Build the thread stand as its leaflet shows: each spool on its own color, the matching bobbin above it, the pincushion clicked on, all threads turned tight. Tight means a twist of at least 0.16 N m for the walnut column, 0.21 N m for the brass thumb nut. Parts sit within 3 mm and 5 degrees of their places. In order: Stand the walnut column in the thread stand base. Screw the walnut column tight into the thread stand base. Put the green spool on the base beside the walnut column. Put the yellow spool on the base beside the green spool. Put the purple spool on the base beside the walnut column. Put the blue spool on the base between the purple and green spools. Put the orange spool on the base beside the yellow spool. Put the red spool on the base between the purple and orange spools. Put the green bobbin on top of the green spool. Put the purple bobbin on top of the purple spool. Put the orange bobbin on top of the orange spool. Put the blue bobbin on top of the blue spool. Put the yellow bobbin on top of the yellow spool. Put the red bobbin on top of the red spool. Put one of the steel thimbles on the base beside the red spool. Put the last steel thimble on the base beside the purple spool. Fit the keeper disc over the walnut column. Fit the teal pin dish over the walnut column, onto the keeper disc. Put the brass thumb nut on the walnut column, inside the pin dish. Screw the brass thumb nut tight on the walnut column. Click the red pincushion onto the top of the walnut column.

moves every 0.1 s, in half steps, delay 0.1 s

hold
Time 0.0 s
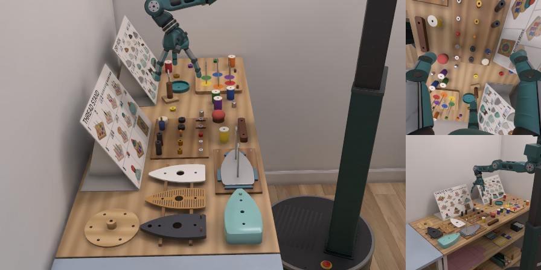C532 R473684646500600500407500536148t500416653i573542653m427542653e519606658

R500504500
R500512500e500512500
R500516500e500514500
R500510500e499508501
hold
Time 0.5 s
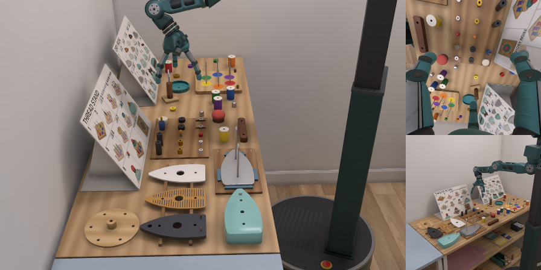C532 R473687646500600500407500536148t500416653i573542653m427542653e519608658

hold
Rt500502500i499499500m501499500
R500500500500502500500t500507500i494497500m506497500
Rt500512500i490494500m510494500
Rt500511500i490494500m510494500
Rt500508500i491495500m509495500
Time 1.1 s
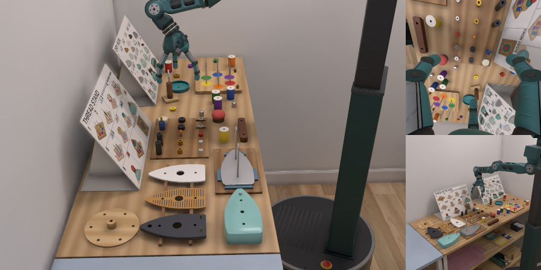C532 R473687646500600500407500537126t500429653i562536653m438536653e519608658

Rt500505500i491495500m509495500
Rt500504500i491495500m509495500
Rt500506500i491495500m509495500
R497500500499498501500t500507500i491495500m509495500
R492502500497494505500t500508500i490494500m510494500
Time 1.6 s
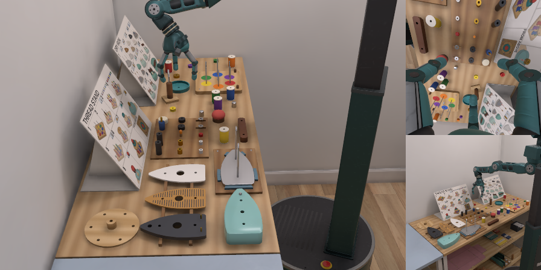C532 R473687646500600500407500536102t500437653i550529653m450529653e519609658

R483506499492490510500t500508500i490494500m510494500
R477508499489488512500t500508500i490494500m510494500
R475510499489484515500t500508500i490494500m510494500
R469508498488480519500t500508500i489494500m511494500
R465508499485476522500t500510500i489494500m511494500
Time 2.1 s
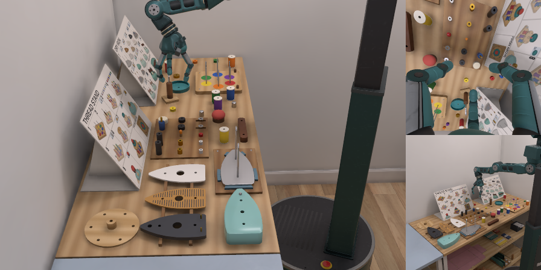C532 R466689645486598488403489522066t500451653i532519653m468519653e520611660

R462508499484472525500t500512500i495497500m505497500
R460508498484468527500t500512500i495497500m505497500
R459506499484464530500t500513500
R460504501486460532500t500506498i490494497m510494497
R462502502487458533500t500501500i499500500m501500500
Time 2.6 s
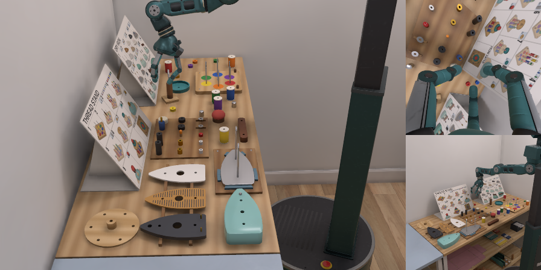C532 R456690644470590468406467496043t500468652i525514652m475514652e521617664

R466498504488454535500t500502500
R471498507490450536500i504502501m496502501
R475498509494446538500
R482500513497444538500
R489502518501442537500
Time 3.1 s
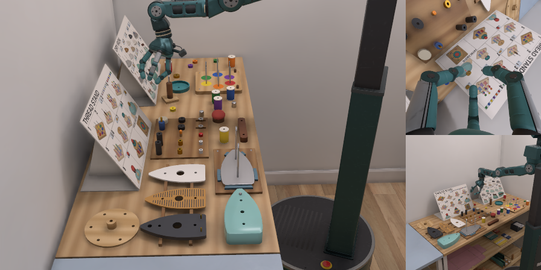C532 R448689646463573443438435456044t500470652i526515653m474515653e523625668

R496504522505438536500
R501504528508438536500
R507508534512438535500
R512514540517438533500
R516514545520438531500
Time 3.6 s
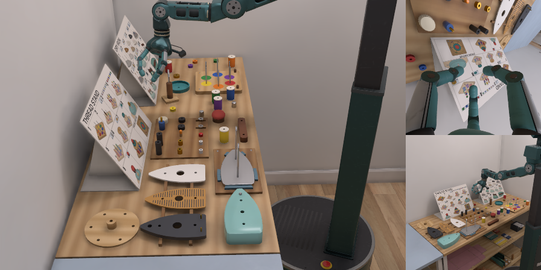C532 R449691654476570433490430430044t500470652i526515653m474515653e527634674

R518518551525440528500
R518520556528442526500
R519520561530444521500
R518520565531446520500
R518518568533448519500
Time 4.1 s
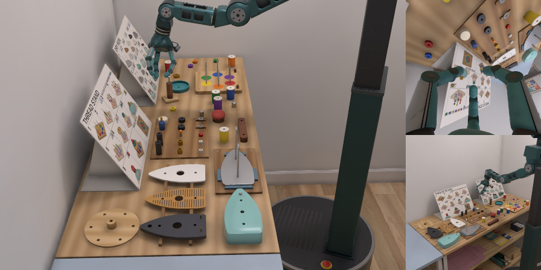C532 R455697670493583445545454424044t500470652i526515653m474515653e532642678

R516516569535452515500
R513514569535456512500
R511510566533460510500
R511508563532464509500
R509506561531468507500
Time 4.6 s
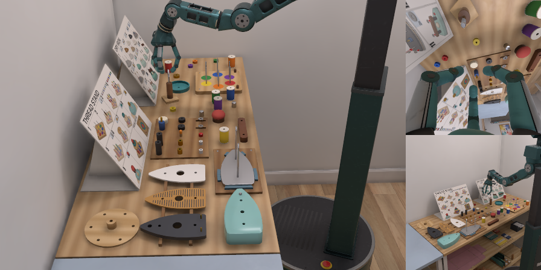C532 R459701691501597476579485441044t500470652i526515653m474515653e536648680

R507504556528472507500
R506500548524478506500
R506498540521482503500
R504496534518484502500
R501498526514488501500
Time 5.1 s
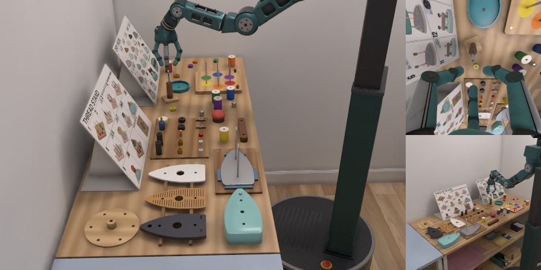C532 R461700703500600496590498456044t500470652i526515653m474515653e540651682

R502500517510492499500
R501500510506496500500
hold
hold
R500502500501502501500
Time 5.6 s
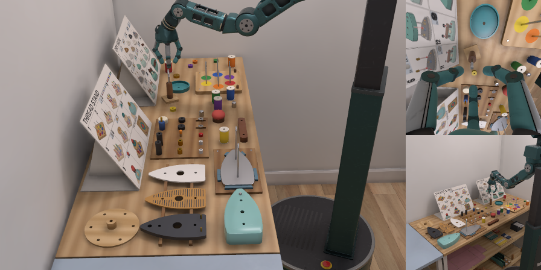C532 R461700705500600500591500458044t500470652i526515653m474515653e540652682

R499516501505510509500
R497536503508516517500
R497554503508512515500
R499564501
R500568500
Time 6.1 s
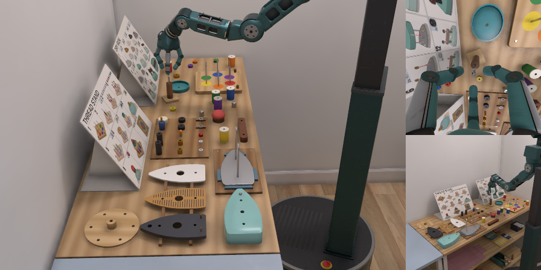C532 R460711706491599505586510451044t500470652i526515653m474515653e544657680

R500570500t500503500i497498500m503498500
R500566500t500508500i492496500m508496500
R500558500t500512500i489494500m511494500
R500534500i492495500m508495500
Rt500509496i488493494m512493494
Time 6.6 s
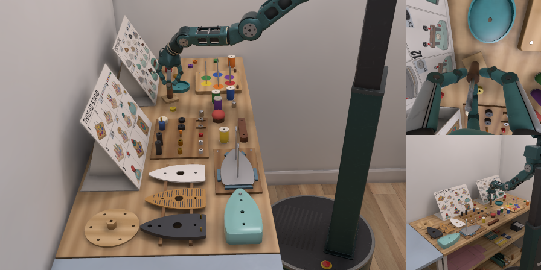C532 R460727706491599505587510451023t500481653i517510653m483510653e543655680

Rt500519489i475486483m525486483
Rt500529481i464479470m536479470
Rt500531480i462478467m537479467
Rt500530481m537479468
hold
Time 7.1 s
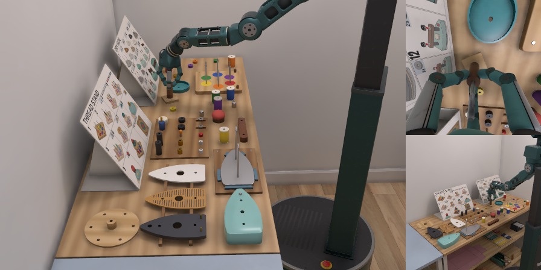C532 R460727706491599505586510451019t500483651i516509651m485509651e543655680

R500496500t500529481
R500480500
R500464500
R500454500
R500456500
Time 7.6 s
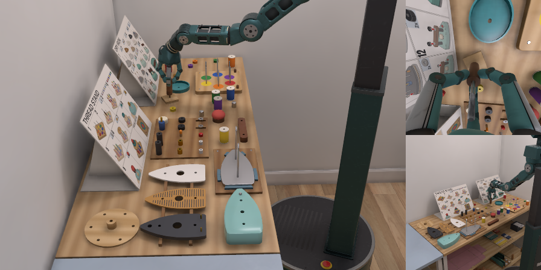C532 R460720706491599505586510451019t500483651i516509651m485509651e544657679

R500472500
hold
hold
hold
R525488516499504501500
R549474531499510501500
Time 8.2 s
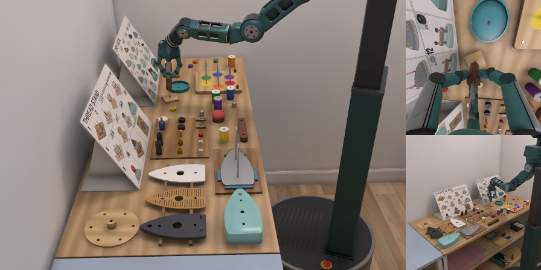C532 R460716706491599505586510451019t500483651i516509651m485509651e546659680

R568466546499516499500
R578460551499518496500
R583460554499518496500
R582460555497520497500
R582460555497520497500
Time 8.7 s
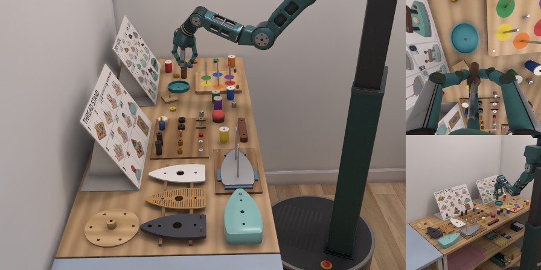C532 R480707719493600505578509438019t500483651i516509651m485509651e559668683

R583464557499522496500
R587472559499524496500
R587482559499524496500
R586492557499524496500
R578500551500524497500
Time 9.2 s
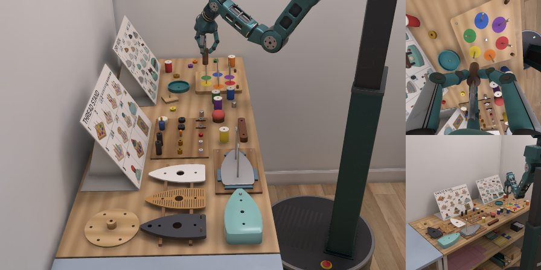C532 R504699734496600505563506423019t500483651i516509651m485509651e569672688

R555512537500518497500
R530518521500510497500
R512514508
hold
R500500500
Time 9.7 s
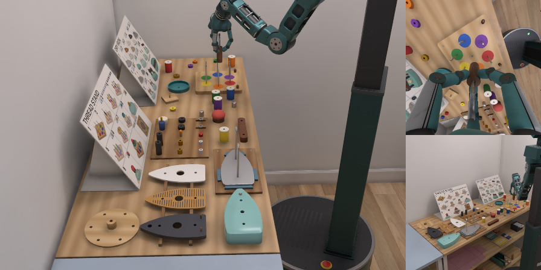C532 R514702741498600505554505416019t500483651i516509651m485509651e573674688

R500500500
R499500501
R491500514495500497500
R483498523490500495500
R488498519492500497500
hold
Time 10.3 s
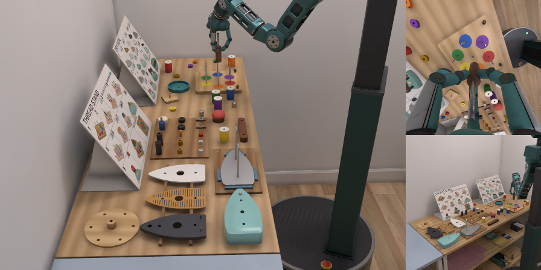C532 R512702744500600501554500416019t500483651i516509651m485509651e569671693

hold
hold
hold
hold
R499510501
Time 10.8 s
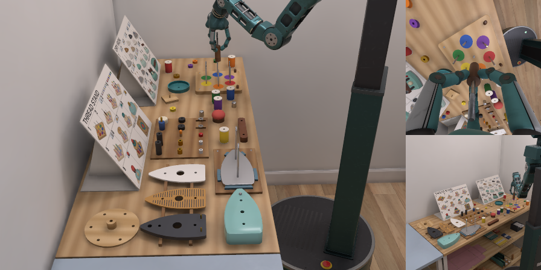C532 R512702744500600500554500416019t500483651i516509651m485509651e569671693

R499518501
R499526499
R500534497
R501542499
R500548500
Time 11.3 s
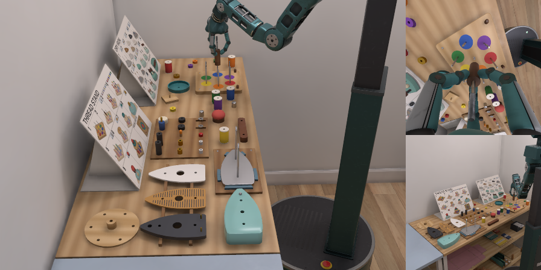C532 R512710744500600500554500416019t500483651i516509651m485509651e571672691

R500552500
R500552500
R500548500
R501544499
R501528499
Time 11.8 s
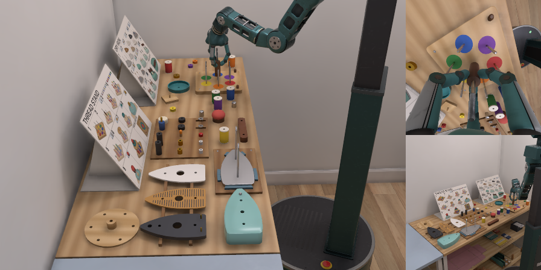C532 R512722744500600500554499416019t500483651i516509651m485509651e573673690

hold
R497500503
hold
R497500503500506500500
R498500504500538500500
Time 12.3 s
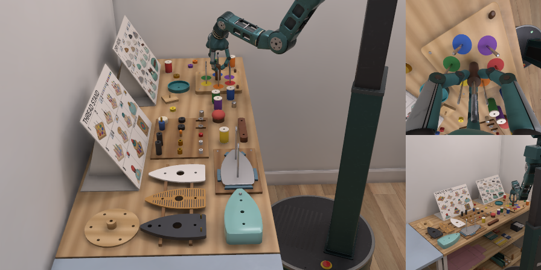C532 R512725744500600500553500415018t500483650i516509651m485509651e574674689

R498500504500572500500
R500502503500588500500
R501502504500592500500
R503502503500592500500
R503502503500592500500
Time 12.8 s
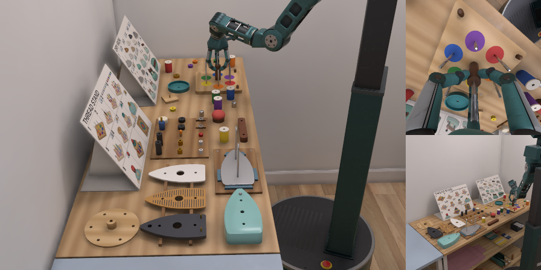C532 R512725744499600500488500401018t500483650i516509651m485509651e565669691

R503502503499592499500
R504502502499592499500
R503502500499592499500
R503502500499592499500
R504502499499592499500
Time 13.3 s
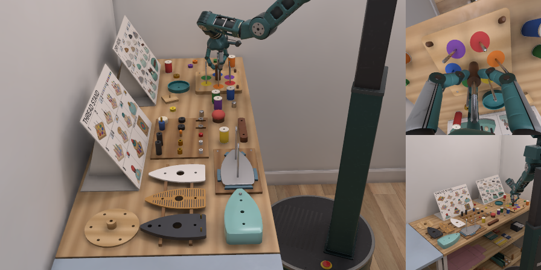C532 R513725744499600500418499443018t500483650i516509651m485509651e552656700

R504502499499586499500t500522487i470482478m529483478
R504502499499552499500t500508496i489493494m511493494
Rt500499500i500500501m500500501
Rt500499500i501500500m499500500
R504502499500492500500t500499500i501501500m499501500
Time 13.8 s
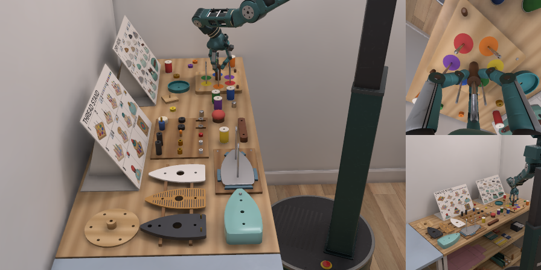C532 R513725744500600500401500489022t500482650i518510652m483510652e547647705

R501502499500460500500t500498500i501501499m499500499
R499502499500424500500t500496500i502501499m498501499
R499500499500408500500t500498500i502501499
R499498499500404500500
R500498500501404501500t500499500i502501500m498501500
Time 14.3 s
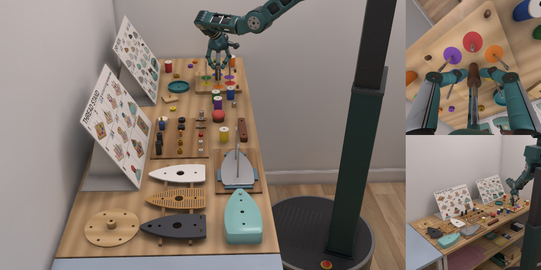C532 R513725744500600499428499431029t500479650i520512651m480512651e556661697

R500500500501406501500t500497501i502501501
R499500499500406500500t500496502i502501501m498501501
R499500499501406499500t500496502m498501501
R500500500501406501500
R500500500501406501500t500502500i498499500m502499500
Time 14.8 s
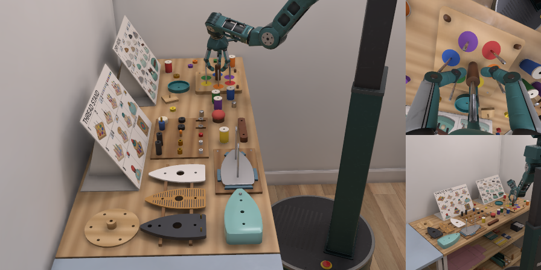C532 R512725743500600500500500400035t500474652i522513652m478513652e569671689

R500500500500406500500t500508500i493496500m507496500
R501500501500412500500t500503499i497498499m504498499
R501500501501446501500t500513494i483490491m517490491
Rt500500501i497498500m503498500
Rt500504499i494497498m505497498
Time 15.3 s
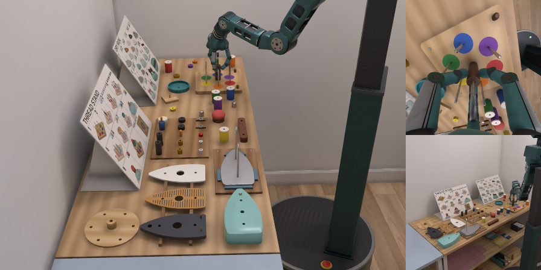C532 R512725744500600501563500423022t500480651i517510651m484509651e575674689

R500500500500510500500t500516492i479488487m521488487
R500502500499546499500t500528482i466480472m534481472
R500500500497586500500t500530480i464479469m536479469
R499500499500606500500m535480470
R499498499501610499500i465480470
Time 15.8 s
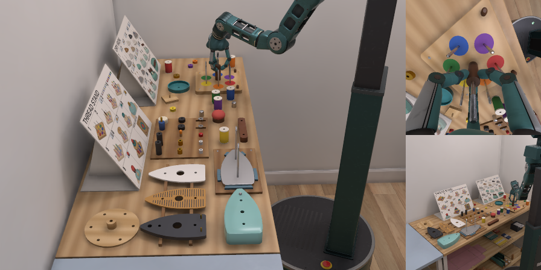C532 R512725744500600499514499401019t500482650i515509650m485509650e570672689

R499498499500608500500t500529482
R499498499500610500500
R499498499499610499500
R499498499499608499500
R499498499499608499500
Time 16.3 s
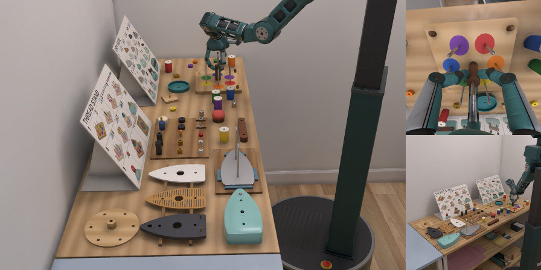C532 R512725744499600500430499429019t500482651i515509650m485509650e555660697

R500498500499602499500t500522487i472484480m528484480
R500498500499564499500t500508497i489494495m511494495
Rt500499500i500500501m500500501
Rt500499500i501500500m499500500
R501500499500492500500t500499499i501501499m499501499
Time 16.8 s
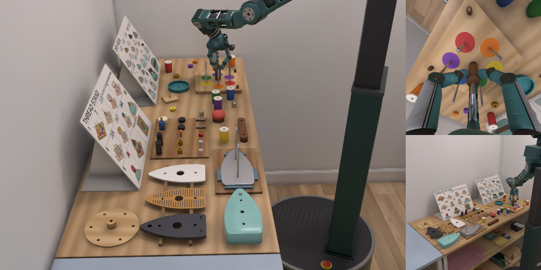C532 R512725744500600500402500479022t500480651i517510652m484509652e548649704

R500500500500454500500t500499499i501501499m499501499
R499500499500412500500t500498499i502501499m498501499
R499500499500394500500t500498500
R501500499500392500500
R501500499500390500500i502501501m498501501
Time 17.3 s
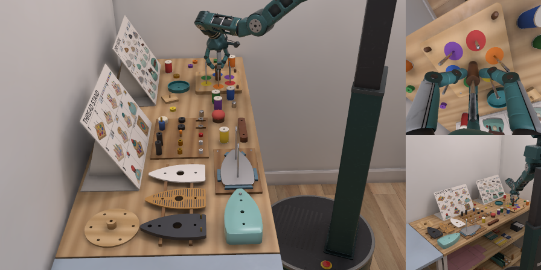C532 R512725744500600500434500425028t500477651i519511650m481511650e558663695

R501502499501390501500t500498501i502501501m497502501
R503502500501392501500t500497502i503502502m497502502
R503500500500392500500t500499501i500500501m500500501
R501500501500392500500t500506501i495497501m506497501
R500500500501400501500t500504500i498499500m502499500
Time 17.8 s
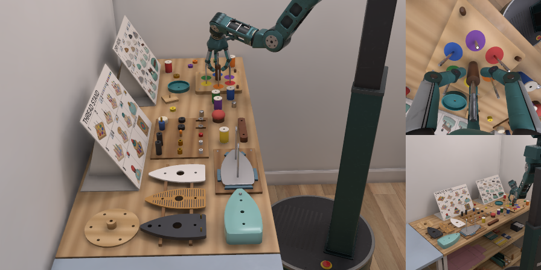C532 R512725743501600499530499405032t500475652i521512652m479512652e572673689

R501500501501436501500t500509497i489493495m511494495
Rt500521489i474485484m525485484
Rt500528483i466480474m534481474
Rm532482476
R500500500499508501500t500526484i467481474m532481475
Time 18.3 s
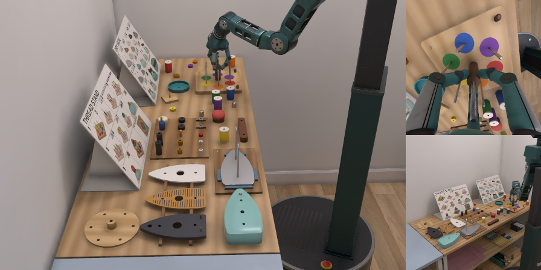C532 R512725744500600500564500423019t500482651i516509651m485509650e575674689

R501500499499546501500t500527484i466481474
R501500499500586500500i466480473m533481474
R499500499499606499500t500529482i464479470m535480471
R499500499499610499500t500529481m536479470
R500500497501610499500i464479469
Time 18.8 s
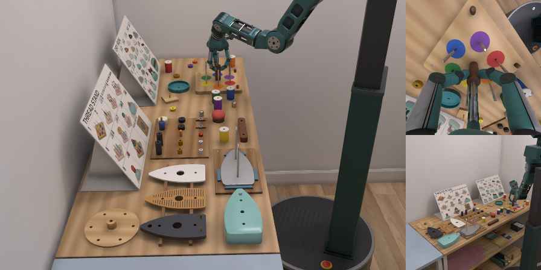C532 R512725744499600499495499400019t500483651i516509651m485509650e567670690

R499500499501610499500
R499498499499610499500
R499498499499610499500
R499498499499610499500
R499498499500602500500t500523487i471483479m528484480
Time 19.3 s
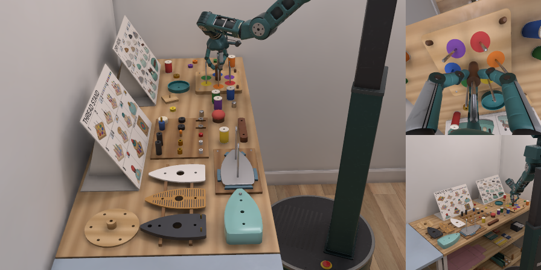C532 R512725744500600500412500453019t500483651i516509651m485509650e551655700

R499498499500562500500t500508497i489494495m511494495
R499498499497522500500t500499500i500500501m500500501
Rt500499500i501500500m499500500
R499500499500492500500t500499499i501501499m499501499
R499502499500452500500t500499499i501501499m499501499
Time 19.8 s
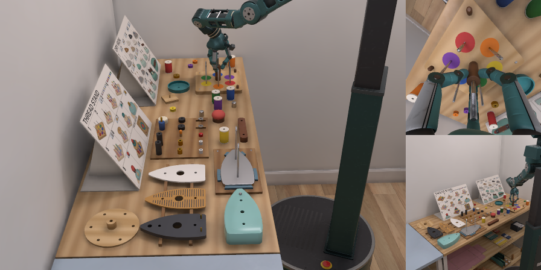C532 R512725744500600500402500479024t500480651i518510652m483510652e548649704

R499502499500412500500t500498499i502501499m498501499
R501500499500396500500i502501500m498501500
R501498499500392500500t500499500
R501500499501390501500m499501500
R501502499501390501500t500498501i502501501m497502501
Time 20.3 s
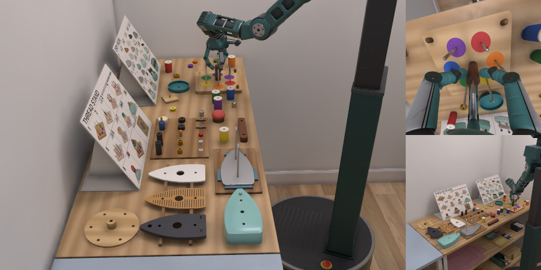C532 R512725743500600499460499408028t500477651i520511651m481511651e561666693

R503502500500392500500t500497501i503502501
R503500500500392500500t500499502i500500502m499500502
R503500500501392501500t500506501i494497501m505497501
R500500500501400501500t500503500i498499500m502499500
R500500503501438501500t500510496i488493494m512493494
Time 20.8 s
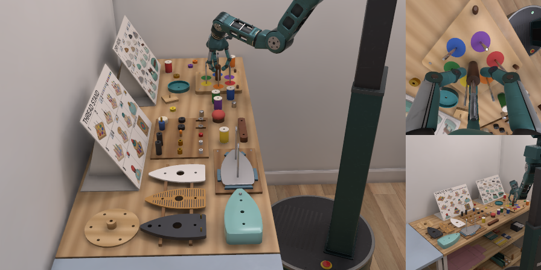C532 R512725743500600500556500417026t500479652i518511653m482511652e574674689

Rt500521490i474485484m526485484
Rt500528484i465480474m533481475
R500500500500510500500t500521489i472484481m527484482
R501500499500548500500
R501500499499586499500t500521488i472484480m527484481
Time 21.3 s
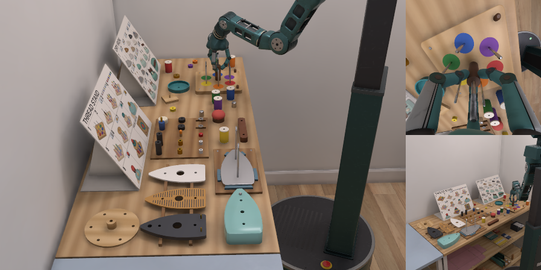C532 R512725744500600500558500418019t500482651i516509651m485509651e574674689

R499500499499606499500t500523487i470483478m529483479
R499500499500610500500t500526484i467481474m532481475
R500500497500608500500t500529481i464479469m535480470
R499500499500608500500i463479469m536479470
R499500499499610499500
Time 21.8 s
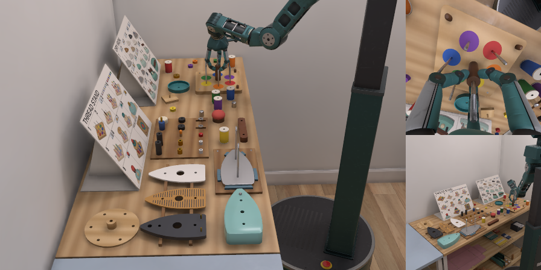C532 R512725744499600500455500411019t500483651i516509651m485509650e561666693

R499498499499610499500
R499498499499610499500
R499498499499602499500t500523487i471483479m529484479
R499498499499562499500t500508497i489494495m511494495
Rt500499500i500500501m500500501
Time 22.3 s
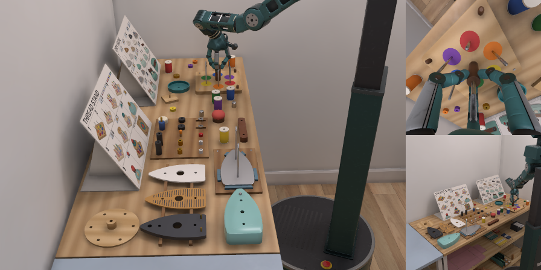C532 R512725744500600501403500476019t500482651i516509651m485509651e548649704

Rt500499500i501500500m499500500
R500500497499492501500t500499499i501501499m499501499
R499502499499454501500t500499499i501501499m499501499
R499502499500414500500t500498499i503502499m497501499
R501500499500394500500t500498500
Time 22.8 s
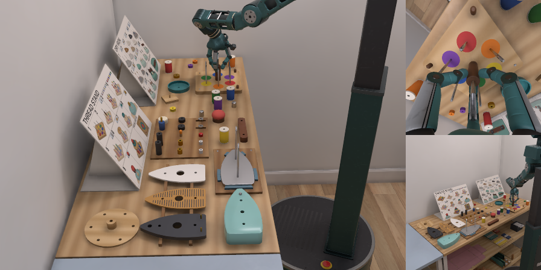C532 R512725744499600500410499457025t500478651i518510651m482510651e552656699

R501498499500392500500i502501500
R501500499501392499500i501501501m498501501
R501502499503390500500t500498501i502501501m498501501
R503502500501390501500t500497501i502501501m497501501
R503500500500392500500t500500501i499500501m500500501
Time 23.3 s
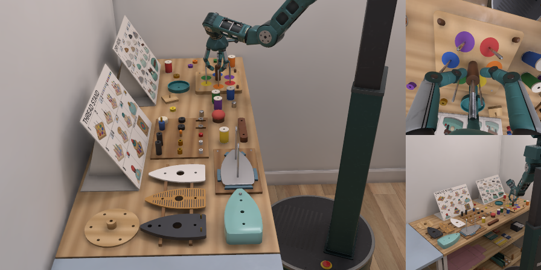C532 R512725743500600500490500401032t500476652i521512652m479512651e567671690

R501500501500392500500t500507501i494497501m505497501
R500500500500400500500t500503500i497498499m502499500
R501500501501438501500t500514494i482490491m517490492
R500500503500478503500t500501500i496498500m503498500
R500500500499496501500t500502500i498499500m502499500
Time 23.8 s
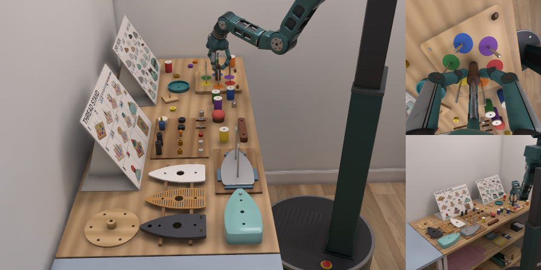C532 R512725744500600500564500423022t500481652i517510651m484509651e575674689

Rt500515493i482489489m517490490
Rt500527483i467481474m532482475
Rt500531479i463479467m536479469
R500500500t500530480i464479468m535480470
R500500500500524500500t500529481i464479469
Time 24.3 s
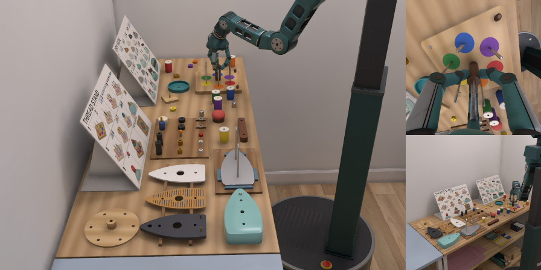C532 R512725744500600500564500423019t500483651i516509651m485509650e575674689

R501500499500568500500
R501500499500600500500
R501500499499610499500
R500500497499610499500
R500500497501608499500
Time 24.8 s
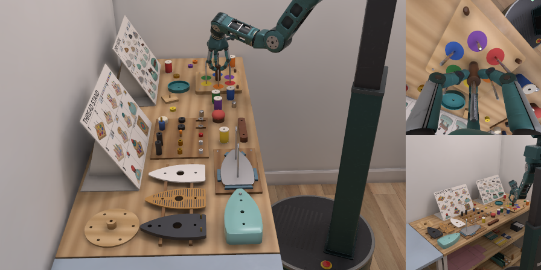C532 R512725744499600499495499400019t500483651i516509651m485509650e565669691

R500500497500610500500
R499500499499610499500
R499498499499610499500
R499498499499610499500
R499498499499584499500t500516492i479488487m520489488
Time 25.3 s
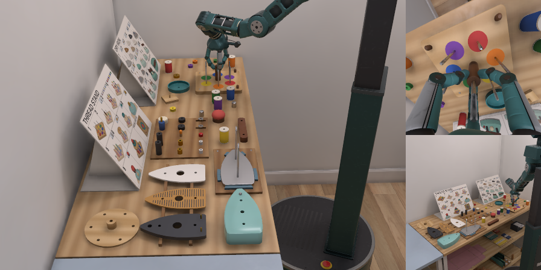C532 R512725744500600500407500462019t500483651i516509651m485509650e550653701

R499498499500540500500t500501500i499500500m501500500
Rt500499500i501500500m499500500
R500500497499500501500t500499500i501500500m499501500
R499500499499474501500t500499499i501501499m499501499
R497500500500430500500t500498499i502501499m499501499
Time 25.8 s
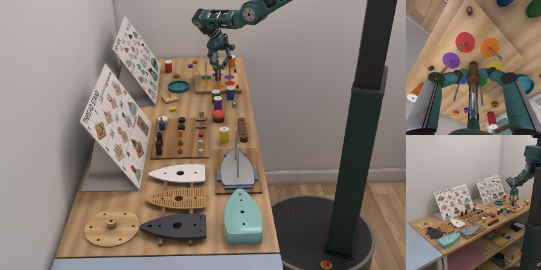C532 R512725744500600500403500477024t500480652i518510651m482510651e549651703

R499500499500402500500t500497499i503502500m498501500
R501500499500392500500i502501500m498501500
R501500499500392500500
R503500500503390500500t500499501i501501501m498501501
R503500500501392501500t500498501i502501501m497501501
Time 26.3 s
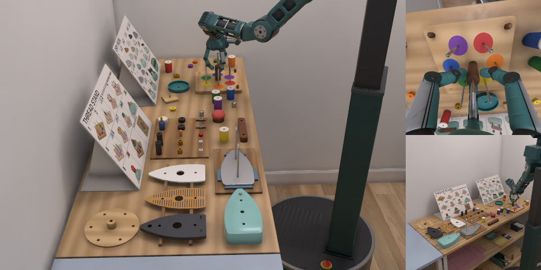C532 R512725743500600499460499408029t500477651i520512651m481511651e563667692

R503502500500392500500t500498501i502501501m497502501
R500502500500392500500t500503501i497498501m503499501
R500500500501392501500t500509501i492495501m508495501
R501500501501416501500t500503499i495497498m505497498
R501500501501460501500t500514493i481489489m518489490
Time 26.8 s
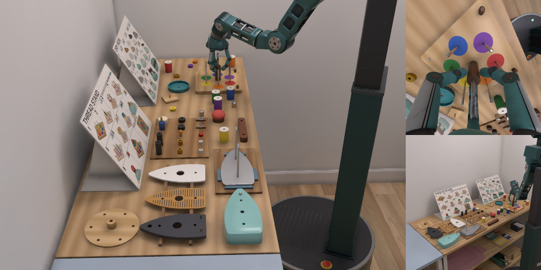C532 R512725743500600500556500417024t500480653i518510653m483510653e574674689

Rt500524485i469482477m529483478
R500500500499502501500t500527484i467481475m531482476
R500498500499528501500t500527484i467481474m532481475
R500498500499570499500t500530482i464479470m535480471
R500498500499598499500t500530481
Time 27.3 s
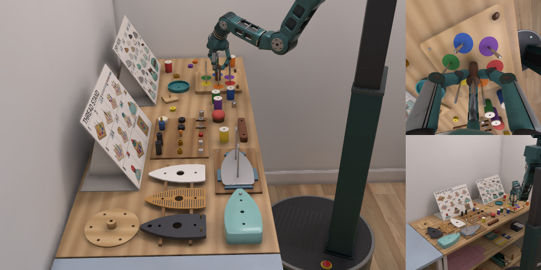C532 R512725743500600500543500410019t500482651i515509651m485509650e573674689

R500498500500608500500t500527484i467481474m531482475
R499498499501610499500t500529481i464479470m534480471
R499498499501608499500
R500498500500608500500m534480471
R500498500500610500500i465479470m534480471
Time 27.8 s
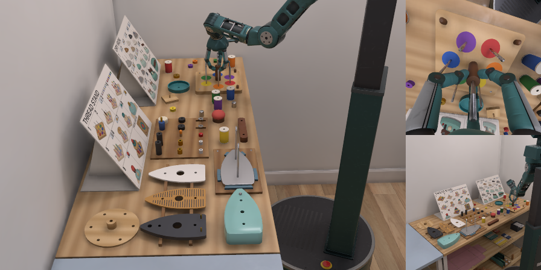C532 R512725744500600500446500416019t500482650i515509651m485509650e559664694

R500498500500610500500
R499498499500608500500
R500496500499582499500t500516492i480488488m519488488
R500496500499540499500t500501500i499500500m501500500
Rt500499500i501500500m499500500
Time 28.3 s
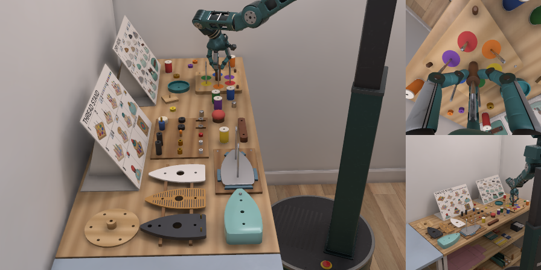C532 R512725744500600500402500478020t500481651i516509651m485509651e547649704

Rt500499500i501500500m499501500
R500500500499472501500t500499499i501500499m499501499
R500500500499430501500t500498499i501501499m499501499
R499502499501402501500t500498499i502501499
R501500499501392501500t500498500
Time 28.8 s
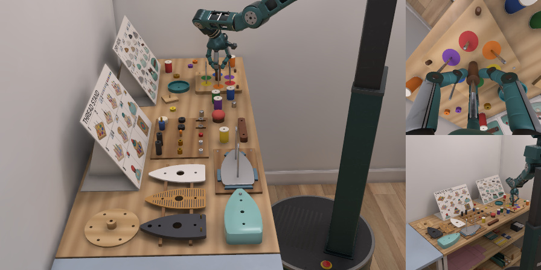C532 R512725744499600500420499440026t500478650i519511651m482510650e553658698

R503500497500390500500t500499500
R501500499501392499500t500499501i502501501m497502501
R500502500503392500500t500498501i503502501m496502501
R501502501501390501500t500498501i503502501m496502501
R503500500500390500500t500502501i497498501m503498501
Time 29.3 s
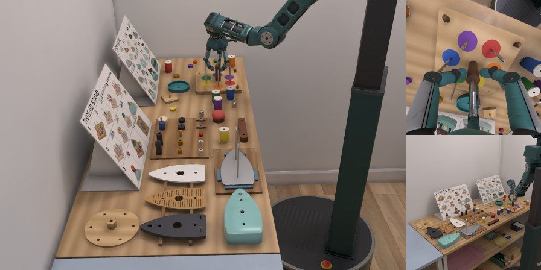C532 R512725743500600500511500401033t500475651i522513652m479512651e569671689

R503500500500392500500t500509501i492495501m508495501
R501500501500418503500t500502500i497498499m502499499
R501500501500460503500t500514494i483490491m516491491
Rt500524486i470483478m529483479
Rt500531480i463479468m537479469
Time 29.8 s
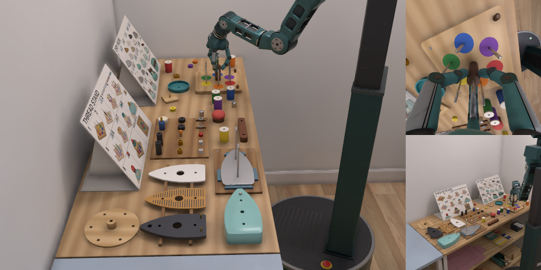C532 R512725744500600500564500423020t500481651i516509651m484509651e575674689

Ri464479469m536479470
R500500500500526500500t500529481m535480471
R500500500499568499500
R500500497499598499500
R499500499500608500500
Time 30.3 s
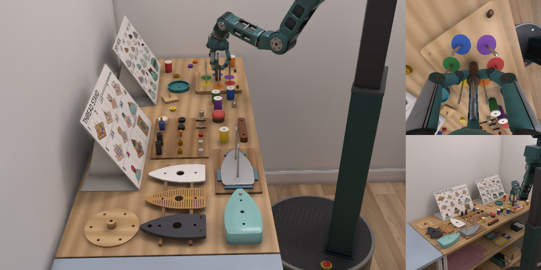C532 R512725744500600499535499406019t500482651i516509651m485509650e571673689

R499500499500610500500
R500498497501610499500
R499498499500610497500
R499498499499610499500
R499498499500610500500
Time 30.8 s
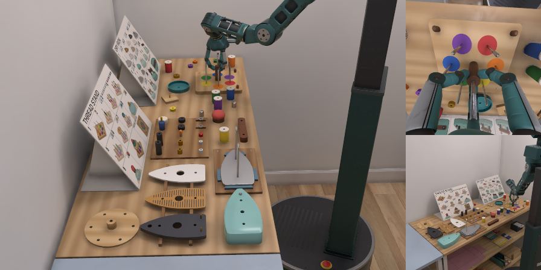C532 R512725744500600500438500422019t500483650i516509651m485509650e556661696

R499498499500610500500
R499498499499584499500t500515492i479488487m520489488
R499498499497540500500t500501500i499500500m501500500
Rt500499500i501500500m499500500
Rt500499500i501501500m499501500
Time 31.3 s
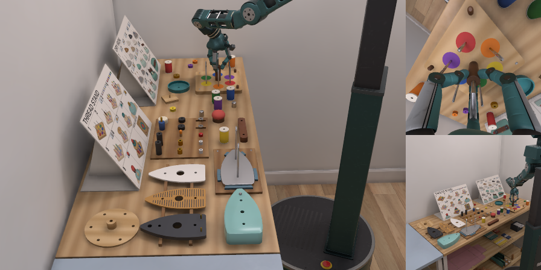C532 R512725744500600500402500479022t500481651i517510651m484509651e548649704

R499500499500474500500t500499499i501501499m499501499
R499500499500432500500t500498499i502501499m499501499
R499502499500402500500i502501500m498501500
R501500499500392500500t500499499
R501500499500390500500
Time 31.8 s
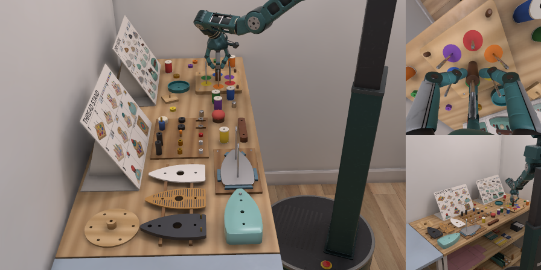C532 R512725743500600499434499425028t500477650i519511651m481511650e556662696

R503500500501392501500t500500501
R503500500501392501500t500499501i502501500m498501500
R503500500501392501500t500498501i502501501m497501501
R501502499500390500500t500501502i498499502m502499502
R500502500500390500500t500508501i493496501m507496501
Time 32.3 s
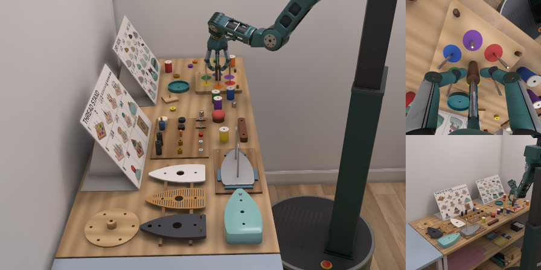C532 R512725743500600499520499402032t500476651i521512652m479512651e571673689

R500500503501416501500t500503499i496498498m504498499
R501500501501462501500t500515493i481489489m518490490
Rt500524486i469482478m529483479
Rt500527484i467481475m533481475
R500498500499526501500t500527484i467481475m532481475
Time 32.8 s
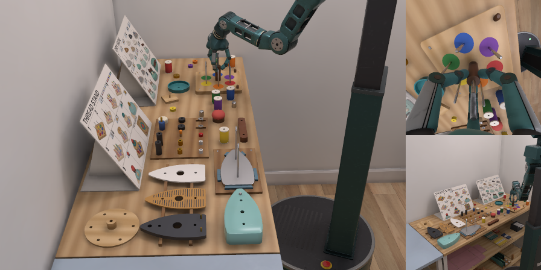C532 R512725743500600500563500422019t500482651i516509651m485509651e575674689

R500498500499568501500i467481474m532481474
R500498500500598500500t500528483i466480473m533481473
R499498499501608499500t500529482i465479471m535480471
R499498499500610500500t500530481i464479470m535480470
R500498500500610500500
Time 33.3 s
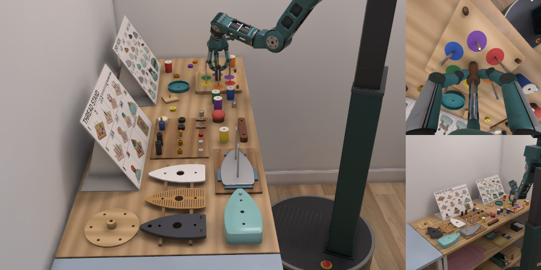C532 R512725743500600500494500400019t500482651i515509651m485509651e566670690

R500498500499610499500
R499498499499610499500
R499498499500608500500
R499498499500608500500
R500498500499584499500t500516492i480488488m520488488
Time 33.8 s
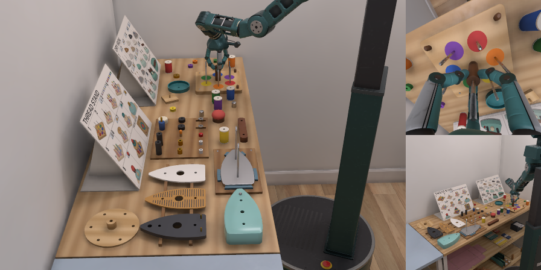C532 R512725744500600501407500462019t500482651i515509651m485509651e550654701

R500496500499540499500t500501500i499500500m501500500
Rt500499500i501500500m499500500
Rt500499500i501500500m499501500
R500500500499474501500t500499499i501500499m499500499
R499500499499430501500t500498499i501501499m499501499
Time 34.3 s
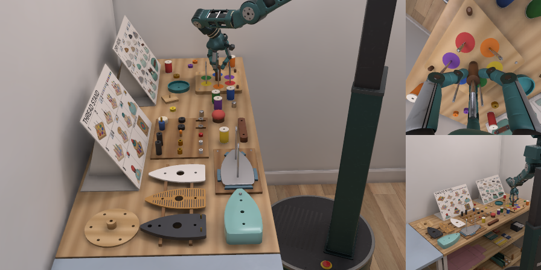C532 R512725744500600500404500472024t500479652i518510652m483510651e548650703

R500502497501400501500t500497499i502501499m498501499
R501500499501392501500t500497500m498501500
R501500499500392500500i502501500m498501500
R501500499501392499500t500499501i502501501m497502501
R501502499501392501500t500499501i503502501
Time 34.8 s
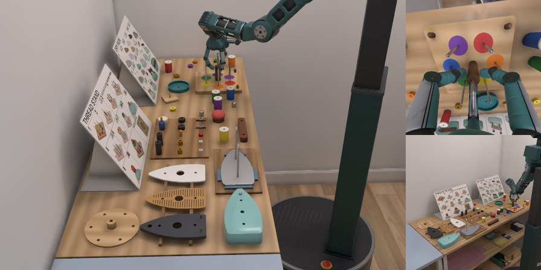C532 R512725743500600499470499405031t500475651i520512651m480512651e563667692

R501502501501392501500t500498501m497502501
R501500501501390501500t500503501i497498501m503498501
R503500500500392500500t500509501i492495501m508495501
R501500501501416501500t500503500i498499500m502499500
R500500503501460501500t500510496i488493495m512493495
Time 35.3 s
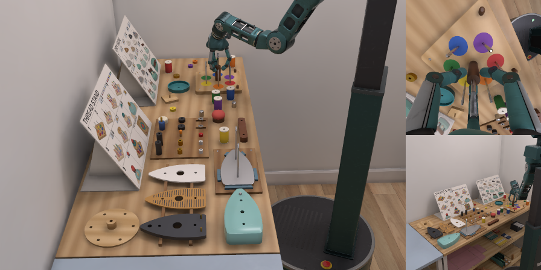C532 R512725743501600500556500417024t500479653i518510653m483510653e575674689

Rt500521488i475485483m525486483
R500500500499498501500t500531480i463479469m536479469
Rt500525485i468482476m531482476
Rt500521489i473484481m526485482
Rt500520489
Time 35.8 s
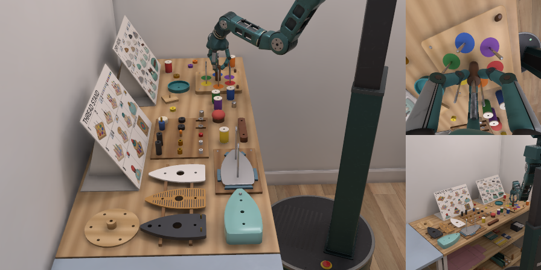C532 R512725744499600500564500423019t500483651i516509651m485509651e575674689

hold
hold
R501498499
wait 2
R501498499499546499500
R501498499499592499500
R500498497500610500500t500522487i471484479m529484479
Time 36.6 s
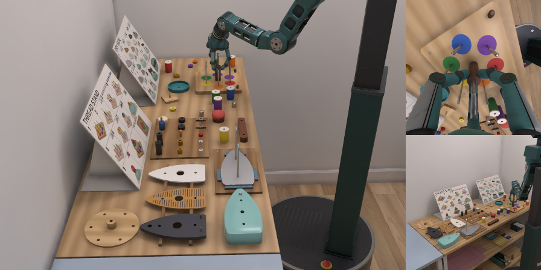C532 R512725744500600499526499403019t500483651i516509651m485509651e572673689

R500498497500612500500t500525485i468482475m532482475
R500498497500610500500t500528483i465480471m535480472
R500498497500610497500t500529481i463479469m536480469
R500496497500610497500
R500496497499610499500
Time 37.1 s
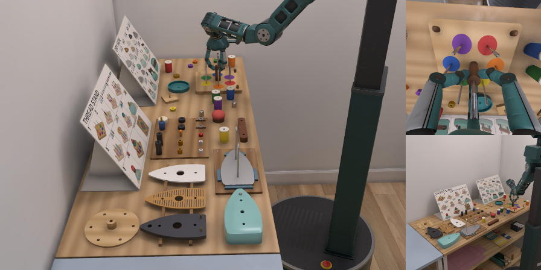C532 R512725744500600500430500428019t500483651i516509651m485509651e558663695

R499496499500610500500
R500496497500602500500t500523487i471483479m529484479
R500496497499564499500t500508497i489494495m511494495
Rt500499500i500500501m500500501
Rt500499500i501500500m499500500
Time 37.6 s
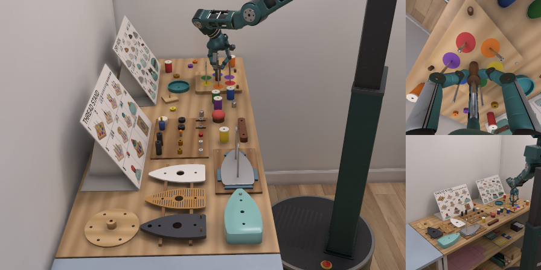C532 R513725744500600500402501480022t500481652i517510652m483510652e548649704

R500498497499490501500t500499499i501501499m499501499
R499500499499452501500t500499499i501501499m499501499
R499500499500412500500t500497499i503502499m498501499
R499500499501396501500
R501500499501392501500t500498500i502501500
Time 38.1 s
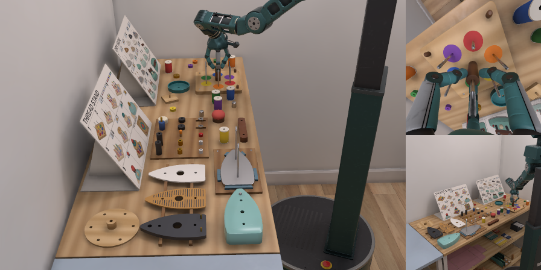C532 R512724743500600499427499432028t500477651i520511651m481511651e555660697

R503500500501392499500
R503502500501392499500i501501501m498501501
R500502500500390500500t500498501i502501501m498501501
R501500499500390503500t500499501i500500501m500500501
R503500500500392503500t500505502i495497501m506497501
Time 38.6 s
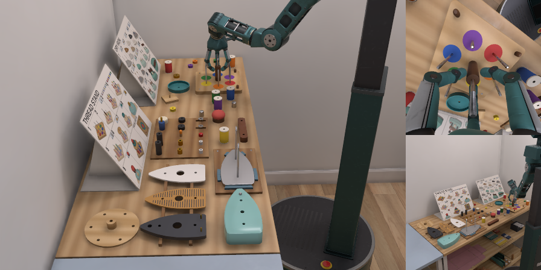C532 R512724743500600499530499405032t500475652i521512652m479512652e570672689

R501500501501400501500t500505501i496498501m503498501
R500500503501438501500t500508497i489494495m511494495
Rt500519489i475486484m525486484
Rt500527483i466480473m534481473
R500498500500510500500t500526485i468481475m532482475
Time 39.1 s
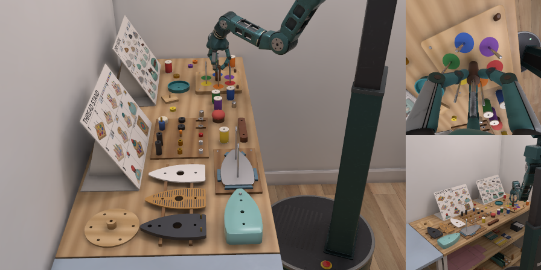C532 R512725743500600500562500422019t500482651i516509651m485509651e575674689

R501498499500546500500t500526484i467481474m533481474
R500498500499586499500
R500498500499606499500t500528483i466480472m534480472
R501498499500610500500t500529482i464479470m535479470
R501498499501608499500
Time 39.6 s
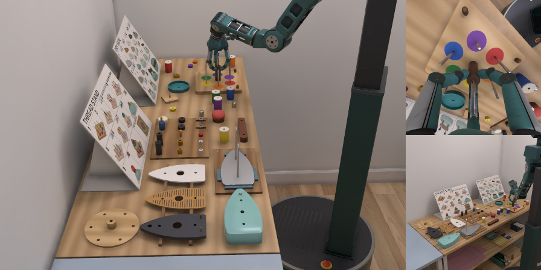C532 R512725743499600499494499400019t500482651i515509651m485509651e567670690

R500498500501610499500
R499498499500610500500
R499498499500608500500
R500498500499608499500
R501498499499600499500t500523487i472483479m528483479
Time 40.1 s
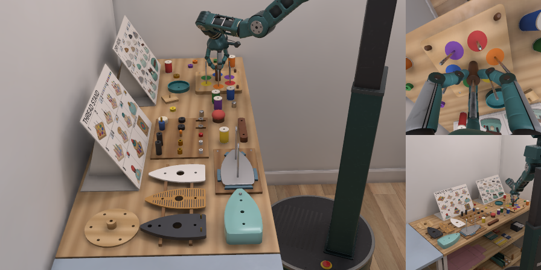C532 R512725744500600500407500462019t500482651i515509651m485509651e551655700

R501498499500562500500t500508497i489494495m511494495
R501498499500522500500t500499500i500500501m500500501
Rt500499500i501500500m499500500
R501500499499490501500t500499499i501501499m499501499
R500500500499452501500t500498500i501501499m499500499
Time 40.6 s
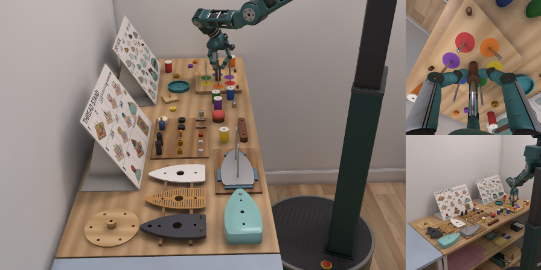C532 R512725744499600500404499473024t500479651i518510651m482510652e548650704

R499500499500412500500t500497500i503502500m498501499
R500500497501394499500t500497500i502501500
R501500499501392499500
R501500499500392500500i502501501m497502501
R501500501501392501500t500498501i503502501m497502501
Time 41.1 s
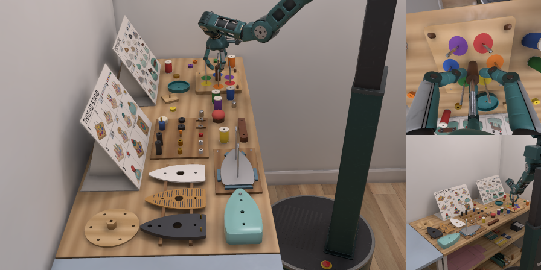C532 R512724743500600499470499405031t500476651i520512652m480512651e561666693

R501500501501392501500
R501500499500392500500t500500502i498499501m501499501
R503500500500392500500t500506501i493496501m506496501
R501502501501398501500t500506500i496498500m504498500
R500500503501436501500t500510496i488493494m512493494
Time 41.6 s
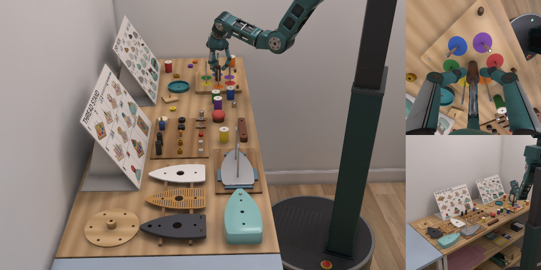C532 R512725743501600500556500417025t500479653i518510653m482510653e574674689

Rt500521489i474485483m525485484
Rt500529483i465480473m534480474
hold
R500498500499508501500t500527483i466480472m533481473
R501498499499544501500t500528483i465480472m534481473
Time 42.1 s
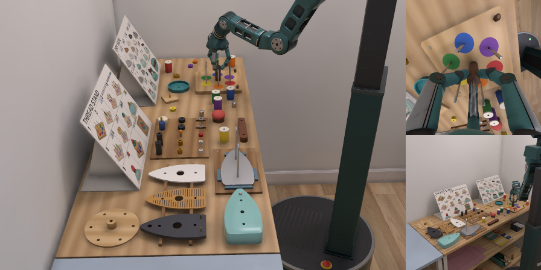C532 R512725744500600500558500419019t500482651i516509651m485509651e575674689

R501498499500586500500t500528482i464480471m534480472
R500498497500606500500t500530480i463479468m536479469
R500498497500610500500
R500498497499610499500
R500498497499610499500
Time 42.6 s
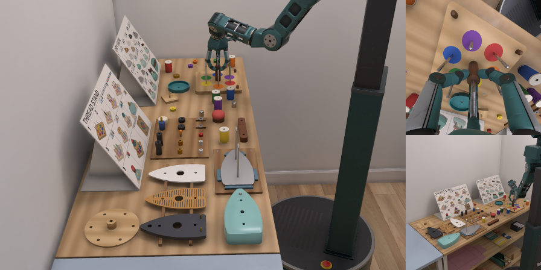C532 R512725744499600500465499406019t500482651i515509651m485509651e564669691

R499498499500610497500
R499498499500610497500
R499498499500610500500
R500498497500602500500t500523487i470483478m529484479
R500498497499564499500t500508496i489493494m511494494
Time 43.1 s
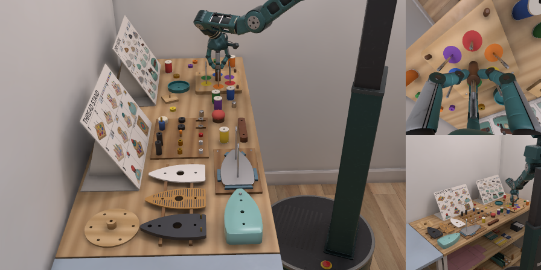C532 R512725744500600501403500476019t500482651i516509651m485509651e549652702

Rt500499500i500500501m500500501
Rt500499500i501500500m499500500
R501498499499490501500t500499500i501501500m499501500
R500500500499452501500t500499499i502501499m499501499
R499502499500412500500t500496500i505503500m497502500
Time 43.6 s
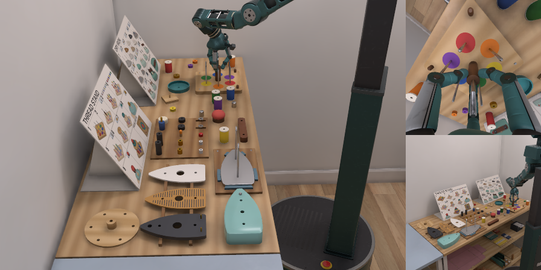C532 R512724744500600499406499465025t500479651i518510652m482510652e550653702

R499500499501394501500t500494500i505503500m496502500
R501498499501392501500t500494501m496502501
R503500500501392499500t500497501
R503502500501392499500t500500501
R500502500501392501500m499501500
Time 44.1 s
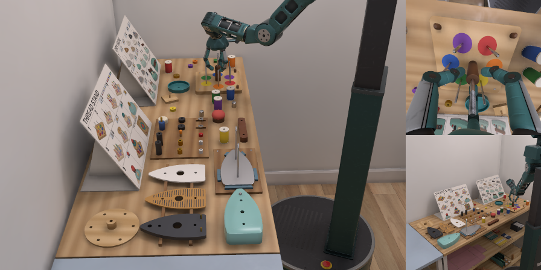C532 R512725743500600500480500402036t500473652i523513652m478513652e564669691

R500500500501392501500t500502500i499499500m502499500
R503500500500392500500t500507500i494496501m507496500
R503500500500400500500t500511500i491495501m509495500
R501500501500438503500t500509497i491495496m510494496
R501500501500478503500t500519490i478487485m522487485
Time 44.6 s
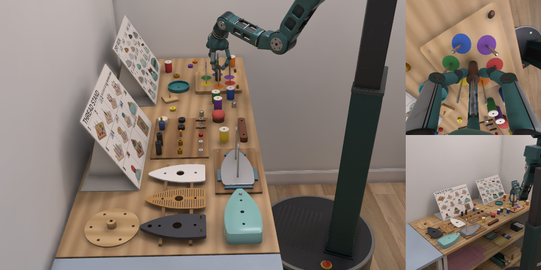C532 R512725743500600500563500422021t500481652i517510652m484509652e575674689

Rt500529481i466481471m534480471
R500498500500510500500t500531480i465480470m536479469
R500498500500548500500
R500498500499586499500
R500498500499604499500
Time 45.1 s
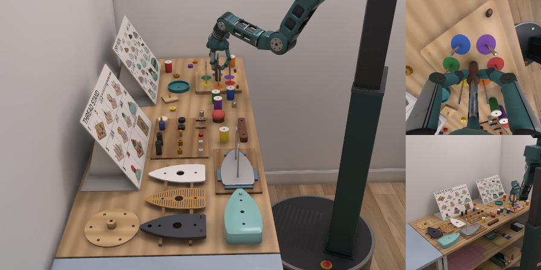C532 R512725743500600499534500406019t500482651i515509651m485509651e572673689

R500498500500610500500
R501496499501610499500
R501496499500608497500
R500496500499610499500
R500496500500610500500
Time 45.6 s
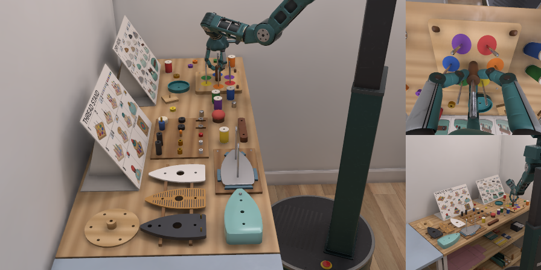C532 R512725744500600500430500429019t500482651i515509651m485509651e557663695

R500496497500608500500
R501496499500600500500t500523486i472484480m528484479
R501496499499562499500t500508496i490494495m511494494
Rt500499500i501500500m500500501
Rt500499500m499500500
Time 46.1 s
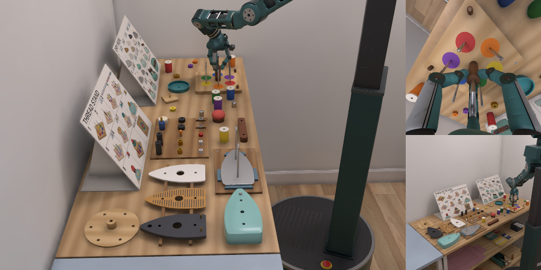C532 R512725744500600500402500480023t500480652i517510651m484509652e548649704

R501498499499492501500t500499500i501501500m499501500
R500500500499456501500t500499500i501501500m499500499
R500500500500418500500t500496500i503502500m498501499
R499500499501402501500
R501500499501398501500t500502501i500500501m500500501
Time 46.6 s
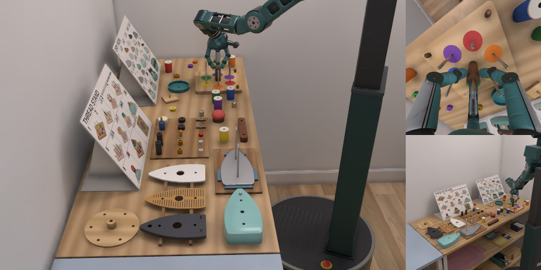C532 R512724743499600499431499428029t500476652i520511651m481511651e555660697

R501500499501398499500t500505500i498499501m502499501
R501500499501406499500t500504500
R500500500501442501500t500499500i496498500m504498500
R500502500t500499500i496498500m504498500
Ri496498500m499500500
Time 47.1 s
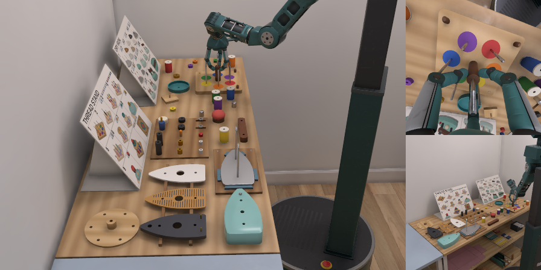C532 R512724743500600500479500402024t500478652i517510653m483510653e564669691

Rt500513495i485492492m515492492
R500500500500502500500t500525487i472484480m528484480
R501500501500510500500t500524487i472484479m529483479
R500498500500544500500m528484480
R500498500500580500500
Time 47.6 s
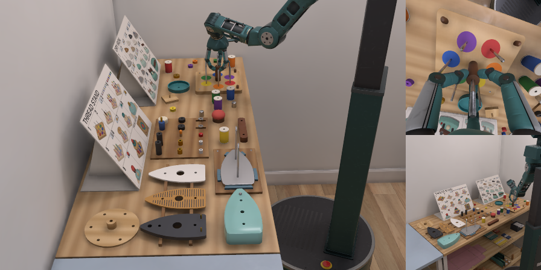C532 R512725743499600500465500406019t500481652i515509652m485509651e563667692

R500498500499598499500t500524486i471483478m529483478
R500498500499602499500t500527484i467481474m533481474
R500498500500602500500t500528483i466481472m534481472
R500498500500596500500t500531480i463479468m537479468
R503496500500560500500
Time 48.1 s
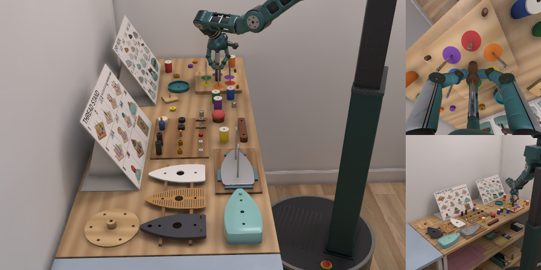C532 R512725743500600500404500471019t500481651i515508651m485508651e549652702

hold
R501496499500506500500m537479468
hold
hold
Rt500524486i471484478m530483478
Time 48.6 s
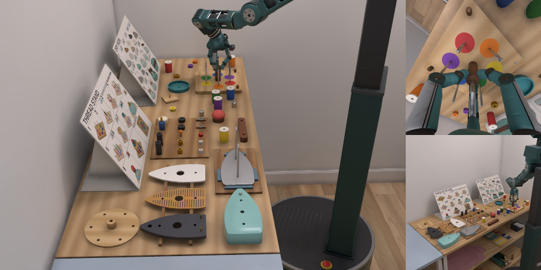C532 R512725743500600500402500479019t500482651i514508651m484509651e548650704

R500498500500500500500t500508496i489494494m512494494
Rt500499500i500500501m500500501
R500498500500494500500t500499500i501500500m499500500
R500500500500456500500t500499500i501501500m499500500
R500500500500416500500t500504499i493496497m508496497
R501500499500396500500t500516493i478487487m521488488
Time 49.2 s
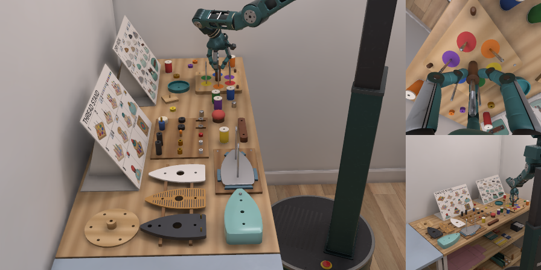C532 R512725743500600500414500449023t500479652i516510652m483510652e552657699

R501500499500400500500t500527485i466480474m533481475
R503500500501438499500t500532480i462478466m537479468
Ri464479468
hold
Rt500532480
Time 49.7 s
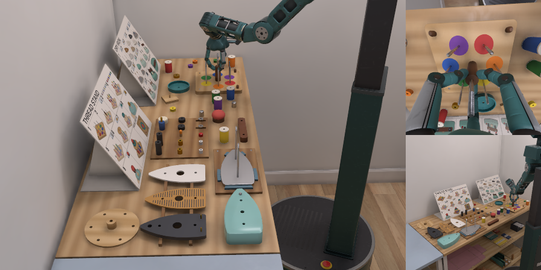C532 R512725743500600500447500415018t500480652i513508651m485509651e559665694

hold
R500498503500510500500
R500500503500546500500
R498500504500584500500
R500500503500604500500
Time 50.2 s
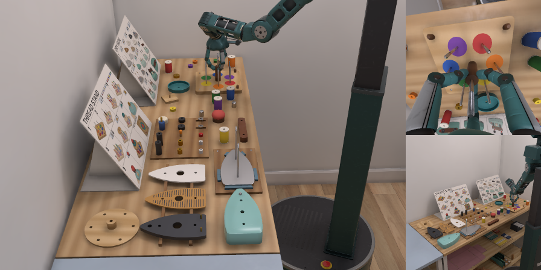C532 R512725743500600500429500429018t500480652i513508651m485509651e554659697

R503498503500604500500
R504498504499568499500t500533479i466480471m535478469
R507498505499528499500
R507498505i468480472m535478469
Ri468480472m534478469
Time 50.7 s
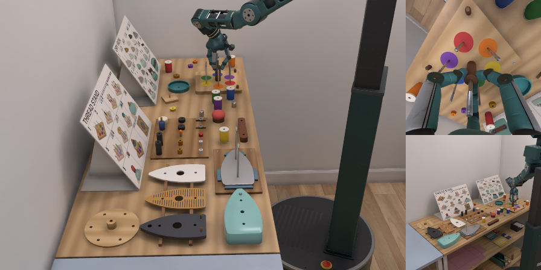C532 R512725743500600500403499478018t500478652i512507650m486508651e548649704

Ri468480472m534478469
Rt500527485i475484481m527482479
Rt500510496i491494495m510493495
R507498505501506499500t500499500i500500501m500500501
Rt500499500i501500500m499501500
Rt500498499i500500499m499501499
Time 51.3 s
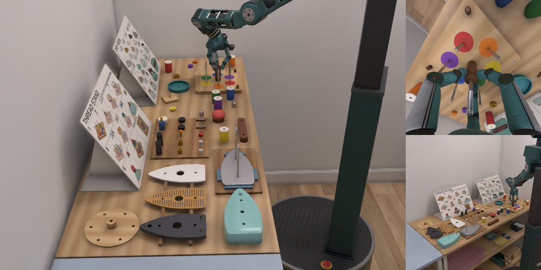C532 R512724743500600500402500479023t500476652i515508652m484509652e548649704

Rt500498500i500500499m499501499
R504498502t500495500i504503499m494503500
R500484500499500499500i508504499m493504500
R494466503500494500500t500498500i509505500m494503501
R481458506500484500500i505503501
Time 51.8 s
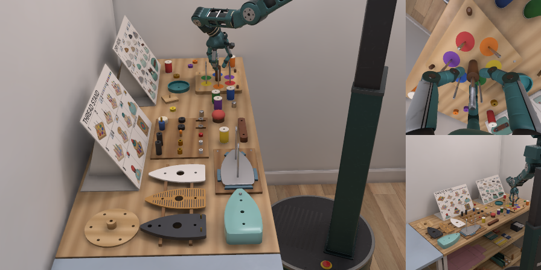C532 R512721744500600500403500478037t500472652i522513651m477513652e548650704

R468458510500474500500
R461458513500470500500
R463462512500472500500
R473466500500478500500
R481472485500482500500m499501500
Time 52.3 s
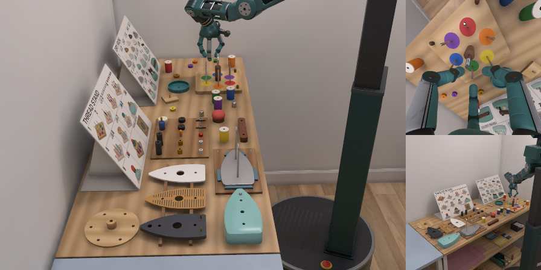C532 R503710746500600500411500455039t500472652i525514652m476514652e543644704

R476484465500478500500
R467496451500470500500t500499500i501500500
R462500446500464500500m499501500
R465500446500464500500t500498500i501501500
R475502445500464500500
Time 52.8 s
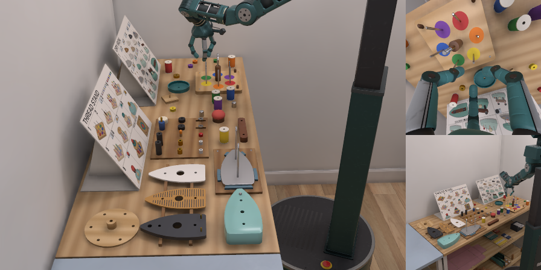C532 R494708734500600500427500432042t500471652i525515652m475514652e541648695

R489500446500464500500i501501500m499501500
R506500444500464500500
R524500443500464500500t500499500i502501500m498501500
R544502442500464500500
R554506441500464500500t500498500
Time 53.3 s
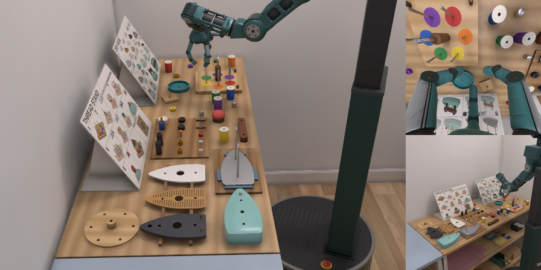C532 R499708717500600500458500409046t500469652i527516652m473516653e551662683

R553516442500464500500
R544526444499464501500i501501500m499501500
R533538444497464500500
R523546447499464499500t500499500
R514550453500466500500
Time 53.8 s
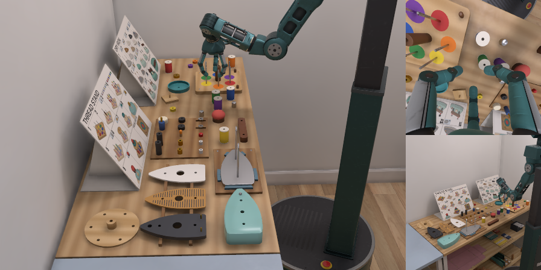C532 R508716703500600500487500401048t500468652i528516652m472516653e569675673

R506548459500472500500
R503528476500484500500
R500510492
hold
hold
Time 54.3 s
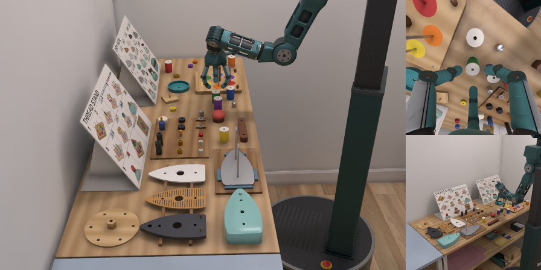C532 R509723697500600500501500400049t500467652i528516652m472516653e574677670

hold
hold
hold
R499500501
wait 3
R501520501
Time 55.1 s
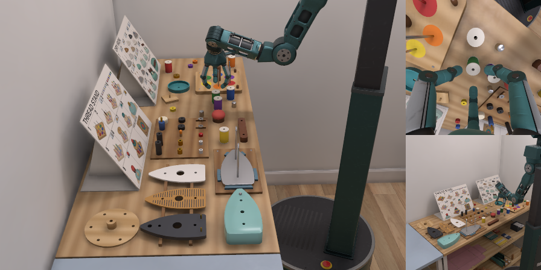C532 R509723698500600500501500400049t500467652i528516652m472516653e573677670

R501540501t500502500i498499500m503498500
R501548501t500508500i493496500m508496500
R500546500t500511500i490494500m511494500
R500528500t500506500i496497500m501499499
Rt500509497i489493496m512493495
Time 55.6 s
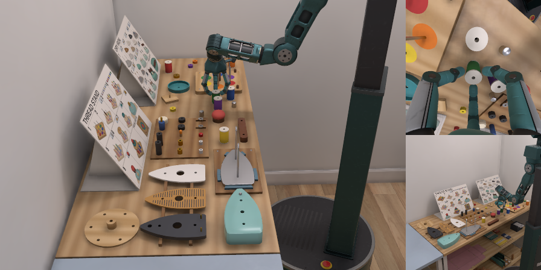C532 R509733698500600500501500400032t500476652i522512652m479512653e574677670

Rt500519491i476486486m525486485
R500500500500498500500t500524487i470483480m531482480
Rt500523488i471483481m529483481
R500496500i472484482m528484482
R501480499t500522489
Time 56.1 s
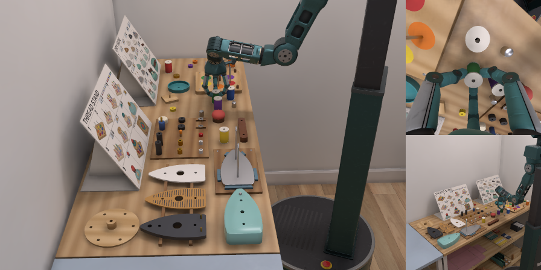C532 R509733698500600500502500400027t500478651i519511651m481511651e575677670

R501464499
R500456500
R500456500
R500472500
hold
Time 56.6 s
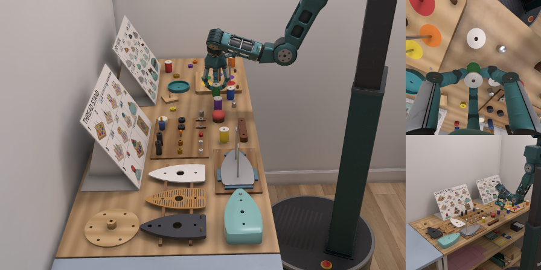C532 R509723698500600500502500400027t500478651i519511651m481511651e574677670

hold
hold
R494484524500494500500
R490466549500488500500
R486452569500482500500
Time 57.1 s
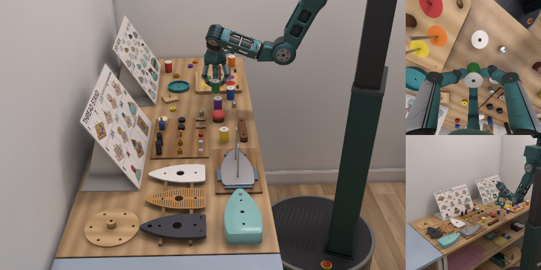C532 R508718704500600500508500400027t500478651i519511651m481511651e572676672

R484446578500478500500
R483442583501476501500
R483442583503474500500t500523488i470482480m530483480
R483444583501472499500t500525486i469481478m532482478
R483448585500470500500t500526485i467480476m533481476
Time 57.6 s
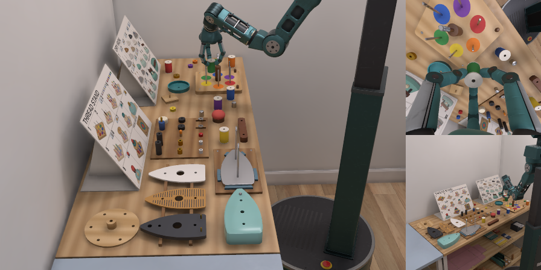C532 R504705725501600500529500404027t500478651i519511651m481511651e565671683

R482462591500468500500t500529483i464479472m536479472
R482478591501468501500t500530482i463478470m537478470
R483498585501470501500i463478470
R486514574501474501500i463478470
R492530548501482501500
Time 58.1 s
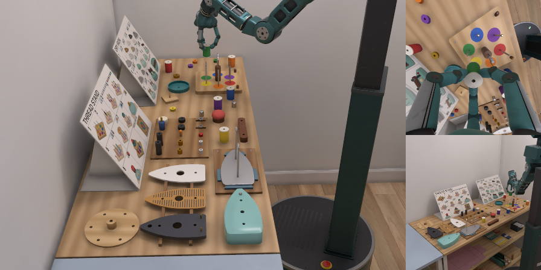C532 R499701750500600501556500417027t500478651i519511651m482511651e560664697

R495540521501490501500
R498530504
hold
hold
hold
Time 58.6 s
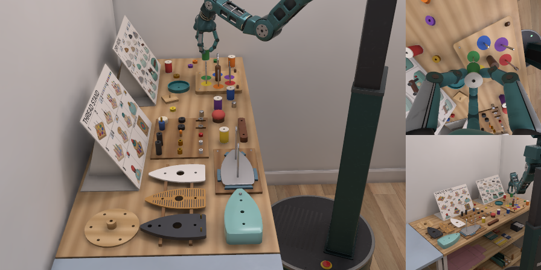C532 R499706751500600501558501419027t500478651i519511651m482511651e561664698

R500508500
R500518500
R499528499
R499536499
R500544500
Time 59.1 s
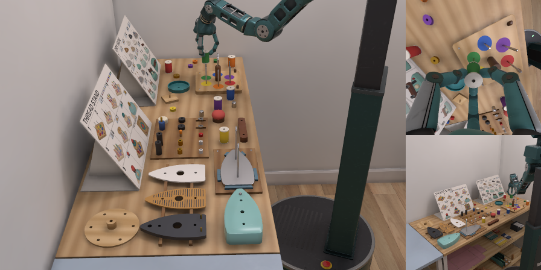C532 R499713751500600501558501419027t500478651i519511651m482511651e561664697

R500550500
R500552500
R501552499t500523488i471482480m530483480
R500550500t500508497i489493495m511494495
R500546500t500499500i500500501m500500501
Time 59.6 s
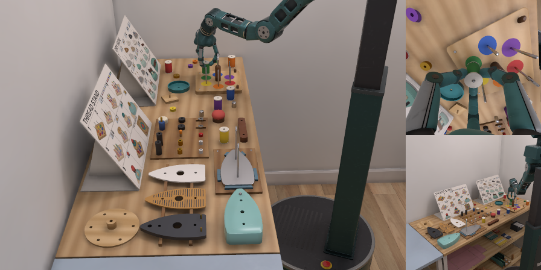C532 R499726751500600501558500419028t500478651i520511651m481511651e562665697

R500526500t500499500i501500500m499500500
Rt500499499i501501499m499501499
Rt500498499i501501499m499501499
Rt500494500i505503500m495503500
Rt500492501i506504501m493504501
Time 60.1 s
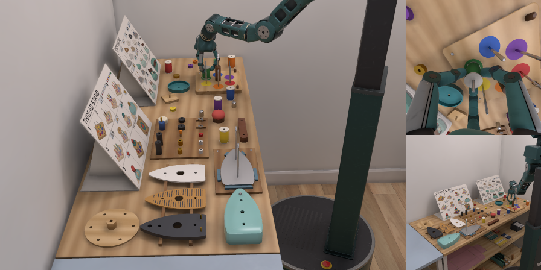C532 R499729751500600501558501419039t500472651i524514652m477513652e562665697

R500486500t500495502
R500456500t500498501
R500426500
R499404499
R501402489t500499500
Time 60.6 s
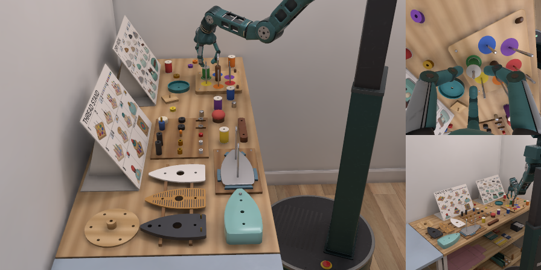C532 R499715751500600501558501419047t500468652i528516652m472516652e562665697

R503416470499502499500
R507442445499506499500
R510470418499508499500
R514490399499508499500
R516498392499508499500
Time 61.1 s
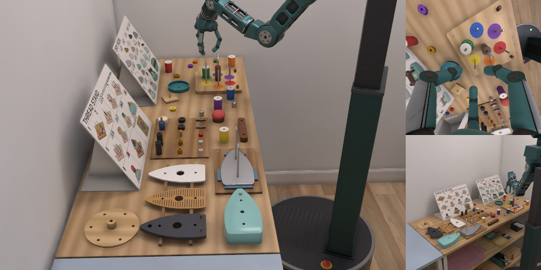C532 R501701734499600501554501416048t500467652i528516652m472516652e564669688

R514502390499508499500
R514508390499506499500
R514512390499504499500
R514514390
R514516390499502499500
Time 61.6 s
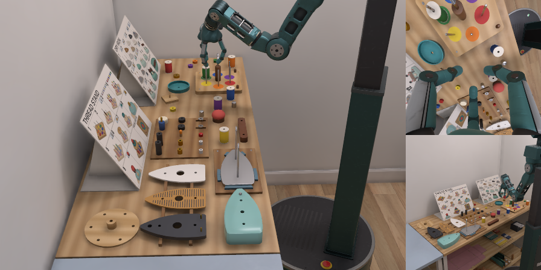C532 R505703701500600501550501413048t500467652i528516652m472516652e571676674

R516518392
R514522393499498499500
R514526396
R516528395499496499500
R514526396497496500500
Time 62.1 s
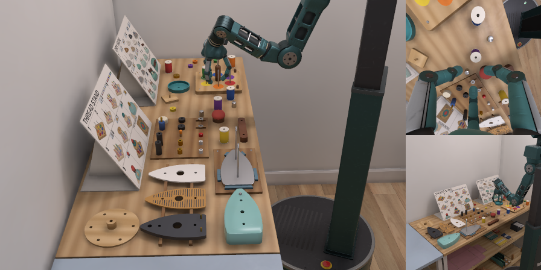C532 R508709675500600501551501414048t500467652i528516652m472516652e578679664

R514528393497496500500i501501500m499501500
R514528393499494499500
R514526393499494499500
R514526396497494500500
R514526396499494501500
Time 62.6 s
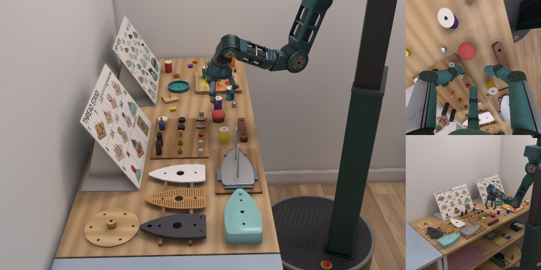C532 R512717646500600501555500417049t500467652i529517652m471517652e580679655

R514526396499494501500
R514524402
R510520416499498499500
R507514442499498499500
R504508472
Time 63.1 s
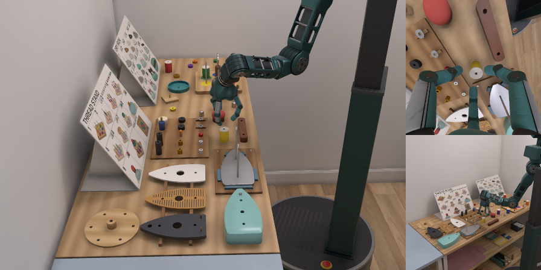C532 R515722622500600501558501418049t500467652i529517652m471517652e578676646

hold
hold
hold
hold
R499518501
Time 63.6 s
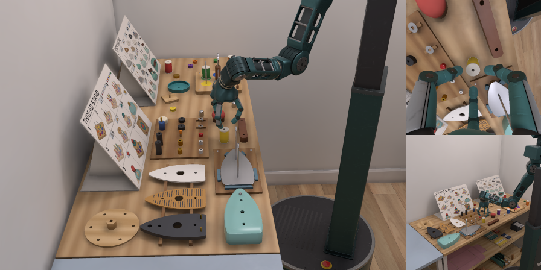C532 R515723621500600500558500419049t500467652i529517652m471517652e578676646

R499538501t500503500i498499500m502499500
R499548501t500508500i493496500m507496500
R500546500t500512500i490494500m510494500
R501528501t500505500i493496500m507496500
Rt500509496i489493495m511494495
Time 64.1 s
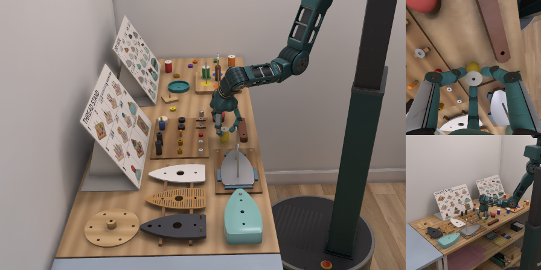C532 R515733622500600500558500419031t500477652i521512653m479512653e578676646

R500502500t500520490i475485485m525485485
R500500500500498500500t500531481i463479471m537479471
Rt500531481i462478470m538478470
R500496500500500500500
R500482500
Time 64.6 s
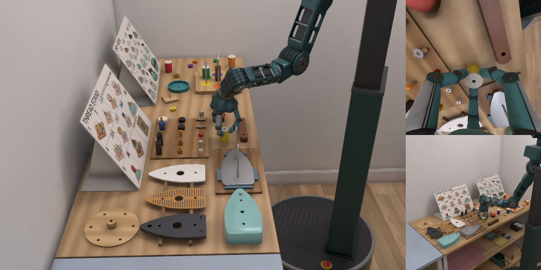C532 R515733622500600500558500419027t500479651i519511651m481511651e578677647

R500464500
R500454500
R500456500
R500472500
hold
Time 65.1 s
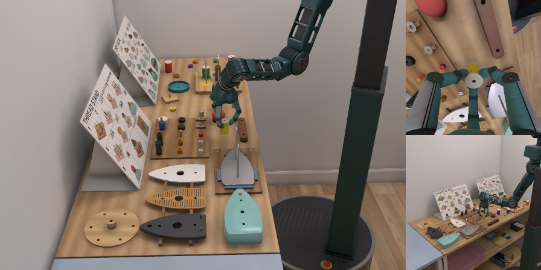C532 R515723622500600500558500419027t500479651i519511651m481511651e578676646

hold
hold
R496492525500502500500
R490484555
R489478580500504500500
R486474596500506500500
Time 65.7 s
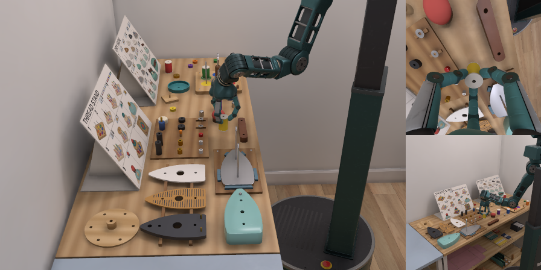C532 R514721629500600500558500418027t500479651i519511651m481511651e579677650

R486474601500506500500
R485476600500506500500
R485478600501506499500
R483478601501506499500
R485480603501506501500
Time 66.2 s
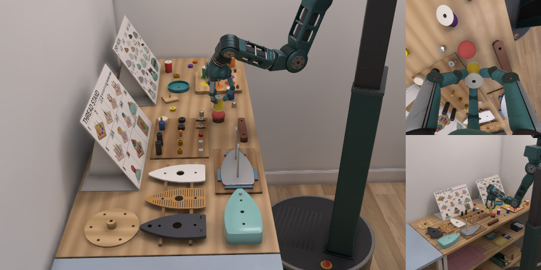C532 R510714657501600499553499415027t500479651i519511651m481511651e578679660

R485482603501506501500
R485484603503506500500
R482484602503506500500
R485486603500504500500
R485486603500502500500
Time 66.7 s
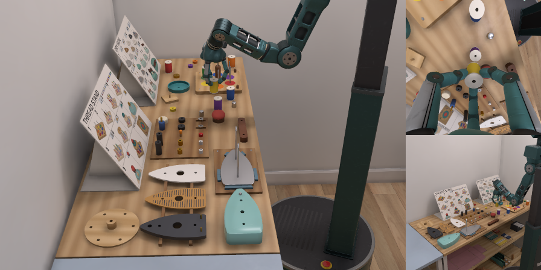C532 R506710685501600500548499412027t500479651i519511651m481511651e574677668

R485488603
R485490603
R485492603
R483492604501498501500
R485494603501496501500
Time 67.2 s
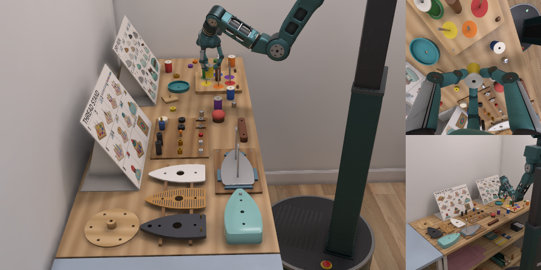C532 R501707716501600499548499412027t500479651i519511651m481511651e567673680

R485496600501496501500
R487498584501496501500
R489498563501496501500
R495498534
hold
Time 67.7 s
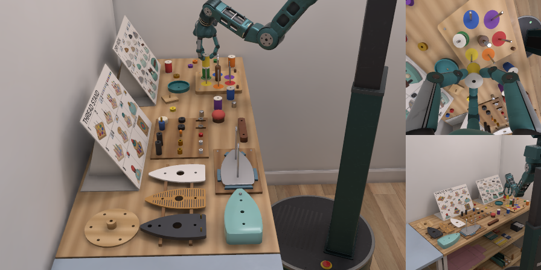C532 R499706736501600499551499414027t500479651i519511651m481511651e562668690

hold
hold
R500500500
R500502500
R501510501
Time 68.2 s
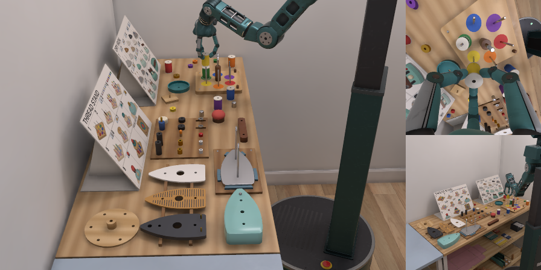C532 R499706736500600500551500414027t500479651i519511651m481511651e562668690

R503518500
R501526499
R500534500
R500542500
R500550500
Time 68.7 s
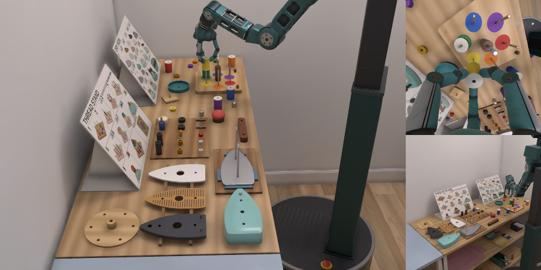C532 R499713736500600500551500414027t500479651i519511651m481511651e564669689

R500552500
R500552500500500500500t500523488i470483480m530482480
R500550500t500508497i489493495m511493495
R500544500t500499500i500500501m500500501
R500526500t500499500i501500500m499500500
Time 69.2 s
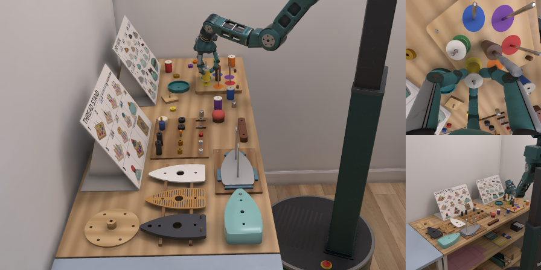C532 R499727736501600499551499414028t500478651i520512652m480512652e565670688

Rt500499499i501501499m499501499
R501502499t500498499i501501499m499501499
Rt500494500i505503500m496503500
Rt500492501i506504500m494504500
Ri505503501m495503501
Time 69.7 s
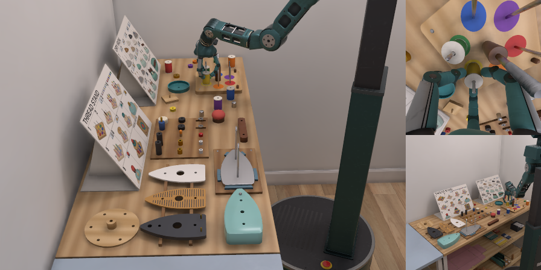C532 R499729736501600500551499414038t500473651i524514652m476514652e565670688

R500490500t500497501
R500464500
R500442500t500499501
R500430497
R502436487
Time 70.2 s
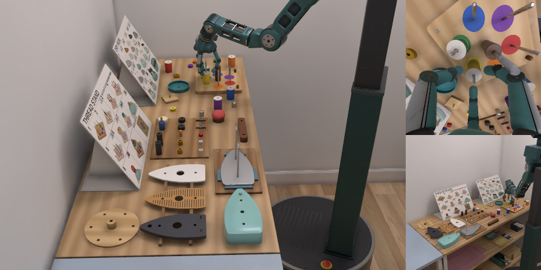C532 R499721736500600500551500414047t500468652i528516652m472516652e565670688

R506458471
R513482448499502499500
R518496425500504500500
R521504409500504500500m499500500
R522512405
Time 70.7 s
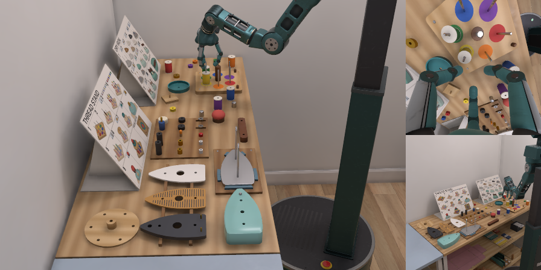C532 R502713722500600500549500413048t500468653i528516653m472516652e570674680

R522518405
R522524408
R521528409t500499500i501501500
R521528409500498500500
R522526413
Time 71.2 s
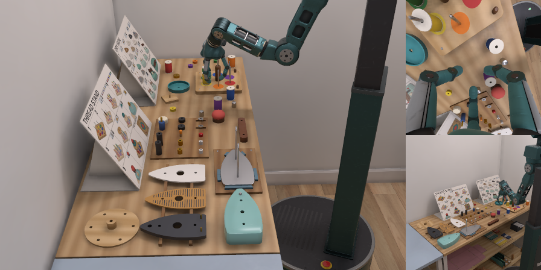C532 R508719694500600501549501413049t500467653i529516653m472516652e580679669

R518522427499496499500
R513516448
R507508475
R500502494
hold
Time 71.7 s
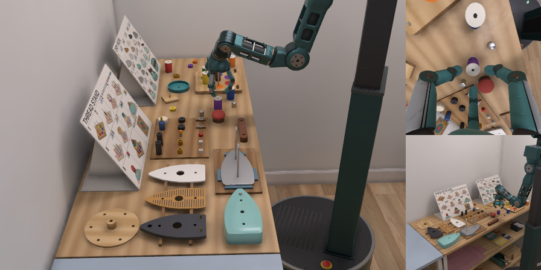C532 R511723682500600500551500414050t500467653i529517653m472516652e584680666

hold
R500518503
R500538503t500503500i497498500m502499500
R501548501t500509500i493496500m507496500
R500546500t500513500i489494500m510494500
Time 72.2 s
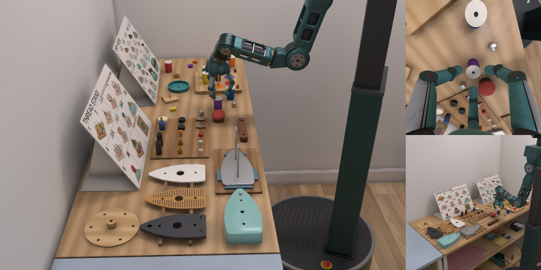C532 R511728683501600500551500414047t500469653i527516653m473516652e585681666

R500528500t500504499i495497499m505497499
Rt500515494i481489491m518489491
Rt500526486i468482479m532482479
R500500500t500533480i461478469m539478469
Rm538478470
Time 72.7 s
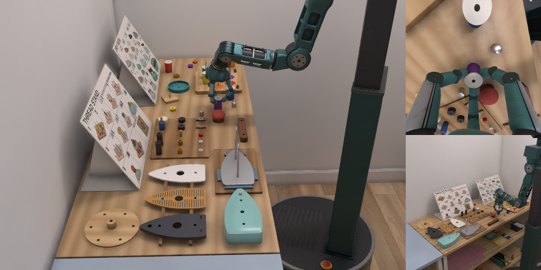C532 R511733683501600500551500414028t500479652i519511651m480511651e585681666

R500496500
R500480500
R500464500
R500456500
R500456500
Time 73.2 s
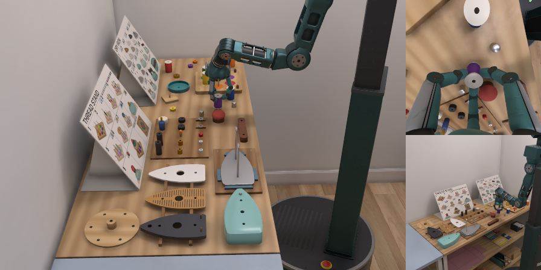C532 R511727683500600500551500414027t500479651i519511651m481511651e585681666

R500472500
hold
hold
hold
R504486526500512500500
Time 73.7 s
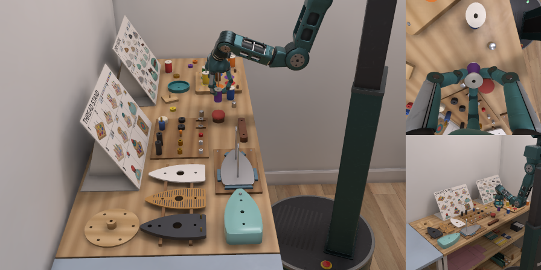C532 R511723683501600500550500413027t500479651i519511651m481511651e584680666

R510470553500526500500
R513462569500534500500
R514462573500538500500
R516460575500538500500
R514458576500538500500
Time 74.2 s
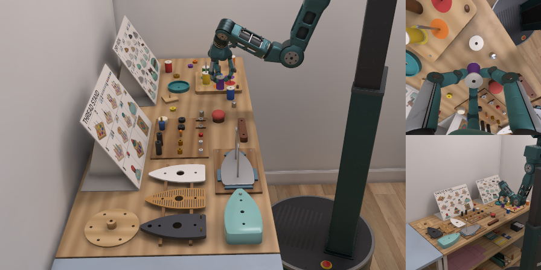C532 R515714700500600499522499403027t500479651i519511651m481511651e579679671

R514458576501538499500
R516458577501538499500
R516460577501538499500
R517462579500538497500
R517468582500538497500
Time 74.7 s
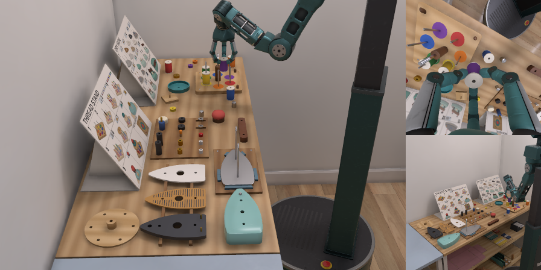C532 R520702724501600499483499402027t500479651i519511651m481511651e570675681

R515476583500536500500
R515484583501536499500
R518492583501538499500
R517502582501536499500
R516514577501532499500
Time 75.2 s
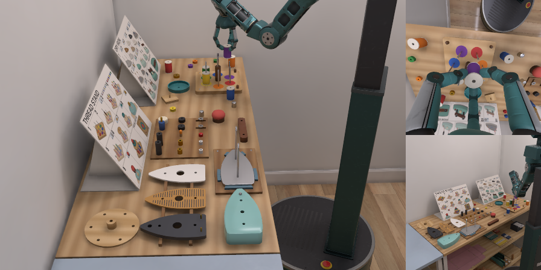C532 R524699744501600499453499412027t500479651i519511651m481511651e564668694

R510530553501522501500
R506540527501512501500
R504530507
hold
hold
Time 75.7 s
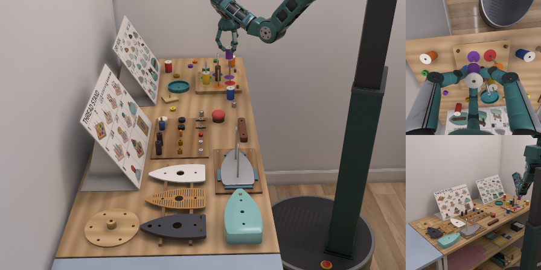C532 R526706752501600499443500418027t500479651i519511651m481511651e565666698

hold
R500508500
R499518501
R500528500
R499534499
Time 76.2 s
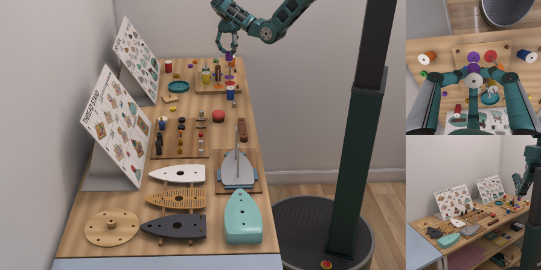C532 R526710752501600499444500417027t500479651i519511651m481511651e565667697

R499542499
R500548500
R500552500
R500552500t500524487i470482479m530482479
R500550500t500508497i489493495m511493495
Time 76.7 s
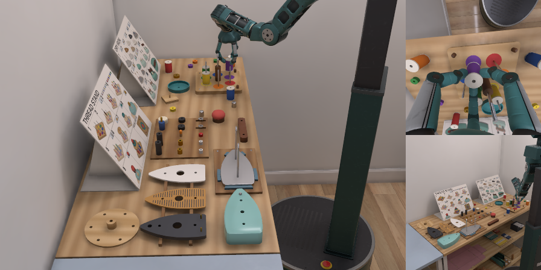C532 R526724752501600499444500417027t500479651i519511651m480511651e567668696

R500544500t500499500i500500501m500500501
R500526500t500499500i501500500m499500500
Rt500499499i501501499m499501499
Rt500499499i501501499m499501499
Rt500495500i504502500m495503500
Rt500491501i506503501m494504501
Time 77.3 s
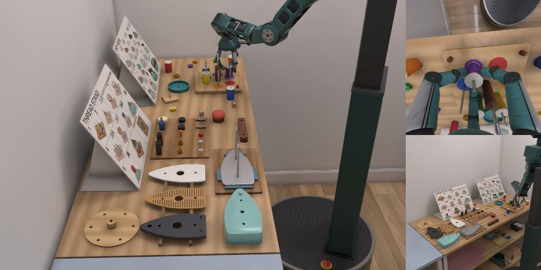C532 R526729752501600499444500417035t500475651i523513652m477513651e567668696

R500488500t500493501m495503501
R500460500
R500432500
R500412500
R499408496
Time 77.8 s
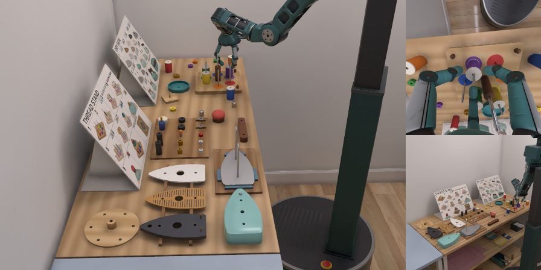C532 R526719752500600499444500417047t500468652i527516653m472516652e566668696

R499416484499498499500
R501434465499494499500
R499462439500488500500
R500494419500484500500t500499500i501501500
R501520408500484500500
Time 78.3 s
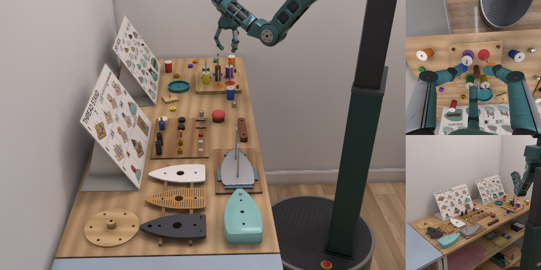C532 R525702742500600500449500414047t500468652i528516653m472516652e567670690

R501538408499482499500
R499552412499482499500
R499558418500480500500m499501500
R500560419499480501500
R500554425499482501500
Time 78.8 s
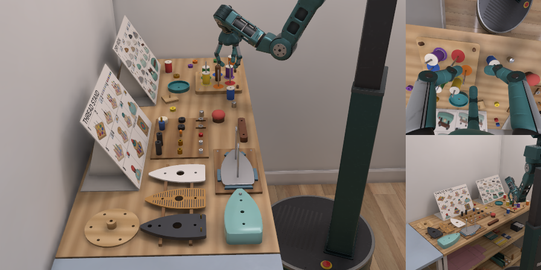C532 R525714718501600500465501406049t500467652i529516653m472516652e578678676

R501546435499484501500
R501534453500488500500
R500516479500494500500
hold
hold
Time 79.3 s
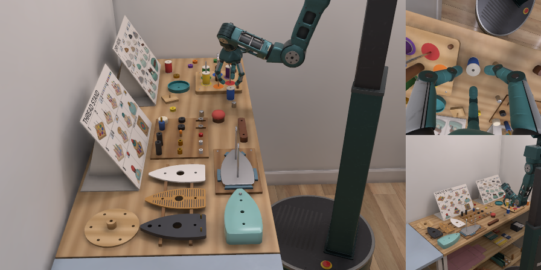C532 R525723705500600500475501403049t500467652i529516653m471517652e583680672

hold
R501520501
R500540500t500502500i497498500m502499500
R501548499t500507500i492496500m507496500
R500546500t500511500i489494500m510494500
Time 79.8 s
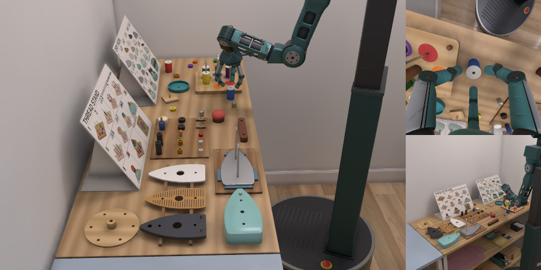C532 R525728706500600500475500403047t500468652i527516653m472516652e584680671

R500528500i497498500m507496500
R500508500t500508497i488493495m511493495
Rt500518491i475485484m524486485
R500500500500498500500t500527484i465480473m534480474
Ri466480475m533481476
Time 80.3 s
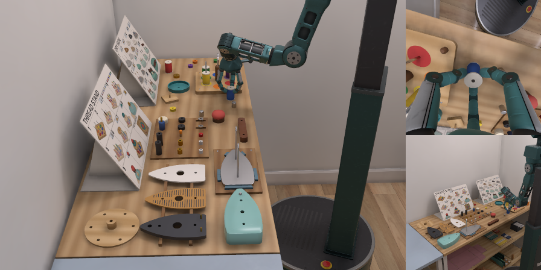C532 R525733706500600500475500403028t500478651i519511651m481511651e584680671

R500496500m533481476
R500480500t500527485i466480475m534480475
R500464500t500527484i465480473m535480474
R500454500t500528484i464479473
R500456500t500528483i464479472m536479473
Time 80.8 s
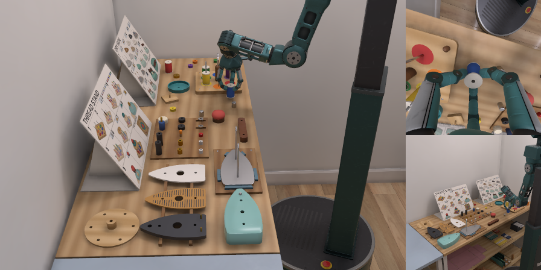C532 R525728706500600500476500403027t500478651i519511651m481511651e584680671

R500474500t500529483i463479471m536479472
R500492500t500529482m537479471
hold
hold
R495488497500486500500
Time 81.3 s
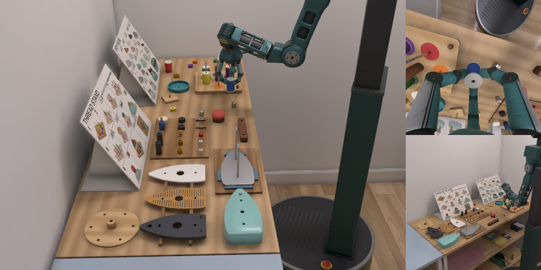C532 R525723706500600500476500403027t500479650i519511651m481511651e583680672

R489474494500470500500
R488470492500464500500
R488472492499464501500
R488472492499464501500
R488470492500464500500
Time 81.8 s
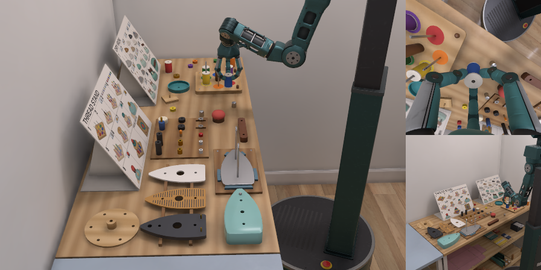C532 R522715704500600500510500401027t500479650i519511651m481511651e583680671

R488470492500464500500
R486472494500464500500
R488472492500466500500
R488470492500466503500
R488470492499464501500
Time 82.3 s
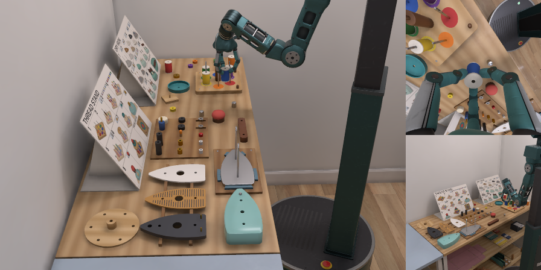C532 R518708702500600500539500408027t500479650i519511651m481511651e583680671

R488472492500464500500
R486472494500464500500
R488472492500468500500
R493482495500480500500
hold
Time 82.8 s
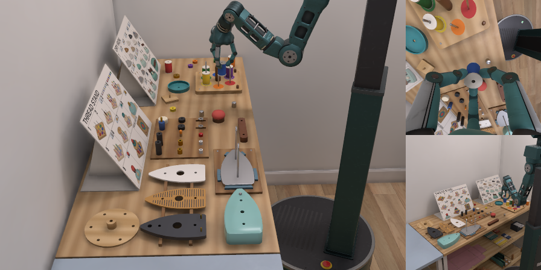C532 R515701700500600500565500424027t500479650i519511651m481511651e580679672

hold
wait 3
R500502500
hold
hold
hold
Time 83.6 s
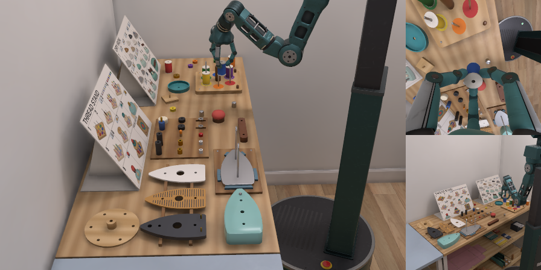C532 R515701700500600500564500424027t500479650i519511651m481511651e580679672

B497500496
B489500486
B477501471
R507496499 B465501456
R513494499 B456502445
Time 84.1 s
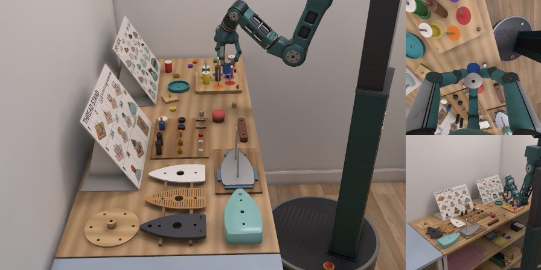C532 R526702705501600500558499419027t500479650i519511651m481511651e590679672

B449503435
B445504429
R499500499 B443504429
B445504432
B449503437
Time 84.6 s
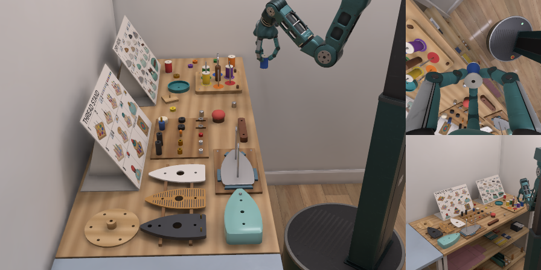C532 R569701714500600500535500406027t500479650i519511651m481511651e620679666

B455502445
B464502456
B476501469
B487501485
R490504504
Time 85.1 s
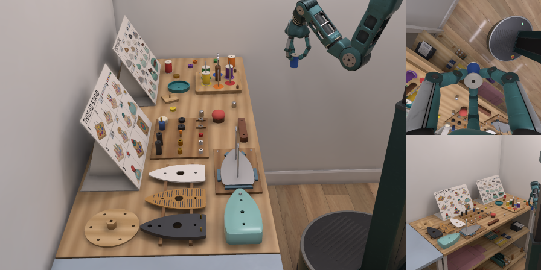C532 R594701713500600500521500402027t500479650i519511651m481511651e637679659

hold
hold
hold
hold
B501500500
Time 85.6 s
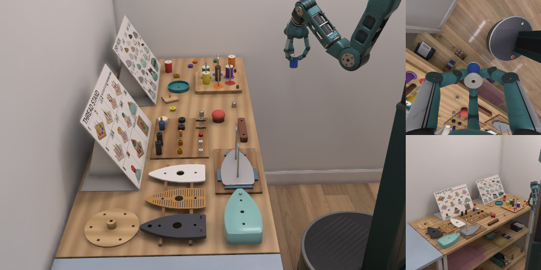C532 R592701714500600500521500402027t500479650i519511651m481511651e637679659

B507500501
B517500503
B529500503
B539500503
B549500504
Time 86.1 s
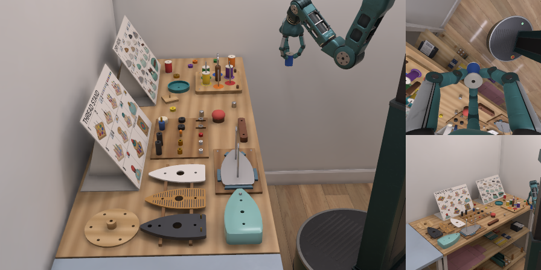C532 R582701723500600500523500403027t500479650i519511651m481511651e629679667

B556500506
B562500508
B565500510
B566500510
B565500510
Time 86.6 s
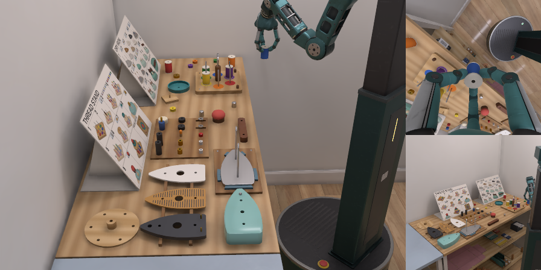C532 R558701744500600500526500403027t500479650i519511651m481511651e605679691

B561500510
B557500509
B550500508
B541500507
B531500505
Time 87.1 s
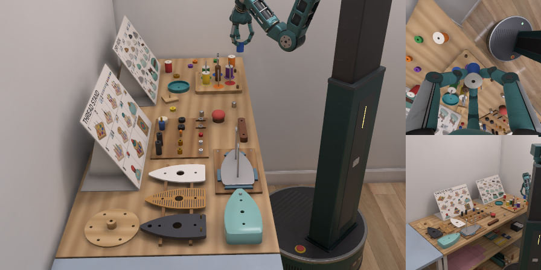C532 R535702762500600500529500404027t500479650i519511651m481511651e584679710

Rt500529482m538480471 B520500504
Rm538480471 B509500502
Rm538480471
Rm538480471
Rm538480471
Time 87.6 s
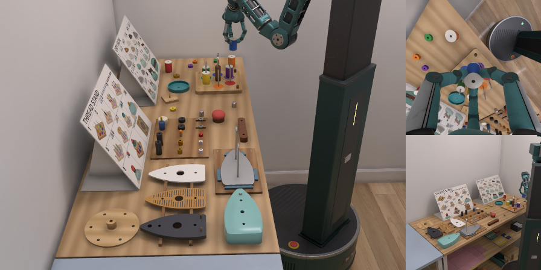C532 R531701765500600500529500404027t500479650i519511651m481511651e580679714

Rm538480471
Rm538480471
Rm538480470
Rm538480470
Rm538480471
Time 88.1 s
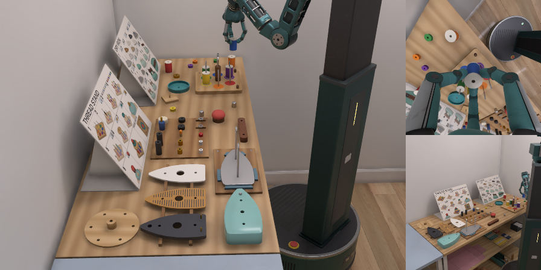C532 R531701765500600500529500404027t500479650i519511651m481511651e580679714

Rm538480471
R497500500m538480470
R479506495500492500500m538480470
R458512486500482500500m538480470
R442516480501474501500m538480471
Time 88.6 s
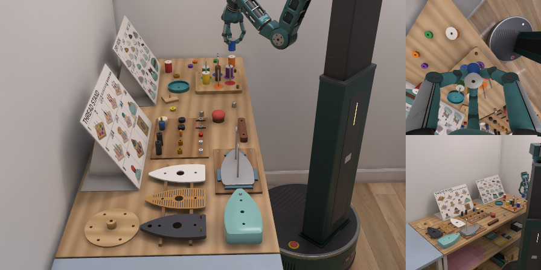C532 R525703763500600500538500407027t500479650i519511651m481511651e578679714

R435516478503470500500m538480471
R439516480503474500500m538480471
R448514484501478501500m538480470
R469508490m538480470
R490502495499496501500m538480471
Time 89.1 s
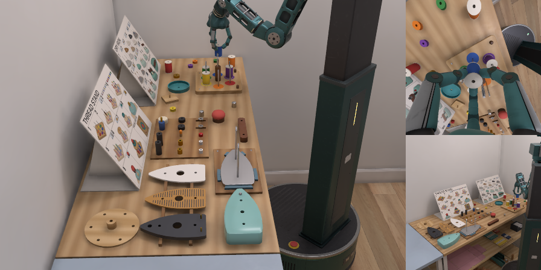C532 R512706759500600501554501416027t500479650i519511651m481511651e573677714

Rm538480471
Rm538480471
Rm538480471
Rm538480471
R500504500m538480471
R500512500i463479472m538480471
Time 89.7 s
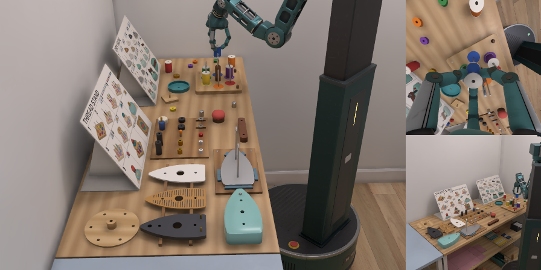C532 R512707759500600501554501416027t500479650i519511651m481511651e573678714

R500522500m538480471
R500530500m538480471
R500538500m538480470
R500544500m538480470
R500550500m538480470
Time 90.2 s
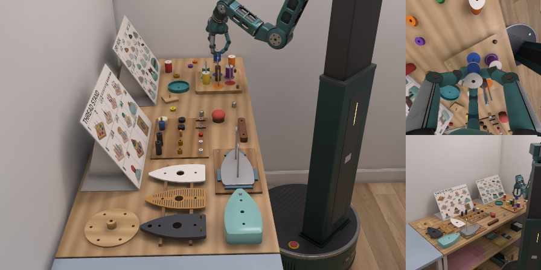C532 R512714759500600501554501416027t500479650i519511651m481511651e576679712

R500552500m538480471
R500552500t500517492i477487487m523488487
R501550499t500502499i497499499m503499499
R501538499t500499500i501500500m499500500
R500518500t500499500
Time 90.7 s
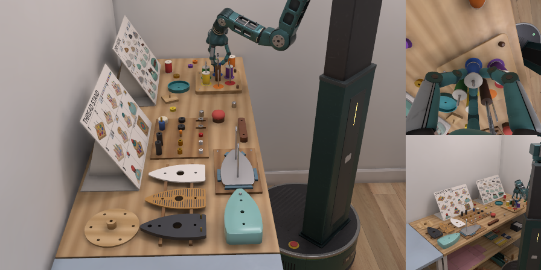C532 R512728759500600501554500416030t500477651i520511652m480512651e579679711

Rt500499500i501500500m499500500
Rt500498500i501501500m499501500
Rt500493500i506504500m494503500
R500498500t500492501i507504500m493504500
R500474500t500495501m495503500
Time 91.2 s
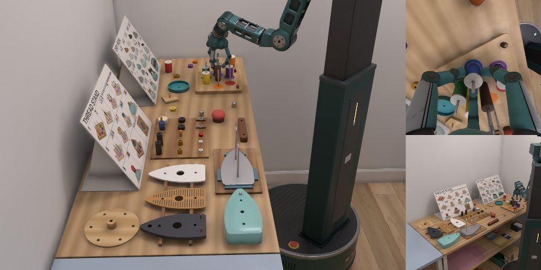C532 R512729759500600501554501416045t500469652i526515652m473515652e579679711

R500444500m498501501
R500428503i501500501
R504430507
R516452526500506500500
R527478548500510500500t500499501m499500500
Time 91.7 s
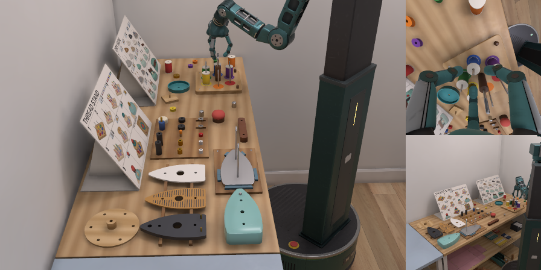C532 R515713763499600501552502415048t500468652i528516653m472516652e576678713

R537502569499514499500
R545518583499518499500t500499500
R548530589500518500500
R546536585500516500500i501501500
R541534573500514500500
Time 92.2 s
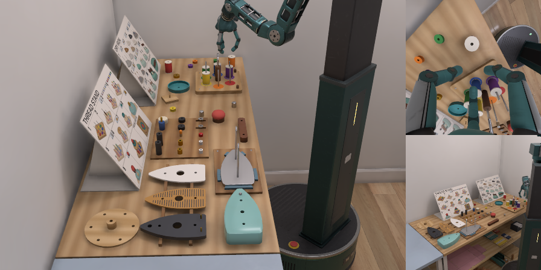C532 R526719783500600500540500408049t500467652i528516653m471516653e577677721

R534528558501510499500
R519518534501506499500
R507506510
hold
hold
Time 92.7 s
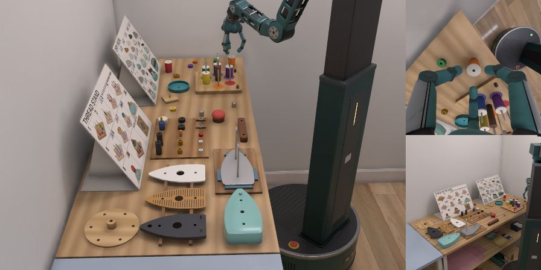C532 R530723791500600500535500406050t500467652i529517653m471516653e578676724

hold
hold
R500520500
R500540500t500502500i497498500m503499500
R501548499t500508500i492495500m507496500
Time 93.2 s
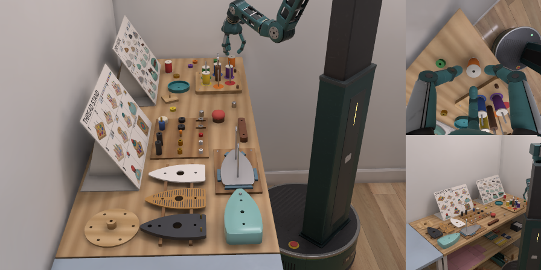C532 R530727791500600500535500406049t500467652i529516653m472516653e578676724

R501544499t500512500i489494500m510494500
R500528500t500503500i498499499m502499499
R500510500t500509496i487493494m513493494
Rt500521490i473484484m527484484
R500500500500498500500t500531482i462478471m538478472
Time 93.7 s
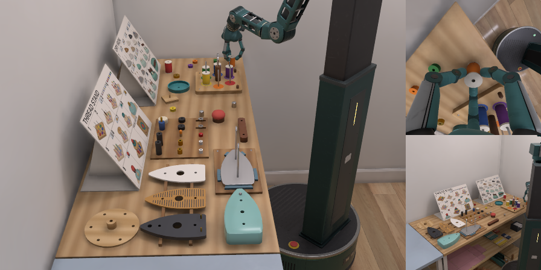C532 R530733791500600500535500406028t500477651i519511651m480511651e579677723

Rt500531481i462478469m538478470
R500496500i462478470
R500480500500502500500t500530482m537479471
R500464500
R500454500
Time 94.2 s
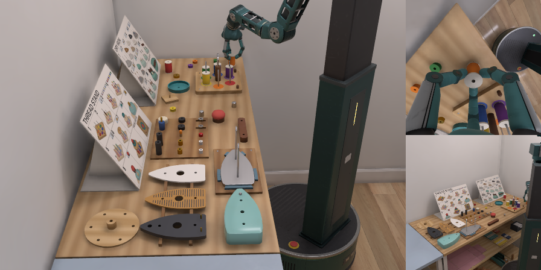C532 R530729791500600500535500406027t500478651i519511651m481511651e579677724

R500456500
R500472500
hold
hold
hold
R494476481
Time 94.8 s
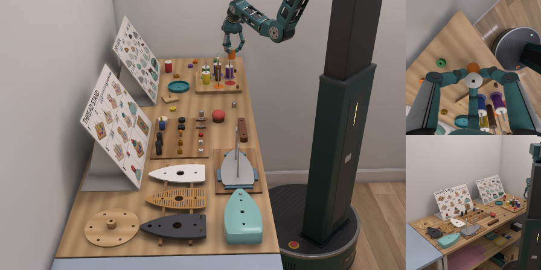C532 R530723791500600500535500406027t500478651i519511651m481511651e578676724

R489450461
R489436443
R490432429
R497438416
R511452407499502499500
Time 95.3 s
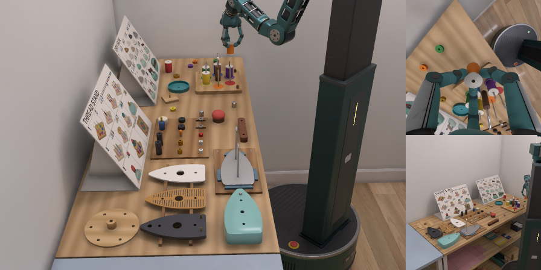C532 R528709777500600501535501406027t500478651i519511651m481511651e578678718

R521472401
R524488398499502499500
R513496397499498499500
R491500398499492499500
R463502404499488499500
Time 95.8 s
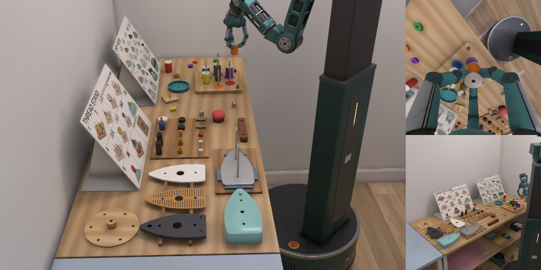C532 R531703747500600501537501407027t500478651i519511651m481511651e586682705

R439502417499486499500
R427502428499486499500
R427502439497488500500
R448512458499492501500
R471520477
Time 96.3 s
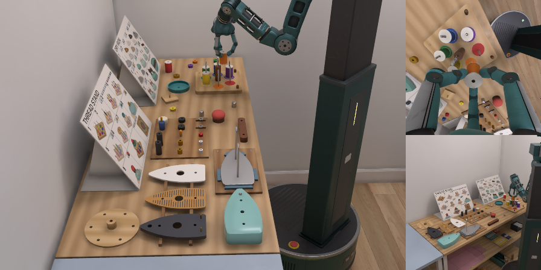C532 R515704730501600501546500411027t500478651i519511651m481511651e578680703

R489516491
hold
hold
hold
hold
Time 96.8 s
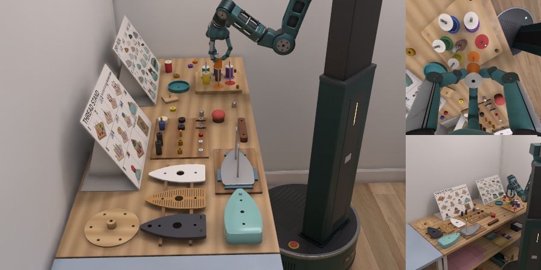C532 R512706728501600501547501412027t500478651i519511651m481511651e578680702

hold
R503508500
R503516500
R500526500
R500534500
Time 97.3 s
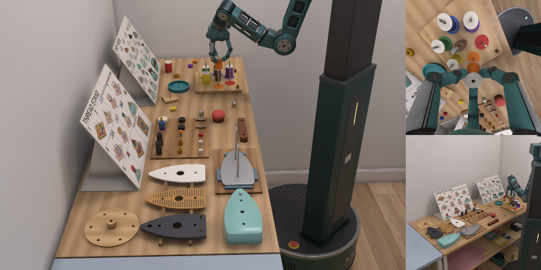C532 R513710728501600501547501412027t500478651i519511651m481511651e579680702

R500544500
R500550500
R500550500
R500550500t500523488i470482480m530483480
R501550499t500508497i489493495m511494495
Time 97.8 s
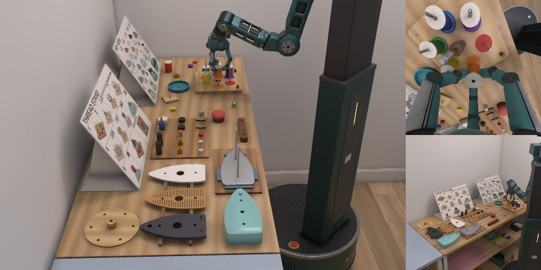C532 R512721728501600501547501412027t500478651i519511651m481511651e583681701

R501546499t500499500i500500501m500500501
R500526500t500499500i501500500m499500500
R500508500t500499499i501501499m499501499
Rt500499499i501501499m499501499
Rt500495500i505503500m495503500
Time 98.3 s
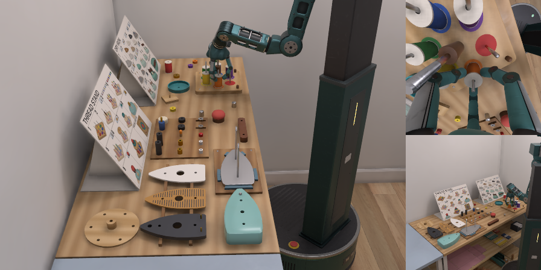C532 R513729728501600501547501412033t500475651i521512652m479512651e585682701

Rt500492501i506504501m494504501
R500486500t500494501
R500454500t500497501
R499424501
R497404503
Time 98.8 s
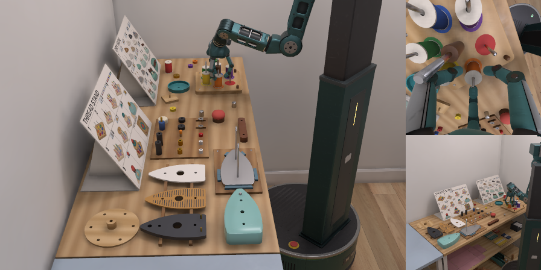C532 R513723728500600501547501412047t500468652i527516652m473516652e583681701

R487406512500498500500
R467426527501494501500
R447452545503492503500t500499500i501501500
R429470561504490507500
R418480571505486509500
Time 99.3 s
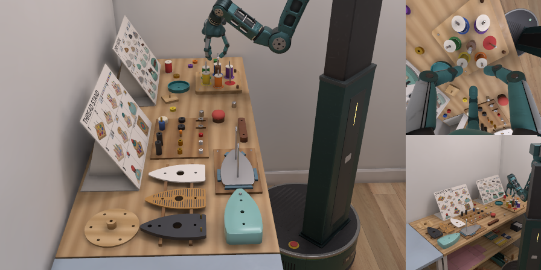C532 R504703735498600503551503414048t500468652i528516652m473516652e569677706

R415486570505484509500
R415490570505484509500m498501500
R414494572507484510500
R414498572508484512500
R415500570508482512500
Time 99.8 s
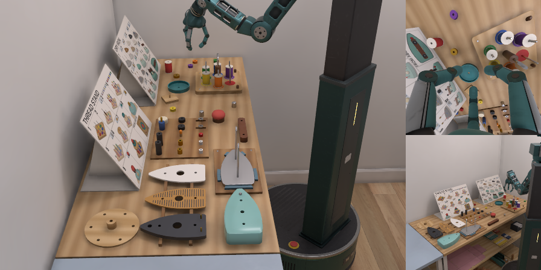C532 R481700755490599506562511423050t500467652i529516652m471517652e554668717

R414500572508482509500t500499500i501501500
R414500572508482509500
R420500566509482510500
R433502557508484509500
R451502541505490506500
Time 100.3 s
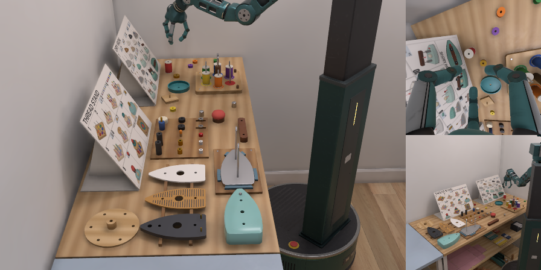C532 R457700776481598511574521436051t500466652i530517652m471517652e540651728

R476500519503494506500
R494500503501498504500
hold
hold
R500504500
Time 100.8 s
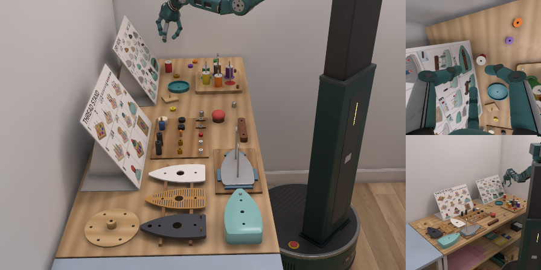C532 R454700778479597512575524438051t500466652i530517652m471517652e538648730

R500516500e500514500
R500532500e500530500
R500546500e500540500
R500548500e500540500
R500542500e500538500
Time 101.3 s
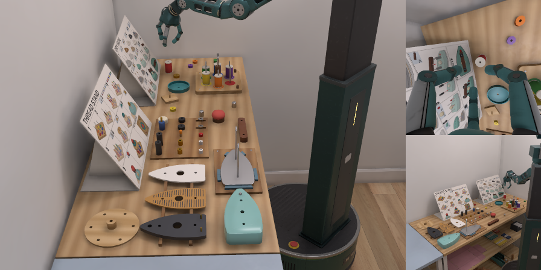C532 R454708778479597512575524438051t500466652i530517652m471517652e538656730

R500540500e500538500
R500538500e500538500
R500534500e500538500
R500534500e500538500
R500528500e500538500
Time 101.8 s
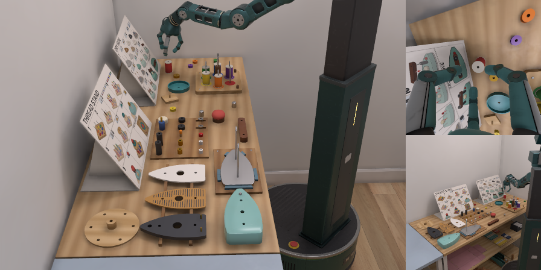C532 R454720778479597512575524438051t500466652i530517652m471517652e538666730

R500514500e500526500
Re500510500
hold
hold
hold
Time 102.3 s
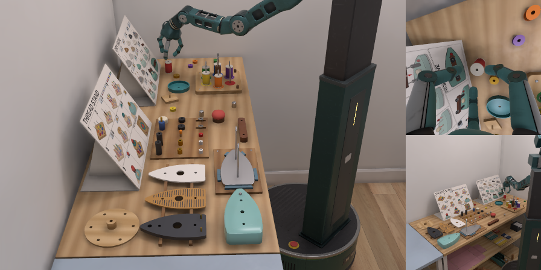C532 R454721778479597512575524438051t500466652i530517652m471517652e538669730

R501524501
R500546503t500502500i498499500m501499500
R500556503t500508500i493496500m506496500
R501552501t500511500i490494500m509495500
R501534499t500511500i490494500m509495500
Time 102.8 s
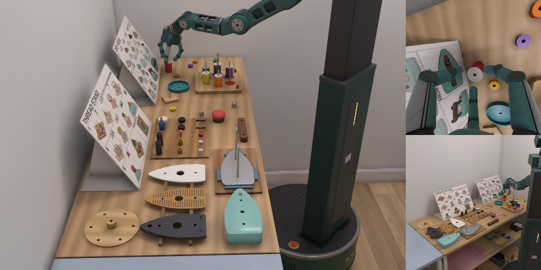C532 R454731779479597511575524438042t500471652i526515653m474515652e537668731

R500512500t500503499i495497498m504498499
Rt500513494i482490490m517490491
Rt500525486i469482478m531482479
Rt500531481i462478470m538478470
hold
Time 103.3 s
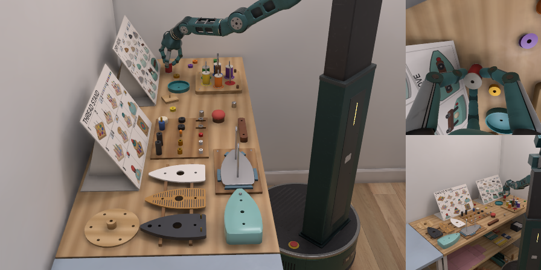C532 R454734779479597512575524438027t500479651i519511651m480512651e537667731

Rm537479471
R500496500
R500480500t500529483
R500464500
R500456500
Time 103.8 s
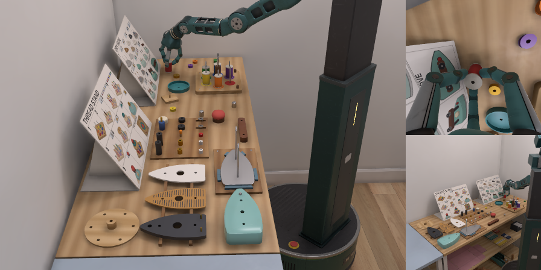C532 R454730779479597512575524438027t500479650i519511651m480512651e537668731

R501456499
R501472499
hold
hold
R499500501
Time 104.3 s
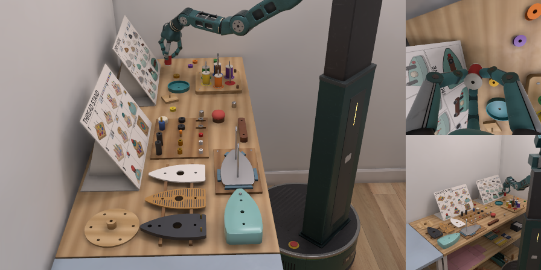C532 R454724778479597512575524438027t500479650i519511651m480512651e538670730

hold
R503494500
R509472495500502500500
R519446488
R528422483499502499500
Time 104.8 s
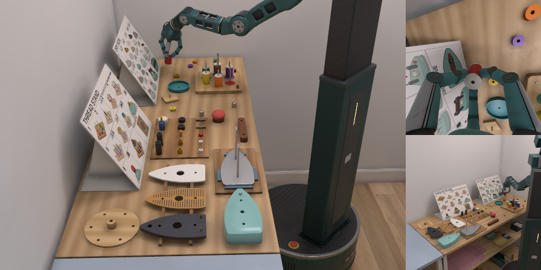C532 R455719778479597512574524437027t500479650i519511651m480512651e540672729

R532408482499504499500
R534402481499504499500
R535402479497504497500
R534404478
R538406477500504497500
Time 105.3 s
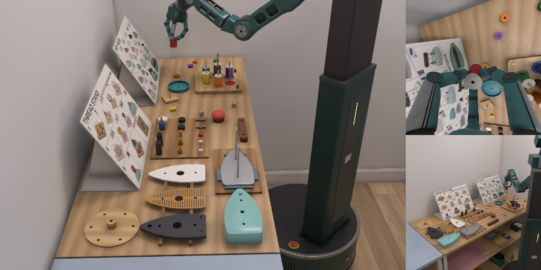C532 R464694773480597512572523435027t500479650i519511651m480512651e541673728

R548412470499506496500
R559420464497506497500
R570438458497508497500
R582458453496508496500
R588476451496508496500
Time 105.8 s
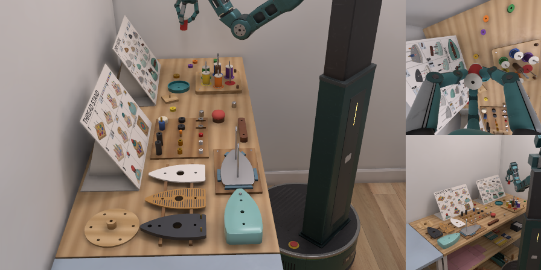C532 R480674763481598512568522430027t500479650i519511651m480512651e540674726

R591492448497510497500
R589510447501510504500
R588524448504508510500
R585542451504508510500
R578556455501508504500
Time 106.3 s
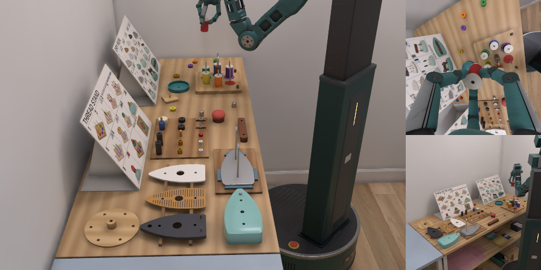C532 R504676749477596515561526425027t500479650i519511651m480512651e553688717

R567570461496508493500t500528483i463480471
R557580468491506481500
R550588472491504481500
R544588474494504487500
R539576478496504493500
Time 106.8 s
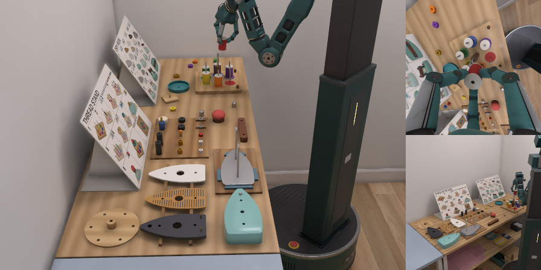C532 R522699739487599511558517421027t500479650i519511651m480512651e574700707

R532558482497504497500
R518534490
Ri463480471m537479470
Ri463480471
Ri463480471
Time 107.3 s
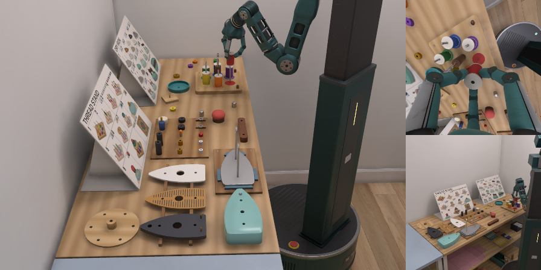C532 R526707736489599510557515419027t500479650i519511651m480512651e584702703

Ri463480471
Ri463480471
R503498500i463480471
Ri463480471m537479470
Ri463480471
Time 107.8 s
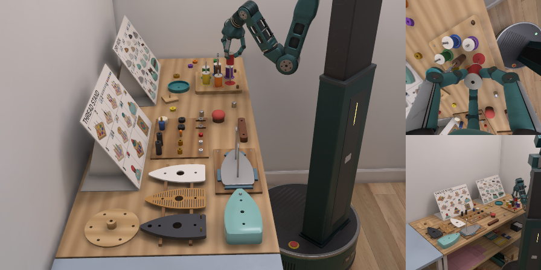C532 R526707736489599510557515419027t500479650i519511651m480512651e584702704

Ri463480471
Ri463480471
Ri463480471
R500504500i463480471
R500512500i463480471
R500522500i463480471m538479470
R500530500i463480471m538479470
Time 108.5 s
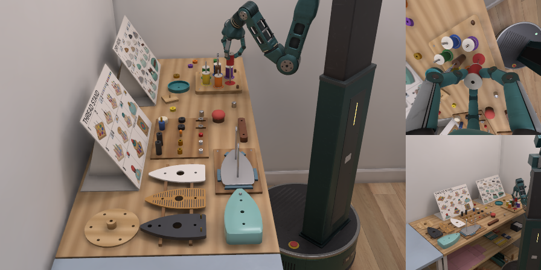C532 R526708736489599510557515419027t500479650i519511651m480512651e586703703

R501540499i463480471m538479470
R501546499i463480471m538479470
R500550500t500528484i463480471m538479470
R500552500i463480471m538479470
R500552500t500515493i479489488m521488488
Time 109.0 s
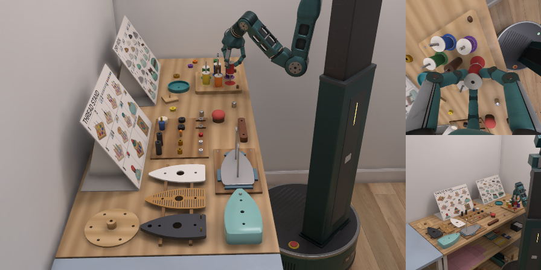C532 R526720736489599510557515419027t500479650i519511651m480512651e595704700

R500550500t500500499i499500500m501500500
R501536499t500499500i501500500m499500500
R501516499t500499500i501500500m499500500
Rt500499500i501500500m499500500
Rt500498500i502501500m499501500
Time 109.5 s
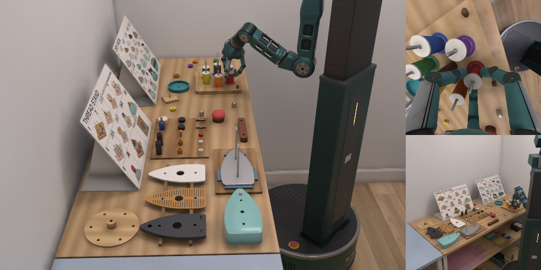C532 R526730736489599510557515419033t500476651i521512652m478513651e600704699

Rt500493500i506504500m495503500
Rt500492501i506504500m494504500
Ri505503501m496502501
R500484500t500497501m498501501
R500456500
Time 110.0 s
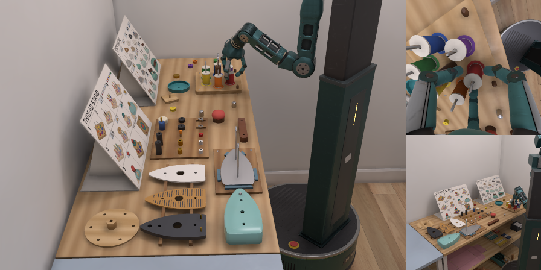C532 R526727736489599510557515419048t500468652i528516652m472516652e599704699

R499434501
R500424503500502500500
R505434514499508499500
R512462535497518500500
R520484552494526500500
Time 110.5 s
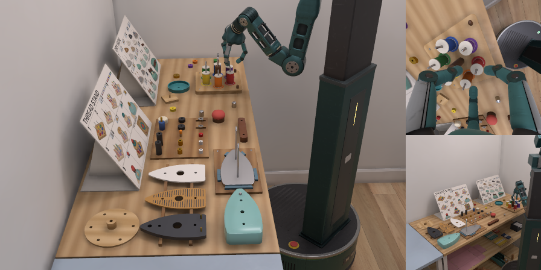C532 R528712741489599510549514414048t500468652i528516653m472516652e588703703

R525494564494532500500
R523498571494536500500t500501500i497498499m502499499
R520500573494536500500t500505499i492495498m508495498
R513500577496536498500t500501500i497498499m503499499
R501500585495536497500t500507498i492495497m508495497
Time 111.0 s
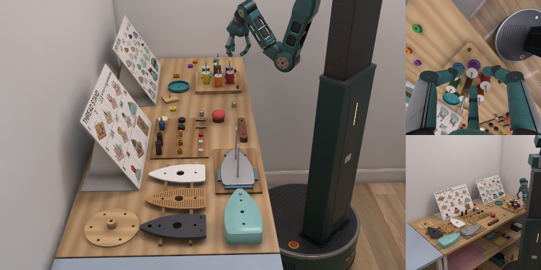C532 R533712759491599507522509403039t500470652i523513651m477513651e582701711

R481500590495532497500t500499501i503502501m497502501
R460500590495526497500m496502502
R443504586497522497500t500497501
R433508581497520497500m498501501
R435522577497518497500
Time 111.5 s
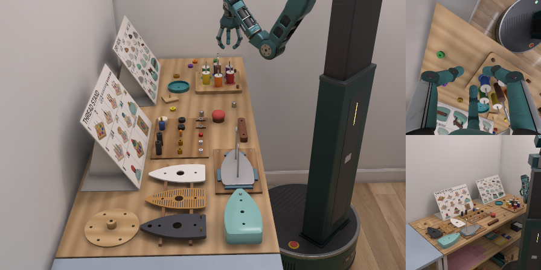C532 R521713785496600502496502400043t500470652i526515652m474515652e566692727

R445538576499518496500t500501500
R456556574500520497500i498499499m503498499
R469568571499520499500t500506498i492495497m509495497
R480570561499518499500t500502499i497498499m503498499
R486562550500514500500t500499501i502501501m498501501
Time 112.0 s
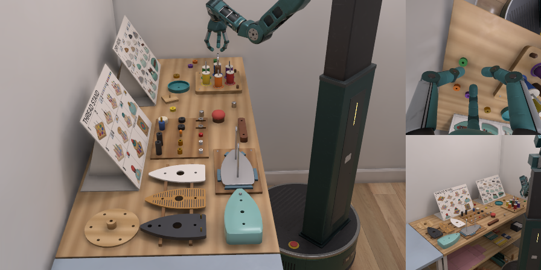C532 R512729803500600499478499402034t500473651i521512651m479512651e556680740

R490544533501510501500
R494520514
R497504500503500500500
hold
hold
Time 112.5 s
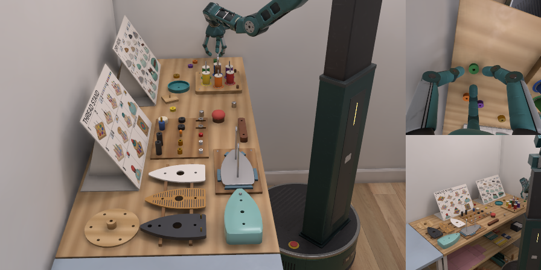C532 R511733806500600500475500403041t500471653i525514652m476514652e554676743

hold
hold
R499502501
hold
hold
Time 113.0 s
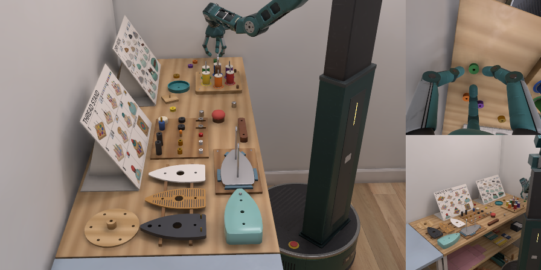C532 R511733807500600500475500403041t500471653i525514652m476514652e554676743

hold
R501516499
R503534497t500503500i499499501m502499500
R503542497t500509500i494496501m507496500
R501538499t500513500i490494500m510494500
R500522500t500506500i494497500m505497500
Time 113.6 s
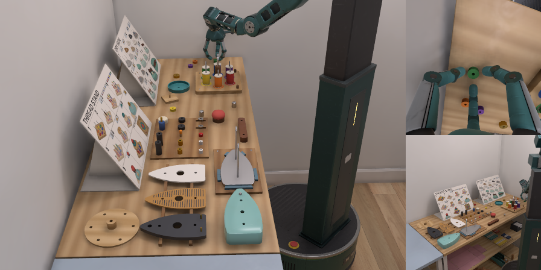C532 R511740806500600500475500403031t500477653i522513653m479512653e554676743

R500506500500498500500t500510496i487493494m512493495
Rt500521488i474485483m526485483
Rt500530480i463479469m537479469
Rt500531479i462478468m537479467
Rt500530480m537479468
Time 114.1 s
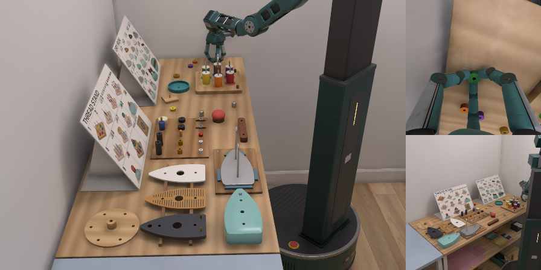C532 R511742806500600500476500403018t500484651i516509651m485509651e554676743

hold
R500498500500502500500
R500482500
R500462500
R500454500
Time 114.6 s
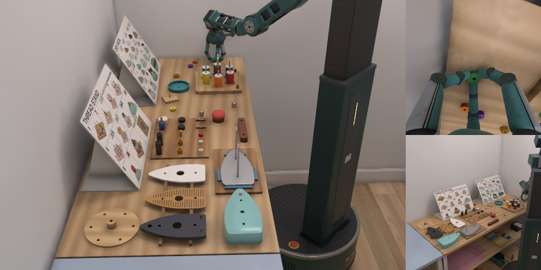C532 R511739806500600500475500403018t500484651i516509651m485509651e554676743

R500458500
R500474500
R500490500
hold
hold
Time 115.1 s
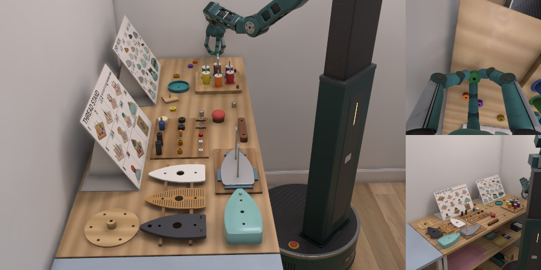C532 R512732806500600500475500403018t500484651i516509651m485509651e554676743

R494486478499494501500
R488472451500486500500
R484462428500480500500
R481456413500474500500
R480458405500472500500
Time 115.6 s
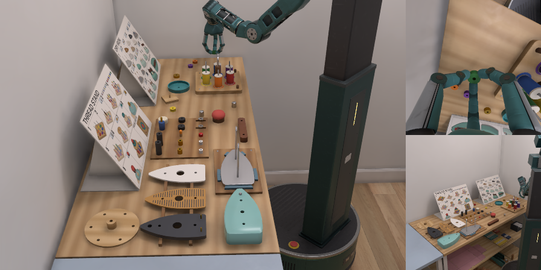C532 R508724792500600501489501401018t500484651i516509651m485509651e556683734

R478464404499470499500
R478470401499468499500
R477474400497468500500
R476480398497466500500
R477486402499466499500
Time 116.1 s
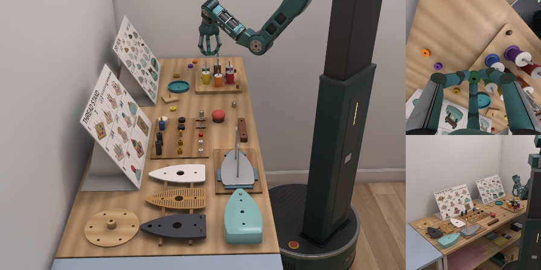C532 R501716762500600501522501402018t500484651i516509651m485509651e557690721

R482492417499472499500
R486496437497478500500
R492500467499488501500
R498500491500496500500
R500500500
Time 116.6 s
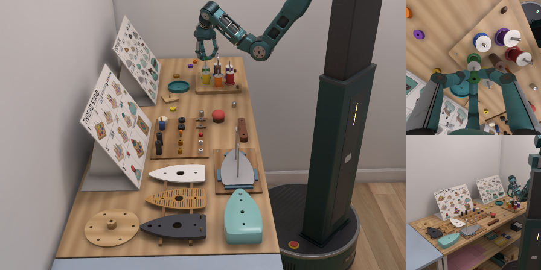C532 R499715751500600501535501406018t500484651i516509651m485509651e558692714

hold
R500502500
R500508500
R500514500
R500518500
R500522500t500523486i470483478m529483478
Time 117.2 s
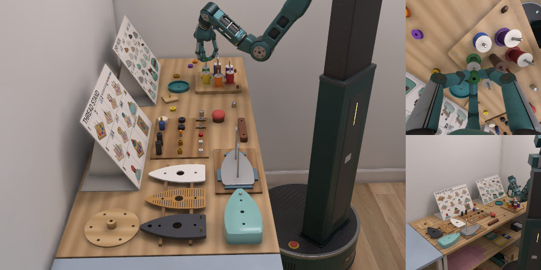C532 R499718751500600500535500406018t500484651i516509651m485509651e559692714

R500530500t500508496i489493494m511493494
R500534500t500499500i500500501m500500501
R500524500t500499500i501500500m499500500
R500508500t500499500i501501500m499501500
Rt500499499i501501499m499501499
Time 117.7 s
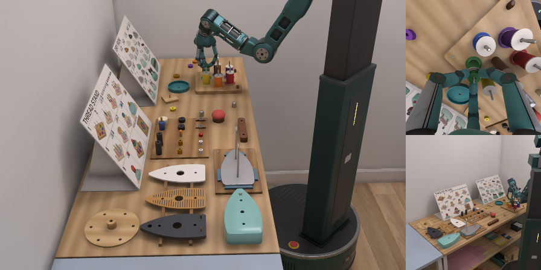C532 R499724751500600500535500406023t500481652i518510652m483510652e561693713

Rt500494500i504503500m495503500
Rt500491500i506504500m493504500
R500486500t500493501i505503500
R500462500
R497452505
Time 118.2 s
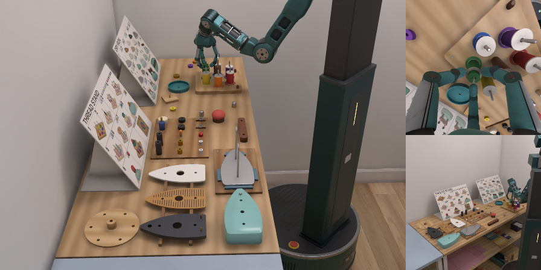C532 R499722751500600500535500406038t500473652i524514652m476514652e560693714

R495460512500498500500i500500501
R487484528499494499500
R478510547499488499500
R468528563500486500500t500499501
R463536573501484501500
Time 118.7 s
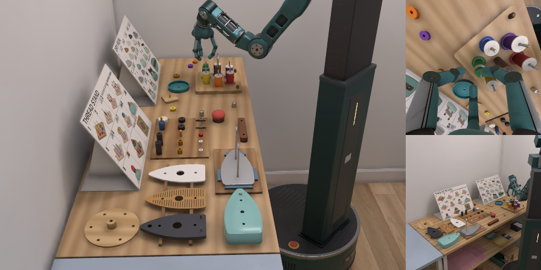C532 R494718761501600500542499409039t500472652i524514653m476514652e555689720

R462540580501482501500
R461540583500480503500
R460540581500478503500i501500500
R460540581501478501500
R463536573501480501500
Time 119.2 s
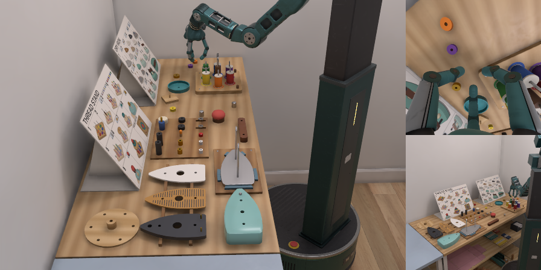C532 R485728781501600499557499418040t500472653i524514653m476514652e548678733

R470530562501484501500
R479520543503488503500
hold
R498502504
R500500500
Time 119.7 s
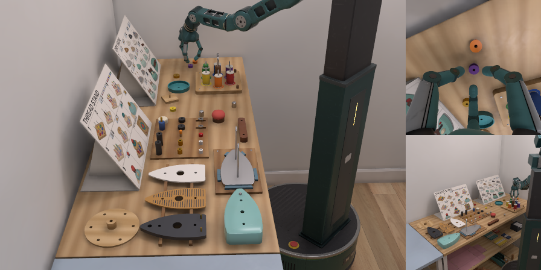C532 R479734792500600500565499424040t500472653i525514653m476514652e543669740

hold
R500510500
R503526500
R504536499t500507500i494497500m504498501
R503538500t500513500i490494500m509495501
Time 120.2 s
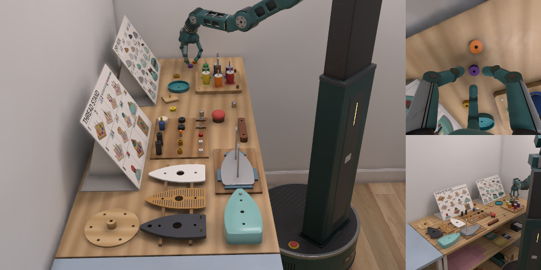C532 R479737792500600500565500424040t500472653i525514653m476514652e543668740

R500528500t500509499i490494499m510494500
R500514500t500507499i494497499m505497499
Rt500502499i498499499
Rt500513494i485491492m515491492
Rt500522488i473484482m528484482
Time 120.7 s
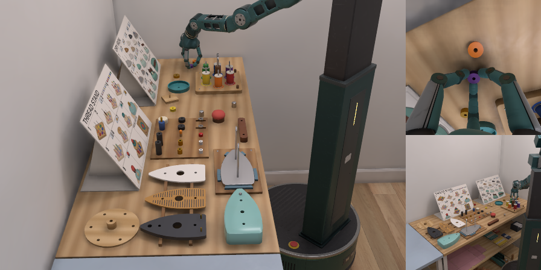C532 R480742792500600500565500424021t500483652i516509652m483510653e542667741

Rt500528483i466480474m534480474
Ri467481474m534480474
Rt500526484
R500490500t500524485m533481475
R500472500i468482475
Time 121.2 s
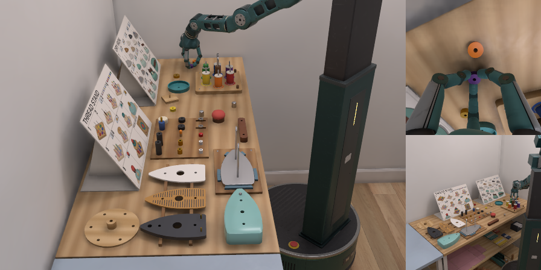C532 R480742792500600500565500424018t500486651i515509652m483510652e543667741

R500458500
R501454499
R500464500
R500484500i467482474m534481474
hold
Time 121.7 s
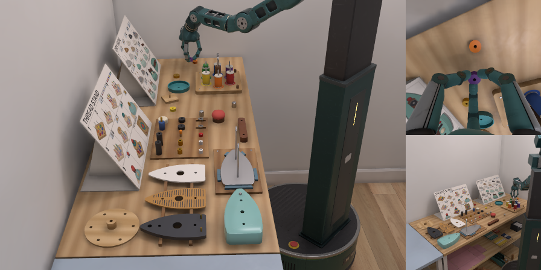C532 R480732792500600500565500424018t500486651i515509652m483510652e544670739

hold
R519482483500502500500
R542464465500504500500i467482474m535481473
R559452449500506500500i467482474
R568444441499506499500i466483474m535481473
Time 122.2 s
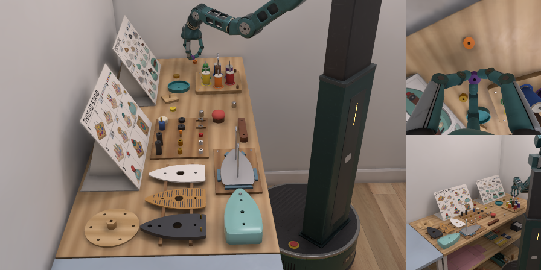C532 R487726786499600501563501422018t500486651i515509652m483510652e551680734

R573444437499506499500i466483474m535481473
R573444437499506499500i466483474m535481473
R573446437497506497500i466483474m535481473
R574450436497506497500i466483474m535481473
R577462433497506497500i466483474m535481473
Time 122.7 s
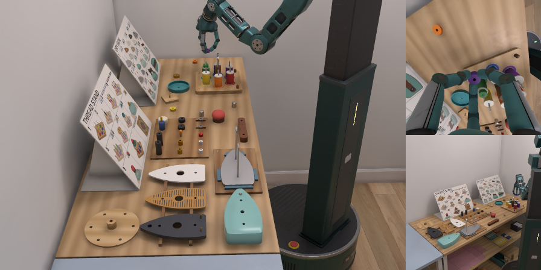C532 R505712770499600501559501419018t500486651i515509652m483510652e562691724

R580476431497506497500i466483474m535481473
R576494435499506499500i466483474m535481473
R568512441499504499500i466483474m535481473
R545532460i466484474m535481473
R522544480497502497500t500523486i466484474m535481473
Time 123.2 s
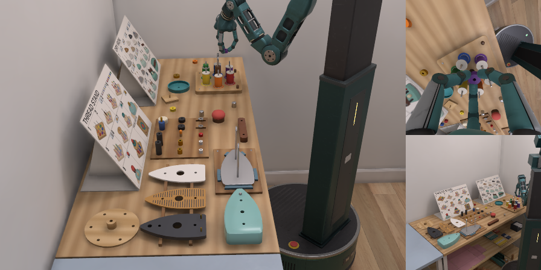C532 R524710754499600500555501417018t500486651i515509652m483510652e575699713

R507532493i466484474m535482473
Ri466484474m536482473
Ri466484474m536482473
Ri465484474m536482473
Ri465484474m536482473
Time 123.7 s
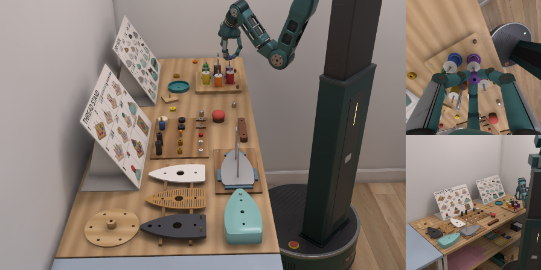C532 R526715752500600499554499416018t500486651i515509652m483510652e578700712

Ri465484474m536482473
R500506500i465485474m536482473
R499518501i465485474m536482473
R500534500t500512494i481492489m520490489
R500544500t500499500i499500500m501500500
R500538500i501500500m499500500
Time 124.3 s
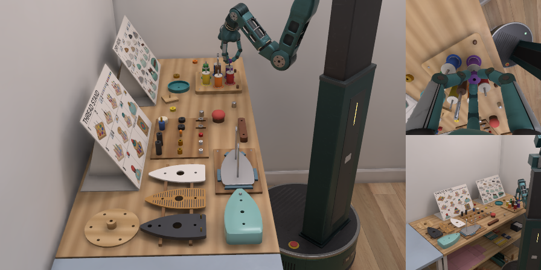C532 R526721752500600499554499416020t500485652i516509652m482510653e581701710

R501520499t500499500i501500500m499501500
Rt500499499i501501499m499501499
R500500500t500498499i501501499m499501499
Rt500490500i507504500m493504500
Rt500490501m494503500
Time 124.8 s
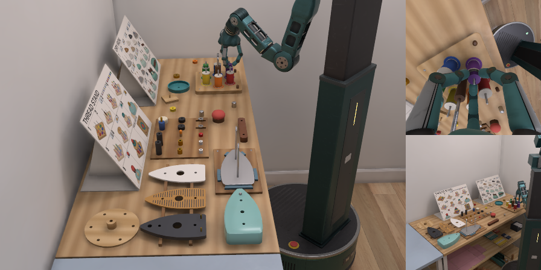C532 R526724752500600499554499416028t500480651i519511652m479512652e583702709

Rm497502500
R500498500
hold
hold
hold
R500470500
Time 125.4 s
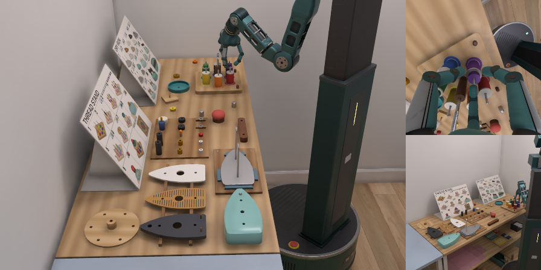C532 R526724752500600499554499416040t500472652i524514652m475514652e583702709

R500442503
R495430507500502500500
R489434515500506500500
R471452537500512500500
R453474558501520499500
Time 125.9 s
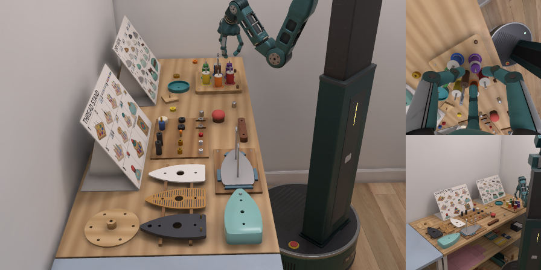C532 R523708756499600500550500414040t500472652i524514652m475514652e571697716

R441486575500524497500
R436488584500526500500t500499500
R433488587501528501500
R432488586501528501500
R433486584501526501500
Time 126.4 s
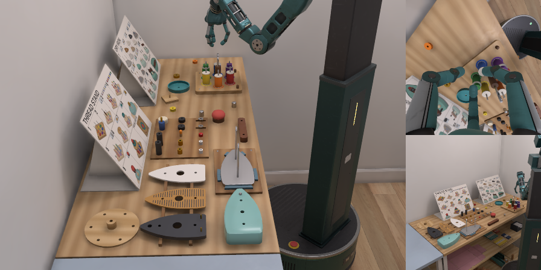C532 R506705778501600499528499404040t500472652i524514652m475514652e554684730

R434486586501526501500
R434488586503526500500
R436490582504524502500
R442490571503520503500
R453490558501516501500
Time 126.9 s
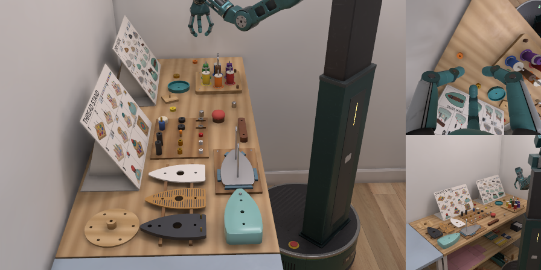C532 R490702799501600499507499400040t500471652i524514652m475514652e540660744

R471494537501510501500
hold
hold
hold
hold
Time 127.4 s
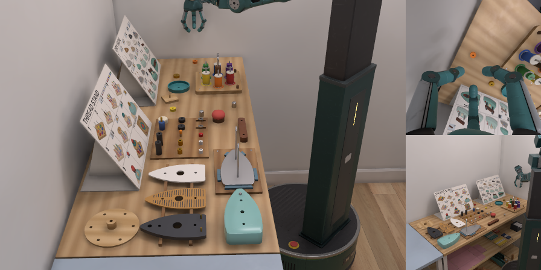C532 R485700805500600499501499400040t500471652i524514652m475514652e537651747

hold
hold
R500502500
hold
hold
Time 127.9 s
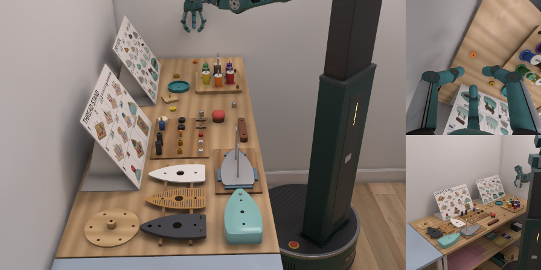C532 R485701805500600500501500400040t500471652i524514652m475514652e537652747

hold
R500506500e499510499
R500518500e499520499
R500530500e500532500
R500542500e501542499
R500554500e501548499
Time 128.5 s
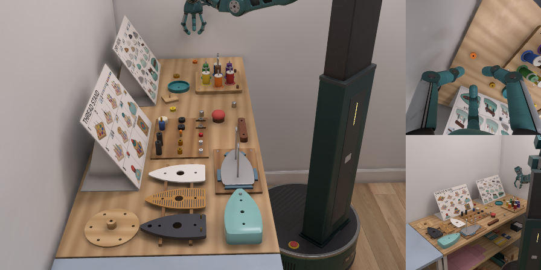C532 R485706805500600500501500400040t500471652i524514652m475514652e537658747

R500556500e501548499
R500548500e501546499
R500544500e500544500
R500542500e499544499
R500544500e500544500
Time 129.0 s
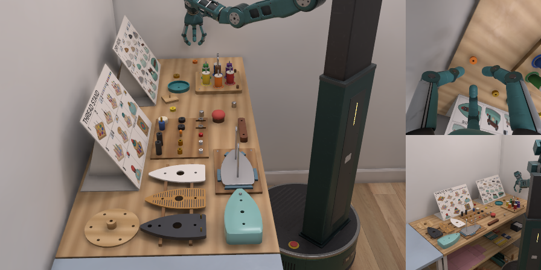C532 R485720805500600500501500400040t500471652i524514652m475514652e537671747

R500542500e500544500
R500542500e500544500
R500540500e500544500
R500534500e500542500
R500524500e499532499
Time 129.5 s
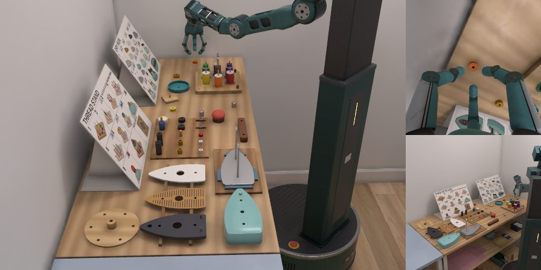C532 R485731805500600500501500400040t500471652i524514652m475514652e537683747

hold
hold
hold
hold
hold
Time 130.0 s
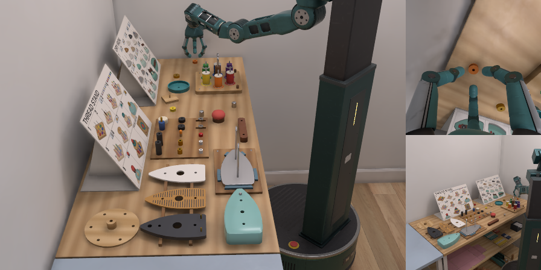C532 R485733805500600500501500400040t500471652i524514652m475514652e537684747

R500520500
R500536500t500502500i498499500m502499500
R500542500t500507500i493496500m507496500
R500538500t500511500i490494500m510494500
R500524500i493496500m507496500
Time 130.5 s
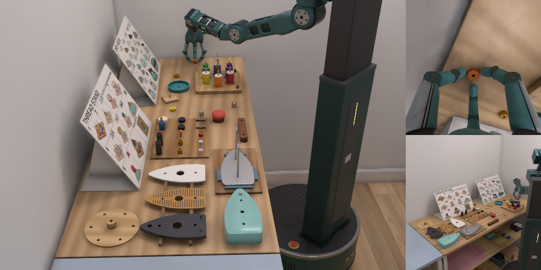C532 R485741805500600499501499400027t500478652i519511653m481511653e537686747

Rt500508497i489494495m511494495
Rt500518490i476486484m524486484
Rt500529481i464479470m536479470
Rt500530480i463479468m537479468
Rt500529481i464479469m536479469
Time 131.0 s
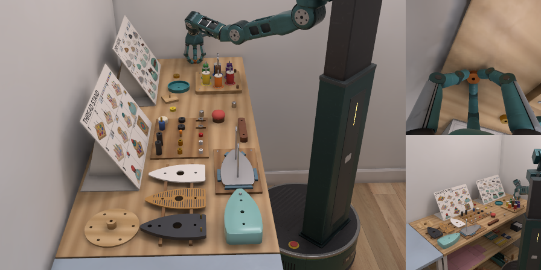C532 R485742805500600500501500400018t500483651i515509651m485509651e537686747

hold
R500498500
R500482500
R500462500
R500454500
R500456500
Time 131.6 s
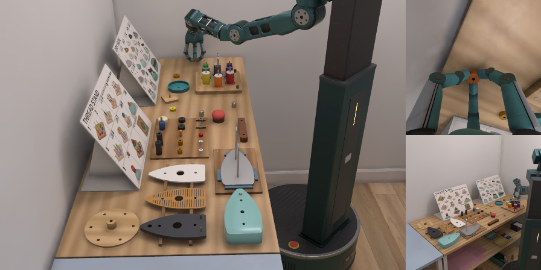C532 R485737805500600500501500400018t500483651i515509651m485509651e537685747

R500472500
hold
hold
hold
R529496493500498500500
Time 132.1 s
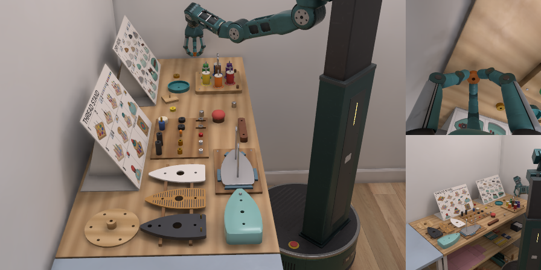C532 R485732805500600500501500400018t500483651i515509651m485509651e537684747

R560492486500496500500
R587490481500494500500
R602488479500492500500
R608488476500492500500
R608488476499494499500
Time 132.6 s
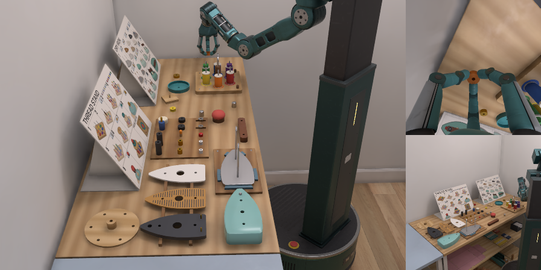C532 R510729799499600501507501400018t500483650i515509651m485509651e551706743

R608488476
R605488479499496499500
R592490482
R573492486
R540496491
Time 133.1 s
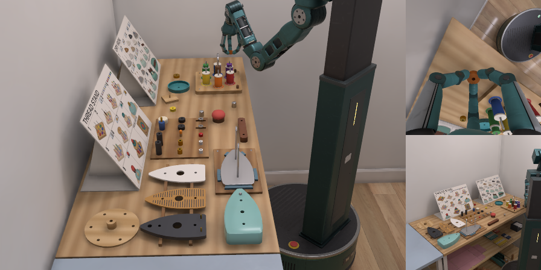C532 R533726794499600501509501400018t500483650i515509651m485509651e564717741

R513500496
hold
hold
R500498500499500499500
hold
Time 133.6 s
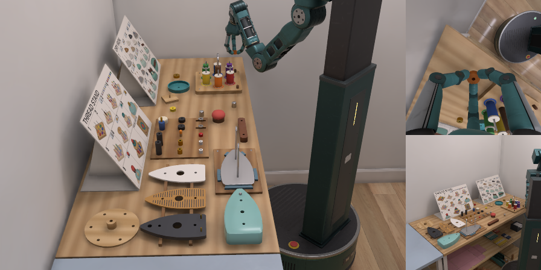C532 R534726794500600500509500400018t500483650i515509651m485509651e565717741

R500500500 B498500500
B492500500
B484500500
B475500500
B466500499
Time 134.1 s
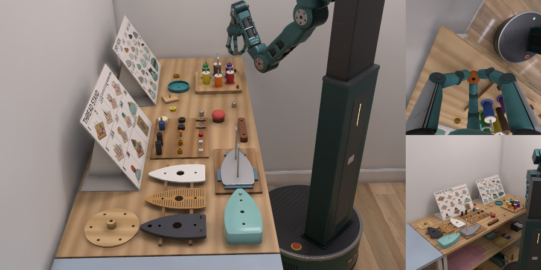C532 R538727790500600499510499400018t500483650i515509651m485509651e569717737

B458500499
B451500499
B446500500
B441500500
B436500500
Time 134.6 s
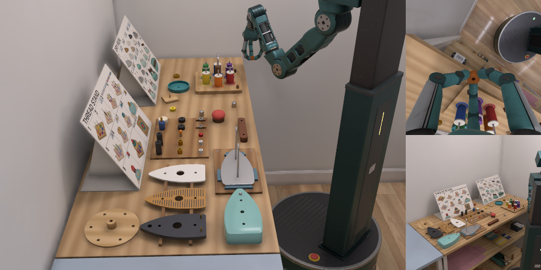C532 R558726770500600500509500400018t500483650i515509651m485509651e589717718

B433500500
B430500500
B430500499
B430500499
B431500499
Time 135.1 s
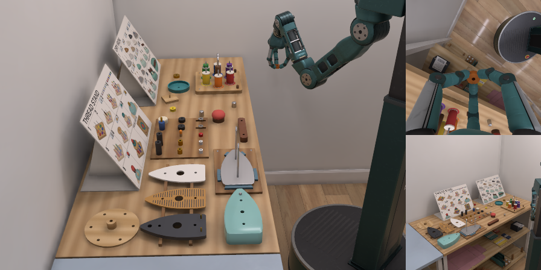C532 R586726744500600500509500400018t500483650i515509651m485509651e615717692

B434500500
B438500500
B442500500
B448500500
B455500500
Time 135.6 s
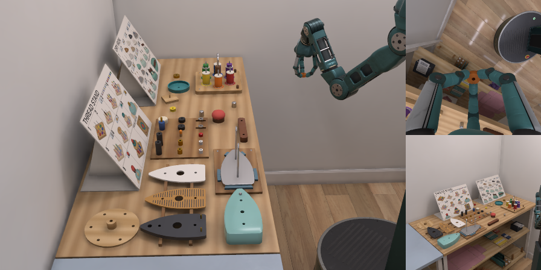C532 R609726721500600500509500400018t500483650i515509651m485509651e639717668

B461500500
B469500500
B478500500
B487500500
hold
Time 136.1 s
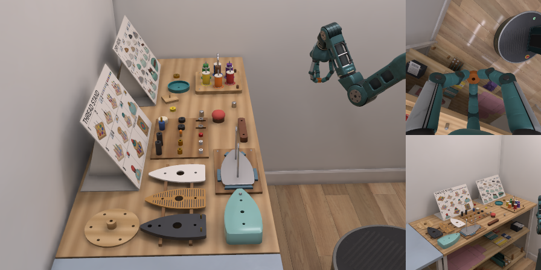C532 R620726710500600500509500400018t500483650i515509651m485509651e650717658

hold
hold
hold
hold
hold
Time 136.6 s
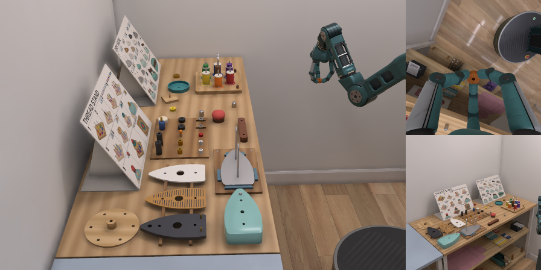C532 R620726710500600500509500400018t500483650i515509651m485509651e650717658

B506500507
B515500517
B525501529
R494504503 B533501541
R493504501 B542502550
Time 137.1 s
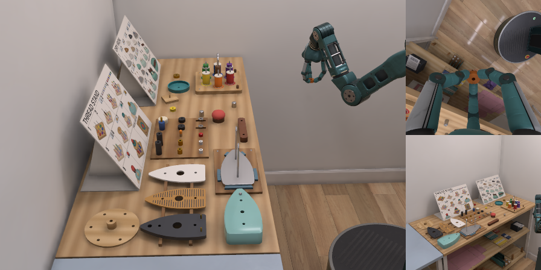C532 R605726710500600500517500401018t500483650i515509651m485509651e638717660

B549503558
B555503565
B560504570
R496500498 B564504575
B565505576
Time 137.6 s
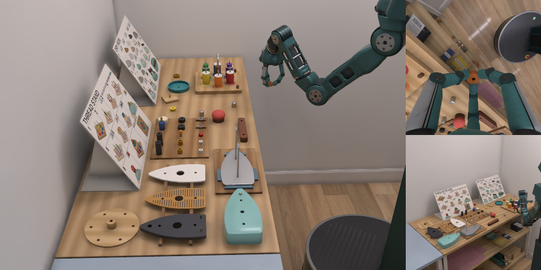C532 R555726702500600500541500409018t500483650i515509651m485509651e601717662

B566505577
B565505575
B562504572
B558504567
B553503562
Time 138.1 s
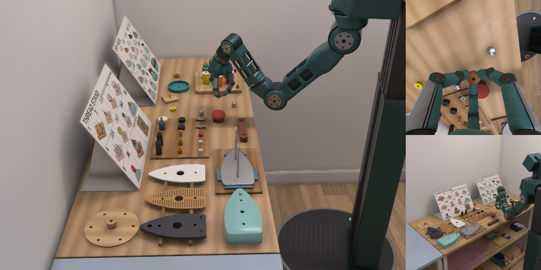C532 R505726678500600500565499424018t500483650i515509651m485509651e560717652

R503498500 B547503554
B539502545
B530502534
B520501523
R507496502 B511501512
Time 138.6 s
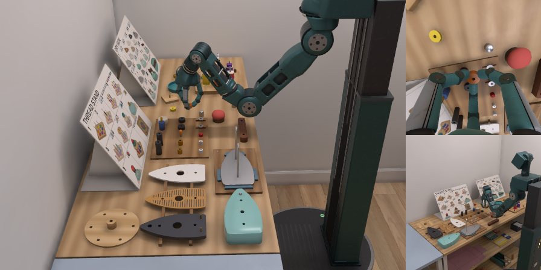C532 R480727659501600500576499435018t500483650i515509651m485509651e539717642

R507496505
hold
hold
hold
hold
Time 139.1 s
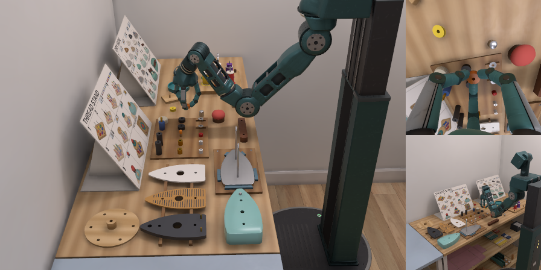C532 R480726659500600500577500436018t500483650i515509651m485509651e538717642

R499502499
hold
hold
hold
hold
R511496525500506500500 B500500500
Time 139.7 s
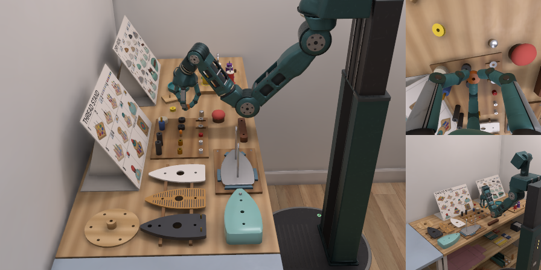C532 R480726658500600500577500436018t500483650i515509651m485509651e538717642

R524492551500510500500
R533488573500514500500
R537486583500518500500
R539486589500520500500
R541486587500520500500t500528482i463480469m537480469
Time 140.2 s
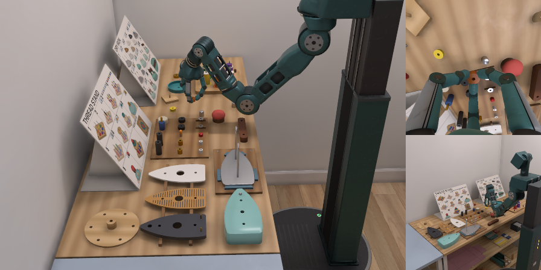C532 R487724675500600500568500427018t500483650i515509651m485509651e540717652

R541486587501520499500i463480469m537480469
R542486589501520499500i463480469m537480469
R542486589500520500500i463480469m537480469
R539486589500518500500i463480469m537480469
R539486589501518499500i463480469m537480469
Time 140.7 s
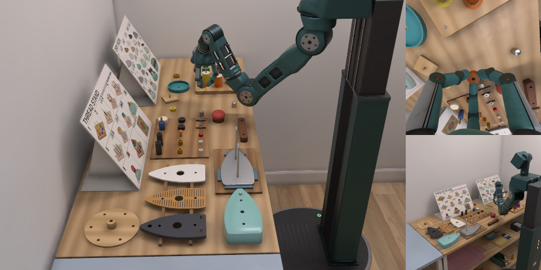C532 R500720701500600499552499415018t500483651i515509651m485509651e543714666

R541486587501518499500i463480469m537480469
R541486587500518500500i463480469m537480469
R539488586500518500500i463480469m537480469
R534488574503514500500i463480469m537480469
R527490557503510500500i463480469m537480469
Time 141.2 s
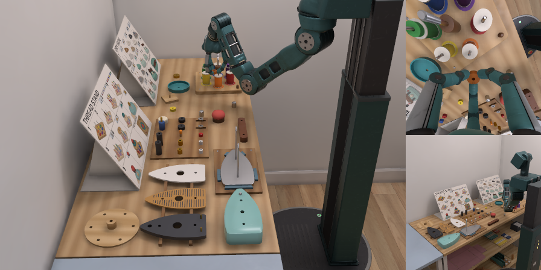C532 R510716722500600499538499408018t500483651i515509651m485509651e547710679

R514494530i463480469m537480469
R502498509500502500500i463480469m537480469
Ri463480469m537480469
Ri463480469m537481469
R500502500i463480469m537481469
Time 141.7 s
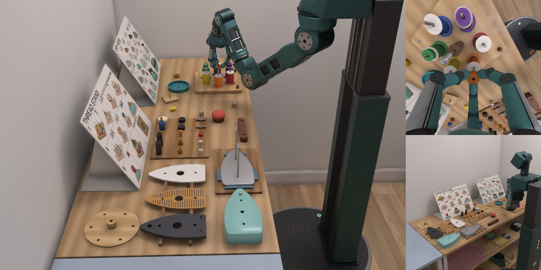C532 R512715728500600499535499406018t500483651i515509651m485509651e548708682

R500508500i463480469m537481469
R500514500i463480469m537481469
R501518499i463480469m537481469
R501522499t500522488i470484479m530484479
R500528500t500508497i489494495m511494495
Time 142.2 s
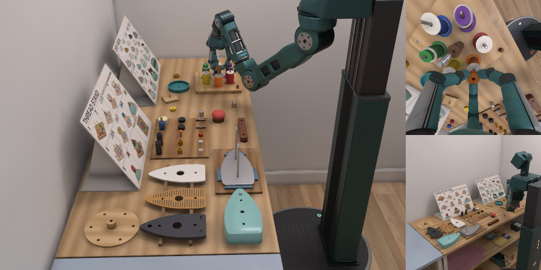C532 R513719728500600499535499406018t500483651i515509651m485509651e550711680

R500532500t500499500i500500501m500500501
R501522499i501500500m499500500
Rt500499499i501501499m499501499
Rt500499499i501501499m499501499
R500500500t500494500i505503499m495503499
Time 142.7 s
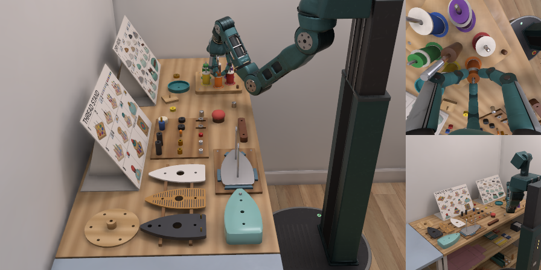C532 R513724728500600500535500406024t500480651i518510652m482510651e551713679

Rt500492501i506504500m494503500
Rt500494501i505503501m495503501
R500486500
R500458500t500499501
R493446495501502501500
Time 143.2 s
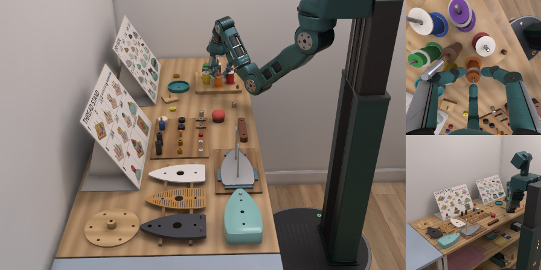C532 R513720728500600500535500406038t500472652i523514652m476514652e550711680

R484456488500504503500
R463474474498508507500i501501500m499501500
R441488459498512513500
R426498448498516515500t500499500
R420504443496520517500
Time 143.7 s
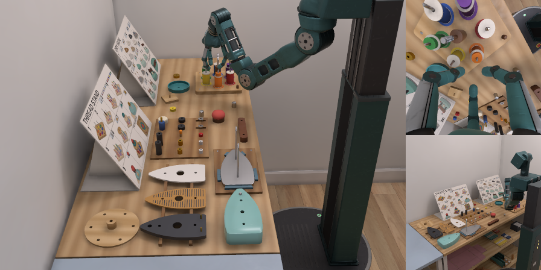C532 R500713720491600499526501404040t500472652i524514652m476514652e542707677

R415510442495520518500t500499500i501501500
R415514442495520518500m499500500
R418518442493520517500t500499500
R418520442493520517500
R418522442492522518500
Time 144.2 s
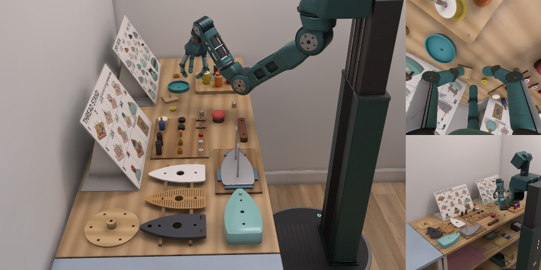C532 R479717706477597497509499400042t500471653i525515652m475514652e535707666

R418522442492522518500
R418522442489522518500t500499500i501501500m499501500
R418524445489522518500
R418526445489524518500
R420528443488524516500
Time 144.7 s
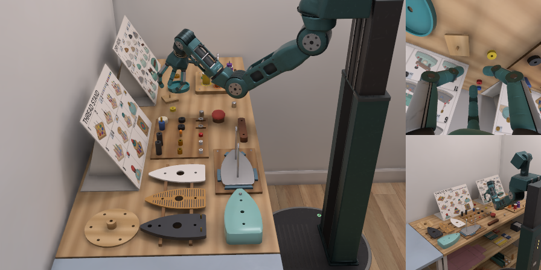C532 R456723690461592496489490401044t500470653i526515652m474515652e529704657

R420528443485522516500t500499500m499501500
R421530445485522516500
R429528451486522515500
R443524460488518514500
R462516472492512510500
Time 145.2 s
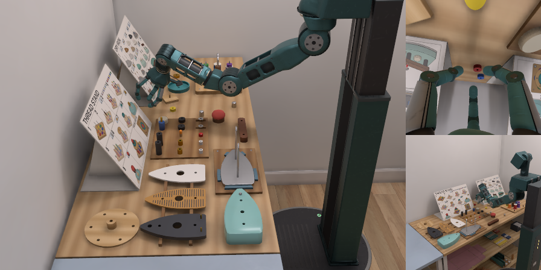C532 R435731676447585494471475407046t500469653i527515652m473516652e521697650

R485506489
hold
hold
hold
hold
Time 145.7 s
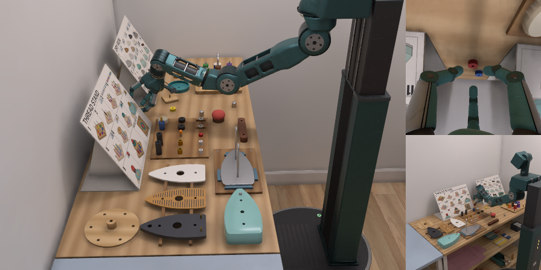C532 R431732673445583494468473409046t500469653i527515652m473516652e521696649

hold
R501498501
hold
R500500500
hold
R497502500
R487514498500508500500
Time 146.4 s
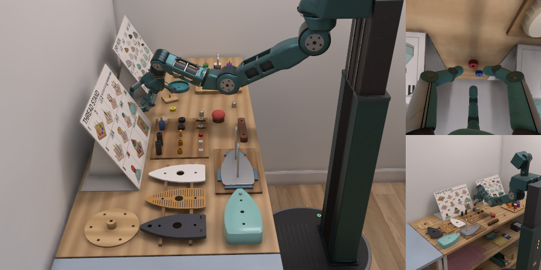C532 R431732674445583494468473409046t500469653i527515652m473516652e521696649

R478530496499514501500t500503500i498499500m502499500
R469536495500510500500t500509500i493496500m507496500
R468536497500504500500t500503499i496498499m504498499
R479520497t500514494i482490492m518490492
R494506500t500504500i497498500m503498500
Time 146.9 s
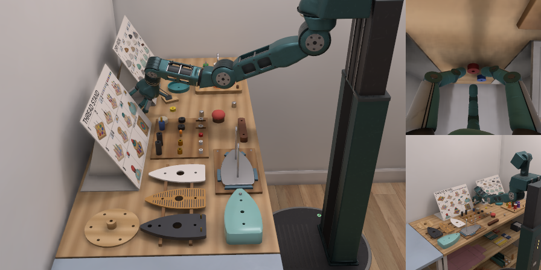C532 R425740673444583497462472412034t500475652i521512652m478513652e515686648

Rt500496502i503502502m500500502
Rt500500501i498499500m498501502
Rt500514493i480489489m517490491
Rt500528485i467481477m531482477
Rt500523488i474485483m523487484
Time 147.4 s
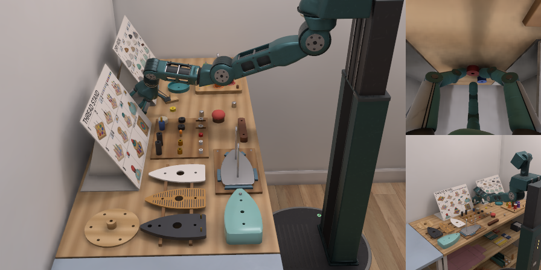C532 R425740673444583497462472412012t500478651i516509650m498501642e515686648

Rt500523489m509495494
Rt500521490i477486486m496502506
R500496500t500519491i479488488m493504508
R503482500t500516492i481489489m493504506
R506464500t500515494i483490491m496503504
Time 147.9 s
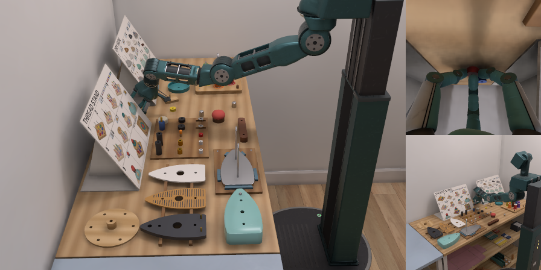C532 R425740673444583497462472412003t500487648i511506648m503498640e516687648

R508456500t500492505i507504504m479512512
R508456500
R503472500
Rm493504503
R500500500
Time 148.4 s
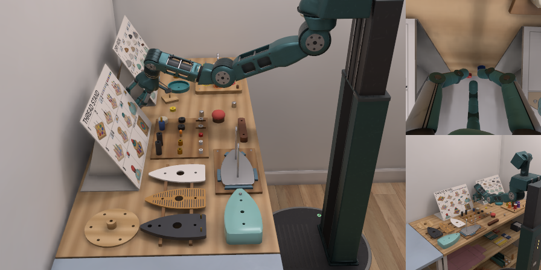C532 R426730673444583498462472412022t500480653i517510652m484509652e516688649

hold
hold
hold
hold
hold
R486502496505490506500t500503499i498499499m502499499
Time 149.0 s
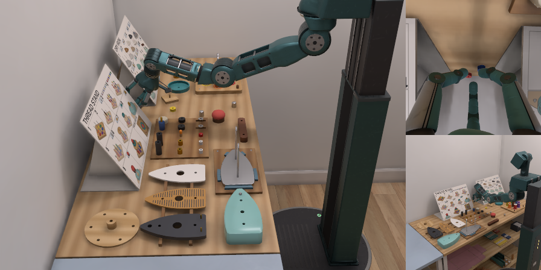C532 R426730673444583497462472412024t500479653i517510652m483510652e516688649

R474506491511482512500t500510496i488493495m511493495
R470510487512480513500t500505500i496498500m504498500
R470510487514480512500t500502501
R470508487514480512500t500501502i500500503m500500503
R470508487512480513500t500505498i494497497m506497497
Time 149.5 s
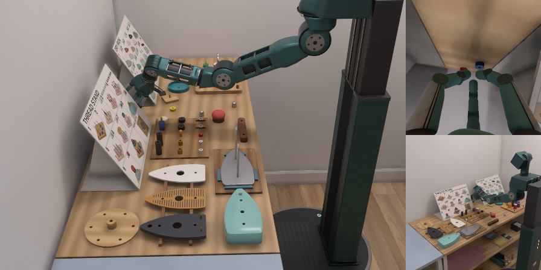C532 R418732670436577495482479404012t500485652i513507652m487507652e517690647

R469512490513480515500t500516491i480488487m520489487
R469516490513482515500t500503501i498499501m502499501
R479526492509488510500t500499503i502501504m498501504
R493532495505494506500t500500502i501500503m499500503
R514522504t500504501i497498501m503498501
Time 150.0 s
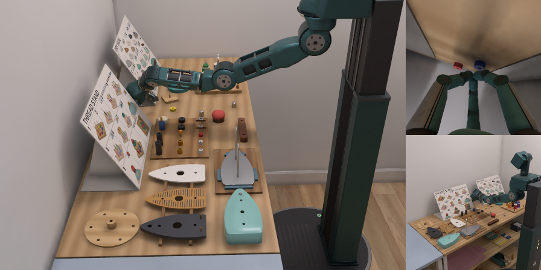C532 R412738668430571493497488401002t500491652i508505653m492505652e517691646

R531508510t500505500i496497500m504497500
R540504515t500505498i494497497m507496497
R544504517t500506497i494496497m507496496
R543504515m507496496
R542504514
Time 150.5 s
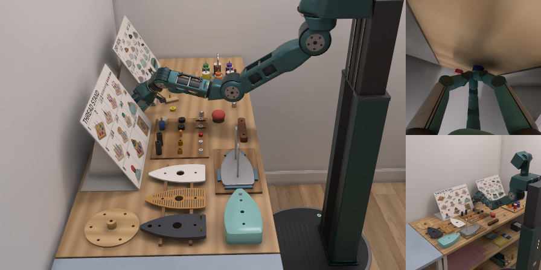C532 R421738671429570494497488401000t500492653i506503653m493504653e526704647

R542504514
R543504515
R542502516
R540500515
R540500512t500505498
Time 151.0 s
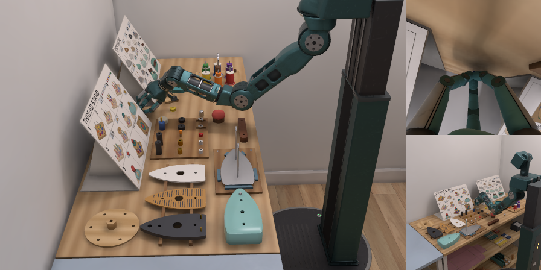C532 R433739675429570494497488401000t500492653i506504653m493504653e535714648

R538500512i495497497
R524500508
Rt500504497
hold
Rm506497497
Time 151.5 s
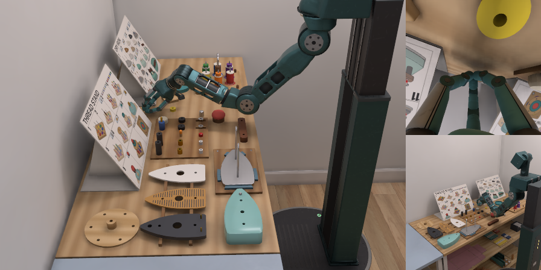C532 R438739676429571493497488401000t500492653i506504653m493504653e539717649

hold
Ri495497497
R490486498497502500500t500504498i496498497m505497497
R474466491493508498500t500501499i499499498m502499498
R458444486487516498500t500496499i504502499m497502499
R444428483483522499500t500495500i505503500m496502500
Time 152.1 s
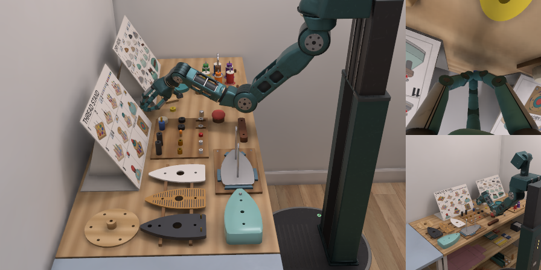C532 R434734675430571494493484402000t500491653i507504653m493504653e533711648

R439418482482524498500t500495500i505503500m495503500
R437416481480522496500m497502500
R444426483482520498500t500498500i502501500m498501500
R455444486486518499500m499501500
R469478490489514499500t500500501
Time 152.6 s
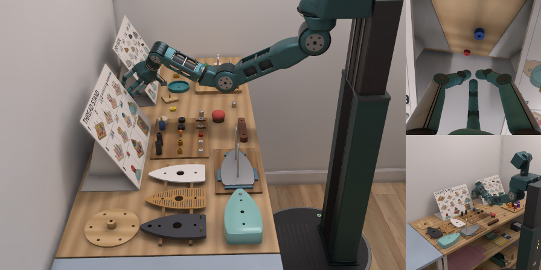C532 R418714671430571496473468409012t500485652i512507652m488507653e515686648

R485522495t500501500
R496562498
R499588501
R501592501
R501580501
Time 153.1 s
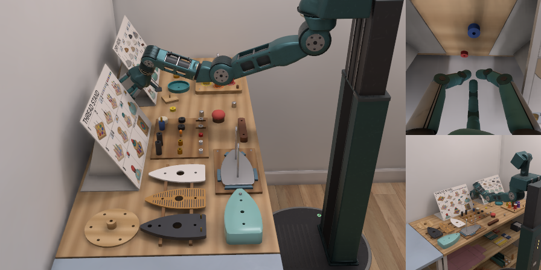C532 R415726670430571497469465412012t500486652i513507652m487507653e516687647

R500556500
R500524500
hold
hold
hold
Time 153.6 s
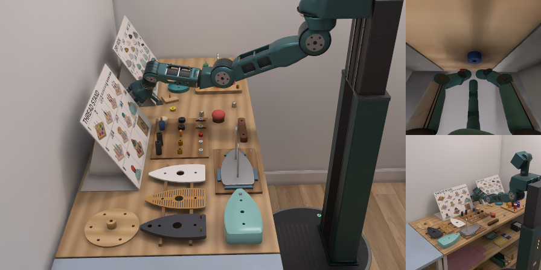C532 R415736670429571497469465412012t500486652i513507652m487507653e516688647

R500510500
R501520499
R501522499
R503520500
R514512504
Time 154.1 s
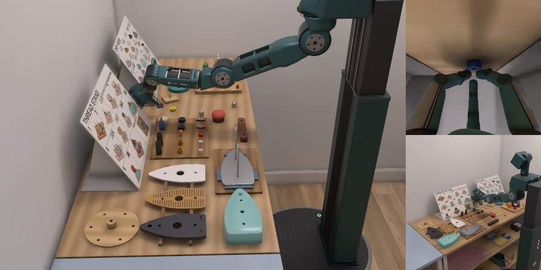C532 R416740670429571497469465412012t500486652i513507652m487507653e516688647

R528506507
R534502507
R534500507
R534500507
R535500509
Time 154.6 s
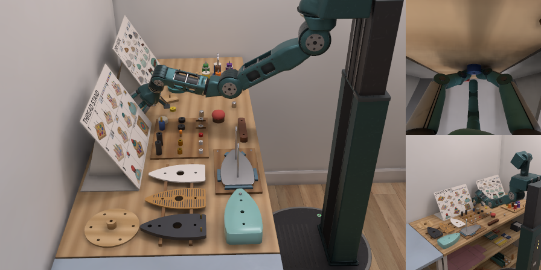C532 R425741672430571497469465412012t500486652i513507652m487507653e524701647

R535500509
R535500509
R534500507
R531500507
R520500504
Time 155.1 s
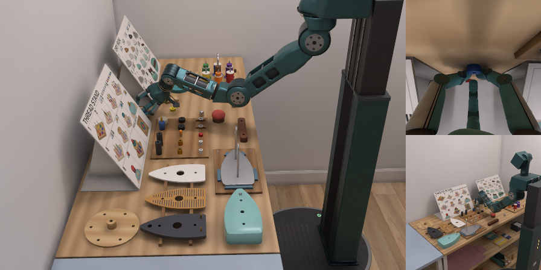C532 R434741674430571497469465412012t500486652i513507652m487507653e531710648

hold
hold
hold
hold
R497480500
R494464500t500498500m499500500
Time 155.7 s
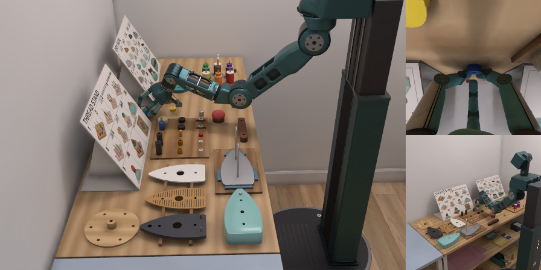C532 R434739674430571497469465412012t500486652i513507652m487507653e532710648

R497466500509492495500
R503482500519482488500t500498500i502501500m498501500
R504492499522476486500
R503494500522474486500t500498500i502501500m498501500
R503496500522474486500
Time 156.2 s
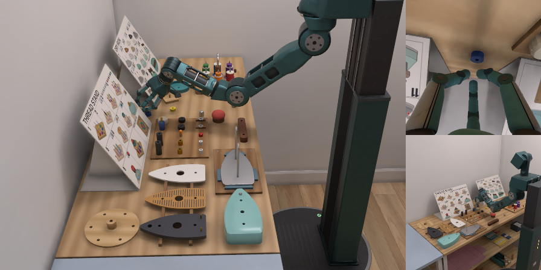C532 R435734674437578497481481404017t500484652i514508652m486508653e529707648

R503498500521474484500t500498500i502501500m498501500
R503498500519474485500
R503498500519472485500t500498500i502501500m498501500
R503498500519472485500
R503498500516472485500t500498500i502501500m498501500
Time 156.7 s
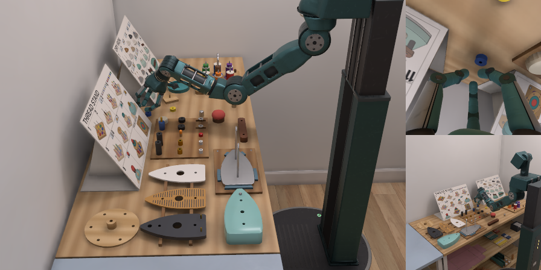C532 R436734674450587498506501400022t500481653i517510652m483510653e527705647

R503498500516472485500
R503498500515472487500t500498500i502501500m498501500
R503498500514470485500
R503498500514470485500t500498500i502501500m498501500
R503498500514470485500t500498500
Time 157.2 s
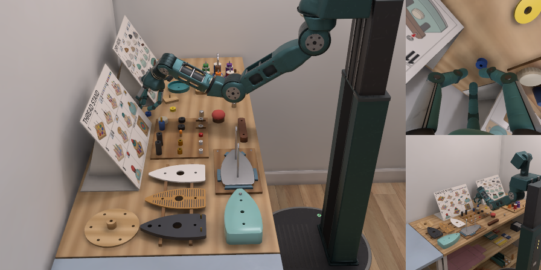C532 R437734674464593499534512407027t500478653i519511652m481511653e525703648

R503500500511470485500t500497500i502501500m498501500
R503498500511468485500t500498500
R503498500509468486500t500498500i502501500m498501500
R503498500508468485500i502501500
R503500500508468485500t500498500i502501500m498501500
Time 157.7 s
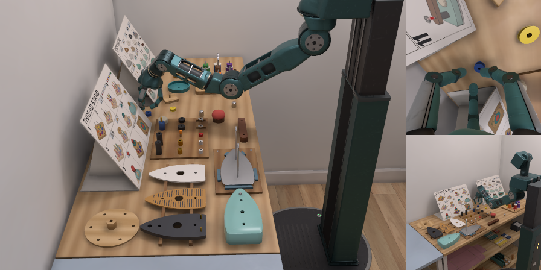C532 R438734674478598499562513422033t500475653i521512652m479512653e523700649

R501498499506468486500
R501498499505468485500t500498500i502501500m498501500
R503498500505468485500
R503498500505468485500t500498500i502501500m498501500
R504500499502468485500
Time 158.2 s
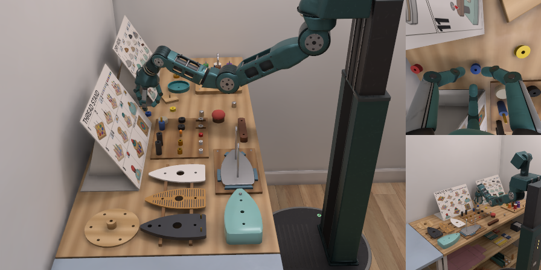C532 R439733674494600500585505448039t500472653i524514652m476514653e520695651

R503498500501470486500
R503500500500480492500
R500498500
hold
hold
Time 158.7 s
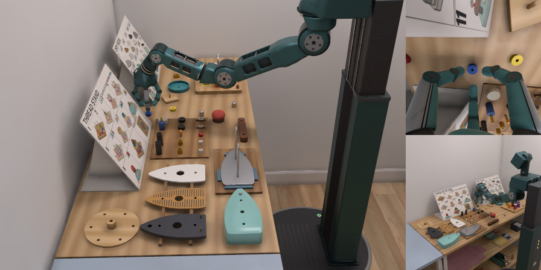C532 R440733674500600500591500459040t500471653i524514652m475514653e519691653

R499518499
R497536500t500503500i498499500m503498500
R497542500t500509500i493496500m508496500
R499538501t500512500i490494500m511494500
R500524500t500504499i495497498m505497498
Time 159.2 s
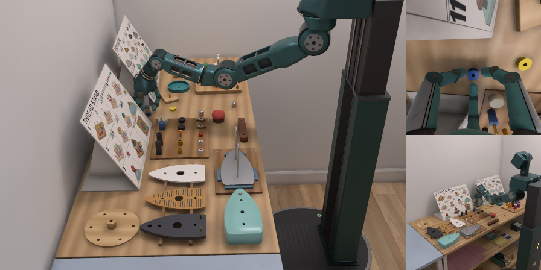C532 R439742674500600500591500459023t500481653i518510653m483510653e519692653

R500506500500500500500t500514494i482489491m519489490
Rt500525485i469482478m531482477
Rt500532479i462478468m538478467
Rm536479468
Rt500530480m536479469
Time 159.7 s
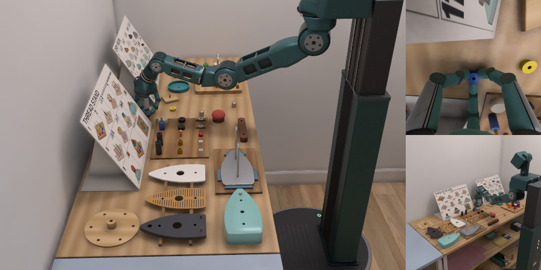C532 R439742674500600500591500459018t500483651i516509651m485509651e519692653

hold
R500498500
R500482500
R500462500
R500454500
R501458499
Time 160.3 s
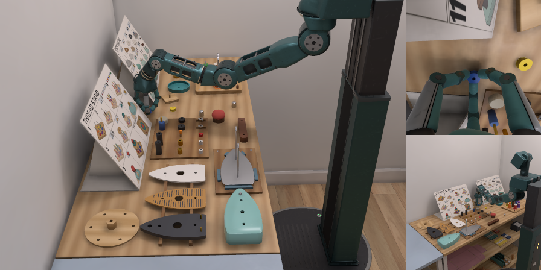C532 R439737674500600500591500459018t500483651i516509651m485509651e519691653

R500472500
hold
hold
hold
R516482518500506500500
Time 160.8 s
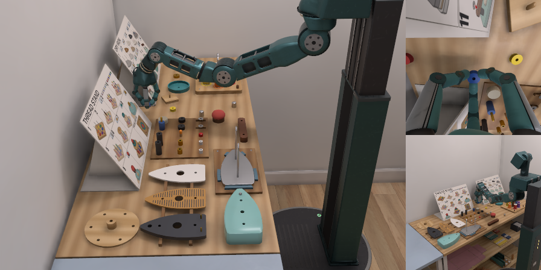C532 R439732674500600500591500459018t500483651i516509651m485509651e518690653

R533464537500512500500
R545452553500514500500
R550448565499516499500
R551450572499520499500
R550454576501522499500
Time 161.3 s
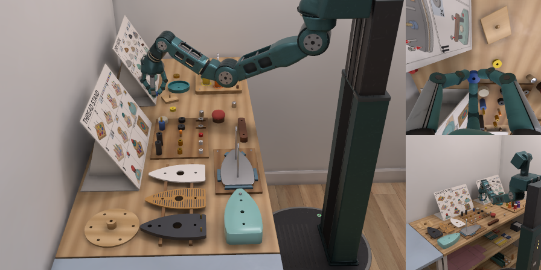C532 R449721687499600500585500448018t500483651i516509651m485509651e522692661

R548462581501522499500
R545468586499522499500
R542478591499524499500
R539486594501524499500
R536492597501522499500
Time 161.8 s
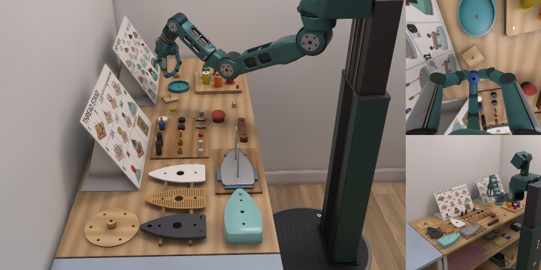C532 R463712713500600500571500429018t500483651i516509651m485509651e525689673

R537498596500522500500
R545500592500524500500
R552500588500524500500
R561498580501524499500
R570498575503524500500
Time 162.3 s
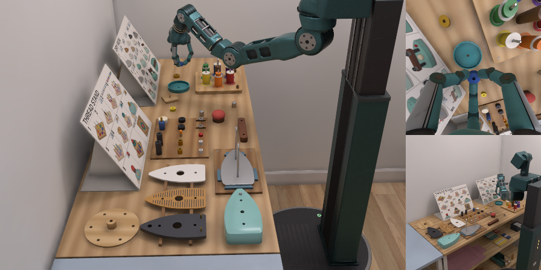C532 R476712737500600499553499415018t500483651i516509651m485509651e531685686

R577500565501522501500
R583500557500522500500
R588500553500524500500
R588500547500524500500
R587500543501522499500
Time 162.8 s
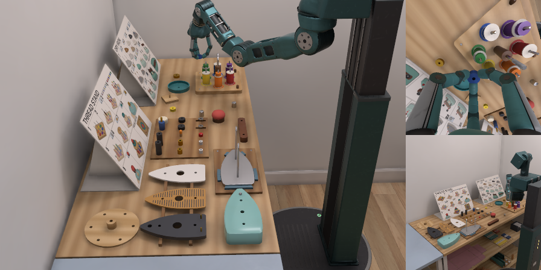C532 R497712752499600500535500406018t500483651i516509651m485509651e542689694

R580502538500520497500
R555512528499514499500
R530520516500508500500
R511516506
hold
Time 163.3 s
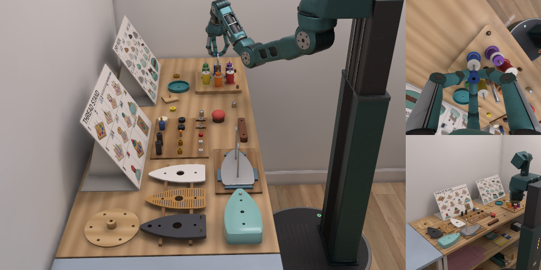C532 R512715759500600500522500403018t500483651i516509651m485509651e549693697

R499500499
hold
hold
hold
R500506500
R500514500
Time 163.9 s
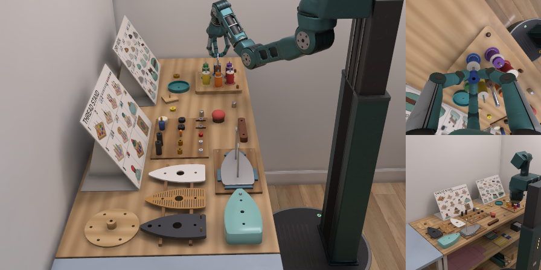C532 R512716759500600500523500403018t500483651i516509651m485509651e549693697

R500520500
R499522499t500523487i471482478m529483479
R499530499t500508496i489493494m511494494
R500534500t500499500i500500501m500500501
R500524500t500499500i501500500m499500500
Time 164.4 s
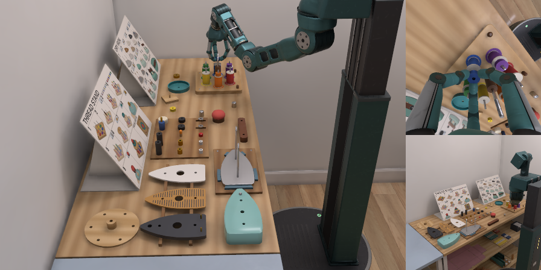C532 R512723759500600500522500403021t500482651i517510652m484509652e550697695

Rt500499500i501501500m499501500
Rt500499499i501501499m499501499
Rt500495500i504502500m495503500
Rt500492501i506503500m493504500
R500486500t500494501
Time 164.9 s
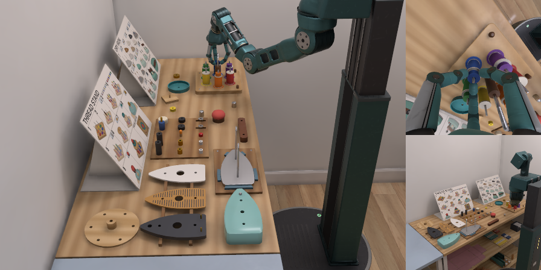C532 R512724759500600500522500403029t500477651i520512652m480511652e550697695

R500458500t500497501
R500428500
R500406497
R492406485
R479424468
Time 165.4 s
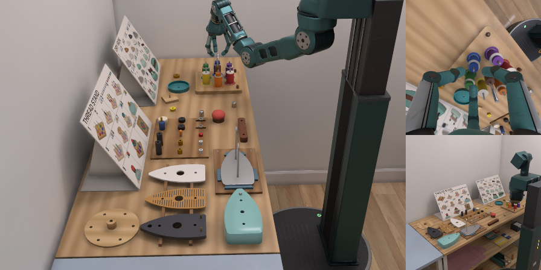C532 R512707759499600501522501403039t500473652i524514652m476514652e547688698

R465452446
R453478424t500499500
R444498411
R443510406499500499500
R444520408
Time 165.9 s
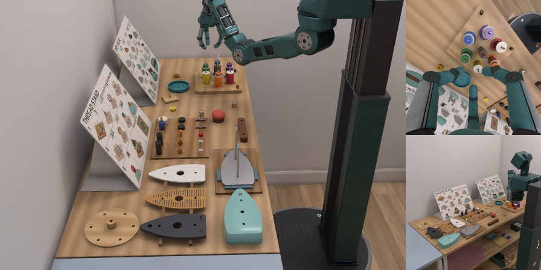C532 R499699738500600500522500403039t500472652i524514652m476514652e536689689

R444530411
R447542414499498499500
R448550418
R449554419500498500500
R449556419500498500500
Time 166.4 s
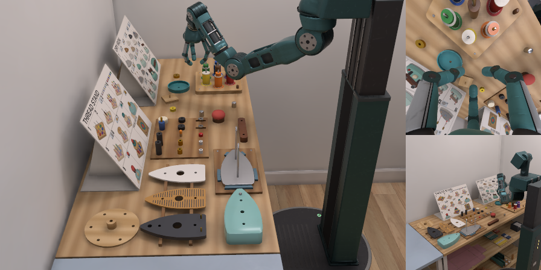C532 R485709717501600500523500403039t500472652i524514652m476514652e530697672

R451556418499496501500
R451558418
R450558421500498500500i501500500
R450556421500498500500
R453552424
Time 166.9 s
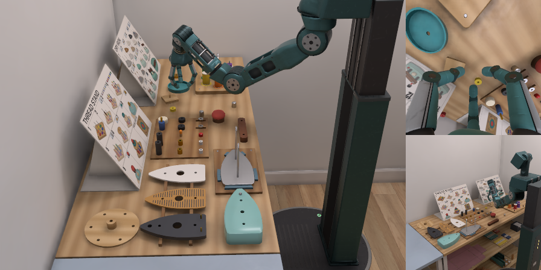C532 R471725695501600500526500403040t500472652i524514652m476514652e528703658

R461544436
R473532455
R487514479
hold
hold
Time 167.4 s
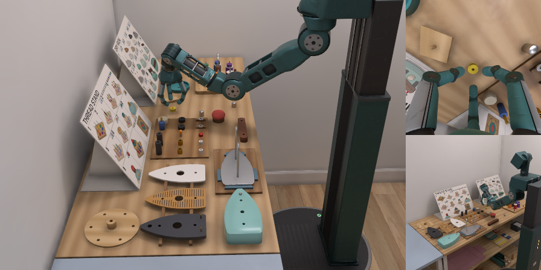C532 R464734682500600500526500403040t500472652i525514652m476514652e526703652

R501500501500498500500
hold
hold
R501516501
R501532501t500503500i499499500m501499500
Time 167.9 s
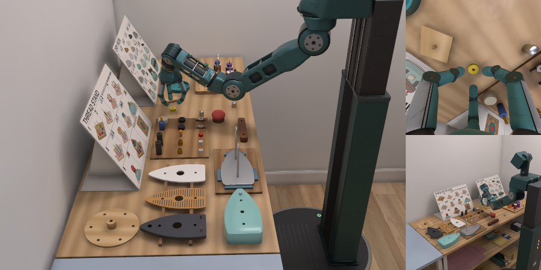C532 R464735683500600500527500404040t500472652i525514652m476514652e527704652

R503540500t500508500i494496500m506496500
R501538499t500512500i491495500m509495500
R500524500t500505500i490495500m509495500
Rt500505500i496498500m504498500
Rt500506498i494496497m506496497
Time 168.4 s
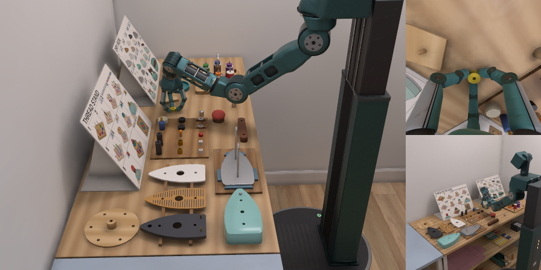C532 R464742683500600500527500404022t500481653i517510653m483510653e529706651

Rt500519490i479488486m522487486
Rt500529481i466480472m534480472
Rt500530480i465479470m536479470
Rt500530480i464479470m537479469
R500496500t500530480i464479470m537479469
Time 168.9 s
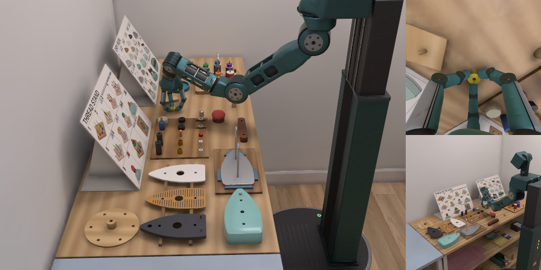C532 R464742683500600500527500404018t500485651i516509651m484509651e529706651

R500482500i464479469
R500464500
R500454500
R500456500
R500472500
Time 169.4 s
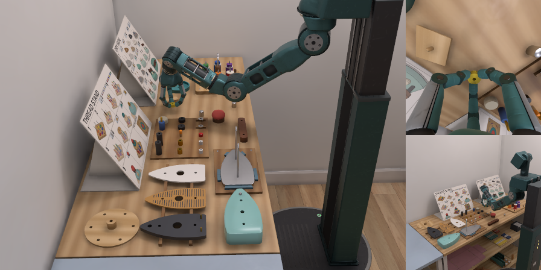C532 R464733683500600500527500404018t500485651i516509651m484509651e527704652

hold
hold
hold
R514492522
R529480544
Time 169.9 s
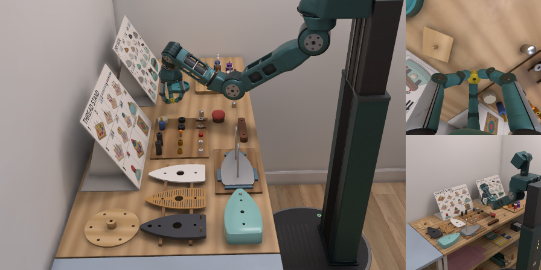C532 R465731685500600500527500404018t500485651i516509651m484509651e527703653

R542472562
R547470573
R550468579
R550466576
R550468576
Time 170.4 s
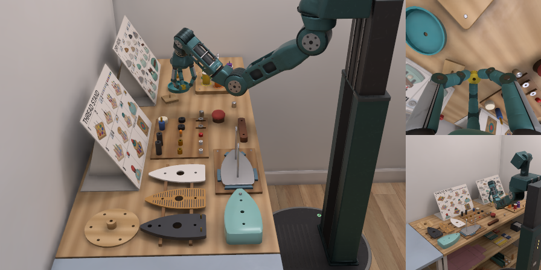C532 R478723704500600500527500404018t500485651i516509651m484509651e531704664

R550472579
R551476581
R552478579
R551482578
R550486576
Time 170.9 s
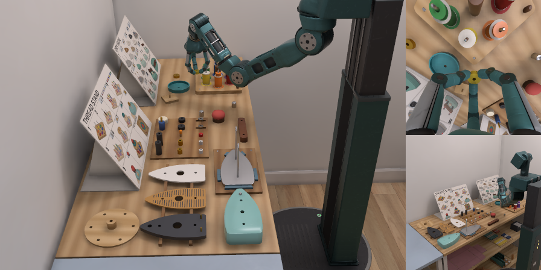C532 R492717725500600500527500404018t500485651i516509651m484509651e537701678

R542490565
R531494550
R517496525
hold
R499500499
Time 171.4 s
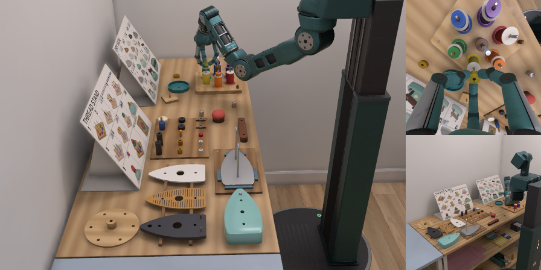C532 R499715736500600500527500404018t500485651i516509651m484509651e541699684

hold
hold
R500506500
R500514500
R499520499
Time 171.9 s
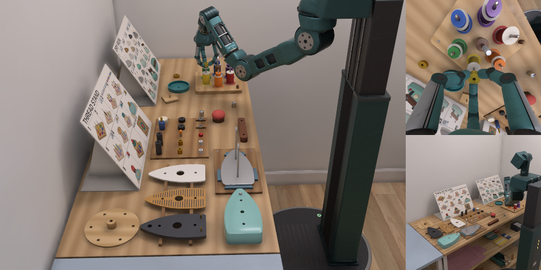C532 R499717736500600500527500404018t500485651i516509651m484509651e541700684

R499522499t500523486i471484479m530483478
R500530500t500508496i489494495m511494495
R500534500t500499500i500500501m500500501
R500522500t500499500i501500500m499500500
R500508500t500499499i501501499m499501499
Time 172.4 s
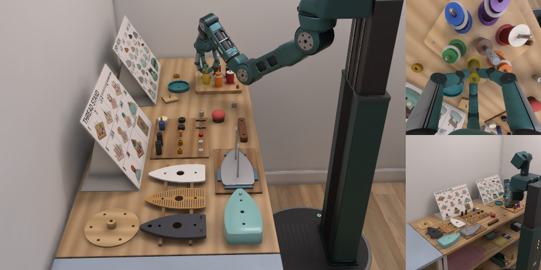C532 R499724736501600500527500404022t500482652i518510652m483510653e543704682

Rt500499500i501501499m499501499
Rt500494500i504503500m496503500
Rt500490500i507504500m493504500
R499496499t500495501i503502501m497502501
R499484499i500500501
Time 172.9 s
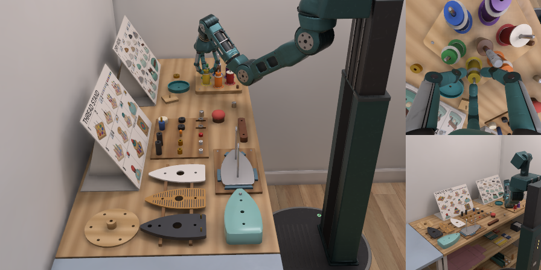C532 R499723736500600500527500404036t500474652i523513652m477513652e543704682

R499472499t500502501m502499501
R496470496t500501500m501499500
R492472488500498500500t500509496i489494495m511493495
R486480478500494500500t500503500i498499500m503498500
R478490469500492500500t500503501i497498501m503498501
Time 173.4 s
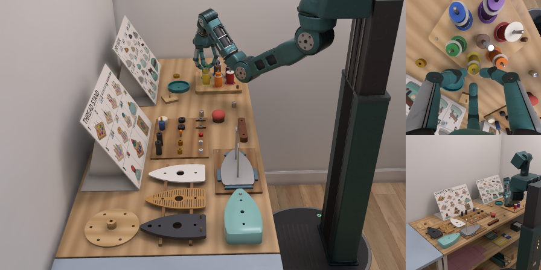C532 R497717733500600500529500404021t500481651i516509650m484509650e540701682

R470494457500490500500t500501502m501500502
R464492451500488500500t500504501i497498501m503498501
R462492448500488500500t500505500i496497500m504498500
R462492448500488500500t500507497i492495496m508495496
R463492450500488500500t500518491i478487487m522487487
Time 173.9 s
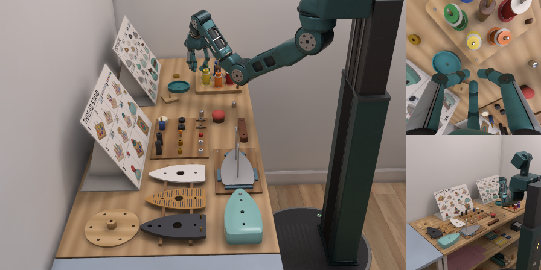C532 R487715721500600500539500408013t500486652i513507652m488507652e535701676

R467492454499490501500t500504501i497498501m503498501
R472494460499492501500m498501504
R479496471500492500500t500500502i501501503m499500503
R489498485t500504500i497498501m503498501
Rt500505500i496497500m504497500
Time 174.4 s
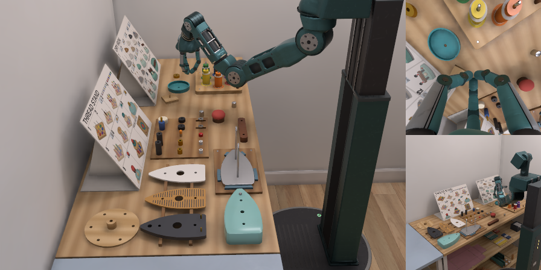C532 R481713711500600500546500411002t500491652i508505653m492504653e531700671

Rt500504500i495497500
Rt500505498i494496497m507496497
R500498500t500506497i493496496m508496496
R500488500e500486500
R500472500e500470500
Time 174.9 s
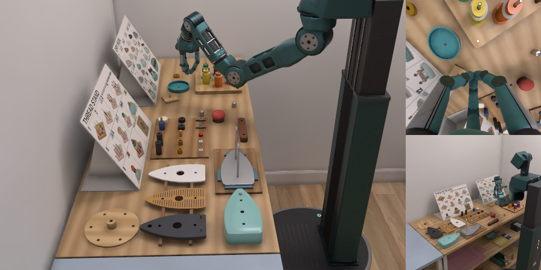C532 R481712712500600500546500411000t500493653i507504654m493504654e531699671

R500460500e500458500
R500458500e500458500
R500466500e500466500
R500484500
hold
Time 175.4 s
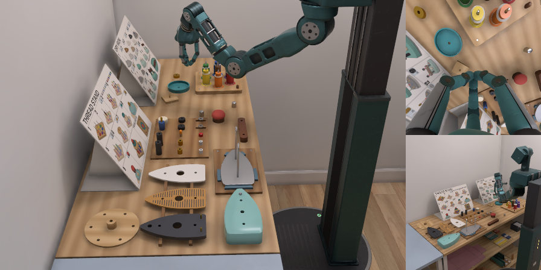C532 R481704712500600500546500411000t500493653i507504654m493504654e531690671

Rt500505497
hold
hold
Rm506496496 B500500502
B499500508
B498500518
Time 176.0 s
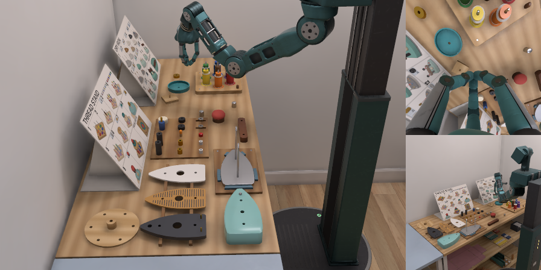C532 R480704711500600500547500411000t500493653i507504653m493504653e531690671

Rt500505498 B497500529
R500498497 B496500539
Ri494497497 B495500548
R500500497 B495500557
R500500497 B494500564
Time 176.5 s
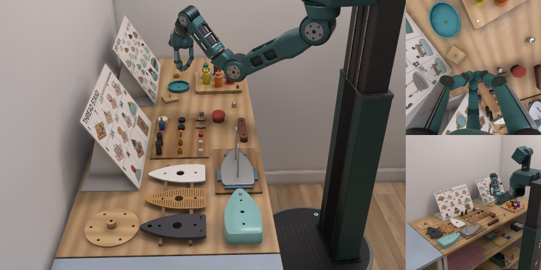C532 R472704689500600500560500420000t500492653i507504653m493504653e529690658

Rt500504498 B493500569
Rm506497497 B492499574
R501498499 B492499578
Rt500504497 B492499579
B493499579
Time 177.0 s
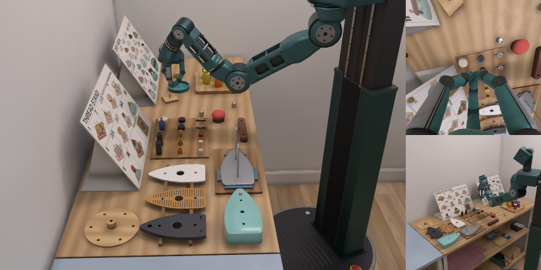C532 R467703652500600500578500437000t500492653i507504653m493504653e530690634

B493499578
Ri495497497 B492499575
B492499571
B493499565
B495500558
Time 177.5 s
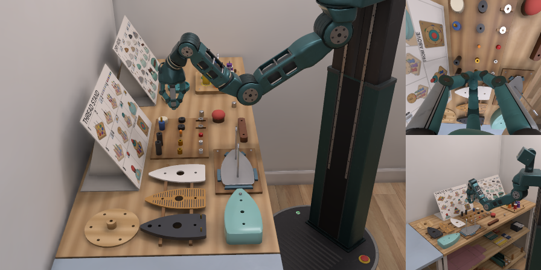C532 R474703608500600500593500464000t500492652i507504653m493504653e538690612

B496500550
R497502500i495497497 B496500541
R499502501 B496500532
B498500522
R500498503 B499500511
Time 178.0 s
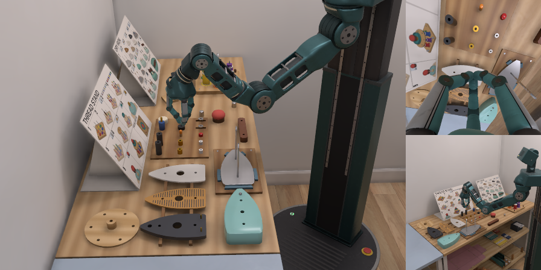C532 R481704589500600500597500477000t500492652i507504653m493504653e545690602

R497500503
hold
hold
hold
hold
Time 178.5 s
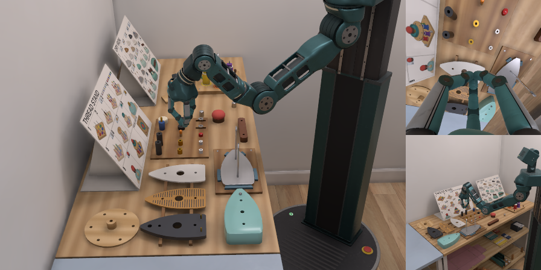C532 R481704588500600500598500478000t500492652i507504653m493504653e545690602

Rm505497497
hold
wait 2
B495500499
Rt500504498 B486500499
B476500498
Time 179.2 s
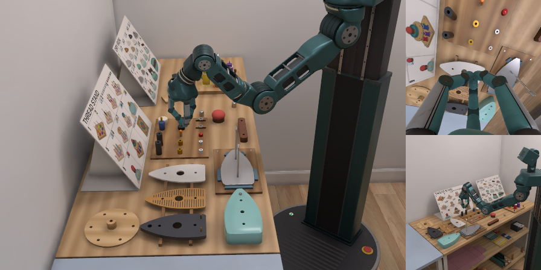C532 R482704589500600500598500478000t500492652i507504653m493504653e546690604

Rm505497497 B468500496
B460500494
B452500494
B445500493
B440501493
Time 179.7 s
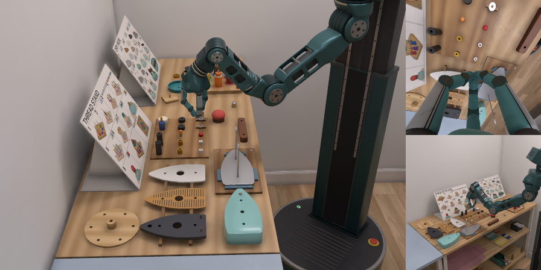C532 R496704610500600500597500477000t500492652i507504653m493504653e560690623

B436501492
B433501494
B432500494
B431500493
B432501491
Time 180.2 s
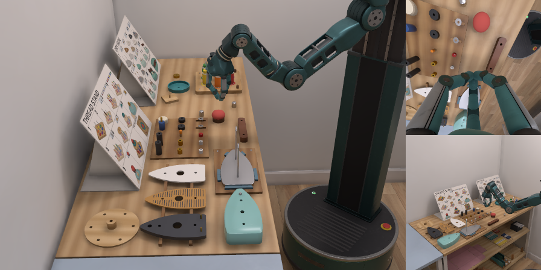C532 R517704639500600500597500474000t500492652i507504653m493504653e584690652

B434501491
B438500494
B441500495
B447500494
B454500494
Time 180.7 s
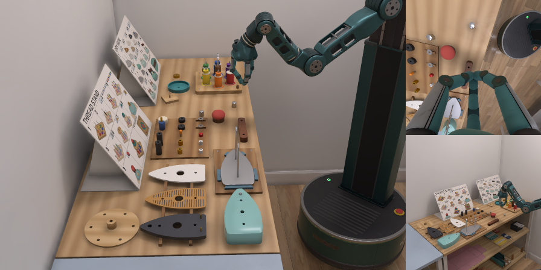C532 R541703670500600500596500471000t500492652i507504653m493504653e605690679

B463500496
B471500496
B479500498
B488500499
hold
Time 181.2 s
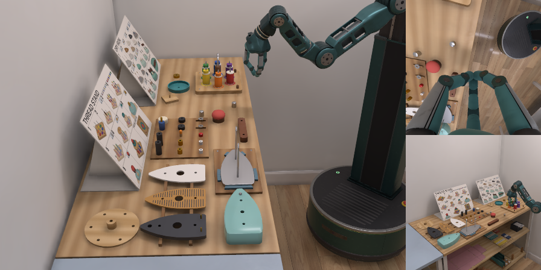C532 R551703683500600500595500470000t500492652i507504653m493504653e615690690

hold
hold
hold
hold
hold
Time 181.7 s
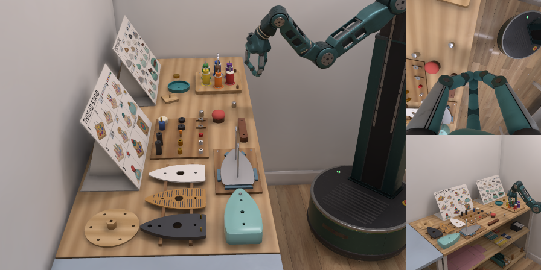C532 R550704682500600500595500470000t500492652i507504653m493504653e615690690

hold
Rt500503498
Ri496497497
hold
Rt500504498 B501500498
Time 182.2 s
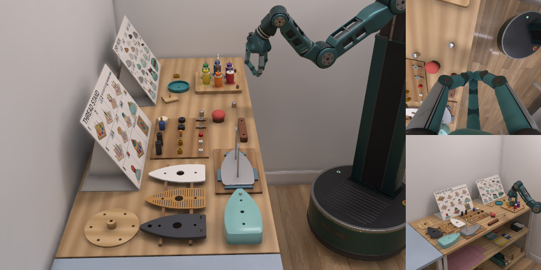C532 R550704682500600500595500470000t500492652i507504653m493504653e615690690

B507500491
B515500481
R496502498 B523499470
B531499460
B538498452
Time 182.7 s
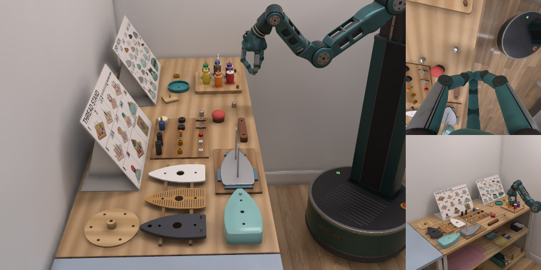C532 R543703688500600500593500464000t500492652i507504653m493504653e605690691

R497502500 B544498443
B549497436
R497502503 B553497431
B557496426
B560496423
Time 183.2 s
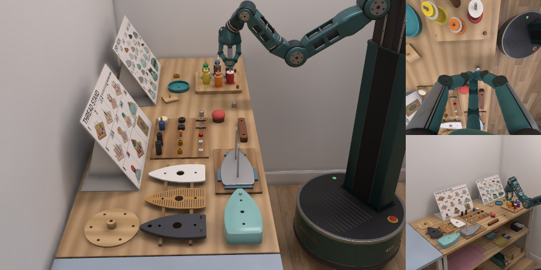C532 R518703708500600500582500443000t500492652i507504653m493504653e579690697

B561495422
B561495421
B560495423
B557496428
B554496431
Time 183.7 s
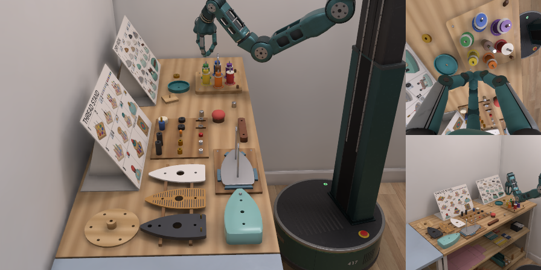C532 R495704742500600500561500421000t500492652i507504653m493504653e550690713

B550497436
B544497444
B538498452
R504498499 B532498460
R503498497 B524499470
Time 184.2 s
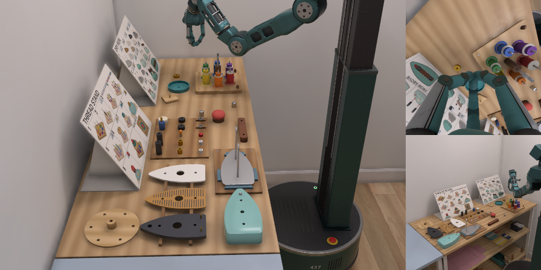C532 R485704772500600500541500409000t500492652i507504653m493504653e534690729

B515499480
B507499490
R503496497
hold
R501498499
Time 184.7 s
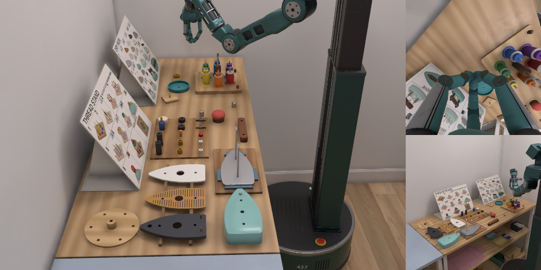C532 R483704776500600500538500408000t500492652i507504653m493504653e531690732

hold
hold
hold
hold
hold
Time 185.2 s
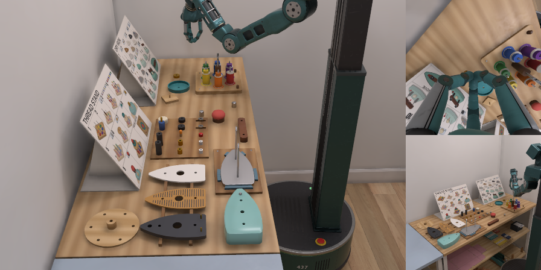C532 R484704777500600500538500407000t500492652i507504653m493504653e531690732

hold
R489502470501492504500m504498497 B500500500
R476504438505482509500t500503498
R468504413508476512500
R463504399508472515500
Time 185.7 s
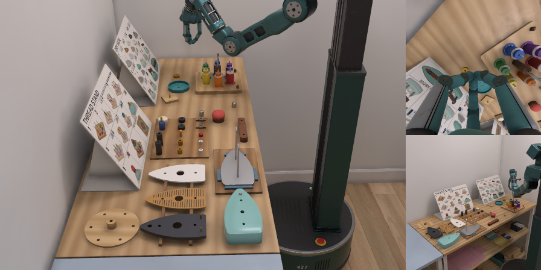C532 R480704768495600503546505411000t500492652i507504653m493504653e531695725

R462506395508472515500
R460506396509472513500
R462506397509472513500
R460506396512470513500t500504499
R462506395512470513500
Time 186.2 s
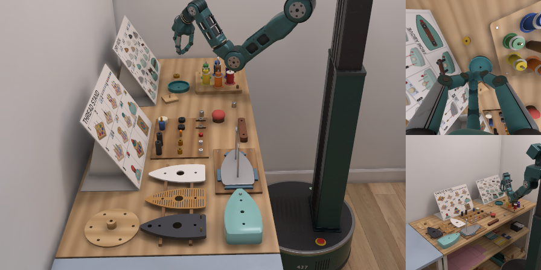C532 R469705740481598509566520427000t500492652i507504653m493504652e533704707

R462506397512472513500
R462506397514472512500
R460506396514472512500m505497498
R459508397515472511500
R456508397516472512500
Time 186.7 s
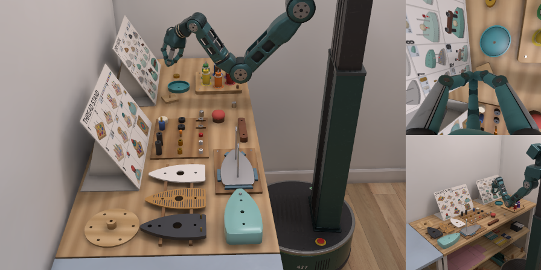C532 R456707709466593515580537454000t500492652i507504653m493504653e536708692

R447508402519472512500
R438508410519472512500
R428506420519472512500
R417508432522472513500
R408508445522472513500
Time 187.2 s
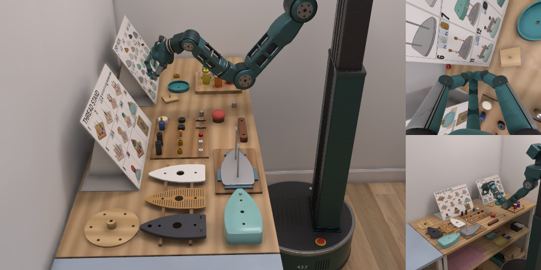C532 R440709687453586521584551481000t500492652i507504653m493504653e534706681

R403508458521474511500
R409506474519478510500
R420506486516482509500
R431506495512486508500
R438504499511488506500
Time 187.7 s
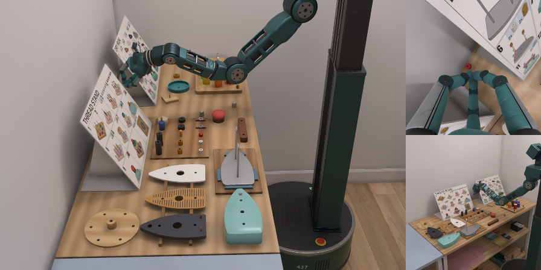C532 R415711678441577526581558510000t500492652i507504653m493504653e525696678

R439502501512488505500
R439502501512490505500
R442504501510490505500
R448504501510490505500
R467500502
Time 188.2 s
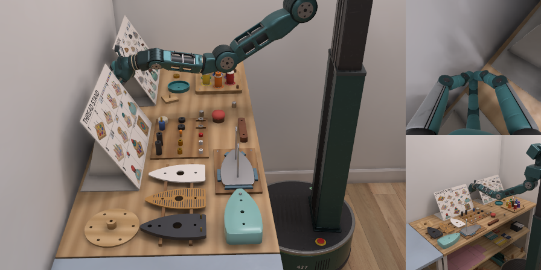C532 R400712677436572528577559524000t500492652i507504653m493504653e515681678

R490498504501498501500
hold
R500500503
hold
hold
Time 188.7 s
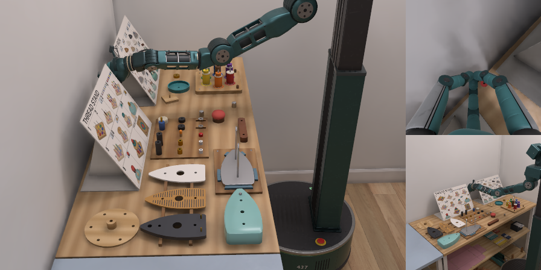C532 R398712678435571528576560526000t500492652i507504653m493504653e513679678

hold
R501508501e500508500
R500522500e500522500
R500538500e500536500
R500548500e500540500
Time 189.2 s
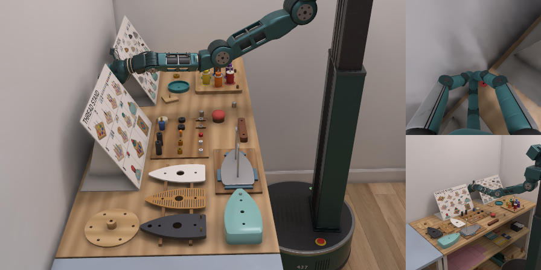C532 R398717678435571528576560526000t500492652i507504653m493504653e513684678

R500550500e500536500
R500542500e499536499
R500534500e500538500
R500534500e500538500
R500538500e500538500
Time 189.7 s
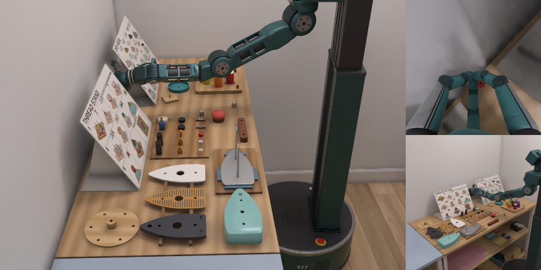C532 R398728678435571528576560526000t500492652i507504653m493504653e513694678

R499538501e500538500
R500540500e500540500
R500538500e500538500
R500532500e500538500
R500518500e500532500
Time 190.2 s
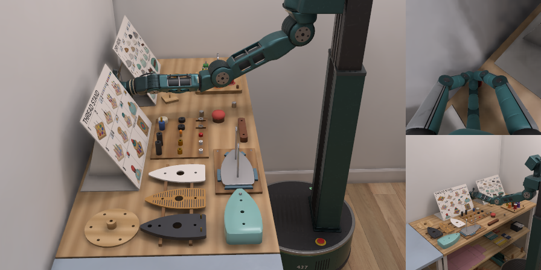C532 R398738678435571528576560526000t500492652i507504653m493504653e513705678

Rt500503498e500516500
hold
hold
B498500500
B489500499
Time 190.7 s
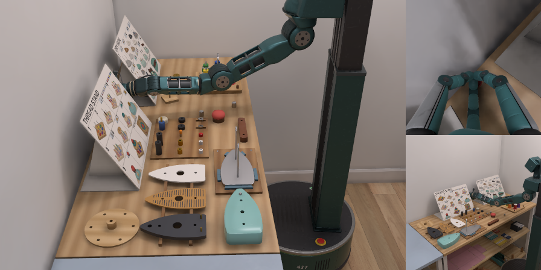C532 R398739678435570528576560526000t500492652i507504653m494503653e514706678

B476500499
Rm503498498 B463500497
Rt500503498m502499498 B452500495
B444501495
B440501495
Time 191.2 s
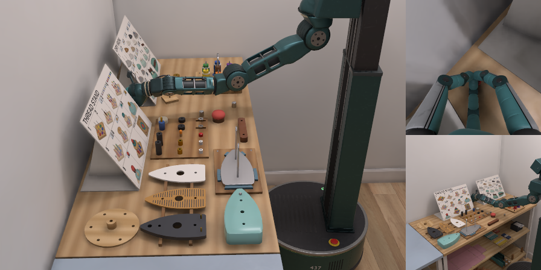C532 R419739677435571528576560526000t500492652i507504653m494504652e535706677

B440500497
B444500499
B451500498
B461500497
B474500498
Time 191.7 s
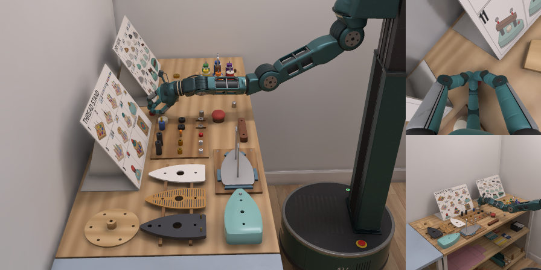C532 R449739677435570529576560525000t500492652i507504653m493504652e563707675

B488500499
hold
hold
hold
hold
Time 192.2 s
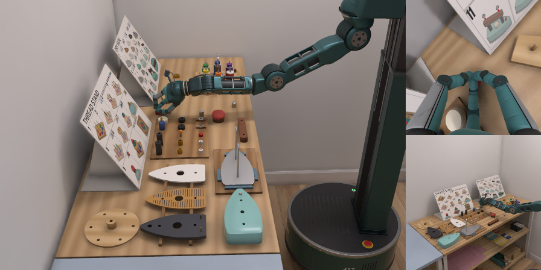C532 R450739677435571529576560524000t500492652i507504653m494504652e566706675

hold
hold
hold
hold
R500500500
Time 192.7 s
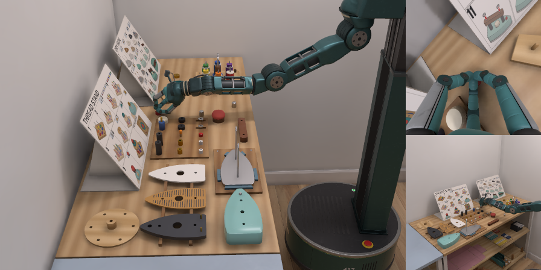C532 R450739677435571529576560525000t500492652i507504653m494504652e566706675

Ri496498497
R500498500
R500490500i496498498e500490500
R500480500e500476500
R500466500e500464500
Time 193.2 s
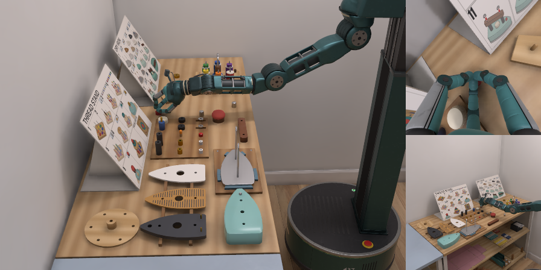C532 R450737677436571529576560525000t500492652i507504652m493504652e566704675

R500458500e500460500
R500450500e500460500
R500448500e500460500
R500454500e500460500
R501458501e500462500
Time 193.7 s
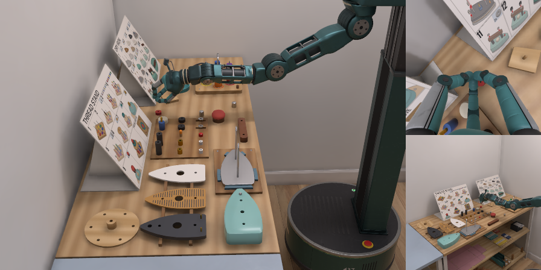C532 R450723677435571529576560525000t500492652i507504652m493504652e566693675

R501460501e500460500
R500458500e500458500
R500462500t500503499e500458500
R500460500e500458500
R500458500e500458500
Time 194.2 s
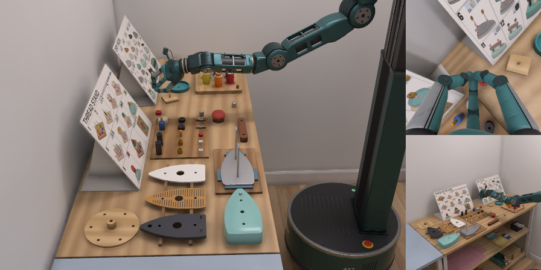C532 R450713677435571529576560525000t500492652i507504652m493504652e566682675

R500456500e500460500
R500460500m504498498e500460500
R500462500e500460500
R500462500e500460500
R500460500e500462500
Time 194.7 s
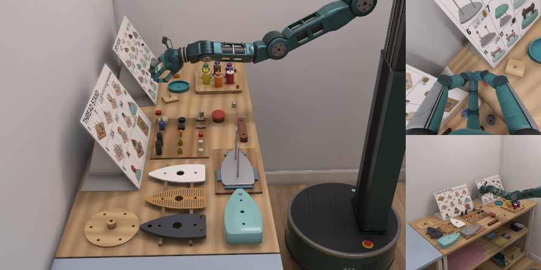C532 R450701677435571529576560525000t500492652i507504652m493504652e566671675

R500462500e500462500
R500462500t500504498e500462500
R500464500e500462500
R501464501i495497497e500462500
R501472501i495497498e500460500
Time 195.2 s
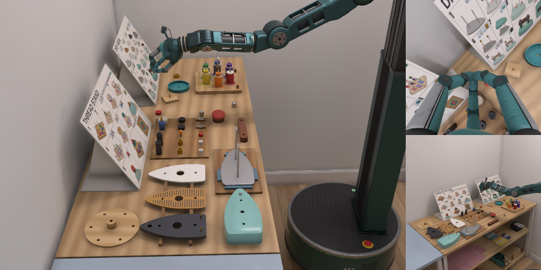C532 R450691677435571529576560525000t500492652i507504652m493504652e566660675

R500482500e500470500
hold
hold
Ri495497497
hold
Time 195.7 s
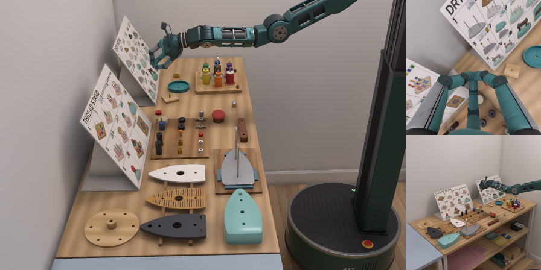C532 R450689677436571529576560525000t500492652i507504653m493504652e566657675

hold
R517518507495502494500
R536542513488506487500t500501499i498499498m501499499
R553560520483510481500t500494500i504502499m495503500
R561566520480512478500i504503500m494503500
R568566522479514473500t500490501i509505501m490506501
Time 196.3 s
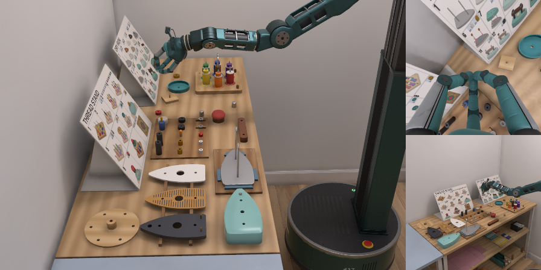C532 R460701680447581524585552513006t500488652i509505652m490506652e571667678

R570560524479516473500t500496501i505503501m495503501
R568554522479516473500t500493500i507504500m493504500
R568550522480516472500t500497500i503502500m497502500
R567544523482516471500t500494500i506503500m495503500
R567540523483516472500t500497500i503502500m497501500
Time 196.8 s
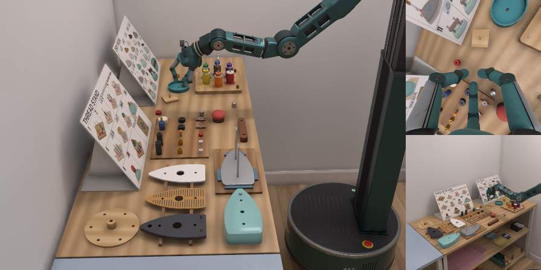C532 R478715685469594514595532493024t500480652i517510652m482510653e578676682

R565536522483516472500t500495500i505503500m495503500
R565534522485518471500t500497500i503502500m498501500
R561530520487518471500t500495500i505503500m496502500
R554526519489514475500
R532514512492508485500
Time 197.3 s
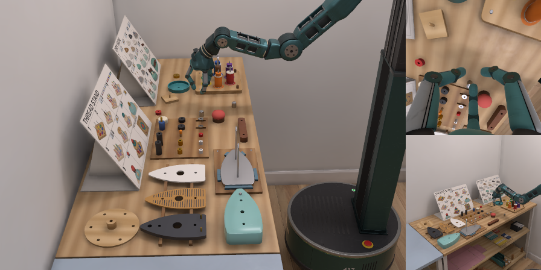C532 R496725690496600502597505475037t500473652i523513652m477513653e581680687

hold
R500500500
R499500499501500499500
hold
hold
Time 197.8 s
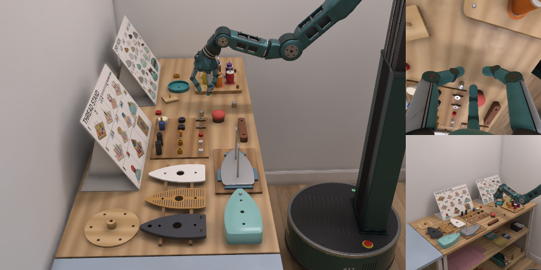C532 R499726691500600500596500473041t500471652i525514653m475514653e581680687

B501500500
B508500502
B520500506
B534500511
B546501515
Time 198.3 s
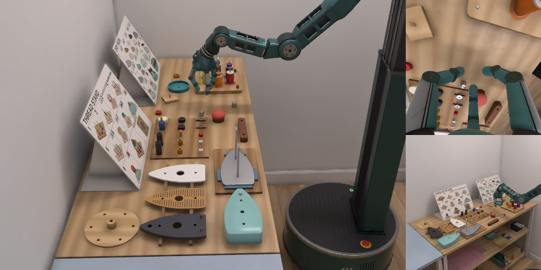C532 R495725690499600500597501474041t500471652i525514653m475514653e573680687

B555501518
B559501518
R500500500 B559501518
B554501518
B547501515
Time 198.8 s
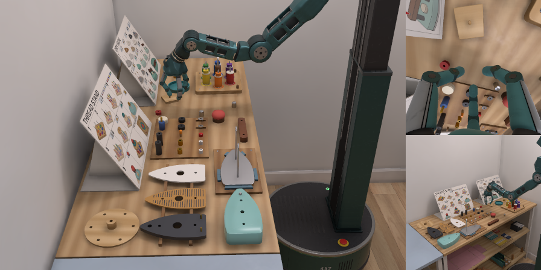C532 R460726680500600500598500481041t500471652i525514653m475514653e543680683

B537501511
B523500506
B509500501
hold
hold
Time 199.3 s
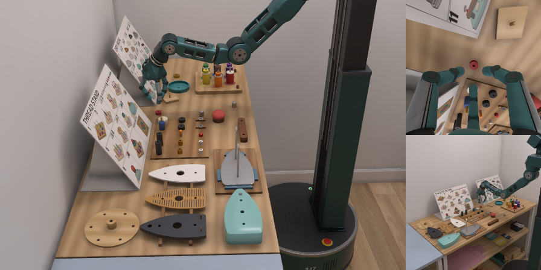C532 R450726676500600500599500483041t500471652i525514653m475514653e532679681

hold
hold
hold
hold
hold
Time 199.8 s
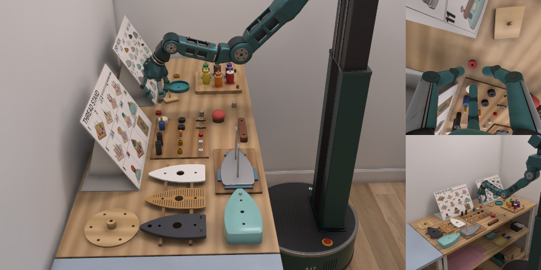C532 R450726676500600500599500483041t500471652i525514653m475514653e532680681

R503500500
R501514499
R501528499
R503534497
R503532497
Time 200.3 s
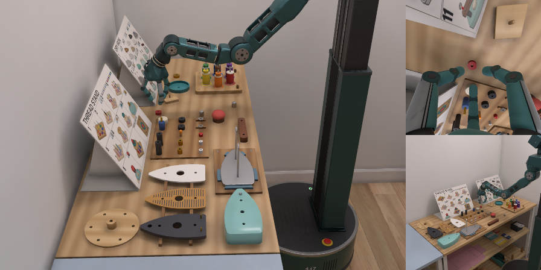C532 R450730676500600500599500483041t500471652i525514653m475514653e533680681

R503520497
hold
hold
hold
R494516503
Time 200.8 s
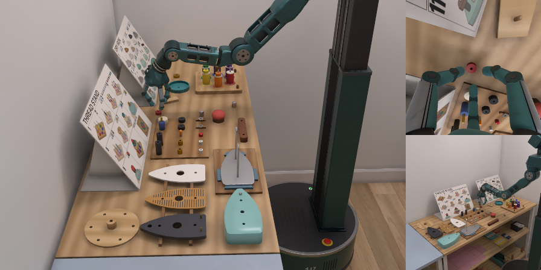C532 R451733676500600500599500483041t500471652i525514653m475514653e534681681

R493534504t500503500i497499500m503498500
R494540503t500508500i493496500m507496500
R496538501t500512500i490494500m511494500
R499522501500498500500t500503499i496498498m504497498
R500506500t500514494i482490491m518490491
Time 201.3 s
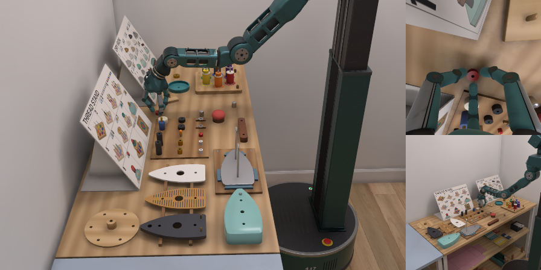C532 R450742676501600500599499484023t500481653i518510653m483510653e532680681

Rt500508497i489494495m511494495
Rt500520490i476486485m524486485
R500500500t500530481i464479471m536479470
Rt500532479i462478468m538478467
hold
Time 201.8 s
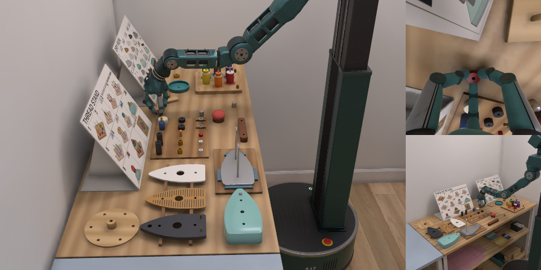C532 R449742676500600500599500484018t500483651i515509651m485508651e532680681

R500498500m537479468
R500482500
R500462500
R500454500
R501456501500502500500
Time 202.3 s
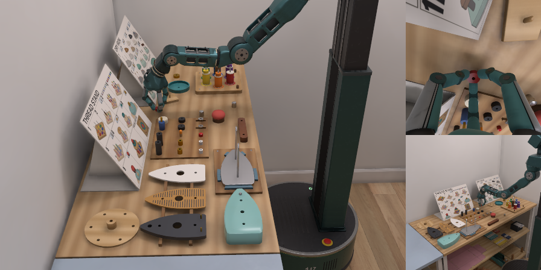C532 R449736676500600500599500484018t500483651i515509651m485508651e532680681

R500474500
R500492500500500500500
hold
hold
R523488517500504500500
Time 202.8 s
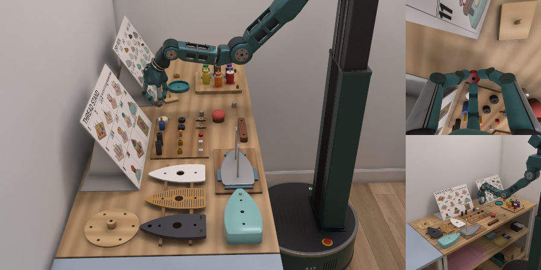C532 R450732676500600500599500484018t500483651i515509651m485508651e532680681

R546476537500510500500
R567468553500514500500
R576464561500516500500
R579462564500518497500
R579462564500520497500
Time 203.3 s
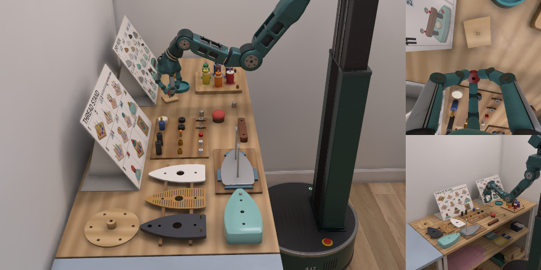C532 R467723690499600500596501471018t500483651i515509651m485508651e545690686

R579462564500522497500
R580462562500522497500
R580460562501522499500
R580462565501524499500
R581466567500528497500
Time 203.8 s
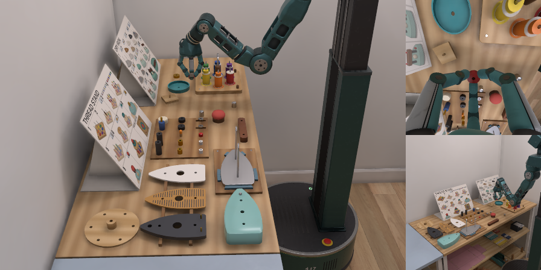C532 R488713707499600500588501452018t500483651i515509651m485508651e556696692

R582472564500530497500
R583480565500530497500
R584486567500532497500
R586492568500534497500
R583496568501536499500
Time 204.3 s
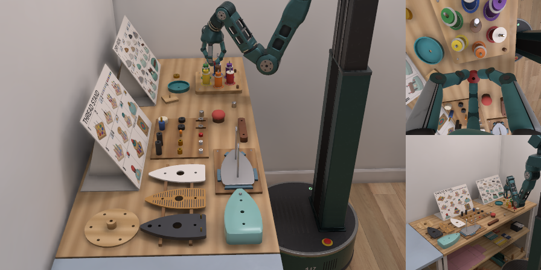C532 R511708724499600500570500428018t500483651i515509651m485508651e565699697

R577506562501536499500
R565516552500532497500
R543532534500520497500
R522542518501510499500
R508530506
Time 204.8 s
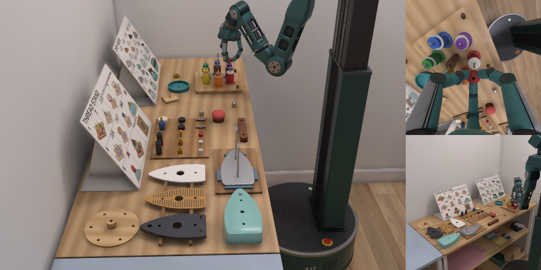C532 R526714736500600500551500414018t500483651i515509651m485508651e575702697

hold
hold
hold
hold
R500508500
R500514500
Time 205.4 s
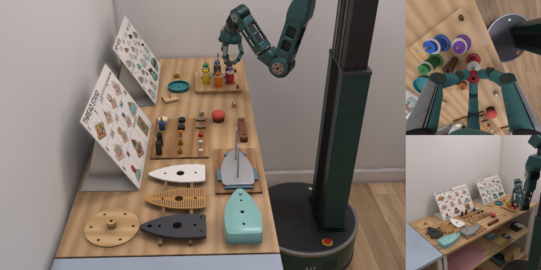C532 R526716736500600500551500414018t500483651i515509651m485508651e577702696

R500520500
R500522500t500524486i470483478m530483477
R499530499t500509496i489494494m511494494
R499534499t500499500i500500501m500500501
R500524500t500499500i501500500m499500500
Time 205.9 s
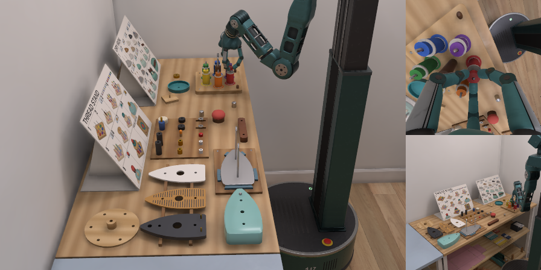C532 R526724736500600500551500414021t500481652i517510652m484509652e581703694

R500508500t500499500i501501500m499501500
Rt500498499i501501499m499501499
Rt500494500i504503500m495503500
Rt500492500i506503500m493504500
R500492500t500495501
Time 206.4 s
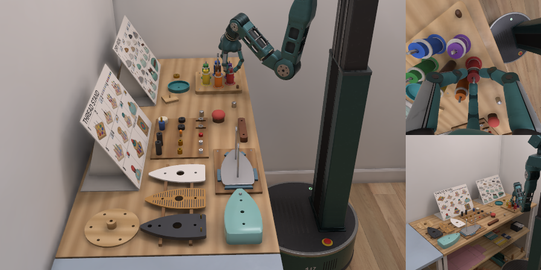C532 R526724736500600500551500414032t500475652i521512652m479512652e582703693

R500468500t500498501
R499446499t500499501i501501501
R496438493
R492444483
R480466459
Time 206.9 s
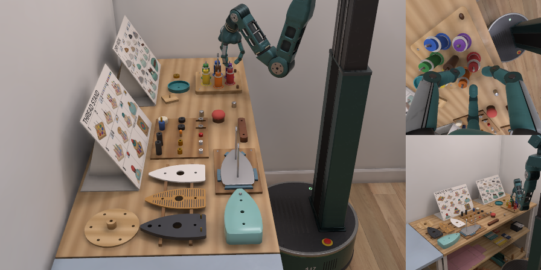C532 R525711734500600500551501414039t500472653i524514653m476514652e574702697

R468488435
R461500414
R457508407
R454516404
R455524408t500501500i499499500
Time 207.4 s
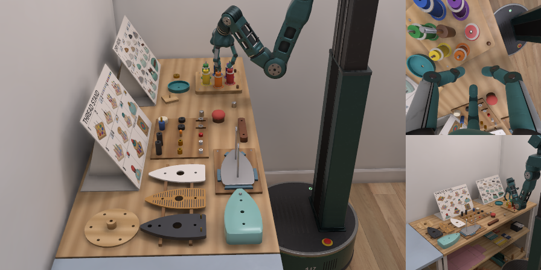C532 R514711712500600501551500414039t500472653i524514653m476514652e569701691

R457534410499502501500i499500500m501500501
R458540411499504501500
R458542411499504501500
R459542413497504500500
R458542414497506500500
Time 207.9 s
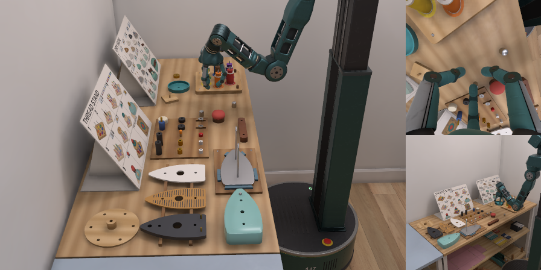C532 R502722688500600500549500413037t500473653i523513653m477514653e565700682

R459542416500508500500
R466536426500508500500
R473528443499506501500
R486514470
hold
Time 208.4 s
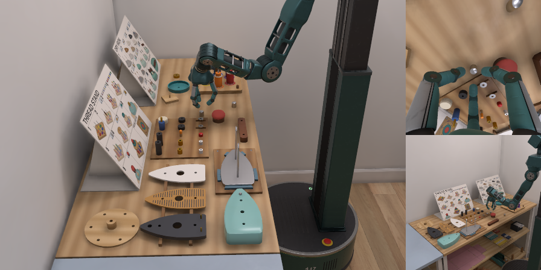C532 R494731670500600500543500410037t500473653i523513653m477514653e559697676

hold
hold
R500520500
R500540500t500503500i497498500m503498500
R501548501t500509500i492496500m508495500
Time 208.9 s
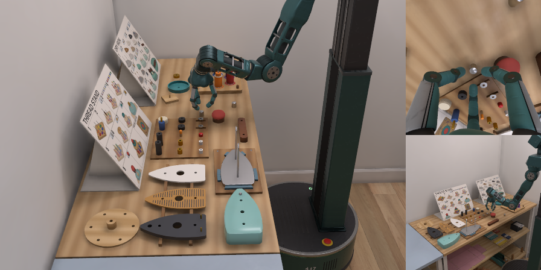C532 R494735671500600500543500410036t500474653i523513653m477513653e561698676

R500544503500502500500t500512500i489494500m511493500
R500526500t500504499i495497498m506497498
R500508500t500514493i481489489m519489489
Rt500508497i491495495m510494495
R500500500500498500500t500519491i477487486m523487486
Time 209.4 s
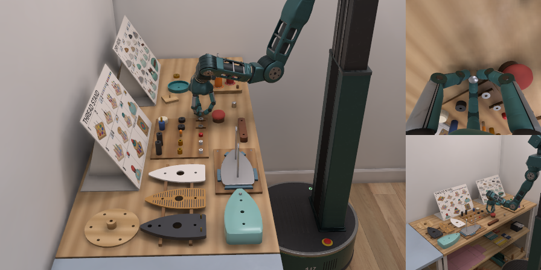C532 R494741671500600500543500410015t500484651i514508651m487508651e562698677

Rt500529482i465480472m535480471
R500496500t500532478i463478467m538478466
R500480500
R500464500
R500456500
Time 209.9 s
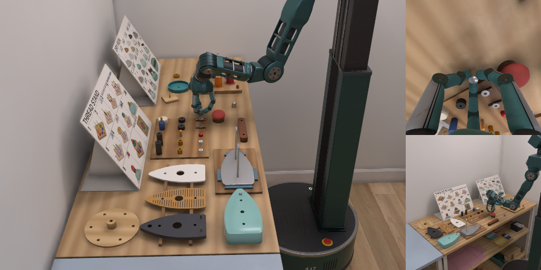C532 R494737671500600500543500410012t500486651i513507651m487507651e561698676

R500456500
R500472500
R500492500500502500500
R500500500
hold
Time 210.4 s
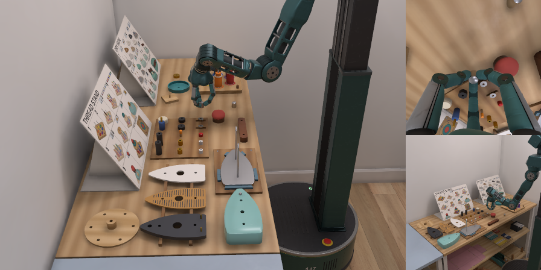C532 R494731671500600500543500410012t500486651i513507651m487507651e559697676

R504500504
R518500526500504500500
R538498552500510500500
R553498574500514500500
R563498586500518500500
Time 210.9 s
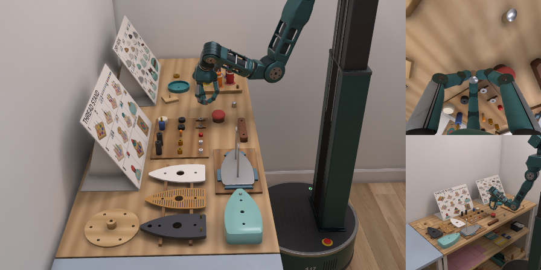C532 R501730681500600500537500407012t500486651i513507651m487507651e566700680

R567498590500522500500
R566498589501526499500
R566500589501528499500
R566500589501530499500
R567498590501532499500
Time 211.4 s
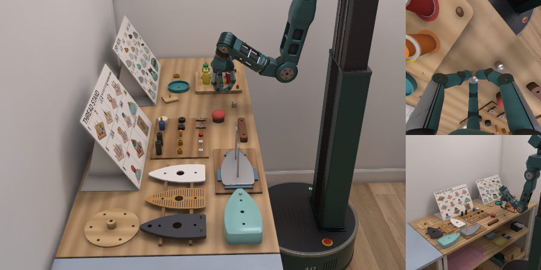C532 R522730707500600499510499401012t500486651i513507651m487507651e581703688

R565498590501534499500
R557498578501532499500
R543500560501526499500
R525500534501516499500i464479468
hold
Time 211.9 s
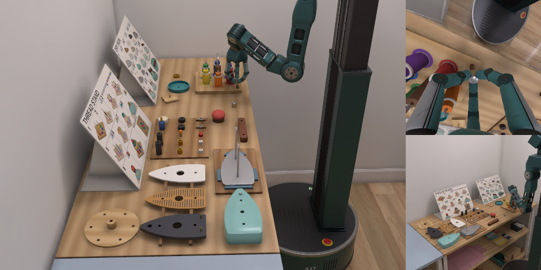C532 R534730723500600499488499401012t500486651i513507651m487507651e587704689

hold
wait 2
R499500501
hold
R497500500
hold
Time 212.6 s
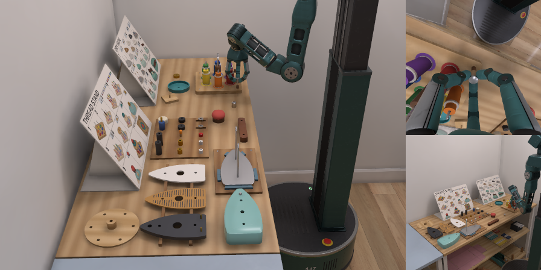C532 R533730723500600500488500401012t500486651i513507651m487507651e586704689

hold
hold
R501510499
R501520499t500525485i471483479m530482477
R500530500t500509496i489493495m511493494
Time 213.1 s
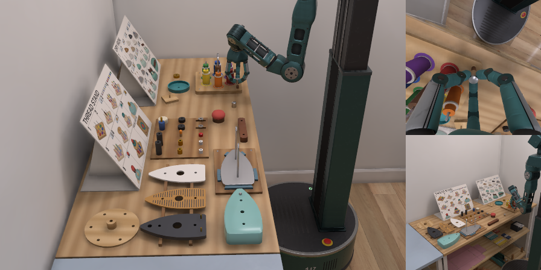C532 R533733723500600500488500401013t500486651i513508651m487507652e587704689

R500536500t500499500i500500501m500500501
R500526500t500499500i501500500m499500500
Rt500499499i501500499m499501499
Rt500498500i501501499m499501499
R500500500t500495499i504503499m495503499
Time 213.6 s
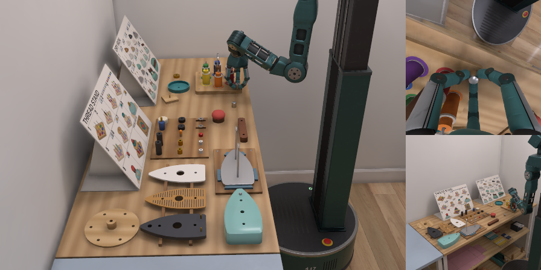C532 R533737723500600500488500401018t500483652i515509652m485509652e590704688

Rt500492500i507504500m493504500
R500486500t500494501
R500460500i503502501m497502501
R499452493500496500500
R498464477500486500500
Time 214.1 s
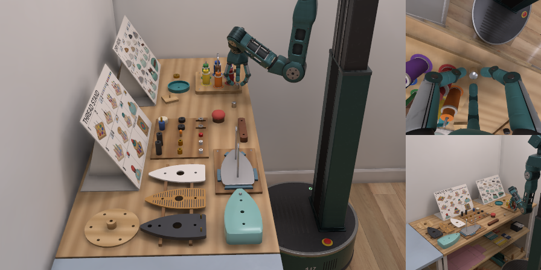C532 R533730722500600500489500401033t500475652i522513652m478513652e587704689

R494482460500476500500
R493496447500470500500
R492504443500466500500t500499500i501500500m499500500
R492506443500466500500
R492506443499466501500
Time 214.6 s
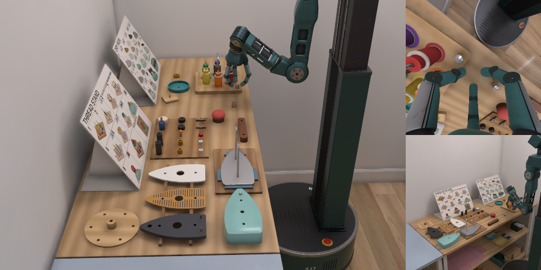C532 R531729709500600501517501401034t500474652i522513652m478513652e591704688

R492504443497464500500
R493504444499464499500
R493504444500464500500
R492504446499466501500
R492504446499468501500
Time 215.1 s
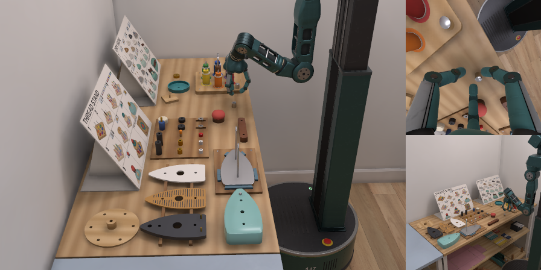C532 R529730693500600501548501412035t500474652i522513652m478513652e594704688

R494504460497476500500
R497502481497488500500
hold
R501500501500500500500
hold
R500500500
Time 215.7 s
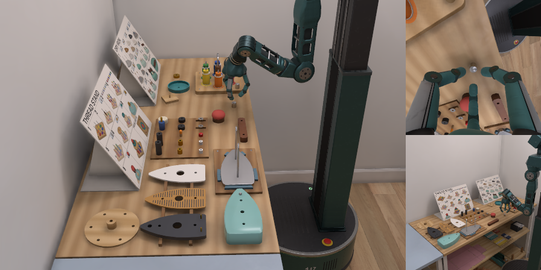C532 R528730688500600500558500419035t500474652i522513652m478513652e594704688

R500510500
R499528501
R500542503t500506500i496497500m505497500
R501548501t500511500i491495500m510494500
R501538499t500512500i490494500m510494500
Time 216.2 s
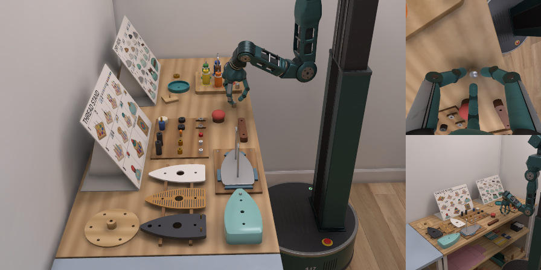C532 R528739688500600500558500418025t500480653i519511653m482511653e598704689

R500518500t500504499i494497498m506497498
Rt500514492i481489488m519489488
R500500500t500525484i469482476m531482476
R500498500500498500500t500530479i464479468m536479468
Rt500530479i464479468m536479467
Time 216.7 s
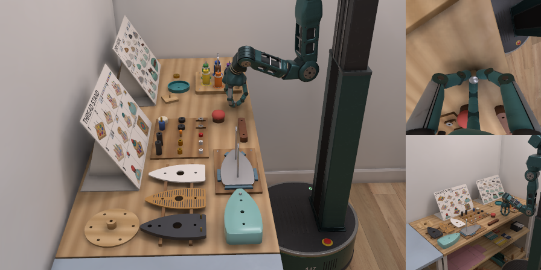C532 R528741688500600500559500419012t500486651i513508651m488507651e599704689

R500490500500500500500
R500472500t500529480
R500458500
R500454500
R500464500
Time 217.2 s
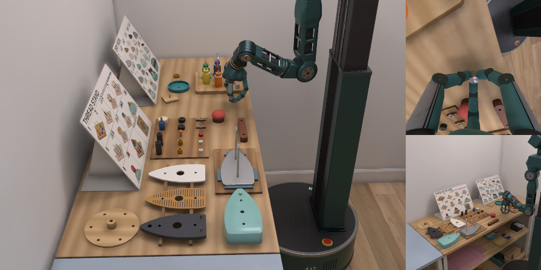C532 R528733688500600500558500419012t500486651i513508651m488507651e596704689

hold
hold
R500500500
hold
R501492516500504500500
R502480544500508500500
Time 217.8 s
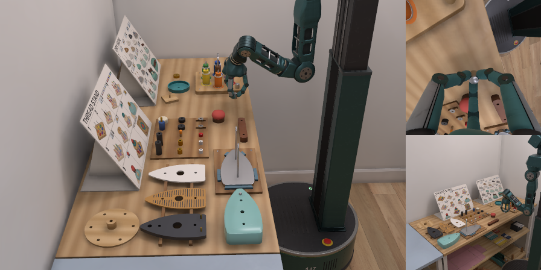C532 R528731689500600500558500419012t500486651i513508651m488507651e595704688

R503470572500512500500
R505462592500516500500
R506458602500516500500
R504456604503514500500
R506458602503512500500
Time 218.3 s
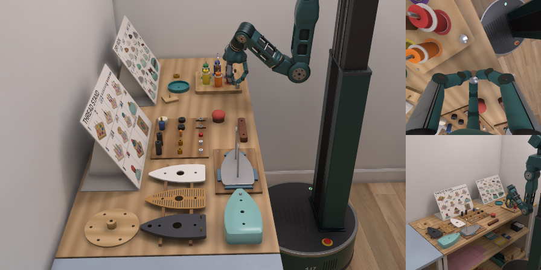C532 R530720714500600499546499411012t500486651i513508651m488507651e588704688

R507458604501510499500
R506460605501510499500
R504464606503510500500
R505474608501516499500
R507486609501522499500
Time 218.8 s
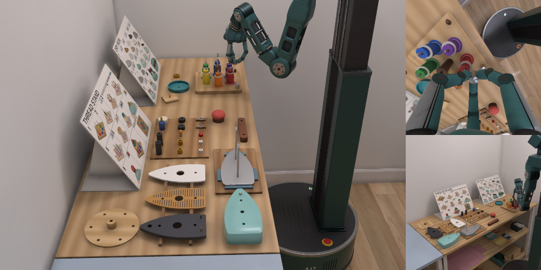C532 R531711739500600499538500408012t500486651i513508651m488507651e574701700

R506498602503526500500
R505504590503528500500
R503510567503532500500
R501516540503536500500
R500518518500538500500
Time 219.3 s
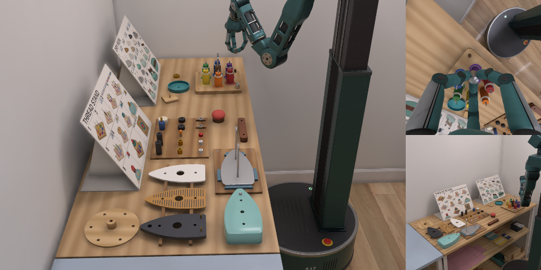C532 R533712764500600500508500400012t500486651i513508651m488507651e569698711

R500520508500538500500
R500522506501538499500
R500522503501538499500
R499522501501538501500
R499522501501538501500
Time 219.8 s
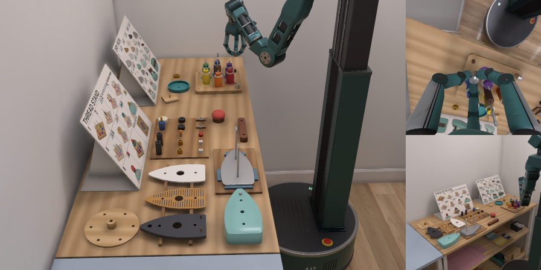C532 R533718765500600500472500404012t500486651i513508651m488507651e568697711

R500522500501538499500
R499520499499538499500
R499516499500528500500
R500508500500514500500
hold
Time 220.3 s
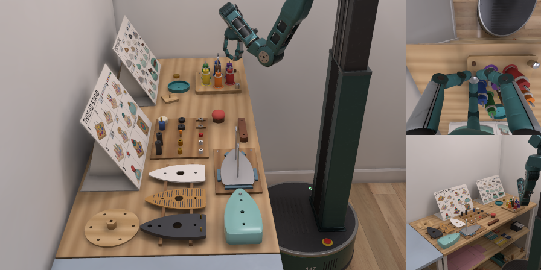C532 R533722765500600500448500415012t500486651i513508651m488507651e566697711

hold
hold
hold
R500496500
R500484500e501484499
R500468500e501466499
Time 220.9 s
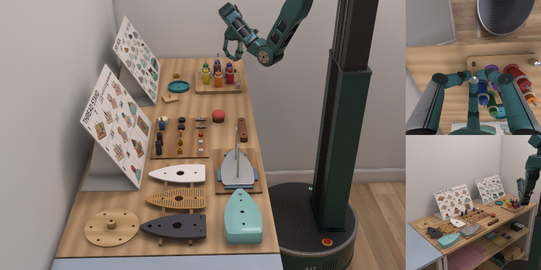C532 R533721765500600500447500415012t500486651i513508651m488507651e566696711

R500454500e500456500
R501448499e497456503
R500450500e497458503
R500456500e499460501
R500462500e500460500
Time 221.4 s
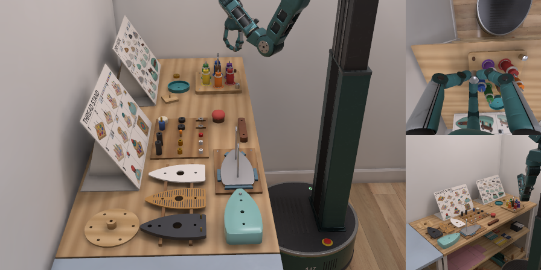C532 R533707765500600500447500415012t500486651i513508651m488507651e566684712

R500462500e501460499
R500466500e503460497
R500478500e504468496
hold
hold
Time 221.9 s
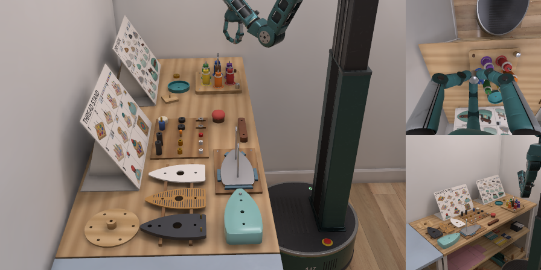C532 R533701765500600500447500415012t500486651i513508651m488507651e566675711

hold
hold
hold
R500502500
R500512500e500514500
R501530499e500532500
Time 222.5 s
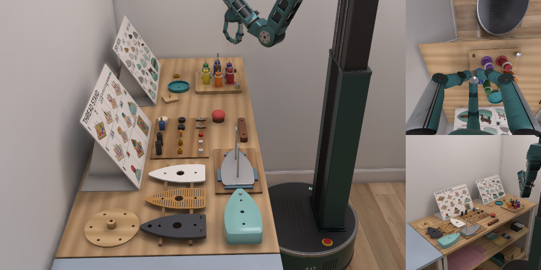C532 R533703765500600500447500415012t500486651i513508651m488507651e566676711

R500544497e501544499
R499552499e503544497
R499550501e503542497
R500542500e501540499
R500536500e500540500
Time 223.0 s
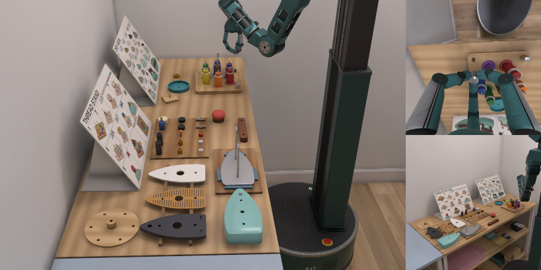C532 R533716765500600500447500415012t500486651i513508651m488507651e567688711

R500538500e500540500
R500534500e499540501
R500522500e496534504
R500508500
hold
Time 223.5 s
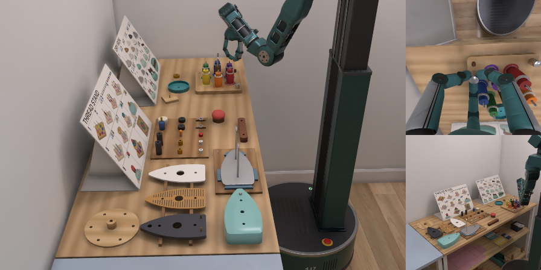C532 R533722765500600500447500415012t500486651i513508651m488507651e566697711

hold
hold
hold
R500516500
R500532500
R500536500
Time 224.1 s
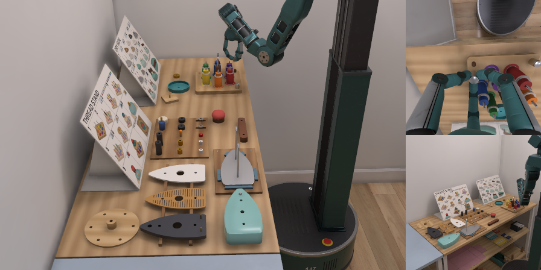C532 R533724765500600500447500415012t500486651i513508651m488507651e567697710

R499532501
R499520501
Rt500529481i464478467m536479467
hold
hold
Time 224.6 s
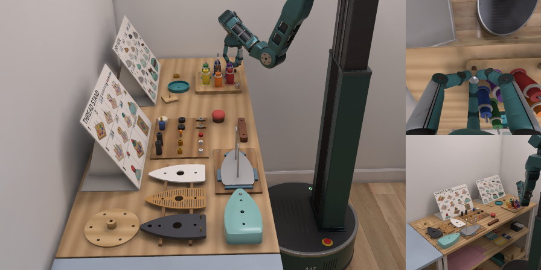C532 R533730765500600500447500415012t500486651i513508651m488507651e568698709

R501508499
R501520499t500522487i471483478m529483478
R501532499t500508496i489493494m511493494
R500536500t500499500i500500501m500500501
R500524500t500499500i501500500m499500500
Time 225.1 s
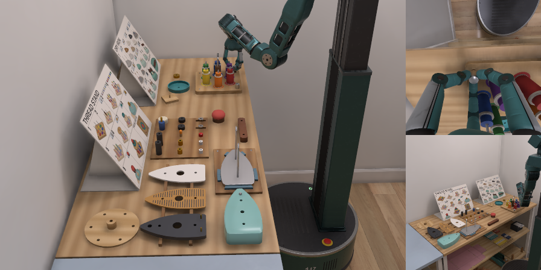C532 R533737765500600500447500415016t500484651i515508652m486508652e570699708

Rt500499499i501501499m499501499
Rt500499500i501501499m499501499
Rt500495500i505503500m495503500
Rt500491501i507504501m493504501
Rt500493501i505503501
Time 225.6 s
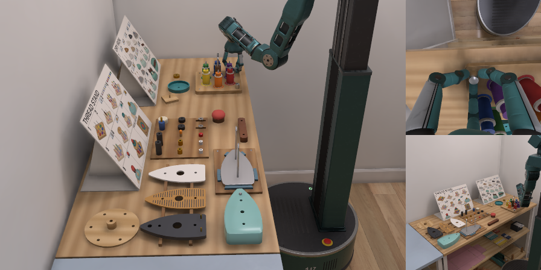C532 R533737765500600500447500415027t500479651i519511652m481511652e570699707

hold
R500484500
R500456500
R489434499500494500500t500499500
R469426493500484500500
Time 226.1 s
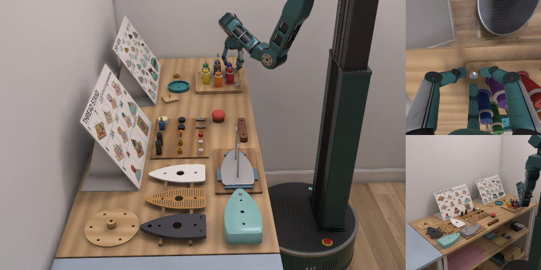C532 R531727765500600500450500414034t500475652i522512652m478513653e568698709

R454422488500476500500t500499500i501501500m499501500
R443418484500470500500
R437422484500468500500t500499500i502501500
R432432481499466499500
R429446481499464499500t500498500m499501500
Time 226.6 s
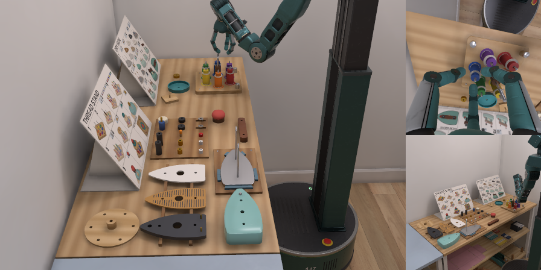C532 R517708761500600500474500404036t500474652i523513652m477513653e555691714

R426458480500464500500
R426472480499464501500i501501500
R423484480499464501500m499501500
R422492479501464501500t500499500
R422498479501464501500i501501500m499501500
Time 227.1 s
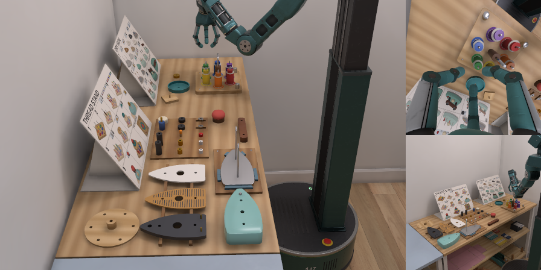C532 R494701755501600500511500401040t500472652i525514652m476514653e543684713

R419502479499464501500t500498500m498501500
R416508478499466501500i501501500
R416514478500466503500t500498500i502501500
R415522477500464503500
R412530477500464503500t500499500m499501500
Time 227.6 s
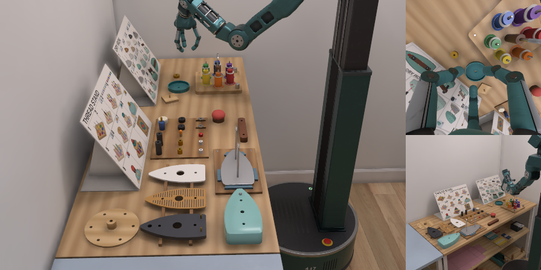C532 R473704750501600500540499409044t500469652i526515652m474515653e534677711

R409536477501466501500
R418538477501470501500t500499500i501501500
R436536482500474503500
R458526489500484503500
R483512496500494503500m499500500
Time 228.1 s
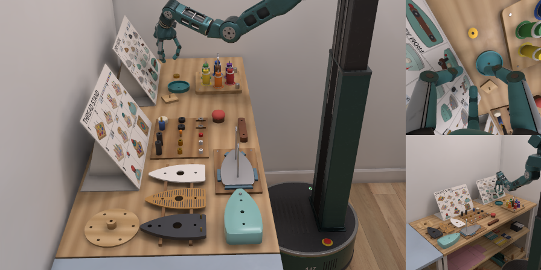C532 R454713745501600500562499422047t500468652i528516652m473516653e526668710

hold
hold
hold
hold
R499500501
B499500504
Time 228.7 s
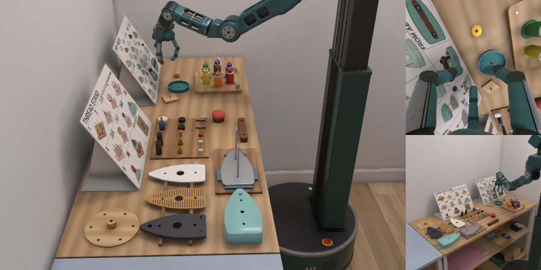C532 R454713745500600500563500422047t500468652i528516652m472516653e526668710

B496500510
B493500519
B490500526
R503498497 B487500534
B485499540
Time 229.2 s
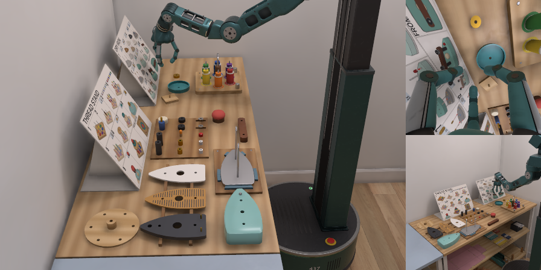C532 R454713733500600500569500427047t500468652i528516652m472516653e529668704

R500500497 B483499547
B480499552
B477499558
B476499564
B474498568
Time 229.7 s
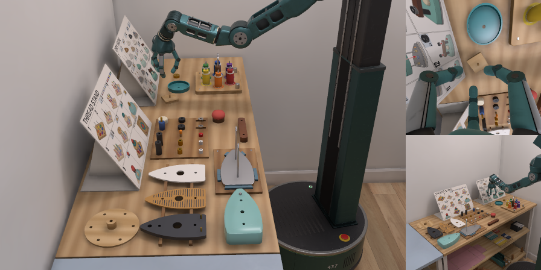C532 R458714704500600500581500441047t500468652i528516652m472516653e538668687

R501498499 B472498572
B471498575
B470498578
B470498581
B469497582
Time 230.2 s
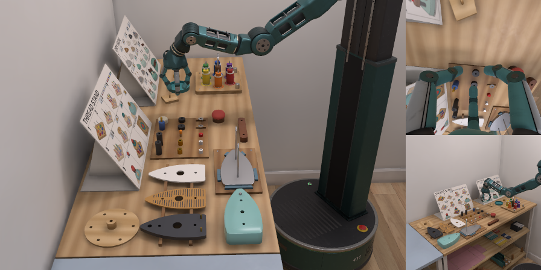C532 R475713662500600500594500466047t500468652i528516652m472516653e557668668

R500500500 B468497584
B468497582
B469497580
B470497579
B470497578
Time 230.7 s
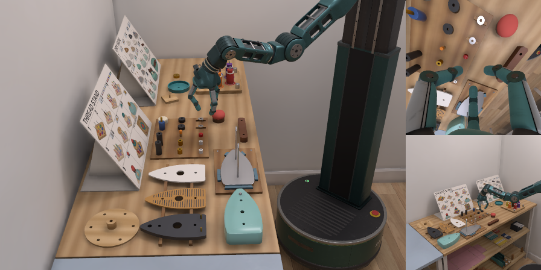C532 R508713623500600500600500497047t500468652i528516652m472516653e583668655

B471498575
B472498571
B474498569
B475498565
B477498560
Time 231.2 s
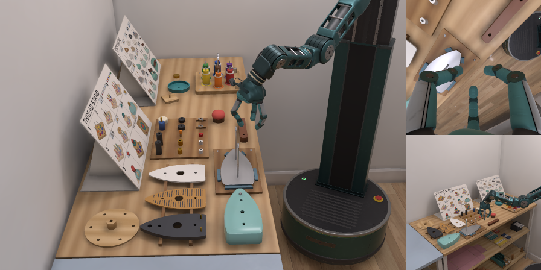C532 R548713597500600500596500527047t500468652i528516652m472516653e608668650

B480498553
B482498547
R497502500 B484499541
B487499534
B490499528
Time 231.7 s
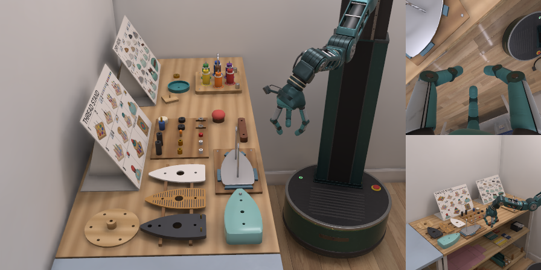C532 R572713589500600500591500542047t500468652i528516652m472516653e624668651

R497500500 B493499522
B495499514
R497500500 B498499507
hold
hold
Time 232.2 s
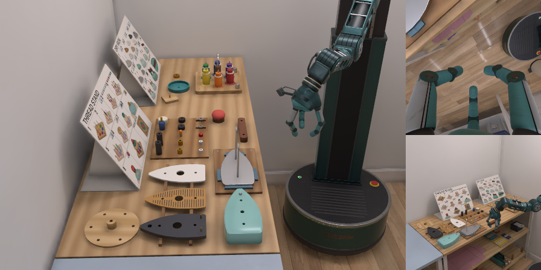C532 R580713588500600500588500547047t500468652i528516652m472516653e627668652

hold
hold
R501500501
hold
hold
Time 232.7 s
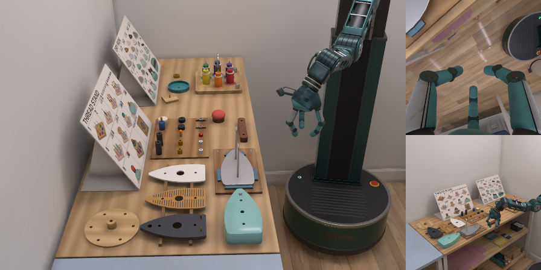C532 R580713587500600500588500547047t500468652i528516652m472516653e628668652

hold
B502500501
B508500504
B517500510
B527501518
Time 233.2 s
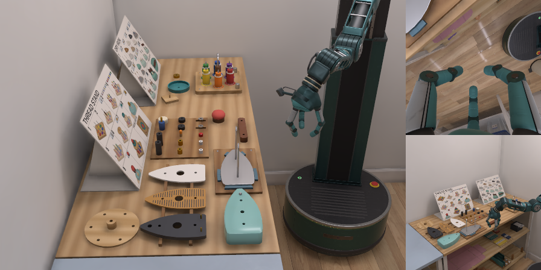C532 R580713585500600500588500547047t500468652i528516652m472516653e627668649

B537501526
R502504490 B546502530
B553502534
B558503536
B563503537
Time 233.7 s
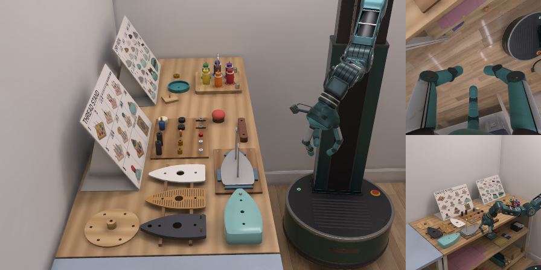C532 R591713551500600500583500556047t500468652i528516652m472516653e632668620

B566504538
R501502499 B569504538
B569504536
B568504534
B564504533
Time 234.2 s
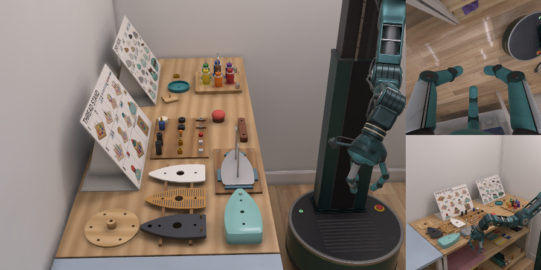C532 R615714501500600501573500568047t500468652i528516652m472516653e644668580

B560503529
B555503525
B549502522
B541502518
R497498503 B532502514
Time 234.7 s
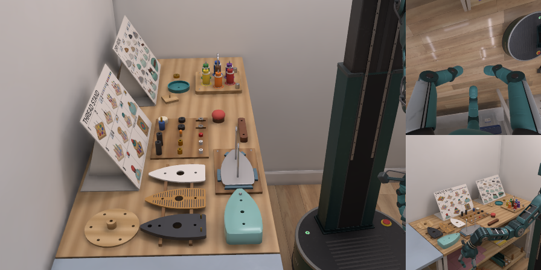C532 R635714470500600501567500575047t500468652i528516652m472516653e656668550

R497496505 B523502509
B514501503
hold
hold
hold
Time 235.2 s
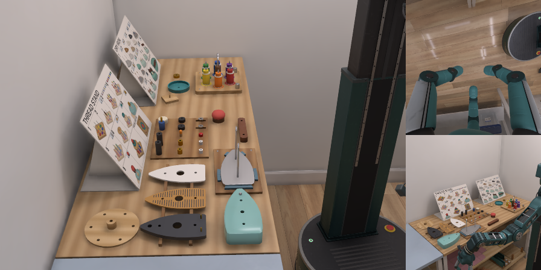C532 R636713466500600500566500575047t500468652i528516652m472516653e658668543

hold
hold
hold
hold
hold
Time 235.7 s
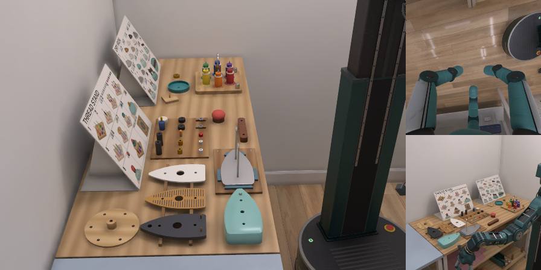C532 R637714466500600500566500575047t500468652i528516652m472516653e658668543

hold
hold
B501500499
B503500494
B508500486
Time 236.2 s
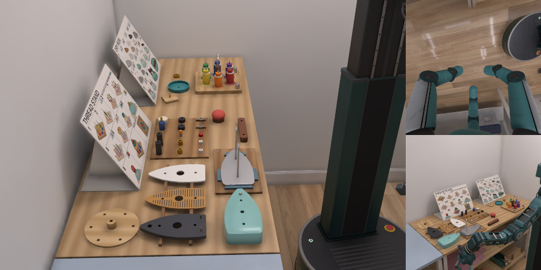C532 R637713466500600500566500575047t500468652i528516652m472516653e658668543

B513500477
R497502497 B517499468
B521499460
B526499453
B530498445
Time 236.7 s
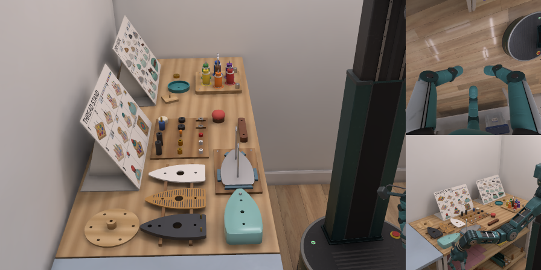C532 R620713460500600500574500568047t500468652i528516652m472516653e650668534

B534498438
R497502500 B537497433
B540497428
B543496424
R497500500 B546496422
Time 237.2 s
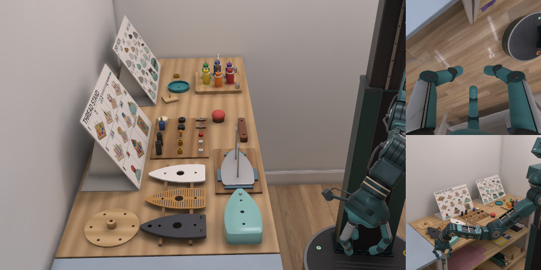C532 R582713455500600500588500548047t500468652i528516652m472516653e629668520

B548495419
B549495418
B550495417
B551495417
B551495417
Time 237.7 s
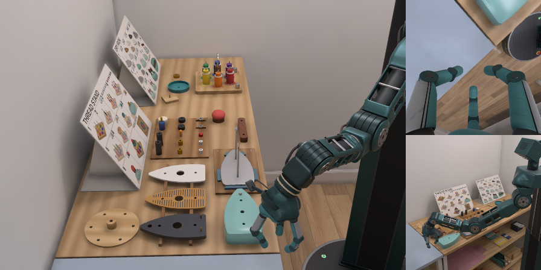C532 R527713465500600500599500515047t500468652i528516652m472516653e597668511

B550495418
B549495420
B549495423
B547495426
B545496429
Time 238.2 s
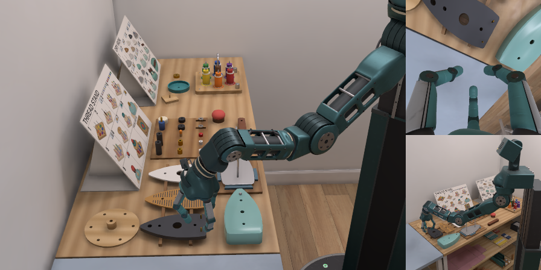C532 R484714489500600500599500484047t500468652i528516652m472516653e564668511

B543496433
B540496437
B537496441
R503500500 B533497449
B530497455
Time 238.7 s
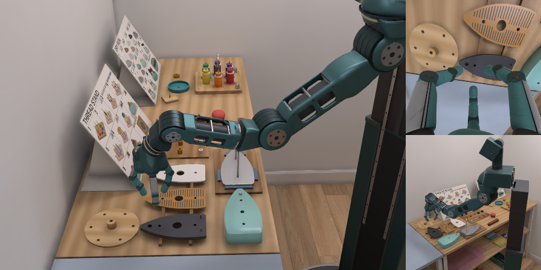C532 R458714512500600500593500463047t500468652i528516652m472516653e538668518

R501498499 B526498462
B522498469
R501498499 B517498477
B512498483
R503498497 B508499490
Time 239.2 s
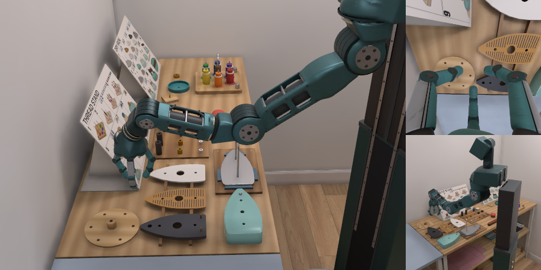C532 R445714528500600500588500452047t500468652i528516652m472516653e526668524

B503499495
hold
hold
hold
hold
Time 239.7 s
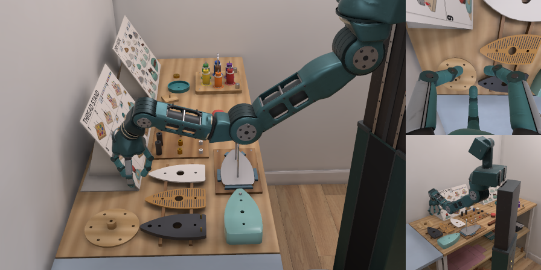C532 R445713528500600500588500452047t500468652i528516652m472516653e525668523

hold
hold
hold
hold
R491510484501488507500 B500500500
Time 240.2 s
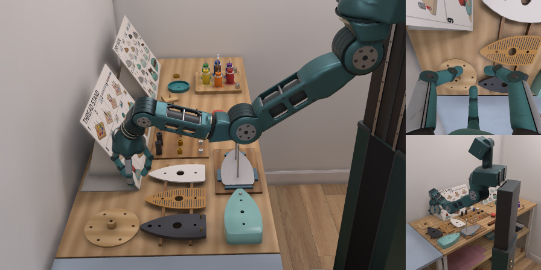C532 R445713529500600500587500451047t500468652i528516652m472516653e525668524

R479522468499478514500
R475528460502474517500
R474526459503472519500
R474528459503472519500
R474528459503472519500
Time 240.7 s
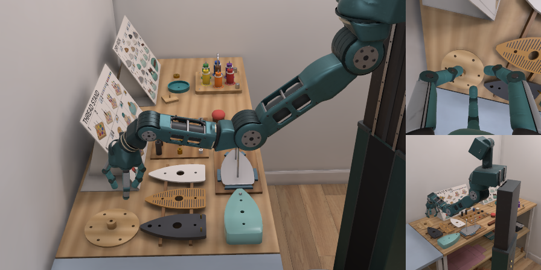C532 R438720519485599500595514474047t500468652i528516652m472516653e529672521

R475530460503472519500
R475528460505474520500
R474526462506474519500
R476524465506476516500
R486514478502486511500
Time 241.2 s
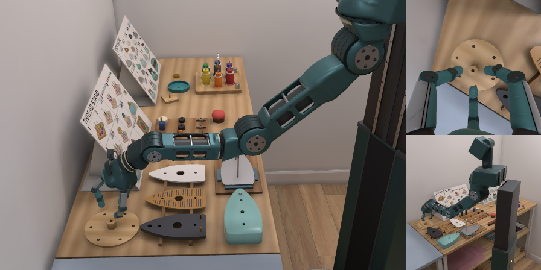C532 R430728508469595500595531500047t500468652i528516652m472516653e530674518

hold
hold
hold
hold
hold
R497522503
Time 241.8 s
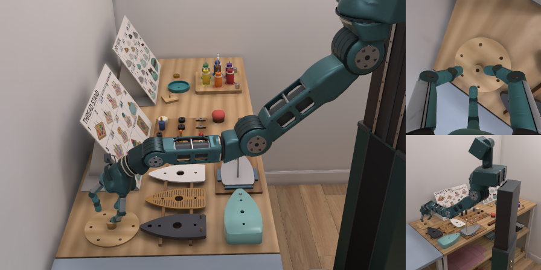C532 R430728507467595499595533501047t500468652i528516652m472516653e531674518

R497544505t500502500i498499500m503498500
R498552504t500508500i493496500m508495500
R499548501t500511500i490494500m511494500
R500530500t500511500i490494500m511494500
R500510500501498501500t500505500i495497500m505497499
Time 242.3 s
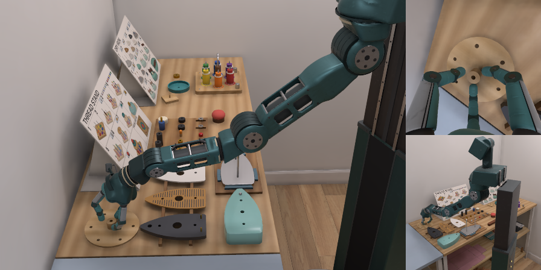C532 R430739508468595499595532501029t500477652i521512653m480511653e527670518

Rt500499500i495497500m501500499
Rt500507497i491495496m510494495
Rt500521490i476486485m526485484
Rt500526486i471483479m532482478
hold
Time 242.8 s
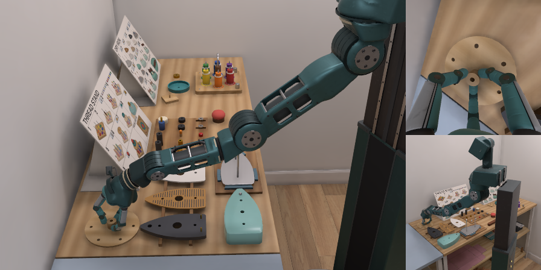C532 R430740508467594500594533502022t500480652i516509652m483510652e527670518

R500496500500502500500i472484480
R500480500t500523487
R500462500m530482479
R501454499
R501454499
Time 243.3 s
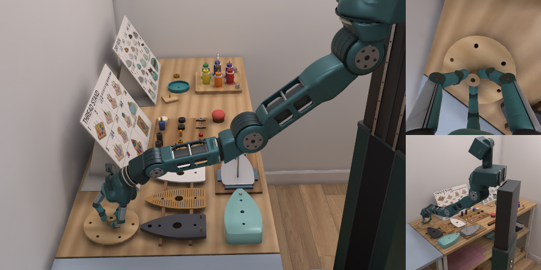C532 R430733508467594500594533501021t500481651i516509652m484509652e530673518

R501472499t500525485i468482475m533480474
Rt500528483i465480471m537478470
Rt500531480i463479467m539477466
Ri463479467
R503496503499500499500
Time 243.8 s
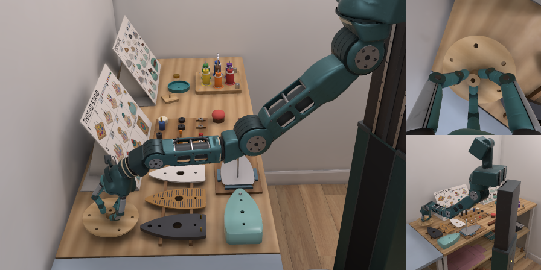C532 R430730508467594500594533501020t500482651i516509652m484509652e530674518

R519486515496508493500t500530481
R538478528496518487500
R552472537495526483500
R556468541494528481500
R557466543494528481500
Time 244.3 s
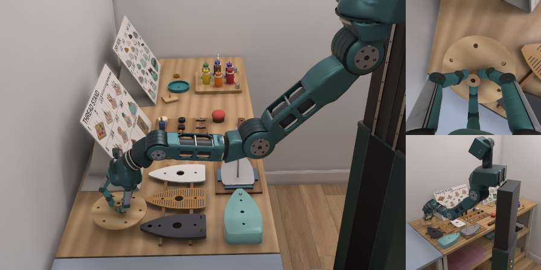C532 R439725514477597500596523486020t500482651i516509652m484509652e535679520

R559466541495530480500
R559466541497530479500
R557468540497530479500
R552472537498528480500
R543476534501524483500
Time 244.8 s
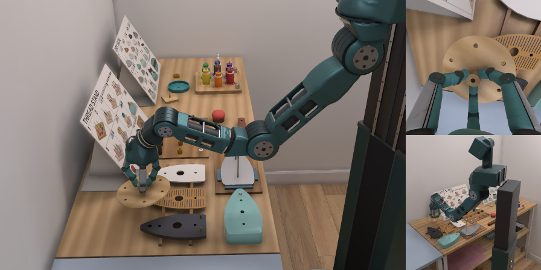C532 R456715526496600500590504457020t500482651i516509652m484509652e537681523

R526484520502514490500
hold
R501498501500502497500
R500498500
Ri462480467m540477465
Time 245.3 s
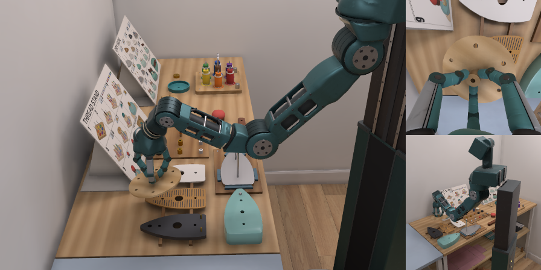C532 R460713529500600500587500451020t500482651i516509652m484509652e536681524

Ri462480467
Ri462480467
Ri462480467 B499500502
Ri462480467 B497500509
Ri462480467 B495500518
Ri462480467 B492500528
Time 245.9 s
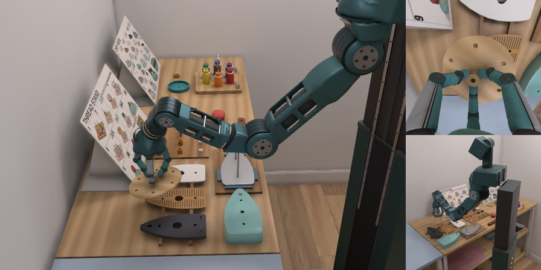C532 R461714525501600500589500454020t500482651i516509652m484509652e538681522

R503498497i462480467 B489500537
Ri462480467 B486499545
R501498499i462480467 B483499552
Ri462480467 B481499558
R501498499i462480467 B480499564
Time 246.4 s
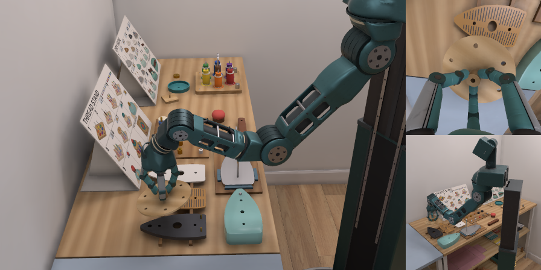C532 R471714504501600500595500468020t500482651i516509652m484509652e548680512

Ri462480467 B479499570
Ri462480467 B477498575
Ri462480467 B476498578
R503500500499498501500i462480467 B475498578
R501498501i462481467 B475498578
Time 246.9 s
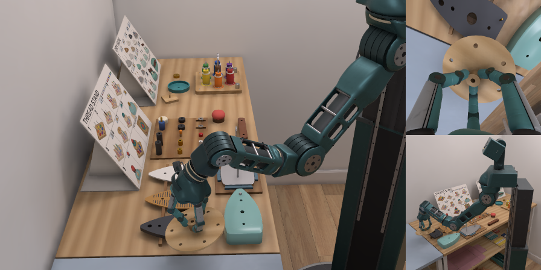C532 R500714468500600500600500499020t500482651i516509652m484509652e569681501

R499498501500500500500i462481467 B476498579
R499498501i462481467 B477498578
Ri462481467 B477498575
Ri462481467 B478498571
Rt499529482i462481467 B480498566
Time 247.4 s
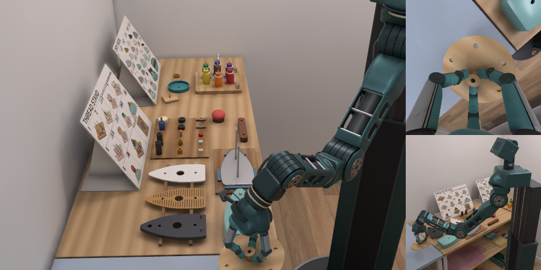C532 R535714445500600500596500528020t500482651i516509651m484509652e592681497

Rt499529482i461481467 B482499560
R497500500t499529482i461481467 B484499553
Rt499529482i461481467 B486499546
R497500500t499529482i461481467 B488499538
Rt499529482i461481467 B491499529
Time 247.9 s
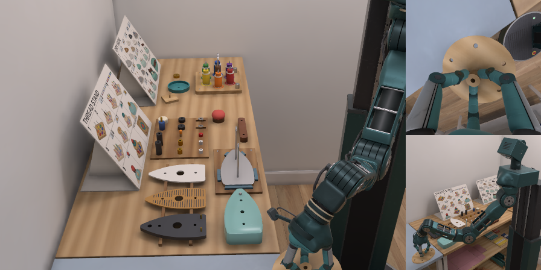C532 R559714437500600500589500545020t500482651i516509652m484509652e607681497

Rt499529482i461481467 B495499520
Rt499529482i461481467 B498499511
R496500498t499529482i461481467
Rt499529482i461481467
R499500501t499529482i461481467
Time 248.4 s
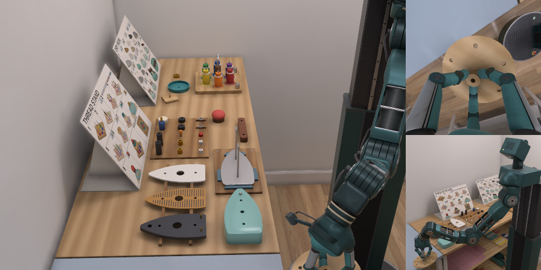C532 R565713435500600500587500549020t500482651i516509652m484509652e610681498

Rt499529482i461481467
Rt499529482i461481467
Rt499529482i461481467
Rt499529482i461481467
Rt499529482i461481467
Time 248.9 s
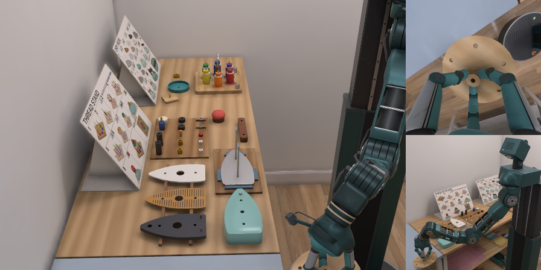C532 R566714435500600500587500549020t500482651i516509652m484509652e610681498

Rt499529482i461481467m540477464
Rt499529482i461482467 B500500500
Rt499529482i461482467 B498500499
Rt499529482i461482467 B494500498
Rt499529482i461482467 B487500496
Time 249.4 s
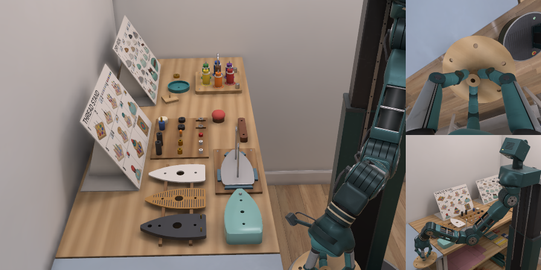C532 R566714436500600500587500550020t500482651i516509652m484509652e610681499

Rt499529482i461482467 B480500492
Rt499529482i461482467 B474500487
Rt499529482i461482467 B469501483
Rt499529482i461482467 B463501481
Rt499529482i461482467 B457501481
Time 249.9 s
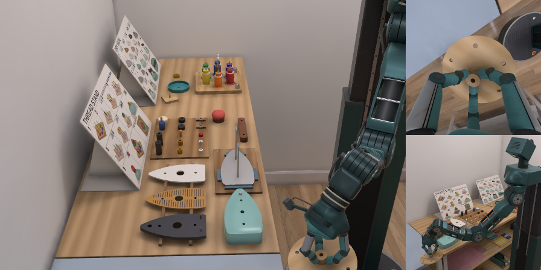C532 R565714452500600500588500547020t500482651i516509652m484509652e611681514

Rt499529482i461482467 B451502481
Rt499529482i461482467 B447502479
R500496506t499529482i461482467 B443502480
Rt499529482i461482467 B439502480
Rt499529482i461482467 B435503479
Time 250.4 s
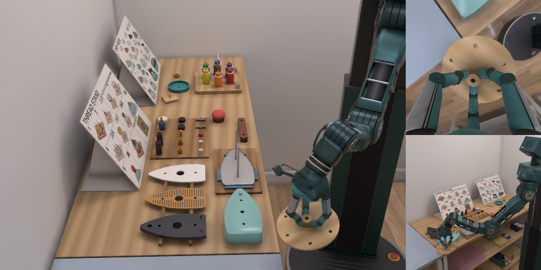C532 R563714487500600500591500542020t500482651i516509652m484509652e612681545

Rt499529482i461482467 B433503479
Rt499529482i461482467m541476463 B431503481
Rt499529482i461482467 B428503482
R503498500t499529482i461482467 B427503481
Rt499529482i461482467 B427502482
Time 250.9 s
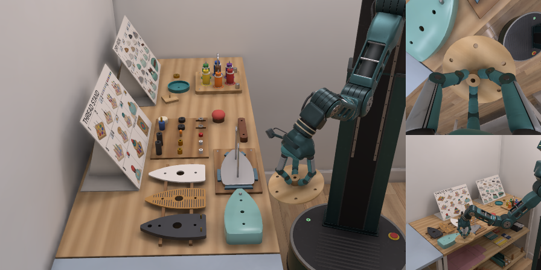C532 R563714531500600500594500534020t500482651i516509652m484509652e617681585

Rt499529482i461482467 B427502482
Rt499529482i461482467 B427502481
Rt499529482i461482467 B429502481
Rt499529483i461482467 B431502482
Rt499529483i461482467 B433502482
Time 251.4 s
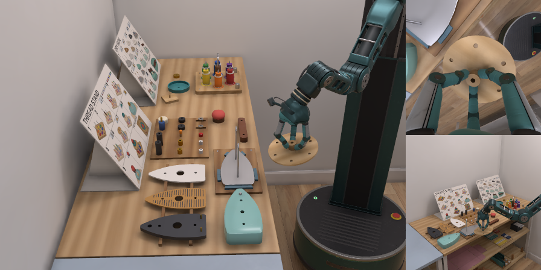C532 R569713576500600500596500526020t500482651i516509652m484509652e627681625

Rt499529483i461482467 B436502484
Rt499529483i461482467 B439501485
Rt499529482i461482467 B443501486
Rt499529482i461482467 B448501486
Rt499529483i461482467 B453501487
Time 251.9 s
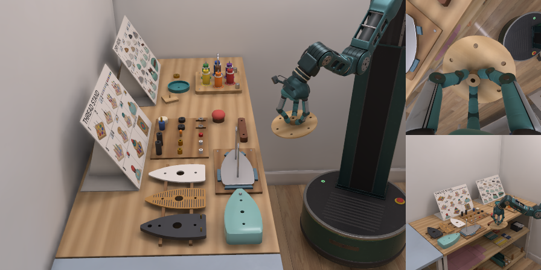C532 R576713612500600500598500520020t500482651i516509652m484509652e637681658

Rt499529483i461482467 B458501489
Rt499528483i461482467 B463501490
Rt499528483i461482467 B469501493
Rt499529483i461482467 B475501495
Rt499529483i461482467 B481501497
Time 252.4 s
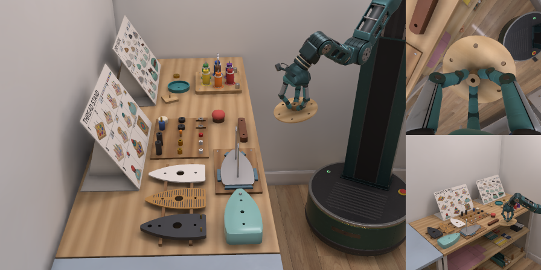C532 R581713634500600500599500516020t500482651i516509652m484509652e643681677

Rt499528483i461483467 B488501499
Rt499528483i461483467 B495501500
Rt499528483i461483467
Rt499528483i461483467
Rt499528483i461483467
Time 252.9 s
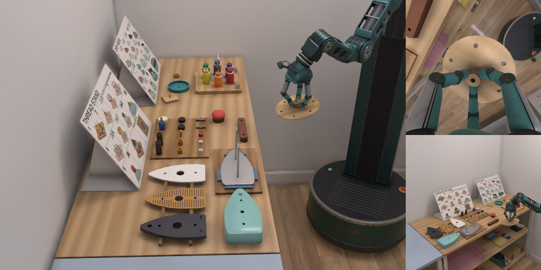C532 R582714635500600500599500517020t500482651i516509652m484509652e645681679

Rt499528483i461483467
Rt499528483i461483467
Rt499528483i461483467
Rt499528483i461483467
Rt499528483i461483467
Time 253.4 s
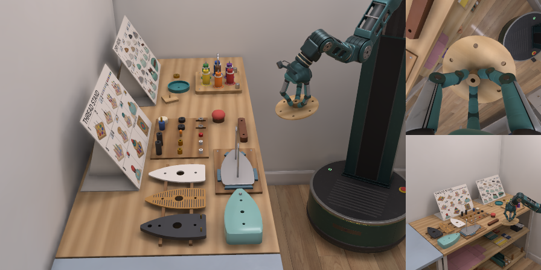C532 R582713636500600500599500516020t500482651i516509652m484509652e645681680

Rt499528483i461483467
Rt499528483i461483467 B500500500
Rt499528483i461483467 B502500497
Rt499528483i461483467 B507500490
Rt499528483i461483467 B514500479
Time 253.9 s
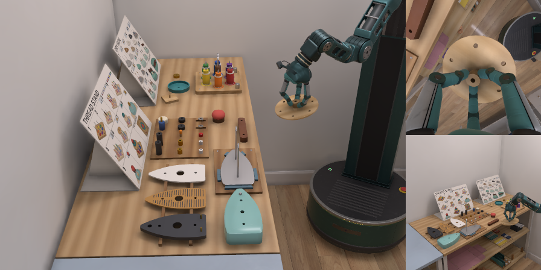C532 R581713636500600500599500516020t500482651i516509652m484509652e644681679

R497502497t499528483i461483467 B520499467
Rt499528483i461483467 B526499456
R494502500t499528483i461483467 B532498448
Rt499528483i461483467 B537497439
R497500503t499528483i461483467 B542497432
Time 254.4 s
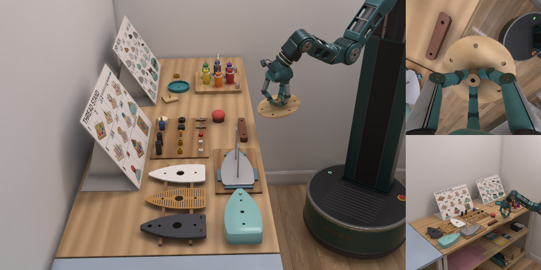C532 R555713643500600500600500498020t500482651i516509652m484509652e628681675

Rt499528483i461483467 B546496428
Rt499528483i461483467 B550495423
Rt499528483i461483467 B552495420
Rt499528483i461483467 B555494419
Rt499528483i461483467 B556494418
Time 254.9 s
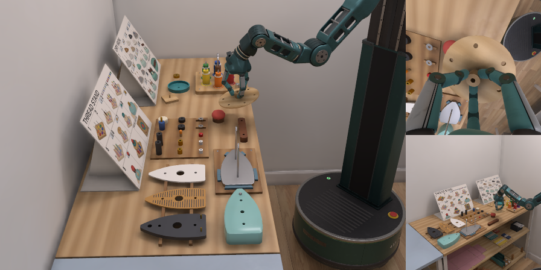C532 R522714663500600500596500473020t500482651i516509652m484509652e597681676

Rt499528483i461483467 B557494418
Rt499528483i461483467 B556494421
Rt499528483i461483467 B555494423
Rt499528484i461483468 B553495426
Rt499528484i461483468 B550495431
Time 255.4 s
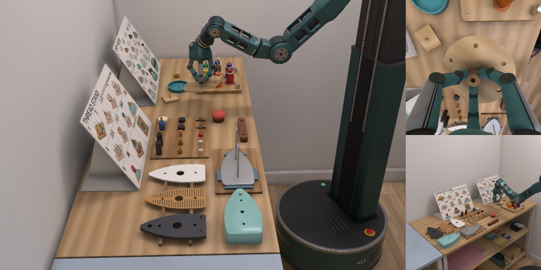C532 R489714697500600500583500445020t500482651i516509652m484509652e565681686

Rt499528484i461483468 B547496435
Rt499528484i461483468 B544496441
Rt499528484i461483468 B539497446
Rt499528484i461483468 B534497453
R501498499t499528484i461483468 B529497461
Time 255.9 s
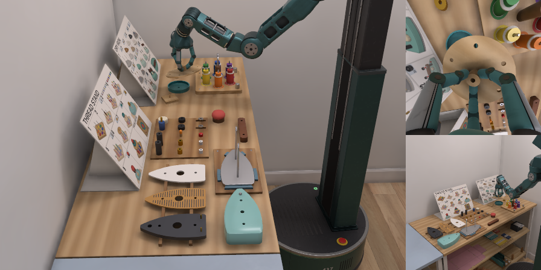C532 R471714730500600500567500426020t500482651i516509652m484509652e543681699

Rt499528484i461483468 B523498471
Rt499528484i461483468 B516498482
R503496497t499528484i461483468 B510498489
R503496495t499528484i461483468
Rt499528484i461483468
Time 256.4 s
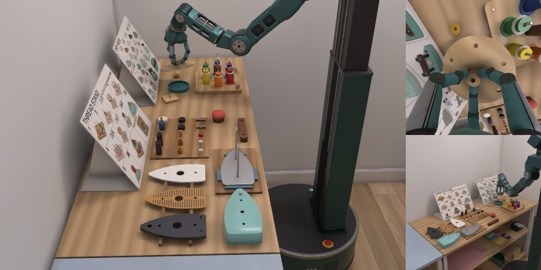C532 R467714737500600500563500422020t500482651i516509652m484509652e536681704

Rt499528484i461483468
Rt499528484i461483468
Rt499528484i461484468
Rt499528484i461484468
Rt499528484i461484468
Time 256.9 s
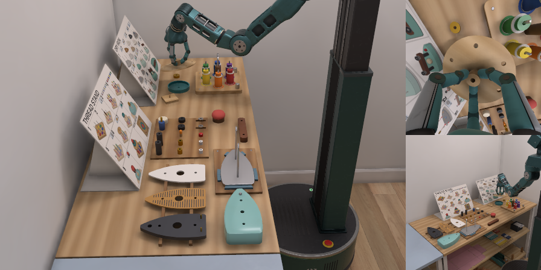C532 R467714737500600500563500422020t500482651i516509652m484509652e536681704

Rt499528484i461484468
Rt499528484i461484468
Rt499528484i461484468
R503496500t499528484i461484468 B500500500
R518474502503506500500t499528484i461484468
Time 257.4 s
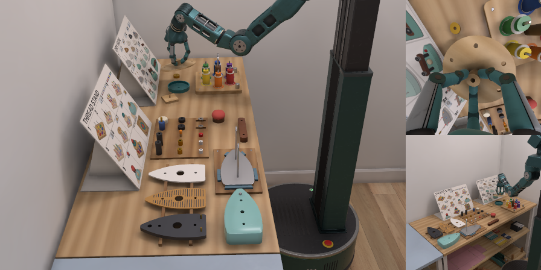C532 R468713737500600500563500422020t500482651i516509652m484509652e537681704

R537448505506514500500t499528484i461484468
R555434507508522500500t499528484i461484468
R570432509511528501500t499528484i461484468
R579450510513532502500t499528484i461484468
R582472510513534502500t499528484i461484468m540476463
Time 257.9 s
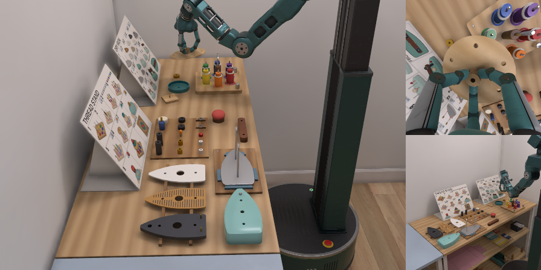C532 R485698740499599510542510410020t500482651i516509652m484509652e540684703

R582490510513536502500t499528484i461484468m540476463
R580498511511536503500t499528484i461484468
R579506510512534505500t499528484i461484468
R577510511512534505500t499528484i461484468
R570512509510532505500t499528484i461484468
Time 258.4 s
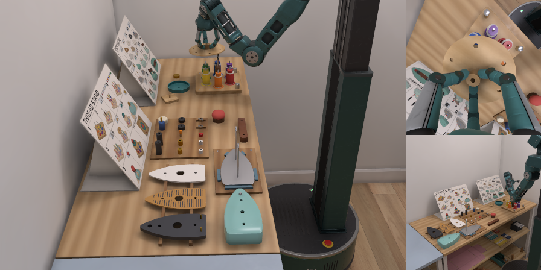C532 R505698743498598521514521403020t500482651i516509652m484509652e552692699

R558512507508526503500t499528484i461484468m540476463
R534508505505516503500t499528484i461484468m540476463
Rt499528484i461484468m540476463
Rt499528484i461484468m540476463
R500500500500500497500t499528484i461484468m540476463
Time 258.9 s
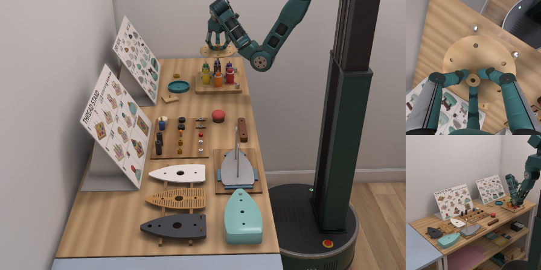C532 R512700744498597525500525403020t500482651i516509652m484509652e557695697

R500500500t499528484i461484468m540476463
R500502500t499528484i461484468m540476463
R499508499t499528484i461484468m540476463
R500518497t499528484i461484468m540476463
R500528497t499528484i461484468m540476463
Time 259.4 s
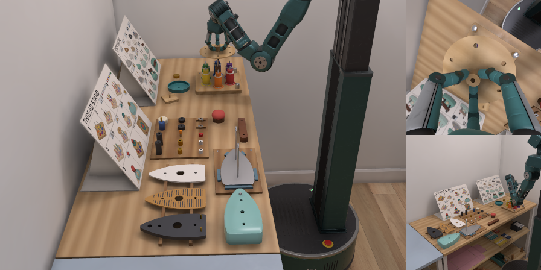C532 R512703744499597525501525403020t500482651i516509652m484509652e558696697

R500534500t499528484i461484468m540476463
R500542500t499528484i461484468m540476463
R500552500t499521489i468487478m533480475
R501554499t500508497i488495495m513492494
R501548499t500499500i501500500m500500501
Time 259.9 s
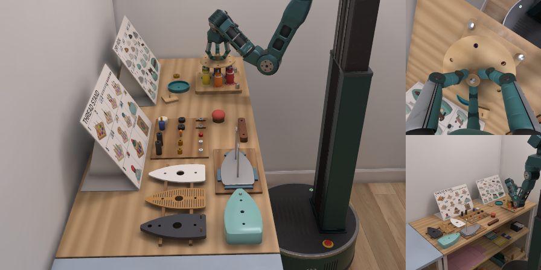C532 R512714744499597525501525403021t500481652i516509652m483510652e565699694

R500528500t500499500m499500500
Rt500499499i501500499m499501499
Rt500499499i501500499m498501499
R500502500t500495500i505503500m494503500
Rt500490501i509505500m491505500
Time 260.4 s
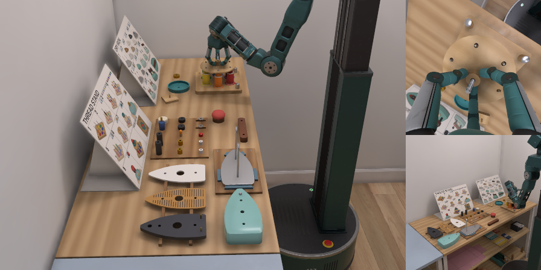C532 R512718744499597525501525403028t500477651i519511652m481511652e567700694

R500496500t500494501i507504501
R500484500t500493500i510506500m489507500
R500472500t500496500i506503500m494504500
R499464501t500494500i505503500m496503500
R494466500t500495500
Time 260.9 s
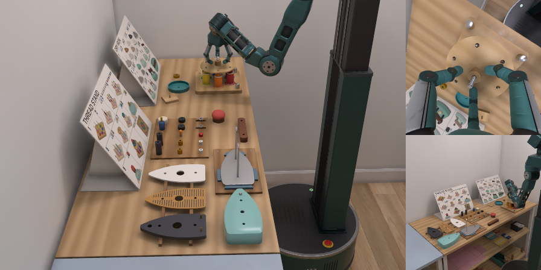C532 R512711744499597525501525403054t500466652i531518652m469518652e564699695

R490474498497500500500t500495500i503502500m497502500
R482484495t500495500i504502500m496502500
R471492494497500500500t500495500i504502500m496502500
R461498492494500500500t500496500i504502500m496502500
R451500490492502500500t500496500i504502500m496502500
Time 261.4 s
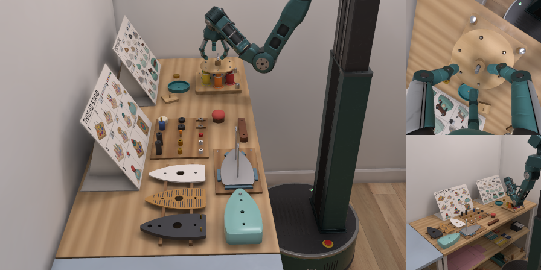C532 R506709742499598522501522402065t500459652i535520652m465520652e557696696

R447500489490502501500t500496500i504502500m496502500
R444500488490502501500t500495500i504503500m496502500
R444502488492502500500m496502500
R444504488492502500500t500496500i505503500m496503500
R445510487490502501500t500496500m496502500
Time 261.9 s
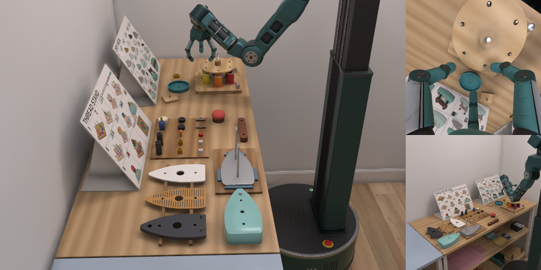C532 R490709739500599512498512401079t500452652i541524652m459524652e545689699

R447516489491502502500t500495500i505503500m495503500
R451524490493504501500
R455530492493504501500t500495500i504503500m495503500
R457534491493502501500m497502500
R461540492493502501500t500495500i505503500m496503500
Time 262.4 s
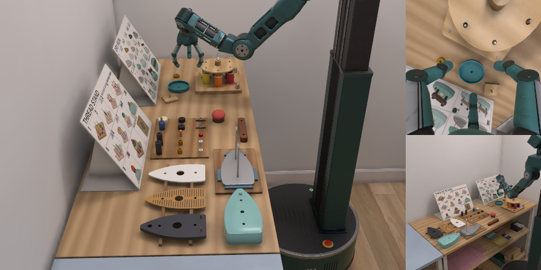C532 R477717736501600505496505400093t500445652i547527652m453527652e537682700

R464542492496504501500i503502500
R465542494496504501500t500495500i505503500m495503500
R469542493496502501500t500497500i503502500m497502500
R475540493496502501500t500495500i505503500m495503500
R483536496t500497500i502501500m498501500
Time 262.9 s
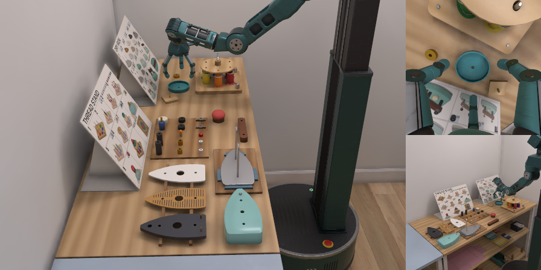C532 R468729734501600501493501400107t500438652i553531652m447531652e531677700

R492528500499502501500t500494500i505503500m495503500
R497520500
hold
R500502500
hold
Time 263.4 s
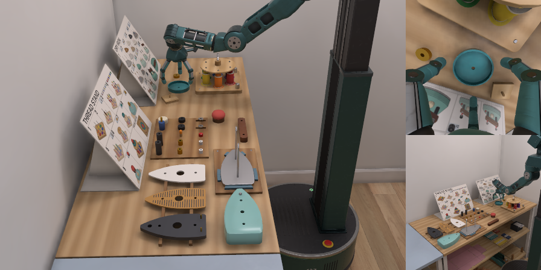C532 R468733734500600500492500400116t500434652i557533652m443533652e530676701

hold
R500518500
R500536500t500507500i497498500m503498500
R500544500t500513500i492495500m508496500
R500540500t500514500i489494500m511494500
R500524500500498500500t500507500i490494500m510494500
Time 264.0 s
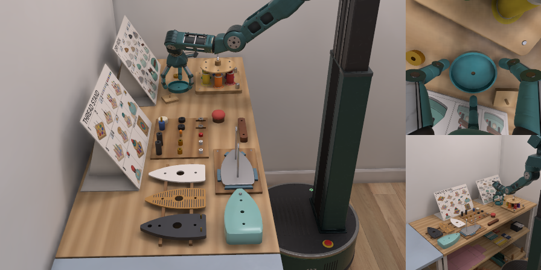C532 R468742734500600500492500400096t500446652i550529652m450529652e530675701

R500508500t500491500i495497500m501500500
Rt500505500i483490499m517490499
Rt500522497i465480492m535480492
Rt500537492i455474482m547473482
hold
Rt500535493
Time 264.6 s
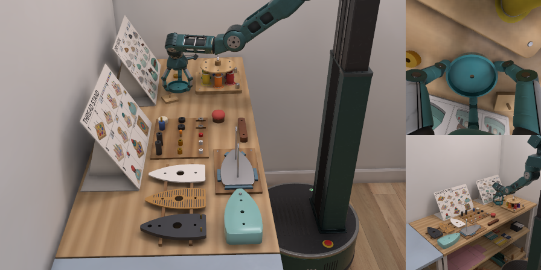C532 R468742734500600500493500400091t500444652i544526652m453527652e530675701

R500498500
R500482500t500534493i457475483m545474483
R500464500i458476483
R500454500
R500454500
R500472500
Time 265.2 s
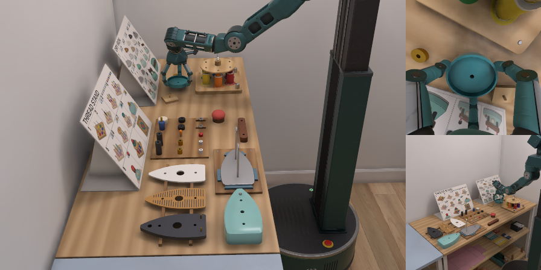C532 R468733734500600500493500400091t500444652i544526652m453527652e530676701

R500490500
R500498500
hold
R503496500
R510474502500498500500
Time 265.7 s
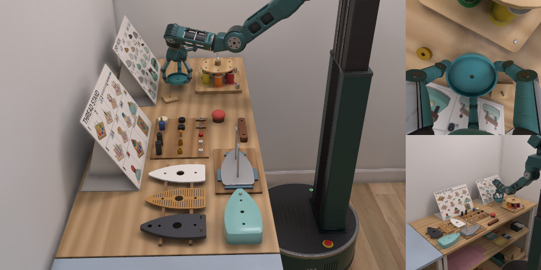C532 R468731734501600500493500400091t500444652i544526652m453527652e531676701

R518446505500492500500
R527424506500488500500
R532410506500486500500
R536406508500486500500t500533494i458476484m544474484
R541410509499482499500
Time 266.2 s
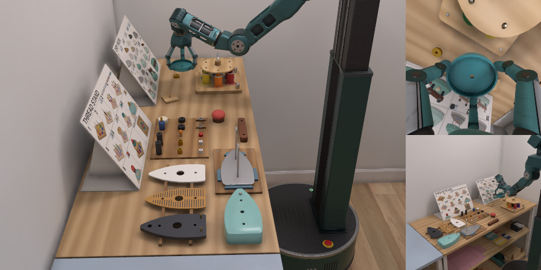C532 R475711736499600500503500400091t500444652i544526652m453527652e535680701

R557428513499476499500
R574448517499470499500
R585472517500468497500
R590490519501466499500
R592504519499464499500
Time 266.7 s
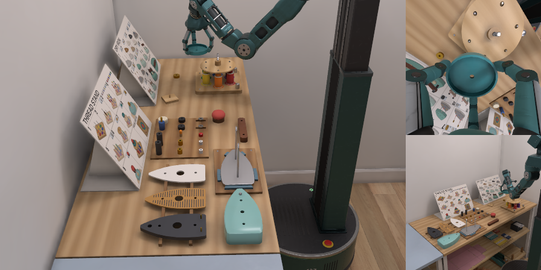C532 R495699740500600501530501405091t500444652i544526652m453527652e545687704

R590512519499466499500
R577514517500472500500
R557512513500480500500
R531506507
R510502502
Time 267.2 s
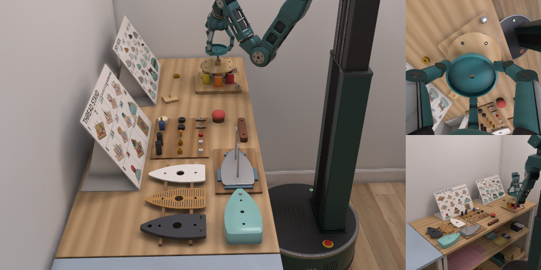C532 R513702743500600500551500414091t500444652i544526652m453527652e559695706

hold
hold
R500508500
R500516500
R500524500
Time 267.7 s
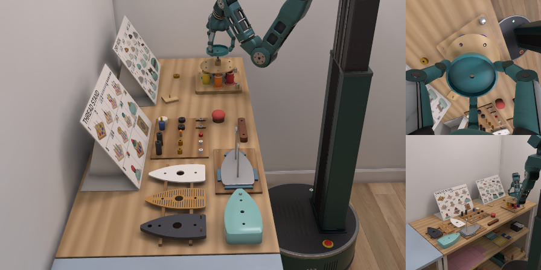C532 R513704743500600500550500414091t500444652i544526652m453527652e560695705

R500530500500498500500t500526496i467481490m535479490
R501538499t500509500i488493499m512493499
R500540500t500499500i500500501m499500500
R500526500t500499500i501500500
R500508500t500499500i501501500m499501500
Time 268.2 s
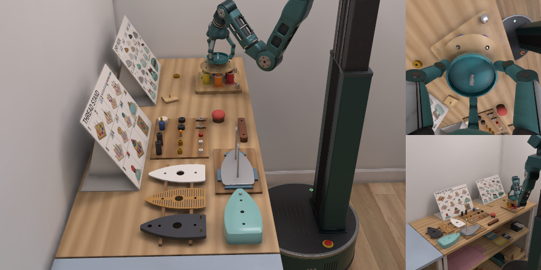C532 R513713743500600500551500414096t500441652i546527653m451528652e565698702

Rt500498500i501501499m499501500
Rt500495500i506503500m496502500
Rt500491500i510506500m492505500
R500496500t500499500i504503500m498501500
R501482499t500501500i502501500m499501500
R500468500t500506500i497499500m503498500
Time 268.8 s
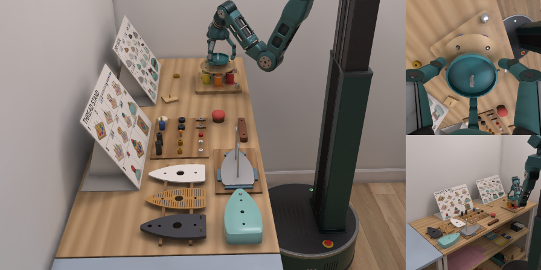C532 R513712743500600500551500414110t500435652i554531653m446531652e564697702

R494464503t500507500i496498500m504498500
R486466505500498500500t500514500i487492500m513492500
R472474511500496500500t500502500i497498500m503498500
R461484516499494499500t500499500i498499500m503498500
R448488520500490500500t500498500
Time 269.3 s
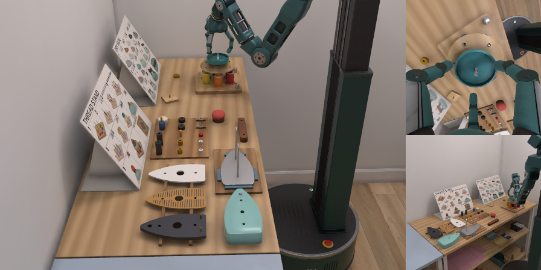C532 R509704745500600500553500415091t500445653i546527653m454527652e556693707

R441490524500490500500t500501500i497499500m503498500
R435492526500490500500t500504500
R435496526501490501500t500505500i496498500m504497500
R435498526501490501500t500505500i497498500
R436502525501490501500t500505500i496498500m504497500
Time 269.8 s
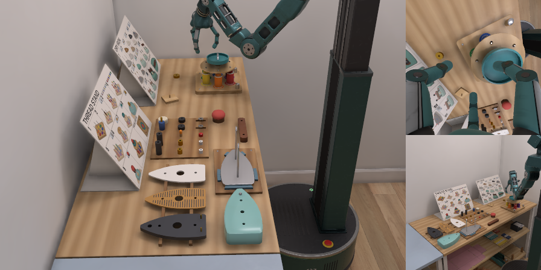C532 R492702752501600500561499421085t500448653i543525653m457525652e546685713

R436508525501490501500t500505500i496498500m504498500
R439518525501490501500t500505500i496497500m504498500
R445532522500492503500t500505500i496497500m504498500
R451544520500494503500t500505500i495497500m504498500
R459554518501494501500t500505500i495497500m504498500
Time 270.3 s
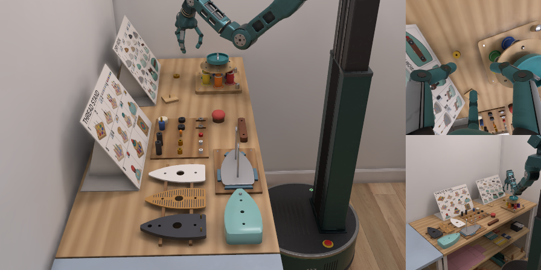C532 R476707759501600499567499426071t500456653i538522653m462522652e538677716

R467560514t500505499i493496499m507496499
R472564511501496501500t500517495i479488493m522488493
R475564509t500504500i496498500m503498500
R475562509500496503500t500502502i501501502m499500502
R478560509t500504500i494497499m505497499
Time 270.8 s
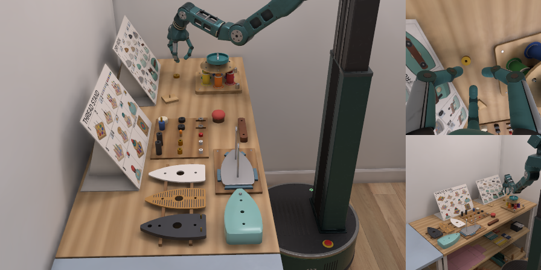C532 R467724762501600500570499429044t500468651i525514651m475515650e536674718

R483550508501498501500t500519493i477486489m523486489
R487538506t500501500i499500500m500500501
R493520504t500495503i509505504
hold
hold
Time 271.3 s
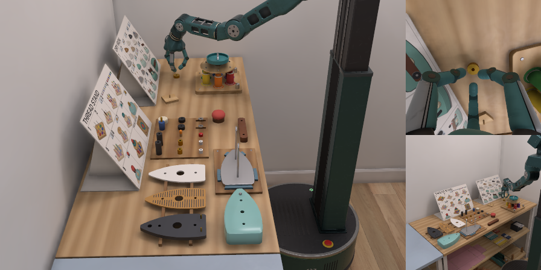C532 R463734764501600500571499430038t500471652i523513651m477513652e533670719

hold
hold
R500504500
R500518500
R501532501t500503500i498499500m502499500
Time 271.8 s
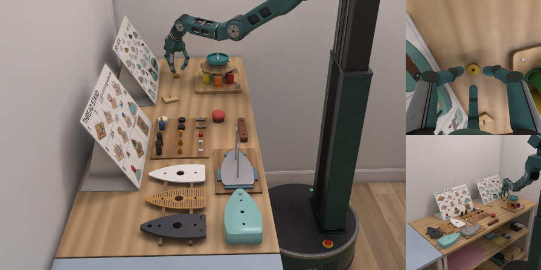C532 R464735764500600500571500430043t500470653i526515652m474515652e533670719

R501538501t500509500i493496500m507496500
R500536500t500512500i490494500m510494500
R499522499500498500500t500503499i496498499m504498499
R500508500t500514494i483490491m518490491
Rt500523488i472484481m528484481
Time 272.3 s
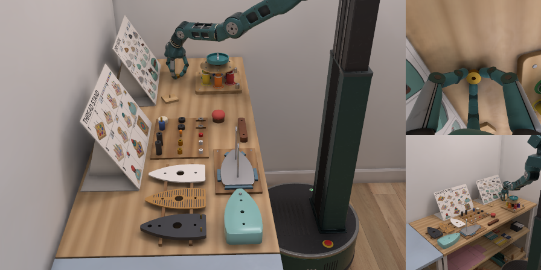C532 R464742764501600500572499431026t500479652i519511652m481511652e532668720

Rt500528484i467481475m534481475
Ri467481475m533481475
Rt500527483i467481474m534480474
Rt500528483i466480474m534480473
R500498500t500528482i466480473m535480472
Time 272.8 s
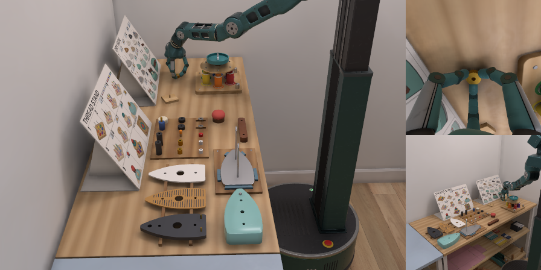C532 R464742764501600500572500431021t500482651i517510651m483510651e532668720

R500480500t500529482i465480472m535479471
R499462499t500529481i465479471
R499454499m536479470
R500456500
R501472499500502500500
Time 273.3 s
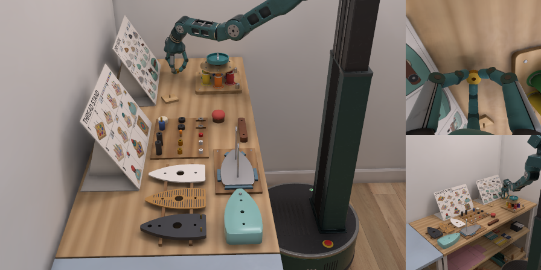C532 R464734764500600500572500431021t500482651i517510651m483510651e533671719

R500490500
R500498500500500500500
hold
hold
R500470500
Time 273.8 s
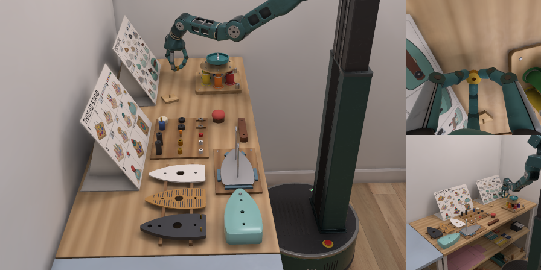C532 R464732764500600500572500430021t500482651i517510651m483510651e534671719

R499440501
R500430500
R501436499
R500460500
hold
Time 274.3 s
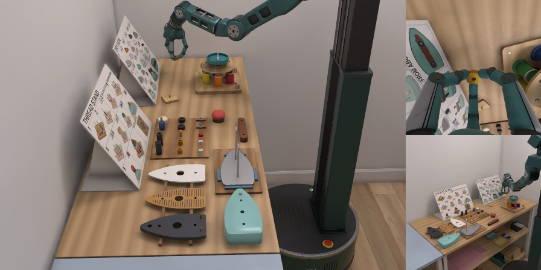C532 R464717764500600500572500430021t500482651i517510651m483510651e533670719

hold
hold
R500498500
R501488499e500490500
R501472499e500472500
R500458500e500458500
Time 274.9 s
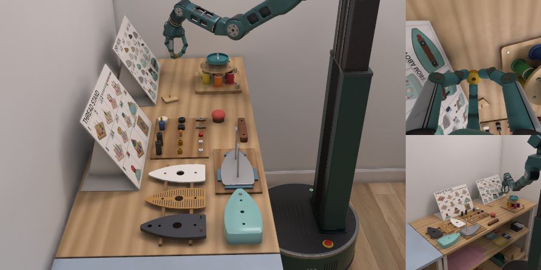C532 R464716764500600500572500430021t500482651i517510651m483510651e533667719

R500454500e500454500
R500456500e500456500
R500468500e500464500
R500484500
hold
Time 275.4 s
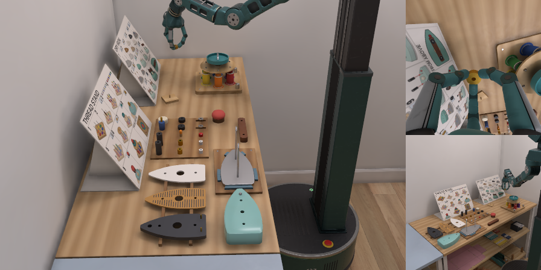C532 R464705764500600500572500430021t500482651i517510651m483510651e533657719

hold
hold
hold
B497500500
B487500500
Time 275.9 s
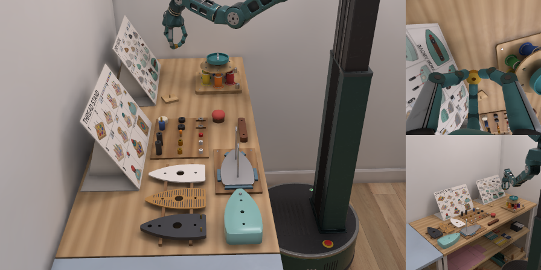C532 R464705764500600500572500430021t500482651i517510651m483510651e533658719

B472500501
B458500501
B449500501
B444500501
B445500501
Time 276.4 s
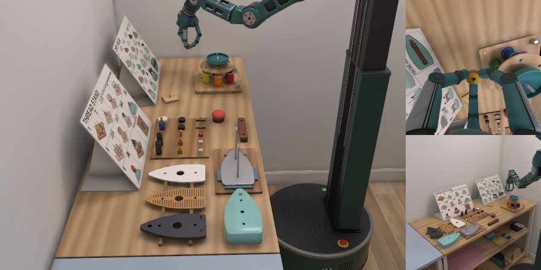C532 R490704764500600500572500430021t500482651i517510651m483510651e556658719

B452500501
B463500501
B477500501
hold
hold
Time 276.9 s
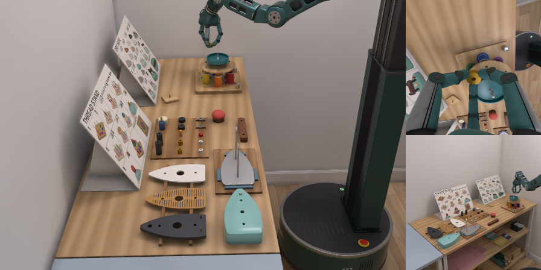C532 R504704763500600500572500431021t500482651i517510651m483510651e573658719

hold
hold
hold
hold
hold
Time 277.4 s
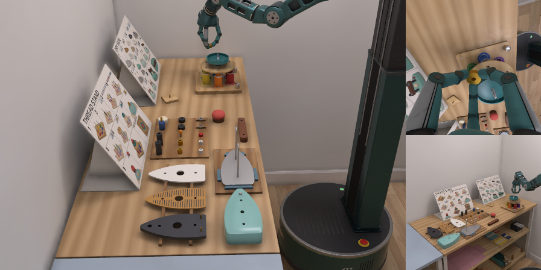C532 R503705763500600500572500431021t500482651i517510651m483510651e572658719

hold
hold
R507486481
R521470460500498500500
R532474437500496500500
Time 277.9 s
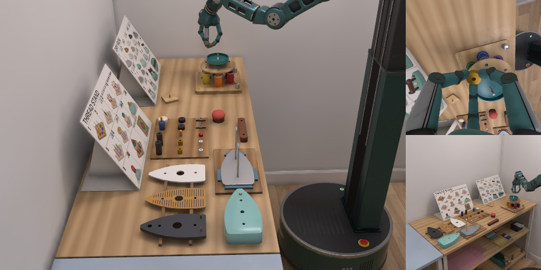C532 R506701758500600500573500431021t500482651i517510651m483510651e574661717

R537490421500496500500
R532508428499496499500
R523516445
R511512471499498499500
hold
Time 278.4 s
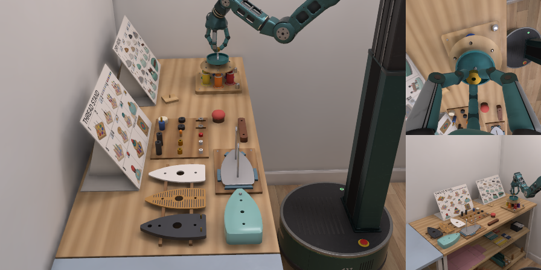C532 R512703744500600500574500433021t500482651i517510651m483510651e581671708

hold
R503508500
R501514499
R501518499
R500520500
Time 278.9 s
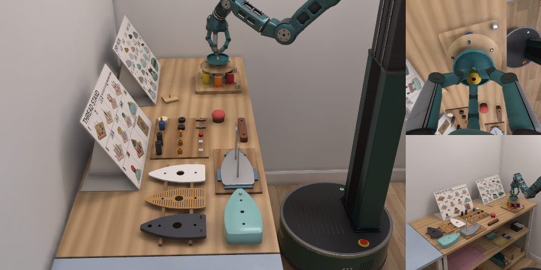C532 R512706744500600500574500433021t500482651i517510651m483510651e581672707

R500530500
R500534500
R500522500
hold
hold
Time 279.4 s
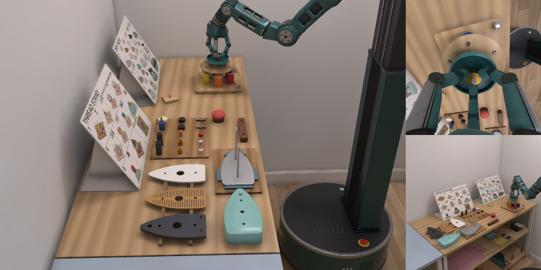C532 R512711744500600500575500433021t500482651i517510651m483510651e583673707

R499504499500536500500
R500504500500574500500
R499504499500586500500
R499504499501588499500
R499504499501590499500
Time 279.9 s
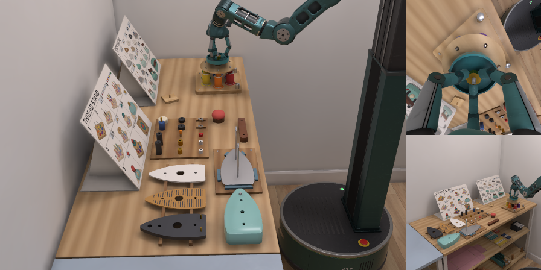C532 R512711744500600500517500401021t500482651i517510651m483510651e577669705

R497504500500588500500
R497504500500588500500
R497504500500588497500
R497504500500588497500
R499504501500582500500t500522488i471483480m529483479
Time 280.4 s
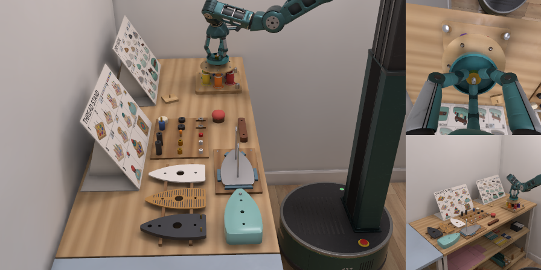C532 R513711744500600500447500416021t500482651i517510651m483510651e565655708

R500500500500552500500t500508497i489494495m511494495
Rt500499500i500500501m500500501
R497500500i501500500m499500500
R499500499500494500500t500499499i501501499m499501499
R500500500500460500500t500499499i501501499m498501499
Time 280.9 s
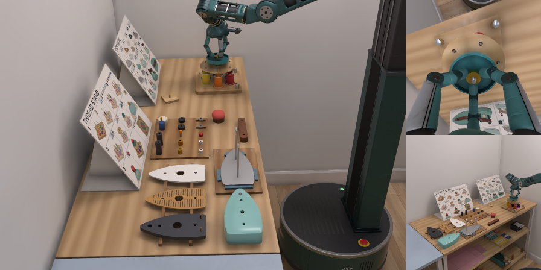C532 R512711744500600500430500429026t500479651i519511651m481511651e562650709

R500500500500426500500t500497500i503502500m497502500
R500500500500412500500t500497500
R500500500500410500500
R501500499500408500500t500498500i502501500m498501500
R503500500500408500500t500497501i502501501m498501501
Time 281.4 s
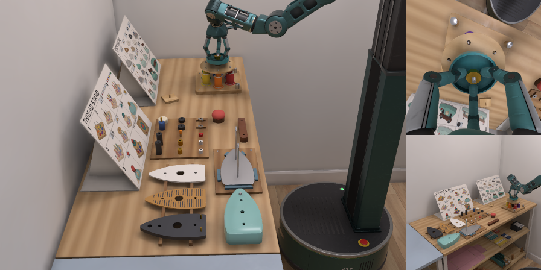C532 R512711743501600500510500401034t500475651i523513651m478513651e573665705

R501500501500408500500m498501501
R500500500500408500500t500500501i499500501m500500501
R500500500499408501500t500507501i494496501m506497501
R501500501500416503500t500504500i498499500m502499500
R501502501501448501500t500509497i487493495m512493495
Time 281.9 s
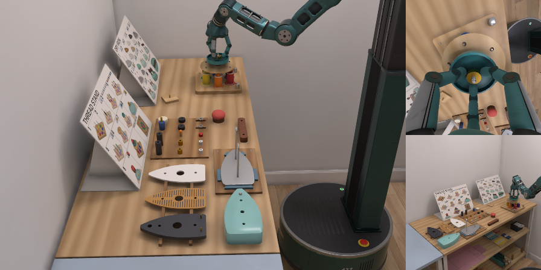C532 R512711744500600500579500439029t500478652i520512653m480511652e583673707

Rt500502500i497498500m502499500
Rt500499500i499499499
R500500500500510500500t500512495i483490491m516491492
R500502500499546499500t500524486i469482478m530482478
R500500500499586499500t500522488i472484481m528484480
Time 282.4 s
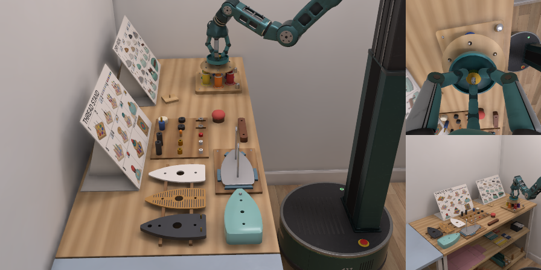C532 R512711744501600500571499430023t500481651i517510651m483510652e583673707

R500500500500606500500t500523487i471483479m529483479
R500498500501610501500t500525485i468481475m532481475
R499498499501608499500t500528483i465480471m535479471
R499498499501608499500t500529482i464479470m537479469
R499498499500608500500
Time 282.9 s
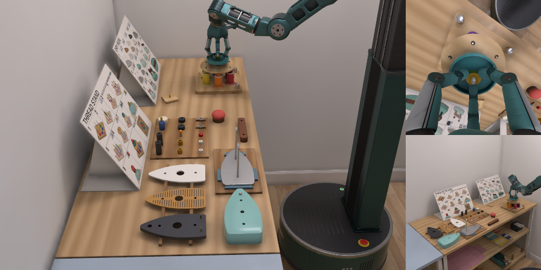C532 R513711744500600500469500405021t500481651i517510651m483510651e571662706

R497498500500602500500t500523487i471483479m529483479
R500498500501564499500t500508497i489494495m511494495
Rt500499500i500500501m499500500
Rt500499500i501500500
R499500501499490501500t500499499i501501499m499501499
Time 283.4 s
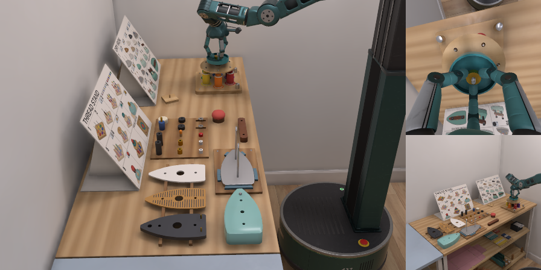C532 R512711744500600500436501423026t500479651i519511652m481511652e563652709

R499500501499452501500t500498499i501501499m499501499
R499500499500412500500t500497500i503501500m497502500
R501500499500394500500t500497500i502501499
R501500499500392500500t500499500
R503500500500392500500t500498501i502501501m498501501
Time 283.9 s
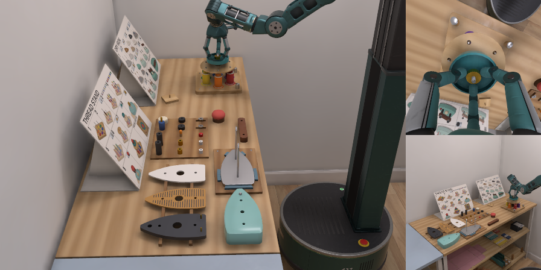C532 R512711743500600499505499400033t500476651i522512651m479512651e574666705

R501502501500392500500t500499502i500500502m500500501
R501502501500392500500t500505502i495497502m506497501
R501500501501400501500t500509500i494497500m504498500
R500500500500438503500t500505500i495497500m505497500
R500500500t500505497i492495496m508496496
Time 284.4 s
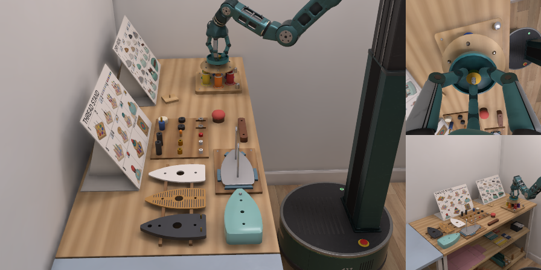C532 R512711744500600501580500440026t500480653i519511653m481511653e584673707

Rt500517491i476486485m524486486
R500500500500510500500t500528483i464479472m535480473
R500500500500546500500t500531480i462478467m538478468
R501498499499586499500i462478467m538478467
R501498499500606500500
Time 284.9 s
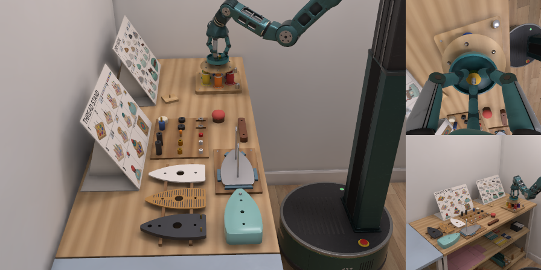C532 R512711744500600499548499412021t500482651i517510652m483510652e581672706

R499498499501610499500i462478468
R499498499501610499500
R499498499501608499500
R499498499500608500500
R499496499500602500500
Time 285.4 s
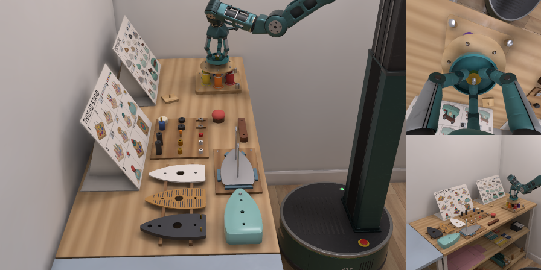C532 R513711744499600500460500409021t500482651i517510652m483510651e568659707

R500496500500564497500
R500496500500522497500
hold
hold
Rt500516492i478488487m522488487
R499498499t500499500i499500500m501500500
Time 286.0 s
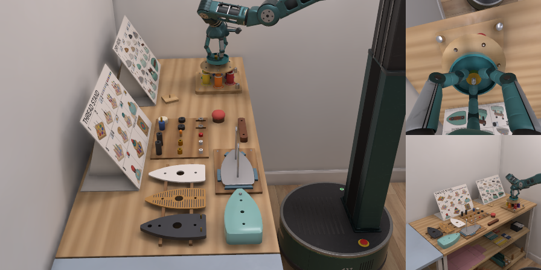C532 R513711744500600500436500424021t500482651i517510652m483510651e563652709

Ri501500500m499500500
R499498499500490500500t500499500i501500500m499501500
R499500499499452501500t500499499i501500499m499501499
R500502500499414501500t500499499i501501499m498501499
R503502500500396500500t500495499i505503499m495503500
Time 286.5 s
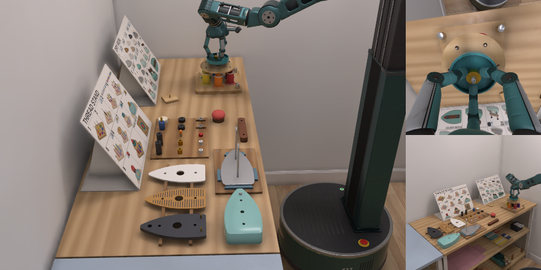C532 R512711744500600499465499406028t500478651i520512652m481511651e568659707

R503500500501392499500t500493501i505503500m495503501
R503500500500390500500t500495501
R501500501500392500500t500501501i499499501m501499501
R501502501500392500500t500508500i493496500m507496500
R501502501500400503500t500511500i490494500m509495500
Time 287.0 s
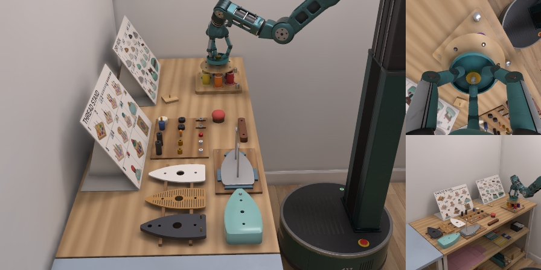C532 R512711744501600500553499415037t500473652i524514652m477513653e581672706

R500500500500438503500t500508497i489494495m511494495
Rt500518491i477487486m524486485
Rt500528482i465480471m536479470
R500498500500510500500t500530481i463479469m538478468
R501498501500548500500
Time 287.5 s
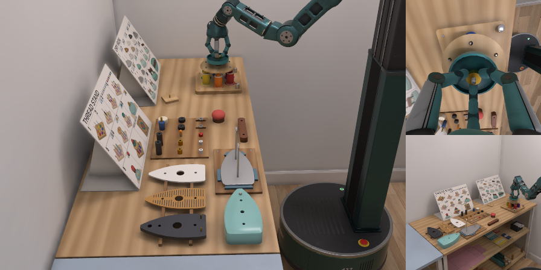C532 R512711744500600500580500440022t500482651i517510651m483510651e584674707

R501498499499586499500t500528482m537479469
R501498499500604500500
R500498500501610499500i464479470
R500496500501610499500
R499496499501608499500
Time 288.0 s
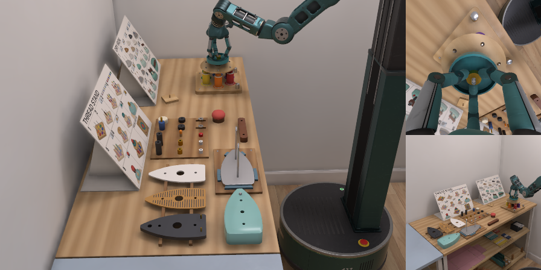C532 R512711744500600500499500400021t500482650i517510651m484510651e574666705

R499496499500608500500
R500496500500602500500t500522488i471483480m530483479
R500496500501564499500t500508497i489494495m511494495
Rt500499500i500500501m499500500
Rt500499500i501500500
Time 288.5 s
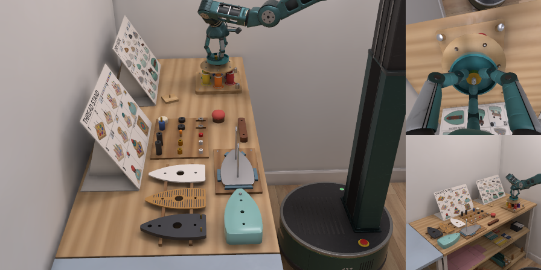C532 R512711744501600501435501424024t500480651i518511652m483510652e563652709

R500498500499490501500t500499499i501500499m499501499
R499500499497452500500t500499499i501501499m499501499
R499502499497412500500t500497499i503502499m497502499
R501502499500396500500t500497499m497502500
R503500500501392501500t500498500
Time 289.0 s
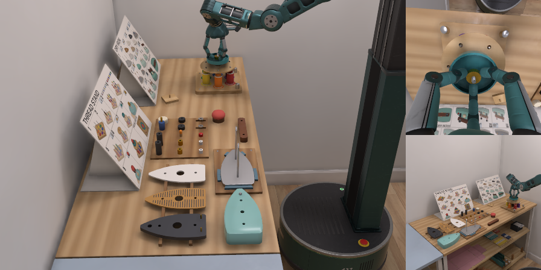C532 R512711744500600499484499401032t500476650i522513651m479512651e571663706

R503500500501392501500t500498501i501501501m497501501
R503500500500392500500t500498502m500500501
R501502501500392500500t500504502i495497501m505497501
R500502503500398500500t500507501i494496501
R500500500501438501500t500508497i489494496m510494496
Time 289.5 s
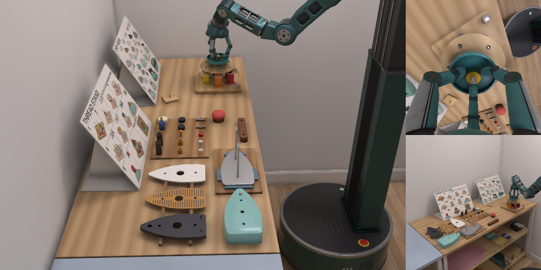C532 R512711744501600500569500427030t500477652i521512652m480511652e583673707

Rt500519490i476486485m524486485
Rt500528482i464479471m536479471
R500498500497508500500t500529482i463478469m537479469
R501498501497546500500
R500498500500588500500
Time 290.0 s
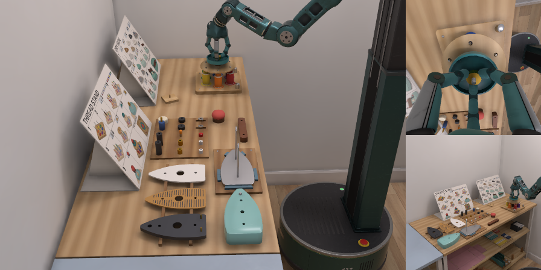C532 R512711744500600499576499436021t500482650i517510651m483510651e583673707

R501498499501606499500
R500498500501608499500
R499498499501608499500
R499496499500608500500
R499496499500608500500
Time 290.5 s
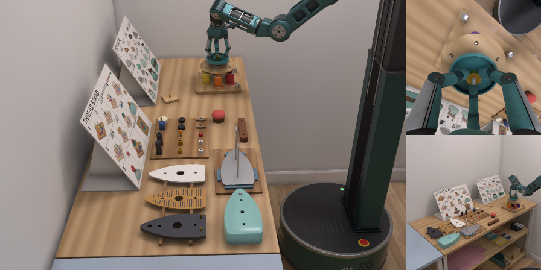C532 R512711744500600499479499402021t500482650i517510651m483510651e571662706

R499496499501602499500t500522487i471483479m529483479
R500496500501564499500t500508497i489494495m511494495
Rt500499500i500500501m500500501
Rt500499500i501500500m499500500
R500500500499490501500t500499499i501500499m499501499
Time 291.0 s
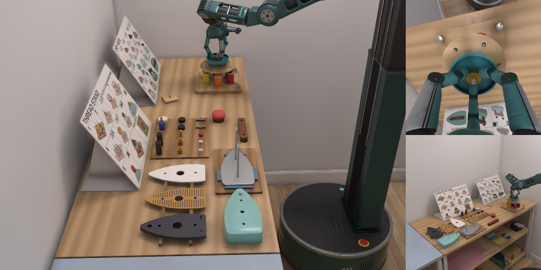C532 R512711744500600500435500424026t500479651i519511653m482511652e563652709

R499502499499452501500t500498500i501501499m499501499
R499500499500412500500t500497499i502501499m497502499
R501500499501394499500t500497500i502501500
R503500500500392500500i502501500m498501500
R503502500500392500500i502501500m498501501
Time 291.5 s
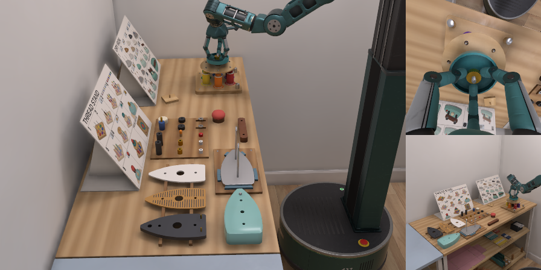C532 R512711743500600500495500400032t500476651i521512652m479512651e574666705

R501500501500392500500t500499502i499500501m500500502
R501500501500392500500t500505502i494496501m505497501
R501500501499400501500t500502501i499499500m501500500
R500502500500438503500t500509497i488493495m512493495
R500500500501478501500t500520490i475485484m526485484
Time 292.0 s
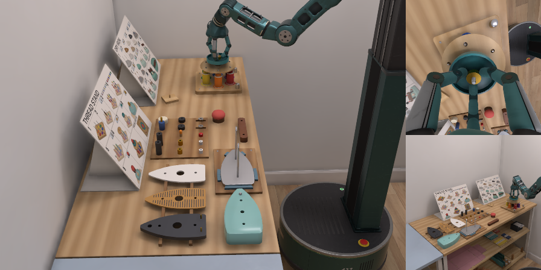C532 R512711744500600500579500438028t500478652i519511652m481511652e584673707

Rt500529482i463479471m537479471
Rt500530481i462478469m538478469
hold
hold
hold
R503496500i463479469
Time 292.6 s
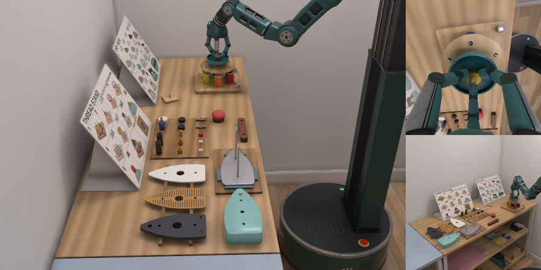C532 R512711744500600500581500441021t500482651i517510651m483510651e584674707

hold
hold
R503498500500546500500
R503498500500590500500
R501498499500608500500
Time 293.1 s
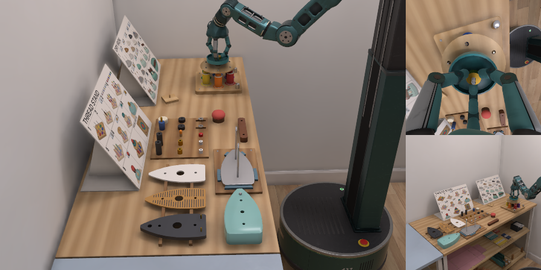C532 R512711744500600500558500418021t500481651i517510651m483510651e581672706

R501498499500610500500
R501496499501610499500
R501496499501610499500
R500498500500608500500
R500496500500602500500t500522487i471483479m530483479
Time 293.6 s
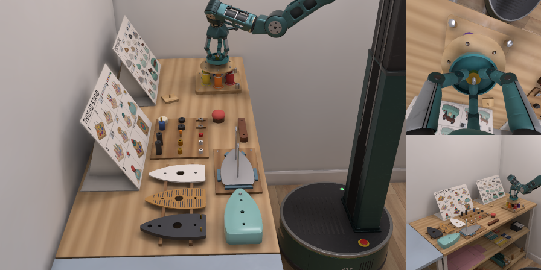C532 R513711744500600500451500413021t500482651i517510651m483510651e568659707

R501496499501564499500t500508497i489494495m511494495
Rt500499500i500500501m500500501
Rt500499500i501500500m499500500
R500498500499490501500t500499499i501500499m499501499
R500500500499452501500t500498499i501501499m499501499
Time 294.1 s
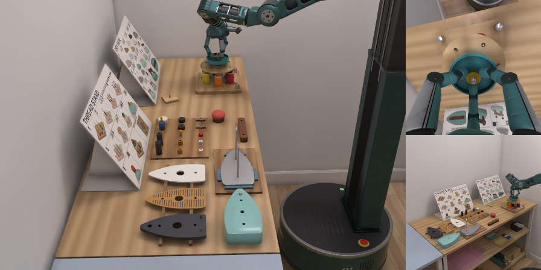C532 R513711744500600500441500419027t500479651i519511652m481511652e564653708

R500502500500412500500t500496500i504502500m497502500
R501502499500394500500t500494501i505503500m495503500
R501500499500392500500i504502501m496502501
R501500501500392500500t500497501
R501500501500392500500t500501501i499499501m501499501
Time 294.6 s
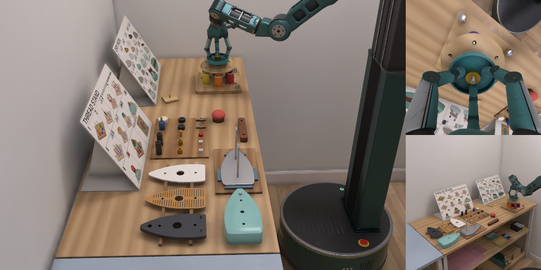C532 R513711743501600499525499403038t500473652i524514652m476514652e577669705

R501500501500392500500t500507501i493496500m507496500
R501500501501400501500t500504500i498499499m502499499
R501500501500438503500t500509496i487493494m513493494
Rt500502500i498499500m502499500
Rt500499501i501501501m499500501
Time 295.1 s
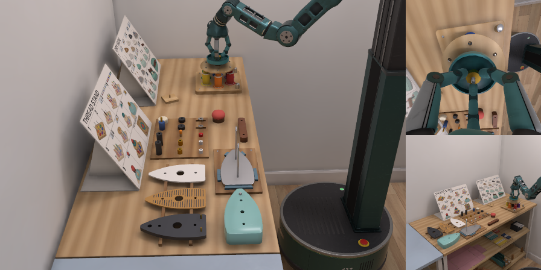C532 R513711744500600500581500441026t500479652i518511652m481511652e584674707

R500500500500508500500t500512495i486492493m516491492
R501502499499546499500t500525486i470483479m531482478
R501502499499588499500t500531480i464479470m537479469
R500500500501606499500
R500498500501608499500
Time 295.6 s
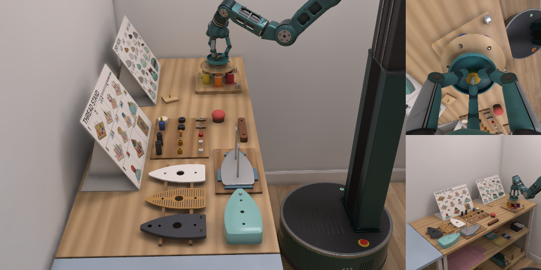C532 R513711744500600499529499404021t500481651i516509650m483510651e579671705

R500498500501608499500t500529482i466480472
R500498500501608499500
R500498500500608500500
R500498500500600500500t500522488i473484481m529483480
R500498500501562499500t500508497i490494495m511494495
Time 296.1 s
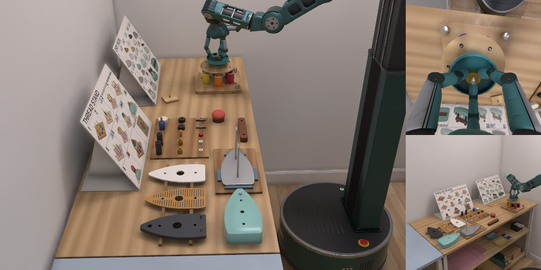C532 R513711744500600499443499417022t500481651i516509650m483510651e565655708

R500498500501522499500t500499500i500500501m500500501
Rt500499500i501500500m499500500
R501500501499490501500t500499499i501501499m499501499
R500502500499452501500t500499499i501501499m499501499
R500502500500414500500t500497499i502501499m498501499
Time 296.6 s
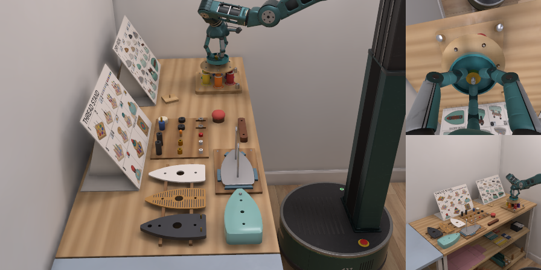C532 R513711744500600499456499410028t500478651i519511651m480511651e566656708

R500500500500396500500t500497500i502501500
R500498500500392500500
R503500500501392501500t500498501i502501501m498501501
R503500500501390501500t500499502i501501502m499501502
R501500501500392500500t500505502i496498502m504498502
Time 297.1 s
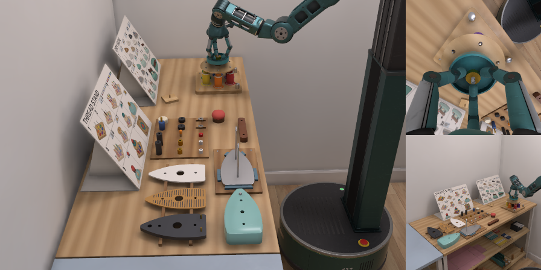C532 R513711743501600500553500415034t500475652i522513652m478513652e580671705

R500500503500400500500t500502501i500500501m501500501
R500502500500438500500t500509497i488493495m512493495
Rt500521490i473485484m527485484
R501500499499498501500t500529484i465480474m535480474
R500498500499508501500t500527484
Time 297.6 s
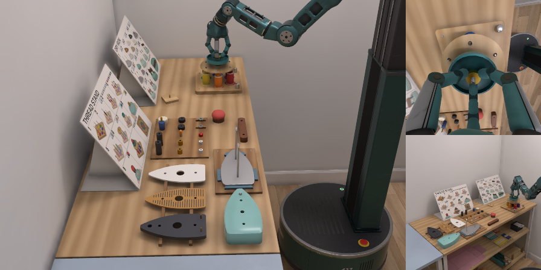C532 R513711744500600500580500440022t500481651i516509651m483510651e584674707

R500498500500546500500t500527483m534480474
R501498499500588500500t500528483i466480473m534480473
R501498499500606500500t500529482i464479471m536479471
R500498500501608499500t500530481i463479470m537478469
R500498500501610499500
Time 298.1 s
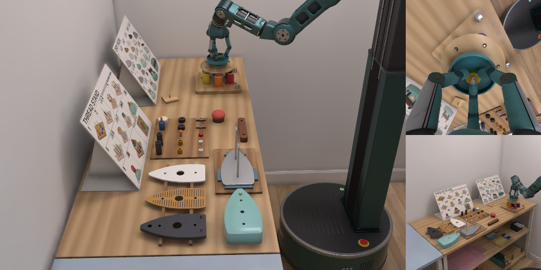C532 R513711744500600500509500400021t500481651i516509651m483510651e577669705

R500498500501610499500
R500498500500608500500
R500498500500600500500
R500498500501562499500
R501498501501522499500
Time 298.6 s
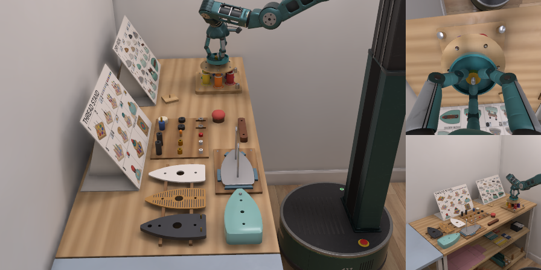C532 R513711744500600500437500423021t500481651i516509651m483510651e564653708

R501496501500504500500
hold
Rt500523487i471483479m530483479
R500498500t500508497i489494495m511493495
R500498500500498500500t500499500i500500501m500500501
Rt500499500i501500500m499500500
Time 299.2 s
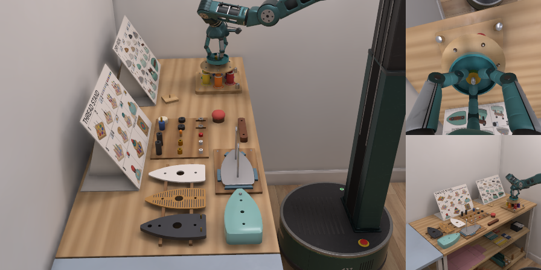C532 R513711744500600500435500424023t500480652i517510652m482510652e564652709

R500500500500490500500t500499499i501500499m499501499
R500502500499454501500t500499499i501501499m499501499
R500502500499414501500t500495500i504502500m496502500
R503500500500394500500t500494500i505503500
R501500499501392499500t500495501m496502501
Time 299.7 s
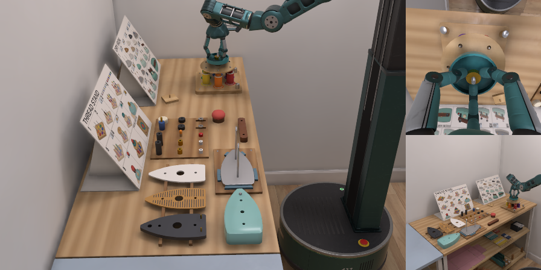C532 R512711744500600499475499403032t500475651i521512652m479512652e572663706

R501500499500392500500i503502501
R501500501500390500500t500501501i499499501m502499500
R501500501500392503500t500507501i493496501m507496500
R501500501500400503500i495497500m504498500
R501500501500438500500t500509497i488493495m512493495
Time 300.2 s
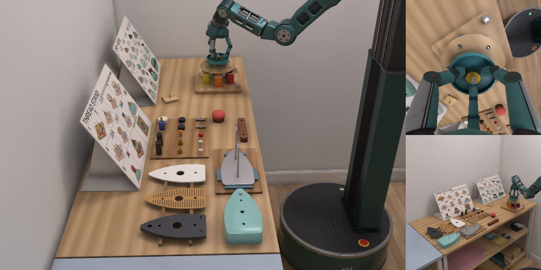C532 R513711744500600500575500433028t500477653i520511653m481511653e583673707

R500500500500478500500t500503500i498499500m502499500
Rt500504498i496498498m504497498
R500500500500510500500t500517492i480489489m520488489
R503502500500548500500t500528483i466480474m534480474
R501500499500586500500t500532479i462478468m538478467
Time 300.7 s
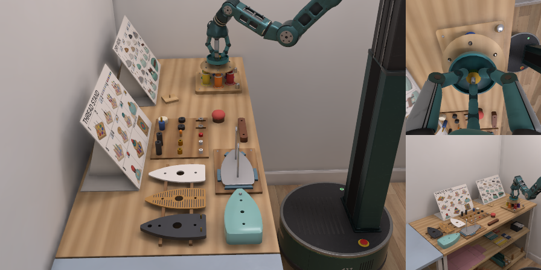C532 R513711744500600500576500435023t500481652i517510651m483510652e583673706

R501500499500606500500i463479469m538478468
R500500500500608500500t500531480
R500498500500608500500
R499498499501610499500
R499498499501608499500
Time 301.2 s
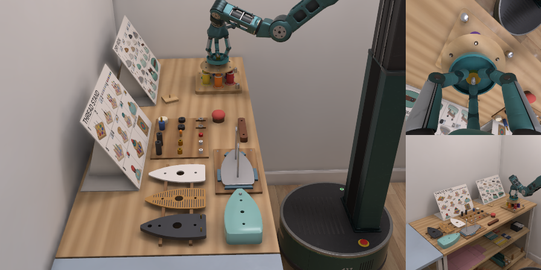C532 R513711744500600500478500402021t500481651i516509651m483510651e571663706

R500498500500600500500t500524487i471483479m530483479
R500498500500562500500t500509497i489494495m511493495
Rt500499500i500500501m500500501
Rt500499500i501500500m499500500
R500500500500492500500t500499499i501501499m499501499
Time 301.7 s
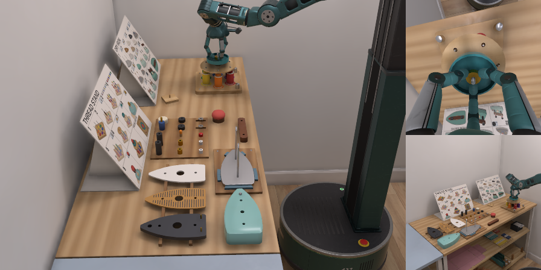C532 R513711743500600500436500423026t500479652i518510652m481511653e564653709

R499502501500454500500t500499499i501501499m499501499
R500502500500412500500t500495500i504503500m496502500
R501500499500394500500t500494500i505503500
R501500499500392500500t500495501i505503501m496502501
R501500501500392500500i503502501
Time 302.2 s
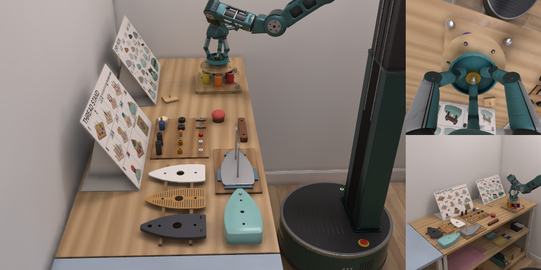C532 R512711743500600500495500400036t500473652i523513652m477513652e574666705

R501500501500392500500t500501501i499499501m502499501
R501500501500392500500t500508500i493496500m508496500
R501500501499400501500t500511500i490494500m505497500
R501500501500438503500t500505500i495497500m506497500
R501500501501478501500m502499499
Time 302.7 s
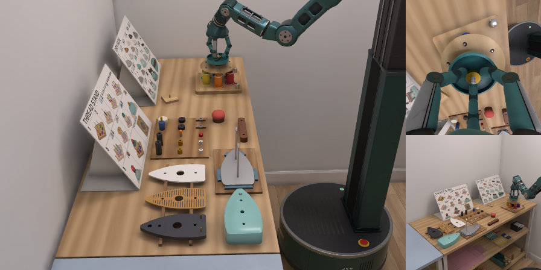C532 R512711744500600500580500440026t500479653i518511653m481511653e584674707

R501502499500498500500t500512494i484491491m518489490
R501502499500510500500t500523487i472484480m530483479
R500500500499546499500t500521489i474485483m527484482
R500498500499586499500t500522488i473485482m528483481
R501498499500606500500t500524486i471483479m531482478
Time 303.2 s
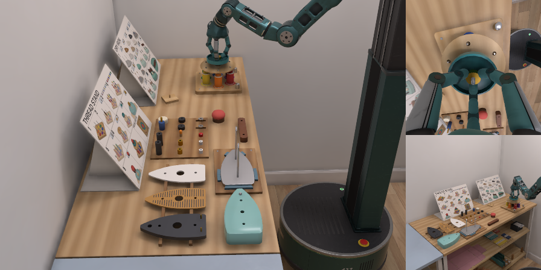C532 R513711744501600499565499424022t500481652i516509652m483510652e581672706

R501498499503610500500t500527483i467481474m535480473
R500498500501610499500t500530481i464480471m538478469
R500498500500608500500t500531480i463479468m539477466
R500498500500608500500
R500498500501602499500t500524486i470483478m531482477
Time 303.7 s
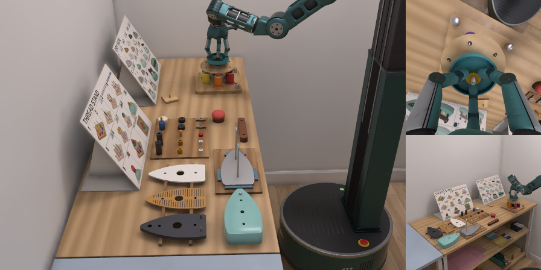C532 R513712744500600499469499405021t500481651i516509651m483510652e568659707

R500498500501562499500t500509496i489494494m512493494
Rt500499500i500500501m500500501
Rt500499500i501500500m499500500
R500498500500492500500t500499500i501501500m499501500
R500500500500454500500t500498499i501501499m499501499
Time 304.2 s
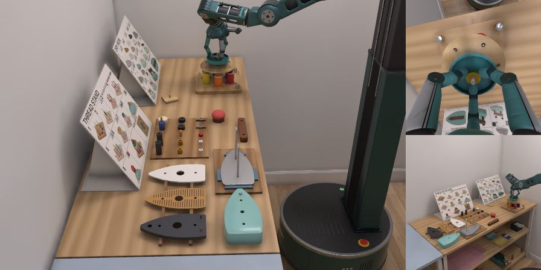C532 R513711744500600500437500422027t500479652i519511652m481511653e564653708

R500502500499412501500t500494499i505503499m495503499
R500500500500394500500t500493500i506503500
R503500500500392500500t500495501
R503500500500392500500t500498501
R501500501500392500500t500501501i498499501m502499501
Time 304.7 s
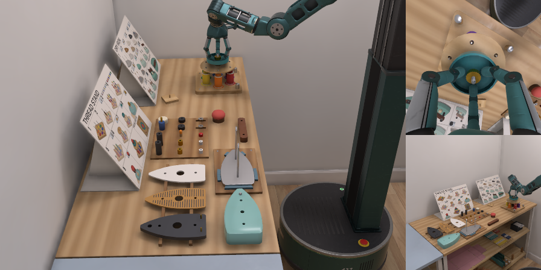C532 R513711743501600499515499401039t500472652i524514652m476514652e577669705

R500500500500392500500t500507500i493496500m507496500
R501502501501398501500t500511500i490494500m509495500
R501500501500436503500t500509497i489494495m511494495
Rt500500501i499499500m500500501
R500500500t500511495i485491492m515491492
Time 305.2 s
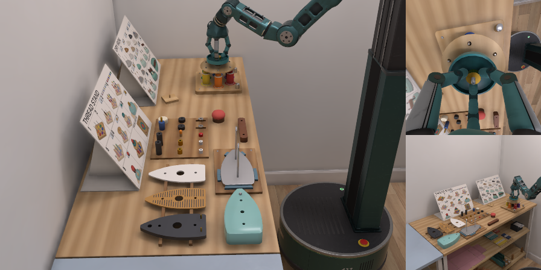C532 R513711744500600500581500441025t500479652i518510652m482511652e584674707

R500500500500500500500t500524487i471483480m530483480
Rt500533479i461478467m539477466
R500498500500508500500t500527484i467481474m534481474
R501498499500546500500t500522488i472484480m529483480
R501498499500586500500
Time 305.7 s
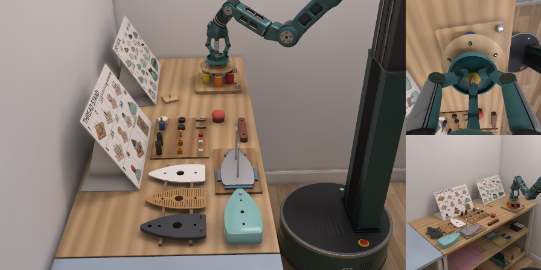C532 R513711744500600500577500436022t500481651i516509652m483510652e583673706

R500498500500606500500t500524487i470483479m530482478
R500498500501610499500t500527484i467481475m534480474
R500498500501610499500t500530481i464479470m537479469
R500498500500608500500t500531480i462479468m538478467
R500498500500608500500
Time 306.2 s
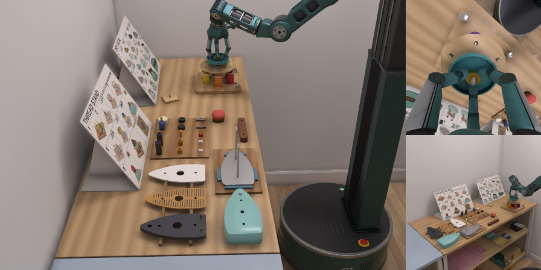C532 R513712744500600500479500402021t500481651i516509651m483510652e571663706

R500498500501602499500t500524486i470483478m531482478
R500498500501564499500t500508496i489493494m512493494
Rt500499500i500500501m500500501
Rt500499500i501500500m499501500
R501498501500490500500t500499500i501501500m499501500
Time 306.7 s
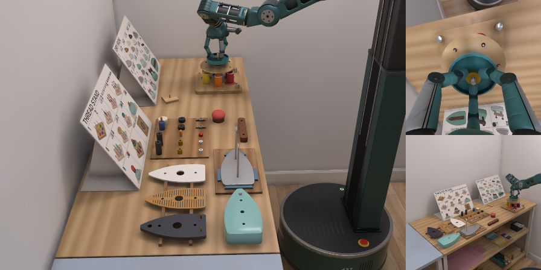C532 R513711744500600500436500423026t500479652i518510653m481511653e564652709

R500500500499452501500t500498500i501501499m499501499
R499502499499414501500t500495500i505503499m496502499
R501502499500394500500t500494501i506503500m495503500
R503500500501392499500
R503500500500392500500i502501501
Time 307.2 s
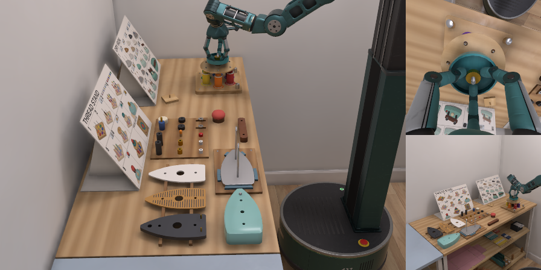C532 R512711743500600499495499400037t500473652i523513652m477513652e574666705

R501500501500392500500t500503500i498499500m502499500
R501500501500392500500t500509500i493496500m507496500
R501500501500400503500t500504500i497498500m502499500
R500500500500436503500t500509496i488493495m512493495
R500500500t500520489i475486485m524486485
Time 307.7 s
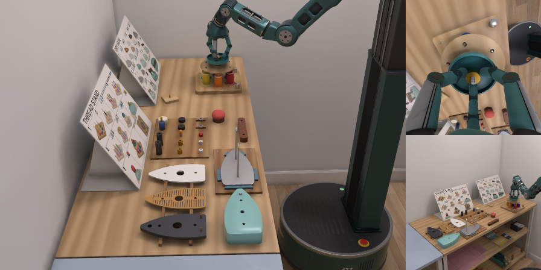C532 R513711744500600500578500438029t500478653i520511652m480511652e584674707

Rt500529483i466480475m534480475
R500500500500510500500
R501498499500548500500
R501498499499588499500t500528484i467481475m533481475
R500500500500606500500t500530482i466480473m535480472
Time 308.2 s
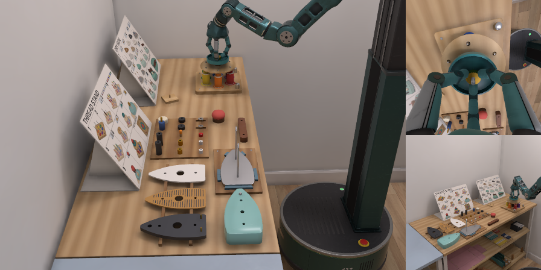C532 R513711744500600499557499418022t500481651i516509650m483510651e581672706

R500498500501608499500t500531481i465480471m536479470
R501498499501608499500t500530481
R500498500501610499500
R500498500500608500500
R500498500500600500500t500524487i472484480m529483480
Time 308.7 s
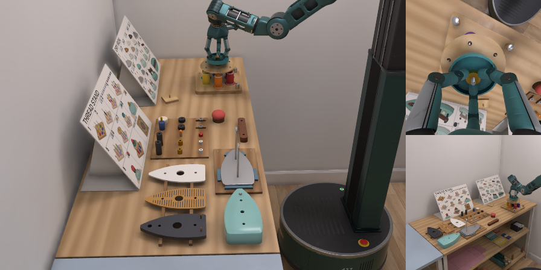C532 R513712744500600500468500405021t500481651i516509650m483510650e568659707

R500498500501562499500t500508496i489494495m511494495
Rt500499500i500500501m500500501
Rt500499500i501500500m499500500
R501500501499492501500t500499499i501501499m499501499
R500502500499454501500t500499499i501501499m499501499
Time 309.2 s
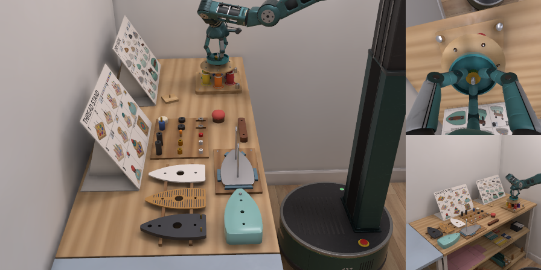C532 R513711744500600500438500422027t500479651i518511651m481511651e564653708

R500502500499412499500t500497499i502501499m498501499
R500500500500394500500t500497500i502501500m498501500
R500498500501392501500
R503500500500392500500t500498501i503502501m498501501
R503500500500392500500t500499502i501500502m499501502
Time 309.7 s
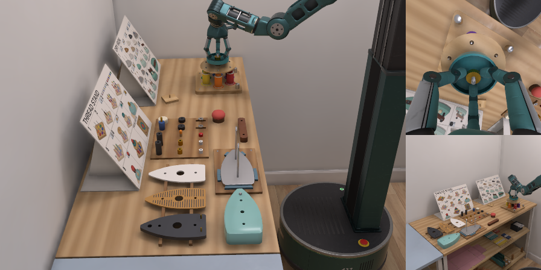C532 R512711743500600500515500401032t500475651i521512651m479512651e577669705

R501500501500392500500t500505502i495497502m504498502
R501500501501400501500t500502501i499500501m501500501
R500500500500438503500t500509497i488493495m513493495
Rt500521490i474485484m527484484
Rt500531482i463479471m537479471
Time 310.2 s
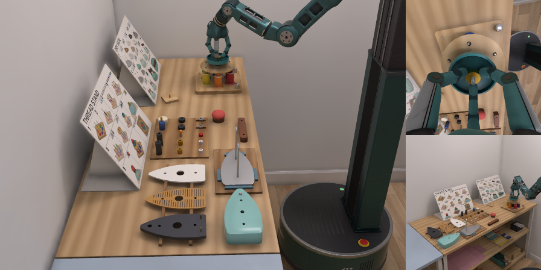C532 R513711744500600500581500441023t500480652i517510651m483510652e584674707

R500500500500508500500t500532480i462478468m538478468
R500500500500546500500
R500500500499588499500i463479469
R500500500499606499500
R500500500501608499500
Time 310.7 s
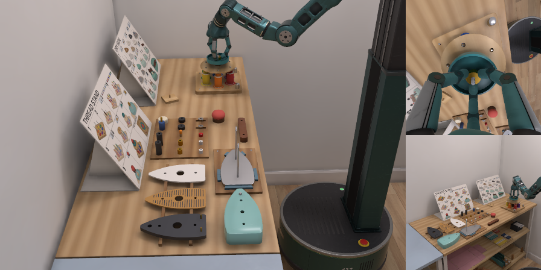C532 R513712744500600499539499408021t500481651i516509651m483510651e579671705

R500498500501610499500
R500498500501610499500
R500500500501608499500
R500498500500600500500
R501498501500562500500
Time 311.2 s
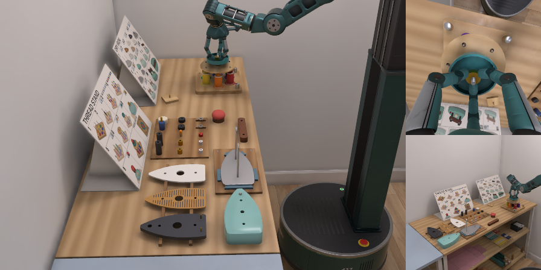C532 R513712744500600500450500413021t500481651i516509651m483510651e565655708

R501498501501522499500
hold
hold
Rt500524487i471483479m530483479
R500498500499498501500t500508497i489494495m511493495
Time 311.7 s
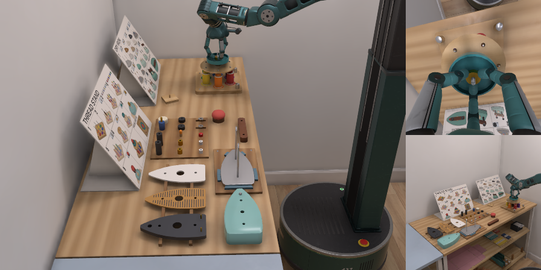C532 R513712744501600501435501424022t500481651i516509651m483510651e563652709

Rt500499500i500500501m500500501
R501500501500490500500t500499500i501500500m499500500
R500502500500452500500t500499499i501501499m499501499
R500502500500412500500t500498499i501501499m499501499
R500500500500394500500t500495500i504502500m496502500
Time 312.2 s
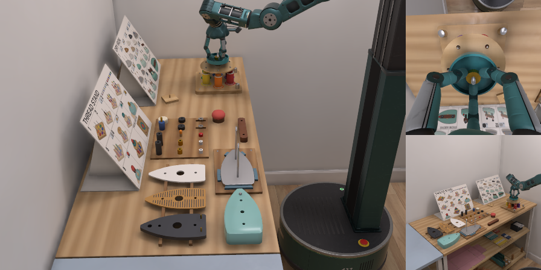C532 R512712744500600500465500406028t500478651i519511652m481511652e569660706

R501500499500392500500t500494500i505503500m495503500
R503500500500392500500t500496501
R501500501500392500500t500501501i498499501m502499501
R501500501499392501500t500508501i492495501m508495501
R501500501500400503500t500503499i497498499m503498499
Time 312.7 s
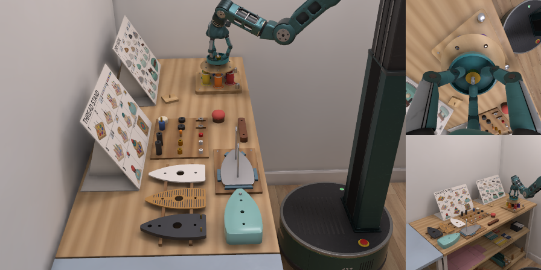C532 R513711744501600500569499427028t500477653i519511653m481511653e582672706

R500500500500438503500t500515494i482490491m518490491
R500500500500478500500t500525487i470483479m530482479
Rt500532480i462478468m538478468
R500500500500510500500t500531481i463479469m537479469
R500500500500548500500
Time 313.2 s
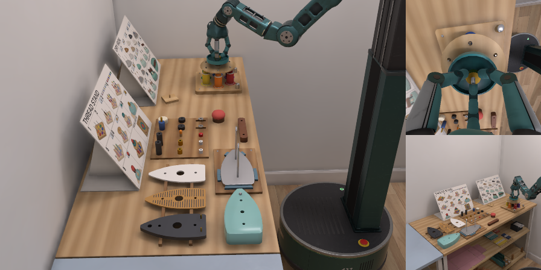C532 R513712744500600500579500439021t500481651i516509651m483510651e584674707

R501498499500586500500
R500500500500606500500
R500500500500608500500
R500498500501608499500
R500498500501608499500
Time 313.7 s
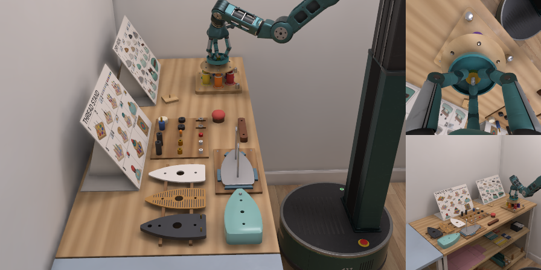C532 R513712744500600500489500401021t500481651i516509651m483510651e574666705

R500498500500610500500
R500498500500602500500t500523487i471483479m530483479
R501498501501562499500t500508497i489494495m511494495
Rt500499500i500500501m500500501
Rt500499500i501500500m499500500
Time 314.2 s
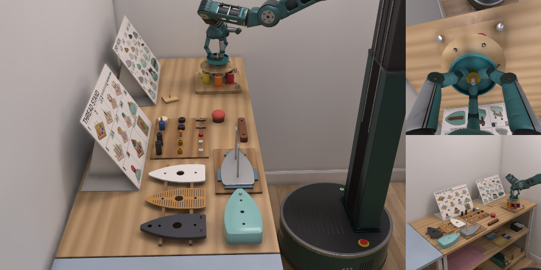C532 R513711743500600501436501423025t500479651i518510652m482511652e564652708

R501500501499492501500t500499499i501500499m499501499
R499502501499454501500t500498500i501501499m499501499
R500502500497412500500t500496500i502501499m498501499
R501500499500394500500i502501499
R501500499501392501500t500499500
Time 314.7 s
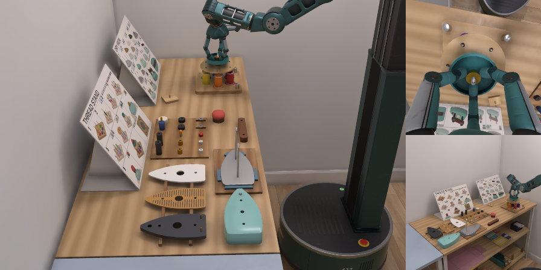C532 R513712744500600499484499401031t500475651i520512651m479512651e572663706

R501500499501392501500t500499501i503502501m498501501
R501500501500390500500i501501502m499500502
R501500501500392500500t500505501i496497502m505497501
R500500503500400500500t500502500i499500500m501500500
R501500501501438501500t500509497i489494495m512493495
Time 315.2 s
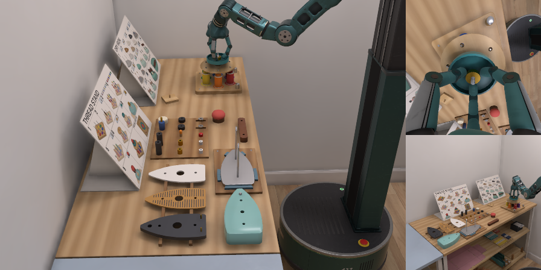C532 R513711744501600500575499433029t500477652i520511652m481511652e583673707

R500500500500478503500t500521490i475485484m526485484
Rt500531482i464479472m537479471
R500500500500510500500t500525486i470483479m531482477
R501500499499548499500t500521489i474485483m527484482
R501500499499586499500
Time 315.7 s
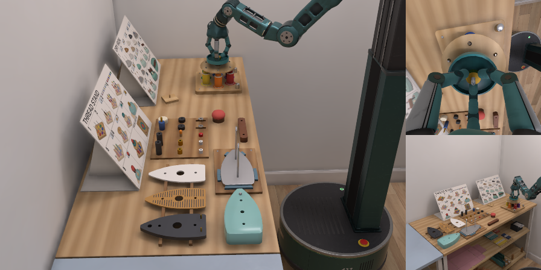C532 R513712744500600500571500430022t500481651i516509650m483510651e583673706

R501500499500606500500t500523487i472484481m529483479
R500500500501610499500t500526485i469482478m532481476
R500500500501608499500t500529482i466480473m536479471
R500500500501608499500t500530481i465480471m537479469
R500500500500608500500
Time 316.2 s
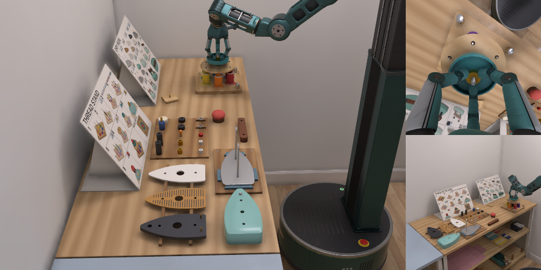C532 R513712744500600500469500405021t500481651i516509650m483510651e571663706

R500498500500602500500t500523487i472484480m530483479
R500498500500562497500t500508497i489494495m511494495
Rt500499500i500500501m500500501
Rt500499500i501500500m499500500
R501500501499492501500t500499499i501501499m499501499
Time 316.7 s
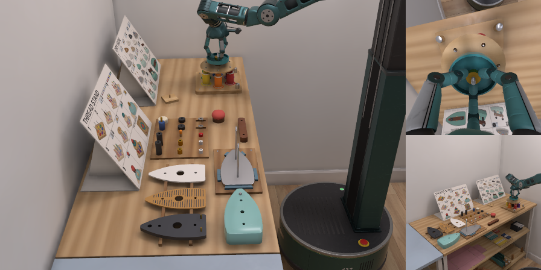C532 R513711744501600500436500423026t500479651i518511651m481511652e563652709

R500502500499454501500t500498499i501501499m499501499
R500502500500412500500t500496500i503501500m498501500
R500500500500394500500i502501500m498501500
R501500499501392501500
R503500500501392501500m498501500
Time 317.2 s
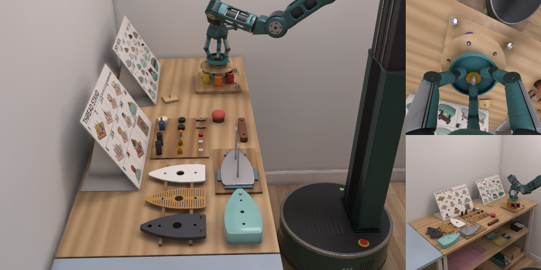C532 R513712743500600500515500401033t500475651i521512651m479512651e574666705

R501500501500392500500t500500501i501500501m501500501
R500500500500392500500t500505501i496497501m506497501
R501500501499400501500t500501500i499499500m502499499
R501500501500438503500t500513495i484491493m516491492
R500500500501478501500t500524487i471483480m529483479
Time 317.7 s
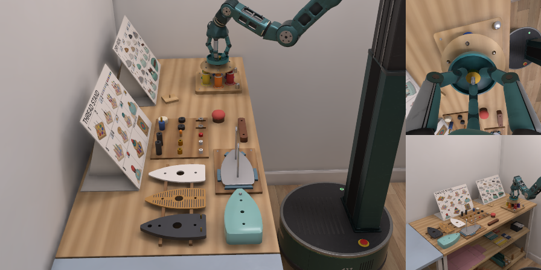C532 R513711744500600500580500440025t500479651i518510651m482510651e584674707

R500500500t500527485i468481476m533481475
Rt500521489i474485483m527484482
R501500501497508500500
R501500501499546499500
R501500499499586499500
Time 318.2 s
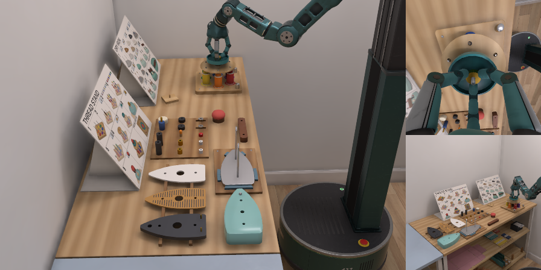C532 R513712744500600500572500430022t500481651i516509650m483510651e583673707

R501500499500606500500t500522488i472484481m529483480
R500500500501610499500t500525486i469482477m532482476
R500500500501610499500t500528483i466481473m535480472
R500500500500610500500t500529482i465480471m537479470
R500500500500608500500
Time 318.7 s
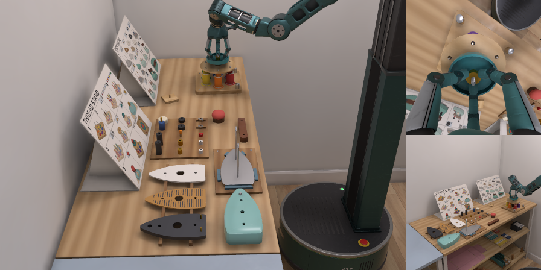C532 R513712744499600500469499405021t500481650i516509650m483510651e571663706

R500498500501600499500t500522488i472484481m529483480
R500498500501562499500t500508497i489494495m511494495
R501500501500522500500t500499500i500500501m499500500
Rt500499500i501500500
R500500500500492500500t500498499i501501499m499501499
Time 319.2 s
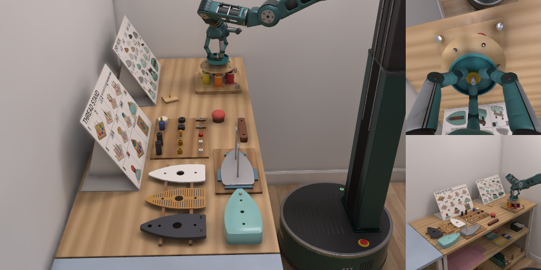C532 R513712744500600500436500423026t500479651i518510651m481511651e564653709

R499502501499458499500i501501499m499500499
R499502501499422499500t500497500i502501500m499501500
R501500499500406500500
R501498499501406501500t500499500i501501499
R501500499501404501500t500499500i502501500m498501500
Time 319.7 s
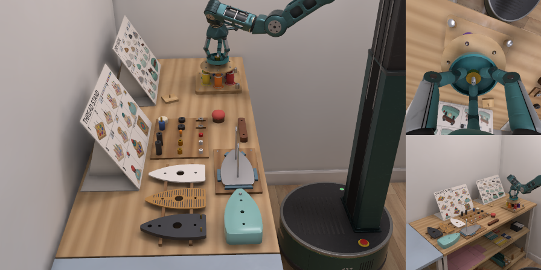C532 R512712743501600500496500400031t500476651i520512651m480512651e573665705

R501500501500404500500t500499502i500500502m500500502
R501500501500404500500t500504502i495497502m502499501
R501500501499412501500t500506501i495497501m502499501
R501502501499446501500t500508497i490494495m511493495
R500502500t500519490i477487485m526485485
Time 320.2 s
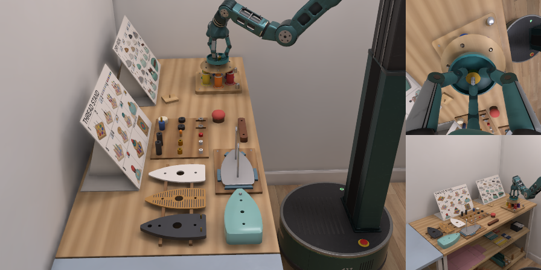C532 R513712744500600500567500426025t500479652i517510652m481511652e583673706

Rt500527483i468481474m536479473
R499500499500502500500t500521488i474485482m529483480
R500498500m528484481
R500498500500508500500t500524486i471483478m531482477
R500498500500542500500t500527484i468481475m535480473
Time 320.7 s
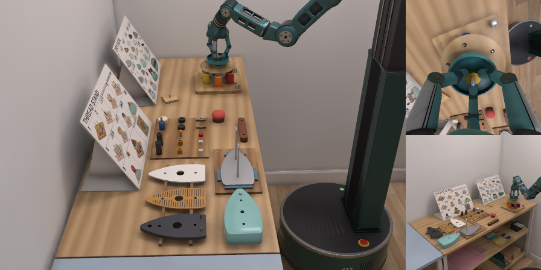C532 R513712744500600499563499422022t500481651i516509651m483510651e583673706

R501498499501578499500t500529481i465480470m538478468
R499498499501592499500t500527484i467481474m535479472
R499498499501596499500t500522488i473484481m530483479
R500498500500596500500
R500498500500596500500t500525485i469482477m533481475
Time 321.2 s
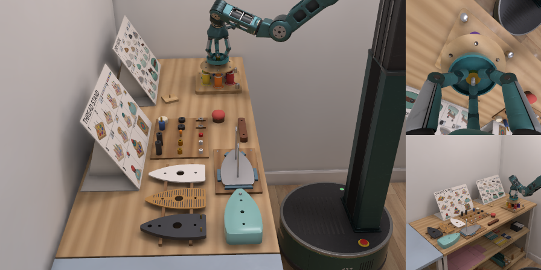C532 R513712744500600499482499402022t500481651i516509651m483510651e573665705

R500498500501598499500t500528483i466480473m536479471
R500498500501590499500t500529482i465480471m538478469
R500498500501556499500m538478468
R500498503500524500500i466480472
hold
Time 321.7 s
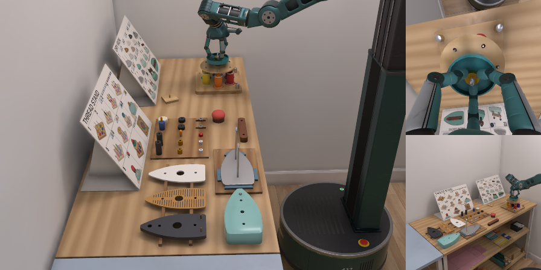C532 R513712743500600500436501423021t500479651i514508650m483510651e564653708

Rt500531481i468482474
Rt500524487i475485482m530482478
Rt500509496i491495495m511493494
R500500506500500500500t500499500i500500501m500500501
Rt500499500i501500500m499500500
R500500506500492500500t500499500i501500500m499501500
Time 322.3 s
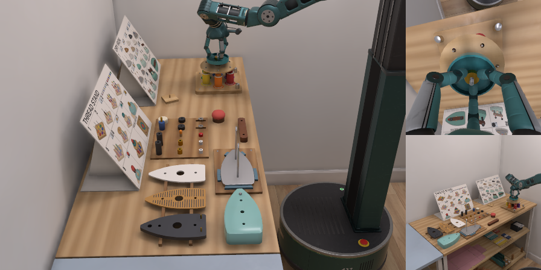C532 R513712743500600500436501423025t500477652i516509651m481511652e563652708

R501502504499454501500t500498500i500500499m499501499
R500502503499414501500t500501501i501501501m500500501
R501502501500394500500t500503501i501501501m499500501
R503500500500400500500
R503502500500438500500t500505500
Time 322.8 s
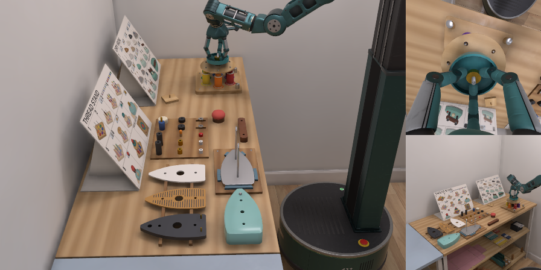C532 R513711744501600500501500400029t500478653i520511653m480512653e574666705

R500502500501478501500t500506497i491495496m509495496
Rt500518491i476486486m525486485
R499502499500502500500t500527484i466481475m536479473
Rt500522487i473484481m530483479
R499500499500510500500t500523487i471484480m531482479
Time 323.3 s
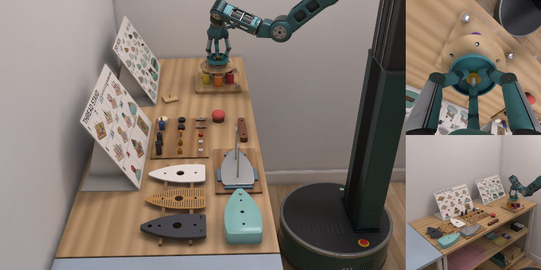C532 R513712744500600500510500401022t500482651i516509651m482510651e575667705

R499500499500546500500t500526484i468482475m534480474
R499500499500584500500t500529482i465480472m537479470
R499500499500604500500t500530480i464480469m539478467
R497500497500602500500t500529481m539478468
R500498500501566499500i464480470
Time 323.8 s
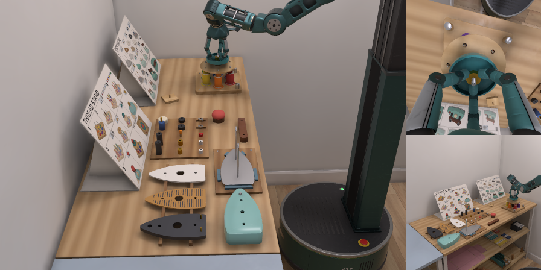C532 R513712744500600500452500412021t500482651i516509651m482510651e565655708

hold
R500498500500508500500
hold
hold
hold
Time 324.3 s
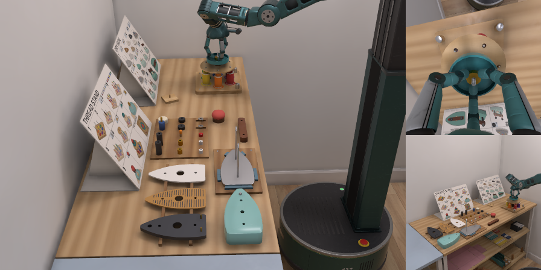C532 R513712744500600500436500423021t500482651i516509651m482510651e564652709

hold
hold
R497500500i463480470
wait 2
Rt500523487i470484479m530483479
R497498500500504500500t500508497i489494495m512493495
Rt500499500i500500501m500500501
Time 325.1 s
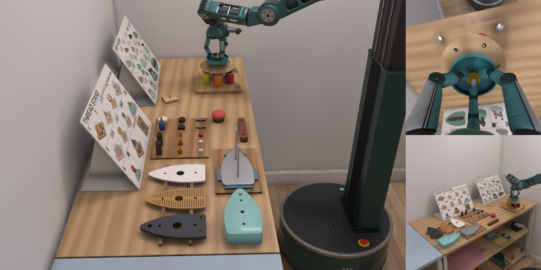C532 R513712744500600500436500423023t500481652i517510652m482510652e563652709

R499500499500502500500t500499500i501500500m499501500
Rt500499499i501500499m499501499
R500498500t500499499i501500499m498501499
R500476500t500495500i504503500m495503500
R499456496500498500500t500496500i503502500m497502501
R493462477500490500500t500494501i506503501m495503501
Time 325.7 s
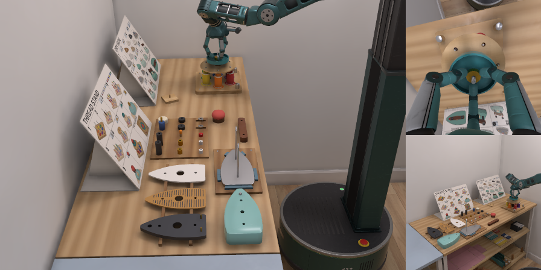C532 R512708744500600500436500423033t500476652i521512652m478513652e563652709

R483482457500482500500i503502501m497502501
R474496438500472500500t500495500i504503500m496502500
R469504426500466500500t500497500
R466508420500464500500t500496500i504502500m497502500
R466508420500462500500m497502500
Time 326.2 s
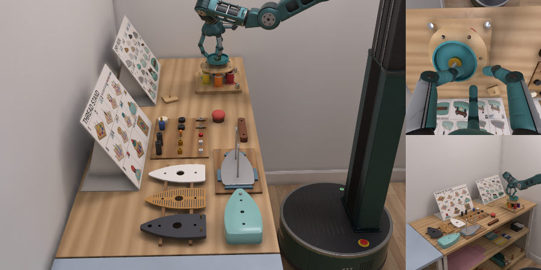C532 R505705727500600500458500409046t500468652i527516652m473515652e562654699

R472506421500462500500t500497500i503502500m497502500
R477506421500464500500t500497500m497502500
R482506420499464501500i503501500
R488506417499464501500t500497500i503502500m497502500
R496508418500464500500
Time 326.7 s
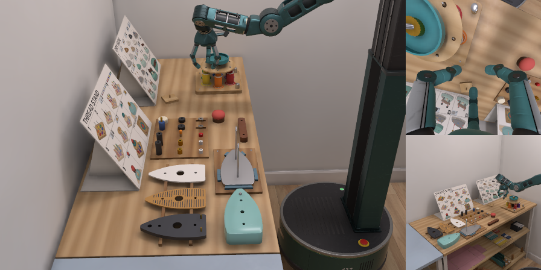C532 R499707707500600500489500401054t500464652i531518652m469518652e563657686

R504508418500464500500t500497500i503501500m497501500
R513506419499462501500
R519506419499462501500t500497500i503501500m498501500
R526506421500464500500m498501500
R530508419499464499500t500497500i502501500m497502500
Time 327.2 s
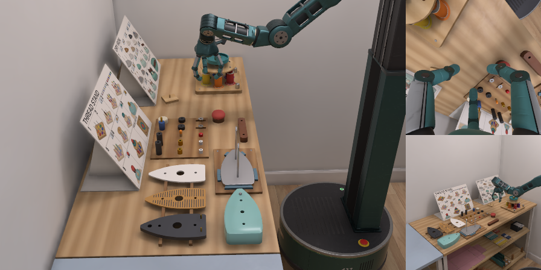C532 R502709682500600500527500404063t500460652i535520652m466520652e571665675

R531512421499464499500i502501500
R533518422500464500500t500498500i502501500m498501500
R529538431500468500500i502501500
R524560443500472500500
R515566465499484499500
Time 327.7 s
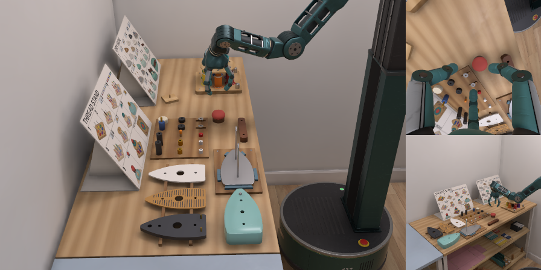C532 R510715664500600501554500416068t500458652i537521652m463521652e581673668

R506560486497494500500
R500536497499498501500
R500512500
R500500500
hold
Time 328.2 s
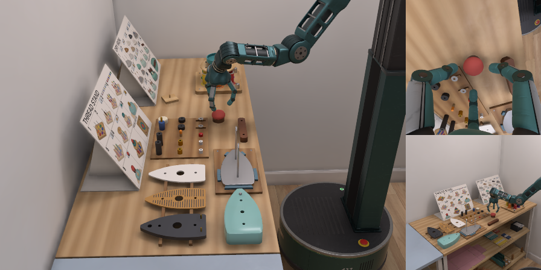C532 R511726661500600500558500419068t500457652i537521652m463521652e583674668

R500502500
R500518500
R500536503
R501550501
R501554501t500502500i498499500m502499500
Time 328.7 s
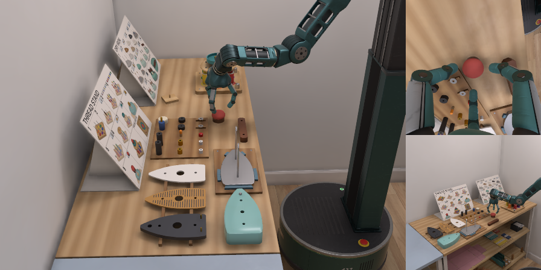C532 R511731661500600500558500419069t500457652i537521652m463521652e584675668

R500552500t500508500i493496500m507496500
R500546500t500512500i490494500m510494500
R500528500t500511500i490494500m510494500
Rt500503499i496498499m504498499
Rt500513495i483490493m517490493
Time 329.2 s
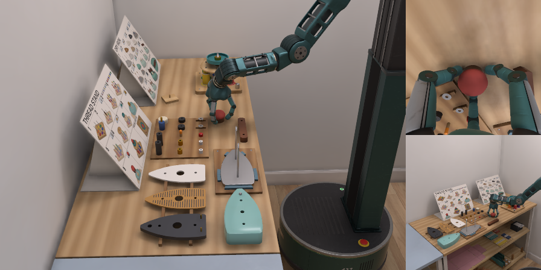C532 R511742661500600500558500419046t500469652i527516652m473516652e583674668

Rt500525489i469482482m531482482
Rt500533483i461478473m538478473
Rt500531484m538478473
Ri464479474
hold
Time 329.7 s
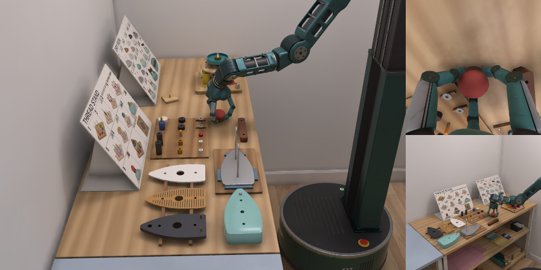C532 R511742661500600500558500419038t500473651i524514651m476514651e583674668

Ri464479475
R500496500
R500480500
R500464500
R500456500
R500458500
R500474500
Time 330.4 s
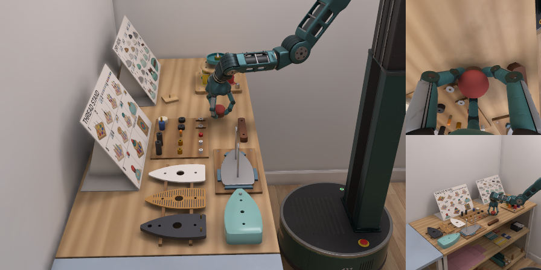C532 R511733661500600500558500419038t500473651i524514651m476514651e584675668

R500490500
hold
hold
hold
hold
R500484527
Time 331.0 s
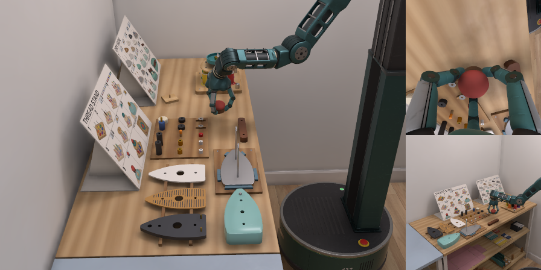C532 R511732661500600500558500419038t500473651i524514651m476514651e584675668

R500468554
R500456575
R501448588
R502446592
R502446592500502500500
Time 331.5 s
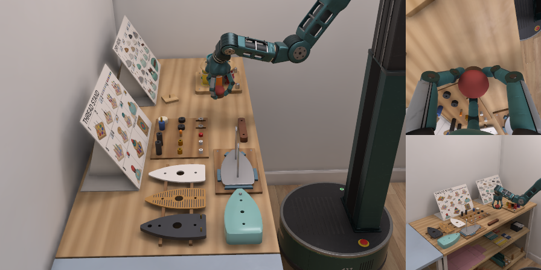C532 R511719684500600500558500419038t500473651i524514651m476514651e585677677

R499446592
R499446592
R499446592
R502450592501502499500
R500458596
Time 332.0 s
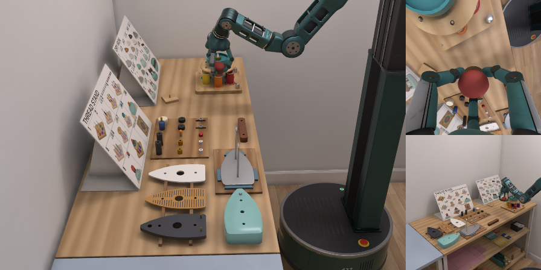C532 R512706706500600500557500418038t500473651i524514651m476514651e582676688

R500464599
R501476603
R500486605i463480475
R500496602500498500500i463480475
R501500594i463480475
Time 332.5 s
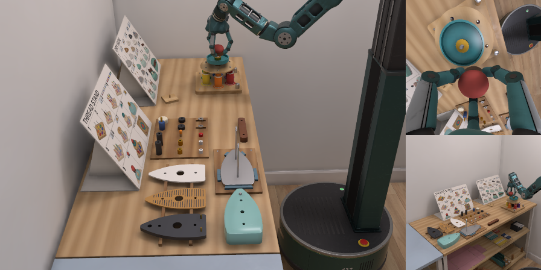C532 R512700734500600500557499418038t500473651i524514651m476514651e579671702

R502512565501498501500i463480475
R501520534i463481475
R501516513i463481475
Ri463481475
Ri463481475
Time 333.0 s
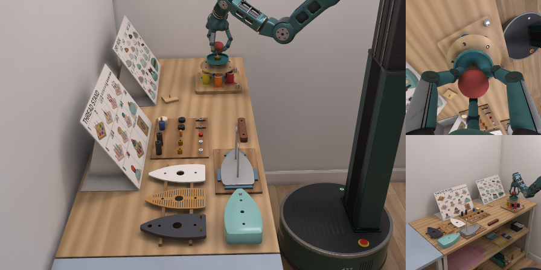C532 R512703744500600500558500419038t500473651i524514651m476514651e579670707

Ri463481475
R500502500i463481475
R500510500i463481475
R501518499i463481475
R501520499i463481475
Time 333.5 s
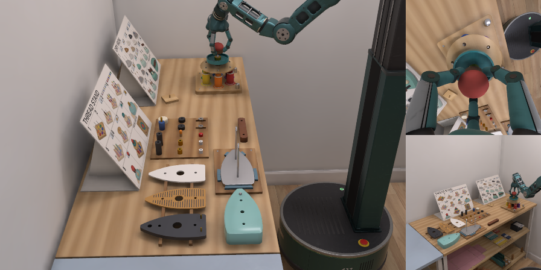C532 R512705744500600500558500419038t500473651i524514651m476514651e580671706

R500520500i463481475
R500520500i463481475
R500520500i463481475
R500524500i463481475
R500530500i463481475
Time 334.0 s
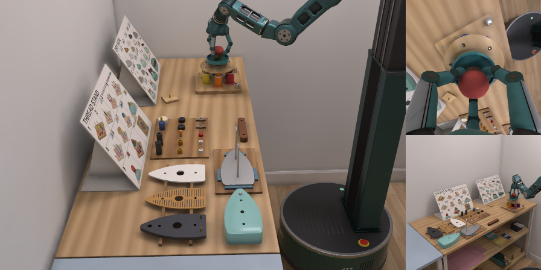C532 R512708744499600501558502419038t500473650i523513650m475514651e581672706

R500532500
R500528500
R500518500
R500510500
R500502500
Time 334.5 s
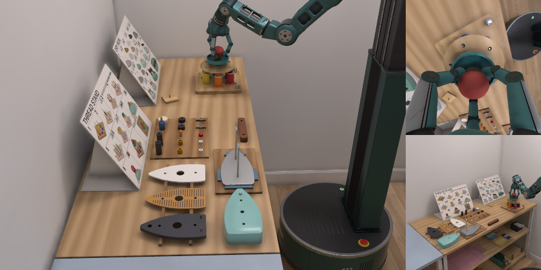C532 R513709744499600500558501419038t500474650i523513650m475514651e581672706

R500496500
R500494500
R500492500
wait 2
Rt500516494i480488490m521488490
Rt500499500i499500500m501500500
Ri501500500m499500500
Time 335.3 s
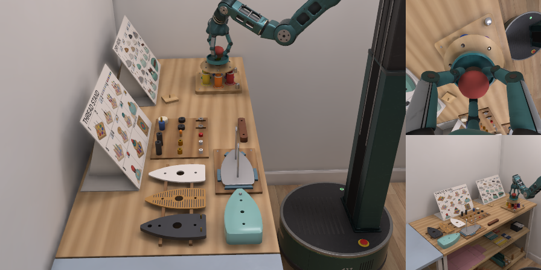C532 R513708744500600500558500419039t500473651i524514651m475515651e581672706

R500494500500498500500t500499500m499500500
Rt500499499i501500499m500500499
R500494500499500499500t500498499i501500499m499500499
R501472499t500490501i508504500m493504500
R501450499t500488502i510506501m490506501
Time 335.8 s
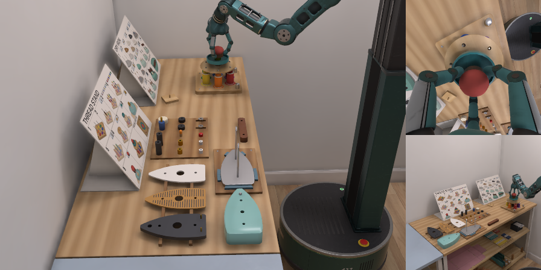C532 R512706744500600500559500419047t500469650i528516651m471517652e580671707

R503436497t500490502i511506501m491505500
R512438495t500496501i505503501m496502500
R532452485i501500500
R552466475m501499500
R571472466
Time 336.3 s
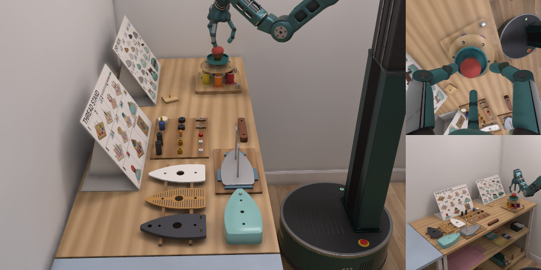C532 R517692742500600500558500419070t500458653i538522652m462522652e580671706

R579472462
R571476466
R557482473
R532492485
hold
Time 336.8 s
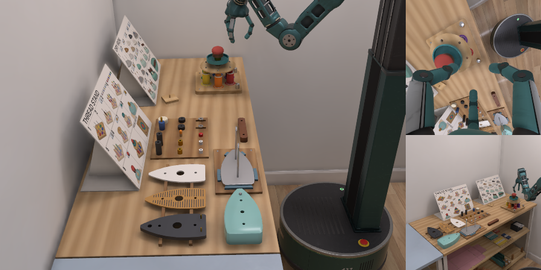C532 R535685733499600500558501419069t500458653i537521652m463521652e586676703

hold
hold
hold
R501500499
hold
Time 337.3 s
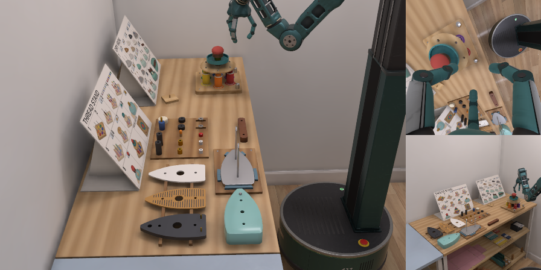C532 R535685733500600500558500419069t500458653i537521652m463521652e586676703

hold
hold
hold
hold
hold
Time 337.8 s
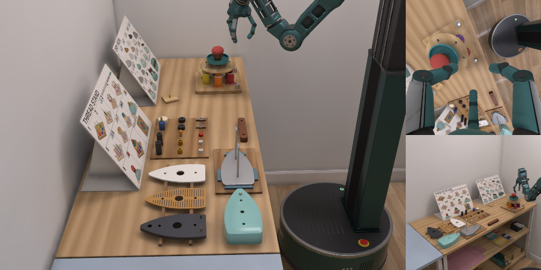C532 R535685733500600500558500419069t500458653i537521652m463521652e586676703

hold
hold
hold
hold
hold
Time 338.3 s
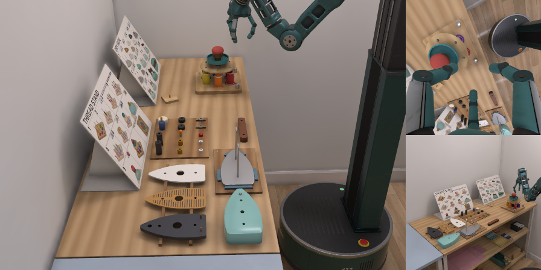C532 R535685733500600500558500419069t500458653i537521652m463521652e586676703

done
